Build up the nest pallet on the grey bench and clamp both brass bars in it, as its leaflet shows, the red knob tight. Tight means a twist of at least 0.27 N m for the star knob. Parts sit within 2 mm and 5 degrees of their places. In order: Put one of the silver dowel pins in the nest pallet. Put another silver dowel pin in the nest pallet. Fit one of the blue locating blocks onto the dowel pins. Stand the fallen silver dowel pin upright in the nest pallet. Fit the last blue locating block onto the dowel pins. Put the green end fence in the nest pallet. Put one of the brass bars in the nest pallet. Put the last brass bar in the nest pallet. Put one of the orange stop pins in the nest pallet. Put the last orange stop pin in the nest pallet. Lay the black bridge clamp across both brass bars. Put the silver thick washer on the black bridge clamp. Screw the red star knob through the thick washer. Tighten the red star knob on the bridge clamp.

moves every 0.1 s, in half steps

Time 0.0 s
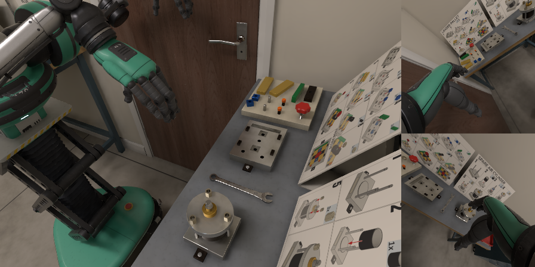C544 R465579354500600500588500453096t515488623i521606624m504606625r487607622l472604602e378560318 L467572469500600499412501547096t515512623i521394624m504394625r487393622l472396602e402582524

hold
B502500499
B506500497
R501500499 L501500499 B511500495
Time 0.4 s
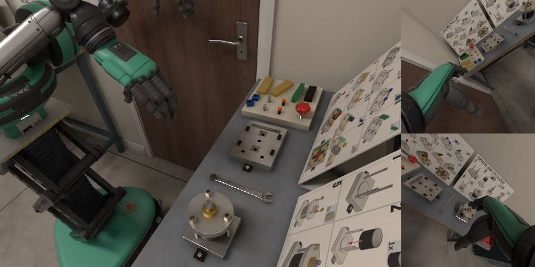C544 R465579353500600500588500452096t515488623i521606624m504606625r487607622l472604602e379560317 L468572467501600499412501548096t515512623i521394624m504394625r487393622l472396602e403582523

B517501493
B523501490
B527500488
B531500486
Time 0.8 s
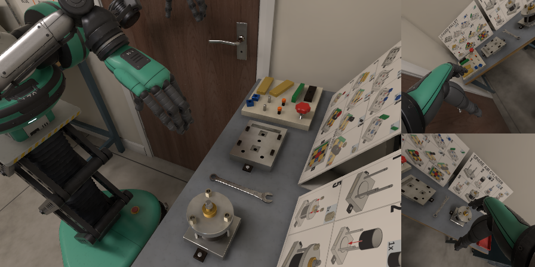C544 R473579344500600500586500449096t515488623i521606624m504606625r487607622l472604602e385560312 L479572458500600499414501551096t515512623i521394624m504394625r487393622l472396602e415582517

B535501485
B538501484
B539501483
B540501482
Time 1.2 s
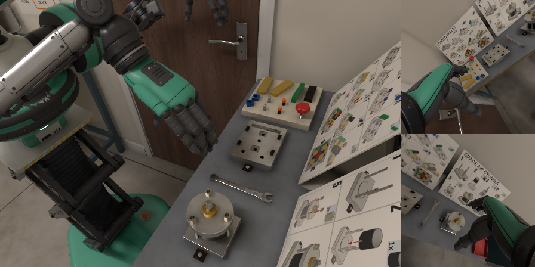C544 R484579330500600500584500445096t515488623i521606624m504606625r487607622l472604602e394560302 L496572443500600499416501555096t515512623i521394624m504394625r487393622l472396602e434582506

B541500482
B540500482
B538501483
B535501485
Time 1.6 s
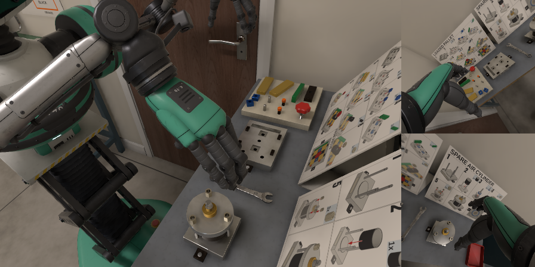C544 R495579314500600500581500441096t515488623i521606624m504606625r487607622l472604602e403560291 L512572427500600500419500559096t515512623i521394624m504394625r487393622l472396602e454582492

B532500486
B528500487
B524501490
B518501492
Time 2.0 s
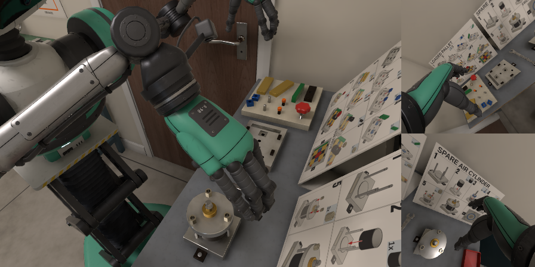C544 R502579303500600500578500438096t515488623i521606624m504606625r487607622l472604602e409560283 L523572415500600500422500562096t515512623i521394624m504394625r487393622l472396602e468582482

B513500494
B507500497
hold
hold
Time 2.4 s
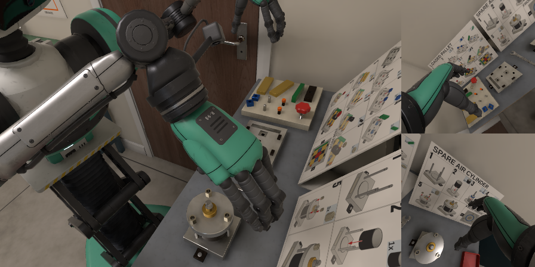C544 R503579301500600500578500437096t515488623i521606624m504606625r487607622l472604602e411560281 L525572413500600499422500563096t515512623i521394624m504394625r487393622l472396602e472582479

hold
hold
hold
hold
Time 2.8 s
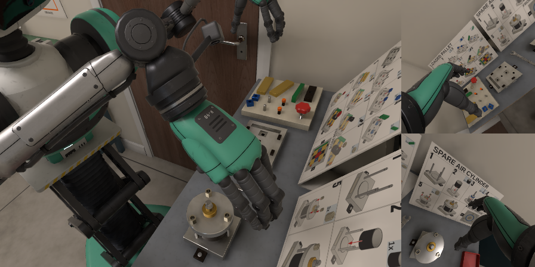C544 R503579301500600500578500437096t515488623i521606624m504606625r487607622l472604602e411560281 L525572413500600499422501563096t515512623i521394624m504394625r487393622l472396602e472582479

hold
hold
Lm500501500
Li498500500m500515500r500508501l500501501
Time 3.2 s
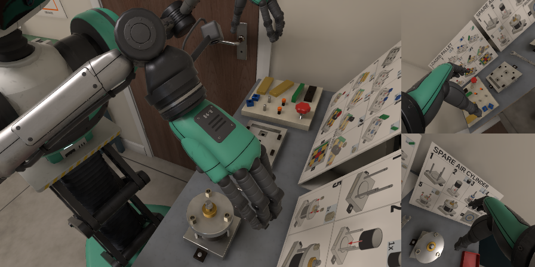C544 R503579301500600500578500437096t515488623i521606624m504606625r487607622l472604602e411560281 L525572413500600499422501563096t515512623i521394624m504395625r487393622l472396602e472582479

Li496500500m500547485r500538496l502520507
Li495500500m501555465r502563471l505552498
Lm502540454r502552451l507562471
Li498500500m502516465r502525452l505540452
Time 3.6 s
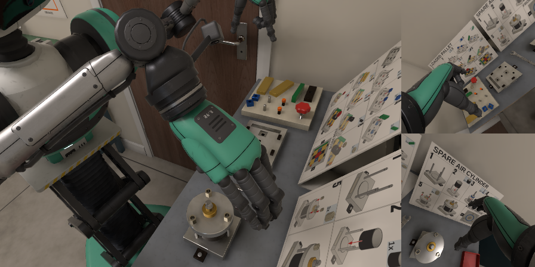C544 R503579301500600500578500437096t515488623i521606624m504606625r487607622l472604602e411560281 L525572413500600499422501563072t515512623i516396624m505454584r489459583l478458588e472582479

Lr501504474l502512464
Ll500499483
hold
L500502500t500495501i500505501r500500498l500500497
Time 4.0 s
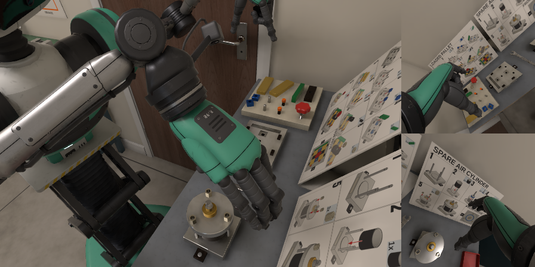C544 R503579301500600500578500437096t515488623i521606624m504606625r487607622l472604602e411560281 L525572413500600499422501563072t515512623i515395624m506456575r490460567l478461561e472582479

R497500500 L501508501t500489502i500511502
R494500500 L503516503t500488501i500512501r500500499
R492500497 L504522501t500487500i500513500
R489498494 L504526501t500490500i500511500
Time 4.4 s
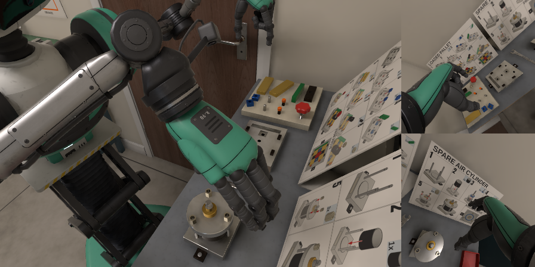C544 R501579300500600500578500437096t515488623i521606624m504606625r487607622l472604602e410560280 L526576413500600499422501563048t515496625i515411625m506456575r490460566l478461560e471584480

R486498494 L507530501t500489500i500512500
R484500496 L507536501t500488500i500512500
R483500494 L507538504t500489500i500512500
R480500494 L507538504t500491500i500512500
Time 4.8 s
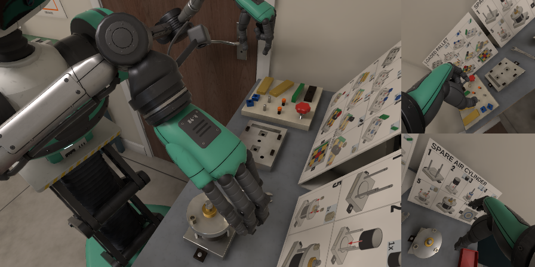C544 R498579299500600500578500437096t515488623i521606624m504606625r487607622l472604602e408561278 L528584414500600499422501563027t515483625i515426626m506456575r490460566l478461560e468588481

R476500493 L508540503t500491500i500510500
R475500491 L508540503t500491500i500505500
R475498491 L508540503500502500500t500497499i500505499
R475498491 L508540503t501484495i502519494m500500497r500500498l501499498
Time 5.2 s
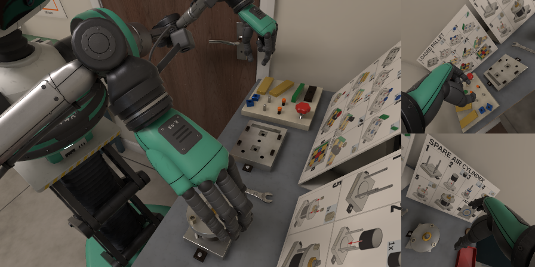C544 R492579298501600500578500437096t515488623i521606624m504606625r487607622l472604602e404561274 L530593414500600499423500563014t515475624i516435625m506456574r490460566l478461560e465592482

R475500491 L508540503t500497500i500501500m500501500r500499500l501500500e482512507
R473500493 L507540504t501488497i501509497m500500499r500500499l501500499e483508505
R472498491 L507540504t499506502i498490503m500500501r500500501l500500501
R473498490 L508538503t499504502i499493502
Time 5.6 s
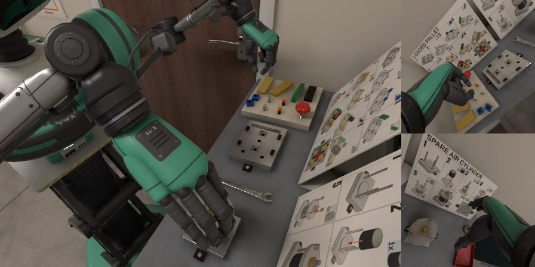C544 R487579296501600500578500437096t515488623i521606624m504606625r487607622l472604602e399562271 L532602415500600499423500563005t515468623i516440624m506456574r490460565l479461559e461594483

R473500490 L508538503t499506502
R473500490 L508540503
R473500493 L507540504
R475498491 L507540504
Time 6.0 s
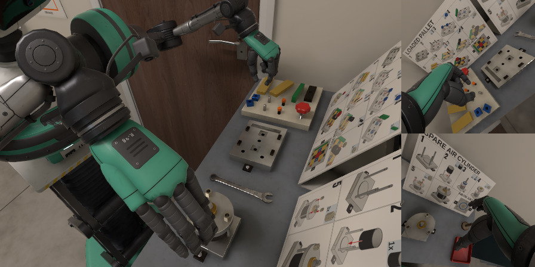C544 R481579294501600500578500437096t515488623i521606624m504606625r487607622l472604602e394563268 L533610416500600499423500563011t515471624i515435626m507456574r490460566l479461559e458597483

R476498493 L508540503
R479500493 L508540503499500499500
R479500493 L508540503
R480500494 L508538503e489504503
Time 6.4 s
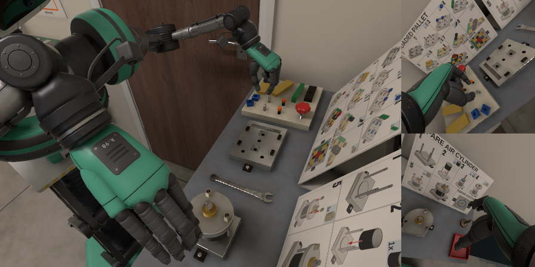C544 R476579292500600500578500437096t515488623i521606624m504606625r487607622l472604602e390564266 L535619416500600499423501563011t515471624i515435626m507456574r490460566l479461559e456599483

R483500494 L507536504e491498503
R486500494 L506530503500502500500
R487500496 L506526503
R492500497 L504522501
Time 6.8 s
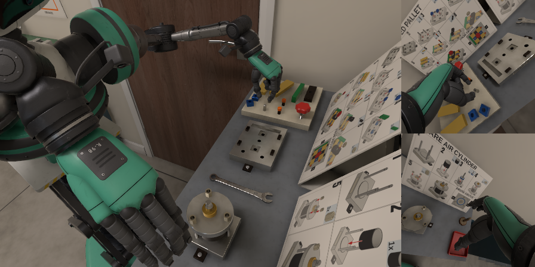C544 R473579291500600500578500437096t515488623i521606624m504606625r487607622l472604602e387564265 L537626417500600499423501564011t515471624i515435626m507456574r490460566l479461559e455599484

R496498499 L503516500
R497498500 L501508501
hold
L500500500
hold
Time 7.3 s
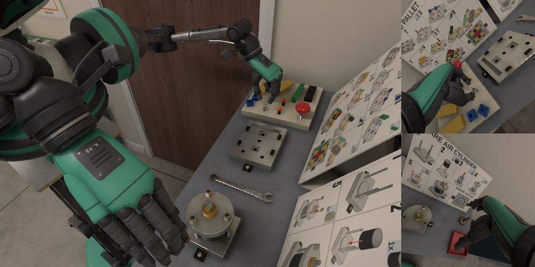C544 R473579291500600500578500437096t515488623i521606624m504606625r487607622l472604602e387564265 L537628417500600498423501564011t515471624i515435626m507456574r490460566l479461559e454599484

hold
L503502500
L503506500
L503514500
L500520500
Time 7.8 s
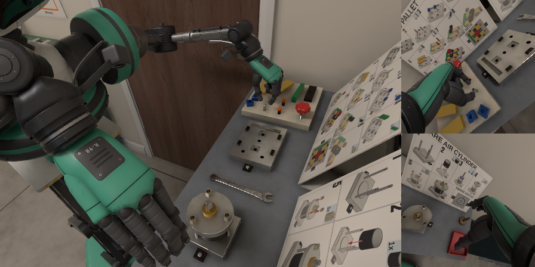C544 R473579291500600500578500437096t515488623i521606624m504606625r487607622l472604602e387564265 L538629417500600499423501564011t515471624i515435626m507456574r490460566l479461559e454599484

L500522500
L500520500t500499500i500501500
L500516500t500495499i500505499
L500512500t500497500i500503500
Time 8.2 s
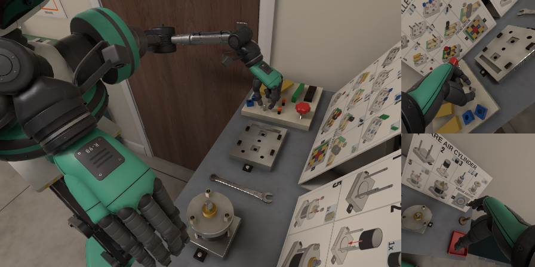C544 R473579291500600500578500437096t515488623i521606624m504606625r487607622l472604602e387564265 L538633417500600499423501564008t515470624i515437625m507456574r490460566l479461559e454600484

L499508501t500496500i500505500
L499504501500498500500t500497500
Lt500496500i501505500
Lt500496500i501505500
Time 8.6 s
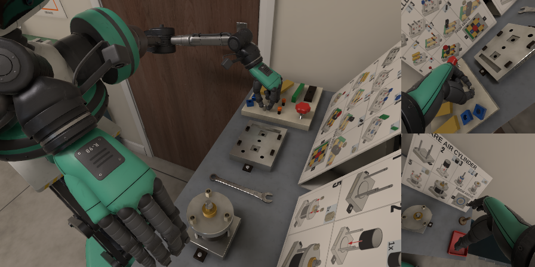C544 R473579291500600500578500437096t515488623i521606624m504606625r487607622l472604602e387564265 L538635417500600498422501563002t515466624i516442626m507456574r490460566l479461559e453600484

Li501505500
Lt500498499i500503499
Lt501492497i501508496m500500498r500500498l500500498
Lt501487495i502513494m500500497r500500497
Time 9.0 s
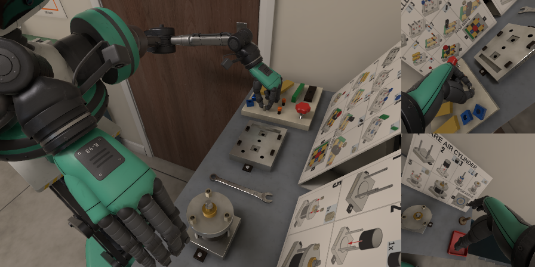C544 R473579291500600500578500437096t515488623i521606624m504606625r487607622l472604602e387564265 L538635417500600498423501563000t515465624i516444625m506456573r490460565l479461559e453600484

Lt501486495m500500497r500500497l501500497
Lm500500497r500500497
Lm500500497r500500497l501499498
Lt502488496m500500497r500500497l501499498
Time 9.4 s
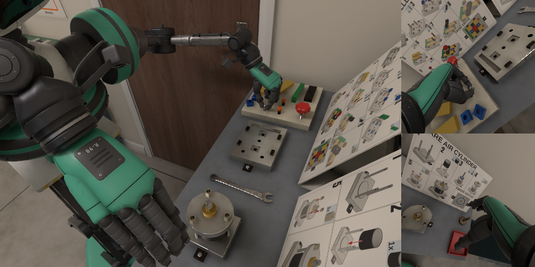C544 R473579291500600500578500437096t515488623i521606624m504606625r487607622l472604602e387564265 L538635417500600498423501563000t515464624i516444625m507456569r490460562l479460556e453600484

L500496500m500500497r500500497l500500498
L500484500m500500497l500500498
L499470499m500500497r500499497l500500498
L500464497
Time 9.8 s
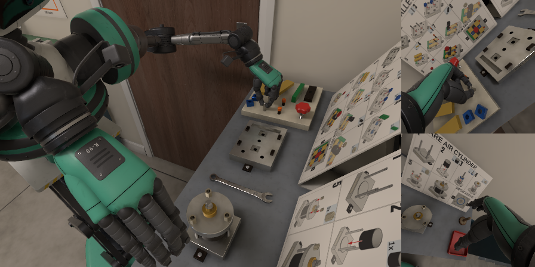C544 R473579291500600500578500437096t515488623i521606624m504606625r487607622l472604602e387564265 L538632417500600498423501563000t515464624i516444625m507456566r490460558l479460553e454600484

L497464491m500500497l500499498
L488470467501502501500
L479478439504502504500m500499498r499499499e537468498
L474488419506500506500e550458493
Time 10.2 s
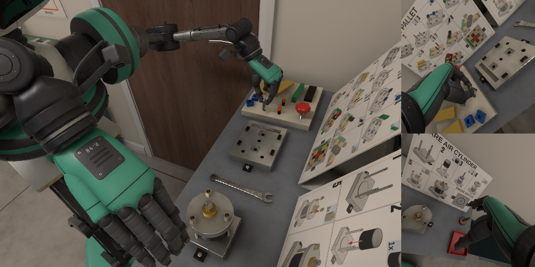C544 R473579291500600500578500437096t515488623i521606624m504606625r487607622l472604602e387564265 L535625410499600500423499564000t515464624i516444625m507455563r490459557l478459551e459596483

L468494411506500509500e558450488
L468498408504500507500t502487496r500498499l500499500
L467504406504500507500
L467504409506500506500
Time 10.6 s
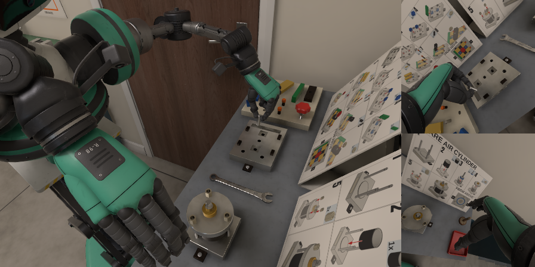C544 R473579291500600500578500437096t515488623i521606624m504606625r487607622l472604602e387564265 L528625390493600504423492564000t515464624i516444625m507455563r490457556l478458551e472584479

L470508415506500506500
L475512432503500506500
L484514455
L492508477
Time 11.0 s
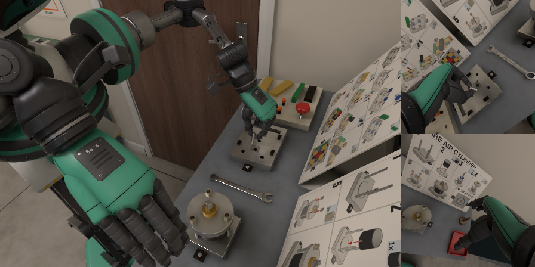C544 R473579291500600500578500437096t515488623i521606624m504606625r487607622l472604602e387564265 L522628376490599508424487563000t515464624i516444625m507455563r490457556l478458551e484570469

L497502494500500500500
hold
hold
hold
hold
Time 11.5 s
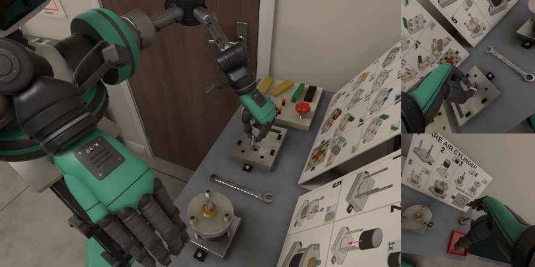C544 R473579291500600500578500437096t515488623i521606624m504606625r487607622l472604602e387564265 L522628375490599508424487563000t515464624i516444625m507455563r490457556l478458551e484569469

L500498500
hold
L501498499
hold
L500498500
hold
L500500500
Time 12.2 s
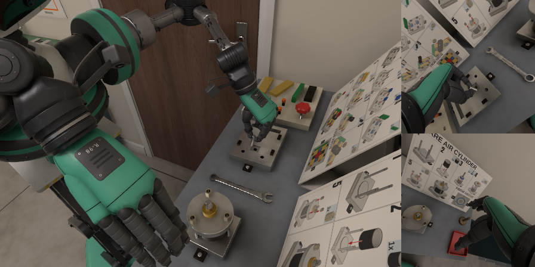C544 R473579291500600500578500437096t515488623i521606624m504606625r487607622l472604602e387564265 L522628375490599508424487563000t515464624i516444625m507455563r490457556l478458551e484569468

L504502496
L506504494
L506506494
L507508496
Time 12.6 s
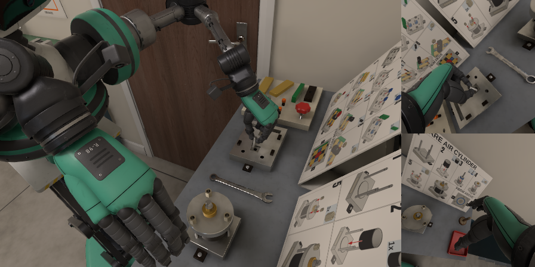C544 R473579291500600500578500437096t515488623i521606624m504606625r487607622l472604602e387564265 L523629374490599508424487563000t515464624i516444625m507455563r490457556l478458551e485568467

L506508497
L503508497
L501506499497500500500
L501504499
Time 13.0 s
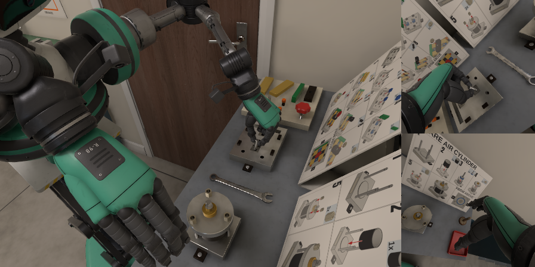C544 R473579291500600500578500437096t515488623i521606624m504606625r487607622l472604602e387564265 L524631373490599507424487563000t515464624i516444625m507455563r490457556l478458551e486567466

L501504499499500499500
L500502500496500493500
L494502503489500486500
L491502506486500483500
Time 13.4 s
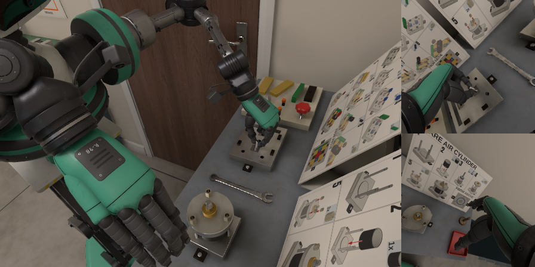C544 R473579291500600500578500437096t515488623i521606624m504606625r487607622l472604602e387564265 L524632373495600503423494564000t515464624i516444625m507455563r490457556l478458551e484570469

L491504508487500484500
L494504506492500489500
L496506501
L497508500499500499500
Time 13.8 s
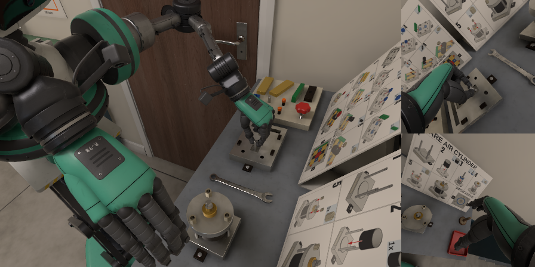C544 R473579291500600500578500437096t515488623i521606624m504606625r487607622l472604602e387564265 L523632374503600497423504564000t515464624i516444625m507455563r490457556l478458551e480576473

L500508500
L500508500
L500506500
L500506500
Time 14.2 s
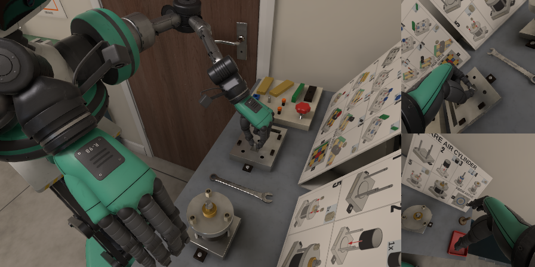C544 R473579291500600500578500437096t515488623i521606624m504606625r487607622l472604602e387564265 L523634374503600496423505564000t515464624i516444625m507455563r490457556l478458551e480576473

hold
hold
Lt502489496i502510496
Lt501495499i501504499
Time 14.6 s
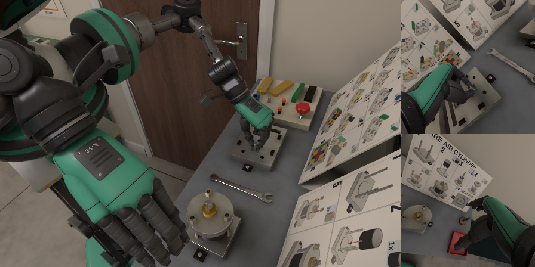C544 R473579291500600500578500437096t515488623i521606624m504606625r487607622l472604602e387564265 L523634374503600496423505564000t515464624i516444625m507455563r490457556l478458551e480576473

Lt500501500i500499500
L499498501
L500486503t500502500i499499500
L503472509t500499500i500501500
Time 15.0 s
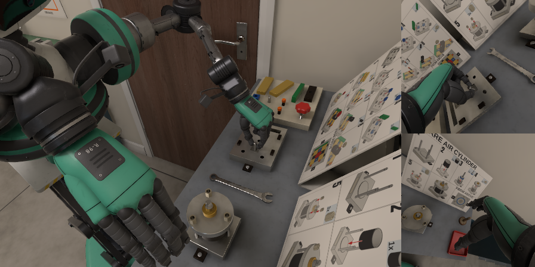C544 R473579291500600500578500437096t515488623i521606624m504606625r487607622l472604602e387564265 L523634374503600496423505564002t515466624i516442625m507455563r490457556l478458551e479577474

L512470533t500502500i500498500
L522476562501500501500t500505500i499494500m500501503r500502502l500501502e452544533
L530484582i499493500m500501504r500501504l500501503e442552532
L533490591503500503500t500504500m500501508r500502507l501502505
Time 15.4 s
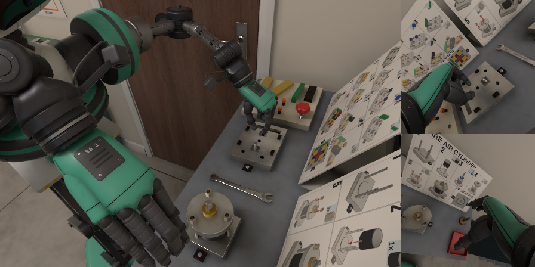C544 R473579291500600500578500437096t515488623i521606624m504606625r487607622l472604602e387564265 L528628386503600497423504564008t515470624i515437625m507456565r490458558l478459553e470586480

L534492592m499500505l500501503
L534496592i500499500m499500504r500500504l500500503
L534498592501500501500m500500502r500500502l500500502
L534498592m500500502r500500502e466520508
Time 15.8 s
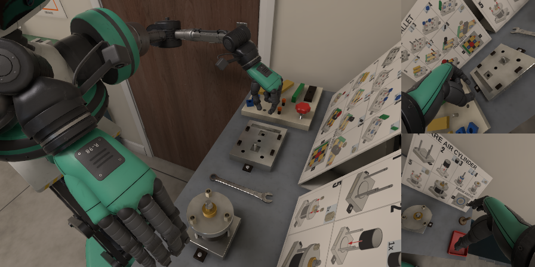C544 R473579291500600500578500437096t515488623i521606624m504606625r487607622l472604602e387564265 L536627406502600497423503564011t515471624i515435625m506456571r490459564l478460557e459595483

L533500591503500503500m500500502l501500501e474510508
L530502588m500500502r500500501l501500501e482508504
L525506571m500500502r500501501e487508501
L519508548l500501501
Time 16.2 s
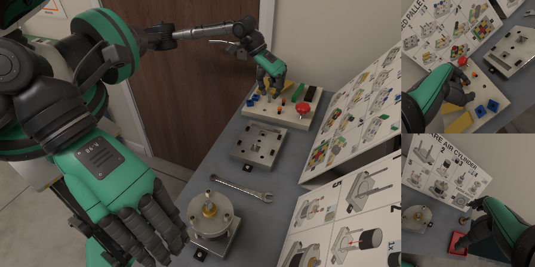C544 R473579291500600500578500437096t515488623i521606624m504606625r487607622l472604602e387564265 L542628424501600498423502564011t515471624i515435625m506456573r490459565l479460558e454598484

L511506526m500500501
hold
L500500500
hold
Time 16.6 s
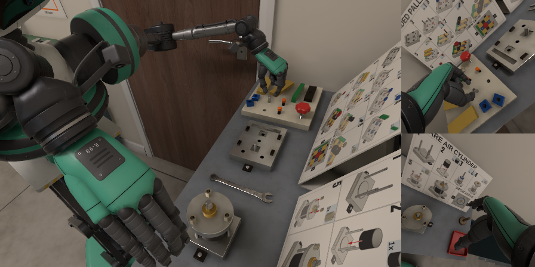C544 R473579291500600500578500437096t515488623i521606624m504606625r487607622l472604602e387564265 L544628427501600498423502564011t515471624i515435625m506457574r490460566l478461559e454598484

hold
hold
L500502500
L500506500
L500514500
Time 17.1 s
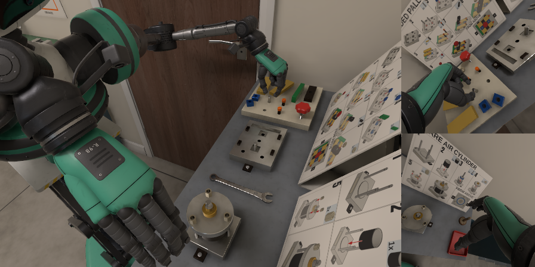C544 R473579291500600500578500437096t515488623i521606624m504606625r487607622l472604602e387564265 L544629427501600498423502564011t515471624i515435625m506457574r490460566l478461559e454598484

L499522501t500498500i500502500
L499524501i500503500
L500520500t501493498i501507498m500500498r500499498l501500499
L500512500t500497500i500504500m500500501r500500501l501500501
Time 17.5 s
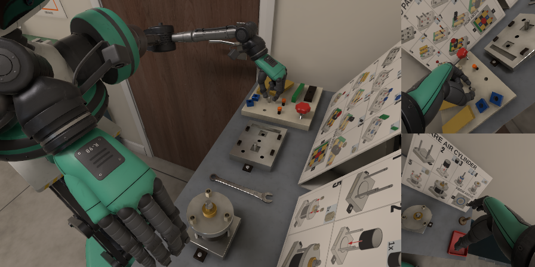C544 R473579291500600500578500437096t515488623i521606624m504606625r487607622l472604602e387564265 L544634427501600498423502564006t515469624i516438625m506457574r490460565l479461559e453599484

Lt500498501i500503501m500500501r500500501
Li500501501l500500501
Lt500497500i501505500
Lt500495500i501506500
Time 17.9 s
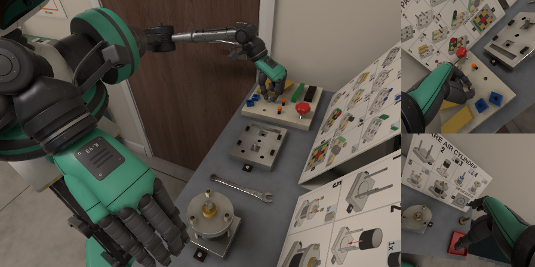C544 R473579291500600500578500437096t515488623i521606624m504606625r487607622l472604602e387564265 L544635427501600498423502564002t515466624i516442626m506457574r490460566l479461560e453599484

Lt500495500
Lt500497499i500503499
Lt501492497i501508496m500500498r500500498l500500498
Lt501486495i502514494m500500497r500500497
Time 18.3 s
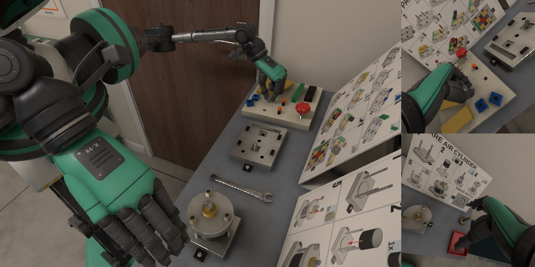C544 R473579291500600500578500437096t515488623i521606624m504606625r487607622l472604602e387564265 L544634427501600498423502564000t515465624i516444626m506457574r490460566l479461559e453599484

Lm500500497r500500497l501500497
Lt501486495i502514495m500500497r500500497
Lt502486495m500500497r500500497l501499497
L500496500m500500497r500500497
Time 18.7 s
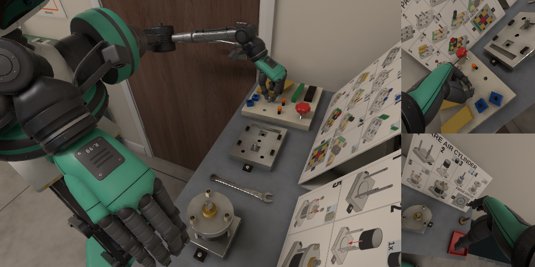C544 R473579291500600500578500437096t515488623i521606624m504606625r487607622l472604602e387564265 L544635427501600498423502564000t515464624i516444625m507456570r490460562l479461556e453599484

L500482500m500500497r500500497l500500498
L499468499m500500497r500500497l500500498
L497462494
L495462483501500501500m500500497r500499498l500499498
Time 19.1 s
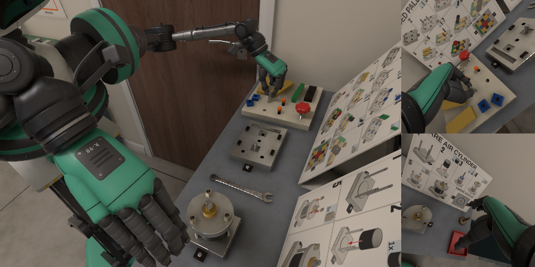C544 R473579291500600500578500437096t515488623i521606624m504606625r487607622l472604602e387564265 L544629427501600498423502564000t515464624i516444626m507456566r490460559l479460553e454599484

L485470453503500506500
L477480422506500509500e537468498
L471492405507500507500m500499498r499499499l500499499e547456493
L467500398507500507500
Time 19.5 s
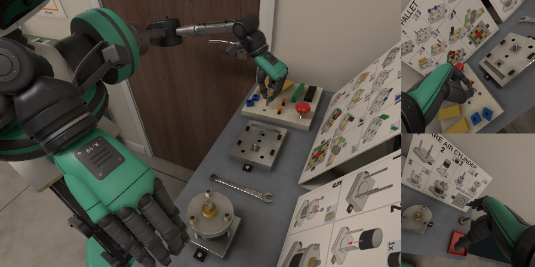C544 R473579291500600500578500437096t515488623i521606624m504606625r487607622l472604602e387564265 L539625413496600502423496564000t515464624i516444626m507456564r490459557l479459552e461592483

L467504398506500509500
L467508403506500509500r500499499
L474512422504500507500
L484514446504500504500
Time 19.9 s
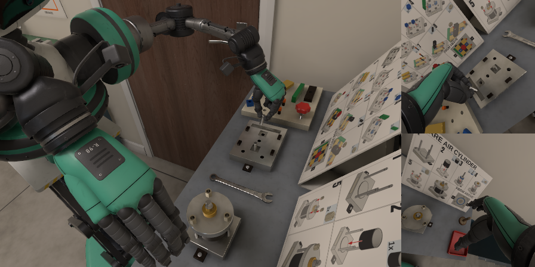C544 R473579291500600500578500437096t515488623i521606624m504606625r487607622l472604602e387564265 L531627393490599507423488563000t515464624i516444626m507455563r490458556l478458551e474581478

L490510473
hold
hold
hold
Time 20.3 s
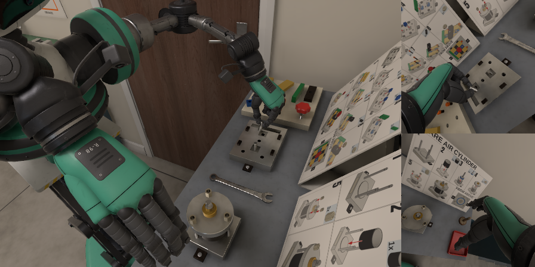C544 R473579291500600500578500437096t515488623i521606624m504606625r487607622l472604602e387564265 L530628389489599508424487563000t515464624i516444626m507455563r490458556l478458551e477579476

hold
L504500496
L507502493
L507504493499500499500
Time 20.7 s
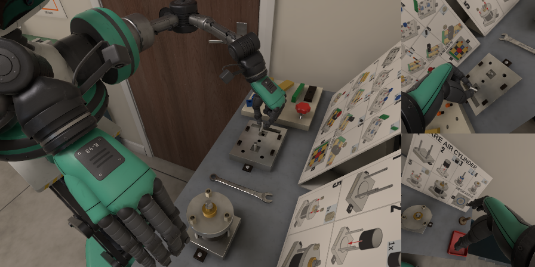C544 R473579291500600500578500437096t515488623i521606624m504606625r487607622l472604602e387564265 L531628388489599508424487563000t515464624i516444626m507455563r490458556l478458551e477578475

L506506494
L504508496
L503508497
L501506499
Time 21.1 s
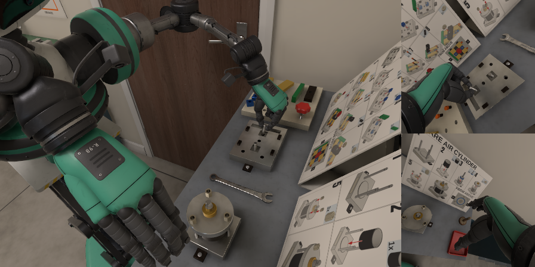C544 R473579291500600500578500437096t515488623i521606624m504606625r487607622l472604602e387564265 L532630387490599507423487563000t515464624i516444626m507455563r490458556l478458551e478577475

L501504499
L501504499499500499500
L501504499497500497500
L497502503492500489500
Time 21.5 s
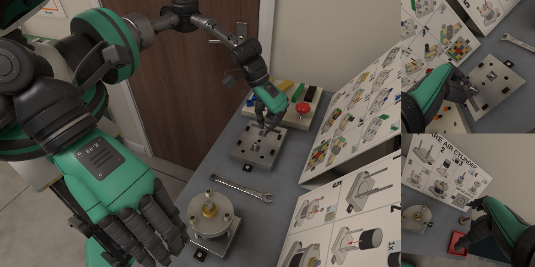C544 R473579291500600500578500437096t515488623i521606624m504606625r487607622l472604602e387564265 L533631387491599506423489563000t515463624i516444626m507455563r490458556l478458551e478577475

L493502507486500483500
L491502508486500483500
L491504506490500487500
L494506503494500491500
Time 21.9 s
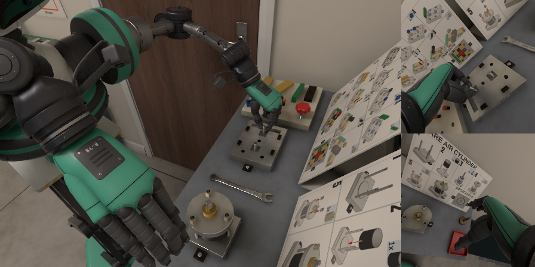C544 R473579292500600500578500437096t515488623i521606624m504606625r487607622l472604602e387564265 L531632388502600497423503564000t515463624i516444626m507455563r490458556l478458551e470585480

L499506501
L500506500
L500508500
L500508500
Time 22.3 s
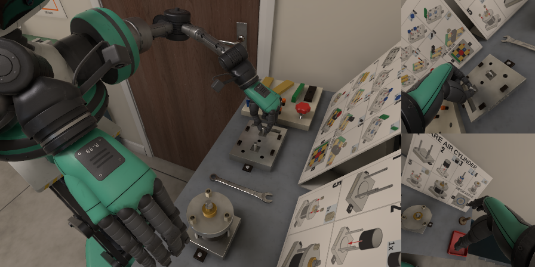C544 R473579291500600500578500437096t515488623i521606624m504606625r487607622l472604602e387564265 L531634388504600496423505564000t515463624i516444626m507455563r490458556l478458551e469586480

L500508500e503492500
hold
hold
L500500500
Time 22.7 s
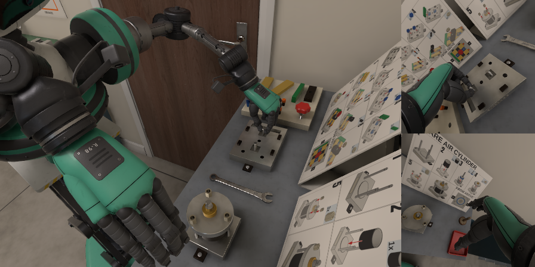C544 R473579291500600500578500437096t515488623i521606624m504606625r487607622l472604602e387564265 L531634388504600496423505564000t515463624i516444626m507455563r490458556l478458551e470585480

hold
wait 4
Lt501493498i501508497
Lt500499500i500501500
Lt500501500i500499500
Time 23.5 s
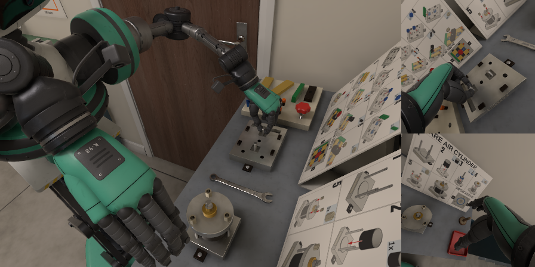C544 R473579291500600500578500437096t515488623i521606624m504606625r487607622l472604602e387564265 L531634388504600496423505564000t515464624i516444626m507455563r490458556l478458551e470585480

L500496500
L500482506
L501468516499498501500t500501500i500499500
L502466542500494503500t500507500i499492500m500500502r500501502l500501501
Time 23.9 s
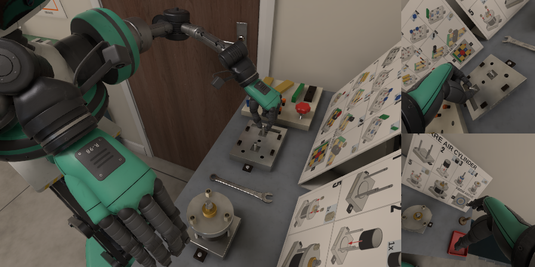C544 R473579291500600500578500437096t515488623i521606624m504606625r487607622l472604602e387564265 L532631390503600496423505563002t514466624i516442626m507455563r490458556l478458551e468586481

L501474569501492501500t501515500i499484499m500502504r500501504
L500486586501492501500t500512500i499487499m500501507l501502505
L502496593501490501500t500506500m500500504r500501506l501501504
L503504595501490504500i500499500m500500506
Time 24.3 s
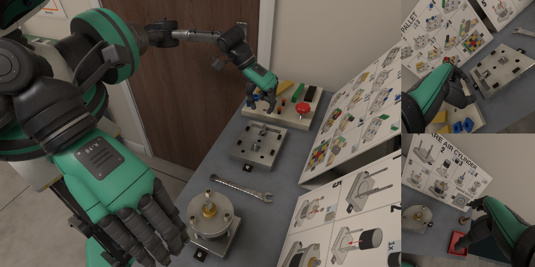C544 R473579291500600500578500437096t515488623i521606624m504606625r487607622l472604602e387564265 L532627407503600496419504558021t515479624i515428625m507456569r490459561l479460555e455596485

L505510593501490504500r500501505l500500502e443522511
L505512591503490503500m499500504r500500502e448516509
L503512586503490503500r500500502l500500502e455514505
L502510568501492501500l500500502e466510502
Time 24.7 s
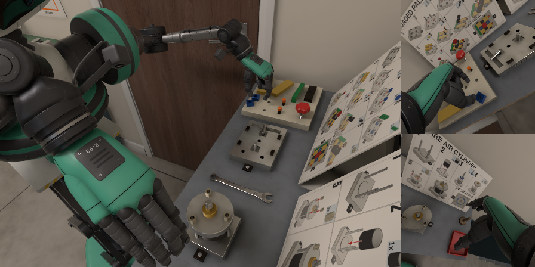C544 R473579291500600500578500437096t515488623i521606624m504606625r487607622l472604602e387564265 L533629426501600497414502552021t515478624i515428625m506456574r490460565l478460557e444600486

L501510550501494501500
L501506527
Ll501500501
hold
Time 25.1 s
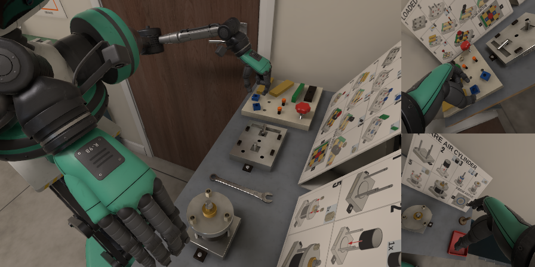C544 R473579291500600500578500437096t515488623i521606624m504606625r487607622l472604602e387564265 L534631433500600498413501549021t515478624i515428625m506456574r490460566l479461559e441601486

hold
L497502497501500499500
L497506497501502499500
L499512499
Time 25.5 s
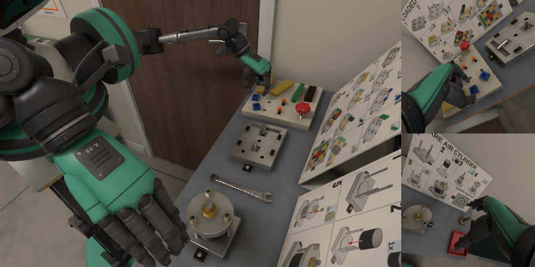C544 R473579291500600500578500437096t515488623i521606624m504606625r487607622l472604602e387564265 L533631433501600498413501550021t515478624i515428625m506456574r490460566l479461559e441601486

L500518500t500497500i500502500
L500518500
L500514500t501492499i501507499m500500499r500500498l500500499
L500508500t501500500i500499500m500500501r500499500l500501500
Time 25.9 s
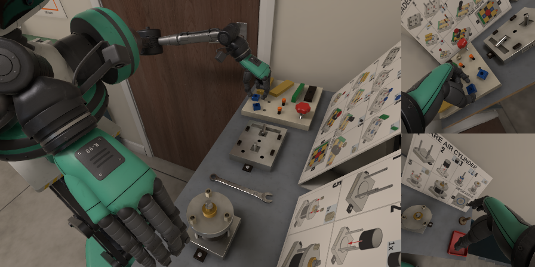C544 R473579291500600500578500437096t515488623i521606624m504606625r487607622l472604602e387564265 L534635433501600498413501550016t515475624i516430625m506456574r490460566l479461559e440602486

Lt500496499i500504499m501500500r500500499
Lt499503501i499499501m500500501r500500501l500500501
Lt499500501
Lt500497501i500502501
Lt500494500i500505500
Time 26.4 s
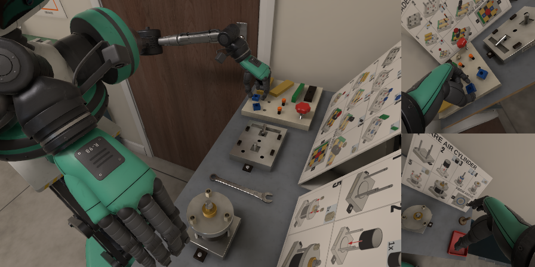C544 R473579291500600500578500437096t515488623i521606624m504606625r487607622l472604602e387564265 L534636433501600498413501550014t515473625i515431626m506457574r490460566l479461560e440602486

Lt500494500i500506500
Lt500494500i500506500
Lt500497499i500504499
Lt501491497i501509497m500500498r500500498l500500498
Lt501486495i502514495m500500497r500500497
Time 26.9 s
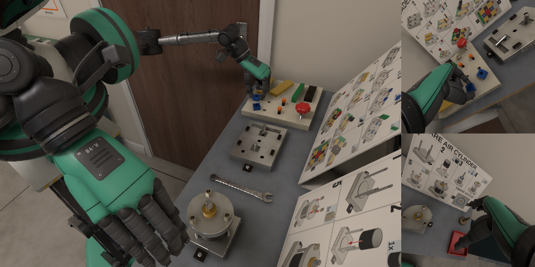C544 R473579291500600500578500437096t515488623i521606624m504606625r487607622l472604602e387564265 L533635433501600498413501550008t515469625i515435626m506457574r490460566l479461559e440602486

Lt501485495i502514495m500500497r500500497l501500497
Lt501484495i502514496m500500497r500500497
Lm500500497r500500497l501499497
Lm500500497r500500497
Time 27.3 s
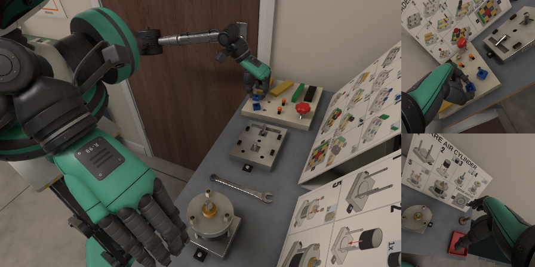C544 R473579291500600500578500437096t515488623i521606624m504606625r487607622l472604602e387564265 L534636433501600498413501550007t515468624i515436625m506456570r490460562l479460556e440602486

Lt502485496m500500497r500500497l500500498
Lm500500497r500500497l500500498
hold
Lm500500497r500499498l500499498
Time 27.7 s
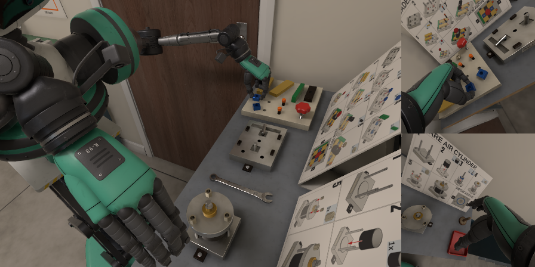C544 R473579291500600500578500437096t515488623i521606624m504606625r487607622l472604602e387564265 L534636433501600498413501550007t515468624i515436625m506456566r490460559l479460553e440602486

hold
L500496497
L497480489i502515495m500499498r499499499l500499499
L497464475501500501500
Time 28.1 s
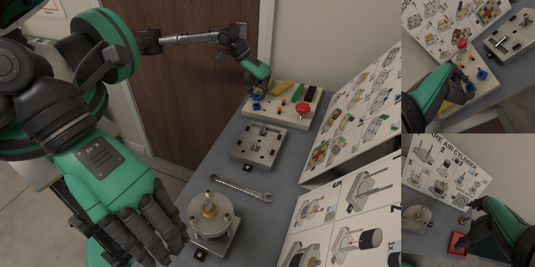C544 R473579291500600500578500437096t515488623i521606624m504606625r487607622l472604602e387564265 L533634432501600498413501550007t515468624i515436625m506456564r490459557l479459552e440602486

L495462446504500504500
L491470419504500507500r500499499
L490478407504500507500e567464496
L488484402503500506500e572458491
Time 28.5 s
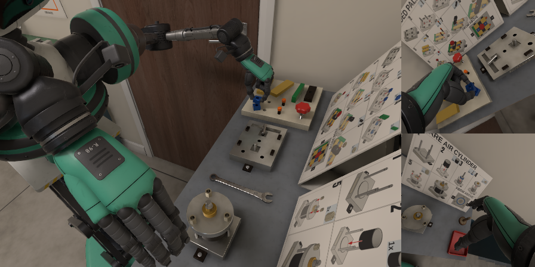C544 R473579291500600500578500437096t515488623i521606624m504606625r487607622l472604602e387564265 L531627417497600501414496550008t515468625i515436625m506455563r490458556l478458551e452596486

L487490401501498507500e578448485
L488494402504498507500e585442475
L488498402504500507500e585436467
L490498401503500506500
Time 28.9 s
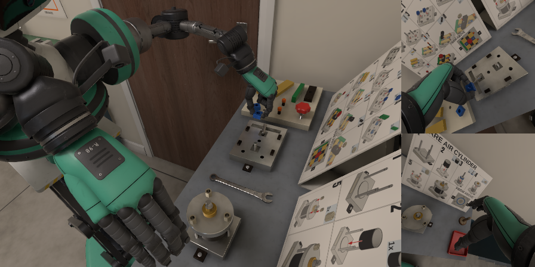C544 R473579291500600500578500437096t515488623i521606624m504606625r487607622l472604602e387564265 L528626395491599505414490549008t515468625i515436625m506455563r490458556l478458551e470584480

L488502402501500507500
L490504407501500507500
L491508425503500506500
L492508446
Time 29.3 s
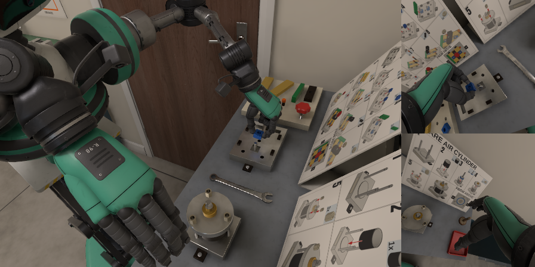C544 R473579291500600500578500437096t515488623i521606624m504606625r487607622l472604602e387564265 L525627376486599507414484549008t515468625i515436625m506455563r490458556l478458551e486568467

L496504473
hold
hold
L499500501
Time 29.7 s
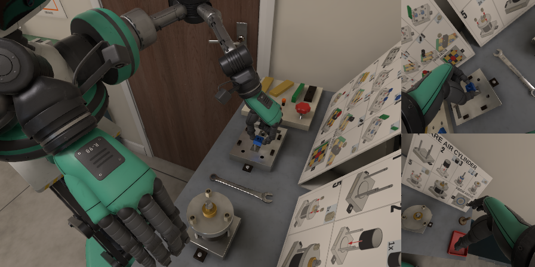C544 R473579291500600500578500437096t515488623i521606624m504606625r487607622l472604602e387564265 L525628373486599507414484549008t515468625i515436625m506455563r490458556l478458551e488566464

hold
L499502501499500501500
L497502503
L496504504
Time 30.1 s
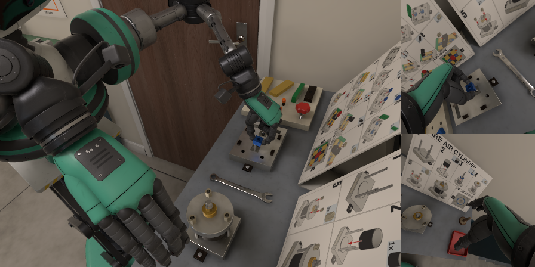C544 R473579291500600500578500437096t515488623i521606624m504606625r487607622l472604602e387564265 L524628373485599506414484549008t515468625i515436625m506455563r490458556l478458551e488566464

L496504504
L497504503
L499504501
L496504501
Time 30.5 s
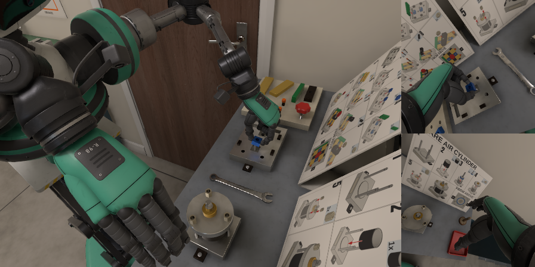C544 R473579291500600500578500437096t515488623i521606624m504606625r487607622l472604602e387564265 L524630374485599506414484549008t515468625i515436625m506455563r490458556l478458551e487567465

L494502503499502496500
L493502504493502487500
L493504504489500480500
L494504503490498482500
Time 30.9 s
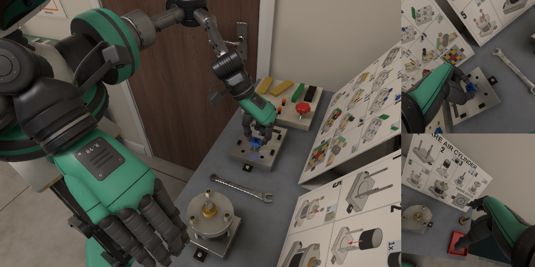C544 R473579291500600500578500437096t515488623i521606624m504606625r487607622l472604602e387564265 L523630374493600502414493550008t515468625i515436625m506455563r490458556l478458551e484570469

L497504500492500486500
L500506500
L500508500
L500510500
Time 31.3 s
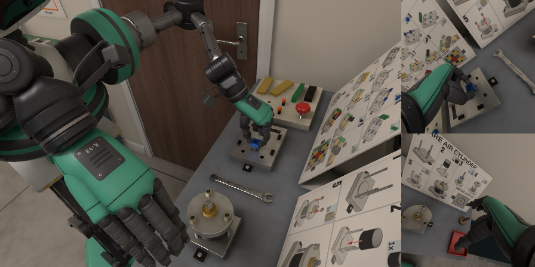C544 R473579291500600500578500437096t515488623i521606624m504606625r487607622l472604602e387564265 L523632374500600498413501550008t515468625i515436625m506455563r490458556l478458551e483573471

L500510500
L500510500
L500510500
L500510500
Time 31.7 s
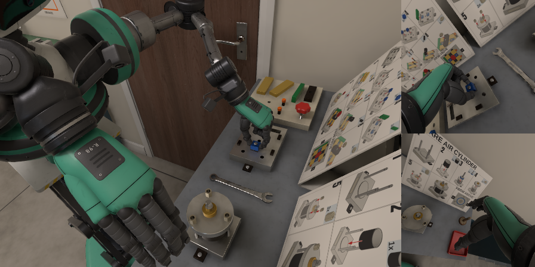C544 R473579291500600500578500437096t515488623i521606624m504606625r487607622l472604602e387564265 L523634374499600498413500550008t515468625i515436625m506455563r490458556l478458551e483572470

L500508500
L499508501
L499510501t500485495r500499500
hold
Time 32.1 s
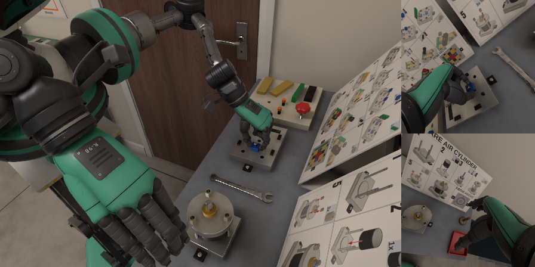C544 R472579291500600500578500437096t515488623i521606624m504606625r487607622l472604602e387564265 L523635374500600498414501550008t515469625i515436625m506455563r490458556l478458551e483573470

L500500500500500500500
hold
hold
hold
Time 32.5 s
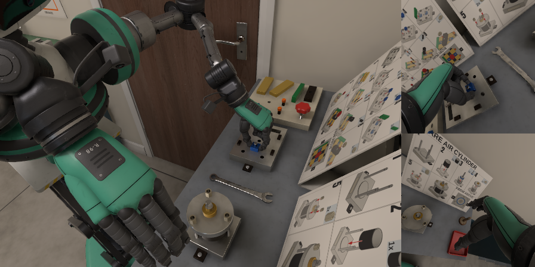C544 R473579291500600500578500437096t515488623i521606624m504606625r487607622l472604602e387564265 L523635374500600498414501550008t514469624i515436625m506455563r490457556l478458551e483573470

hold
hold
Lt501487496i502512497
L500500500500498500500t501495499i501505499
Lt500501500i500499500
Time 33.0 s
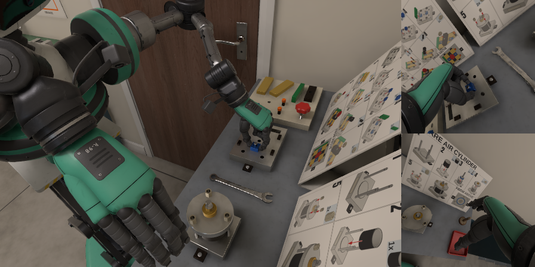C544 R473579291500600500578500437096t515488623i521606624m504606625r487607622l472604602e387564265 L523635374500600498413501550008t514469624i515436625m506455563r490457556l478458551e483573470

L500496500500500500500
L500482503t500502500i500499500
L501466510500498500500t500499500i500501500
L507460535500488500500t500502500i500498500
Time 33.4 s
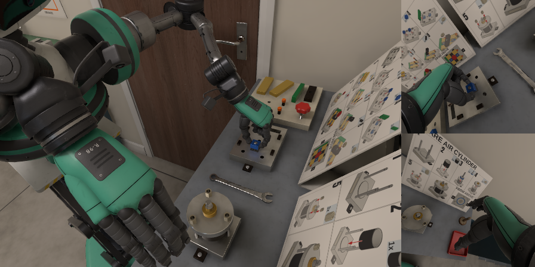C544 R473579291500600500578500437096t515488623i521606624m504606625r487607622l472604602e387564265 L523632375500600498413501549011t514471625i515434626m506455563r490457556l478458551e482573471

L512464567500478500500t500508500i500493500m500500502r500501502l500501501
L515476589500472500500t500508500i500494500m500500504r500503504l501503503
L517488598500468500500t501505500i500497500m500500506r500502506l500502505
L519500602501466501500m500500506r500501503l500501503e435552530
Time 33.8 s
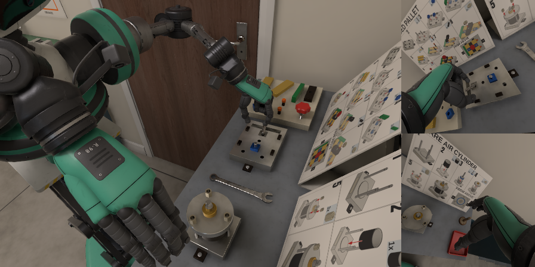C544 R473579291500600500578500437096t515488623i521606624m504606625r487607622l472604602e387564265 L526626392500600497405501531021t514478625i515428625m506455566r490460560l479461554e470586480

L519506602503464500500m500500506r500500502l500500502e436542526
L517510601503466500500m500500502r500500502l501500502e439536521
L517514595503468500500m500500502e443532516
L513518577503474500500m500500502r500500502e457522511
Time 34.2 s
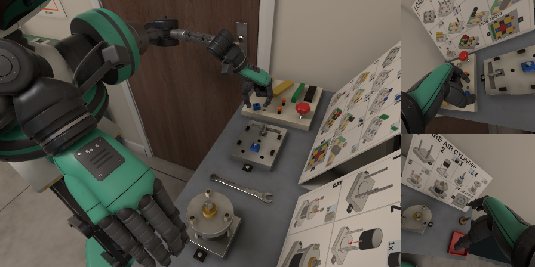C544 R473579291500600500578500437096t515488623i521606624m504606625r487607622l472604602e387564265 L531628413501600498400501507021t515478625i515428625m506456571r490460563l479461557e456594485

L509516552501482499500r500500502l500500502e470512507
L504510527r500500502
Lm500501501r500500502
hold
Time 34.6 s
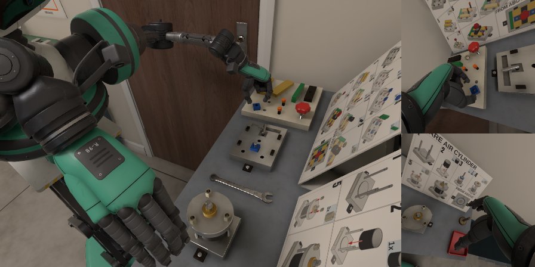C544 R473579291500600500578500437096t515488623i521606624m504606625r487607622l472604602e387564265 L532631420501600498400501499021t515478625i515428625m506456573r490460565l479461559e452596486

hold
L500504500501498501500
L500508500
L500512500
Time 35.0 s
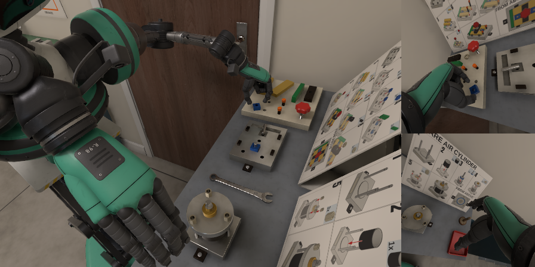C544 R473579291500600500578500437096t515488623i521606624m504606625r487607622l472604602e387564265 L532632420501600499400501498020t515478625i515428625m506457574r490460566l479461559e452596486

L500518500t500498500i500502500
L500518500t500495499i500505499r500500499
L499516499t500498500i500502500r499500500
Lt500495499i500504499
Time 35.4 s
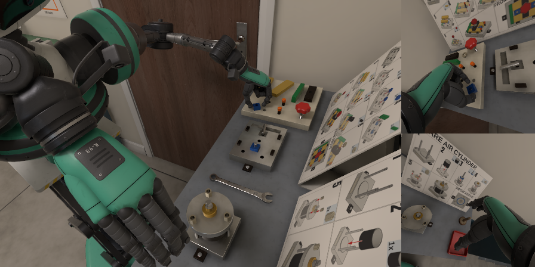C544 R473579291500600500578500437096t515488623i521606624m504606625r487607622l472604602e387564265 L532635420501600499400500498016t515475624i515431625m506457574r490460566l479461559e452596486

L500502500t500501500i500499500
hold
Lt500497501i500503501r501500500
Lt500497500i500503500
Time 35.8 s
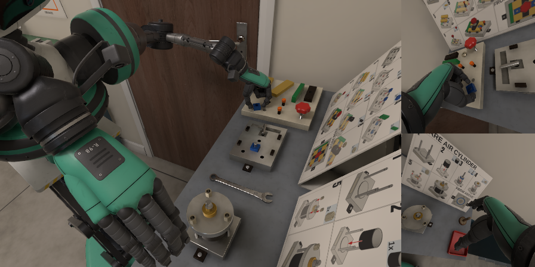C544 R473579291500600500578500437096t515488623i521606624m504606625r487607622l472604602e387564265 L532636420501600499400501498014t515473624i515433626m506457574r490460566l478461559e452596486

Lt500495500i500505500
Lt500495500i500505500
hold
Lt500498499i500503499
Lt501493497i501508497m500500499r500500498l500500499
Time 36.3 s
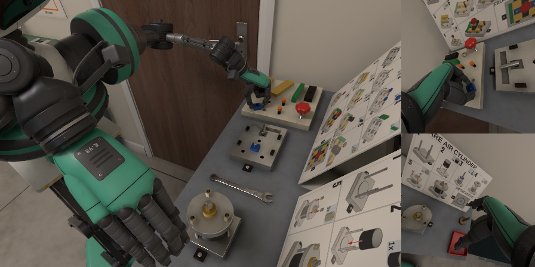C544 R473579291500600500578500437096t515488623i521606624m504606625r487607622l472604602e387564265 L532636420501600499400501498009t515471625i515436626m506457574r490460566l479461559e452596486

Lt501488496i502513496m500500497r500500497l501500497
Lt501486496
Li502513496m500500497r500500497l501499497
Lt501486496m500500497r500500497
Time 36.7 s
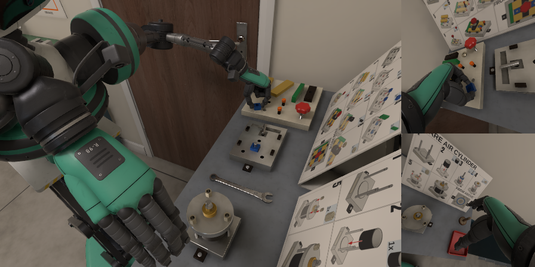C544 R473579291500600500578500437096t515488623i521606624m504606625r487607622l472604602e387564265 L532636420501600499400501498008t515470624i516437625m507457570r491460562l479460556e452596486

Lm500500497l500500498
Lm500500497r500500497l500500498
hold
Lm500500497r499499497l500499498
hold
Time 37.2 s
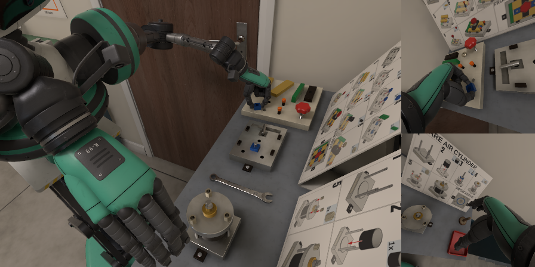C544 R473579291500600500578500437096t515488623i521606624m504606625r487607622l472604602e387564265 L532636420501600499400501498008t515470624i516437625m507456566r490460558l479460553e452596486

Lm500500497l500499498
L500490494500504500500m500499498r500499499
L500472480500508503500
L503462460503518506500
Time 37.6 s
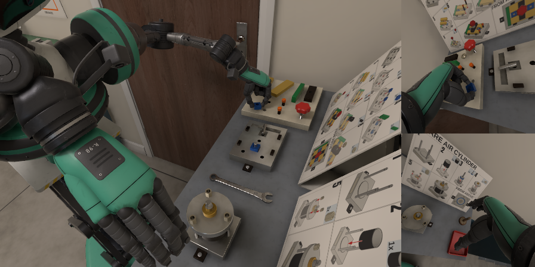C544 R473579291500600500578500437096t515488623i521606624m504606625r487607622l472604602e387564265 L532633418500600499400500501008t515470624i516437625m507456563r490458557l478459551e454596485

L505468439503528509500m500499499r500499499l500499500
L505478428503534511500
L505484425503534511500
L505488425503534511500
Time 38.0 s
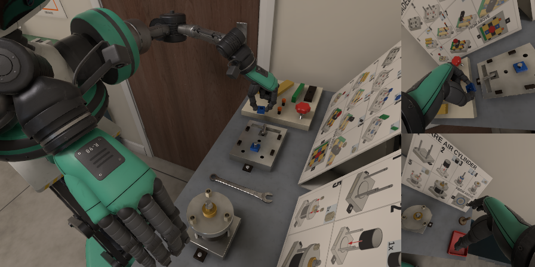C544 R473579291500600500578500437096t515488623i521606624m504606625r487607622l472604602e387564265 L533628404493600503403492524009t515470624i515437625m507455563r490458556l478458551e467587481

L504492424501536510500
L505498431500532511500
L503504443498526510500
L502506462497518506500
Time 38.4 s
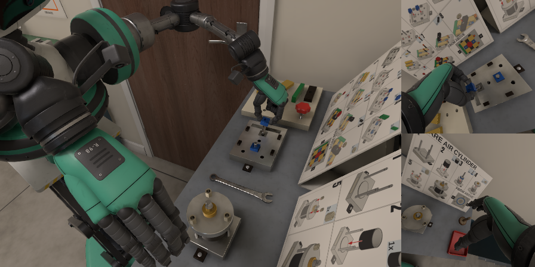C544 R473579291500600500578500437096t515488623i521606624m504606625r487607622l472604602e387564265 L533627389486599507412484546009t515470624i515437625m507455562r490458556l478458551e479575474

L502504484499508501500
hold
hold
hold
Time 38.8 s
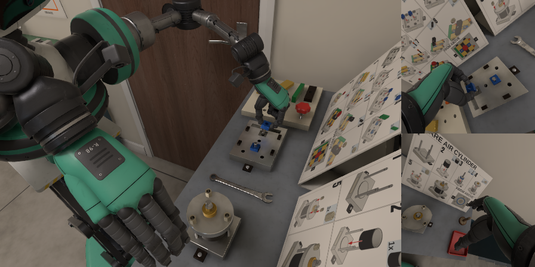C544 R473579291500600500578500437096t515488623i521606624m504606625r487607622l472604602e387564265 L533628387485599507414484549009t515470624i515437625m507455562r490458556l478458551e481574472

hold
hold
L497500500500498500500
L496502501
L496504501499498501500
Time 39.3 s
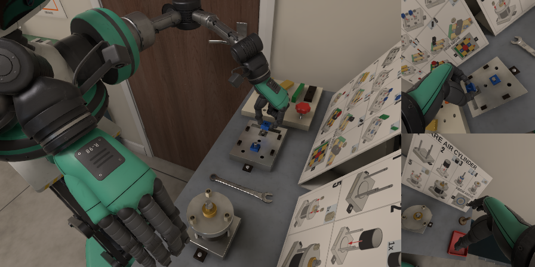C544 R473579291500600500578500437096t515488623i521606624m504606625r487607622l472604602e387564265 L533628387485599507414484548009t515470624i515437625m507455562r490458556l478458551e481574473

L497506503
L497506503
L497504500
L496502501500500497500
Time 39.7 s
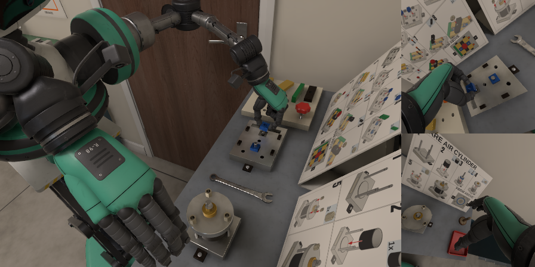C544 R473579291500600500578500437096t515488623i521606624m504606625r487607622l472604602e387564265 L532630388484599506414483548009t515470624i515437625m507455562r490458556l478458551e480575473

L494502503497500494500
L493504504493500487500
L493504504490500482500
L494502503490500482500
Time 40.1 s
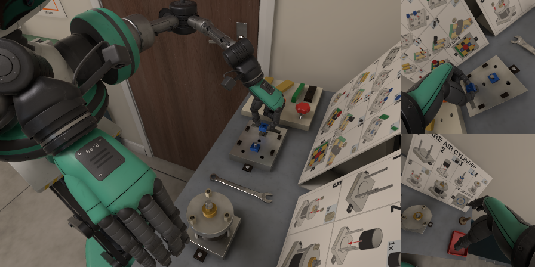C544 R473579291500600500578500437096t515488623i521606624m504606625r487607622l472604602e387564265 L531630388493600502413493548009t515470624i515437625m507455562r490458556l478458551e476580477

L497502500492500486500e477514517
L499506501
L500510500
L501510499
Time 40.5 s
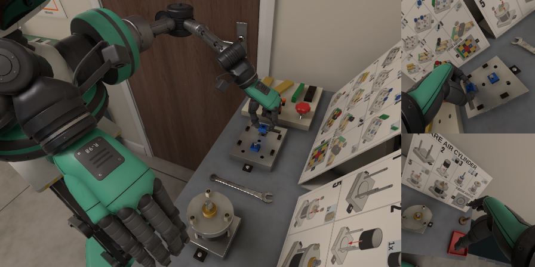C544 R473579291500600500578500437096t515488623i521606624m504606625r487607622l472604602e387564265 L531632388499600498412500548009t515470624i515437625m507455562r490458556l478458551e473582478

L500510500
L499510501
L499510501
L499512501
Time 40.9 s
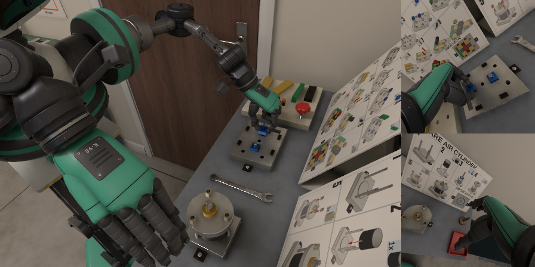C544 R473579291500600500578500437096t515488623i521606624m504606625r487607622l472604602e387564265 L531634388499600498412500548009t515470624i515437625m507455562r490458556l478458551e473582478

L500512500
L501512501
L501512501
hold
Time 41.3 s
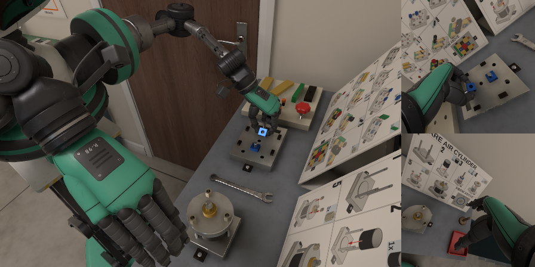C544 R473579291500600500578500437096t515488623i521606624m504606625r487607622l472604602e387564265 L531636388500600498412501548009t516470624i516437625m507455562r490458556l478458551e473582478

L500500500
L501500501500500500500
hold
hold
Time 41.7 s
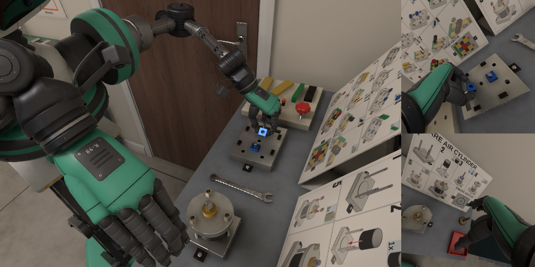C544 R473579291500600500578500437096t515488623i521606624m504606625r487607622l472604602e387564265 L531635388500600498412501548009t516470624i516437625m507455562r490458556l478458551e473582478

hold
hold
L500486503
L500472503
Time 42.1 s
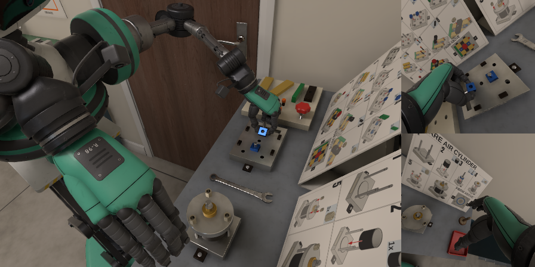C544 R473579291500600500578500437096t515488623i521606624m504606625r487607622l472604602e387564265 L531634388500600498412501548009t516470624i516437625m507455562r490458556l478458551e473582479

L500464503
L498466510496500501500
L498476533487500507500
L498488558479500512500
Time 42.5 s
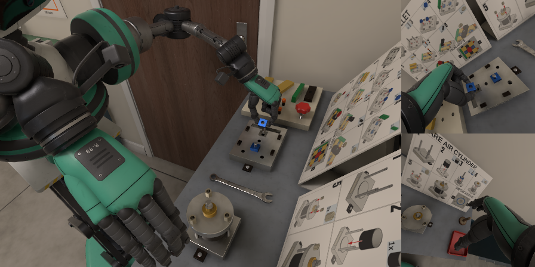C544 R473579291500600500578500437096t515488623i521606624m504606625r487607622l472604602e387564265 L531628391497600494412501548009t515470624i515437625m507455562r490458556l478458551e468586481

L499496574473500515500
L499504579472500514500
L498510578472500514500e428544512
L496514576472500517500
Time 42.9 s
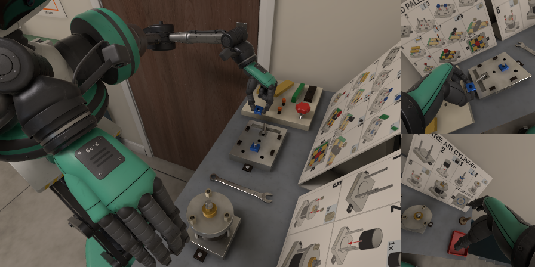C544 R473579292500600500578500437096t515488623i521606624m504606625r487607622l472604602e387564265 L531628407487595473412502548009t515470624i515437625m507455562r490458556l478458551e451598485

L498516578472502517500
L499518574472502514500
L499520559477500511500
L498520541486500508500
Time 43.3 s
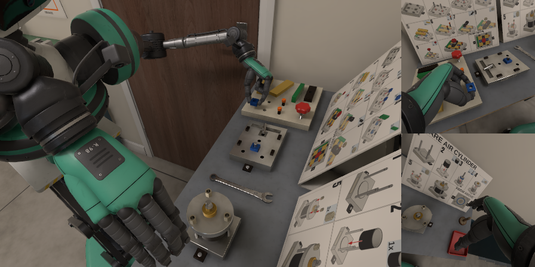C544 R473579291500600500578500437096t515488623i521606624m504606625r487607622l472604602e387564265 L530632422477586455412502548009t515470624i515437625m507455562r490458556l478458551e443606484

L498512521493500504500
hold
L500500500501500501500
hold
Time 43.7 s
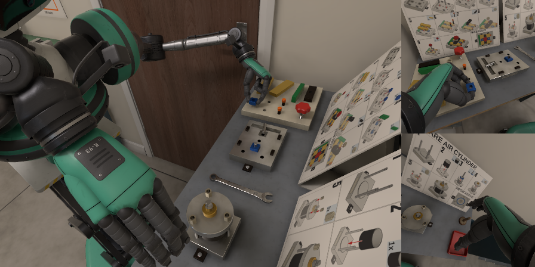C544 R473579291500600500578500437096t515488623i521606624m504606625r487607622l472604602e387564265 L530633424476584452412502548009t515470624i515437625m507455562r490458556l478458551e442607484

hold
L500502500
L501506499
L501506499
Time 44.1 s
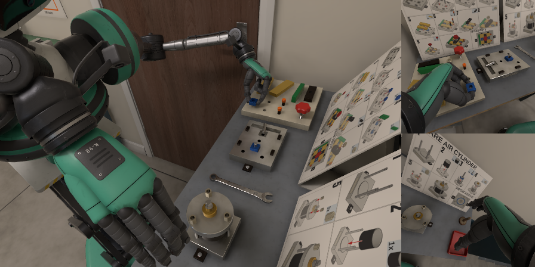C544 R473579291500600500578500437096t515488623i521606624m504606625r487607622l472604602e387564265 L530634424475584452412501548009t515470624i515437625m507455562r490458556l478458551e442607484

L500506500
L500508500
L500508500
L500508500
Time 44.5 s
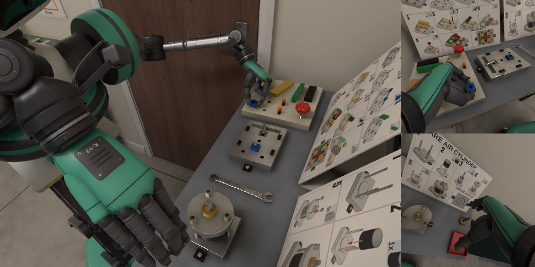C544 R473579291500600500578500437096t515488623i521606624m504606625r487607622l472604602e387564265 L530636424475584452412501548009t515470624i515437625m507455562r490458556l478458551e442607484

L500508500
L500500500
hold
hold
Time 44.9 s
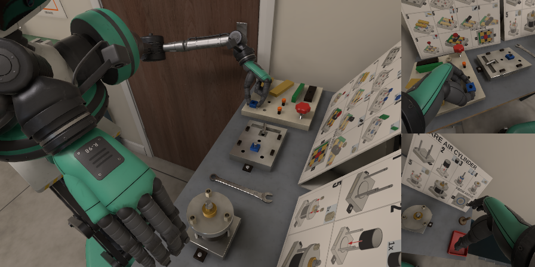C544 R473579291500600500578500437096t515488623i521606624m504606625r487607622l472604602e387564265 L530636424475584452412501548009t516470624i515437625m507455562r490458556l478458551e442607484

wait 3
Lt501488497i502512496
Lt501495499i501505499
L500498500t500501500i500499500
L499496501
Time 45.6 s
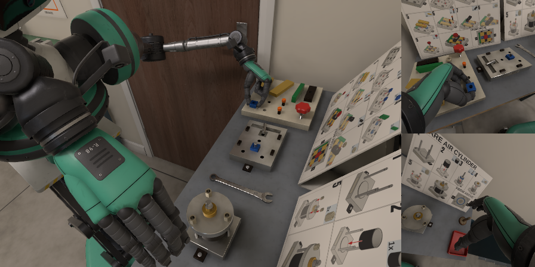C544 R473579291500600500578500437096t515488623i521606624m504606625r487607622l472604602e387564265 L530636424475584452412501548011t516471624i516435625m507455562r490458556l478458551e442607484

L500484500t500502500i500499500
L501474496497500500500t500502500i500498500
L502470476496500501500t500503500i500497500
L508474453494498503500t499500500i499500500m499502512r500502510l501503508
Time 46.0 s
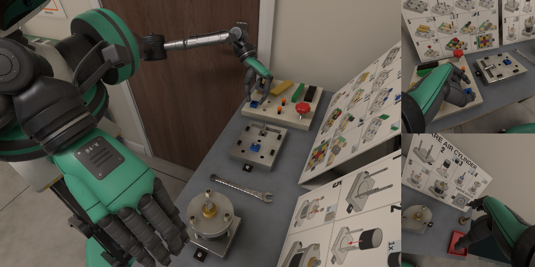C544 R473579291500600500578500437096t515488623i521606624m504606625r487607622l472604602e387564265 L531631421475583451412502548014t515474624i515433625m507455563r490458557l478458551e443607484

L511482431490498504500t500494499i500506499m499502511r500502509
L512492418489498506500t500498500i500502500m500501509r500501508
L512498415489496506500t500497500i500503500r500500502e537490495
L512504421490496504500t500493498i501507498m500499499r500500499l500500499e535486496
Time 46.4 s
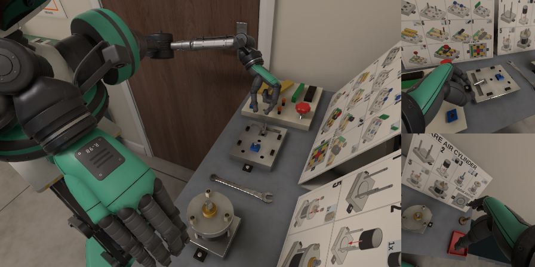C544 R473579291500600500578500437096t515488623i521606624m504606625r487607622l472604602e387564265 L533629403472578444411501546008t515470624i515437625m506457574r490460566l479461559e451605482

L509510438491496503500t499500500i500501500m500499500r500500501l500500501
L505512459493498501500t500502501i500497501m500500501r500500501l500500501
L503508480
Lt500502501
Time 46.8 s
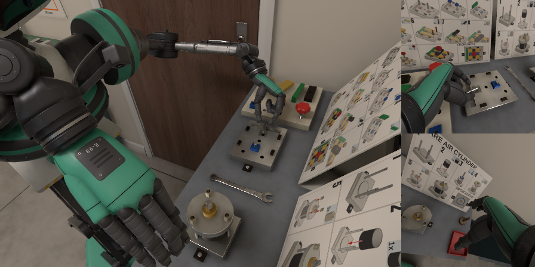C544 R473579291500600500578500437096t515488623i521606624m504606625r487607622l472604602e387564265 L534631395472575441411502545009t515470624i516436626m506457574r490460566l479461560e455604481

L500500500
hold
hold
L500502500500498500500
L501506501501498501500
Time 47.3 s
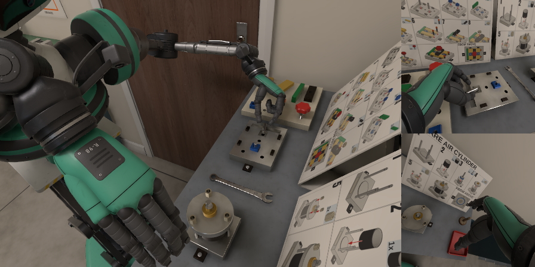C544 R473579291500600500578500437096t515488623i521606624m504606625r487607622l472604602e387564265 L534631395472575440410502544009t515471625i516436626m506457574r490460566l479461560e455604481

L500508500
L500508500
L500508500
L500510500
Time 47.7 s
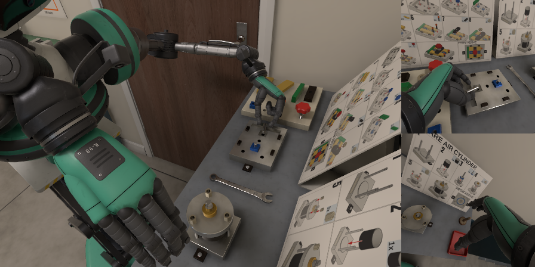C544 R473579291500600500578500437096t515488623i521606624m504606625r487607622l472604602e387564265 L534633396472576441410501544009t515471625i516436626m506457574r490460566l479461560e455604481

L500510500
L500510500
L500510500
L500508500
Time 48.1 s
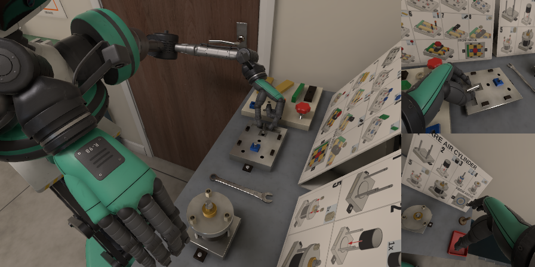C544 R473579291500600500578500437096t515488623i521606624m504606625r487607622l472604602e387564265 L534636395472576441410501544009t515471625i516436626m506457574r490460566l479461560e455605481

L499504501
L499502501
hold
hold
Lt500494500i500506500
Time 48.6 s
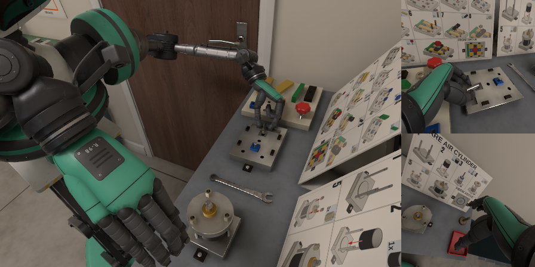C544 R473579291500600500578500437096t515488623i521606624m504606625r487607622l472604602e387564265 L534636396472576441410502544009t515470625i516436626m506457574r490460566l479461560e455605481

hold
Lt500494500i500507500
Lt500495500i501507500
Lt500495500
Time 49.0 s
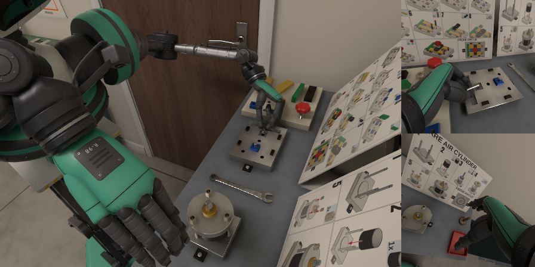C544 R473579291500600500578500437096t515488623i521606624m504606625r487607622l472604602e387564265 L534636396472576441410502544000t515465625i516443627m506457574r490460566l479461560e455605481

Lt500495498i501506498m500500499r500500499l500500499
Lt501489496i502511495m500500497r500500497l500500498
Lt501487495i502513494l501500497
Lt502490496i502510496m500500497r500500497
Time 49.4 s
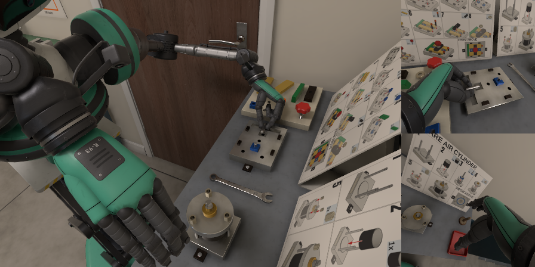C544 R473579291500600500578500437096t515488623i521606624m504606625r487607622l472604602e387564265 L534636396472576441410501544000t514464624i516444625m507457572r490460564l479461557e455605481

Lm500500497r500500497l501499497
Lm500500497r500500497
Lt502490497m500500497r500500497l500500498
Lm500500497r500500497l500500498
Lt502493498i500507497m500500497l500500498
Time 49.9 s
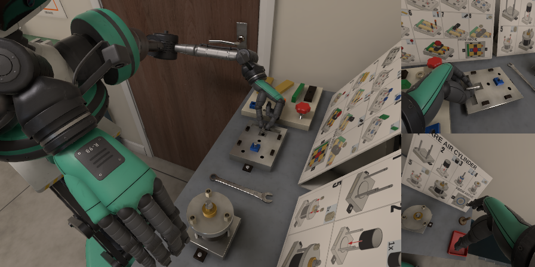C544 R473579291500600500578500437096t515488623i521606624m504606625r487607622l472604602e387564265 L534636396472576441410501544000t515464624i517444626m507456567r490460560l479460554e455605481

Lt502494499i500506498m500500497r500499498l500499498
Lm500499498
Lr499498499
hold
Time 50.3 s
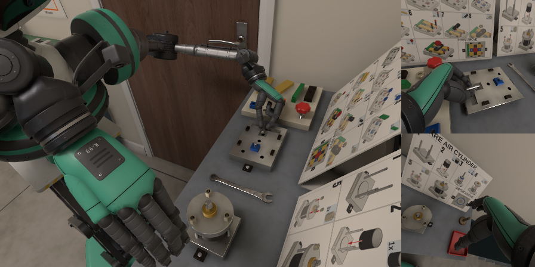C544 R473579291500600500578500437096t515488623i521606624m504606625r487607622l472604602e387564265 L534636396472576441410501544000t515464624i516443626m507456565r490459558l479459552e455605481

hold
hold
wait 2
L500484497507500496500
L497470494517502492500
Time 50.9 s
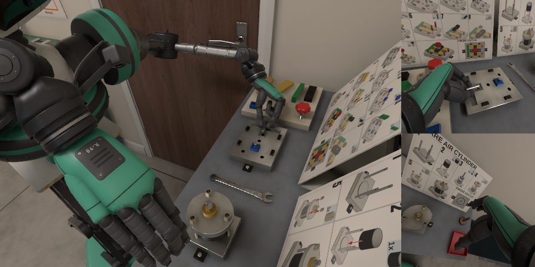C544 R473579291500600500578500437096t515488623i521606624m504606625r487607622l472604602e387564265 L534634395474578444410502544000t515464624i516443626m507455564r490458557l479459552e455604481

L494472491524502488500
L494480491528502486500t501493498i501507498m500500501l500500501
L496486490533504485500i501506498
L496488490534504483500i501507498e527462502
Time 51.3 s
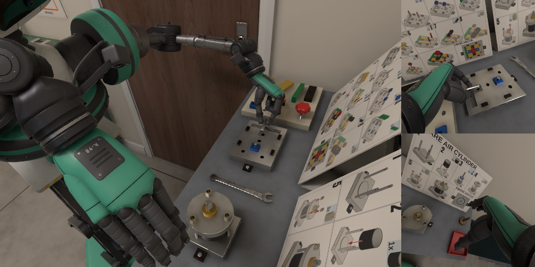C544 R473579291500600500578500437096t515488623i521606624m504606625r487607622l472604602e387564265 L533631394482591463412501547000t515464624i516443626m507456565r490458558l478459553e459598482

L494490489534504486500e528462500
L493492490534504486500t502493498e531466495
L493494490534504486500t502494498e533464493
L494496489533504485500
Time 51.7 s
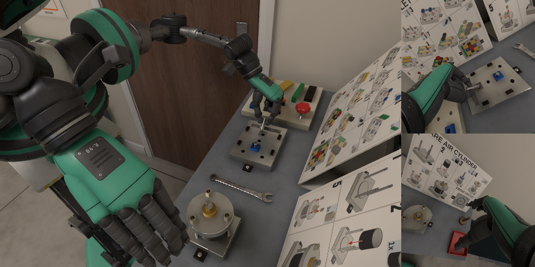C544 R473579291500600500578500437096t515488623i521606624m504606625r487607622l472604602e387564265 L532630393492599488413499549000t516464624i516443626m507455565r490458558l478459553e466590481

L494494489533504485500
L494496489534504486500i501506498
L494496489534504486500
L494498489534504486500
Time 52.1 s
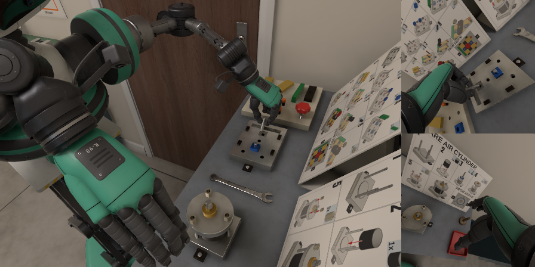C544 R473579291500600500578500437096t515488623i521606624m504606625r487607622l472604602e387564265 L532629391503599513414496551000t516464624i516443626m507455565r490458558l478459553e474581477

L494500489534504486500
L494500489534504486500
L493500487534502486500
L492500489534502486500
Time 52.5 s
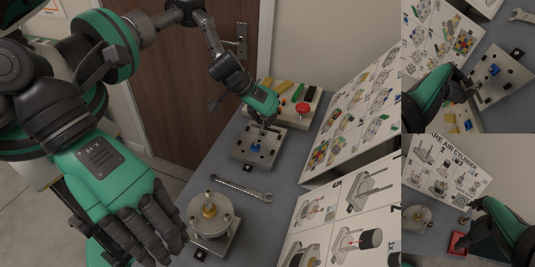C544 R473579291500600500578500437096t515488623i521606624m504606625r487607622l472604602e387564265 L531629390514592537414492551000t516464624i516443626m507455565r490458558l478459553e484570469

L493500490535504488500t500493498i501507498e543456444
L494502489534504489500t500494498m500500499
L494502489534504489500
L493504490535502488500t501494498
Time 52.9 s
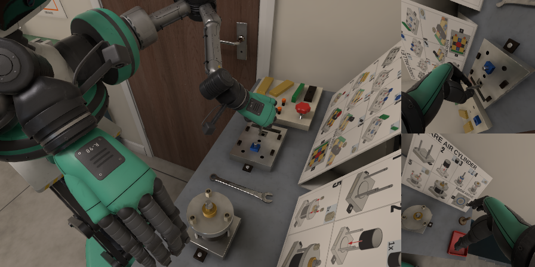C544 R473579291500600500578500437096t515488623i521606624m504606625r487607622l472604602e387564265 L530630389523577559415487551000t515464624i516443626m507455565r490458558l478459553e493561456

L493504490533502488500i501506498e529458424
L494504491528502489500m500500501e522462425
L499500496517502495500e510476453
hold
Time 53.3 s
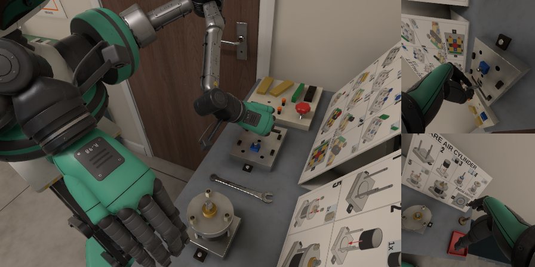C544 R473579291500600500578500437096t515488623i521606624m504606625r487607622l472604602e387564265 L529630388529564571415484549000t515464624i516443626m507455565r490458558l478459553e497554441

hold
hold
L500498500500500500500
hold
L501500499
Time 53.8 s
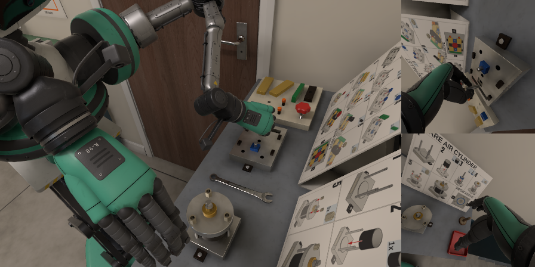C544 R473579291500600500578500437096t515488623i521606624m504606625r487607622l472604602e387564265 L529630388529565571415484549000t515464624i516443626m507455565r490458558l478459553e497553441

L506504497
L507506496501500501500
L506506497
L506506497
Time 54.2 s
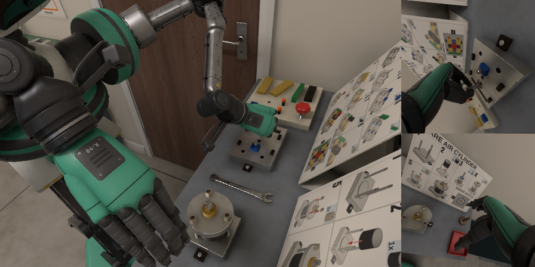C544 R473579291500600500578500437096t515488623i521606624m504606625r487607622l472604602e387564265 L531631387528564571415483549000t515464624i516443626m507455565r490458558l478459553e498553440

L504508499
L503508500
L501506499
L501504499
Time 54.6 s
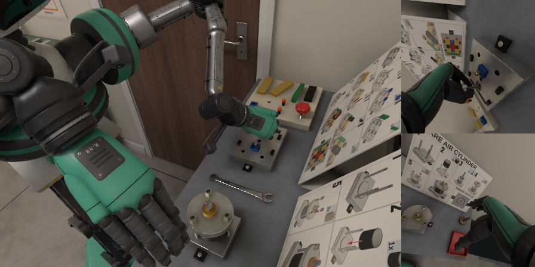C544 R473579291500600500578500437096t515488623i521606624m504606625r487607622l472604602e387564265 L531633387528564571415483549000t515464624i516443626m507455565r490458558l478459553e498554439

L503502497497498497500
L501502499494498491500
L494502503490500484500
L491502506489500480500e497492500
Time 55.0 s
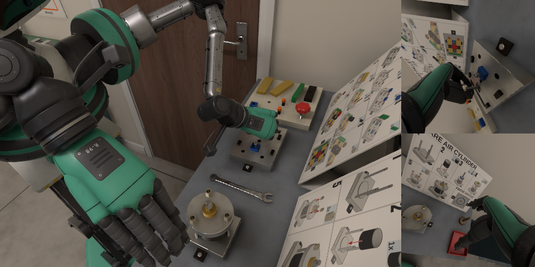C544 R473579291500600500578500437096t515488623i521606624m504606625r487607622l472604602e387564265 L532633387531565569413490549000t515464624i516443626m507455565r490458558l478459553e498555439

L491502506492500483500t503493498i501507497e499488493
L494502503494502489500t503494499i501506498e499490493
hold
hold
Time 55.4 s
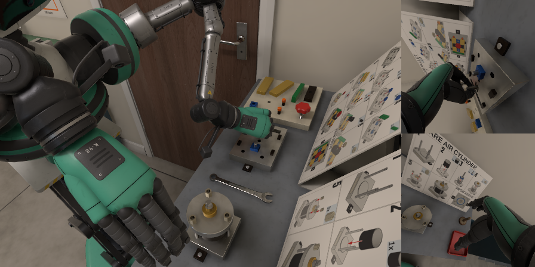C544 R473579291500600500578500437096t515488623i521606624m504606625r487607622l472604602e387564265 L531634387538566565413500550000t516464624i516443625m507455566r490458558l478459553e498552438

Lt501494498
hold
hold
hold
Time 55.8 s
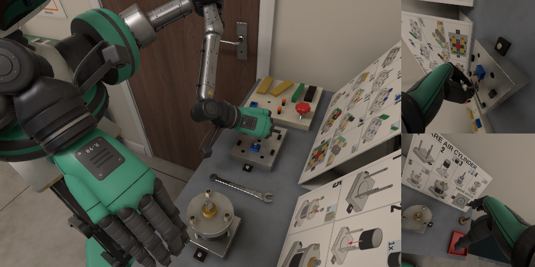C544 R473579291500600500578500437096t515488623i521606624m504606625r487607622l472604602e387564265 L531634387538566566413500550000t516464624i516443626m507455566r490458558l478459553e498552438

L499500501500498500500
hold
hold
hold
L500502500
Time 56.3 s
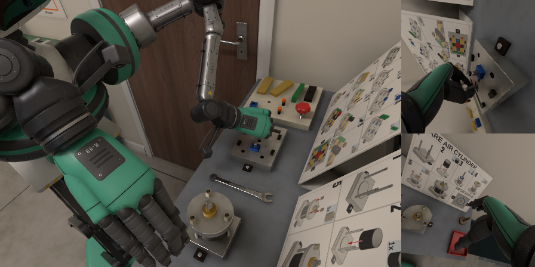C544 R473579291500600500578500437096t515488623i521606624m504606625r487607622l472604602e387564265 L531634388537566566413500549000t516464624i516443626m507455566r490458558l478459553e498552438

L500506500
L500508500
L500510500
L500508500
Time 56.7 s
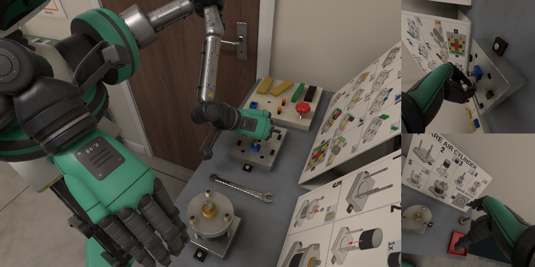C544 R473579291500600500578500437096t515488623i521606624m504606625r487607622l472604602e387564265 L531636388537566566413500549000t516464624i516443626m507455566r490458558l478459553e498553437

hold
hold
Lt500495499i500505499
Lt500498500i500502500
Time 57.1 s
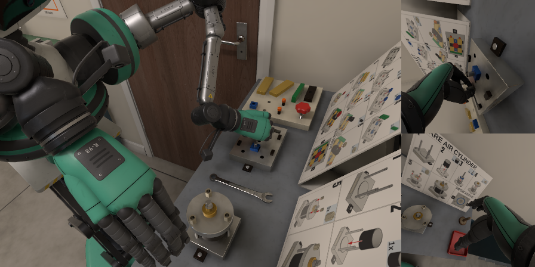C544 R473579291500600500578500437096t515488623i521606624m504606625r487607622l472604602e387564265 L531636388537566566413500549000t516464624i516443626m507455566r490458558l478459553e498553437

Lt500501500i500499500
L499496501
L500482503t501502499i500498499
L500466508496500501500t500499500i500501500
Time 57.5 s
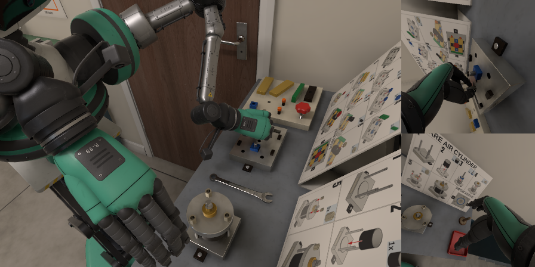C544 R473579291500600500578500437096t515488623i521606624m504606625r487607622l472604602e387564265 L531635388537565566413500549002t516466624i516442626m507455566r490458558l478459553e498553438

L500462525486500508500t500502500i500498500
L501466544477500514500t499507500i499492500m500500502r500500502l500500502
L499478554473500515500t499513500i499486500m500501505r500502503l500500503
L498488552470500515500t500510500m500500504r501503504l500500503
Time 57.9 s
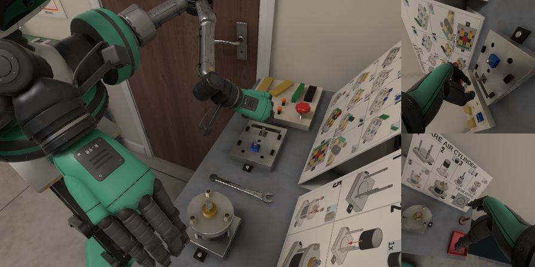C544 R473579291500600500578500437096t515488623i521606624m504606625r487607622l472604602e387564265 L531628395531577555413500549012t515472624i515434626m507456568r490458560l478459554e489560461

L498496544472500514500t500506500i500494500m499499503r500502504l500500503
L498500538474500514500m500500502r500501503
L498502541476500515500m500500502r500500502
L501504550476500515500m500500502r500500502l501500501
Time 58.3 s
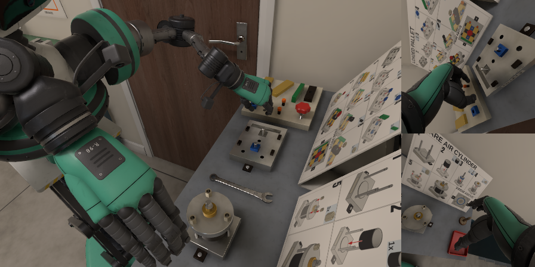C544 R473579291500600500578500437096t515488623i521606624m504606625r487607622l472604602e387564265 L530628403522590537413501550021t515478624i515428626m507456571r490461564l478459557e470594477

L501504555473498515500m500500502
L501506555470498515500
L499506554470500515500r500499501l500501501
L501508552472500517500m500501501r500499501
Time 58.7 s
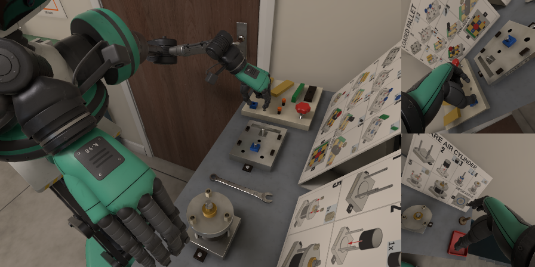C544 R473579291500600500578500437096t515488623i521606624m504606625r487607622l472604602e387564265 L530629414511598516413501550021t515478624i515428626m507456573r490460565l479460558e452611479

L501508550473500515500
L500508542476500512500
L500506528483500508500l501501501
L501502513
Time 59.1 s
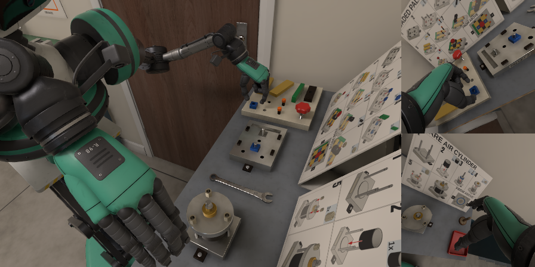C544 R473579291500600500578500437096t515488623i521606624m504606625r487607622l472604602e387564265 L530631422501600499413502550021t515478624i515428626m507457574r490460566l479461559e444617477

L500500503499498501500
hold
hold
L500502500
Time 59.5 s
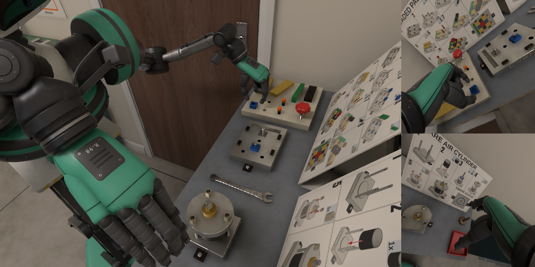C544 R473579291500600500578500437096t515488623i521606624m504606625r487607622l472604602e387564265 L530631423501600498413502549021t515478624i515428626m507457574r490460566l479461560e444617477

L500506500
L500512500500502500500
L499518499t500498500i500503500
L497518500t500497500i500504499
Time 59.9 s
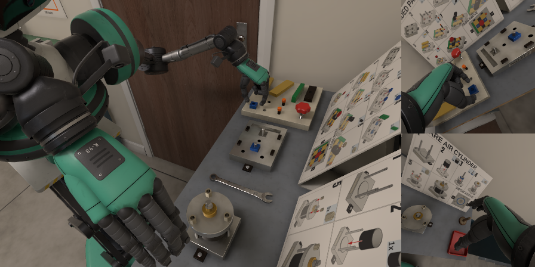C544 R473579291500600500578500437096t515488623i521606624m504606625r487607622l472604602e387564265 L530633422501600498413502550020t515478624i515429626m507457574r490460566l479461560e443617477

L499514501t501492499i501509498m500500498r500500498l500499498
L500508500t500499500i500501500m499500500r499500500l500499500
Lt500496499i500504499m500500499r500500499l500500499
Lt499503501i499496501m500500501r500500501l500500501
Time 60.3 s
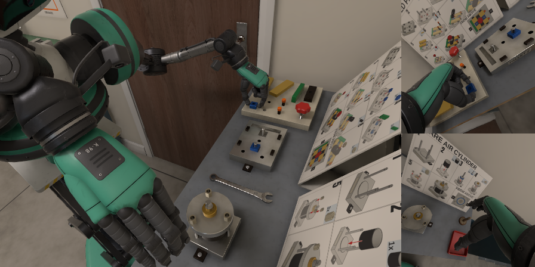C544 R473579291500600500578500437096t515488623i521606624m504606625r487607622l472604602e387564265 L530636422501600498413502550012t515473624i516435624m506457573r490460565l479461559e442618477

Lt499500501i499500501
Lt500497501i500502501l500500501
Lt500494500i500505500
Lt500494500i500506500
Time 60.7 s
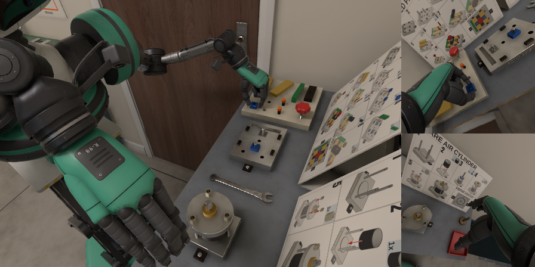C544 R473579291500600500578500437096t515488623i521606624m504606625r487607622l472604602e387564265 L530635422501600498413502550010t515471625i515435626m506457574r490460566l478461560e442618477

Lt500498499i500502499
Lt501493498i501507498r500500499l501500499
Lt501488496i502512496m500500497r500500497l501500497
Lt501485496i502514496
Lm500500497r500500497l501500497
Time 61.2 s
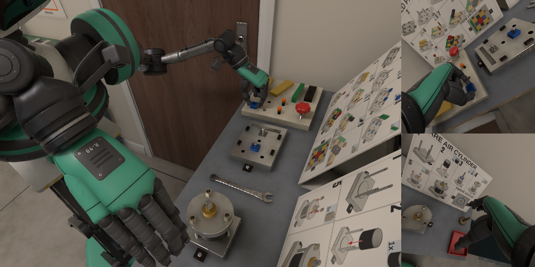C544 R473579291500600500578500437096t515488623i521606624m504606625r487607622l472604602e387564265 L530635422501600498413502550008t515470624i515437625m506457572r490460564l479461557e442618477

Lm500500497r500500497l501500498
L500500500500498500500m500500497l500500498
Lm500500497r500500497l500500498
hold
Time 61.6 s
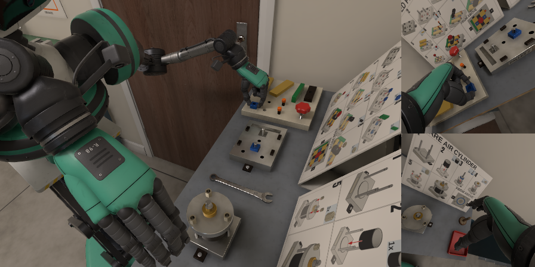C544 R473579291500600500578500437096t515488623i521606624m504606625r487607622l472604602e387564265 L530636422501600498413502549008t515470624i515437625m507457568r490460560l479461554e442618477

Lm500500497r500499497l500499498
L500498500500502500500
Lm500500497r500499498l500499498
hold
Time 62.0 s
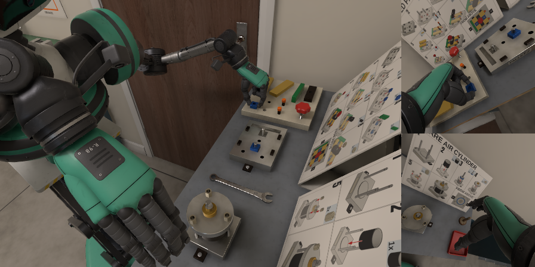C544 R473579291500600500578500437096t515488623i521606624m504606625r487607622l472604602e387564265 L530635422501600498413502550008t515470624i515437625m507457565r490459557l478459552e442618477

L500498500
L500484492501500501500t502486496m500499499r500499499l500499499e515486507
L503468477503500503500
L505466451503500506500
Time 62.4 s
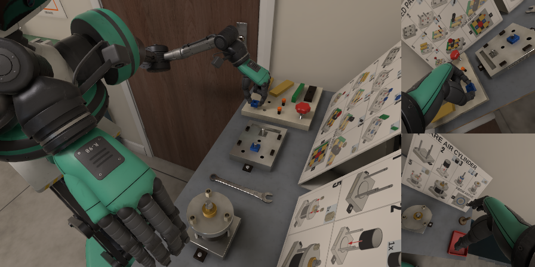C544 R473579291500600500578500437096t515488623i521606624m504606625r487607622l472604602e387564265 L530631419499600499413500550008t515470624i515437625m507456563r490458556l478458551e445615478

L509470427504498510500m500499499r499499499
L511478411506500511500
L511484408507500510500
L509490410507500510500
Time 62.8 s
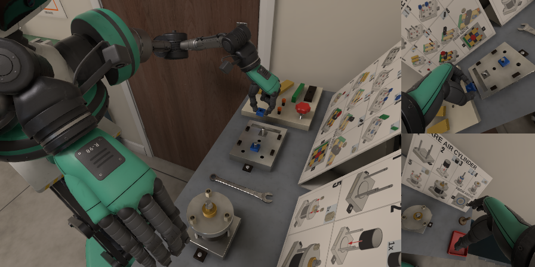C544 R473579291500600500578500437096t515488623i521606624m504606625r487607622l472604602e387564265 L532627400491599505414490549009t515470624i515437625m507455562r490458556l478458551e465604476

L508496414504500510500e586390485
L508502434501500507500e565384487
L505506456501500504500
L502506479500500503500
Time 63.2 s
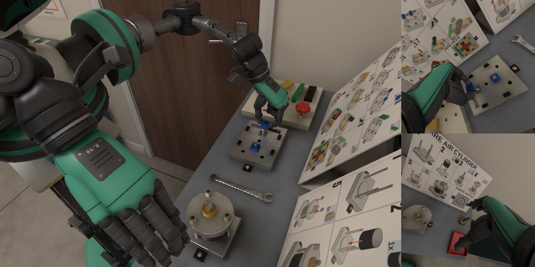C544 R473579291500600500578500437096t515488623i521606624m504606625r487607622l472604602e387564265 L533628388486599508414483549009t515470624i515437625m507455562r490458556l478458551e480579473

L501500493
hold
hold
hold
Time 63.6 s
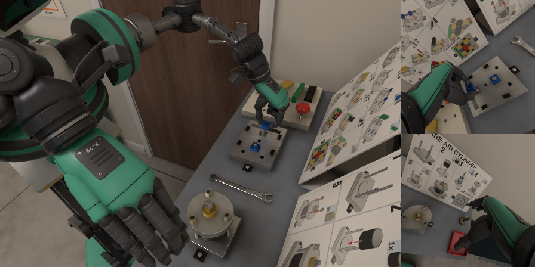C544 R473579291500600500578500437096t515488623i521606624m504606625r487607622l472604602e387564265 L533628388485599507414484549009t515470624i515437625m507455562r490458556l478458551e481576473

hold
L499498499
L497498497
hold
hold
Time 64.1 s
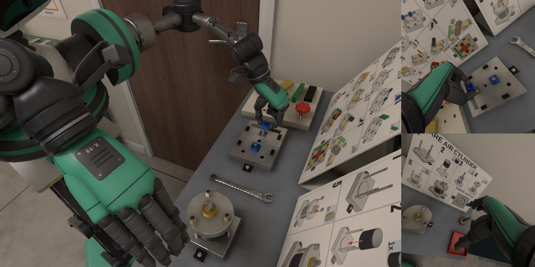C544 R473579291500600500578500437096t515488623i521606624m504606625r487607622l472604602e387564265 L533628387485599507414484549009t515470624i515437625m507455562r490458556l478458551e481576473

L500500500
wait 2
L499502501499498501500
L497504503
L497506503
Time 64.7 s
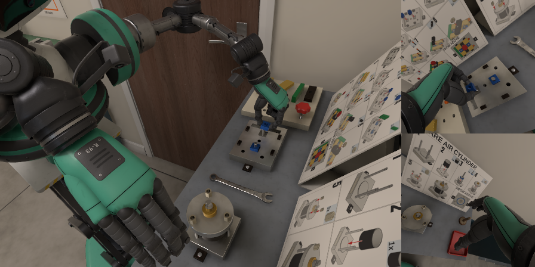C544 R473579291500600500578500437096t515488623i521606624m504606625r487607622l472604602e387564265 L532628387485599506414483548009t515470624i515437625m507455562r490458556l478458551e480578473

L499506501
L499506501
L496504501
L493502501499500499500
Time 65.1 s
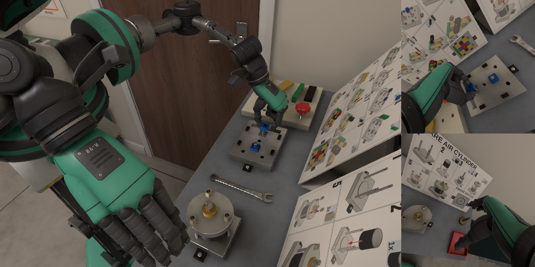C544 R473579291500600500578500437096t515488623i521606624m504606625r487607622l472604602e387564265 L532630388485599506414483548009t515470624i515437625m507455562r490458556l478458551e480579473

L493502501494500491500
L494504503492500483500
L493504504490500479500
L496504504492500483500
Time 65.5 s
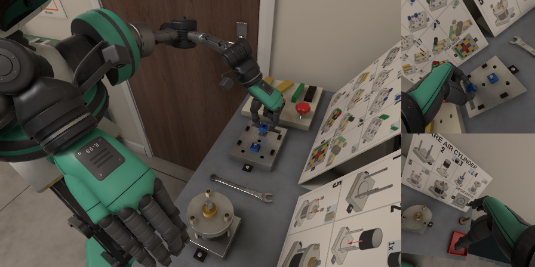C544 R473579291500600500578500437096t515488623i521606624m504606625r487607622l472604602e387564265 L531630388495600500413496549009t515470624i515437625m507455562r490458556l478458551e473594475

L499504501496500490500
L500506500499500496500
L500510500
L500512500
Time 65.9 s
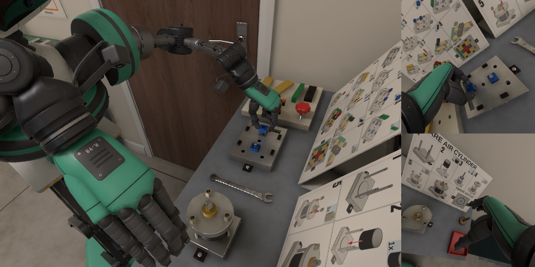C544 R473579291500600500578500437096t515488623i521606624m504606625r487607622l472604602e387564265 L531632388500600498413501549009t515470624i515437625m507455562r490458556l478458551e470598476

L500510500
L500508500
L500510500
L500510500
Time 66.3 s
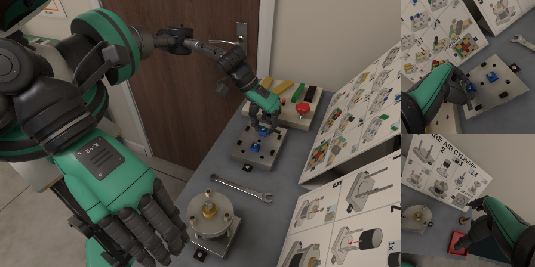C544 R473579291500600500578500437096t515488623i521606624m504606625r487607622l472604602e387564265 L531634388500600498413501549009t515470624i515437625m507455562r490458556l478458551e470599476

L499510499
L499510499
L499508501
L500508500
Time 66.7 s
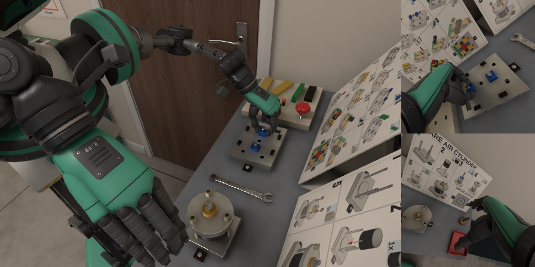C544 R472579291500600500578500437096t515488623i521606624m504606625r487607622l472604602e387564265 L531635388500600498413501549008t515469624i515437625m507455562r490458556l478458551e470599476

L501500499
L500500500
hold
hold
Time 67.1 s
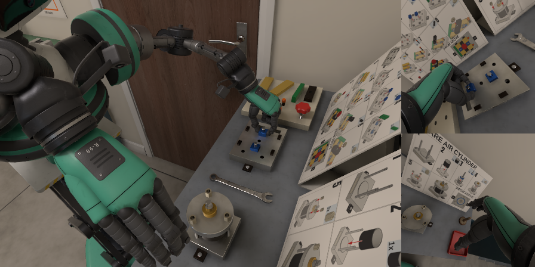C544 R473579291500600500578500437096t515488623i521606624m504606625r487607622l472604602e387564265 L531635388500600498413501549009t515470624i515437625m507455562r490458556l478458551e470599476

hold
hold
Lt501493498i501507498
Lt500499500i500500501
Lt500501500i500499500
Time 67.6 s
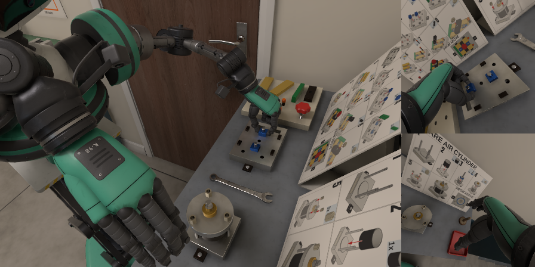C544 R473579291500600500578500437096t515488623i521606624m504606625r487607622l472604602e387564265 L531635388500600498413501549010t514471625i515436626m507455562r490458556l478458551e470599476

L499498499t500501500i500498500
L500490500t500502500i500498500
L501478501t500499500i500501500
L504468507500494500500t500504500i500496500m500500501r500500501
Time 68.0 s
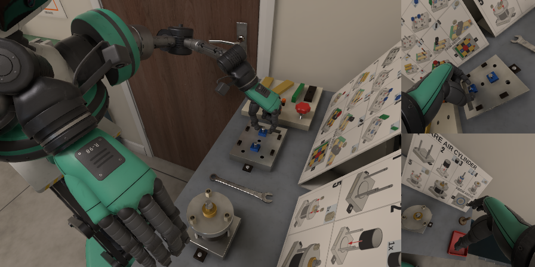C544 R473579291500600500578500437096t515488623i521606624m504606625r487607622l472604602e387564265 L531632388500600498413500549012t514472625i515435626m507455562r490458556l478458551e470599476

L510464513500488500500t501510500i500490500m500500502r500502503l500501501
L518464521500480500500t501515500i500485500m500501507r500502506l501502505
L524468527500474500500t501517500i500483500m500501508r500501504l500501504
L527474533500470500500t500518500i500483500m499501508r500500503l501502504
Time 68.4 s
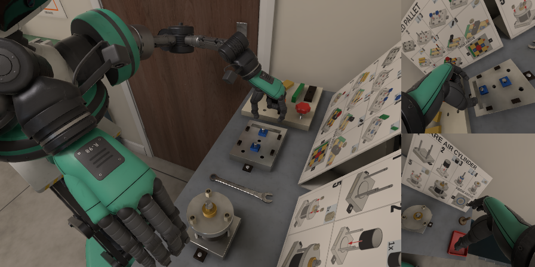C544 R473579291500600500578500437096t515488623i521606624m504606625r487607622l472604602e387564265 L536625393500600498406501534038t515489625i515417626m507456570r490460561l478460555e471597475

L528480534500468500500t500518500i500483500r500500502l501501504
L528484534500468500500t500518499i500483498m500500503l501501504
L528488534500468500500t500513499i500488498r500500502l500500502
L528490534501468499500m500500501r500500502l500500501
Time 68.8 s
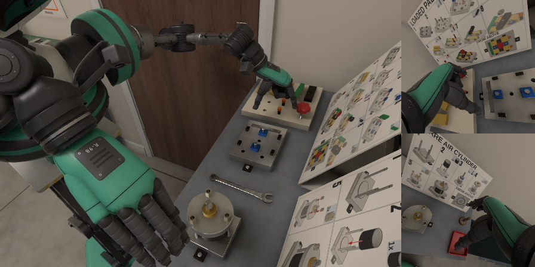C544 R473579291500600500578500437096t515488623i521606624m504606625r487607622l472604602e387564265 L542622401500600497400500510068t515509624i515396624m506456574r490460564l479461559e473596475

L528494534503468500500t500503499r500500502e511476500
L528496534501468501500r500500502e513476499
L528496534500468500500e510476502
L528498534500470500500e511478497
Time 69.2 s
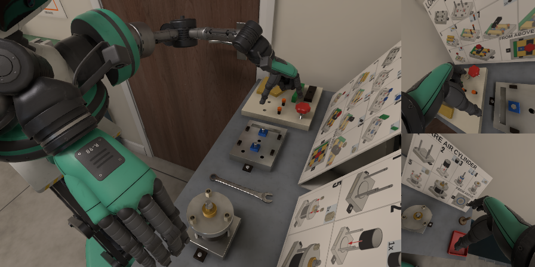C544 R473579291500600500578500437096t515488623i521606624m504606625r487607622l472604602e387564265 L548621408500600498401500486070t515511623i515396624m506456574r490460566l479461559e475592475

L528498534501470499500e513478496
L528498534501468499500
L528502534500468500500
L529502533500468500500
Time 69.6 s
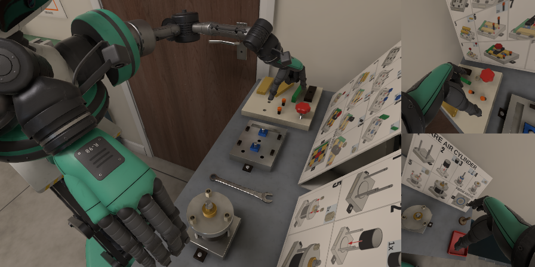C544 R473579291500600500578500437096t515488623i521606624m504606625r487607622l472604602e387564265 L555622415500600498407500463070t515512623i515396624m506456574r490460566l479461559e477587474

L527504533500468500500
L527504533500468500500
L528504534501468501500
L529504536503468500500
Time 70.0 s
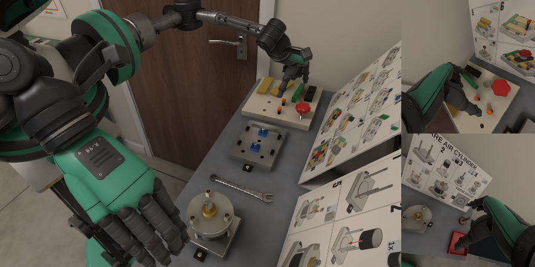C544 R473579291500600500578500437096t515488623i521606624m504606625r487607622l472604602e387564265 L561623423500600498419499441070t515512623i515396624m506456574r490460566l479461559e481575472

L528506537501470499500
L528510534500470500500
L527512533500470500500
L524512527500474500500
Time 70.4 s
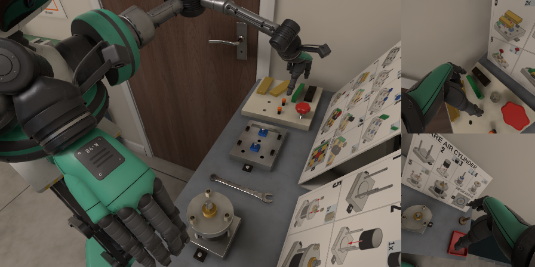C544 R473579291500600500578500437096t515488623i521606624m504606625r487607622l472604602e387564265 L567625430500600498434499425070t515512623i515396624m506456574r490460566l479461559e485561467

L518512521499478499500
L513514516501484499500
L508514511501490499500
hold
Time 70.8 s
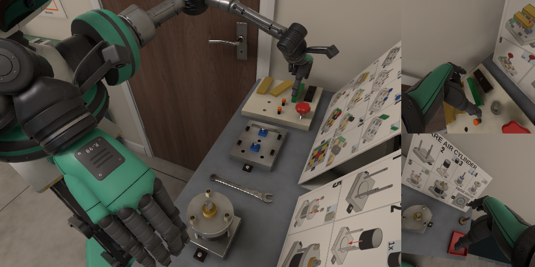C544 R473579291500600500578500437096t515488623i521606624m504606625r487607622l472604602e387564265 L570629433501600499443499418070t515512623i515396624m506456574r490460566l479461559e488558462

hold
L500500500
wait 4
L499500501
hold
L499498501
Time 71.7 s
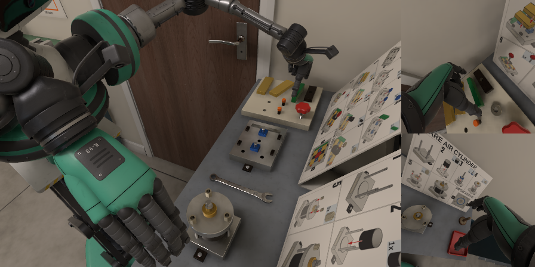C544 R473579291500600500578500437096t515488623i521606624m504606625r487607622l472604602e387564265 L570629433501600499443500418070t515512623i515396624m506456574r490460566l479461559e488558462

hold
hold
hold
L499502501
L499508504499498501500
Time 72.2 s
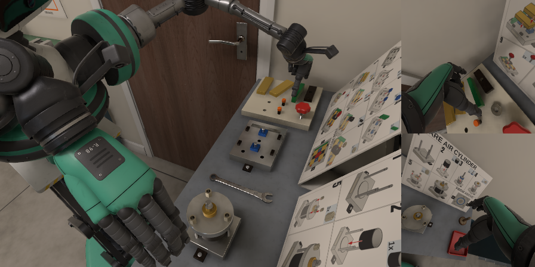C544 R473579291500600500578500437096t515488623i521606624m504606625r487607622l472604602e387564265 L570629433501600499443500418070t515512623i515396624m506456574r490460566l479461559e487558462

L497516503
L499520501t500498501i500502501
L500522500
L500518500t500493501i500502501
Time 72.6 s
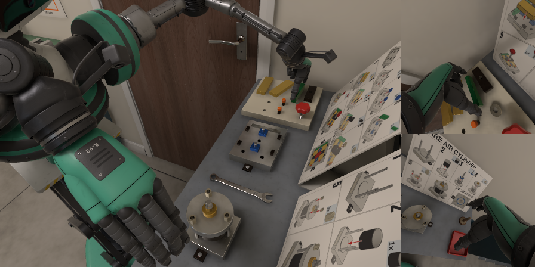C544 R473579291500600500578500437096t515488623i521606624m504606625r487607622l472604602e387564265 L569633434500600498443499418068t515510624i515397625m506456574r490460566l479461559e488559462

L500510500t500493501i500506501
Lt500496501i500506501
Li500501500
Lt500485502i500506501m500500499r500500499l500499499
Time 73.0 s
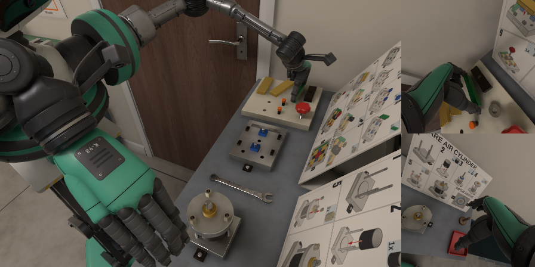C544 R473579291500600500578500437096t515488623i521606624m504606625r487607622l472604602e387564265 L569634434501600498443499418063t515508624i515403626m506456574r490460566l479461559e488559461

Lt501472502i501516502m500500497r500500497l501499498
Lt501464501i501526502l501499497
Lt501467501m500500497r500500497
L500500500500500500500t501467501m500500497r500500497l500500498
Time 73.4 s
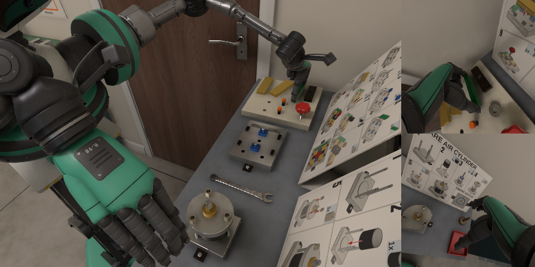C544 R473579291500600500578500437096t515488623i521606624m504606625r487607622l472604602e387564265 L569634434501600498443499418060t515505625i515404626m506456571r490460562l479460556e488559461

Lt501468501m500500497l500500498
Lm500500497r500500497l500500498
hold
Lt501467501m500500497r500499497l500499498
L499498499
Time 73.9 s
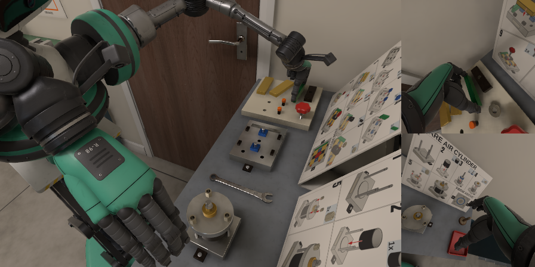C544 R473579291500600500578500437096t515488623i521606624m504606625r487607622l472604602e387564265 L569634434501600499443499418060t515505625i515404626m506456567r490460559l478460554e488559461

L496476496499506501500m500500497r500499498l500499498
L490452490497514503500
L475442474494530503500t501466500m500499498r500499499
L461450457491548506500t501476495i501517496l500499499
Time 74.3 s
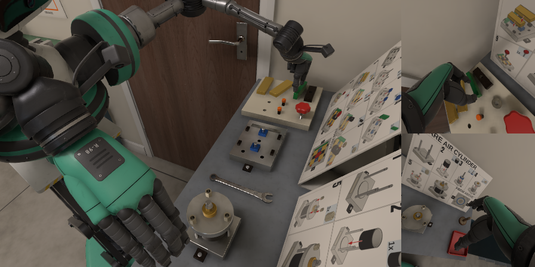C544 R473579291500600500578500437096t515488623i521606624m504606625r487607622l472604602e387564265 L567626431500600497434497425016t516475626i516431629m506456564r490459557l478459552e484562467

L455462446489556506500t503460486i505537483r500499499e466630545
L455476446490556504500t499499500i501515497m500501511r500502509l501502508e470640521
L471488470494536503500t498507503i499500502e482580507
Lt499504502i500501501e493524501
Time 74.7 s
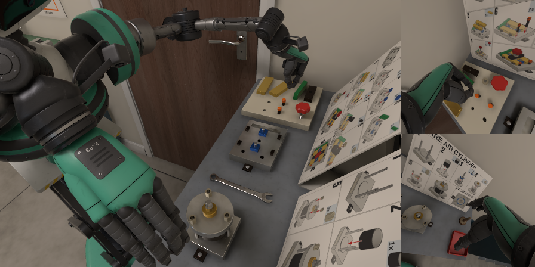C544 R473579291500600500578500437096t515488623i521606624m504606625r487607622l472604602e387564265 L558619421495599491412491454000t516463624i517448626m506457572r490460564l479461557e479585473

Li500501500
Lt500495500
Lt500496500
Lt500496500
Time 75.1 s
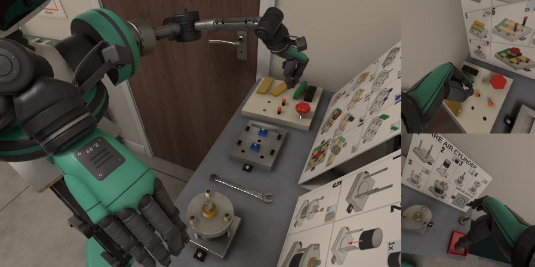C544 R473579291500600500578500437096t515488623i521606624m504606625r487607622l472604602e387564265 L558619421494599491411491454000t515461624i517448626m506456574r490460566l479461559e478586473

Lt500500501i500497501m500500502
Lt499514503i500481503m499499515
Lt499530503i502468503m499482538
Lt500540499i505456498m500451546
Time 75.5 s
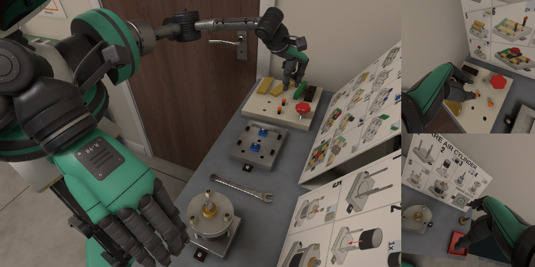C544 R473579291500600500578500437096t515488623i521606624m504606625r487607622l472604602e387564265 L558619421494599491411491454029t514481628i518424629m505448604r490460566l479461559e478586473

Lt501532497i505464496m501442532
Lt501525495i503479496m501456511
Li503489497
Lt500507498m500494500
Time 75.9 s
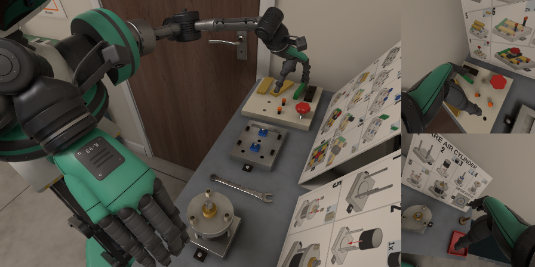C544 R473579291500600500578500437096t515488623i521606624m504606625r487607622l472604602e387564265 L558619421494599491411491454096t515511623i523395625m506395625r490460566l479461559e478586473

hold
hold
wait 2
L503500503500504500500t500490502i500504501m500504500
L504502507501510499500t500485502i500510501m500510500
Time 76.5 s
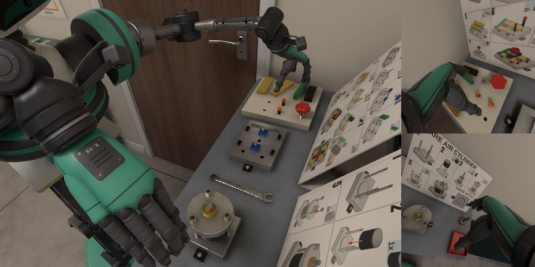C544 R473579291500600500578500437096t515488623i521606624m504606625r487607622l472604602e387564265 L558619421494599491410491456095t515507624i523397625m506396625r490460566l479461559e478586473

L506504509500514497500t500484501i500512501m500511500
L508504509500516497500t500489500i500511500m500512500
L510506513500520497500t500490500i500511500m500512500
L513506516500522497500t500488500i500511500m500512500
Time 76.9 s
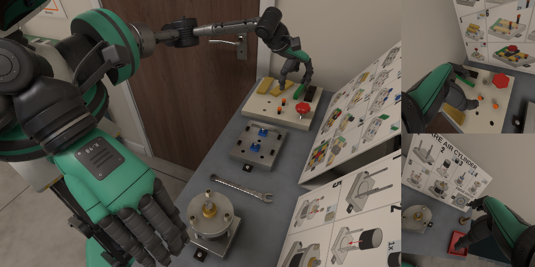C544 R473579291500600500578500437096t515488623i521606624m504606625r487607622l472604602e387564265 L560621424495600492405493469063t515491625i523413626m506412626r490460566l479461559e476592474

L513506516500524497500t500487500i500511500m500512500
L513506516500524497500t500490500i500511500m500512500
L513508516500524497500t500491500i500512500m500512500
L514506514500524497500t500501500i500502500m500502500
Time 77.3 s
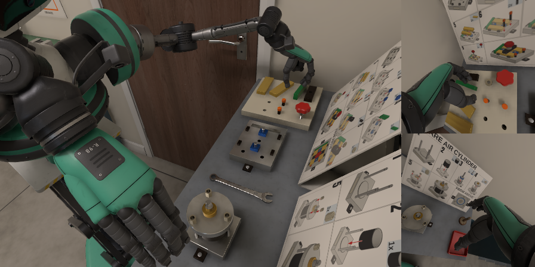C544 R473579291500600500578500437096t515488623i521606624m504606625r487607622l472604602e387564265 L564622427496600493401495487035t515478625i523427626m506427626r490460566l479461559e473596474

L514506514501524496500t500493498i500504499m500504499r500499499l500500499
L513506516501524496500t500499500i500504500m500503500r500500501l500501500
L513506516500524497500t500496500m500505500r500500501
L513506516500524497500t500501500i500501500m500501500l500500501
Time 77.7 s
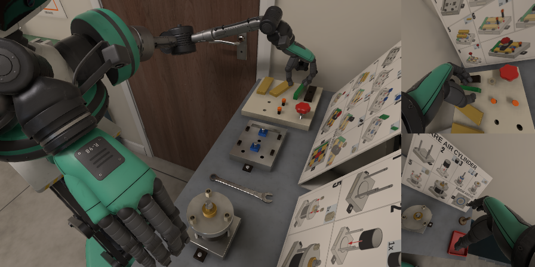C544 R473579291500600500578500437096t515488623i521606624m504606625r487607622l472604602e387564265 L567623430497600494400498505029t515475624i523431626m506431625r490460566l479461559e472599474

L513506516500524497500t501487497i500506498m500506498r500499498l500499499
L513506516500524497500t500499500i500502500m500502500r500499500l500499500
L513506516501524499500t500494499i500504499m500503499r500500499l500500499
L513506516501524499500t499505501i500498501m500499501r500500501l500500501
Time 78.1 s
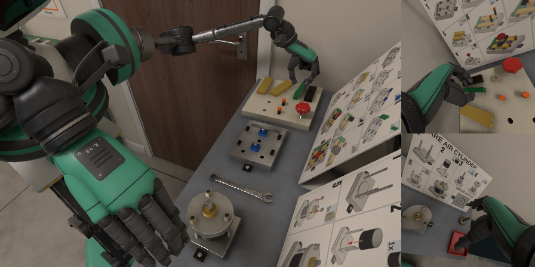C544 R473579291500600500578500437096t515488623i521606624m504606625r487607622l472604602e387564265 L570625434498600496403499523020t516470623i523435625m506434624r490459565l478461559e472599474

L513506513500524497500
L513506513500526497500r500500501
L513506516503526497500
L514504517503524497500
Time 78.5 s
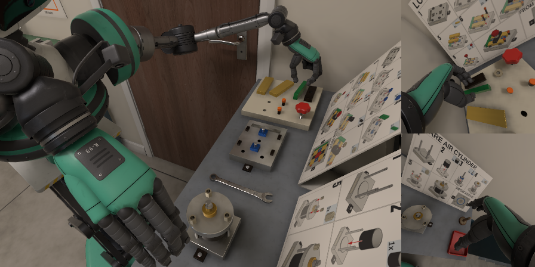C544 R473579291500600500578500437096t515488623i521606624m504606625r487607622l472604602e387564265 L573626437499600497409501542026t515474624i523432626m506433625r490460566l478461560e473598473

L513506516500522497500
L511506514500522497500
L510506513501522499500e510482499
L510504510501518499500
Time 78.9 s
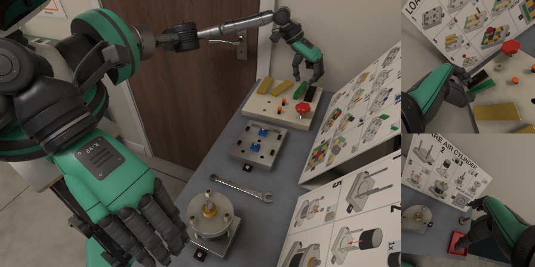C544 R473579291500600500578500437096t515488623i521606624m504606625r487607622l472604602e387564265 L575628440500600498417501556026t515474624i523432626m506433625r490460566l478460560e475596473

L507502510500512500500
L504502507500508500500
hold
L500500500500502500500
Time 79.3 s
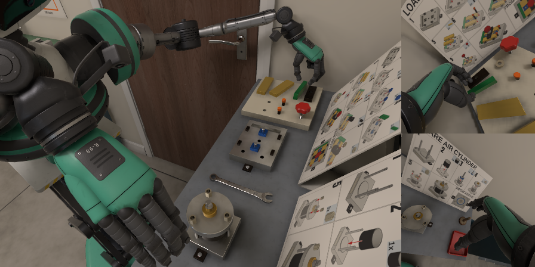C544 R473579291500600500578500437096t515488623i521606624m504606625r487607622l472604602e387564265 L576628441500600498420502560026t515474624i523432626m506433625r490460566l478460560e477594472

hold
hold
hold
L499502501497500494500
L497506503494500491500
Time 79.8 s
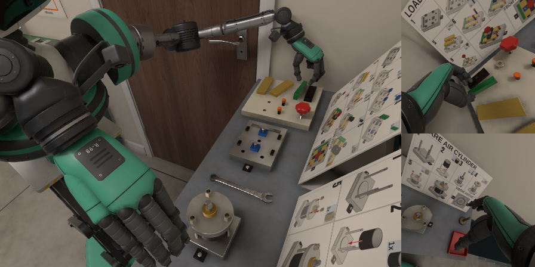C544 R473579291500600500578500437096t515488623i521606624m504606625r487607622l472604602e387564265 L576628441503600496420504560026t515474624i523432626m506433625r490460566l478460560e476595472

L497508503496500493500
L500508500
L500510500
L500508500
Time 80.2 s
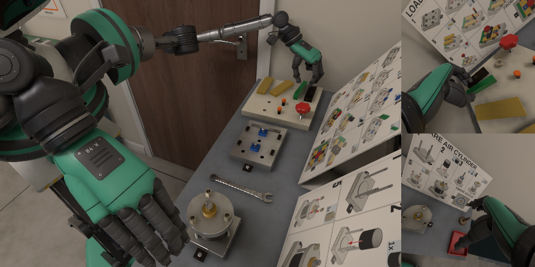C544 R473579291500600500578500437096t515488623i521606624m504606625r487607622l472604602e387564265 L576630441505600495421507560026t515474624i523432626m506433625r490460566l478460560e475598472

L500508500
L500508500
L499508499
L500508500
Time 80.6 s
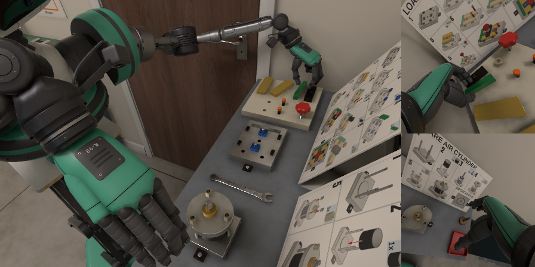C544 R473579291500600500578500437096t515488623i521606624m504606625r487607622l472604602e387564265 L576632441505600495421507560026t515474624i523432626m506433625r490460566l478460560e474599472

hold
hold
Lt500498500i500503500m500503500
Lt500496500i500505500m500505500
Li500506500
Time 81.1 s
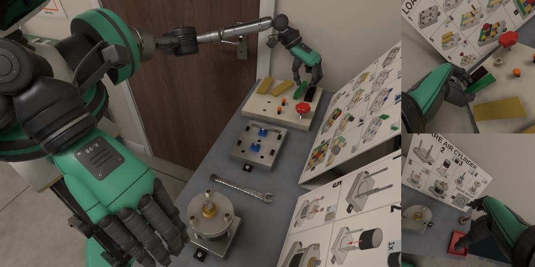C544 R473579291500600500578500437096t515488623i521606624m504606625r487607622l472604602e387564265 L576633441505600495421507560020t515471624i524435626m506437625r490460566l478460560e474599472

Lt500496501i500506500m500505500
Li500506500m500505500
L499502501t500496500i500507500m500505500
Lt500494500i500507500m500505500
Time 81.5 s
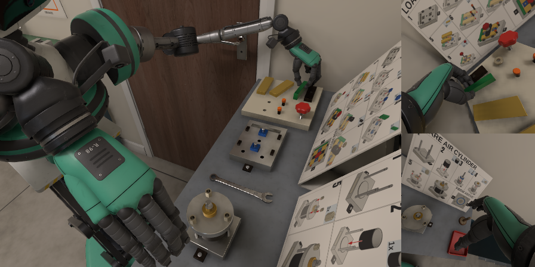C544 R473579291500600500578500437096t515488623i521606624m504606625r487607622l472604602e387564265 L576633441505600495421507560011t515468625i524442626m506442626r490460566l478460560e474599472

Lt500497499i500502499m500501499
Lt501487496i499506497m500505497r500500498l501500499
Lt502476491i497511495m500509495r500500497l501500497
Lt503471488i497514494m499513494
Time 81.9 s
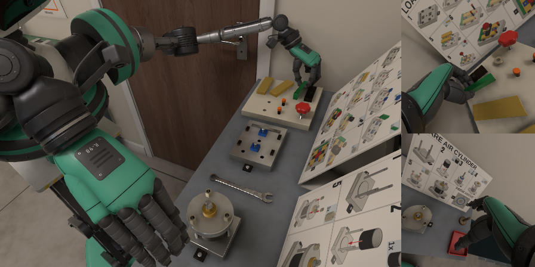C544 R473579291500600500578500437096t515488623i521606624m504606625r487607622l472604602e387564265 L576633441505600495421507560009t515466624i524443626m506442625r490460564l479460558e474599472

Lr500500497l501500497
Li497515494r500500497
Lt504472488l500500498
Lm500513493r500500497l500500498
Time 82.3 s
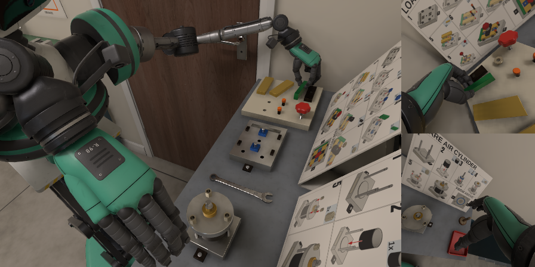C544 R473579291500600500578500437096t515488623i521606624m504606625r487607622l472604602e387564265 L576633441505600495421507560008t515466624i523442626m505443625r490460561l479460555e474599472

hold
Lr500500497l500499498
hold
hold
Lt503472488r499499498l500499498
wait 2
L497476497500498500500i498516494r500498499
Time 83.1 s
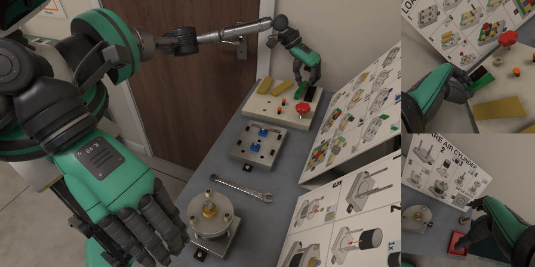C544 R473579291500600500578500437096t515488623i521606624m504606625r487607622l472604602e387564265 L576633441505600495421507560008t515466624i523442626m505443625r490459556l478459551e474599472

L492456491499492501500
L475448474497474506500
L458450460494454508500
L447460451494444508500
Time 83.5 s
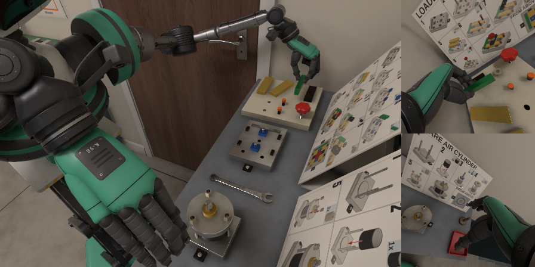C544 R473579291500600500578500437096t515488623i521606624m504606625r487607622l472604602e387564265 L571623436503600494410505544008t515466624i524443626m505443625r490457556l478459551e471600474

L444474448496440510500
L444488448496440513500
L445494447496440513500
L445500447497440514500
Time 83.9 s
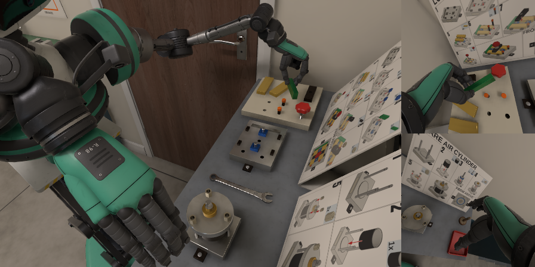C544 R473579291500600500578500437096t515488623i521606624m504606625r487607622l472604602e387564265 L558620425498599490400498501008t515466624i524443626m505443625r490457556l478459551e468602475

L444502446497440514500e523468500
L444504446498440516500e533452499
L444508446498442516500e540442492
L448510450498444516500e544424488
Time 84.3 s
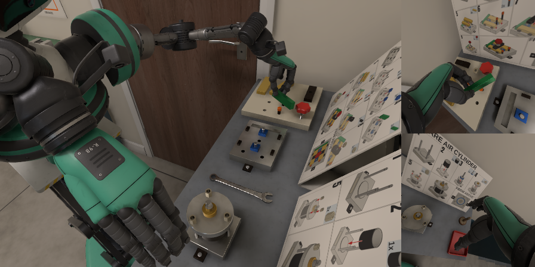C544 R473579291500600500578500437096t515488623i521606624m504606625r487607622l472604602e387564265 L546621414493599486410488458008t515466624i524443626m505443625r490457556l478459551e475593474

L452510454501448516500e544386491
L457512464501454516500e540338481
L461514471501456513500e530334465
L462514470501458513500
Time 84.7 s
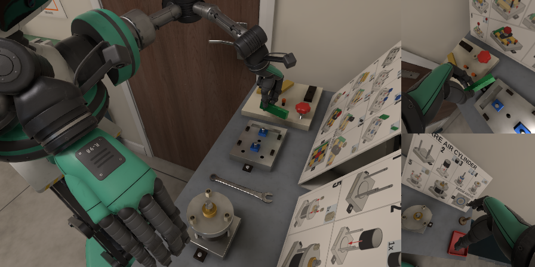C544 R473579291500600500578500437096t515488623i521606624m504606625r487607622l472604602e387564265 L536624405489598484432481429008t515466624i524443626m505443625r490457556l478459551e483564470

L465520467501464513500
L472526471500470511500
L482522481500480508500
hold
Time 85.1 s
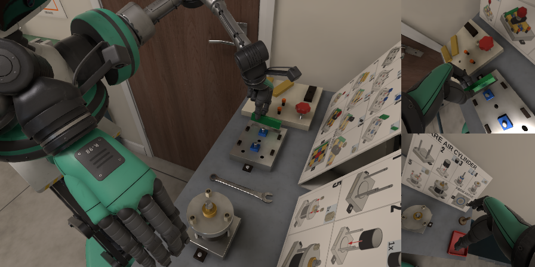C544 R473579291500600500578500437096t515488623i521606624m504606625r487607622l472604602e387564265 L530629399486597482451478416008t515466624i524443626m505443625r490457556l478459551e488552459

L497500500499498501500
L499498501
hold
L499500499501500496500i497516492m500512494
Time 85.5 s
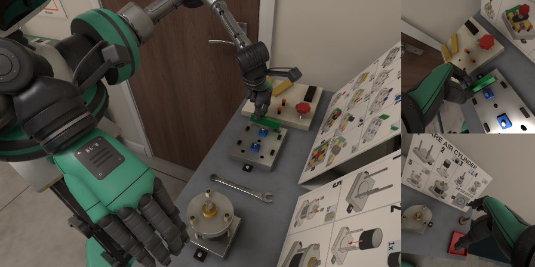C544 R473579291500600500578500437096t515488623i521606624m504606625r487607622l472604602e387564265 L529629399485597482452477415008t515466624i524443626m505443625r490457556l478459551e488552459

L497504497503498492500
L497506497503498492500
L499506499501498496500
L500506500
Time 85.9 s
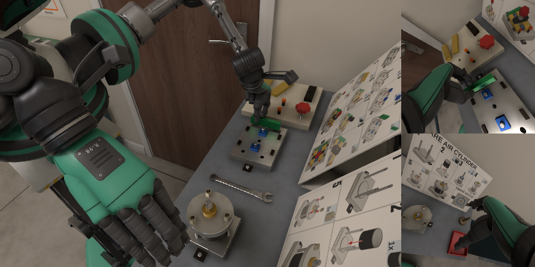C544 R473579291500600500578500437096t515488623i521606624m504606625r487607622l472604602e387564265 L529631399490598483452481414008t515466624i524443625m505443625r490457556l478459551e488551458

L500508500
L501508499
L506502497
L509498494
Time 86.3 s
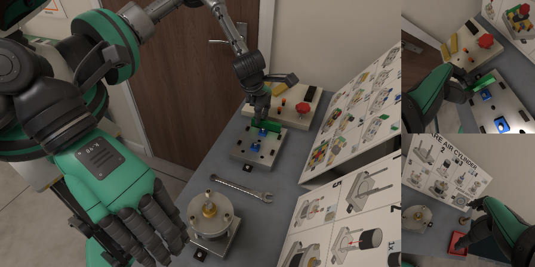C544 R473579291500600500578500437096t515488623i521606624m504606625r487607622l472604602e387564265 L530632398490598483453481414008t515466624i524443625m505443625r490457556l478459551e489551457

L506502497499500496500
L500506500496498490500
L497504503496498490500
L499500504500500494500
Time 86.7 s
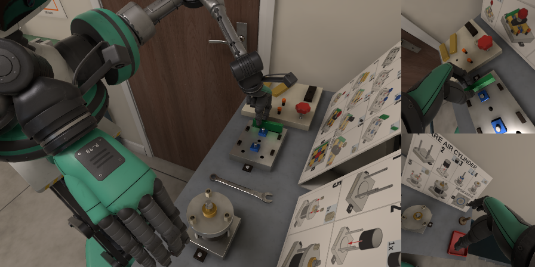C544 R473579291500600500578500437096t515488623i521606624m504606625r487607622l472604602e387564265 L531633398495598481452481414008t515466624i524443625m505443625r490457556l478459551e488552458

L499500501513500493500
L497500497524500488500
L494502491530500485500
L492506491531500483500
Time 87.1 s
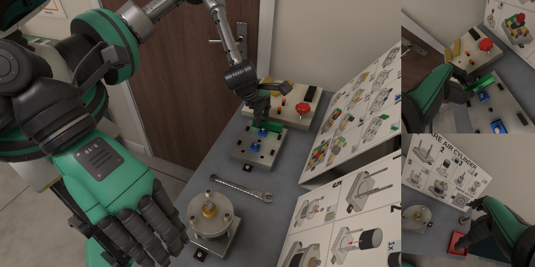C544 R473579291500600500578500437096t515488623i521606624m504606625r487607622l472604602e387564265 L530633397503600495451497413008t515467624i524444625m505443625r490457556l478459551e491546449

L494508494521500488500
L496508499
L497506500
hold
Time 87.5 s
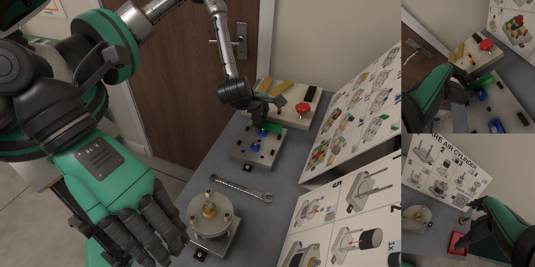C544 R473579291500600500578500437096t515488623i521606624m504606625r487607622l472604602e387564265 L529635397509600504452508413008t515466624i524444625m505443625r490457556l478459551e493544441

L499504501
hold
hold
L497502503
L494502503
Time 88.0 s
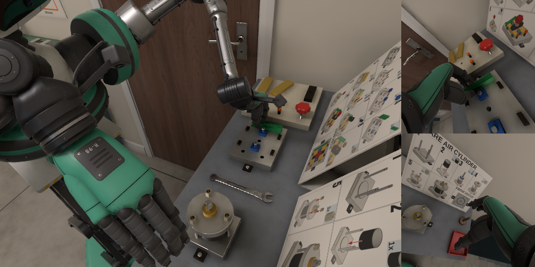C544 R473579291500600500578500437096t515488623i521606624m504606625r487607622l472604602e387564265 L529635397509600504452508413008t515466624i524444625m505443625r490457556l478459551e493544441

L496502501503500503500
L500502500506500509500
L503504500507500513500
L504506499507500513500
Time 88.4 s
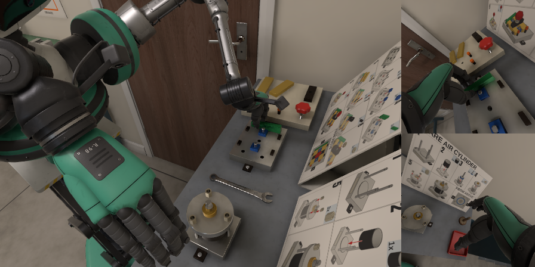C544 R473579291500600500578500437096t515488623i521606624m504606625r487607622l472604602e387564265 L529635397504600507451508413008t515466624i524444625m505443625r490457556l478459551e494544440

L504506499506500509500
hold
hold
L500506500
L499506501
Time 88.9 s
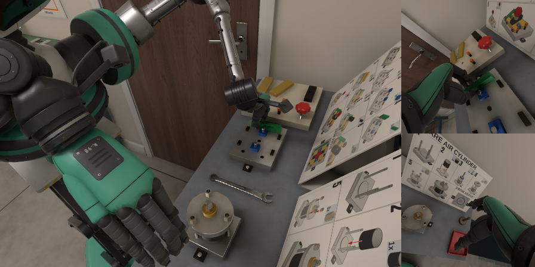C544 R472579291500600500578500437096t515488623i521606624m504606625r487607622l472604602e387564265 L529635397501600509451509413008t515466624i524443625m505443625r490457556l478459551e494544438

hold
L497506503
hold
L496506501
hold
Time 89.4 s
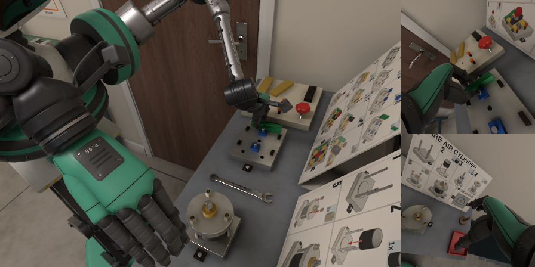C544 R473579291500600500578500437096t515488623i521606624m504606625r487607622l472604602e387564265 L529635397501600509451509413008t515466624i525443625m505443625r490457556l478459551e494544438

L497506503
Li496517493m501512494
L500498500500500500500
hold
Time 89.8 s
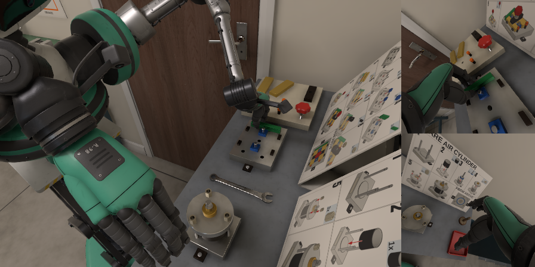C544 R473579291500600500578500437096t515488623i521606624m504606625r487607622l472604602e387564265 L529635397501600509451509413008t516466624i526444625m507443625r490457556l478459551e494544438

L500500500m499510496
hold
Lt501478492i495513495m498508497
L499502501t500492498i498505499m499503499
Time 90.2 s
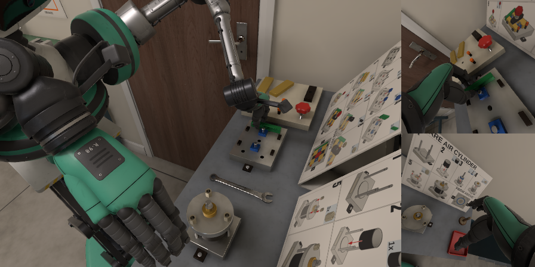C544 R473579291500600500578500437096t515488623i521606624m504606625r487607622l472604602e387564265 L529635397501600509451509413008t516466624i525443625m507443625r490457556l478459551e494544438

Lt500501500i501500500m500500499
Lt500502500i501499499m501499499
L499500501t500502500i501499499m501499499
L499486501501502501500t500502500i500498500m501498500
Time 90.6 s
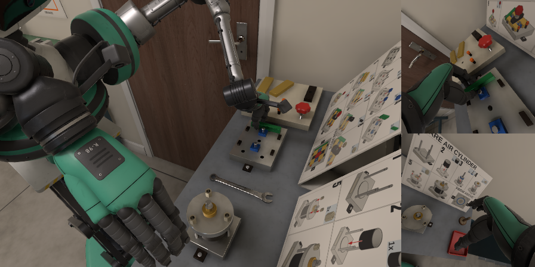C544 R473579291500600500578500437096t515488623i521606624m504606625r487607622l472604602e387564265 L529635397501600509451509413013t516469625i526441625m508441625r490457556l478459551e494544438

L501470504501504501500t500502500i500497500m500497500
L507462521499518501500t500507499i499491500m499492500r500502503l501502502
L511464540497532503500t500511499i499487500m499487500r500502506l500502505
L512474550497538503500t499508500i498489500r500501505l500502505
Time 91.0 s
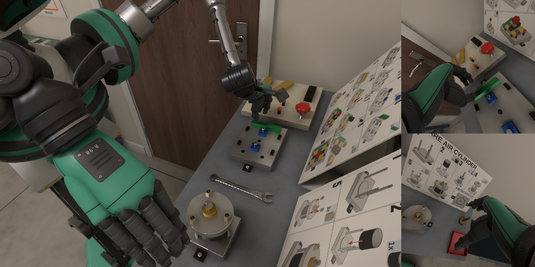C544 R473579291500600500578500437096t515488623i521606624m504606625r487607622l472604602e387564265 L530628402500600509440507420028t516476624i525433625m507433625r490459559l479460553e490543449

L512486550497538503500r500500503e459546599
L512494547499536504500m499498500r500500502e458564594
L512498538500534503500r500500502l501500502e457538570
L511500534499534501500r500500502e453480538
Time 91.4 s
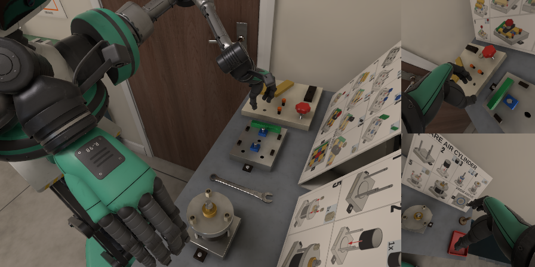C544 R473579292500600500578500437096t515488623i521606624m504606625r487607622l472604602e387564265 L533626411500600506420504440038t515480625i524427625m506427625r490459563l478461557e481553468

L511498537499532501500r500500502
L512496547499536501500r500500502l500500502
L515500558499546501500r500500502
L518502569497552503500
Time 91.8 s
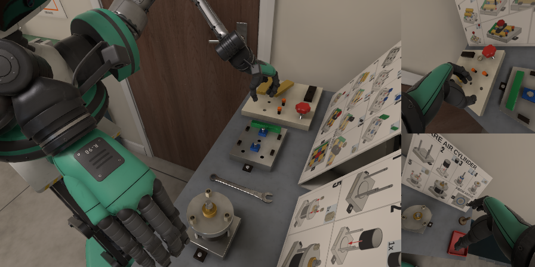C544 R473579291500600500578500437096t515488623i521606624m504606625r487607622l472604602e387564265 L536626421500600505406502466038t515480625i524427625m506427625r490459565l479461559e468540473

L519504574494556503500
L519504571496556501500
L516506562497550500500
L514506554496544501500
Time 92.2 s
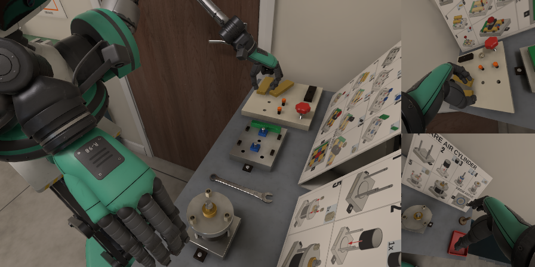C544 R473579291500600500578500437096t515488623i521606624m504606625r487607622l472604602e387564265 L540628436500600502400500505038t515480625i524427625m506427625r490459566l479461560e456532474

L516504548497540500500e496488493
L516502545499534499500e487530530
L512506541499530499500e475570558
L509508538497532500500e474584559
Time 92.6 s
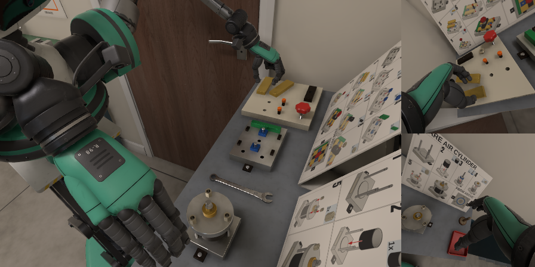C544 R473579291500600500578500437096t515488623i521606624m504606625r487607622l472604602e387564265 L544629445501600500405501531038t515480625i524427625m506427625r490459566l479461560e453537479

L508512534499532501500e481582546
L510512530500530500500e490568532
L505510517500520500500
hold
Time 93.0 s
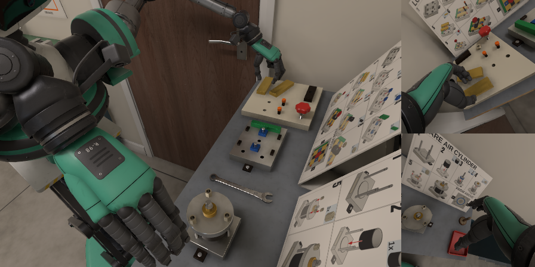C544 R473579291500600500578500437096t515488623i521606624m504606625r487607622l472604602e387564265 L546631451501600498413502549038t515480625i524427625m506427625r490459566l479461560e451551486

hold
hold
hold
L500502500
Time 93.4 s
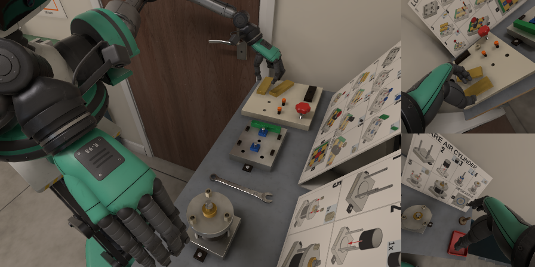C544 R473579291500600500578500437096t515488623i521606624m504606625r487607622l472604602e387564265 L546631451501600498413501550038t515480625i524427625m506427625r490459566l479461560e451551486

L500506500500498500500
L499508501
L499508501
L500508500
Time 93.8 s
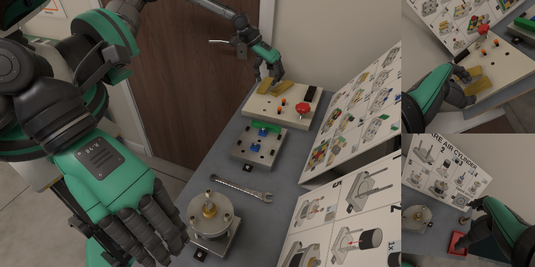C544 R473579291500600500578500437096t515488623i521606624m504606625r487607622l472604602e387564265 L545633452501600498413501549038t515480625i524427625m506427625r490459566l479461560e451551486

L500510500
L500510500
L500510500
L500510500
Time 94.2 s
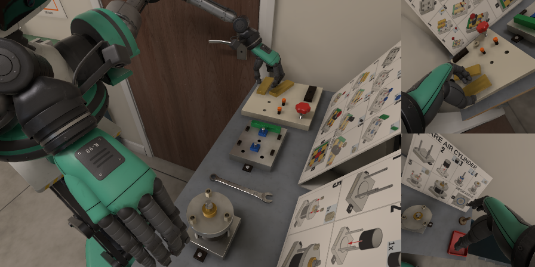C544 R473579291500600500578500437096t515488623i521606624m504606625r487607622l472604602e387564265 L546635452501600498413501549038t515480625i524427625m506427625r490459566l479461560e452552486

L500508500
L500506500
hold
hold
Lm500500501
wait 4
Lt500494500i500504500m500506500
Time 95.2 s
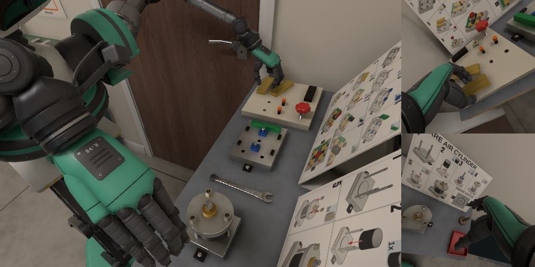C544 R473579291500600500578500437096t515488623i521606624m504606625r487607622l472604602e387564265 L546636452501600498413501549038t515480625i524427625m506427626r490459566l479461560e452552486

hold
Li500504500m500506500
Lt500500499i500504500m500506499
L501502499i500504500m500501499
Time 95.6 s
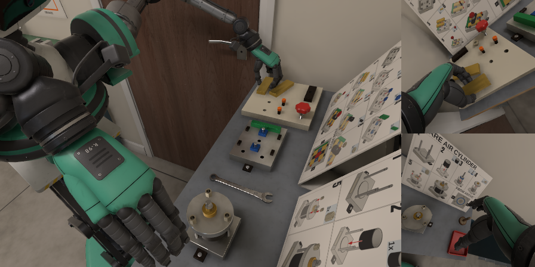C544 R473579291500600500578500437096t515488623i521606624m504606625r487607622l472604602e387564265 L546636452501600498413501549030t515477625i524432625m506433626r490459566l479461560e452552486

Li500504500
Li500505500
Lt501496500i499501500m500502500
Lt501486497i499505498m500507498r500500498l500499498
Lt502476494i498510497m500511496r500500497l501500497
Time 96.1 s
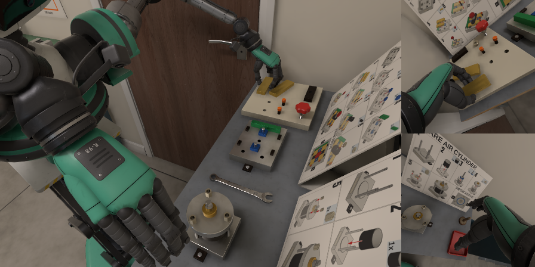C544 R473579291500600500578500437096t515488623i521606624m504606625r487607622l472604602e387564265 L546636451501600498413501549028t515477624i524434625m506434625r490459565l479461559e452553486

L500500500t503475492i499512496m500511495l501500497
Lt503475493i499513496m499512495r500500497l501499497
Lr500500497l501500498
Lt502475493l500500498
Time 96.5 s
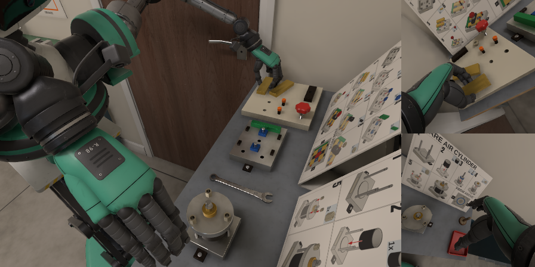C544 R473579291500600500578500437096t515488623i521606624m504606625r487607622l472604602e387564265 L546636451500600498413501549026t515476624i524435625m506435625r490459561l479460555e452553486

Lr500500497l500500498
hold
Lr500499497l500499498
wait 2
Lr499499499l500499499
hold
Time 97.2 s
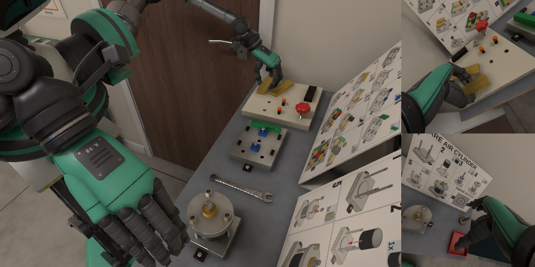C544 R473579291500600500578500437096t515488623i521606624m504606625r487607622l472604602e387564265 L546636451500600498413501549026t515476624i524435625m506435625r490458557l478459552e452552486

hold
L499482493
L496466482
L495460452500500497500
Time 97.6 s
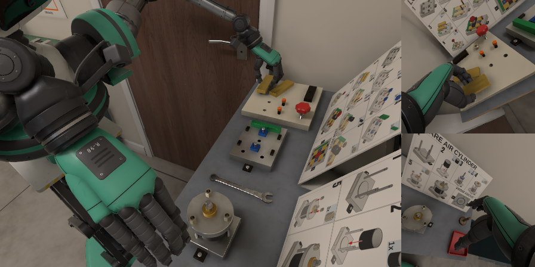C544 R473579292500600500578500437096t515488623i521606624m504606625r487607622l472604602e387564265 L545632449501600498413501549026t515476624i524435625m506435625r490458557l478459551e452551486

L490462421497500497500
L486466402497500497500
L484474398499500496500e523452469
L484480395e532454464
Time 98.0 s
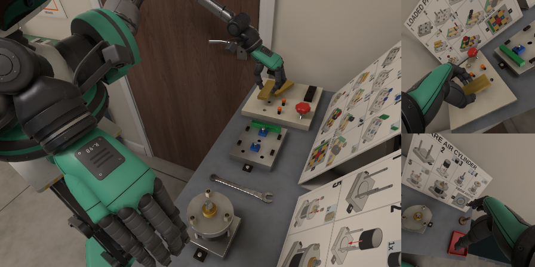C544 R473579291500600500578500437096t515488623i521606624m504606625r487607622l472604602e387564265 L542627428503600498413504549026t515476624i524435625m506435625r490458557l478459551e455542481

L486484394497500497500
L486488394496500496500
L483492394
L483494394497500497500
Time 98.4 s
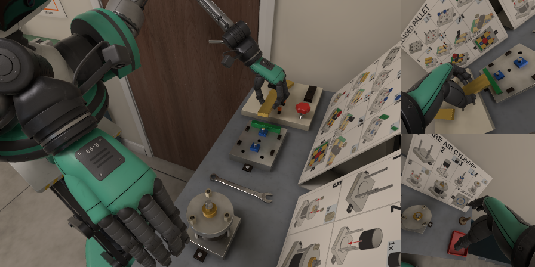C544 R473579291500600500578500437096t515488623i521606624m504606625r487607622l472604602e387564265 L538625405505600496413506549026t515476624i524435625m506435625r490458557l478459551e463539475

L486496394496500496500
L486504394496500496500
L486510399
L488522422497500497500
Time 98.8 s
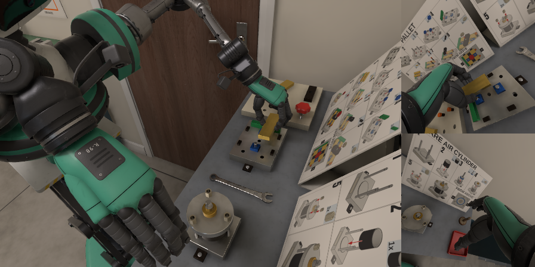C544 R473579291500600500578500437096t515488623i521606624m504606625r487607622l472604602e387564265 L535627383507600495413509549026t515476624i524435625m506435625r490458557l478459551e476558474

L492526449
L495516474
L497504491
hold
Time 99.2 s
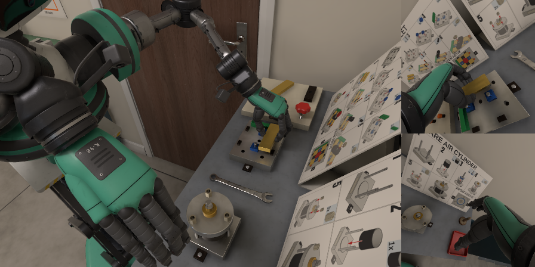C544 R473579291500600500578500437096t515488623i521606624m504606625r487607622l472604602e387564265 L534630378508600494413510549026t515476624i524435625m506435625r490458557l478459551e480572473

L497498500
hold
L499500501500498500500
L499502501499496499500
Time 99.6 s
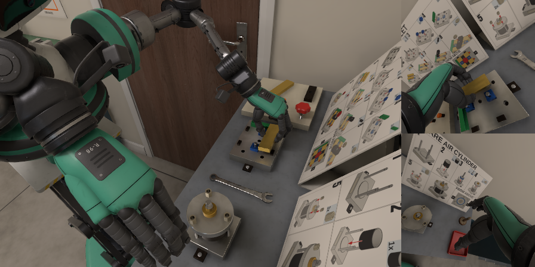C544 R473579291500600500578500437096t515488623i521606624m504606625r487607622l472604602e387564265 L534631378508599494413510548026t515476624i524435625m506435625r490458557l478459551e480572473

L497504500
L499504499
L499504499
L500504500
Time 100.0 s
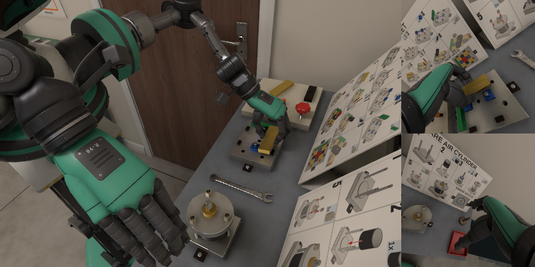C544 R473579291500600500578500437096t515488623i521606624m504606625r487607622l472604602e387564265 L534632378508599493413511548026t515476624i524435625m506435625r490458557l478459551e481572473

L499504501
L499504501
L496502501
L496502501500500503500
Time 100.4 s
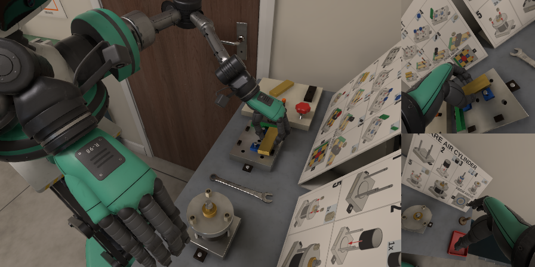C544 R473579291500600500578500437096t515488623i521606624m504606625r487607622l472604602e387564265 L534634378508599493413510548026t515476624i524435625m506435625r490458557l478459551e481572473

L499502501503500506500
L501504499506500509500
L503504497506500511500
L501506499504500510500
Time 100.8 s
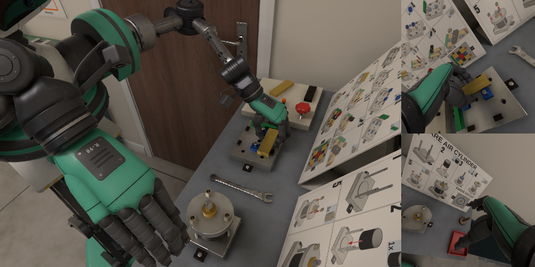C544 R473579291500600500578500437096t515488623i521606624m504606625r487607622l472604602e387564265 L534635378501600497412503548026t515476624i524435625m506435625r490458557l478459551e482578472

L501504499
L500502500
L500502500
hold
hold
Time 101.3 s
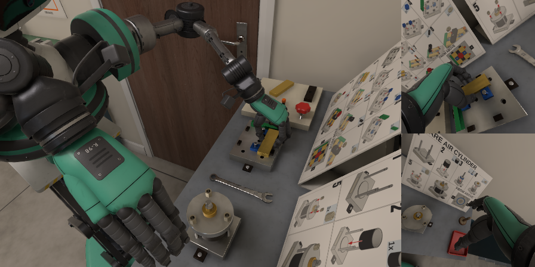C544 R473579291500600500578500437096t515488623i521606624m504606625r487607622l472604602e387564265 L534636378500600497412502548026t514476624i524435625m506435625r490458557l478459551e482580471

L501502504
L503504506t503481495i498510497m500509497r500499499
L503504506t501493499i499503499m500503499
Lt499500500i500499500m500499500r500501500
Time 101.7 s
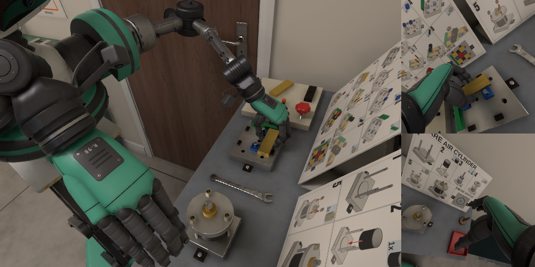C544 R472579291500600500578500437096t515488623i521606624m504606625r487607622l472604602e387564265 L534635378500600497412502548027t515477624i524434625m506434625r490457556l478459551e482579471

Lt499501500i500499500r500501500
L501500501t499502500i500499500m500498500
L501488501t499503500i500498500m500498500
L503470506t499503500i500497500m500498500
L508456528500504500500t500506500i500492500m500493500r500501502l500501501
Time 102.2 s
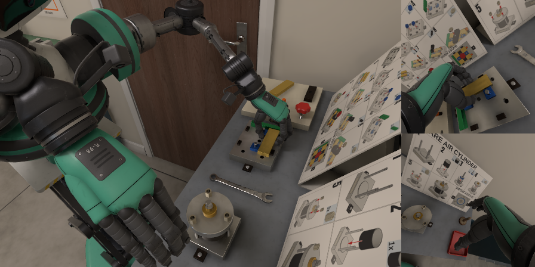C544 R473579291500600500578500437096t515488623i521606624m504606625r487607622l472604602e387564265 L535633379500600497412501548033t514480624i524431625m506431625r490458556l478459551e481577472

L516454551501510499500t500503500m500493500r500501506l500502505
L523464575501514501500t501502500
L532478592501514501500l500501503
L537490601500514500500m500499500r500500502l501500502
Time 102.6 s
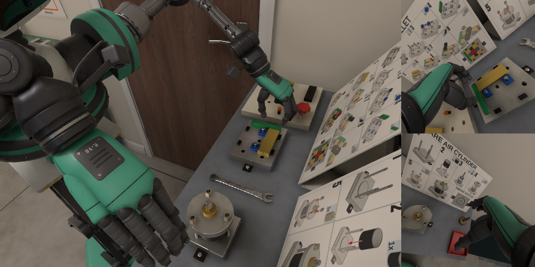C544 R473579291500600500578500437096t515488623i521606624m504606625r487607622l472604602e387564265 L540626394500600499417501556044t515483624i524425625m506424625r490459562l478461556e473551475

L536498602499516499500r500500502
L534502601500516500500r500500502l501500502
L533506599500516500500t500499500i499499500r500500502l500500502
L531510598501518501500r500500502
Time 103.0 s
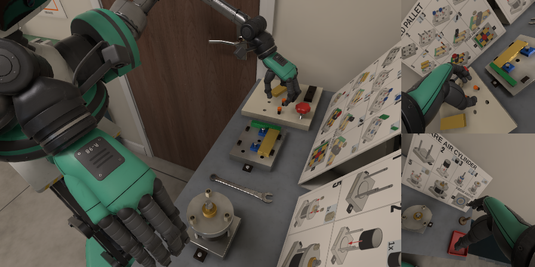C544 R473579291500600500578500437096t515488623i521606624m504606625r487607622l472604602e387564265 L548626416501600498424502565044t515483624i524424625m506424625r490459564l479461558e466549479

L531514598501518501500l500500501
L531516595501518501500
L530518591501516499500
L525518574501512499500
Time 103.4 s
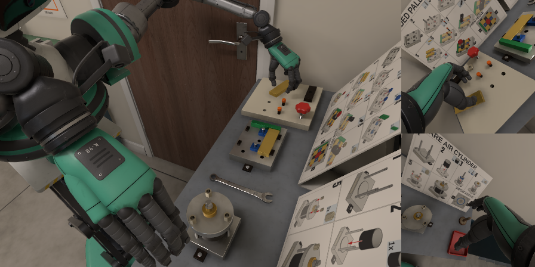C544 R473579291500600500578500437096t515488623i521606624m504606625r487607622l472604602e387564265 L555629436500600498432502574044t515483624i523424625m506424625r490459566l478461559e465557482

L518516553503510500500
L508510526
L503502509
L499498501500500500500
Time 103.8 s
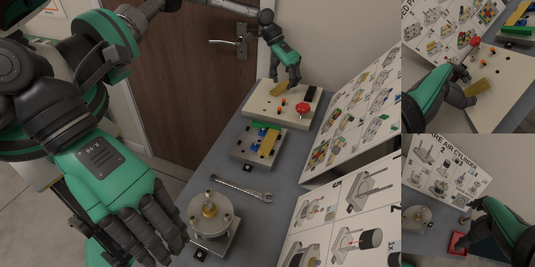C544 R473579291500600500578500437096t515488623i521606624m504606625r487607622l472604602e387564265 L558631443500600499436501577044t515483624i523424625m506424625r490459566l478461559e466560482

hold
hold
L500504500
L500508500
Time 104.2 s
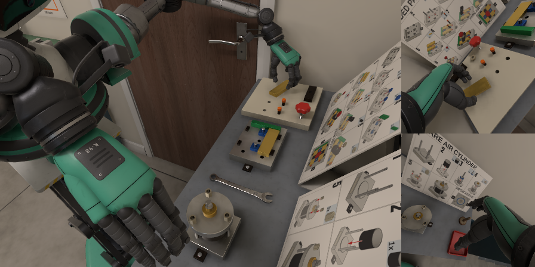C544 R473579291500600500578500437096t515488623i521606624m504606625r487607622l472604602e387564265 L558632444500600498436501577044t515483624i523424625m506424625r490459566l478461559e466560482

L500514500
L500520500t500498500i500502500m500502500
L500520500t500494500i500503500
L500516500t500498500i500502500
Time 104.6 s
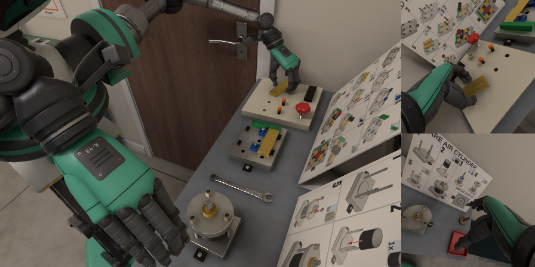C544 R473579291500600500578500437096t515488623i521606624m504606625r487607622l472604602e387564265 L558635443500600498436501577040t515481624i523425625m506425625r490459566l478461559e467561482

Lt500496500i500504500m500505500
Lt500496500i500504500
Li500504500m500505500
Lt500496500i500504500m500505500
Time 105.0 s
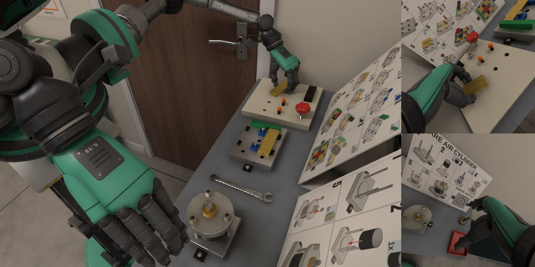C544 R473579291500600500578500437096t515488623i521606624m504606625r487607622l472604602e387564265 L558636444500600499436501576032t515477624i523430625m506430625r490459566l478461559e467562482

Lt500496500i501504500m500505500
Lt499500500i501504500m500502500
Lt500498500i500501500
Lt501488497i499504499m500505498r500500499l501500499
Lt502478494i498508497m500509496r500500497l501500497
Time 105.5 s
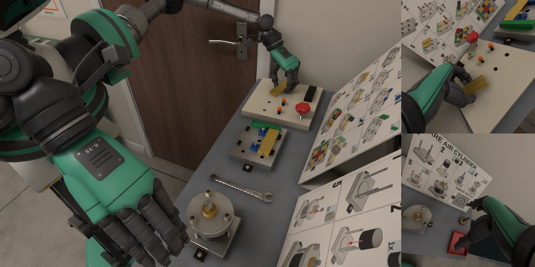C544 R473579291500600500578500437096t515488623i521606624m504606625r487607622l472604602e387564265 L558636444500600499436501576028t515476624i524433625m506433625r490459565l479461559e467562482

Lt502473491i498511496m499512495
Lt502474492i499511497r500500497l501500497
Li499512497r500500497l500500498
L500500497l500500498
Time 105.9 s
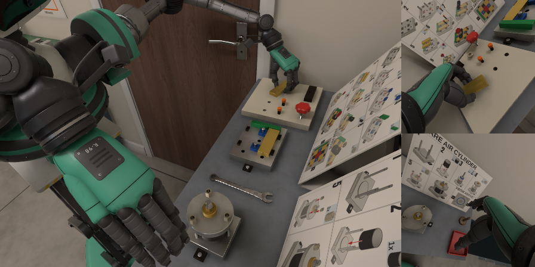C544 R473579291500600500578500437096t515488623i521606624m504606625r487607622l472604602e387564265 L558636444500600499436501577026t515475624i523433625m506434625r490460561l479461555e467562482

L496484493500498500500m500512496r500500497l500500498
L490468482
L478458460500492500500r500499497l500499498
L461458435501488501500
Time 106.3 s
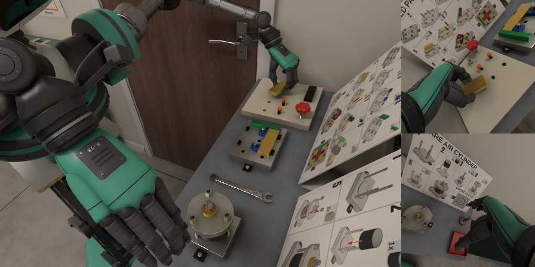C544 R473579292500600500578500437096t515488623i521606624m504606625r487607622l472604602e387564265 L554631437499600499433500574026t515475624i523433625m506433625r490459558l479460553e465558482

L451466419501486501500
L450476415500486503500t503475492m499513495r500499498l500499499
L451484413501486504500
L451488413501486504500e506446475
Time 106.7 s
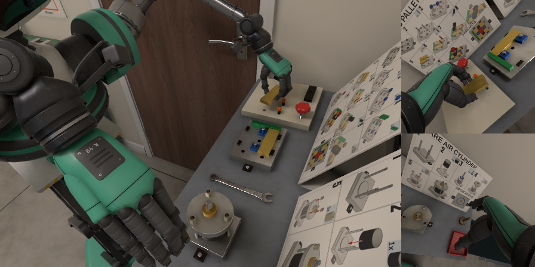C544 R473579291500600500578500437096t515488623i521606624m504606625r487607622l472604602e387564265 L543626419497600501425497566026t515475624i523433625m506434625r490458556l478459551e462548480

L449490413500486503500r499499499l500499499e512444466
L447494412501486501500e516450462
L449498410501484501500
L450500412501484504500
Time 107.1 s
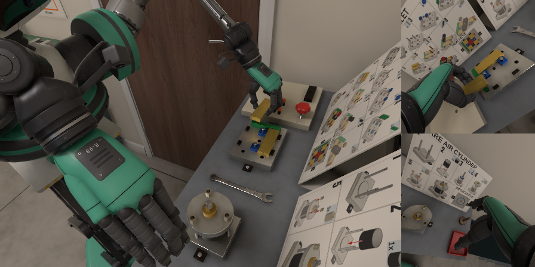C544 R473579291500600500578500437096t515488623i521606624m504606625r487607622l472604602e387564265 L531626400495600502419495558026t515475624i523433625m506434625r490457556l478458551e466537472

L450506415501484504500
L453512420500486503500
L463516436499488501500
L475518457500492500500
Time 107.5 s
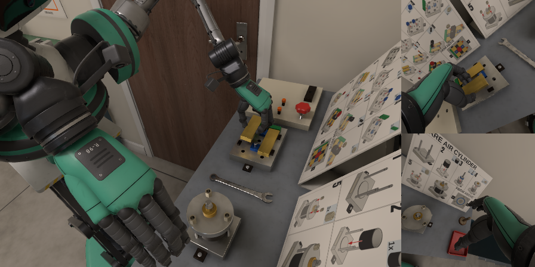C544 R473579291500600500578500437096t515488623i521606624m504606625r487607622l472604602e387564265 L522630385493600503414492550026t516475624i523433625m506434625r490457556l478458551e475542468

L488512479500496500500
hold
hold
hold
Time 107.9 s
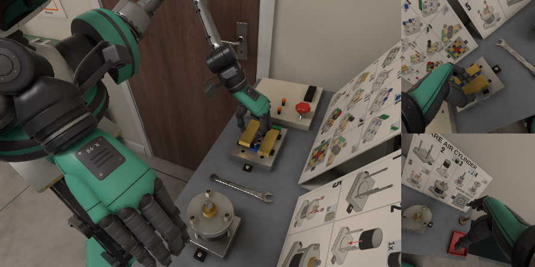C544 R473579291500600500578500437096t515488623i521606624m504606625r487607622l472604602e387564265 L521631383493600503413492549026t516475624i523433625m506434625r490457556l478458551e477545468

hold
L500498500
L499500501501502499500
L497504500501506499500
L497506500
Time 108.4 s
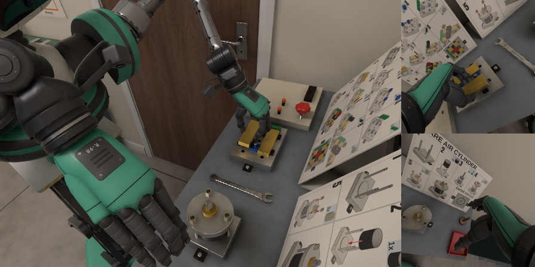C544 R473579291500600500578500437096t515488623i521606624m504606625r487607622l472604602e387564265 L521632384493600503415493551026t516475624i523433625m506434625r490457556l478458551e477545468

L499506501
L499506501
L500504500
L501502499
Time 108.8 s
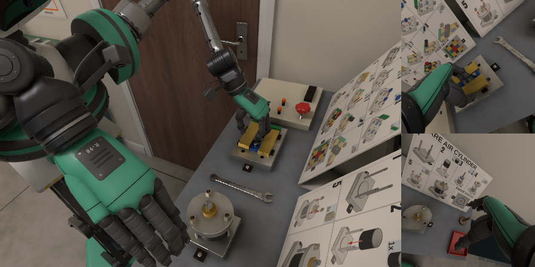C544 R473579291500600500578500437096t515488623i521606624m504606625r487607622l472604602e387564265 L521634384493600503415493551026t516475624i523433625m506434625r490457556l478458551e478546468

L503500497t501475492
L501502499499500496500
L499504501496500490500
L497506503494500489500
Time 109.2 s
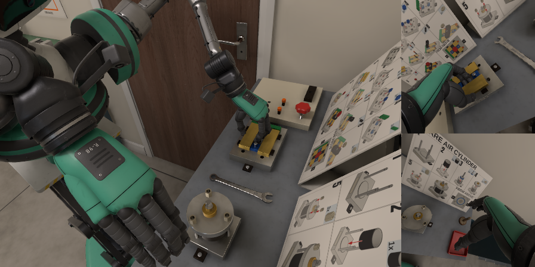C544 R473579291500600500578500437096t515488623i521606624m504606625r487607622l472604602e387564265 L521635384498600501414497552026t515475624i523433625m506434625r490457556l478458551e478547468

L496506501494500491500
L497506500
L497504500
hold
hold
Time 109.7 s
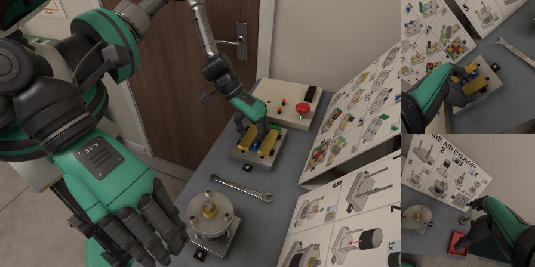C544 R473579291500600500578500437096t515488623i521606624m504606625r487607622l472604602e387564265 L521636384501600499414501552026t515475624i523434625m506434625r490457556l478458551e477549470

L501504504
L504504507t501481495i499509498m500509497
Lt500493499i500503499m500503499
Lt499500500i500499500m500499500
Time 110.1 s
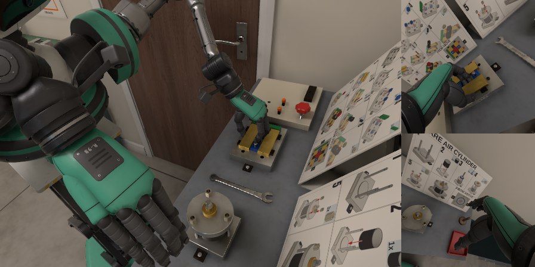C544 R472579291500600500578500437096t515488623i521606624m504606625r487607622l472604602e387564265 L521636384501600499414501552027t516476624i524433625m506434625r490457556l478458551e477548470

L501504504t499501500i500499500m500499500
Lt499502500i500498500m500498500
L501496504t499502500i500498500m499497500
L500486503t499504500i500497500m499495500e494480494
L500480500e492476494
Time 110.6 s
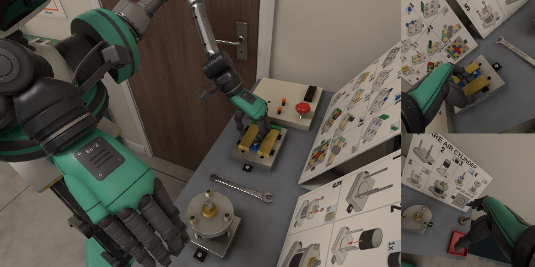C544 R473579291500600500578500437096t515488623i521606624m504606625r487607622l472604602e387564265 L521634385501600499414501552033t515478624i524430625m505430625r490457556l478458551e476546469

L500480500t500501500m500497500r500501502l500501501
L500488500m501499500r500502506l501502505
L500494500t500499500r500501505l501501504
Lr501502504l501502504
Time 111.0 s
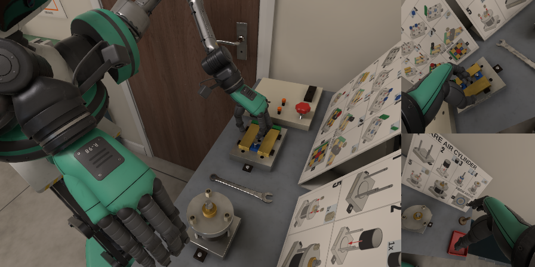C544 R473579291500600500578500437096t515488623i521606624m504606625r487607622l472604602e387564265 L521632384500600499414501552036t515480624i524428625m506427625r490459560l478460555e475543469

Lr500501505l501502503
Li500499500r500500502l500500502
Lt500503501i499494501m500504498
Lt500513502i497484502m499517487
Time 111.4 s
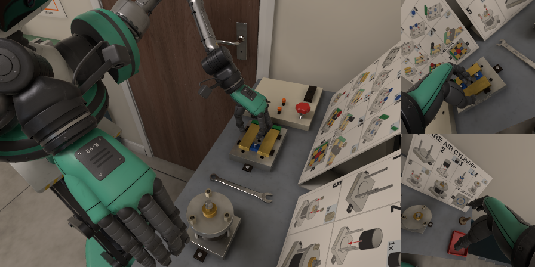C544 R473579291500600500578500437096t515488623i521606624m504606625r487607622l472604602e387564265 L521632385500600500414501552037t515480625i523426626m506428625r490460563l478460557e475543469

Lt500524500i495476500m499527469r500500501l500500501
Lt501527498i495475498m500523460r500500502
Lt500520497i494482497m501511468r500500502l501501502
Lm501503483r500500502l501500501
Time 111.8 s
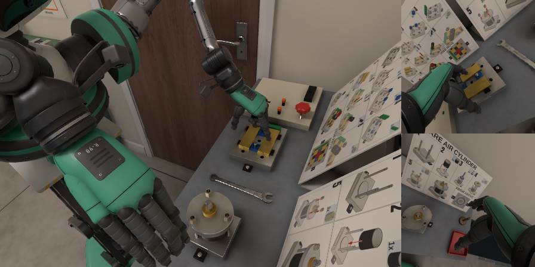C544 R473579291500600500578500437096t515488623i521606624m504606625r487607622l472604602e387564265 L521632385500600500414501552067t515509624i517397625m506457583r490460565l478461558e475543469

Ll501500501
Lm500499495
Lt500498501i500503501
L503496503t500493501i500508501
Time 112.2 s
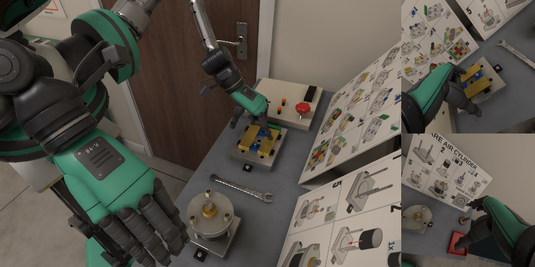C544 R473579291500600500578500437096t515488623i521606624m504606625r487607622l472604602e387564265 L521632385500600500414501552070t515511623i515396624m506456575r490460566l479461559e475543469

L504492507t500488501i500512501
L508490511t500487501i500510500
L513488516
L517486520i500507499
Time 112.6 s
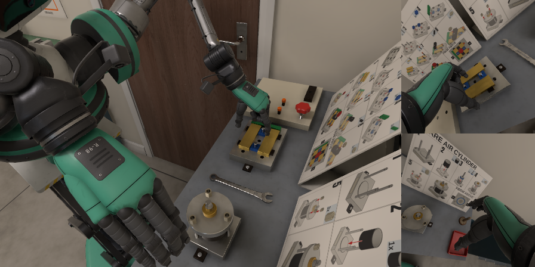C544 R473579291500600500578500437096t515488623i521606624m504606625r487607622l472604602e387564265 L523630387501600500414501552048t515496626i515410626m506456574r490460566l479461559e473540469

L520486523t500497498i500511500
L522488526t500492499i500511500
L524488527500498500500t500490500i500512500
L525488529t500489500i500512500
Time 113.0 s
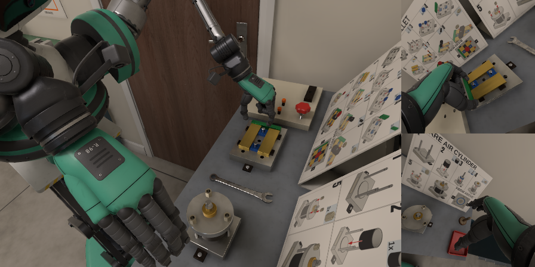C544 R473579291500600500578500437096t515488623i521606624m504606625r487607622l472604602e387564265 L528627392500600499414501551035t515489624i515423626m506456574r490460566l479461559e470536468

L525486529t500490500i500508500e486476491
L524488530t500491500i500506500e489476491
L524490530t500490500e490482493
L525490529t501497499i501508498r500500499e492488494
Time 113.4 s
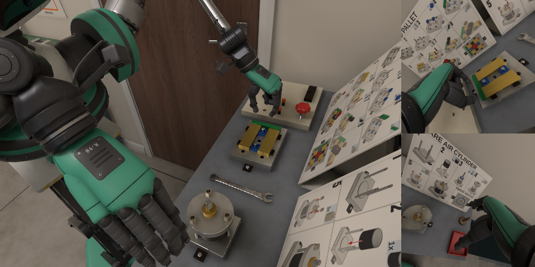C544 R473579291500600500578500437096t515488623i521606624m504606625r487607622l472604602e387564265 L534625398501600499414501551018t515478625i515432626m506456574r490460566l479461559e467531467

L525492529t500499500i500501500r500501500e493492496
L527492530t500499500i500501500r500501500e494496503
L525492531500498500500t501489498i501508498m500500499r500500499l500500499e496502507
L524492530t500498500i499499500m500500501r500499500l500501500e496508510
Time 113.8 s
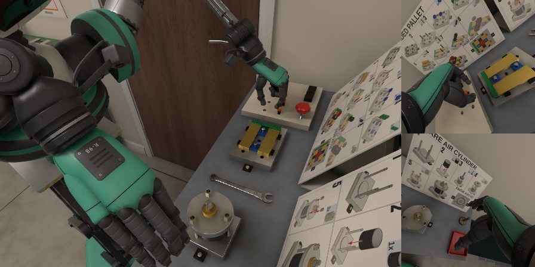C544 R473579291500600500578500437096t515488623i521606624m504606625r487607622l472604602e387564265 L539623405501600499414501550012t515473624i516436625m506456574r490460566l479461559e466531467

L524496530t500500501m500500501e498514513
L527496530t499503501r500500501l500500501e498518516
L527498530
L525498531i500499500
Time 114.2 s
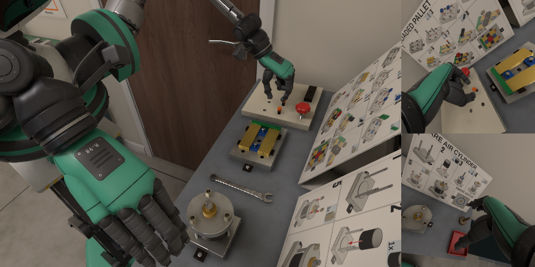C544 R473579291500600500578500437096t515488623i521606624m504606625r487607622l472604602e387564265 L545622411501600499414501550013t515473624i515434625m506456575r490460566l479461560e466534470

L525500531
L525502529
L522508529500498500500
L522510526
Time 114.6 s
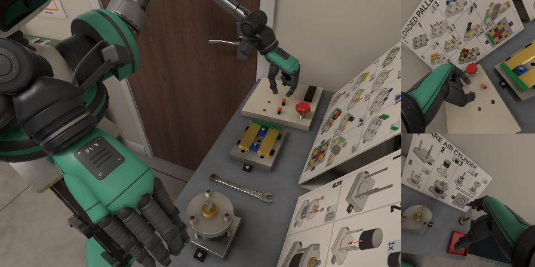C544 R473579291500600500578500437096t515488623i521606624m504606625r487607622l472604602e387564265 L551623417500600499413501550013t515473624i515433625m506456575r490460566l479461560e466540473

L520514523
L514518517
L510518513
L504516507
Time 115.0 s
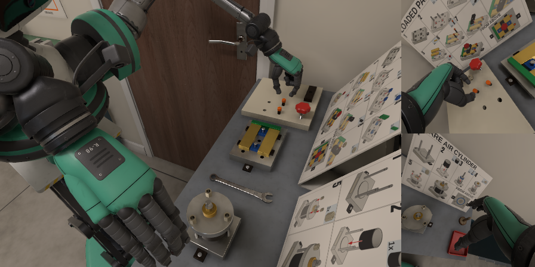C544 R473579291500600500578500437096t515488623i521606624m504606625r487607622l472604602e387564265 L554627421500600499413501549013t515473624i515433625m506456575r490460566l479461560e468544475

L501514504
L501508501
hold
hold
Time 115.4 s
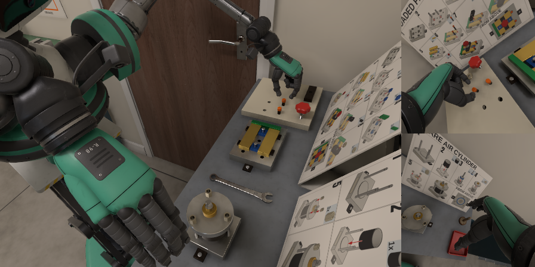C544 R473579291500600500578500437096t515488623i521606624m504606625r487607622l472604602e387564265 L555629422501600499413501549013t515473624i515433625m506456575r490460566l479461560e469544474

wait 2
L499502499497500500500
L499506499
L499514499
L500520500t500498500i500502500
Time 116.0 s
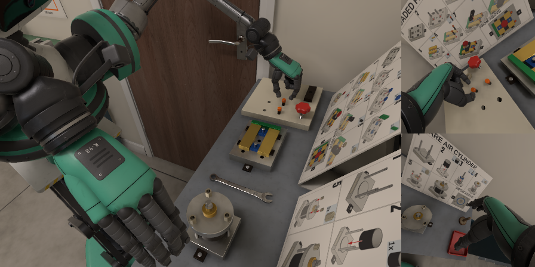C544 R473579291500600500578500437096t515488623i521606624m504606625r487607622l472604602e387564265 L554630421501600498413502549013t515473624i515433625m506456575r490460566l479461560e469545475

L500518500t500496499i500503499m500500499r500500499l500500499
L500514500t501492498i501507498m500500497r500500497l500500498
L499508501t500496500i500503500m500501500r500499500l501500500
L500502500500498500500m500500501r500500501
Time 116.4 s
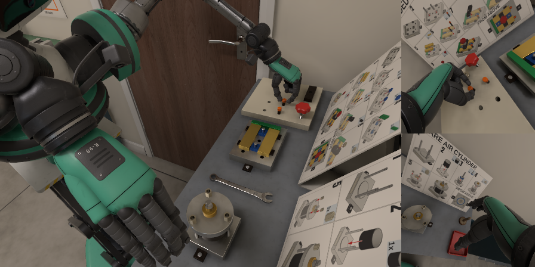C544 R473579291500600500578500437096t515488623i521606624m504606625r487607622l472604602e387564265 L554634421501600498413502549004t516467623i516439624m506456573r490460565l479461559e470546474

Lt499500501i499500501l500500501
L500500500500500500500t500497501i500503501
Lt500496500i500504500
Lt500495500i501505500
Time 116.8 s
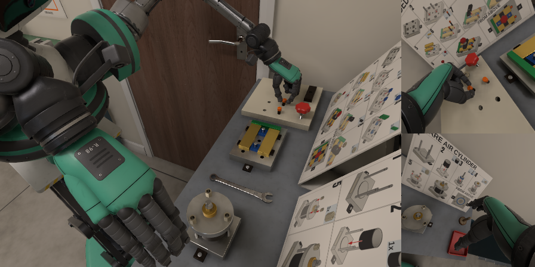C544 R473579291500600500578500437096t515488623i521606624m504606625r487607622l472604602e387564265 L554634421500600498413502549003t515466625i515440626m506456574r490460566l478461560e470546474

Lt500498500i500503500
Lt500493498i501506498m500500499r500500499
Lt501488496i502511496m500500497r500500497l501500497
Lt502484494i503514494
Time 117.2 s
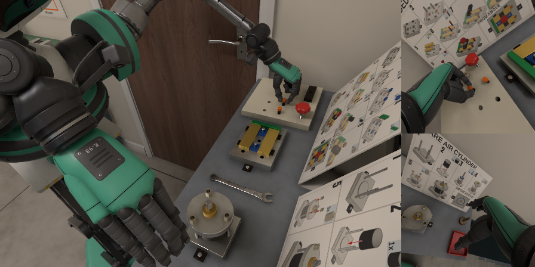C544 R473579291500600500578500437096t515488623i521606624m504606625r487607622l472604602e387564265 L554634421500600498413502549001t515464625i516442625m506456573r490460564l479461558e470546474

Li502514495m500500497r500500497
Li502514495m500500497r500500497l501499497
L499496499m500500497r500500497
L500482500m500500497r500500497
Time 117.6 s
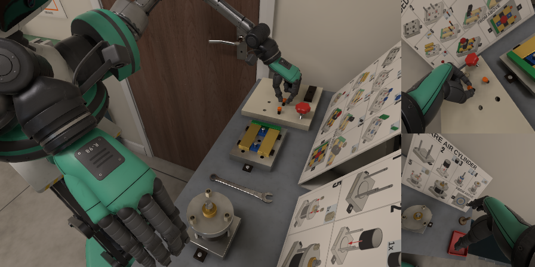C544 R473579291500600500578500437096t515488623i521606624m504606625r487607622l472604602e387564265 L554633421500600498413502549000t515464624i516442625m506456569r490460561l479460555e470546474

L500466500m500500497r500500497l500500498
L497454494
L492450486m500500497r500499498l500500498e487476496
L478448457501500504500e492464486
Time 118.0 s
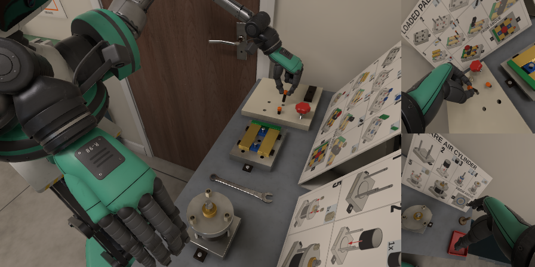C544 R473579291500600500578500437096t515488623i521606624m504606625r487607622l472604602e387564265 L553623419500600498413501549000t515464624i516442625m506456566r490459558l479460552e467543474

L463454430503502506500m500500497r499499498l500499499
L456464412504502504500
L452476405503500506500e512460461
L450488403503500506500m500499499r500498499l500499499
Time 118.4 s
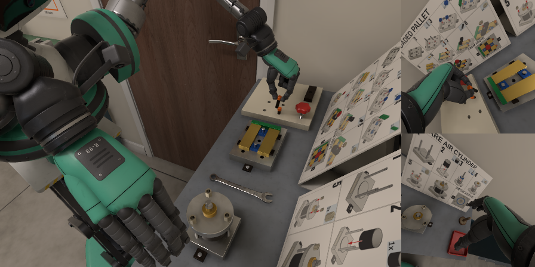C544 R473579291500600500578500437096t515488623i521606624m504606625r487607622l472604602e387564265 L543617400496600501413496549000t515464624i516442625m506456563r490459557l478459552e468534468

L450494403503500506500
L450500403501500504500e527472448
L450508403500500506500
L450516403501500507500e542498448
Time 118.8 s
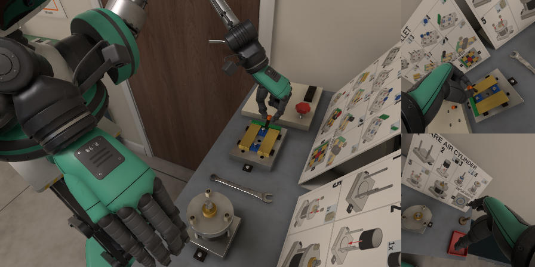C544 R473579291500600500578500437096t515488623i521606624m504606625r487607622l472604602e387564265 L531618379492600503413492549000t515464624i516442625m506455563r490457556l478458551e474527456

L451524410e543506447
L464534432500500503500e541518462
L476538456500500503500e537522472
L489524480e520516486
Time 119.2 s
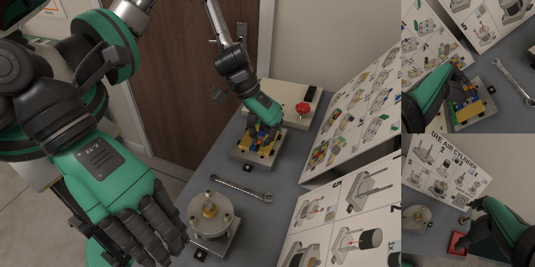C544 R473579291500600500578500437096t515488623i521606624m504606625r487607622l472604602e387564265 L524625366489599505414488549000t515464624i516442625m506455563r490457556l478458551e483530446

L497506494e506504497
hold
hold
hold
L501500501
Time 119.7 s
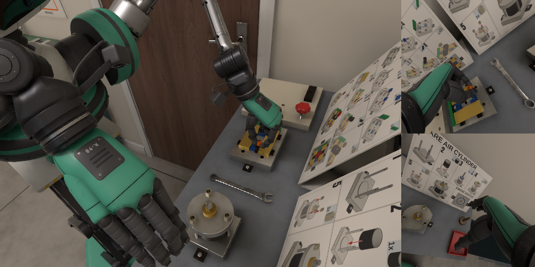C544 R473579291500600500578500437096t515488623i521606624m504606625r487607622l472604602e387564265 L524625366489599504414489549000t515464624i516442625m506455563r490457556l478458551e484531446

hold
L503498503
hold
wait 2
L501500499t503486496
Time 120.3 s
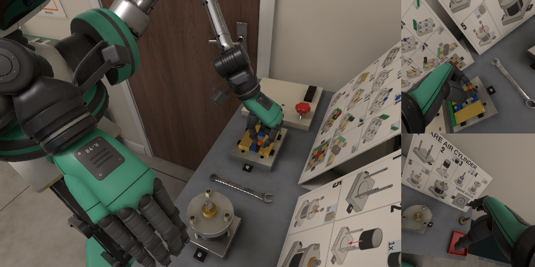C544 R473579291500600500578500437096t515488623i521606624m504606625r487607622l472604602e387564265 L524625366489599504414489549000t515464624i516442625m506455563r490457556l478458551e484531446

L506502497
L507504496499500499500
L507506496
L507506496500500497500
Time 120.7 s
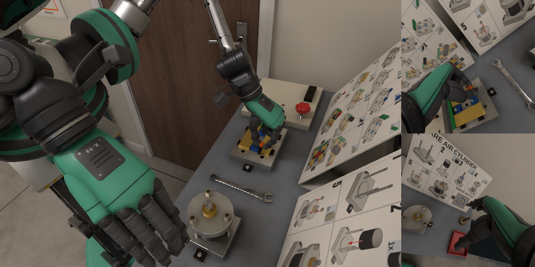C544 R473579291500600500578500437096t515488623i521606624m504606625r487607622l472604602e387564265 L526626366490599504413489549001t516464625i516442625m506455563r490457556l478458551e485532445

L506506497
L506506497
L504508499
L504508499
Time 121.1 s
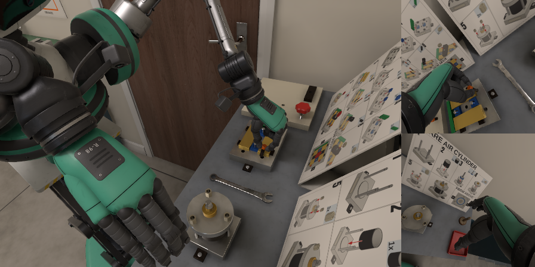C544 R473579291500600500578500437096t515488623i521606624m504606625r487607622l472604602e387564265 L527628365491599504413490549001t516464625i516442625m506455563r490457556l478458551e486532444

L503506500499500499500
L501504499
L501502499499500499500
L501502501496500493500
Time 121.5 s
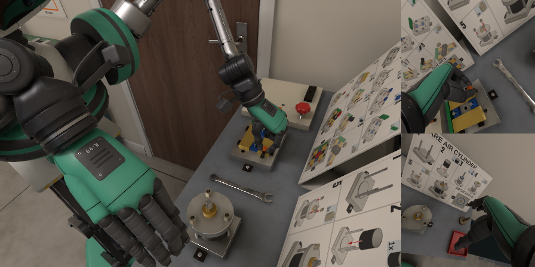C544 R473579291500600500578500437096t515488623i521606624m504606625r487607622l472604602e387564265 L528629365492600503413491549001t516464625i516442625m506455563r490457556l478458551e486533443

L496502504493500484500
L489504506489500480500
L489504506490500482500e498522530
L493502504493500487500e498516521
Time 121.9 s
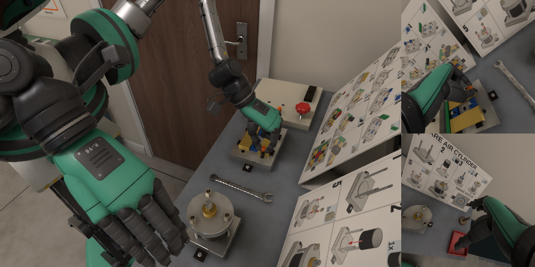C544 R473579291500600500578500437096t515488623i521606624m504606625r487607622l472604602e387564265 L526630366504600497413505549001t516464625i516442625m506455563r490457556l478458551e486536449

hold
L499500499499500499500
hold
hold
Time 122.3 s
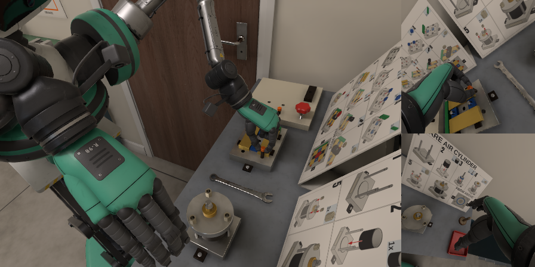C544 R473579291500600500578500437096t515488623i521606624m504606625r487607622l472604602e387564265 L526630366507600495413508549001t516464625i516442625m506455563r490457556l478458551e486537450

hold
hold
hold
L499498499
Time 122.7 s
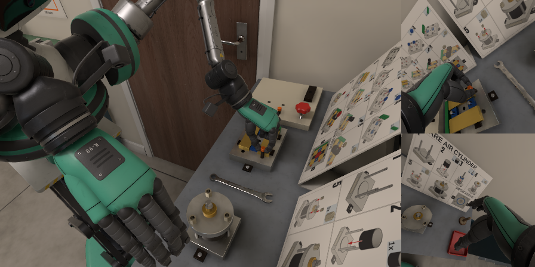C544 R473579291500600500578500437096t515488623i521606624m504606625r487607622l472604602e387564265 L526630366506600495413508549001t516464625i516442625m506455563r490457556l478458551e486537450

hold
hold
hold
L499504501
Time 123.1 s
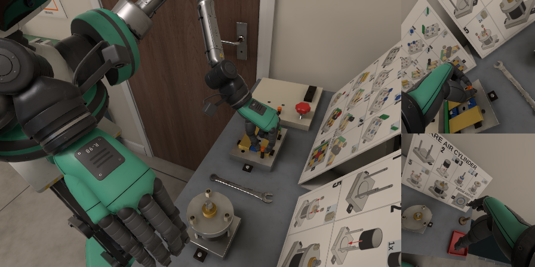C544 R473579291500600500578500437096t515488623i521606624m504606625r487607622l472604602e387564265 L526630365507600495413508549001t516464625i516442625m506455563r490457556l478458551e486537450

L499508501
L500510500
L501510499
L500510500
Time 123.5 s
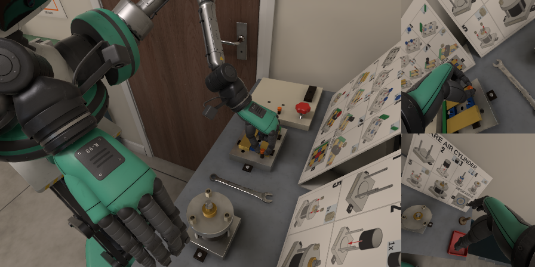C544 R473579291500600500578500437096t515488623i521606624m504606625r487607622l472604602e387564265 L526632365506600495413508549001t516464625i516442625m506455563r490457556l478458551e487539450

L500510500
L500506500
hold
hold
Lt501491497i501509497
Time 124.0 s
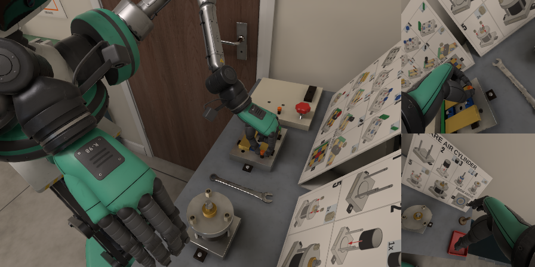C544 R473579291500600500578500437096t515488623i521606624m504606625r487607622l472604602e387564265 L526633366506600495413508549001t516464625i516442625m506455563r490457556l478458551e488540450

Lt500498500i500502500
Lt500501500i500499500
L500496500t500501500i500499500
L499482501t500502500i500498500
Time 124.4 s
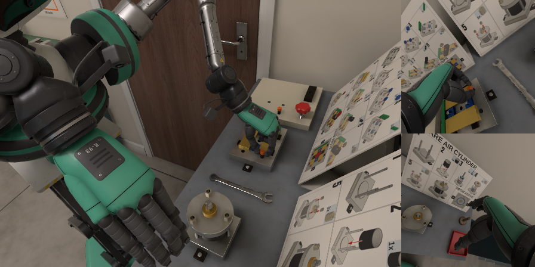C544 R473579291500600500578500437096t515488623i521606624m504606625r487607622l472604602e387564265 L526633366506600495413508549004t516466625i516440626m506455563r490457556l478458551e487539450

L501468507t500499500i500501500
L515462533501500501500t501503500i500497500e469474525
L530466563t500507499i499493499m500502503r500502504l500501504e454470536
L541474585501500504500i499494499m500501504r500501504l500501503
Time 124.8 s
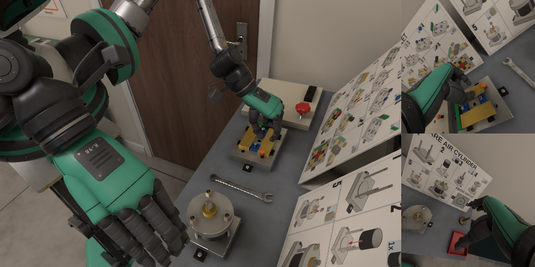C544 R473579291500600500578500437096t515488623i521606624m504606625r487607622l472604602e387564265 L530625375506600495413507549010t516470625i516435625m507456564r490459558l478459553e481535455

L544486597503500506500i499496500m500501507r500502507l501502506
L547492600t499502500l500501503e458460505
L548498601503500503500r500500503l500500503e469468500
L547504600504500504500m500500502r500500502l500500502e480490508
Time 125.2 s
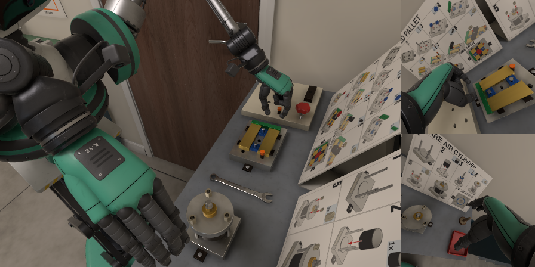C544 R473579291500600500578500437096t515488623i521606624m504606625r487607622l472604602e387564265 L541624396503600497413504549014t515474624i515433626m507457570r490459564l478460557e472527459

L546510595m500500502r500500502e488518528
L539516577503500503500m500500502r500500502e497534540
L525520554m500500502l501500501e502536534
L511514528501500501500m500500502r500500501e503520517
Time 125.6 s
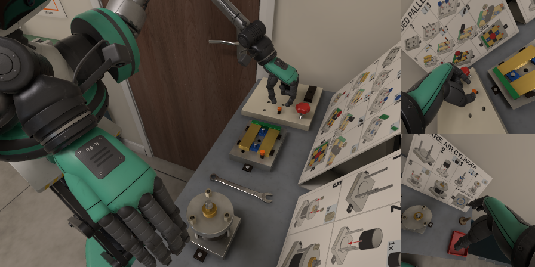C544 R473579292500600500578500437096t515488623i521606624m504606625r487607622l472604602e387564265 L548628411501600497413502549014t515474624i515433626m507457572r490459566l479461559e470533466

Lm500500502e501506501
hold
hold
hold
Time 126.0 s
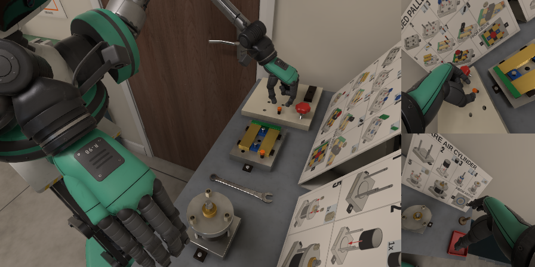C544 R473579291500600500578500437096t515488623i521606624m504606625r487607622l472604602e387564265 L549628411501600498413502549014t515474624i515433626m507457574r490460566l479460559e470534466

hold
L499504501
L499508499
L499514499
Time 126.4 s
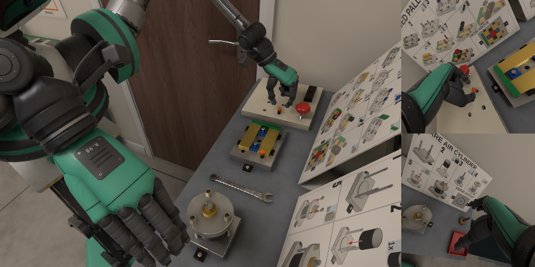C544 R473579291500600500578500437096t515488623i521606624m504606625r487607622l472604602e387564265 L548629411501600498413502549014t515474624i515433626m507457574r490460566l479460559e471534466

L500520500t500497500i500503500
L500522500i500504499
L500518500t501492498i501508498m500500498r500500498l500500498
Lt500496500i500504500m499500500r500501500l500500501
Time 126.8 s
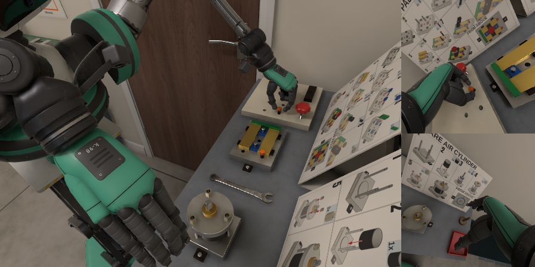C544 R473579291500600500578500437096t515488623i521606624m504606625r487607622l472604602e387564265 L548634411501600498413502549005t516468623i516439624m507457573r490460565l479460558e473535464

L500502500r500500501
Lt500499501i500501501r500500501
Lt500497500i501504500
Lt500496500i501505500
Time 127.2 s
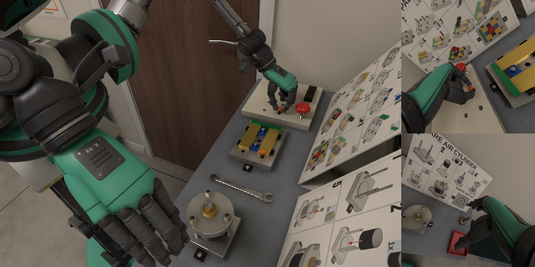C544 R473579291500600500578500437096t515488623i521606624m504606625r487607622l472604602e387564265 L548634411501600498413502549003t515467624i516441626m506457574r490460566l479460560e473535464

Lt499495500i500505500e501496496
Lt500497499i500504499l500500499
Lt501491497i501509497m501500498r500500497l500500498
Lt502486495i502513494m501500497l501500497
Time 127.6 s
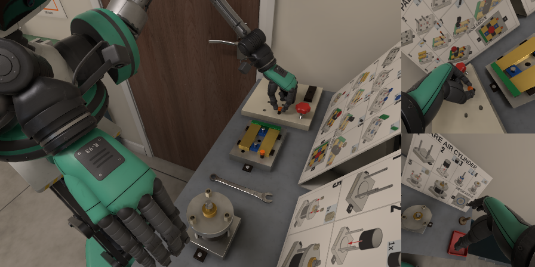C544 R473579291500600500578500437096t515488623i521606624m504606625r487607622l472604602e387564265 L548634411501600498413502549001t515466624i516443626m506457573r490460565l479460559e474534463

Lm500500497r500500497
Lt502485495i503514495m500500497r500500497l501500497
Lm500500497r500500497
L500496500i502514495m500500497r500500497l500500498
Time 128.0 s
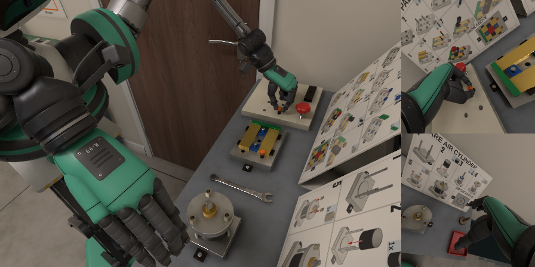C544 R473579291500600500578500437096t515488623i521606624m504606625r487607622l472604602e387564265 L548634411501600498413502549000t515465624i517443625m506457569r490460561l479460555e474534463

L500482500m500500497r500500497l500500498
L499468501
L494458497501500501500m500500497r500499497l500499498
L487456487
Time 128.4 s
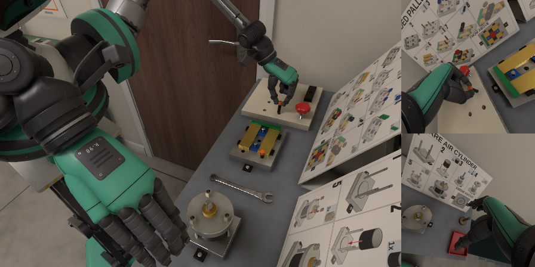C544 R473579291500600500578500437096t515488623i521606624m504606625r487607622l472604602e387564265 L548627410500600498413501549000t515465624i516443625m507456566r491460558l479460553e470533466

L469460463501500504500
L447468440503500506500m500499498r499499499l500499499
L432478424503500506500e489462469
L426486419503500506500e497488489
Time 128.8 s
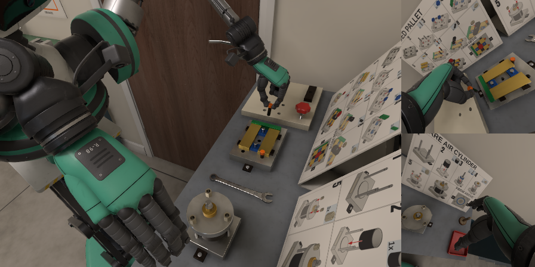C544 R473579291500600500578500437096t515488623i521606624m504606625r487607622l472604602e387564265 L535621397497600500413497549001t515465624i516443625m507455564r490459557l478459552e467526461

L425494420504500507500m500499499r500498499l500500499e511514506
L427498420503500509500e523520503
L427506420503500509500e531508481
L430512423503502506500e533498462
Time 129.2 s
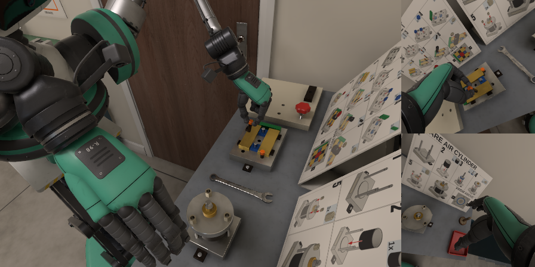C544 R473579292500600500578500437096t515488623i521606624m504606625r487607622l472604602e387564265 L519621381492600504413491549001t515465624i516443625m507455563r490457556l478459551e471528460

L444522437501502504500e533498459
L461528457501500504500
L480518480
hold
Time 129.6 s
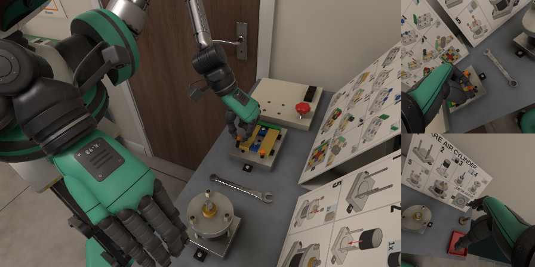C544 R473579291500600500578500437096t515488623i521606624m504606625r487607622l472604602e387564265 L512625373490599505414488549001t515465624i516443625m507455563r490457556l478459551e477528452

hold
hold
L501500499
L504502496
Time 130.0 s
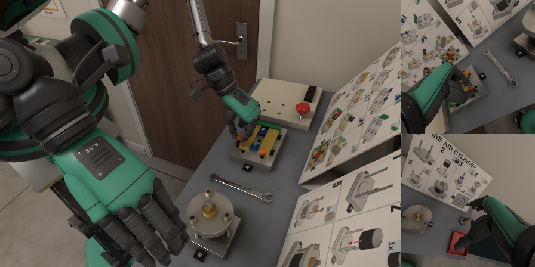C544 R473579291500600500578500437096t515488623i521606624m504606625r487607622l472604602e387564265 L512625373489599505414489549001t515465624i516443625m507455563r490457556l478459551e477528452

L507502496
L509504497
L509504497
L507506496
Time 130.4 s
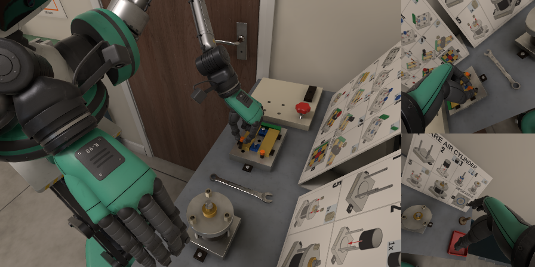C544 R473579291500600500578500437096t515488623i521606624m504606625r487607622l472604602e387564265 L514626372489599505414488549001t515465624i516443625m507455563r490457556l478459551e478528451

L507506496
L506506497
L504508499
L503508500
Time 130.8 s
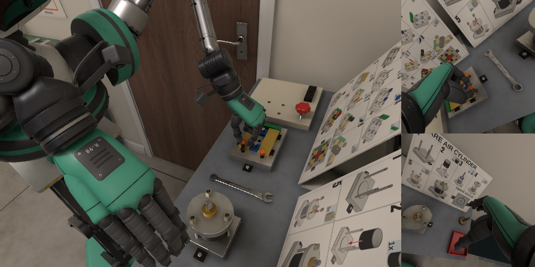C544 R473579291500600500578500437096t515488623i521606624m504606625r487607622l472604602e387564265 L515628372489599505414488549001t515465624i516443625m507455563r490457556l478459551e480529450

L501506499
L501502499499500499500
L503502497499500496500
L499502501494500489500
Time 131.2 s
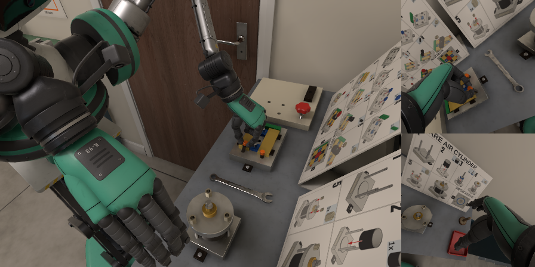C544 R473579291500600500578500437096t515488623i521606624m504606625r487607622l472604602e387564265 L516629371492600504413491549001t515465624i516443625m507455563r490457556l478459551e481530450

L491504506490500482500
L489502508489500480500
L491502506490500484500
L494502503494500491500e500514514
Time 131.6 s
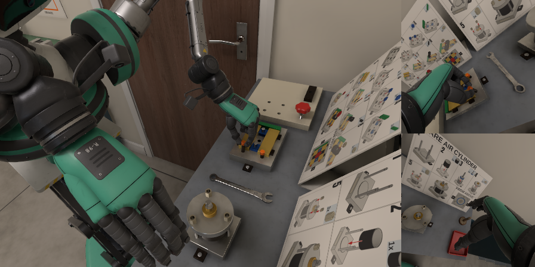C544 R473579292500600500578500437096t515488623i521606624m504606625r487607622l472604602e387564265 L514630372504600496413505549001t515465624i516443625m507455563r490457556l478459551e481536457

L497502500499500496500
hold
hold
hold
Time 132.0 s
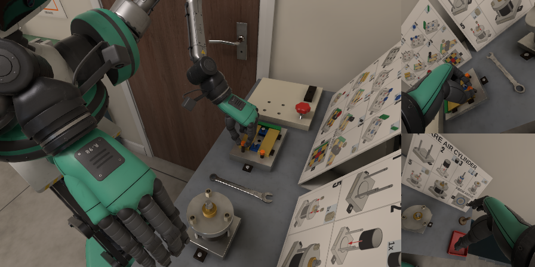C544 R473579291500600500578500437096t515488623i521606624m504606625r487607622l472604602e387564265 L514630372505600496413507549001t515465624i516443625m507455563r490457556l478459551e481536457

L500502500
L500506500
L500510500
L500510500
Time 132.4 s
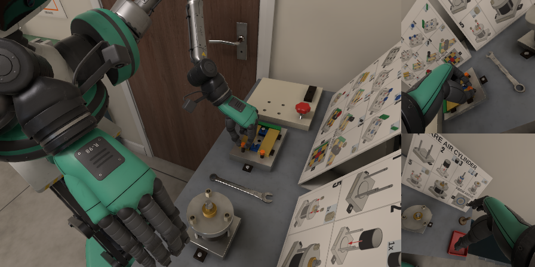C544 R473579291500600500578500437096t515488623i521606624m504606625r487607622l472604602e387564265 L514632372505600496413506549001t515465624i516443625m507455563r490457556l478459551e482537457

L500510500
L499510501
L500506500
hold
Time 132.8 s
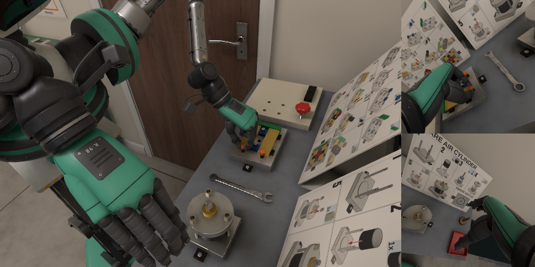C544 R473579291500600500578500437096t515488623i521606624m504606625r487607622l472604602e387564265 L514633372505600496413506549001t515465624i516443625m507455563r490457556l478459551e483539457

hold
Lt503486496i502512496
Lt501494498i501506498
Lt500501500i500499500
L499498501
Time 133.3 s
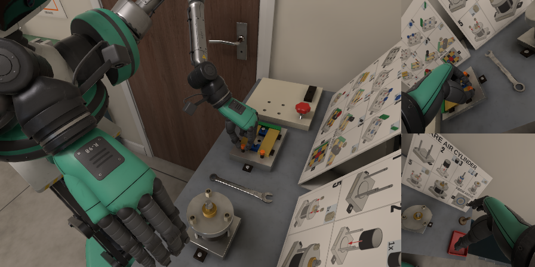C544 R473579291500600500578500437096t515488623i521606624m504606625r487607622l472604602e387564265 L514633372505600496413506549002t515466624i516442625m507455563r490457556l478459551e483539457

L499492501t500501500i500499500
L500482500t500502500i500498500
L500478500t500504500i499496500
L499480499t500505500i499495500m500502504r500502504l500500503
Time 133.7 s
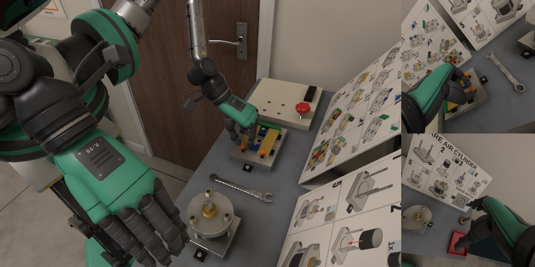C544 R473579291500600500578500437096t515488623i521606624m504606625r487607622l472604602e387564265 L514630372505600496413506549006t515468624i516439626m507455563r490457556l478459551e481537457

L499488499t500503500m500501504r500501504l500501503
Lm500500505r500502507l501502506
Lm500500503l501501503
Lm500502505r500500503l500500503
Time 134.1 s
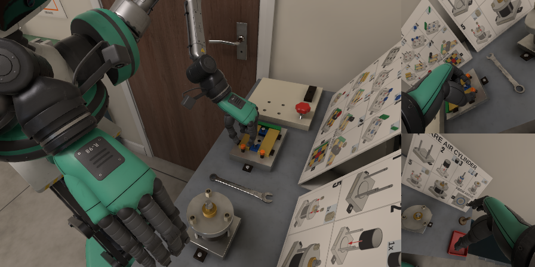C544 R473579291500600500578500437096t515488623i521606624m504606625r487607622l472604602e387564265 L514629372505600496413506549011t515471624i515435626m507456568r490459563l478460556e480536457

Lm499500503r500500502l500500501
Lt500504501i500494501m499499506r500501501
Lt500516502i499481502m499495523r500501501l501501501
Lt500530501i505469501m498475545r500500501
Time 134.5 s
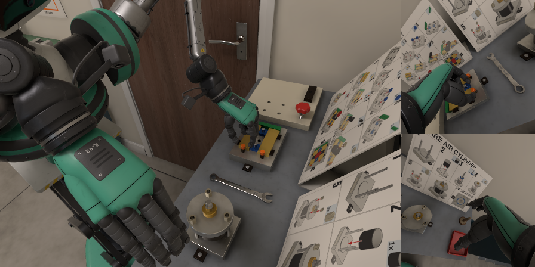C544 R473579291500600500578500437096t515488623i521606624m504606625r487607622l472604602e387564265 L514629372505600496413506549020t515477625i515427627m506456579r490460564l478461558e480536457

Lt500534498i506469498m498451547r500500501l500500501
Lt500525496i506479496m500443528r500500501l500500501
Li505490497m502465507r500500501l500500501
Lm502482500
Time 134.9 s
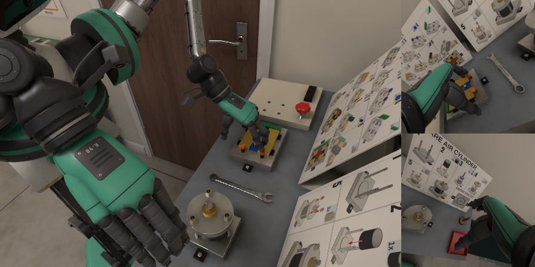C544 R473579291500600500578500437096t515488623i521606624m504606625r487607622l472604602e387564265 L514629372505600496413506549096t515511623i521398625m505400625r490460566l478461559e480536457

hold
hold
hold
hold
L508486509t500494502i500499500m500502500
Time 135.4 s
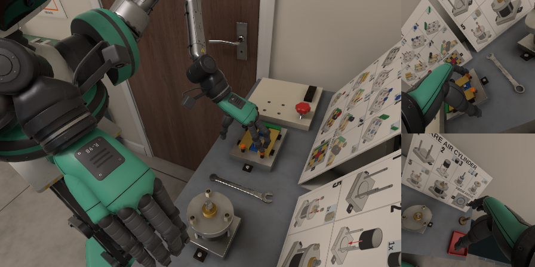C544 R473579291500600500578500437096t515488623i521606624m504606625r487607622l472604602e387564265 L514629372505600496413506549096t515512623i523398626m506393626r490460566l478461559e480536457

L520474520t500486502i500505500m500507500e472472505
L535472536t500483502i500510500m500512500
L548478549501500501500t500488500i500510500m500511500
L556484554t500490500i501509500m500511500
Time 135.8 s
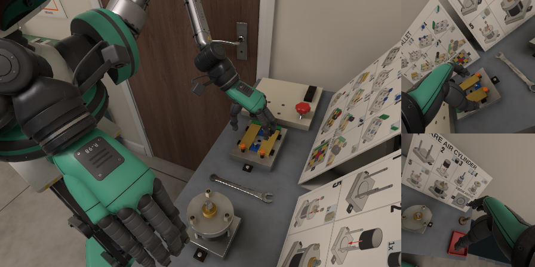C544 R473579291500600500578500437096t515488623i521606624m504606625r487607622l472604602e387564265 L521624379505600496413506549074t515496625i523408626m506405626r490460566l478461559e473530460

L559488557501500501500t500490500i501510500m500512500
L559490557t500487500i500510500m500512500e482484498
L559492557501498501500t500490500i500510500m500512500e490502510
L559496557t500502500i500503500m500504500e497510514
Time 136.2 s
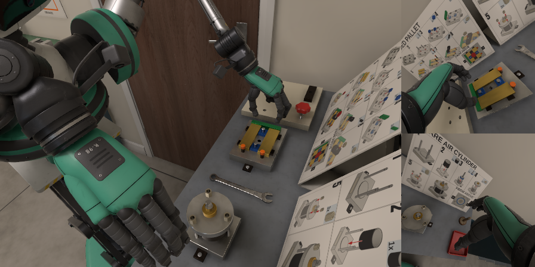C544 R473579291500600500578500437096t515488623i521606624m504606625r487607622l472604602e387564265 L534622391504600496413505549048t515482625i524420626m506419626r490460566l478461559e469527461

L559496557501500501500t501497499i500503499m500503499r500500499e500506506
L559498557t500499500i500503500m500503500r499500500
L559500557t500496500i500505500m500505500r500500501
L560500559501500501500t500501500i500501500m500501500r500500501
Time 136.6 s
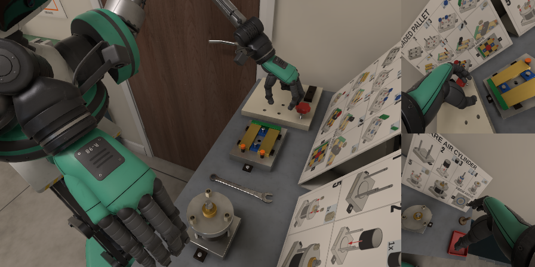C544 R473579291500600500578500437096t515488623i521606624m504606625r487607622l472604602e387564265 L547621403503600497413504549042t515481625i524424626m506424625r490460566l478461559e470531464

L559502560t500494499i500503499m500503499r500500499
L557504559t500499500i500502500m501502500r500500499
L559506557t500495500i500503500m500503500
L557506556501500501500t501491498i499506499m500505499r500500497l501499498
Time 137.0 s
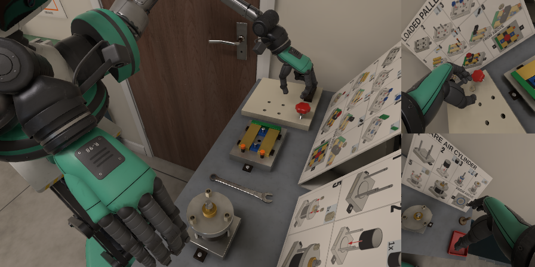C544 R473579291500600500578500437096t515488623i521606624m504606625r487607622l472604602e387564265 L560622415502600497413503549036t515478624i524427625m506427625r490460566l478461559e472544472

L557508556t500501500i500499500m500500501r500500501l501500500
L557510556i500498500m500498500r500500501l500500501
L557514556e521556502
L556518554503500500500m500499500e524562496
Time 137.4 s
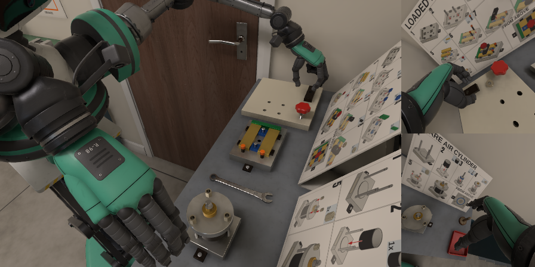C544 R473579291500600500578500437096t515488623i521606624m504606625r487607622l472604602e387564265 L573624427501600497413502549036t515478624i524427625m506427625r490460566l479461559e477557473

L550524549
L536528537t500501500
L524526524500498500500
L511514511
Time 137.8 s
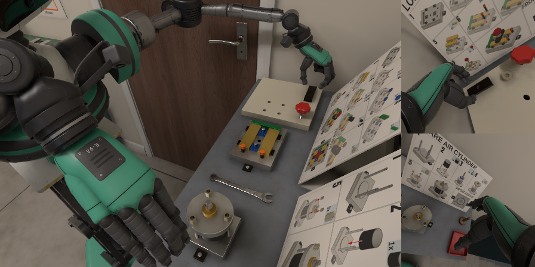C544 R473579291500600500578500437096t515488623i521606624m504606625r487607622l472604602e387564265 L582630436500600498413501549038t515479624i524427625m506426625r490460566l478461560e481574472

L503504503
L500498500
hold
hold
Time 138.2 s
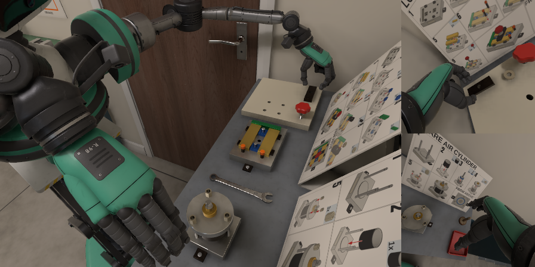C544 R473579291500600500578500437096t515488623i521606624m504606625r487607622l472604602e387564265 L582631436501600498413502549038t515480624i524427625m506426625r490460566l478461560e481575472

L500502500
L500506500
L500514500
L500518500t500498500i500502500m500503500
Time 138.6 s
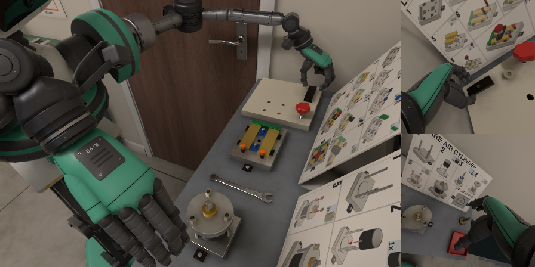C544 R473579291500600500578500437096t515488623i521606624m504606625r487607622l472604602e387564265 L582632436501600498413502549038t515480624i524427625m506426625r490460566l478461560e481576472

L500518500t500495499i500501500m500502499
L500516500t501485497i499506499m500507498r500499498l501500498
L500508500t500497500i500501500m500501500r500499500l501500500
Lt501490498i500505499m500505499r500500498l500500499
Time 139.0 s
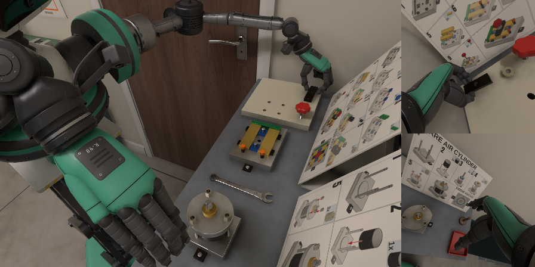C544 R473579291500600500578500437096t515488623i521606624m504606625r487607622l472604602e387564265 L582636436500600498413502549025t515471623i523431625m506431624r490459565l479461559e481578472

L499500499500502500500t500507502i501498501m500498501r500500501l500500501
Lt500505501i500500501m500499501
Li500503501
Lt500501500i500505500
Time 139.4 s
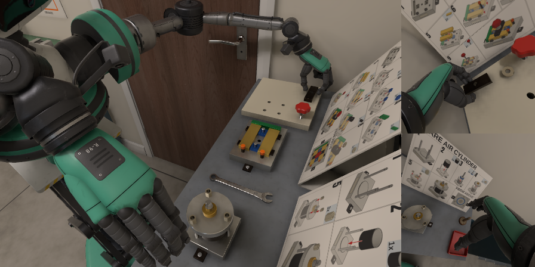C544 R473579291500600500578500437096t515488623i521606624m504606625r487607622l472604602e387564265 L582636436500600498413502549030t515476624i524431626m506430625r490459566l479461559e481578472

L500498500i500506500
Lt500493499i500503499m500503499
Lt502481495i499508497m500509497r500500498l500500498
Lt503470490i498513495m499514495r500500497
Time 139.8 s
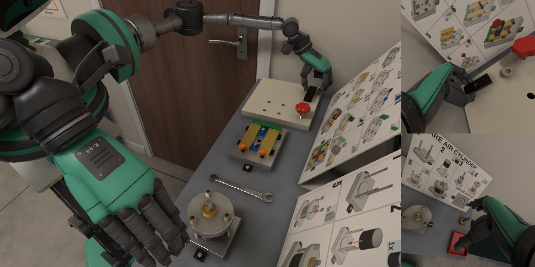C544 R473579291500600500578500437096t515488623i521606624m504606625r487607622l472604602e387564265 L582636436500600498413501549022t515472624i524435625m506433624r490459565l479461559e481579472

Lt503471488i498516494m499513494l501500497
Lt504471488i497518494m499514494r500500497
Lr500500497l501499498
L500498500500498500500m500514495l501500498
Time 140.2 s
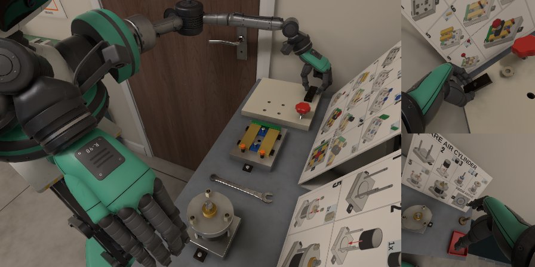C544 R473579291500600500578500437096t515488623i521606624m504606625r487607622l472604602e387564265 L582636436500600498413502550020t515470623i523435625m505435624r490460562l479460556e481579472

Lt504471488r500500497l500500498
hold
Lr500499497l500500498
hold
Lr500499498l500499498
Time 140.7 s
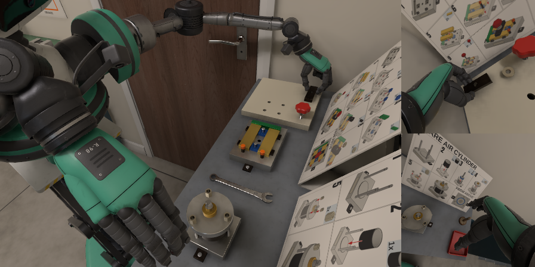C544 R473579291500600500578500437096t515488623i521606624m504606625r487607622l472604602e387564265 L582636436500600498413502549020t515470624i523436625m506435624r490459557l479460552e481578472

hold
L499494499
L496474496500498500500t503471488r499499499l500499499
L490450490501494499500
L472436474501480499500e483386505
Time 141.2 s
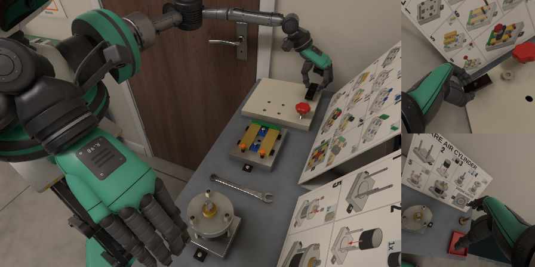C544 R473579292500600500578500437096t515488623i521606624m504606625r487607622l472604602e387564265 L582631435501600498412502547020t515470624i523435625m506435624r490458556l478459551e481571472

L452436460500464500500
L438450451500454500500
L433470443499450501500
L433484437499448501500
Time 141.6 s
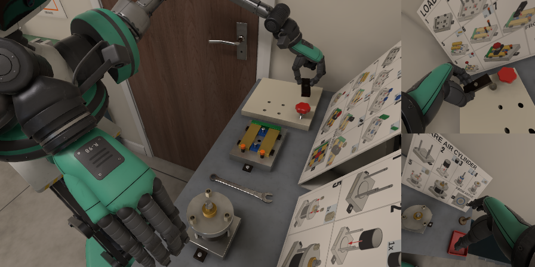C544 R473579291500600500578500437096t515488623i521606624m504606625r487607622l472604602e387564265 L569621425501600499402501518020t515470624i523436625m506435624r490458556l478458551e475542468

L433492437499446501500e494414436
L431496436499444501500e501438441
L429500433499442501500
L426504433497442500500e522494465
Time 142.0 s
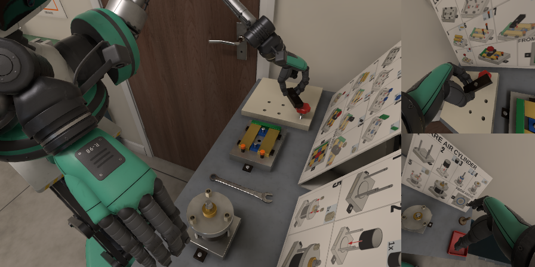C544 R473579291500600500578500437096t515488623i521606624m504606625r487607622l472604602e387564265 L554621411500600500403500477020t515470624i523436625m506435624r490458556l478458551e475528455

L426510433497442500500e530506465
L426514433499440501500e543516458
L427516431499440501500e550524451
L429518433497442503500e549526444
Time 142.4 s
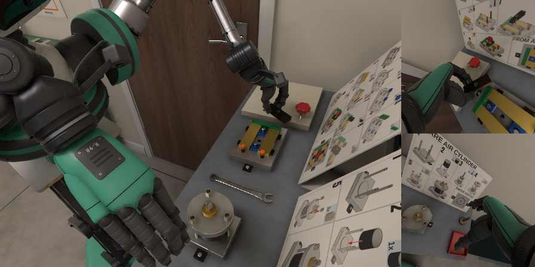C544 R473579291500600500578500437096t515488623i521606624m504606625r487607622l472604602e387564265 L537624397502600500421501438020t515470624i523436625m506435624r490458556l478458551e483530446

L429520436497444503500e549536441
L438520446499452501500e542538451
L454518461500464503500e533536465
L473512478497478503500e520526480
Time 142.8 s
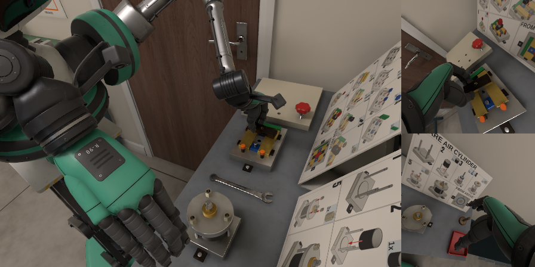C544 R473579291500600500578500437096t515488623i521606624m504606625r487607622l472604602e387564265 L524629386501600501447501415020t515470624i523436625m506435624r490458556l478458551e492537434

L489504491497490503500e509512494
hold
hold
hold
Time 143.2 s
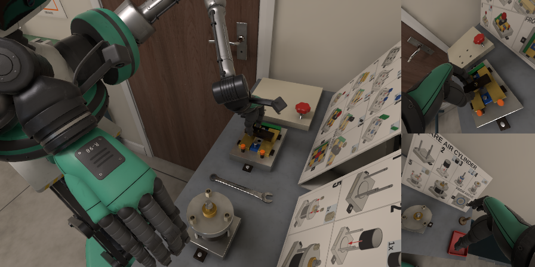C544 R473579291500600500578500437096t515488623i521606624m504606625r487607622l472604602e387564265 L522629385500600500450500413020t515470624i523436625m506435624r490458556l478458551e493539433

hold
L500498500499498499500
L499500499497494494500
L499502496497492491500
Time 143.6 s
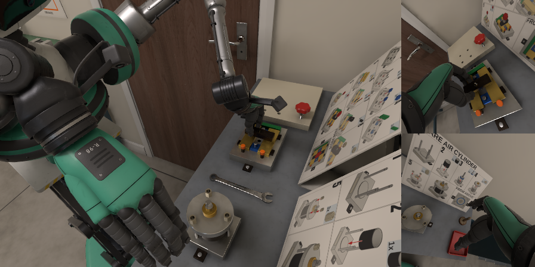C544 R473579291500600500578500437096t515488623i521606624m504606625r487607622l472604602e387564265 L523630384502600498453500412020t515470624i523436625m506435624r490458556l478458551e493539433

L499506496497494494500
L499508499
L499510501e504510501
L499508501e506514503
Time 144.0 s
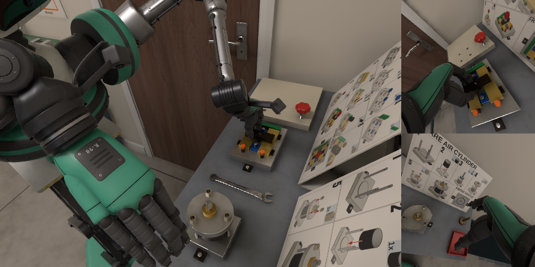C544 R473579291500600500578500437096t515488623i521606624m504606625r487607622l472604602e387564265 L522632384504600498455500411020t515470624i523436625m506435624r490458556l478458551e494540432

L500504500e504510501
Le501504501
hold
hold
Lt501485495i500509497m500507497
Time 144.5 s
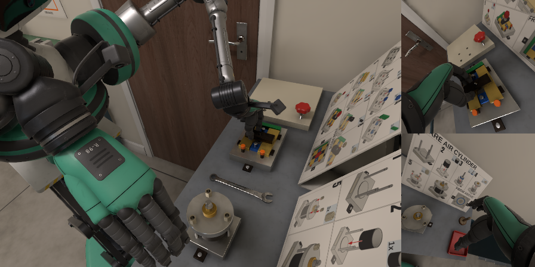C544 R473579291500600500578500437096t515488623i521606624m504606625r487607622l472604602e387564265 L523632384504600498454500411020t515470624i523436625m506435624r490458556l478458551e494541433

Lt500501500i500501500m500501500
Li500499500m500499500
Lt500501500i499498500m500498500
L499490499t500501500i499498500m500498500
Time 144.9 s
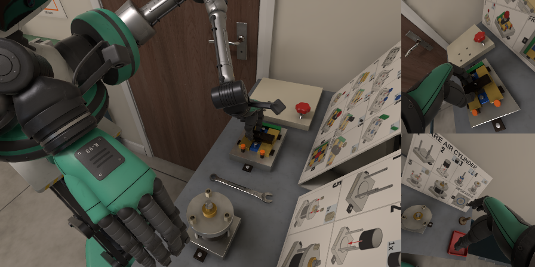C544 R473579291500600500578500437096t515488623i521606624m504606625r487607622l472604602e387564265 L522632384504600498454500411025t514473624i523434625m506433625r490458556l478458551e494541433

L499482501t500502500i500497500m500497500
L499480501t500503500i500497500m500497500
L500482500t500503500r500501502l500501501
Li501498500r500501504l500501503
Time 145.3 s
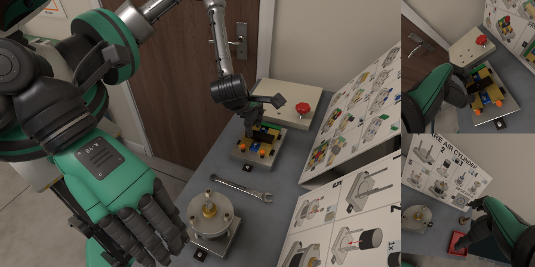C544 R473579291500600500578500437096t515488623i521606624m504606625r487607622l472604602e387564265 L522628384504600497454500411031t514476624i523430625m506430625r490459557l478459552e493540434

L500496500
Lm500500501r500501506l501501505
hold
Lt501501501r500500501l501500501
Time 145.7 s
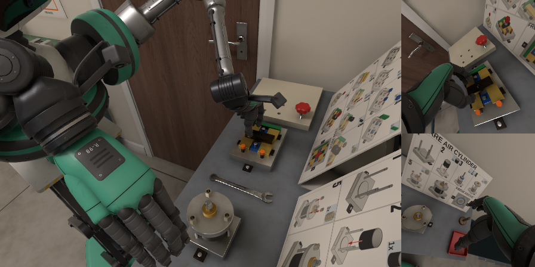C544 R473579291500600500578500437096t515488623i521606624m504606625r487607622l472604602e387564265 L522628384504600498454500411032t514477624i524429625m506429625r490460563l478460557e493540434

Lt501504501i500495501m500504498l501501500
Lt500514502i497483502m499517486r500500499l500501500
Lt500526501i496474501m499524470r500500502l500501502
Lt500529498i495472497m500521457
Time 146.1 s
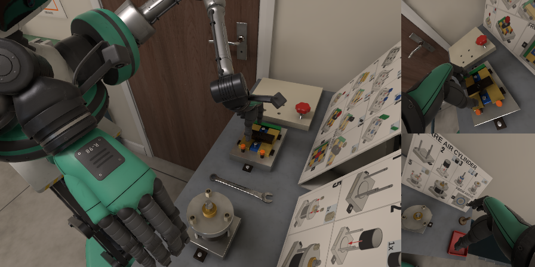C544 R473579291500600500578500437096t515488623i521606624m504606625r487607622l472604602e387564265 L522628384504600498454500411053t515497626i521406627m505452602r490460563l478461558e493540434

Lt501521497i494482496r500500502
Lt500511497r500500502l501500502
Lm501500494
Lm500499496
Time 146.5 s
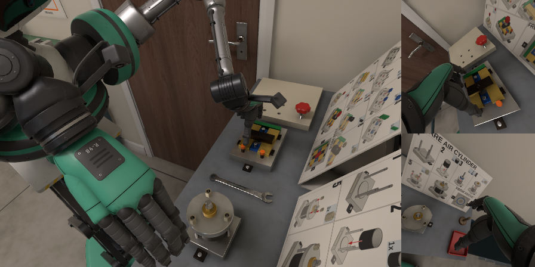C544 R473579291500600500578500437096t515488623i521606624m504606625r487607622l472604602e387564265 L522628384504600498454500411071t515512623i515394624m506457577r490460566l479461560e493540434

L500498500t500492502i500503501m500499497
L504490504500502500500t500486502i500508502
L511482509500506500500t500485500i499511502
L521480516501514499500t500489495i500513499
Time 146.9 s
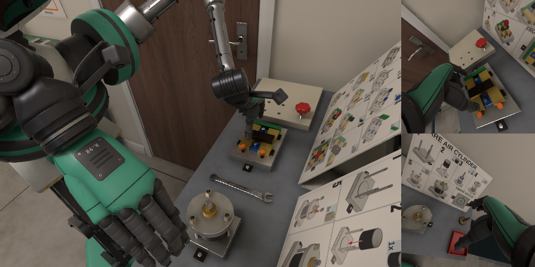C544 R473579291500600500578500437096t515488623i521606624m504606625r487607622l472604602e387564265 L524626385504600498451500413052t515497624i515404626m506456575r490459566l479461560e493539436

L529482524501518499500t500491490i500511494
L534486529501520501500t501489484i500510489
L535488527501522501500t501490487i501511484
L535490527501522499500t501491492i501511488
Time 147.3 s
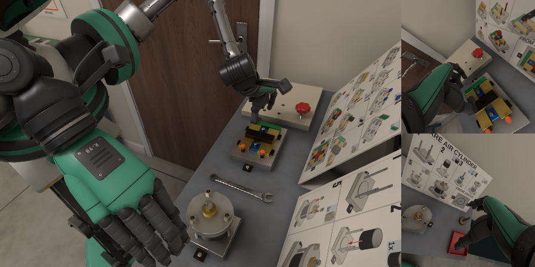C544 R473579291500600500578500437096t515488623i521606624m504606625r487607622l472604602e387564265 L532623391503600498438500421030t516484608i516421611m506456575r490459566l479461560e490540445

L535492527501522499500t500496497i501508494
L535494527503522500500t500496499i500502499
L535496527501522501500t499499499i500502499
L536498529500520500500t500493498i501507497m500500498r500500498l500499498
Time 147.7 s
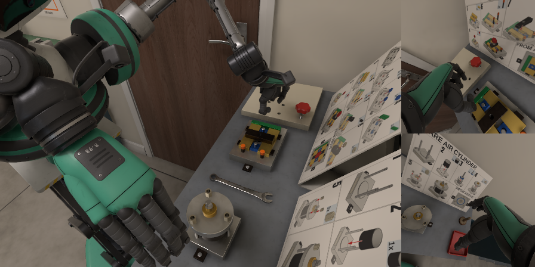C544 R473579291500600500578500437096t515488623i521606624m504606625r487607622l472604602e387564265 L540622396502600498426500433023t516480606i517427607m506456574r490459566l479461560e488544453

L536498529501520499500t500499500i500501500m500500499r500501500l500499500
L535500527501522499500t501495499i501506499m500500498r500500499l500500499
L535502527500522500500t500502501i499497501m500500501r500500501l500500501
L535502527500522500500
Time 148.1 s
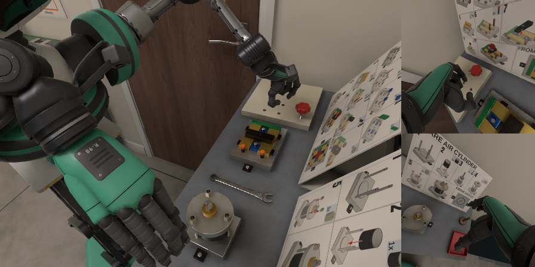C544 R473579291500600500578500437096t515488623i521606624m504606625r487607622l472604602e387564265 L548622402502600498416500446019t516477606i517430607m506456573r490460565l479461559e486549461

L536504529501522499500t500503501
L535506527501522499500
L535508527500520500500
L535512527500520500500
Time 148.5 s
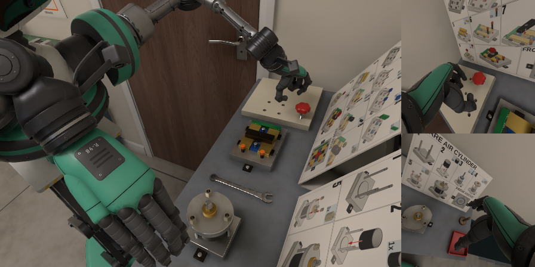C544 R473579291500600500578500437096t515488623i521606624m504606625r487607622l472604602e387564265 L556623408501600498408500460022t516479606i517427607m506456574r490460566l479461560e483556467

L536514529500522500500
L535520527501522501500
L535524527501520499500
L529532524501518499500
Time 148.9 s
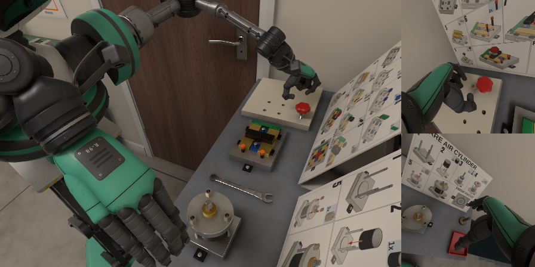C544 R473579291500600500578500437096t515488623i521606624m504606625r487607622l472604602e387564265 L564628414501600498403501476022t516479606i517427607m506456574r490460566l479461560e482562470

L524538519500516500500
L515536513500510500500
L510530507e503512500
L504516501e503500497
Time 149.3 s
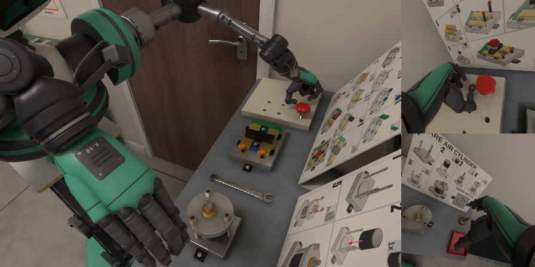C544 R473579291500600500578500437096t515488623i521606624m504606625r487607622l472604602e387564265 L567635416500600498402500482022t516479606i517427607m506456574r490460566l479461560e482567471

L500506500
hold
hold
hold
L500502500
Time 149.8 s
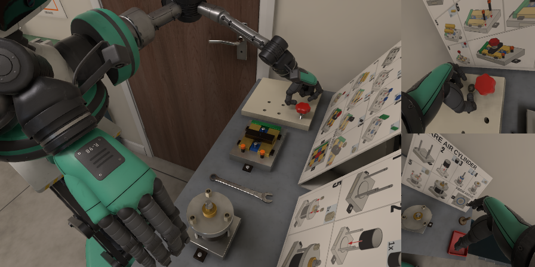C544 R473579291500600500578500437096t515488623i521606624m504606625r487607622l472604602e387564265 L567636416501600498402501481022t516479606i517427607m506456574r490460566l479461560e482566471

L499504499
L499508499500502500500
L500510500
L500510503
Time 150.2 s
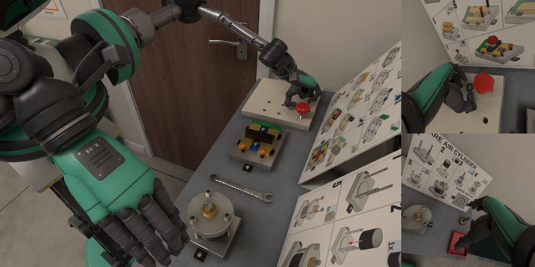C544 R473579291500600500578500437096t515488623i521606624m504606625r487607622l472604602e387564265 L567638416501600498402500482022t516479606i517427607m506456574r490460566l479461560e482567470

L500510500
hold
hold
hold
hold
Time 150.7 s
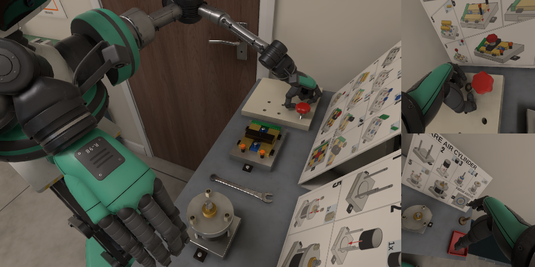C544 R473579291500600500578500437096t515488623i521606624m504606625r487607622l472604602e387564265 L567639416501600498402501482022t516479606i517427607m506456574r490460566l479461560e483567470

Lt500497500i500502500
Lt501495500i501505501
hold
Li501505500
Li500505500
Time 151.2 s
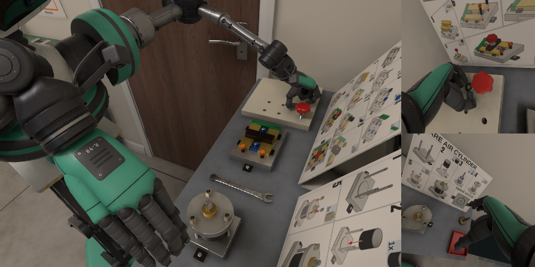C544 R473579291500600500578500437096t515488623i521606624m504606625r487607622l472604602e387564265 L567639416501600498402501482015t517474607i518432608m506456574r490460566l479461560e483567470

Lt500499500i500505500
Lt500498500i500505500
Lt500496500i501506500
Lt500496500i501506500
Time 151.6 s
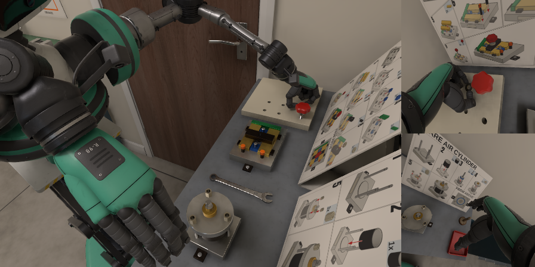C544 R473579291500600500578500437096t515488623i521606624m504606625r487607622l472604602e387564265 L567639416501600498402501482010t517472607i518438608m506456574r490460566l479461560e483567470

Lt500500499i500502499
Lt500497498i500504497m500500498r500500498l500500498
Lm500500497r500500497l501500497
Lt501495498i501505498m500500497
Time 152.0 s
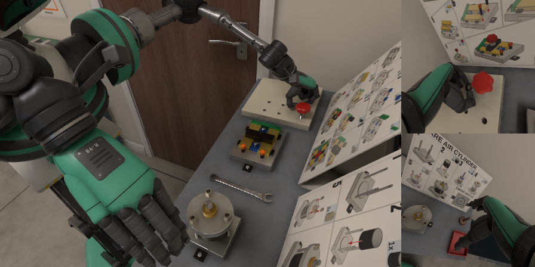C544 R473579291500600500578500437096t515488623i521606624m504606625r487607622l472604602e387564265 L567639416501600498402501482009t518471607i518438608m506456572r490460564l479461558e483567470

Lt500496498m500500497r500500497l501499497
Lm500500497r500500497
Lm500500497l500500498
Lm500500497r500500497l500500498
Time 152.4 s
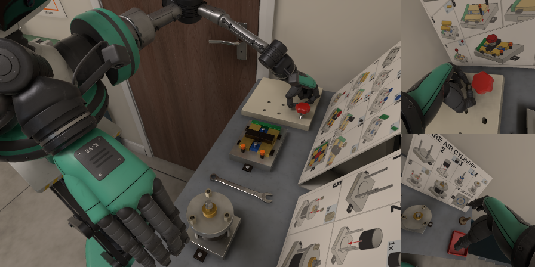C544 R473579291500600500578500437096t515488623i521606624m504606625r487607622l472604602e387564265 L567639416501600498402501482009t518471607i518438609m506456568r490460561l479460555e483567470

L500498500
L500482500m500500497r500499498l500499498e497484500
L497460497e494470500
L485436484500508500500e487456504
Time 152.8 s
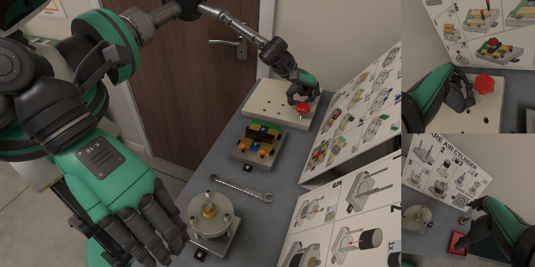C544 R473579291500600500578500437096t515488623i521606624m504606625r487607622l472604602e387564265 L567635416501600498402501482008t518470607i518438609m506456565r490459558l478459553e482564470

L469426471500516500500i501506497m500499499r500499499e480444505
L451436456500526500500e476442507
L434464444500532500500e476456507
L430484437500536500500e480468505
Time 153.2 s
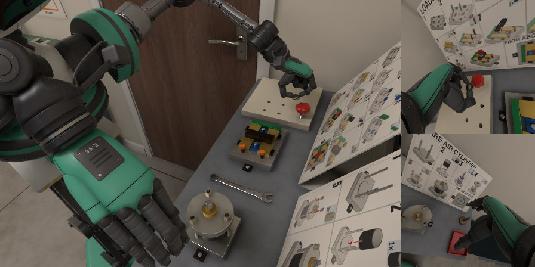C544 R473579291500600500578500437096t515488623i521606624m504606625r487607622l472604602e387564265 L556622407501600498400501500008t518470607i518438609m506455564r490458557l478459552e477553472

L429502436501538501500e489478500
L430512434501538501500
L430518434499538501500
L429524436499538501500
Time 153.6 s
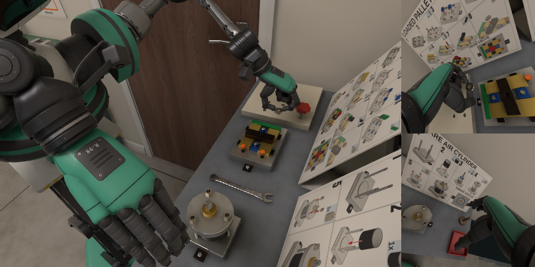C544 R473579291500600500578500437096t515488623i521606624m504606625r487607622l472604602e387564265 L541624393501600499404501528008t518470607i518438609m506455564r490458557l478459552e476551472

L431528438500536500500
L445524450500528500500
L461520463499520501500
L479512481499512501500
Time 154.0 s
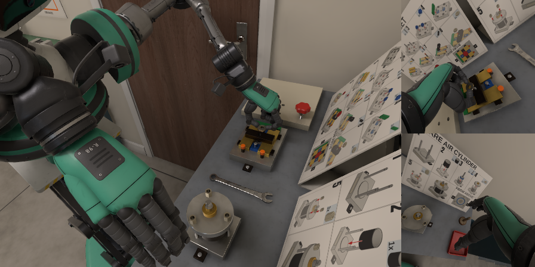C544 R473579291500600500578500437096t515488623i521606624m504606625r487607622l472604602e387564265 L528630382501600499412501548008t518470607i518438609m506455564r490458557l478459552e478556472

hold
L500498500
L500498500
hold
L500502500
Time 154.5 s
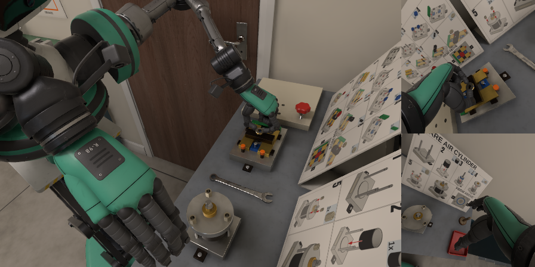C544 R473579291500600500578500437096t515488623i521606624m504606625r487607622l472604602e387564265 L528630382500600498413501550008t518470607i518438609m506455564r490458557l478459552e478557472

L501506501
L501508501
L501508501
L500506500
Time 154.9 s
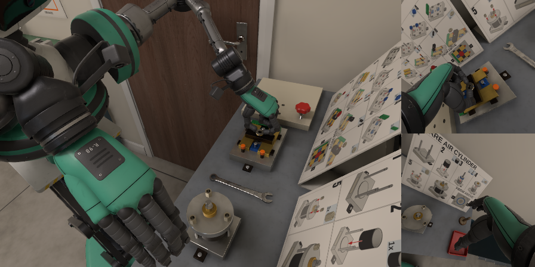C544 R473579291500600500578500437096t515488623i521606624m504606625r487607622l472604602e387564265 L528632382500600498413501550008t518470607i518438609m506455564r490458557l478459552e479558472

L500506500
L500508500
L500508500
hold
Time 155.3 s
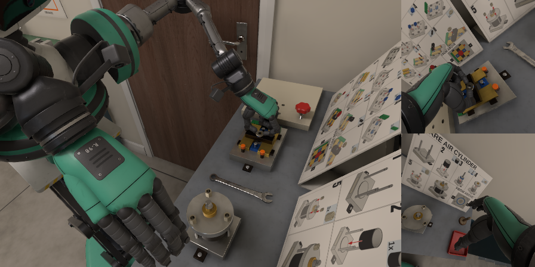C544 R473579291500600500578500437096t515488623i521606624m504606625r487607622l472604602e387564265 L528633382500600498413501549008t518470607i518438608m506455564r490458557l478459552e479559472

L500500500
hold
hold
Lt498497498i501507497r500499500
hold
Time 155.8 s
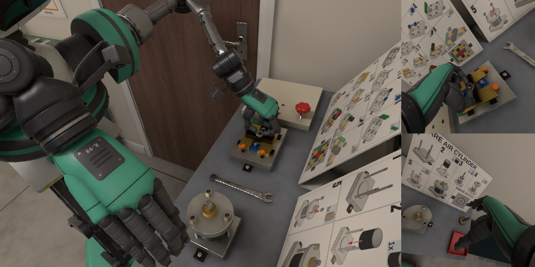C544 R473579291500600500578500437096t515488623i521606624m504606625r487607622l472604602e387564265 L528633382500600498413501549008t518470607i518438609m506455564r490458557l478459552e479559472

hold
Lt500498499i501504498
L499498501t501500500i500501500r500501500
Lt500501500i500499500
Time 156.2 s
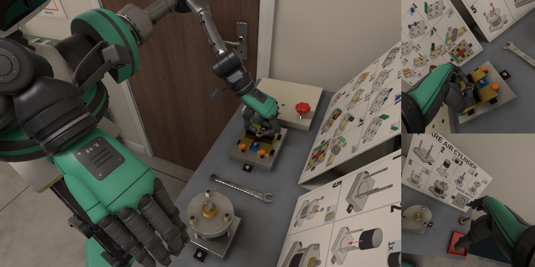C544 R473579291500600500578500437096t515488623i521606624m504606625r487607622l472604602e387564265 L528633382500600498413501549009t518470607i518438609m506455564r490458558l478459552e479559472

L500496500t500502500i500498500
L500488500t500503500i500497500
L500476500t499505500i499493500m500501504r500500503l500501502
L500472500t499503499i499495499m500500506r500500504l501502503
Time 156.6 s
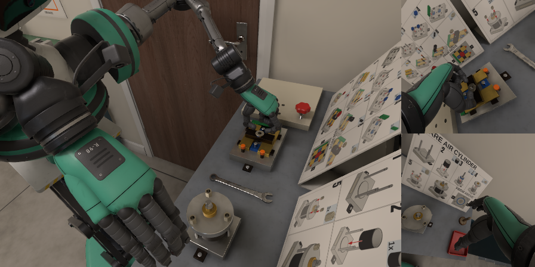C544 R473579291500600500578500437096t515488623i521606624m504606625r487607622l472604602e387564265 L528629382500600498413501550015t517475607i517433609m506456566r490459559l478460553e478557472

L500474500m500500506r500501503l500501505
Lm500500506r500500502
Lr500500502l500500503
L500498500
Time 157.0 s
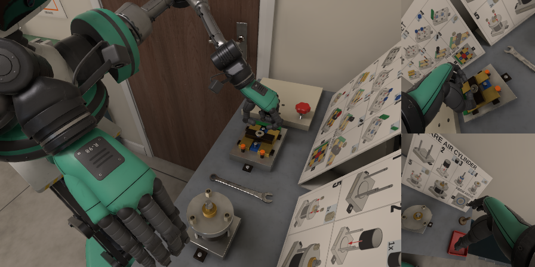C544 R473579291500600500578500437096t515488623i521606624m504606625r487607622l472604602e387564265 L528627382500600498413501549016t517475606i517431608m506456573r490459563l478461558e478555472

Lm500500501r499500502l500500502
hold
Lt500502504i500496506m500500505r500500502
Lt501511514i501485515m499495523r500501501l501500500
Lt501524518i502473516m499472544r500501501
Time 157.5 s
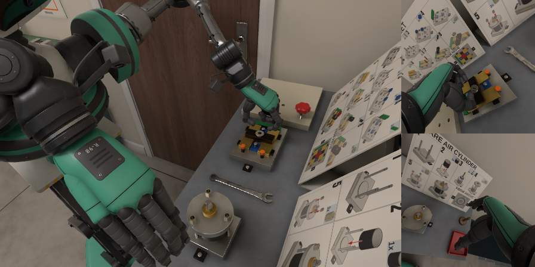C544 R473579291500600500578500437096t515488623i521606624m504606625r487607622l472604602e387564265 L528627382500600498413501550023t517479612i517425616m506456582r490459565l478461560e478555472

Lt499530512i506473509m500449543r500501501
Lt499525503i506481501m501446525r500500501
Lt498513499m501467506
Lt498506498i502496499m501484500
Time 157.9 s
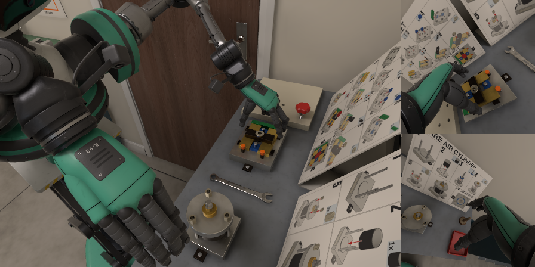C544 R473579291500600500578500437096t515488623i521606624m504606625r487607622l472604602e387564265 L528627382500600498413501550096t517510624i523396624m506400625r490460566l479461559e478555472

hold
Lt499501500
hold
hold
Lt500497501i500502501m500501500
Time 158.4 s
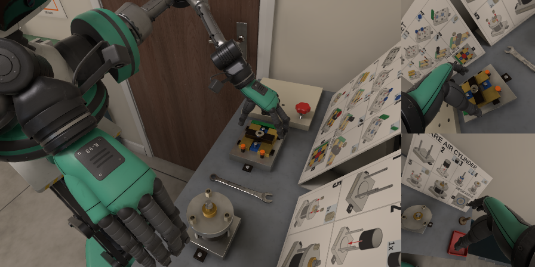C544 R473579291500600500578500437096t515488623i521606624m504606625r487607622l472604602e387564265 L528627382500600498413501550096t515512623i524394624m506394625r490460566l479461559e478555472

L506496503500496500500t500489501i500511501m500506500
L513492507500494500500t500484501i500516501m500512500
L518490513500492500500t500486500m500512500
L525490517500488500500t500488500i500510500m500512500
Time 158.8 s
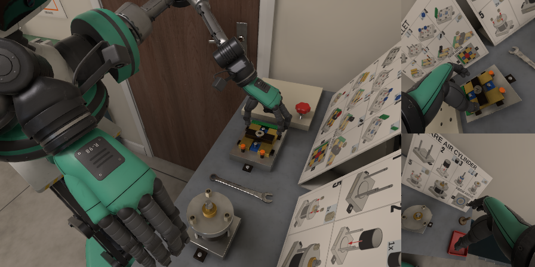C544 R473579291500600500578500437096t515488623i521606624m504606625r487607622l472604602e387564265 L530626383500600498411501546075t515497624i524409625m506405625r490460566l479461559e477554472

L532490522500484500500t500494500i500511500m500512500
L538490524500482500500t500493500i500505500m500512500
L539492526500482500500t500494500i500505500m500505500
L539494526501482499500t500500501i500501500
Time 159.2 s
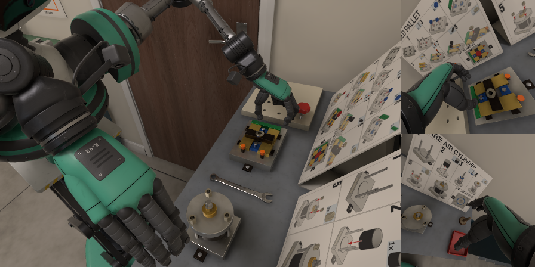C544 R473579291500600500578500437096t515488623i521606624m504606625r487607622l472604602e387564265 L538624388500600498406501534055t515488624i524418625m506418625r490460566l479461559e478555472

L541494527501482499500t500496500i500504500m500501500r500500499l500500499
L541494527500482500500t500499500i500502500m500502500r500500501l500501500e506506497
L539494526500482500500t500497500r500500499l500501500e507506496
L541494524500482500500t500493499i500504499m500505499r500499498l500500498e507514499
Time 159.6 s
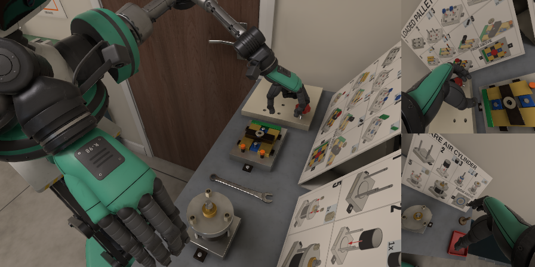C544 R473579291500600500578500437096t515488623i521606624m504606625r487607622l472604602e387564265 L547622394501600499402501521051t515486625i524421625m506419625r490460566l479461559e479556471

L539496526500482500500t500499500i500499500m500501500r500499500l500499500e509518497
L539498526501482499500t500501500i500499500r500500501l500500501e509516497
L539498526501482499500e511508492
L538498524500482500500t500502500
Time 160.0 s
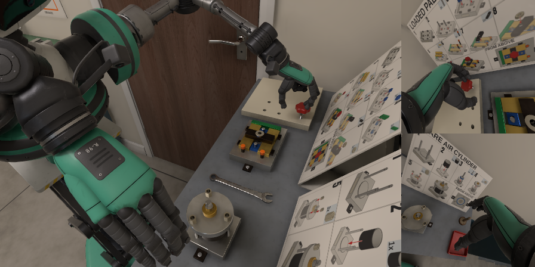C544 R473579291500600500578500437096t515488623i521606624m504606625r487607622l472604602e387564265 L556622399501600499400501508049t515485624i524421625m506421625r490460566l478461560e481560470

L534498520500484500500
L528500517501488499500
L521502513500492497500
L515502510499494499500
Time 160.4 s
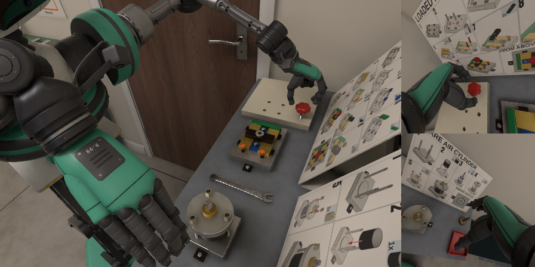C544 R473579291500600500578500437096t515488623i521606624m504606625r487607622l472604602e387564265 L563622403501600499400501498050t515486624i524421625m506421625r490460566l478461560e483558468

L507502504500496500500
L501500501
hold
hold
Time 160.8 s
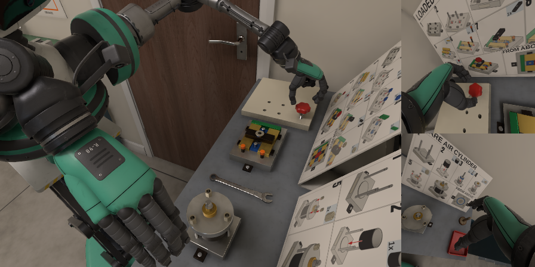C544 R473579291500600500578500437096t515488623i521606624m504606625r487607622l472604602e387564265 L564622404501600499400501497050t515486624i524421625m506421625r490460566l478461560e483557467

L500502500
L500508500
L500516500
L500522500t500498500i500502500m500503500
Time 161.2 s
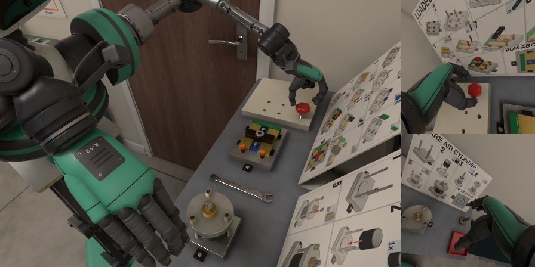C544 R473579291500600500578500437096t515488623i521606624m504606625r487607622l472604602e387564265 L564624404501600499400501497050t515486624i524421625m506421625r490460566l478461560e484557467

L500522500t501495500m500502500
L500516500t500498500m500502500
L500510500t500493499i500503500m500503499r500500499l501500499
Lt500501500i500501500m500501500r500500501l501500500
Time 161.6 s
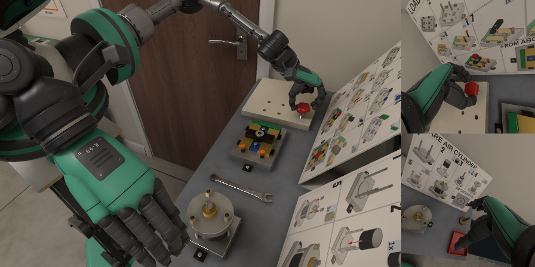C544 R473579291500600500578500437096t515488623i521606624m504606625r487607622l472604602e387564265 L564628404501600499400501497043t515482624i524423625m506424625r490460566l478461560e484558466

Lr500500501
Lt500499500i500502500m500502500
Lt500496500i500505500m500505500
hold
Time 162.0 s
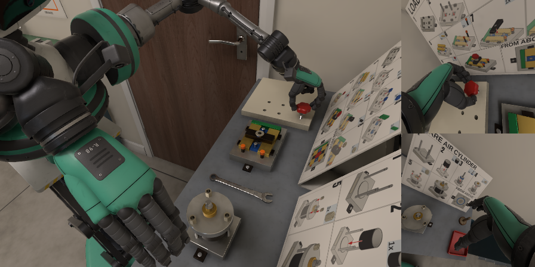C544 R473579291500600500578500437096t515488623i521606624m504606625r487607622l472604602e387564265 L564628404501600499400501497039t515480624i524426625m506426625r490460567l479461560e484558466

Lt500496500i500505500m500504500
Lt500501500i500505500m500499500
Lt500497500i500501500m500501500r500500499
Lt501488498i499503499m500505499r500500497l500499498
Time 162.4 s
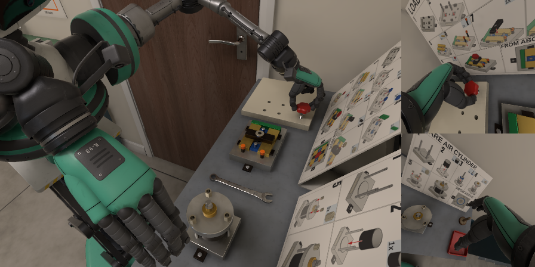C544 R473579291500600500578500437096t515488623i521606624m504606625r487607622l472604602e387564265 L564628404501600499400501497036t515480625i524430626m506428625r490460566l479461560e484558466

Lt502480495i499506498m500509497l500500497
L499498501499498501500t502480495i499509498m500509497r500500497l501500497
Lt501480495i499511498m499511497r500500497l501500497
L500498500t501481495r500500497
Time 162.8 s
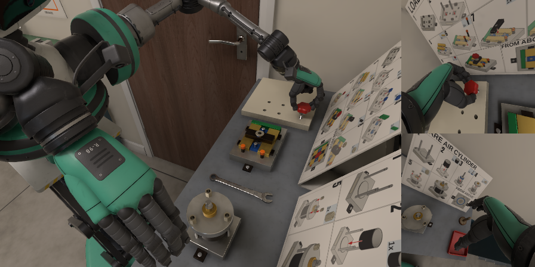C544 R473579291500600500578500437096t515488623i521606624m504606625r487607622l472604602e387564265 L564628404500600498400500496033t515477624i524429625m506429625r490460563l479461556e484558466

Lr500500497l500500498
Lm500510497r500500497l500500498
hold
Lr500499497l500499498
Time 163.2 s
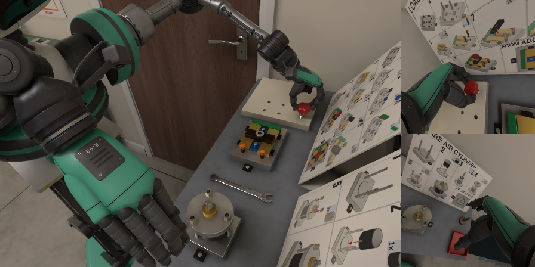C544 R473579291500600500578500437096t515488623i521606624m504606625r487607622l472604602e387564265 L564628404500600498400500496033t515477624i524430625m506429625r490460559l479461553e484558466

hold
hold
L499484499r499499499l500499499
L499470499
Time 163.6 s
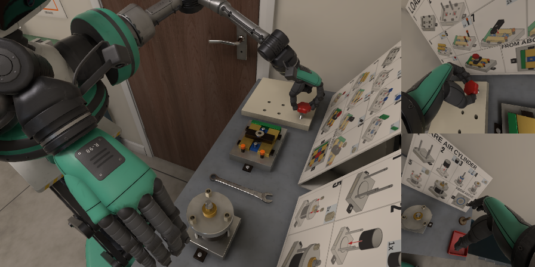C544 R473579291500600500578500437096t515488623i521606624m504606625r487607622l472604602e387564265 L564627404500600498400500496033t515477624i524430625m506429625r490459557l479460552e484558466

L497462500500498500500
L493462499500494500500r500499499l500499499
L479464490500476500500
L465470481500458500500
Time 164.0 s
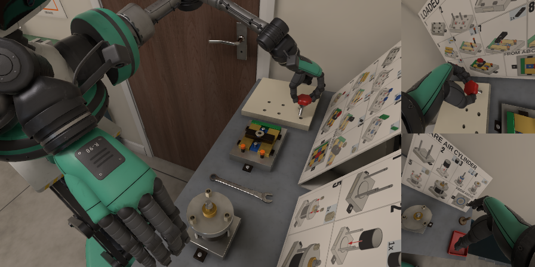C544 R473579292500600500578500437096t515488623i521606624m504606625r487607622l472604602e387564265 L562619403501600498401500488033t515477624i524430625m506429625r490458556l478458551e483555466

L456476475501448501500
L452480474501444501500
L452482474500442500500
L452484474500442500500
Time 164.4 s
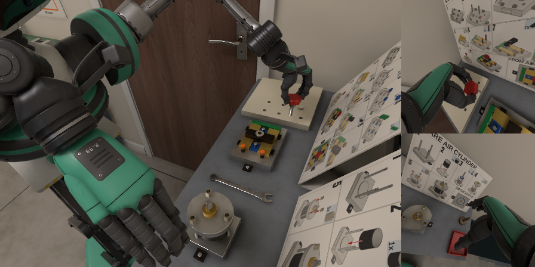C544 R473579291500600500578500437096t515488623i521606624m504606625r487607622l472604602e387564265 L552615398501600499414500449033t515477624i524430625m506429625r490458556l478458551e486544457

L452486474501442501500
L452488474500442503500
L451490473500442503500
L451492475500442503500
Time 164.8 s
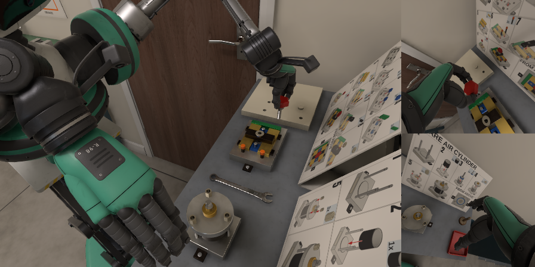C544 R473579291500600500578500437096t515488623i521606624m504606625r487607622l472604602e387564265 L541613392501600499443500418033t515477624i524430625m506429625r490458556l478458551e489537444

L451492475500442500500
L451494475500442500500
L452496474500442503500
L454500475500444503500
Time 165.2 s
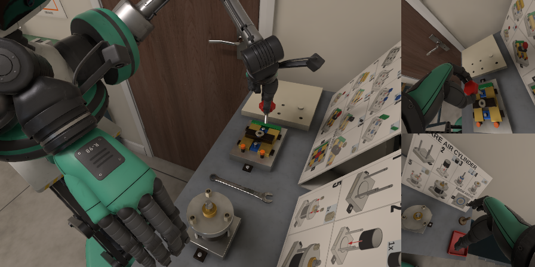C544 R473579291500600500578500437096t515488623i521606624m504606625r487607622l472604602e387564265 L531611387501600500483500401033t515477624i524430625m506429625r490458556l478458551e491535433

L461508480499452501500
L470512484499464501500
L485508493500480503500
hold
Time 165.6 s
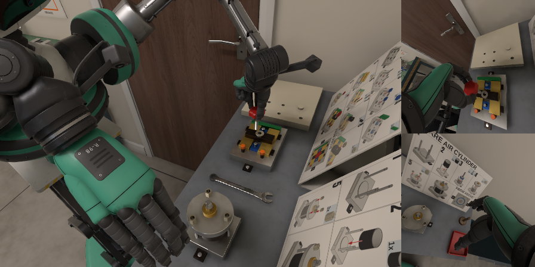C544 R473579291500600500578500437096t515488623i521606624m504606625r487607622l472604602e387564265 L524613384500600500510500400033t515477624i524430625m506429625r490458556l478458551e492535428

L500500500500500500500
hold
hold
L503500497
L504500493501500499500t500481495r500499500
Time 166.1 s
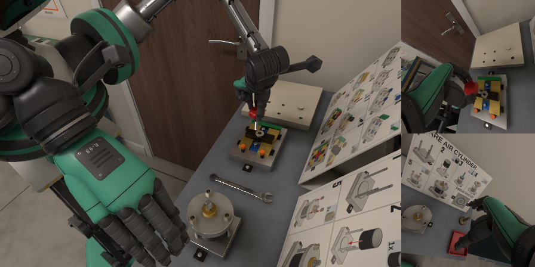C544 R473579291500600500578500437096t515488623i521606624m504606625r487607622l472604602e387564265 L524613384500600500510500400033t515477624i524430625m506429625r490458556l478458551e492535428

L506500492
L506500492503500500500
L506502494503500500500
L506502494
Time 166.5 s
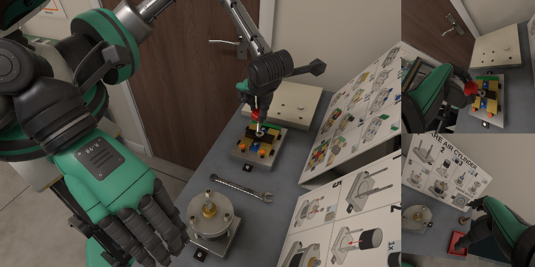C544 R473579291500600500578500437096t515488623i521606624m504606625r487607622l472604602e387564265 L526614382500600502510502401033t514477624i524430625m506429625r490457556l478458551e492535425

L504506496501500499500
L501508496
L501508499
L500508500
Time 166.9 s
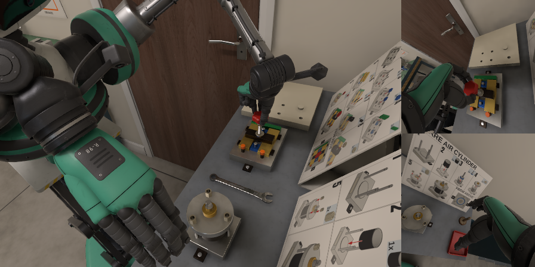C544 R473579291500600500578500437096t515488623i521606624m504606625r487607622l472604602e387564265 L527615381501600503510502401033t514477624i524430625m506429625r490457556l478458551e493536423

L500510500
L500510500
L500508500
L500508500
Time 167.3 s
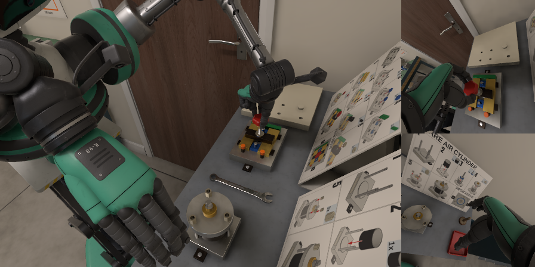C544 R473579291500600500578500437096t515488623i521606624m504606625r487607622l472604602e387564265 L527618381501600503510503401033t514477624i524430625m506429625r490457556l478458551e493537422

L499508501
L499510501
L499510501
L500508500
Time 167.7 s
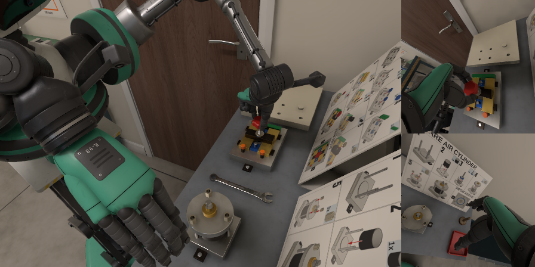C544 R473579291500600500578500437096t515488623i521606624m504606625r487607622l472604602e387564265 L527620382501600503510502401033t514477624i524430625m506429625r490457556l478458551e494538422

L500508500
L500510500
L499510501
L499508501t502481495
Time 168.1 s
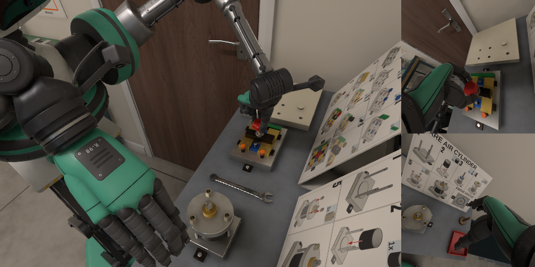C544 R473579291500600500578500437096t515488623i521606624m504606625r487607622l472604602e387564265 L527622382501600503510502401033t514477624i524430625m506429625r490457556l478458551e494538421

L500508500
L500508500
L500506500
L500498500
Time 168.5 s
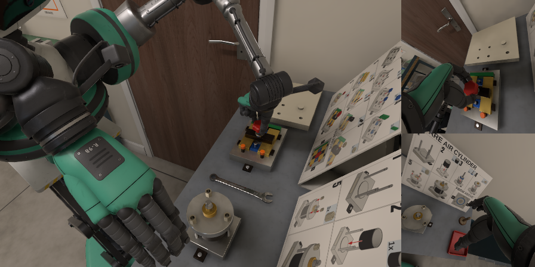C544 R473579291500600500578500437096t515488623i521606624m504606625r487607622l472604602e387564265 L527623381501600503510503401033t515478624i524430625m506430625r490457556l478458551e495539421

hold
hold
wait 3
L499500501500524500500t502477494i499511497m500511496
L499500501500552500500t503473492i499513496m499513495e500504531
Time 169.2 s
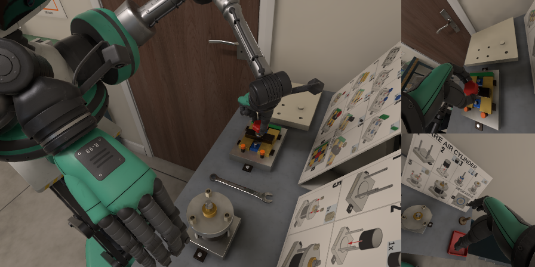C544 R473579291500600500578500437096t515488623i521606624m504606625r487607622l472604602e387564265 L527623381501600503503503400033t515478624i524430625m506430625r490457556l478458551e494538421

L499500501500578500500t503472492i499514496
L500500503500596500500m499513495
L499500501500604500500e482492573
L499500501500606500500
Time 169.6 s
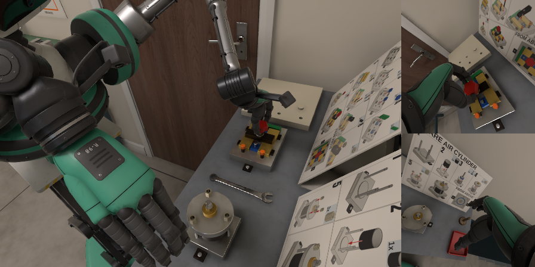C544 R473579291500600500578500437096t515488623i521606624m504606625r487607622l472604602e387564265 L527624382503600501440503420032t516478624i524430625m506430625r490457556l478458551e492538434

L499500501500606500500
L499500504500604500500
L499500504500598500500e459546613
L499502504500592500500t500472491
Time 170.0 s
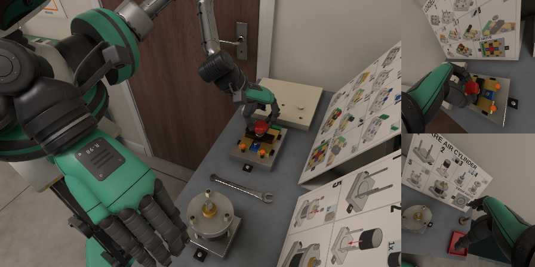C544 R473579291500600500578500437096t515488623i521606624m504606625r487607622l472604602e387564265 L527623382503600499401502485032t517477624i524430625m506430625r490457556l478458551e486544457

L497502503501584499500
L496502501500574500500
L497504500501568501500
L497504503501566501500t499474492i498516496
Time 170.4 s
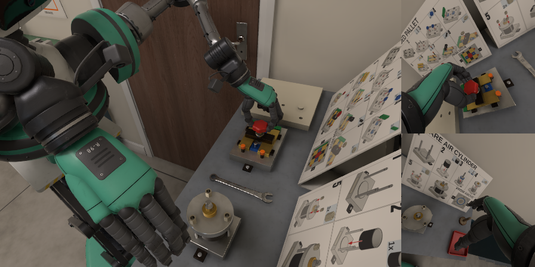C544 R473579292500600500578500437096t515488623i521606624m504606625r487607622l472604602e387564265 L527623382502600498409503542032t516476624i524429625m506429625r490457556l478458551e477553472

L496504504501564501500
L499504504500562503500
L500504506500560503500
L501502507500560503500e503542517
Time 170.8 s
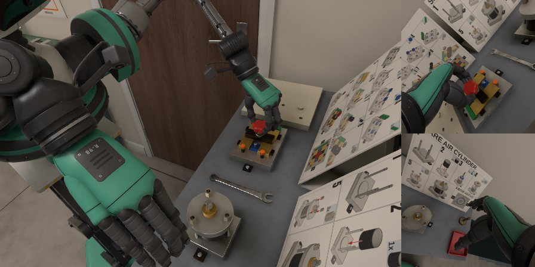C544 R473579291500600500578500437096t515488623i521606624m504606625r487607622l472604602e387564265 L527623381502600497439503579032t513476624i524429625m506428625r490457556l478458551e474547472

L501504507500562503500e510582524
L500504506500564503500
L499504504500576503500
L499504504501590504500t503474492m500515495
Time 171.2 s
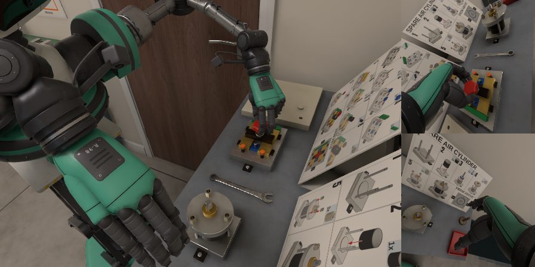C544 R473579291500600500578500437096t515488623i521606624m504606625r487607622l472604602e387564265 L527623381501600497485504599032t514476624i524429625m506428625r490457556l478458551e477564475

L500504503501600504500e556634448
L500506503503606503500
L497506503503608503500
L497506503503606503500
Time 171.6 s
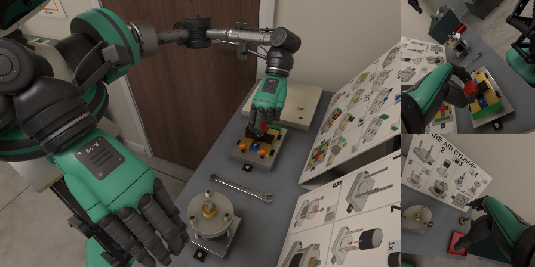C544 R473579291500600500578500437096t515488623i521606624m504606625r487607622l472604602e387564265 L527623381499600497558503581032t514476624i524430625m506429625r490457556l478458551e489590460

L497504503503594503500e543532407
L497504503503576503500e533500431
L497504503504562501500e527482451
L499504501504558501500t504472491i498514496e524458465
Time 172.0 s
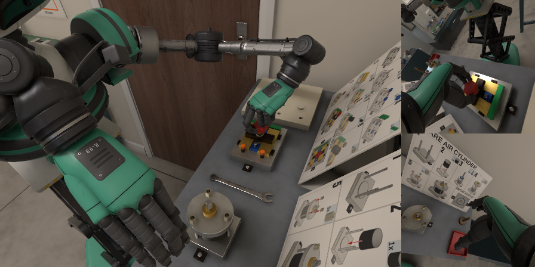C544 R473579291500600500578500437096t515488623i521606624m504606625r487607622l472604602e387564265 L527623381498600499594502534032t514477624i524431625m506430625r490457556l478458551e496592444

L499504501503558503500e523440472
L499504501501556501500e519426479
L497502503501554501500e516426476
L499502504501554501500m500512496e513434470
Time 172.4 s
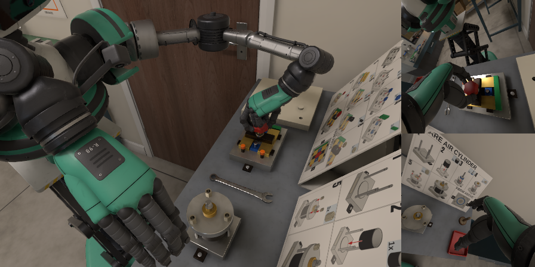C544 R473579291500600500578500437096t515488623i521606624m504606625r487607622l472604602e387564265 L527623381498600501600502492032t516478624i523431625m506431624r490457556l478458551e501578438

L501502504501556501500e507440470
L500502503501550501500t501480495i499510498m500508498e505450473
L500502503501530501500t500494499i500503499m500503499
Lt500501500i500499500m499500500
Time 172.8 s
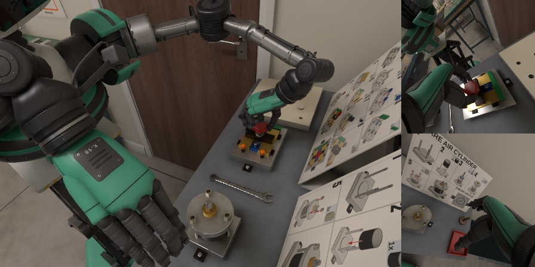C544 R472579291500600500578500437096t515488623i521606624m504606625r487607622l472604602e387564265 L527624381498600502591502459033t516478624i523430625m506430625r490457556l478458551e502568433

Lt500501500i500499500m500499500
Lt500502500i500498500m500498500
Lt500502500i500498500m500498500
L499500501500494500500t500506500i500494500m500494500r500501502l500501501
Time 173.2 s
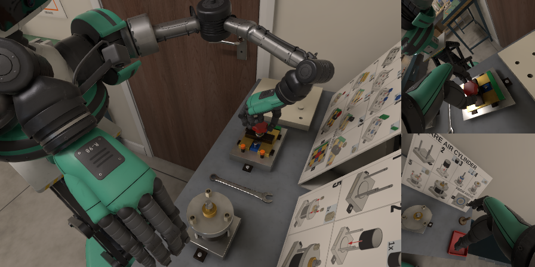C544 R473579291500600500578500437096t515488623i521606624m504606625r487607622l472604602e387564265 L527624382498600502591502458038t516481624i524428625m506428625r490457556l478458551e502568433

L497500503497472497500t500504500i500495500r500503503l500502504
L496500504496448496500r500502506l501502506e493498535
L497500503497422497500r500500505l500500504
L499498501499402499500t500499500r500500503l501500502
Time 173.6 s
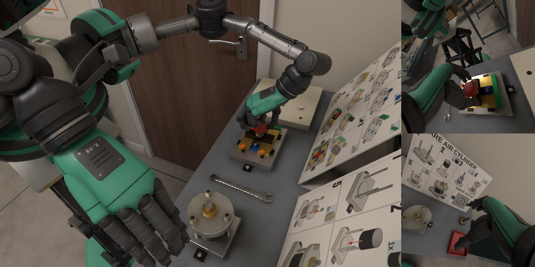C544 R473579291500600500578500437096t515488623i521606624m504606625r487607622l472604602e387564265 L526624382500600500600500494047t516485624i524423625m506423625r490459562l478460556e500568440

L500500500499394499500r500500502l500500502
L500500500499392499500r500500502e465506582
L500498500499392499500r500500502l500500502
L500498500499394499500t499500500r500500502
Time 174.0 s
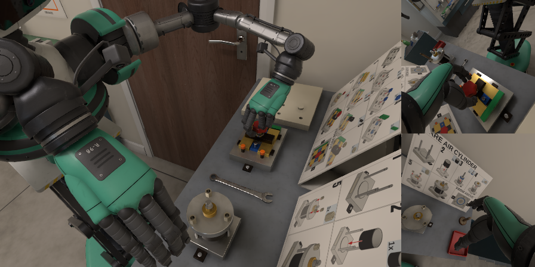C544 R473579291500600500578500437096t515488623i521606624m504606625r487607622l472604602e387564265 L527624381501600501574499567046t516484624i524423625m506423625r490459564l478460558e493570457

L501498501499394499500
L501498501499392499500r500501501l501500501
L500498500497394497500
L500498500497398497500l501501501
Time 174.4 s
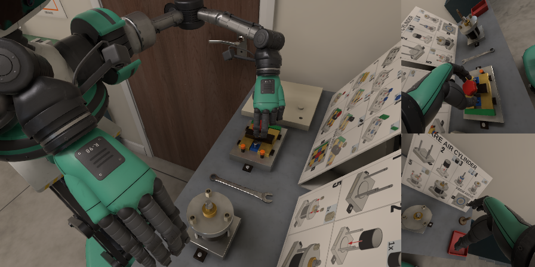C544 R473579291500600500578500437096t515488623i521606624m504606625r487607622l472604602e387564265 L527624382500600501505499600046t515484624i524423625m506423625r490460566l479460559e481573472

L500498500499402499500
L500498500499404499500
L501498499497406497500
L503498500500408497500
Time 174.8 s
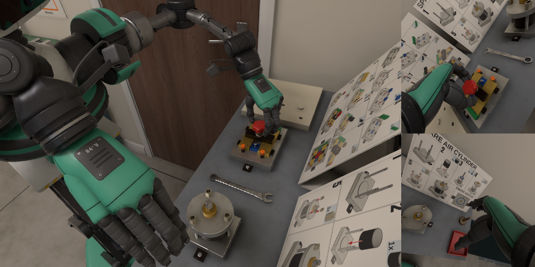C544 R473579291500600500578500437096t515488623i521606624m504606625r487607622l472604602e387564265 L527624382499600500438499578046t515484624i524423625m506423625r490460566l479461560e475574477

L503498500500404497500
L500498500500398497500
L500498500500394497500
L503498500501392499500e570482426
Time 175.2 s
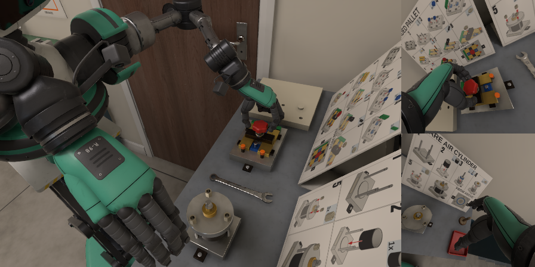C544 R473579291500600500578500437096t515488623i521606624m504606625r487607622l472604602e387564265 L527624382499600499401499515046t515484624i524423625m506423625r490460566l479461560e483573470

L503498500501392499500
L500496500504392499500e565476409
L499500501504392499500
L500496500504394499500
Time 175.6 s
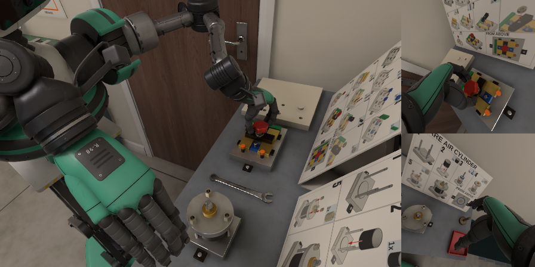C544 R473579291500600500578500437096t515488623i521606624m504606625r487607622l472604602e387564265 L527624382500600499420499439046t515484624i524423625m506423625r490460566l479461560e496569452

L499498499503394500500e532472418
L497498500501392501500e522450422
L499494501503402500500t500495500i500504500m500504500e512452441
L499494501503422500500e506470460
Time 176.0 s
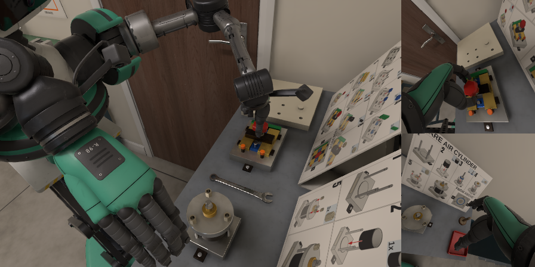C544 R473579291500600500578500437096t515488623i521606624m504606625r487607622l472604602e387564265 L527624382500600499485499401045t515483624i524424625m506424625r490460566l479461560e501562436

L499498501500446500500t500495500i500504500m500504500e505482473
L501498501500474500500t500501500i500504501m500504501
Re500500500 Li500504501m500504501e499486493
Li500505500m500505500
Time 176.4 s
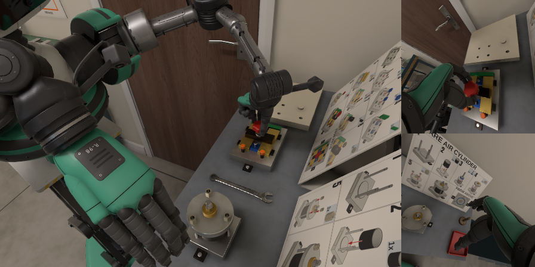C544 R473579291500600500578500437096t515488623i521606624m504606625r487607622l472604602e387564265 L527624382500600500510500401038t514482625i524429626m506429626r490460566l479461560e501559433

Li500507500m500506500e499490496
Li500507500m500506500
Lt501494499i500503499m500502499e499488493
Lt502482497i499507497m500506497r500499498l500500498
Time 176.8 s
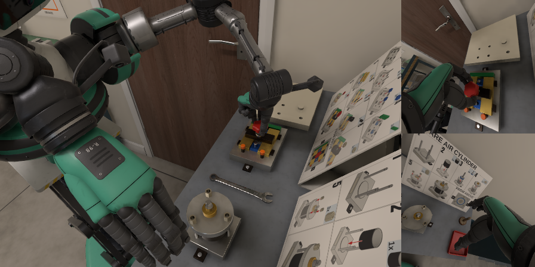C544 R473579292500600500578500437096t515488623i521606624m504606625r487607622l472604602e387564265 L527624383500600500510500400035t514483625i524433626m506433626r490460566l479461560e500557432

Lt502472493i498512496m500511495r500500497l500500497
Lt503470492i498515495m499513494r500500497
Li498516495m499515494r500500497l501500497
L500498500500510500500r500500497
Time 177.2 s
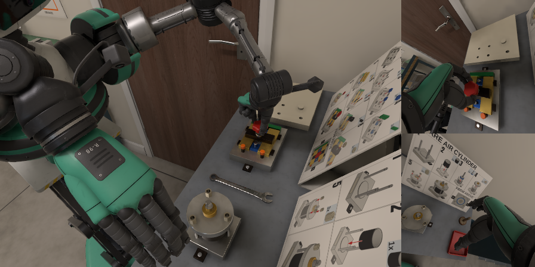C544 R473579291500600500578500437096t515488623i521606624m504606625r487607622l472604602e387564265 L527624382500600500510500400032t515480624i524433625m506433625r490460562l479461556e500556432

L500498500500532500500i498516495r500500497l501499498
L500498500500560500500t502471492r500500497l500500498
L500498500500586500500e488492539
L500498500500602500500r500499497l500500498
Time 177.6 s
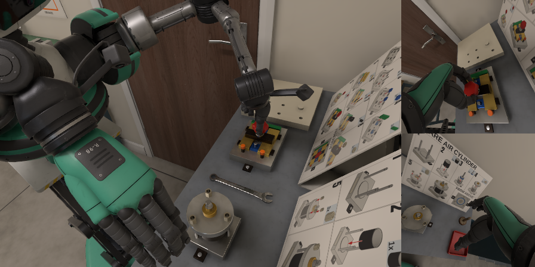C544 R473579291500600500578500437096t515488623i521606624m504606625r487607622l472604602e387564265 L527624382500600500469500405032t515480624i524433625m506433625r491460559l479461554e499556437

L500498500501608501500
L499500499501608501500
L499500499500608500500r499499499l500499499e462550599
L499500499500608500500
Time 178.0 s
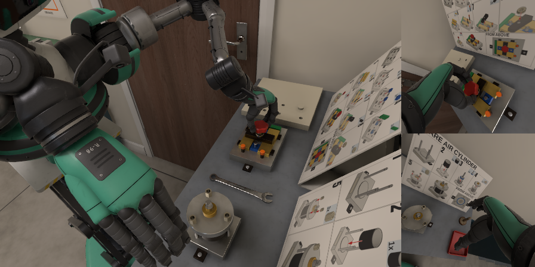C544 R473579291500600500578500437096t515488623i521606624m504606625r487607622l472604602e387564265 L528624382500600500410500457032t515480624i524432625m506433625r490459557l479460552e493561455

L497500500500608500500
L497500500500608500500r500498499l500499499
L496502501500608500500
L494502500500606500500
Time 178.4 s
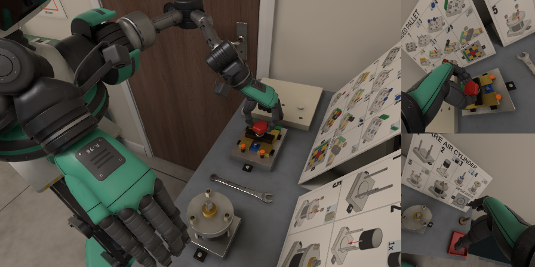C544 R473579291500600500578500437096t515488623i521606624m504606625r487607622l472604602e387564265 L528624381500600501406500535032t515480624i524432625m506433625r490457556l478459551e481574473

L496502501499600501500
L494502503499594501500
L496502504499594501500
L496502504500594503500
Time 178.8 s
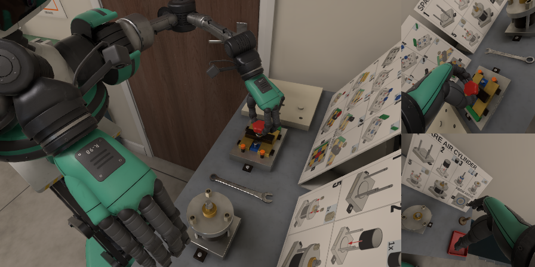C544 R473579291500600500578500437096t515488623i521606624m504606625r487607622l472604602e387564265 L528624381501600500453500588032t515479624i524432625m506432625r490457556l478459551e476577477

L496502504500596503500
L496504504500600503500
L496504504500604503500
L497502506500606503500
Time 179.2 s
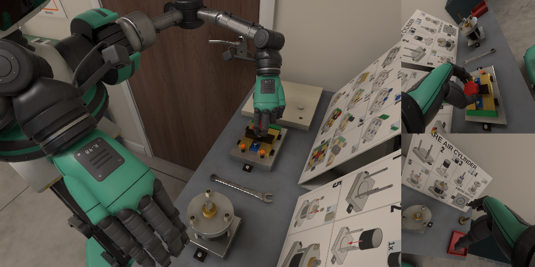C544 R473579291500600500578500437096t515488623i521606624m504606625r487607622l472604602e387564265 L527624381501600500525500597032t514479624i524432625m506432625r490457556l478459551e484572469

L497502506501608504500e560464421
L497502506503608503500
L497502506501608501500e550468411
L499502504501608501500
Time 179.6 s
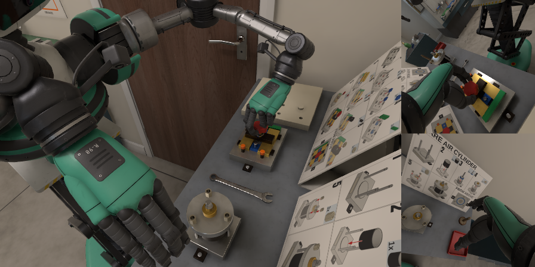C544 R473579291500600500578500437096t515488623i521606624m504606625r487607622l472604602e387564265 L527624381501600499587500549032t514479624i524432625m506432625r490457556l478459551e495565451

L500500506504608501500
L499500504504606501500e523488424
L499500504501592501500
L500500503501572501500t503474493i498515496m500514495
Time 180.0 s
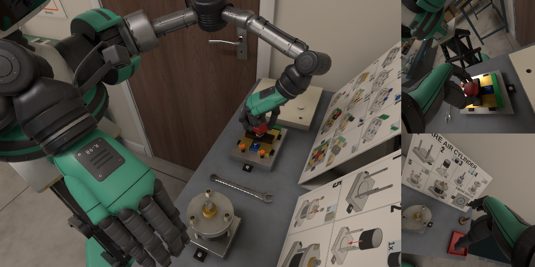C544 R473579291500600500578500437096t515488623i521606624m504606625r487607622l472604602e387564265 L526624381500600499597500475032t514480624i524433625m506432625r490457556l478459551e501562436

L500500503503544500500t501488498i499507499m500506498
Lt499500500i500499500m499500500
L500500503500502500500t500501500m500499500
L501500501500500500500t500501500i500498500m500498500
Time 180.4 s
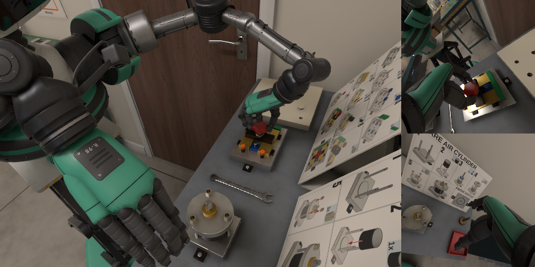C544 R473579291500600500578500437096t515488623i521606624m504606625r487607622l472604602e387564265 L526624382500600500590500457036t513482625i524431626m506431626r490457556l478459551e501562433

L500500500t501501500i500498500m500498500
Lt501503500i500496500m500496500
L500500500499482499500t501505500i500492500m500492500r500502504l500500503
L500500500499458499500t501503500r500501504l500501503e497496517
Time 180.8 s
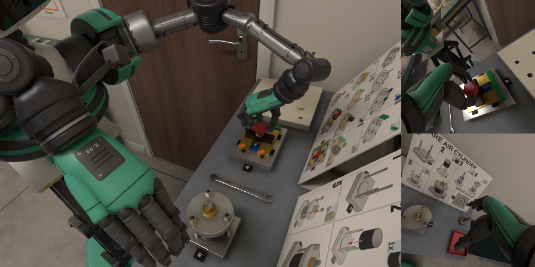C544 R473579291500600500578500437096t515488623i521606624m504606625r487607622l472604602e387564265 L527624382500600500592500461043t514485625i524426626m506426626r490458557l478459551e501562434

L500500500500432500500t501500500r500502507l501502506
L500498500500408500500r500500504l500501503
L500500500499396499500t501498500r500500503l500500503
L499500501499392499500r500500502l500500502e471514585
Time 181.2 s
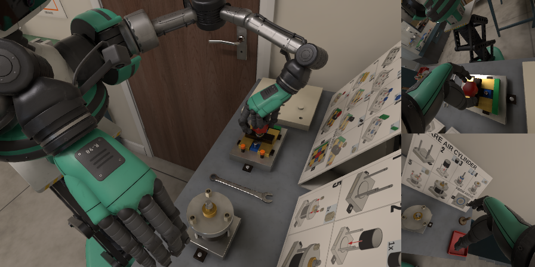C544 R473579291500600500578500437096t515488623i521606624m504606625r487607622l472604602e387564265 L527624382501600501597499523048t515485624i524422626m506422626r490459563l478460557e498564444

L500498500497392500500r500500502
L500498500497392500500
L500500500499392499500r500501501l501500501
L500498500499392499500r500501501
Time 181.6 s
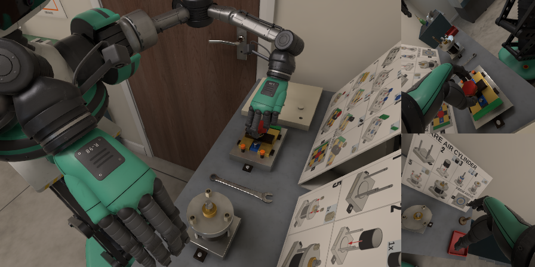C544 R473579291500600500578500437096t515488623i521606624m504606625r487607622l472604602e387564265 L527624382500600501551499586047t515484624i524422626m506422626r490459565l478461558e489569463

L500498500497394497500r500501501
L501498499497396497500l500500501
L501496499497400497500
L500498500499404499500e464524526
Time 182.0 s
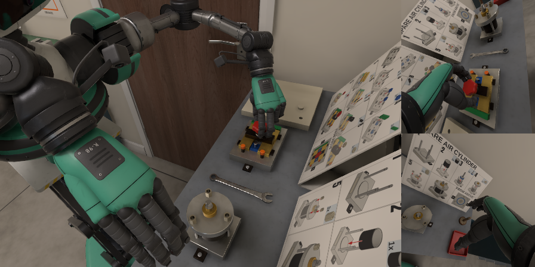C544 R473579291500600500578500437096t515488623i521606624m504606625r487607622l472604602e387564265 L527624382500600500476500597047t515484624i524422626m506422626r490460566l479461560e478575475

L500498500500404497500
L501496499500404497500
L501496499500402497500
L500498500500398497500
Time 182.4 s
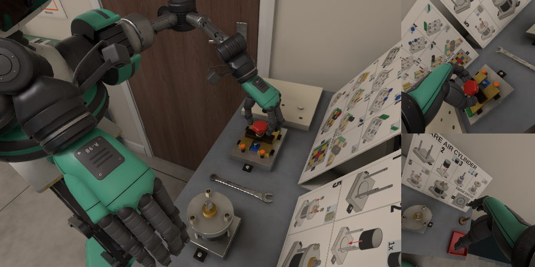C544 R473579291500600500578500437096t515488623i521606624m504606625r487607622l472604602e387564265 L527624382499600500418499557047t515484624i524422626m506422626r490460566l479461560e477576476

L500498500500394497500
Re499500499 L501496499500392497500e566452430
L501498499501392499500
L503496503503392497500
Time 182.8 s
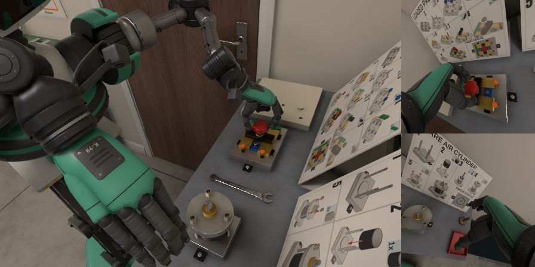C544 R473579291500600500578500437096t515488623i521606624m504606625r487607622l472604602e387564265 L527624382500600498402500482047t515484624i524422626m506422626r490460566l479461560e489568463

L499500501503392500500e553460403
L497498500503392500500
L497496500503394500500
L497498500501394501500e526488424
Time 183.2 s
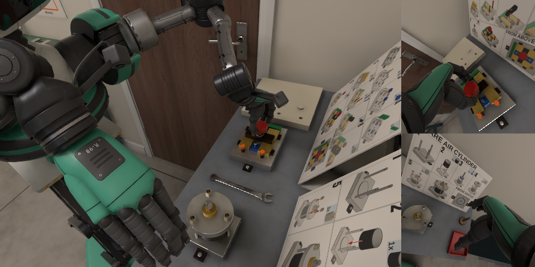C544 R473579291500600500578500437096t515488623i521606624m504606625r487607622l472604602e387564265 L527624382501600499445499416047t515484624i524422626m506422626r490460566l479461560e498562444

Re500500500 L497500500501398501500t500496500i500504500m500504500e516476434
L499498501501414501500t500499500i500506500m500506500e506470449
L500498500501438501500i500506500
L500496500500468500500t500501500i500506500m500506500
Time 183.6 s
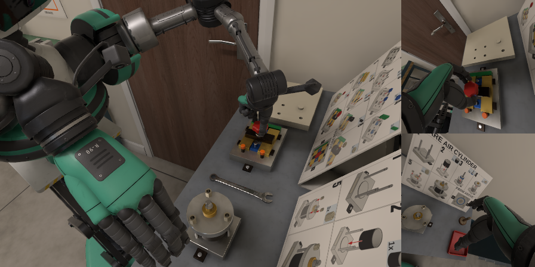C544 R473579291500600500578500437096t515488623i521606624m504606625r487607622l472604602e387565265 L527624382501600500506500400040t515483625i524428626m506427626r490460566l479461560e500558433

L499498501500490500500i500506500m500506500
Li500506500m500506500
Li500507500m500501500
Lt500492499i500504499m500504498
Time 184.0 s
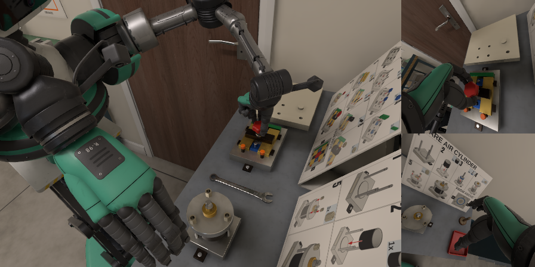C544 R473579292500600500578500437096t515488623i521606624m504606625r487607622l472604602e387564265 L527624383501600500510500401036t515484625i524433626m506432626r490460566l479461560e501558433

Lt501481496i499508497m500508496r500499498l500500498
L500500497t502471493i498513495m500513495r500500497
Lt502471493i498515495m499513495r500500497l501500497
Lt503471493i498516495m499515495r500500497
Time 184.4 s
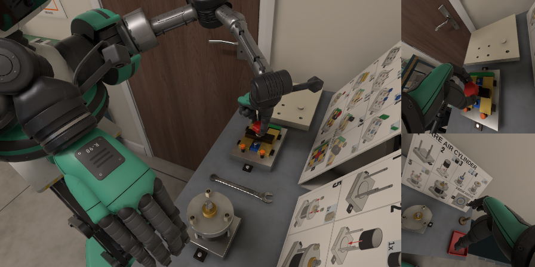C544 R473579291500600500578500437096t515488623i521606624m504606625r487607622l472604602e387565265 L527624382500600500510500400032t515480624i524433625m506433625r490460563l479461557e501558433

Lt503472492r500500497l501499498
L499500499500504500500m500515494r500500497l500500498
L500500500500526500500r500500497l500500498
L501500499500552500500
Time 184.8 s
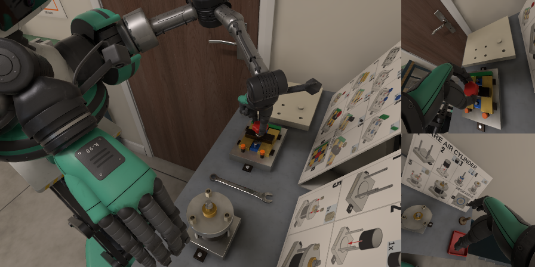C544 R473579291500600500578500437096t515488623i521606624m504606625r487607622l472604602e387565265 L527624382500600500497500400032t516480624i524433625m507433625r490460559l479460554e500558433

L501500499500580500500t502472492r500499497l500499498e490490532
L501500499501598501500
L501500499501606501500
L501500499500608500500r499499499l500499498e472516580
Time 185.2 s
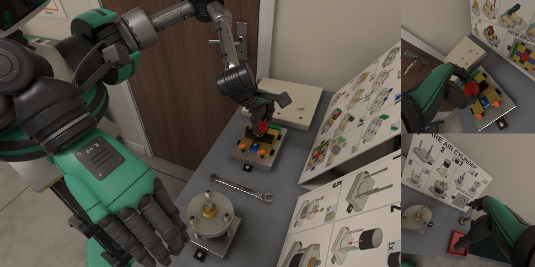C544 R473579291500600500578500437096t515488623i521606624m504606625r487607622l472604602e387564265 L527624382500600500432499427032t516480624i524433625m507433625r490459557l479459553e498558443

L499500499500608500500
L497500497500608500500e456554599
L497500497500608500500t501472492r500498499
L496500499500608500500
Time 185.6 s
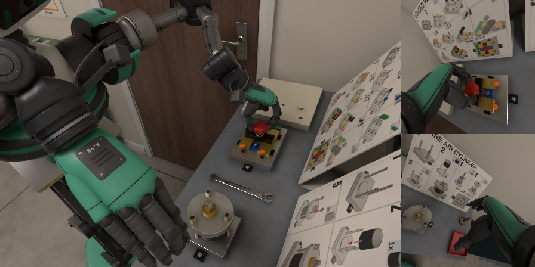C544 R473579291500600500578500437096t515488623i521606624m504606625r487607622l472604602e387564265 L528624382499600500400499498032t516480624i524433626m507433625r490457556l478458551e489567463

L494502500500608500500
L494502500500608500500
L496502501500604500500
L494502503499600501500
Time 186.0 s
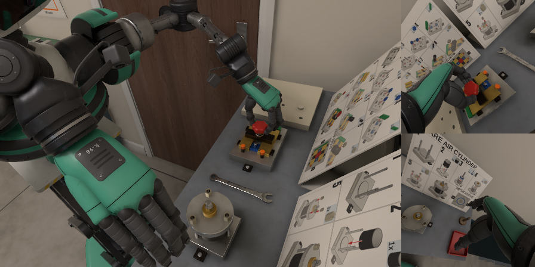C544 R473579291500600500578500437096t515488623i521606624m504606625r487607622l472604602e387564265 L528624381500600501428500569032t515480624i524433626m507432625r490457556l478458551e477576476

L494502503499598501500
L496504504499594501500
L496504504499596501500
L494504506500600503500
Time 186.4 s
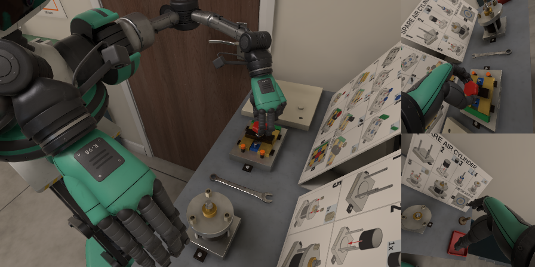C544 R473579291500600500578500437096t515488623i521606624m504606625r487607622l472604602e387564265 L527624381501600500491500600032t515479624i524433626m507432625r490457556l478458551e478575475

L496504507501604501500
L497504506501606501500e557464438
L497502506501608501500
Re500498500 L499502507501608501500e556462414
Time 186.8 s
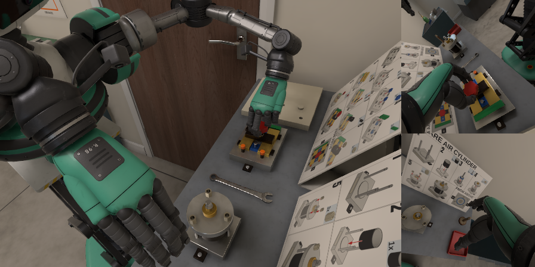C544 R473579291500600500578500437096t515488623i521606624m504606625r487607622l472604602e387564265 L527624381501600499564500577032t514480624i524433626m507432625r490457556l478458551e490568462

L499502507501608501500
L500502506501608501500
L500502506503608500500t504473492e536480411
L500502506503608500500
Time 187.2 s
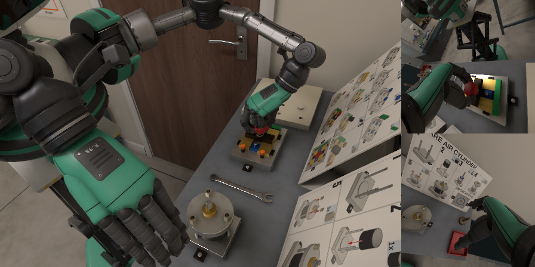C544 R473579291500600500578500437096t515488623i521606624m504606625r487607622l472604602e387564265 L526624381501600499600499507032t514480624i524433625m507432625r490457556l478458551e498563444

L500500506503596500500
L501500504503576500500
L503500503503550500500t502485497i499508498m499508498e505490473
Lt500499500i500499500m500500501
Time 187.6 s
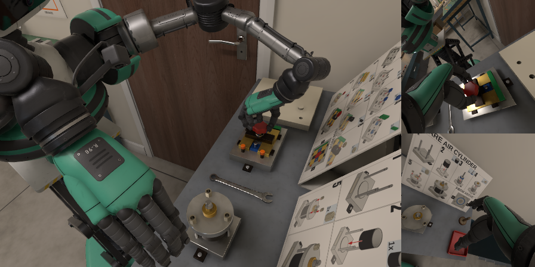C544 R473579291500600500578500437096t515488623i521606624m504606625r487607622l472604602e387564265 L526624382500600499591500459033t515481624i524433626m506432625r490457556l478458551e501561434

Lt500501500m500499500
L501500501500500500500t500501500i500499500m500498500
Lt500501500i500498500m500498499
Lt500502500i500498500m500498500
L500500500500486500500t500506500i500490500m500492500r500502504l500501503
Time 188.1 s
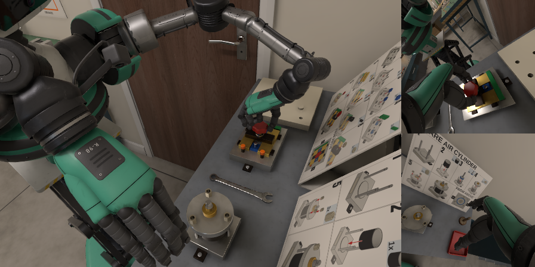C544 R473579291500600500578500437096t515488623i521606624m504606625r487607622l472604602e387564265 L527624382500600499591500459038t514483624i524430626m506429625r490457556l478458551e501561433

L500500500500464500500t500504500i500492500m500493500r500501503
L500500500500438500500t501500500r500502507l501502506
L500500500500412500500r500500504e487506552
L500500500499398499500r500500504l500500503
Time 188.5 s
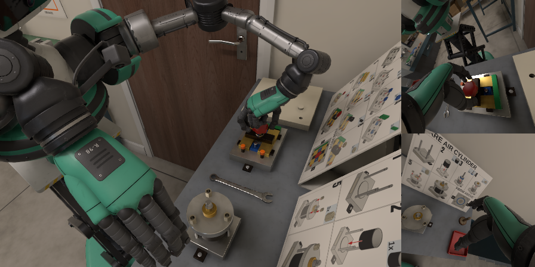C544 R473579291500600500578500437096t515488623i521606624m504606625r487607622l472604602e387564265 L527625382500600500600500502048t515485624i524422626m507422625r490459562l479461557e500563440

L499498499499394499500r500500502l500500502
L499498501499392499500r500500502l500500502e462518590
L500498500499392499500
L500500500497394500500r500501501
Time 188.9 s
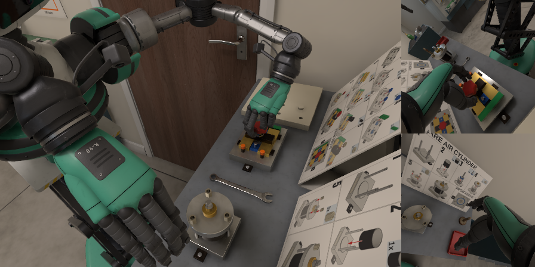C544 R473579291500600500578500437096t515488623i521606624m504606625r487607622l472604602e387564265 L527624382500600501569499573047t515485624i524422626m507422625r490459565l478461559e492566458

L500500500497394500500r500501501
L501498499497394497500
L501496499497396497500
L499496499499398499500e450536543
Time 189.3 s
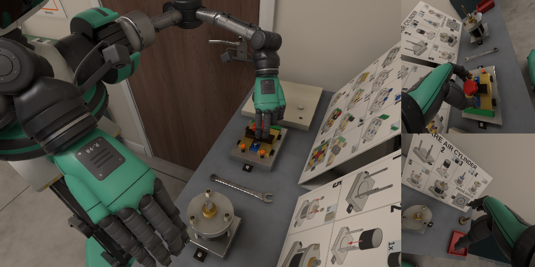C544 R473579291500600500578500437096t515488623i521606624m504606625r487607622l472604602e387564265 L527625382500600500497500600047t515484624i524422626m507422625r490460566l478461559e480573473

L499498499499402499500
L501498499499406496500
L501496499500406497500
L500498500500404497500
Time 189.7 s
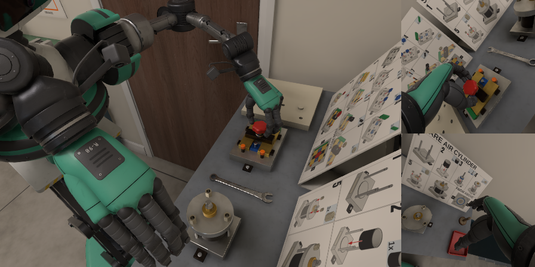C544 R473579291500600500578500437096t515488623i521606624m504606625r487607622l472604602e387564265 L527625382499600500432499573047t515484624i524422626m507422625r490460566l478461559e476577477

L500496500500400497500
L500498500500394497500
Re501500499 L501498499500392497500e566452433
L501498499501394499500
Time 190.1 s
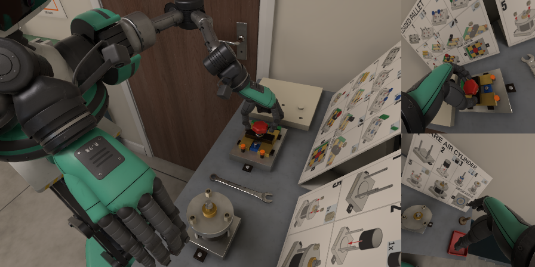C544 R473579291500600500578500437096t515488623i521606624m504606625r487607622l472604602e387564265 L527625382499600498400499505047t515485624i524422626m507422625r490460566l478461559e485571468

L504494501503392497500
L497498500503392500500
L497498500503394500500
L497498500503394500500e535480416
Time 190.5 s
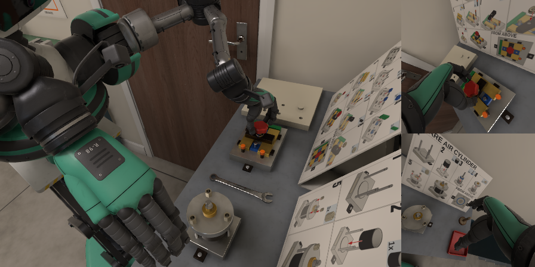C544 R473579291500600500578500437096t515488623i521606624m504606625r487607622l472604602e387564265 L527625382500600499427499432047t515485624i524422626m507422625r490460566l478461559e496562448

L497498500501394501500
Re500502500 L497498500501396501500t500498500i500503500m500502500e518484432
L497500500501412501500t500499500i500506500m500505500e509480446
L499496499500432500500m500505500e503478463
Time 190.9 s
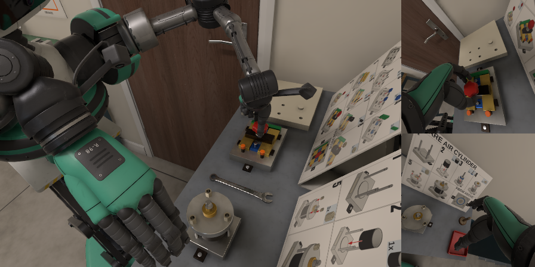C544 R473579291500600500578500437096t515488623i521606624m504606625r487607622l472604602e387564265 L527625382501600499493499400044t515484624i524425626m506424625r490460566l478461559e500559435

L500498500500460500500t500501500i500507500m500505500
Li500506500m500505500
Li500507500m500505500
Li499502500m500505500
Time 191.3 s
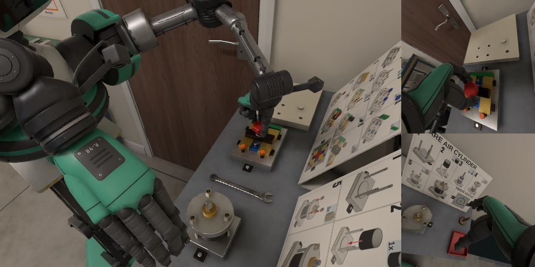C544 R473579291500600500578500437096t515488623i521606624m504606625r487607622l472604602e387565265 L527624382501600499510499401039t515484624i524431626m507430626r490460566l478461559e500558432

Lt500496500i499503499m500502499
L499500499t501487499i499507498m500505498r500500499l501500499
Lt501478496i499512497m499509496r500500497l501500497
Lt502472492i498515495m499513495
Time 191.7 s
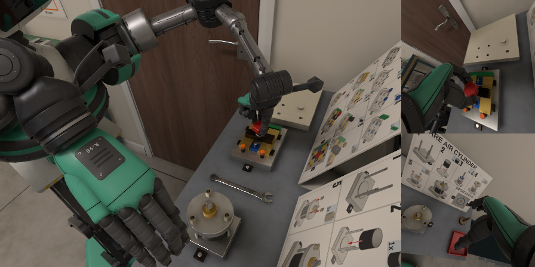C544 R473579291500600500578500437096t515488623i521606624m504606625r487607622l472604602e387565265 L527625382501600499510499401033t515481624i524433626m507432625r490460564l479461558e500558432

Lt502474493r500500497
Lt502472492i497518495m499515495r500500497l500500498
L499498499500502500500i498518495l500500498
L499498499501522501500r500500497l500499498
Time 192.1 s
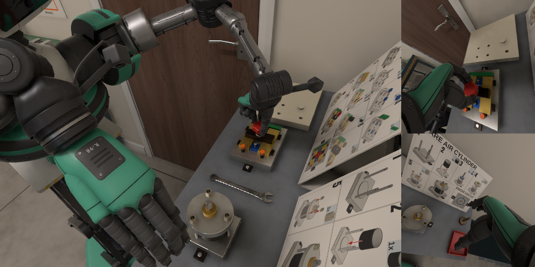C544 R473579291500600500578500437096t515488623i521606624m504606625r487607622l472604602e387565265 L527624382500600500508500400032t515480624i524433626m506432625r490460560l479460555e500558432

L499498499501546501500
L500498500500574500500r500499497l500499498e491490528
L500498500500596500500
L499498499500606500500
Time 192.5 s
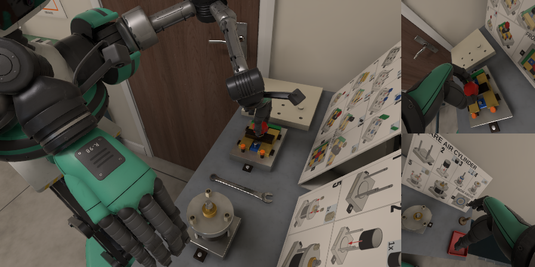C544 R473579291500600500578500437096t515488623i521606624m504606625r487607622l472604602e387564265 L527625382500600500451500413032t516480624i524433626m506433625r490459558l478459553e499556439

L499500499500606500500r499499499l500499498e474510579
L499500499500608500500
L497500497500608500500e459556599
L496500499500608500500t500472492m500514494r500499499
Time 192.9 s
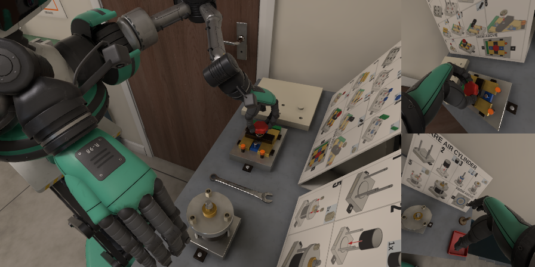C544 R473579291500600500578500437096t515488623i521606624m504606625r487607622l472604602e387565265 L528625382500600500403500474032t516480624i524433626m506432625r490458557l478458551e492563457

L496500501500608500500
L494500500501608501500
L494502500501608501500
L493502501499606501500
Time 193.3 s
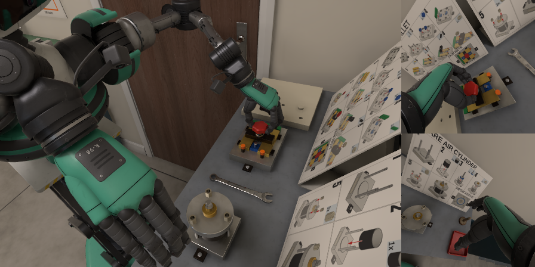C544 R473579291500600500578500437096t515488623i521606624m504606625r487607622l472604602e387564265 L528624381500600501414499551032t515479624i524433626m506432625r490458556l478458551e480574473

L494502503499600501500
L496502504499596501500
L496502504499596501500
L496502504499596501500
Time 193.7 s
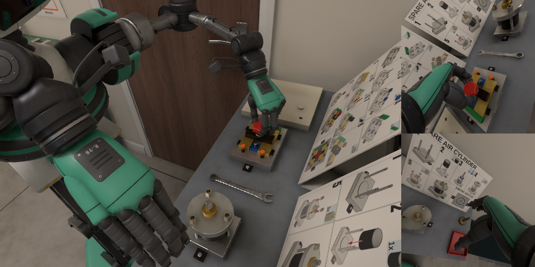C544 R473579291500600500578500437096t515488623i521606624m504606625r487607622l472604602e387564265 L527624381500600500469500595032t514479624i524433626m506432625r490458556l478458551e477576476

L497502506500598503500
L497502506501602501500
L497502506500606500500t504473492r500499500
L499502507501608501500
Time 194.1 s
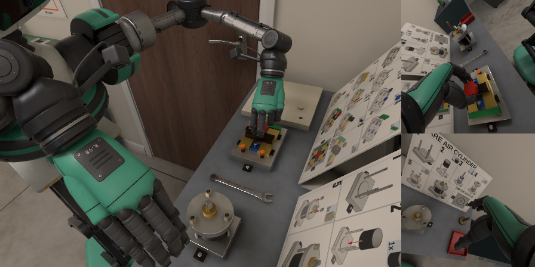C544 R473579291500600500578500437096t515488623i521606624m504606625r487607622l472604602e387564265 L527624381501600500543500590032t514479624i524433626m506432625r490457556l478458551e486571467

L499502507501608501500e559466420
L499502507501608501500
L500500506501608501500
L500500506501608501500e536482414
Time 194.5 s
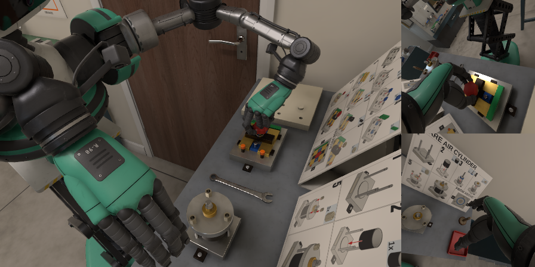C544 R473579291500600500578500437096t515488623i521606624m504606625r487607622l472604602e387564265 L526624381500600499595500531032t514480624i524433626m506432625r490457556l478458551e497565449

L500500506503606500500
L501500504503598500500
L500500503503580500500e512484449
L501500501501556499500t502483496i498511497m500509497
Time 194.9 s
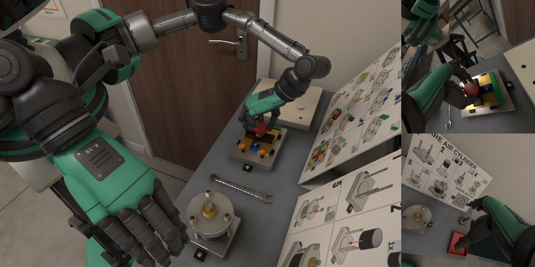C544 R473579291500600500578500437096t515488623i521606624m504606625r487607622l472604602e387564265 L526625382500600500594500466032t515480624i524434626m506433625r490457556l478458551e501562435

L501500501500526500500t500497500i500502500m500501500
L501500501500506500500t500501500i500499500m500499500
Lt500501500i500498500m500498500
Lt500501500i500498500m500498500
Lt500502500i500498500m500498500
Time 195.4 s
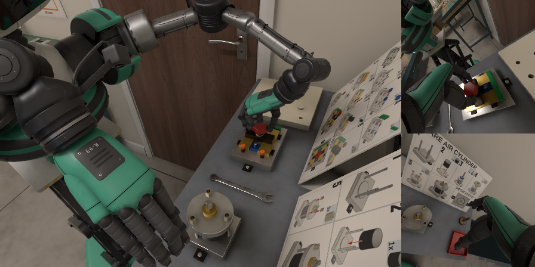C544 R473579291500600500578500437096t515488623i521606624m504606625r487607622l472604602e387564265 L527625382500600500592500460037t514483624i524431626m506430625r490457556l478458551e501562433

L500498500500490500500t500506500i500490499m500492500r500501502l500501502
L499498499500470500500t500504500r500502504l500501503
L499500499500444500500t501500500i500494500r500502507l501502506e493504530
L500502500499418499500i500499500l500501504
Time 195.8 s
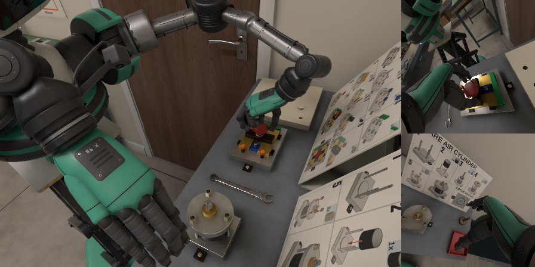C544 R473579291500600500578500437096t515488623i521606624m504606625r487607622l472604602e387564265 L526625382500600500598500481050t514487624i524421625m506422626r490459560l478460554e501562436

L500500500499400499500l500500503e481506569
L500498500499394499500t500499500r500500502l500500502
L500498500497392500500r500500502
L500500500497392500500
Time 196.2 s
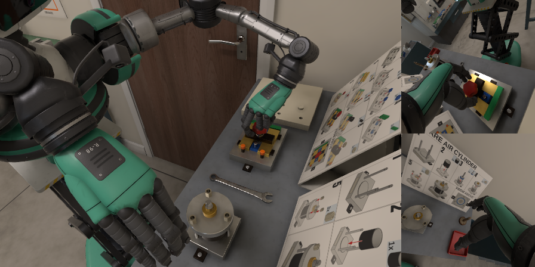C544 R473579291500600500578500437096t515488623i521606624m504606625r487607622l472604602e387565265 L527625381500600501583499555047t515485624i524422625m506422626r490459565l478460558e495565452

L500500500499394499500r500501501l501500501
L500498500499394499500r500501501
L500498500499394499500
L500498500497396497500l500501501
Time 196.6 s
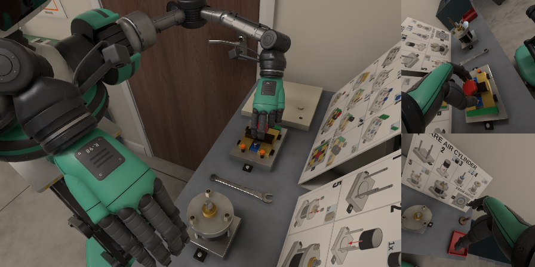C544 R473579291500600500578500437096t515488623i521606624m504606625r487607622l472604602e387565265 L527625382500600501519499598047t515485624i524422625m506422626r490460566l479460559e484572469

L500498500497398497500
L500498500499402499500
L501498499499406499500e474516517
L501496499500406497500
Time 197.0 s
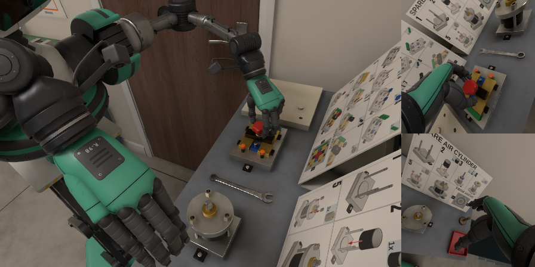C544 R473579291500600500578500437096t515488623i521606624m504606625r487607622l472604602e387565265 L527625382499600500449499586047t515485624i524422625m506422626r490460566l479461560e476577477

L501496499500404497500
L500498500500400497500
L501496499500396497500
L501498499500392497500e564456437
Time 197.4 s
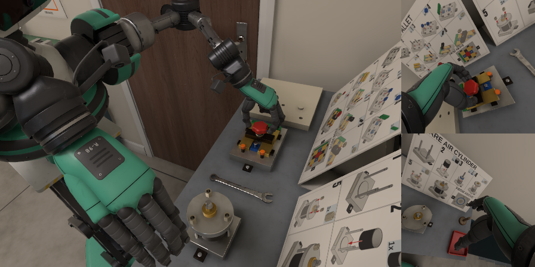C544 R473579291500600500578500437096t515488623i521606624m504606625r487607622l472604602e387565265 L527625382499600499404499528047t515485624i524422625m506422626r490460566l479461560e481574472

L500498500503392497500
Re496498499 L500498500503394497500e566446407
L500500500501394499500
L500496500503392500500e546466402
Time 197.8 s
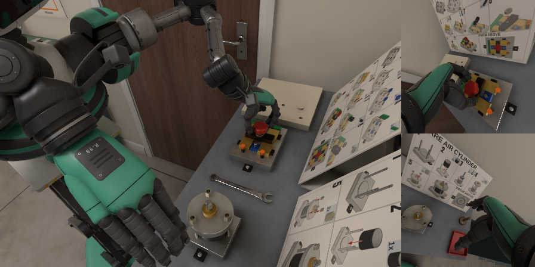C544 R473579291500600500578500437096t515488623i521606624m504606625r487607622l472604602e387564265 L527625382500600498413499451047t515485624i524422625m506422626r490460566l479461560e494564454

L497498500503392500500
L497496500503394500500e529490418
L497498500501396501500t500499500i500501500m500502500e521484430
L497498500501408501500t500495500i500505500m500505500e513484445
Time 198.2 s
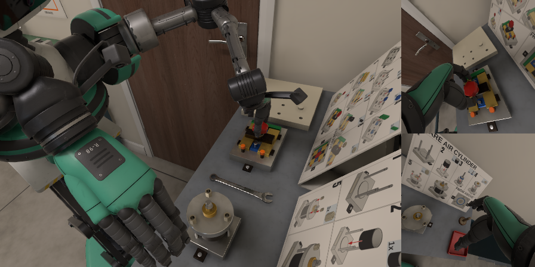C544 R473579291500600500578500437096t515488623i521606624m504606625r487607622l472604602e387564265 L527625382500600499474499403047t515484624i524422625m506422626r490460566l479461560e500561437

Re500498500 L497498500501428499500m500505500e506480460
L499500501500456500500t500495500i499506500m500505500
L501498501500482500500t500501500i500506500m500505500
L501498501i500506500m500505500
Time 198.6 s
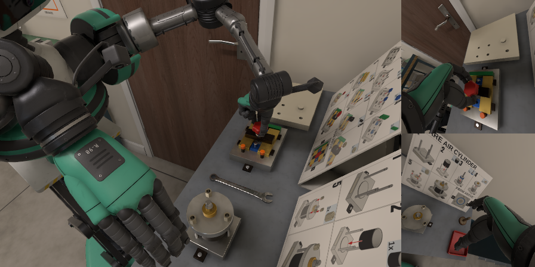C544 R473579291500600500578500437096t515488623i521606624m504606625r487607622l472604602e387564265 L527625382500600500510500401037t515481625i524429626m506429626r490460566l479461560e501558432

Li500506500m500506500
Lt501492499i499503499m500503499
Lt502481497i499507498m500507497r500499498l501499498
Lt502471492i498512496m499511495r500500497
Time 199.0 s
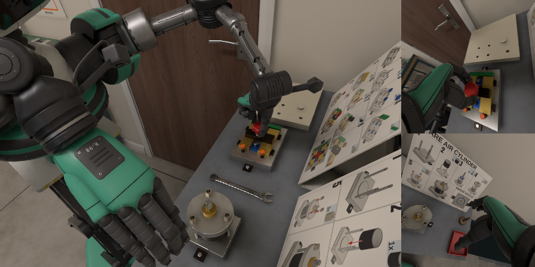C544 R473579291500600500578500437096t515488623i521606624m504606625r487607622l472604602e387564265 L527625382500600500510500401034t515481624i524432625m507432625r490460566l479461559e501558432

Lt502471492i498514496m499513495r500500497l501500497
Lt503471491i498516495m499515494r500500497l500500497
Lr500500497
Lr500500497l500500498
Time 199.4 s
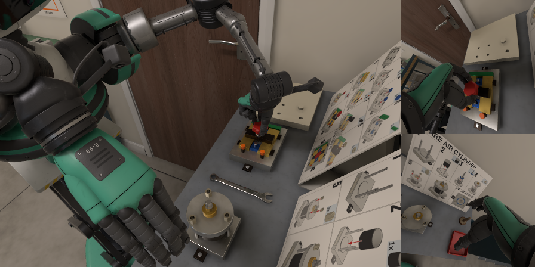C544 R473579291500600500578500437096t515488623i521606624m504606625r487607622l472604602e387564265 L527625382500600500510500401032t515479624i523432625m506432625r490460562l479460555e501558432

Lt503471492r500500497l501499498
Le499494499
L499498501r500499497l500499498
hold
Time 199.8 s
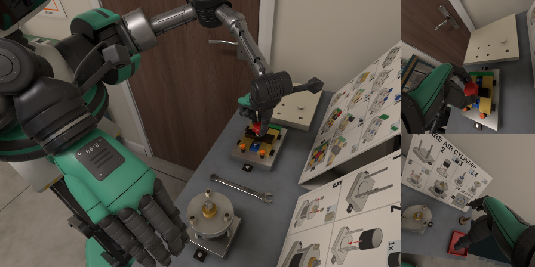C544 R473579291500600500578500437096t515488623i521606624m504606625r487607622l472604602e387564265 L527625382501600500510500401032t515479624i524432625m506432625r490460559l479459553e500558432

hold
L499498501500524500500r499499499l500499499e497490503
L500498500500550500500
L500498500500576500500
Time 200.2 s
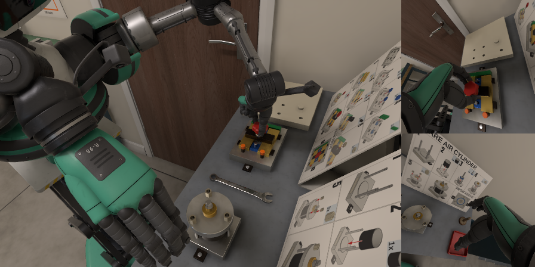C544 R473579291500600500578500437096t515488623i521606624m504606625r487607622l472604602e387564265 L527625382500600500492500400032t515479624i523432625m506432625r490459557l478458552e500556434

L500498500501596501500t501471492m500514495r500498499l500500499
L500498500501604501500e481502563
L500498500500604500500
L499498499500606500500
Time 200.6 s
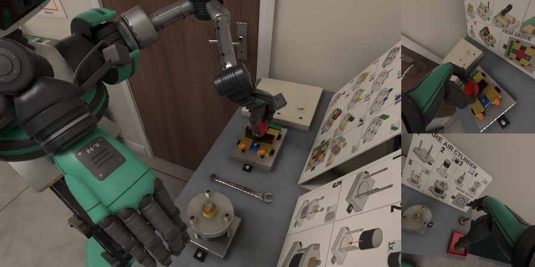C544 R473579291500600500578500437096t515488623i521606624m504606625r487607622l472604602e387564265 L527625382500600500427499432032t515479624i524432625m507432625r490457556l478458551e496557447

L497500497500606500500e459558599
L497500500500606500500
L497500500500606500500
L497500500500606500500
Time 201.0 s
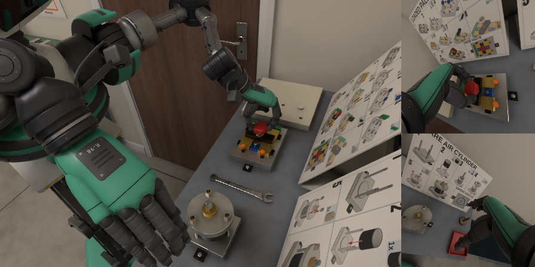C544 R473579291500600500578500437096t515488623i521606624m504606625r487607622l472604602e387564265 L528625382500600500400499504032t515479624i524432625m507432626r490457556l478458551e486570467

L496500501499604501500
L496502501499602501500
L496502501499598501500
L494502503499596501500
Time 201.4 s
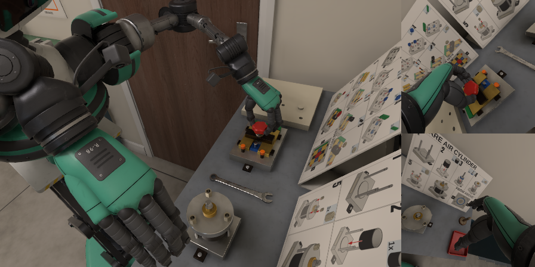C544 R473579291500600500578500437096t515488623i521606624m504606625r487607622l472604602e387564265 L528625381500600501431500572032t515478624i524432625m507431626r490457556l478458551e476577476

L494502503499596501500
L496502504499596501500
L496502504500598503500
L496502504501602504500
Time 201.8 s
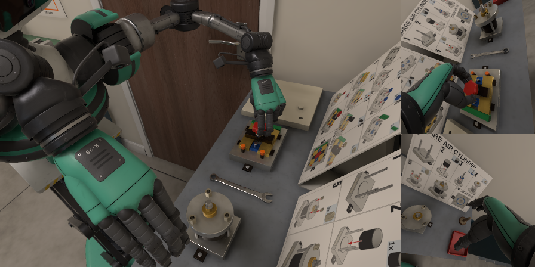C544 R473579291500600500578500437096t515488623i521606624m504606625r487607622l472604602e387564265 L527624381501600500495500600032t514478624i524432625m507431626r490457556l478458551e480575473

L496502504500604503500
L496502504500606503500m499516494e559462431
L497502506503606503500
L499500504503606503500
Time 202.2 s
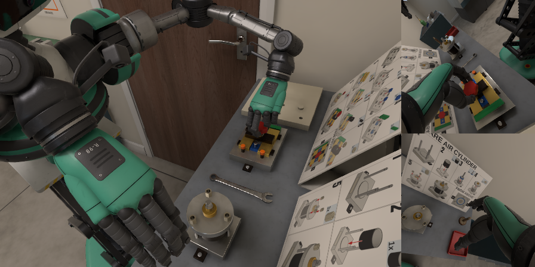C544 R473579291500600500578500437096t515488623i521606624m504606625r487607622l472604602e387564265 L527625381501600499567500574032t513478624i523432625m506431626r490457556l478458551e492567459

L499500504501606501500e546474413
L499500504501594501500
L499500504501574501500
L499500504501560501500
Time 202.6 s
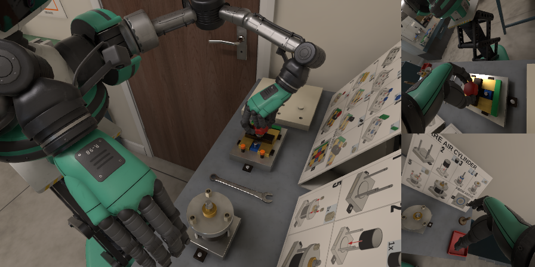C544 R473579291500600500578500437096t515488623i521606624m504606625r487607622l472604602e387564265 L526625381500600499599500514032t514479625i523432625m506432625r490457556l478458551e499564443

L499500504503556500500
L500498503503556500500e507492465
L500498503501556501500
Re500500500 L499500504500556500500e505484470
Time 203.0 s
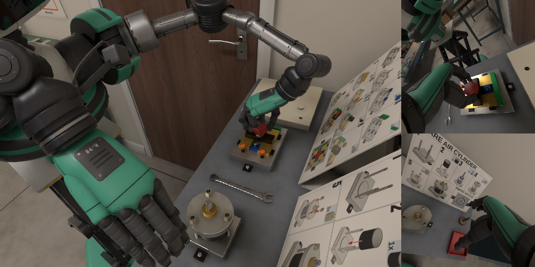C544 R473579291500600500578500437096t515488623i521606624m504606625r487607622l472604602e387564265 L526625381500600499596500473032t516479625i523432625m506433625r490457556l478458551e501563435

L499500504501556499500
L501498504501548499500
L501498504501532501500t497470490m500511495
L501498504500522500500
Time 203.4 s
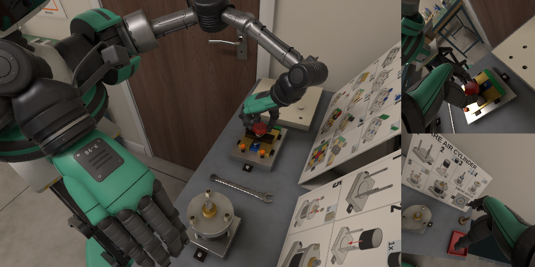C544 R473579291500600500578500437096t515488623i521606624m504606625r487607622l472604602e387564265 L526625381500600499582500443032t519480625i522432625m506434625r490457556l478458551e501561432

L501498504501520499500t494470491i500516496e500492494
L501498504501520499500
L499500501500494500500
Lt493470490
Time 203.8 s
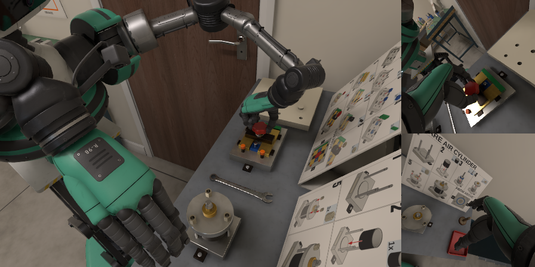C544 R473579291500600500578500437096t515488623i521606624m504606625r487607622l472604602e387564265 L526625381500600500578500438032t519480625i524432626m506434625r490457556l478458551e501560431

hold
hold
hold
Lt495481496i499509498m500507498
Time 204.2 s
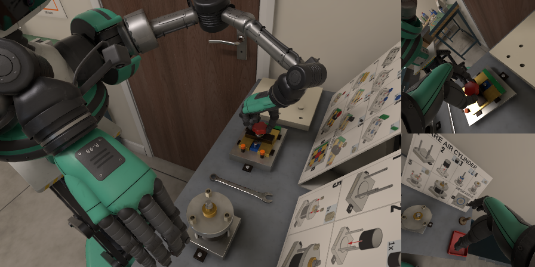C544 R473579291500600500578500437096t515488623i521606624m504606625r487607622l472604602e387564265 L526625382500600500580500440032t518480624i524432626m506434625r490457556l478458551e501560431

Lt499497500i500502500m500501500
L501498501t500501500i500499500m500499500
Lt500501500i500498500m500498500
Lt500501500i500498500m500498500
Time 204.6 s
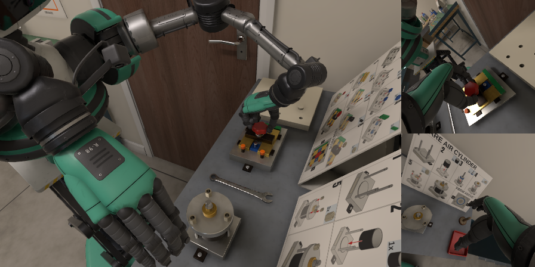C544 R473579291500600500578500437096t515488623i521606624m504606625r487607622l472604602e387564265 L526625382500600499580500440037t518483625i524430626m506432625r490457556l478458551e501560431

L500496500t500502500i500498500m500498500
L497478500t499506500i500492500m500492500r500502502l500501502
L496454501499498501500t498504500m500492500r500503504l500501503
L491432508497490500500t498500500m500493500r500502506l501503504
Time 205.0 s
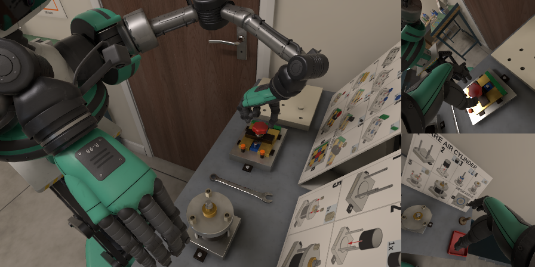C544 R473579291500600500578500437096t515488623i521606624m504606625r487607622l472604602e387564265 L526618382500600499580500441049t517487625i524422626m506424625r490459559l478460553e501559432

L483420517500482500500t498498500m500497500l501501505e483462531
L474428525500476500500r500500503e480456537
L469442531500470500500i500501500r500500502l500500503e478470546
L467456532500466500500t499499500r500500502e478490555
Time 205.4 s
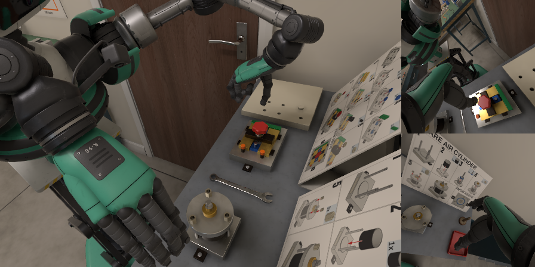C544 R473579291500600500578500437096t515488623i521606624m504606625r487607622l472604602e387564265 L520604388501600498590499457048t515485625i524422626m506422625r490460563l478461558e497552441

L467468532501466501500r500500502l500500502e480508556
L467472532500466503500r500500502e480510554
L467476532500466503500r500500502l501500501
L467480532500468500500
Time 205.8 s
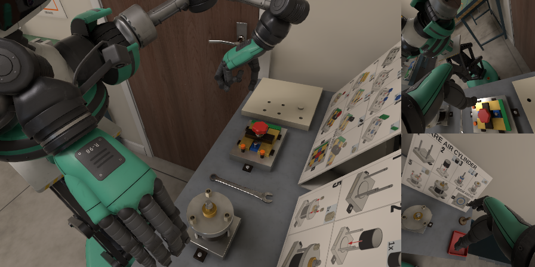C544 R473579291500600500578500437096t515488623i521606624m504606625r487607622l472604602e387564265 L513598395500600499598499481047t515484625i524422626m506422625r490460566l479461560e492554453

L467482532500468500500
L469484531499468501500
L471486528500470503500
L483492517501482501500
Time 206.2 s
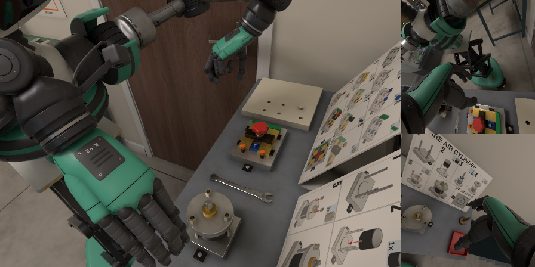C544 R473579291500600500578500437096t515488623i521606624m504606625r487607622l472604602e387564265 L507595401500600498600500504047t515484625i524422626m506422625r490460566l479461560e487561464

hold
hold
hold
hold
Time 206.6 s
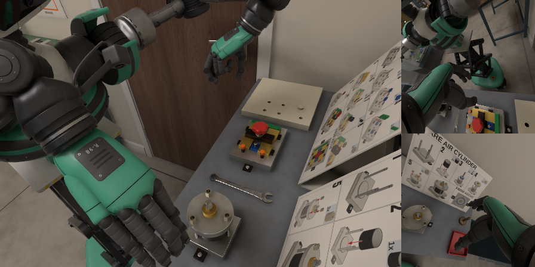C544 R473579291500600500578500437096t515488623i521606624m504606625r487607622l472604602e387564265 L507595401500600499600500504047t515484625i524422626m506422625r490460566l479461560e486562465

hold
hold
hold
hold
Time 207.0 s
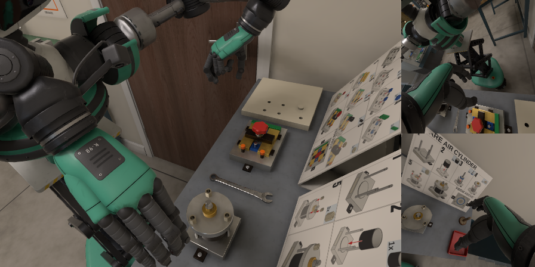C544 R473579291500600500578500437096t515488623i521606624m504606625r487607622l472604602e387564265 L507595401500600499600500504047t515484625i524422626m506422625r490460566l479461560e486562465

hold
hold
hold
hold
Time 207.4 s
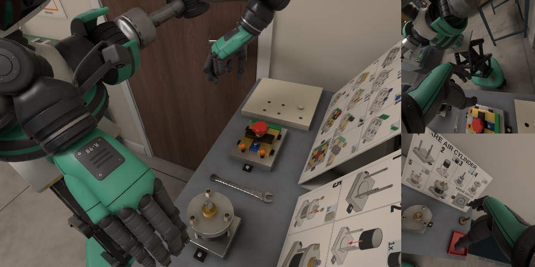C544 R473579291500600500578500437096t515488623i521606624m504606625r487607622l472604602e387564265 L507595401500600499600500504047t515484625i524422626m506422625r490460566l479461560e486562465

done
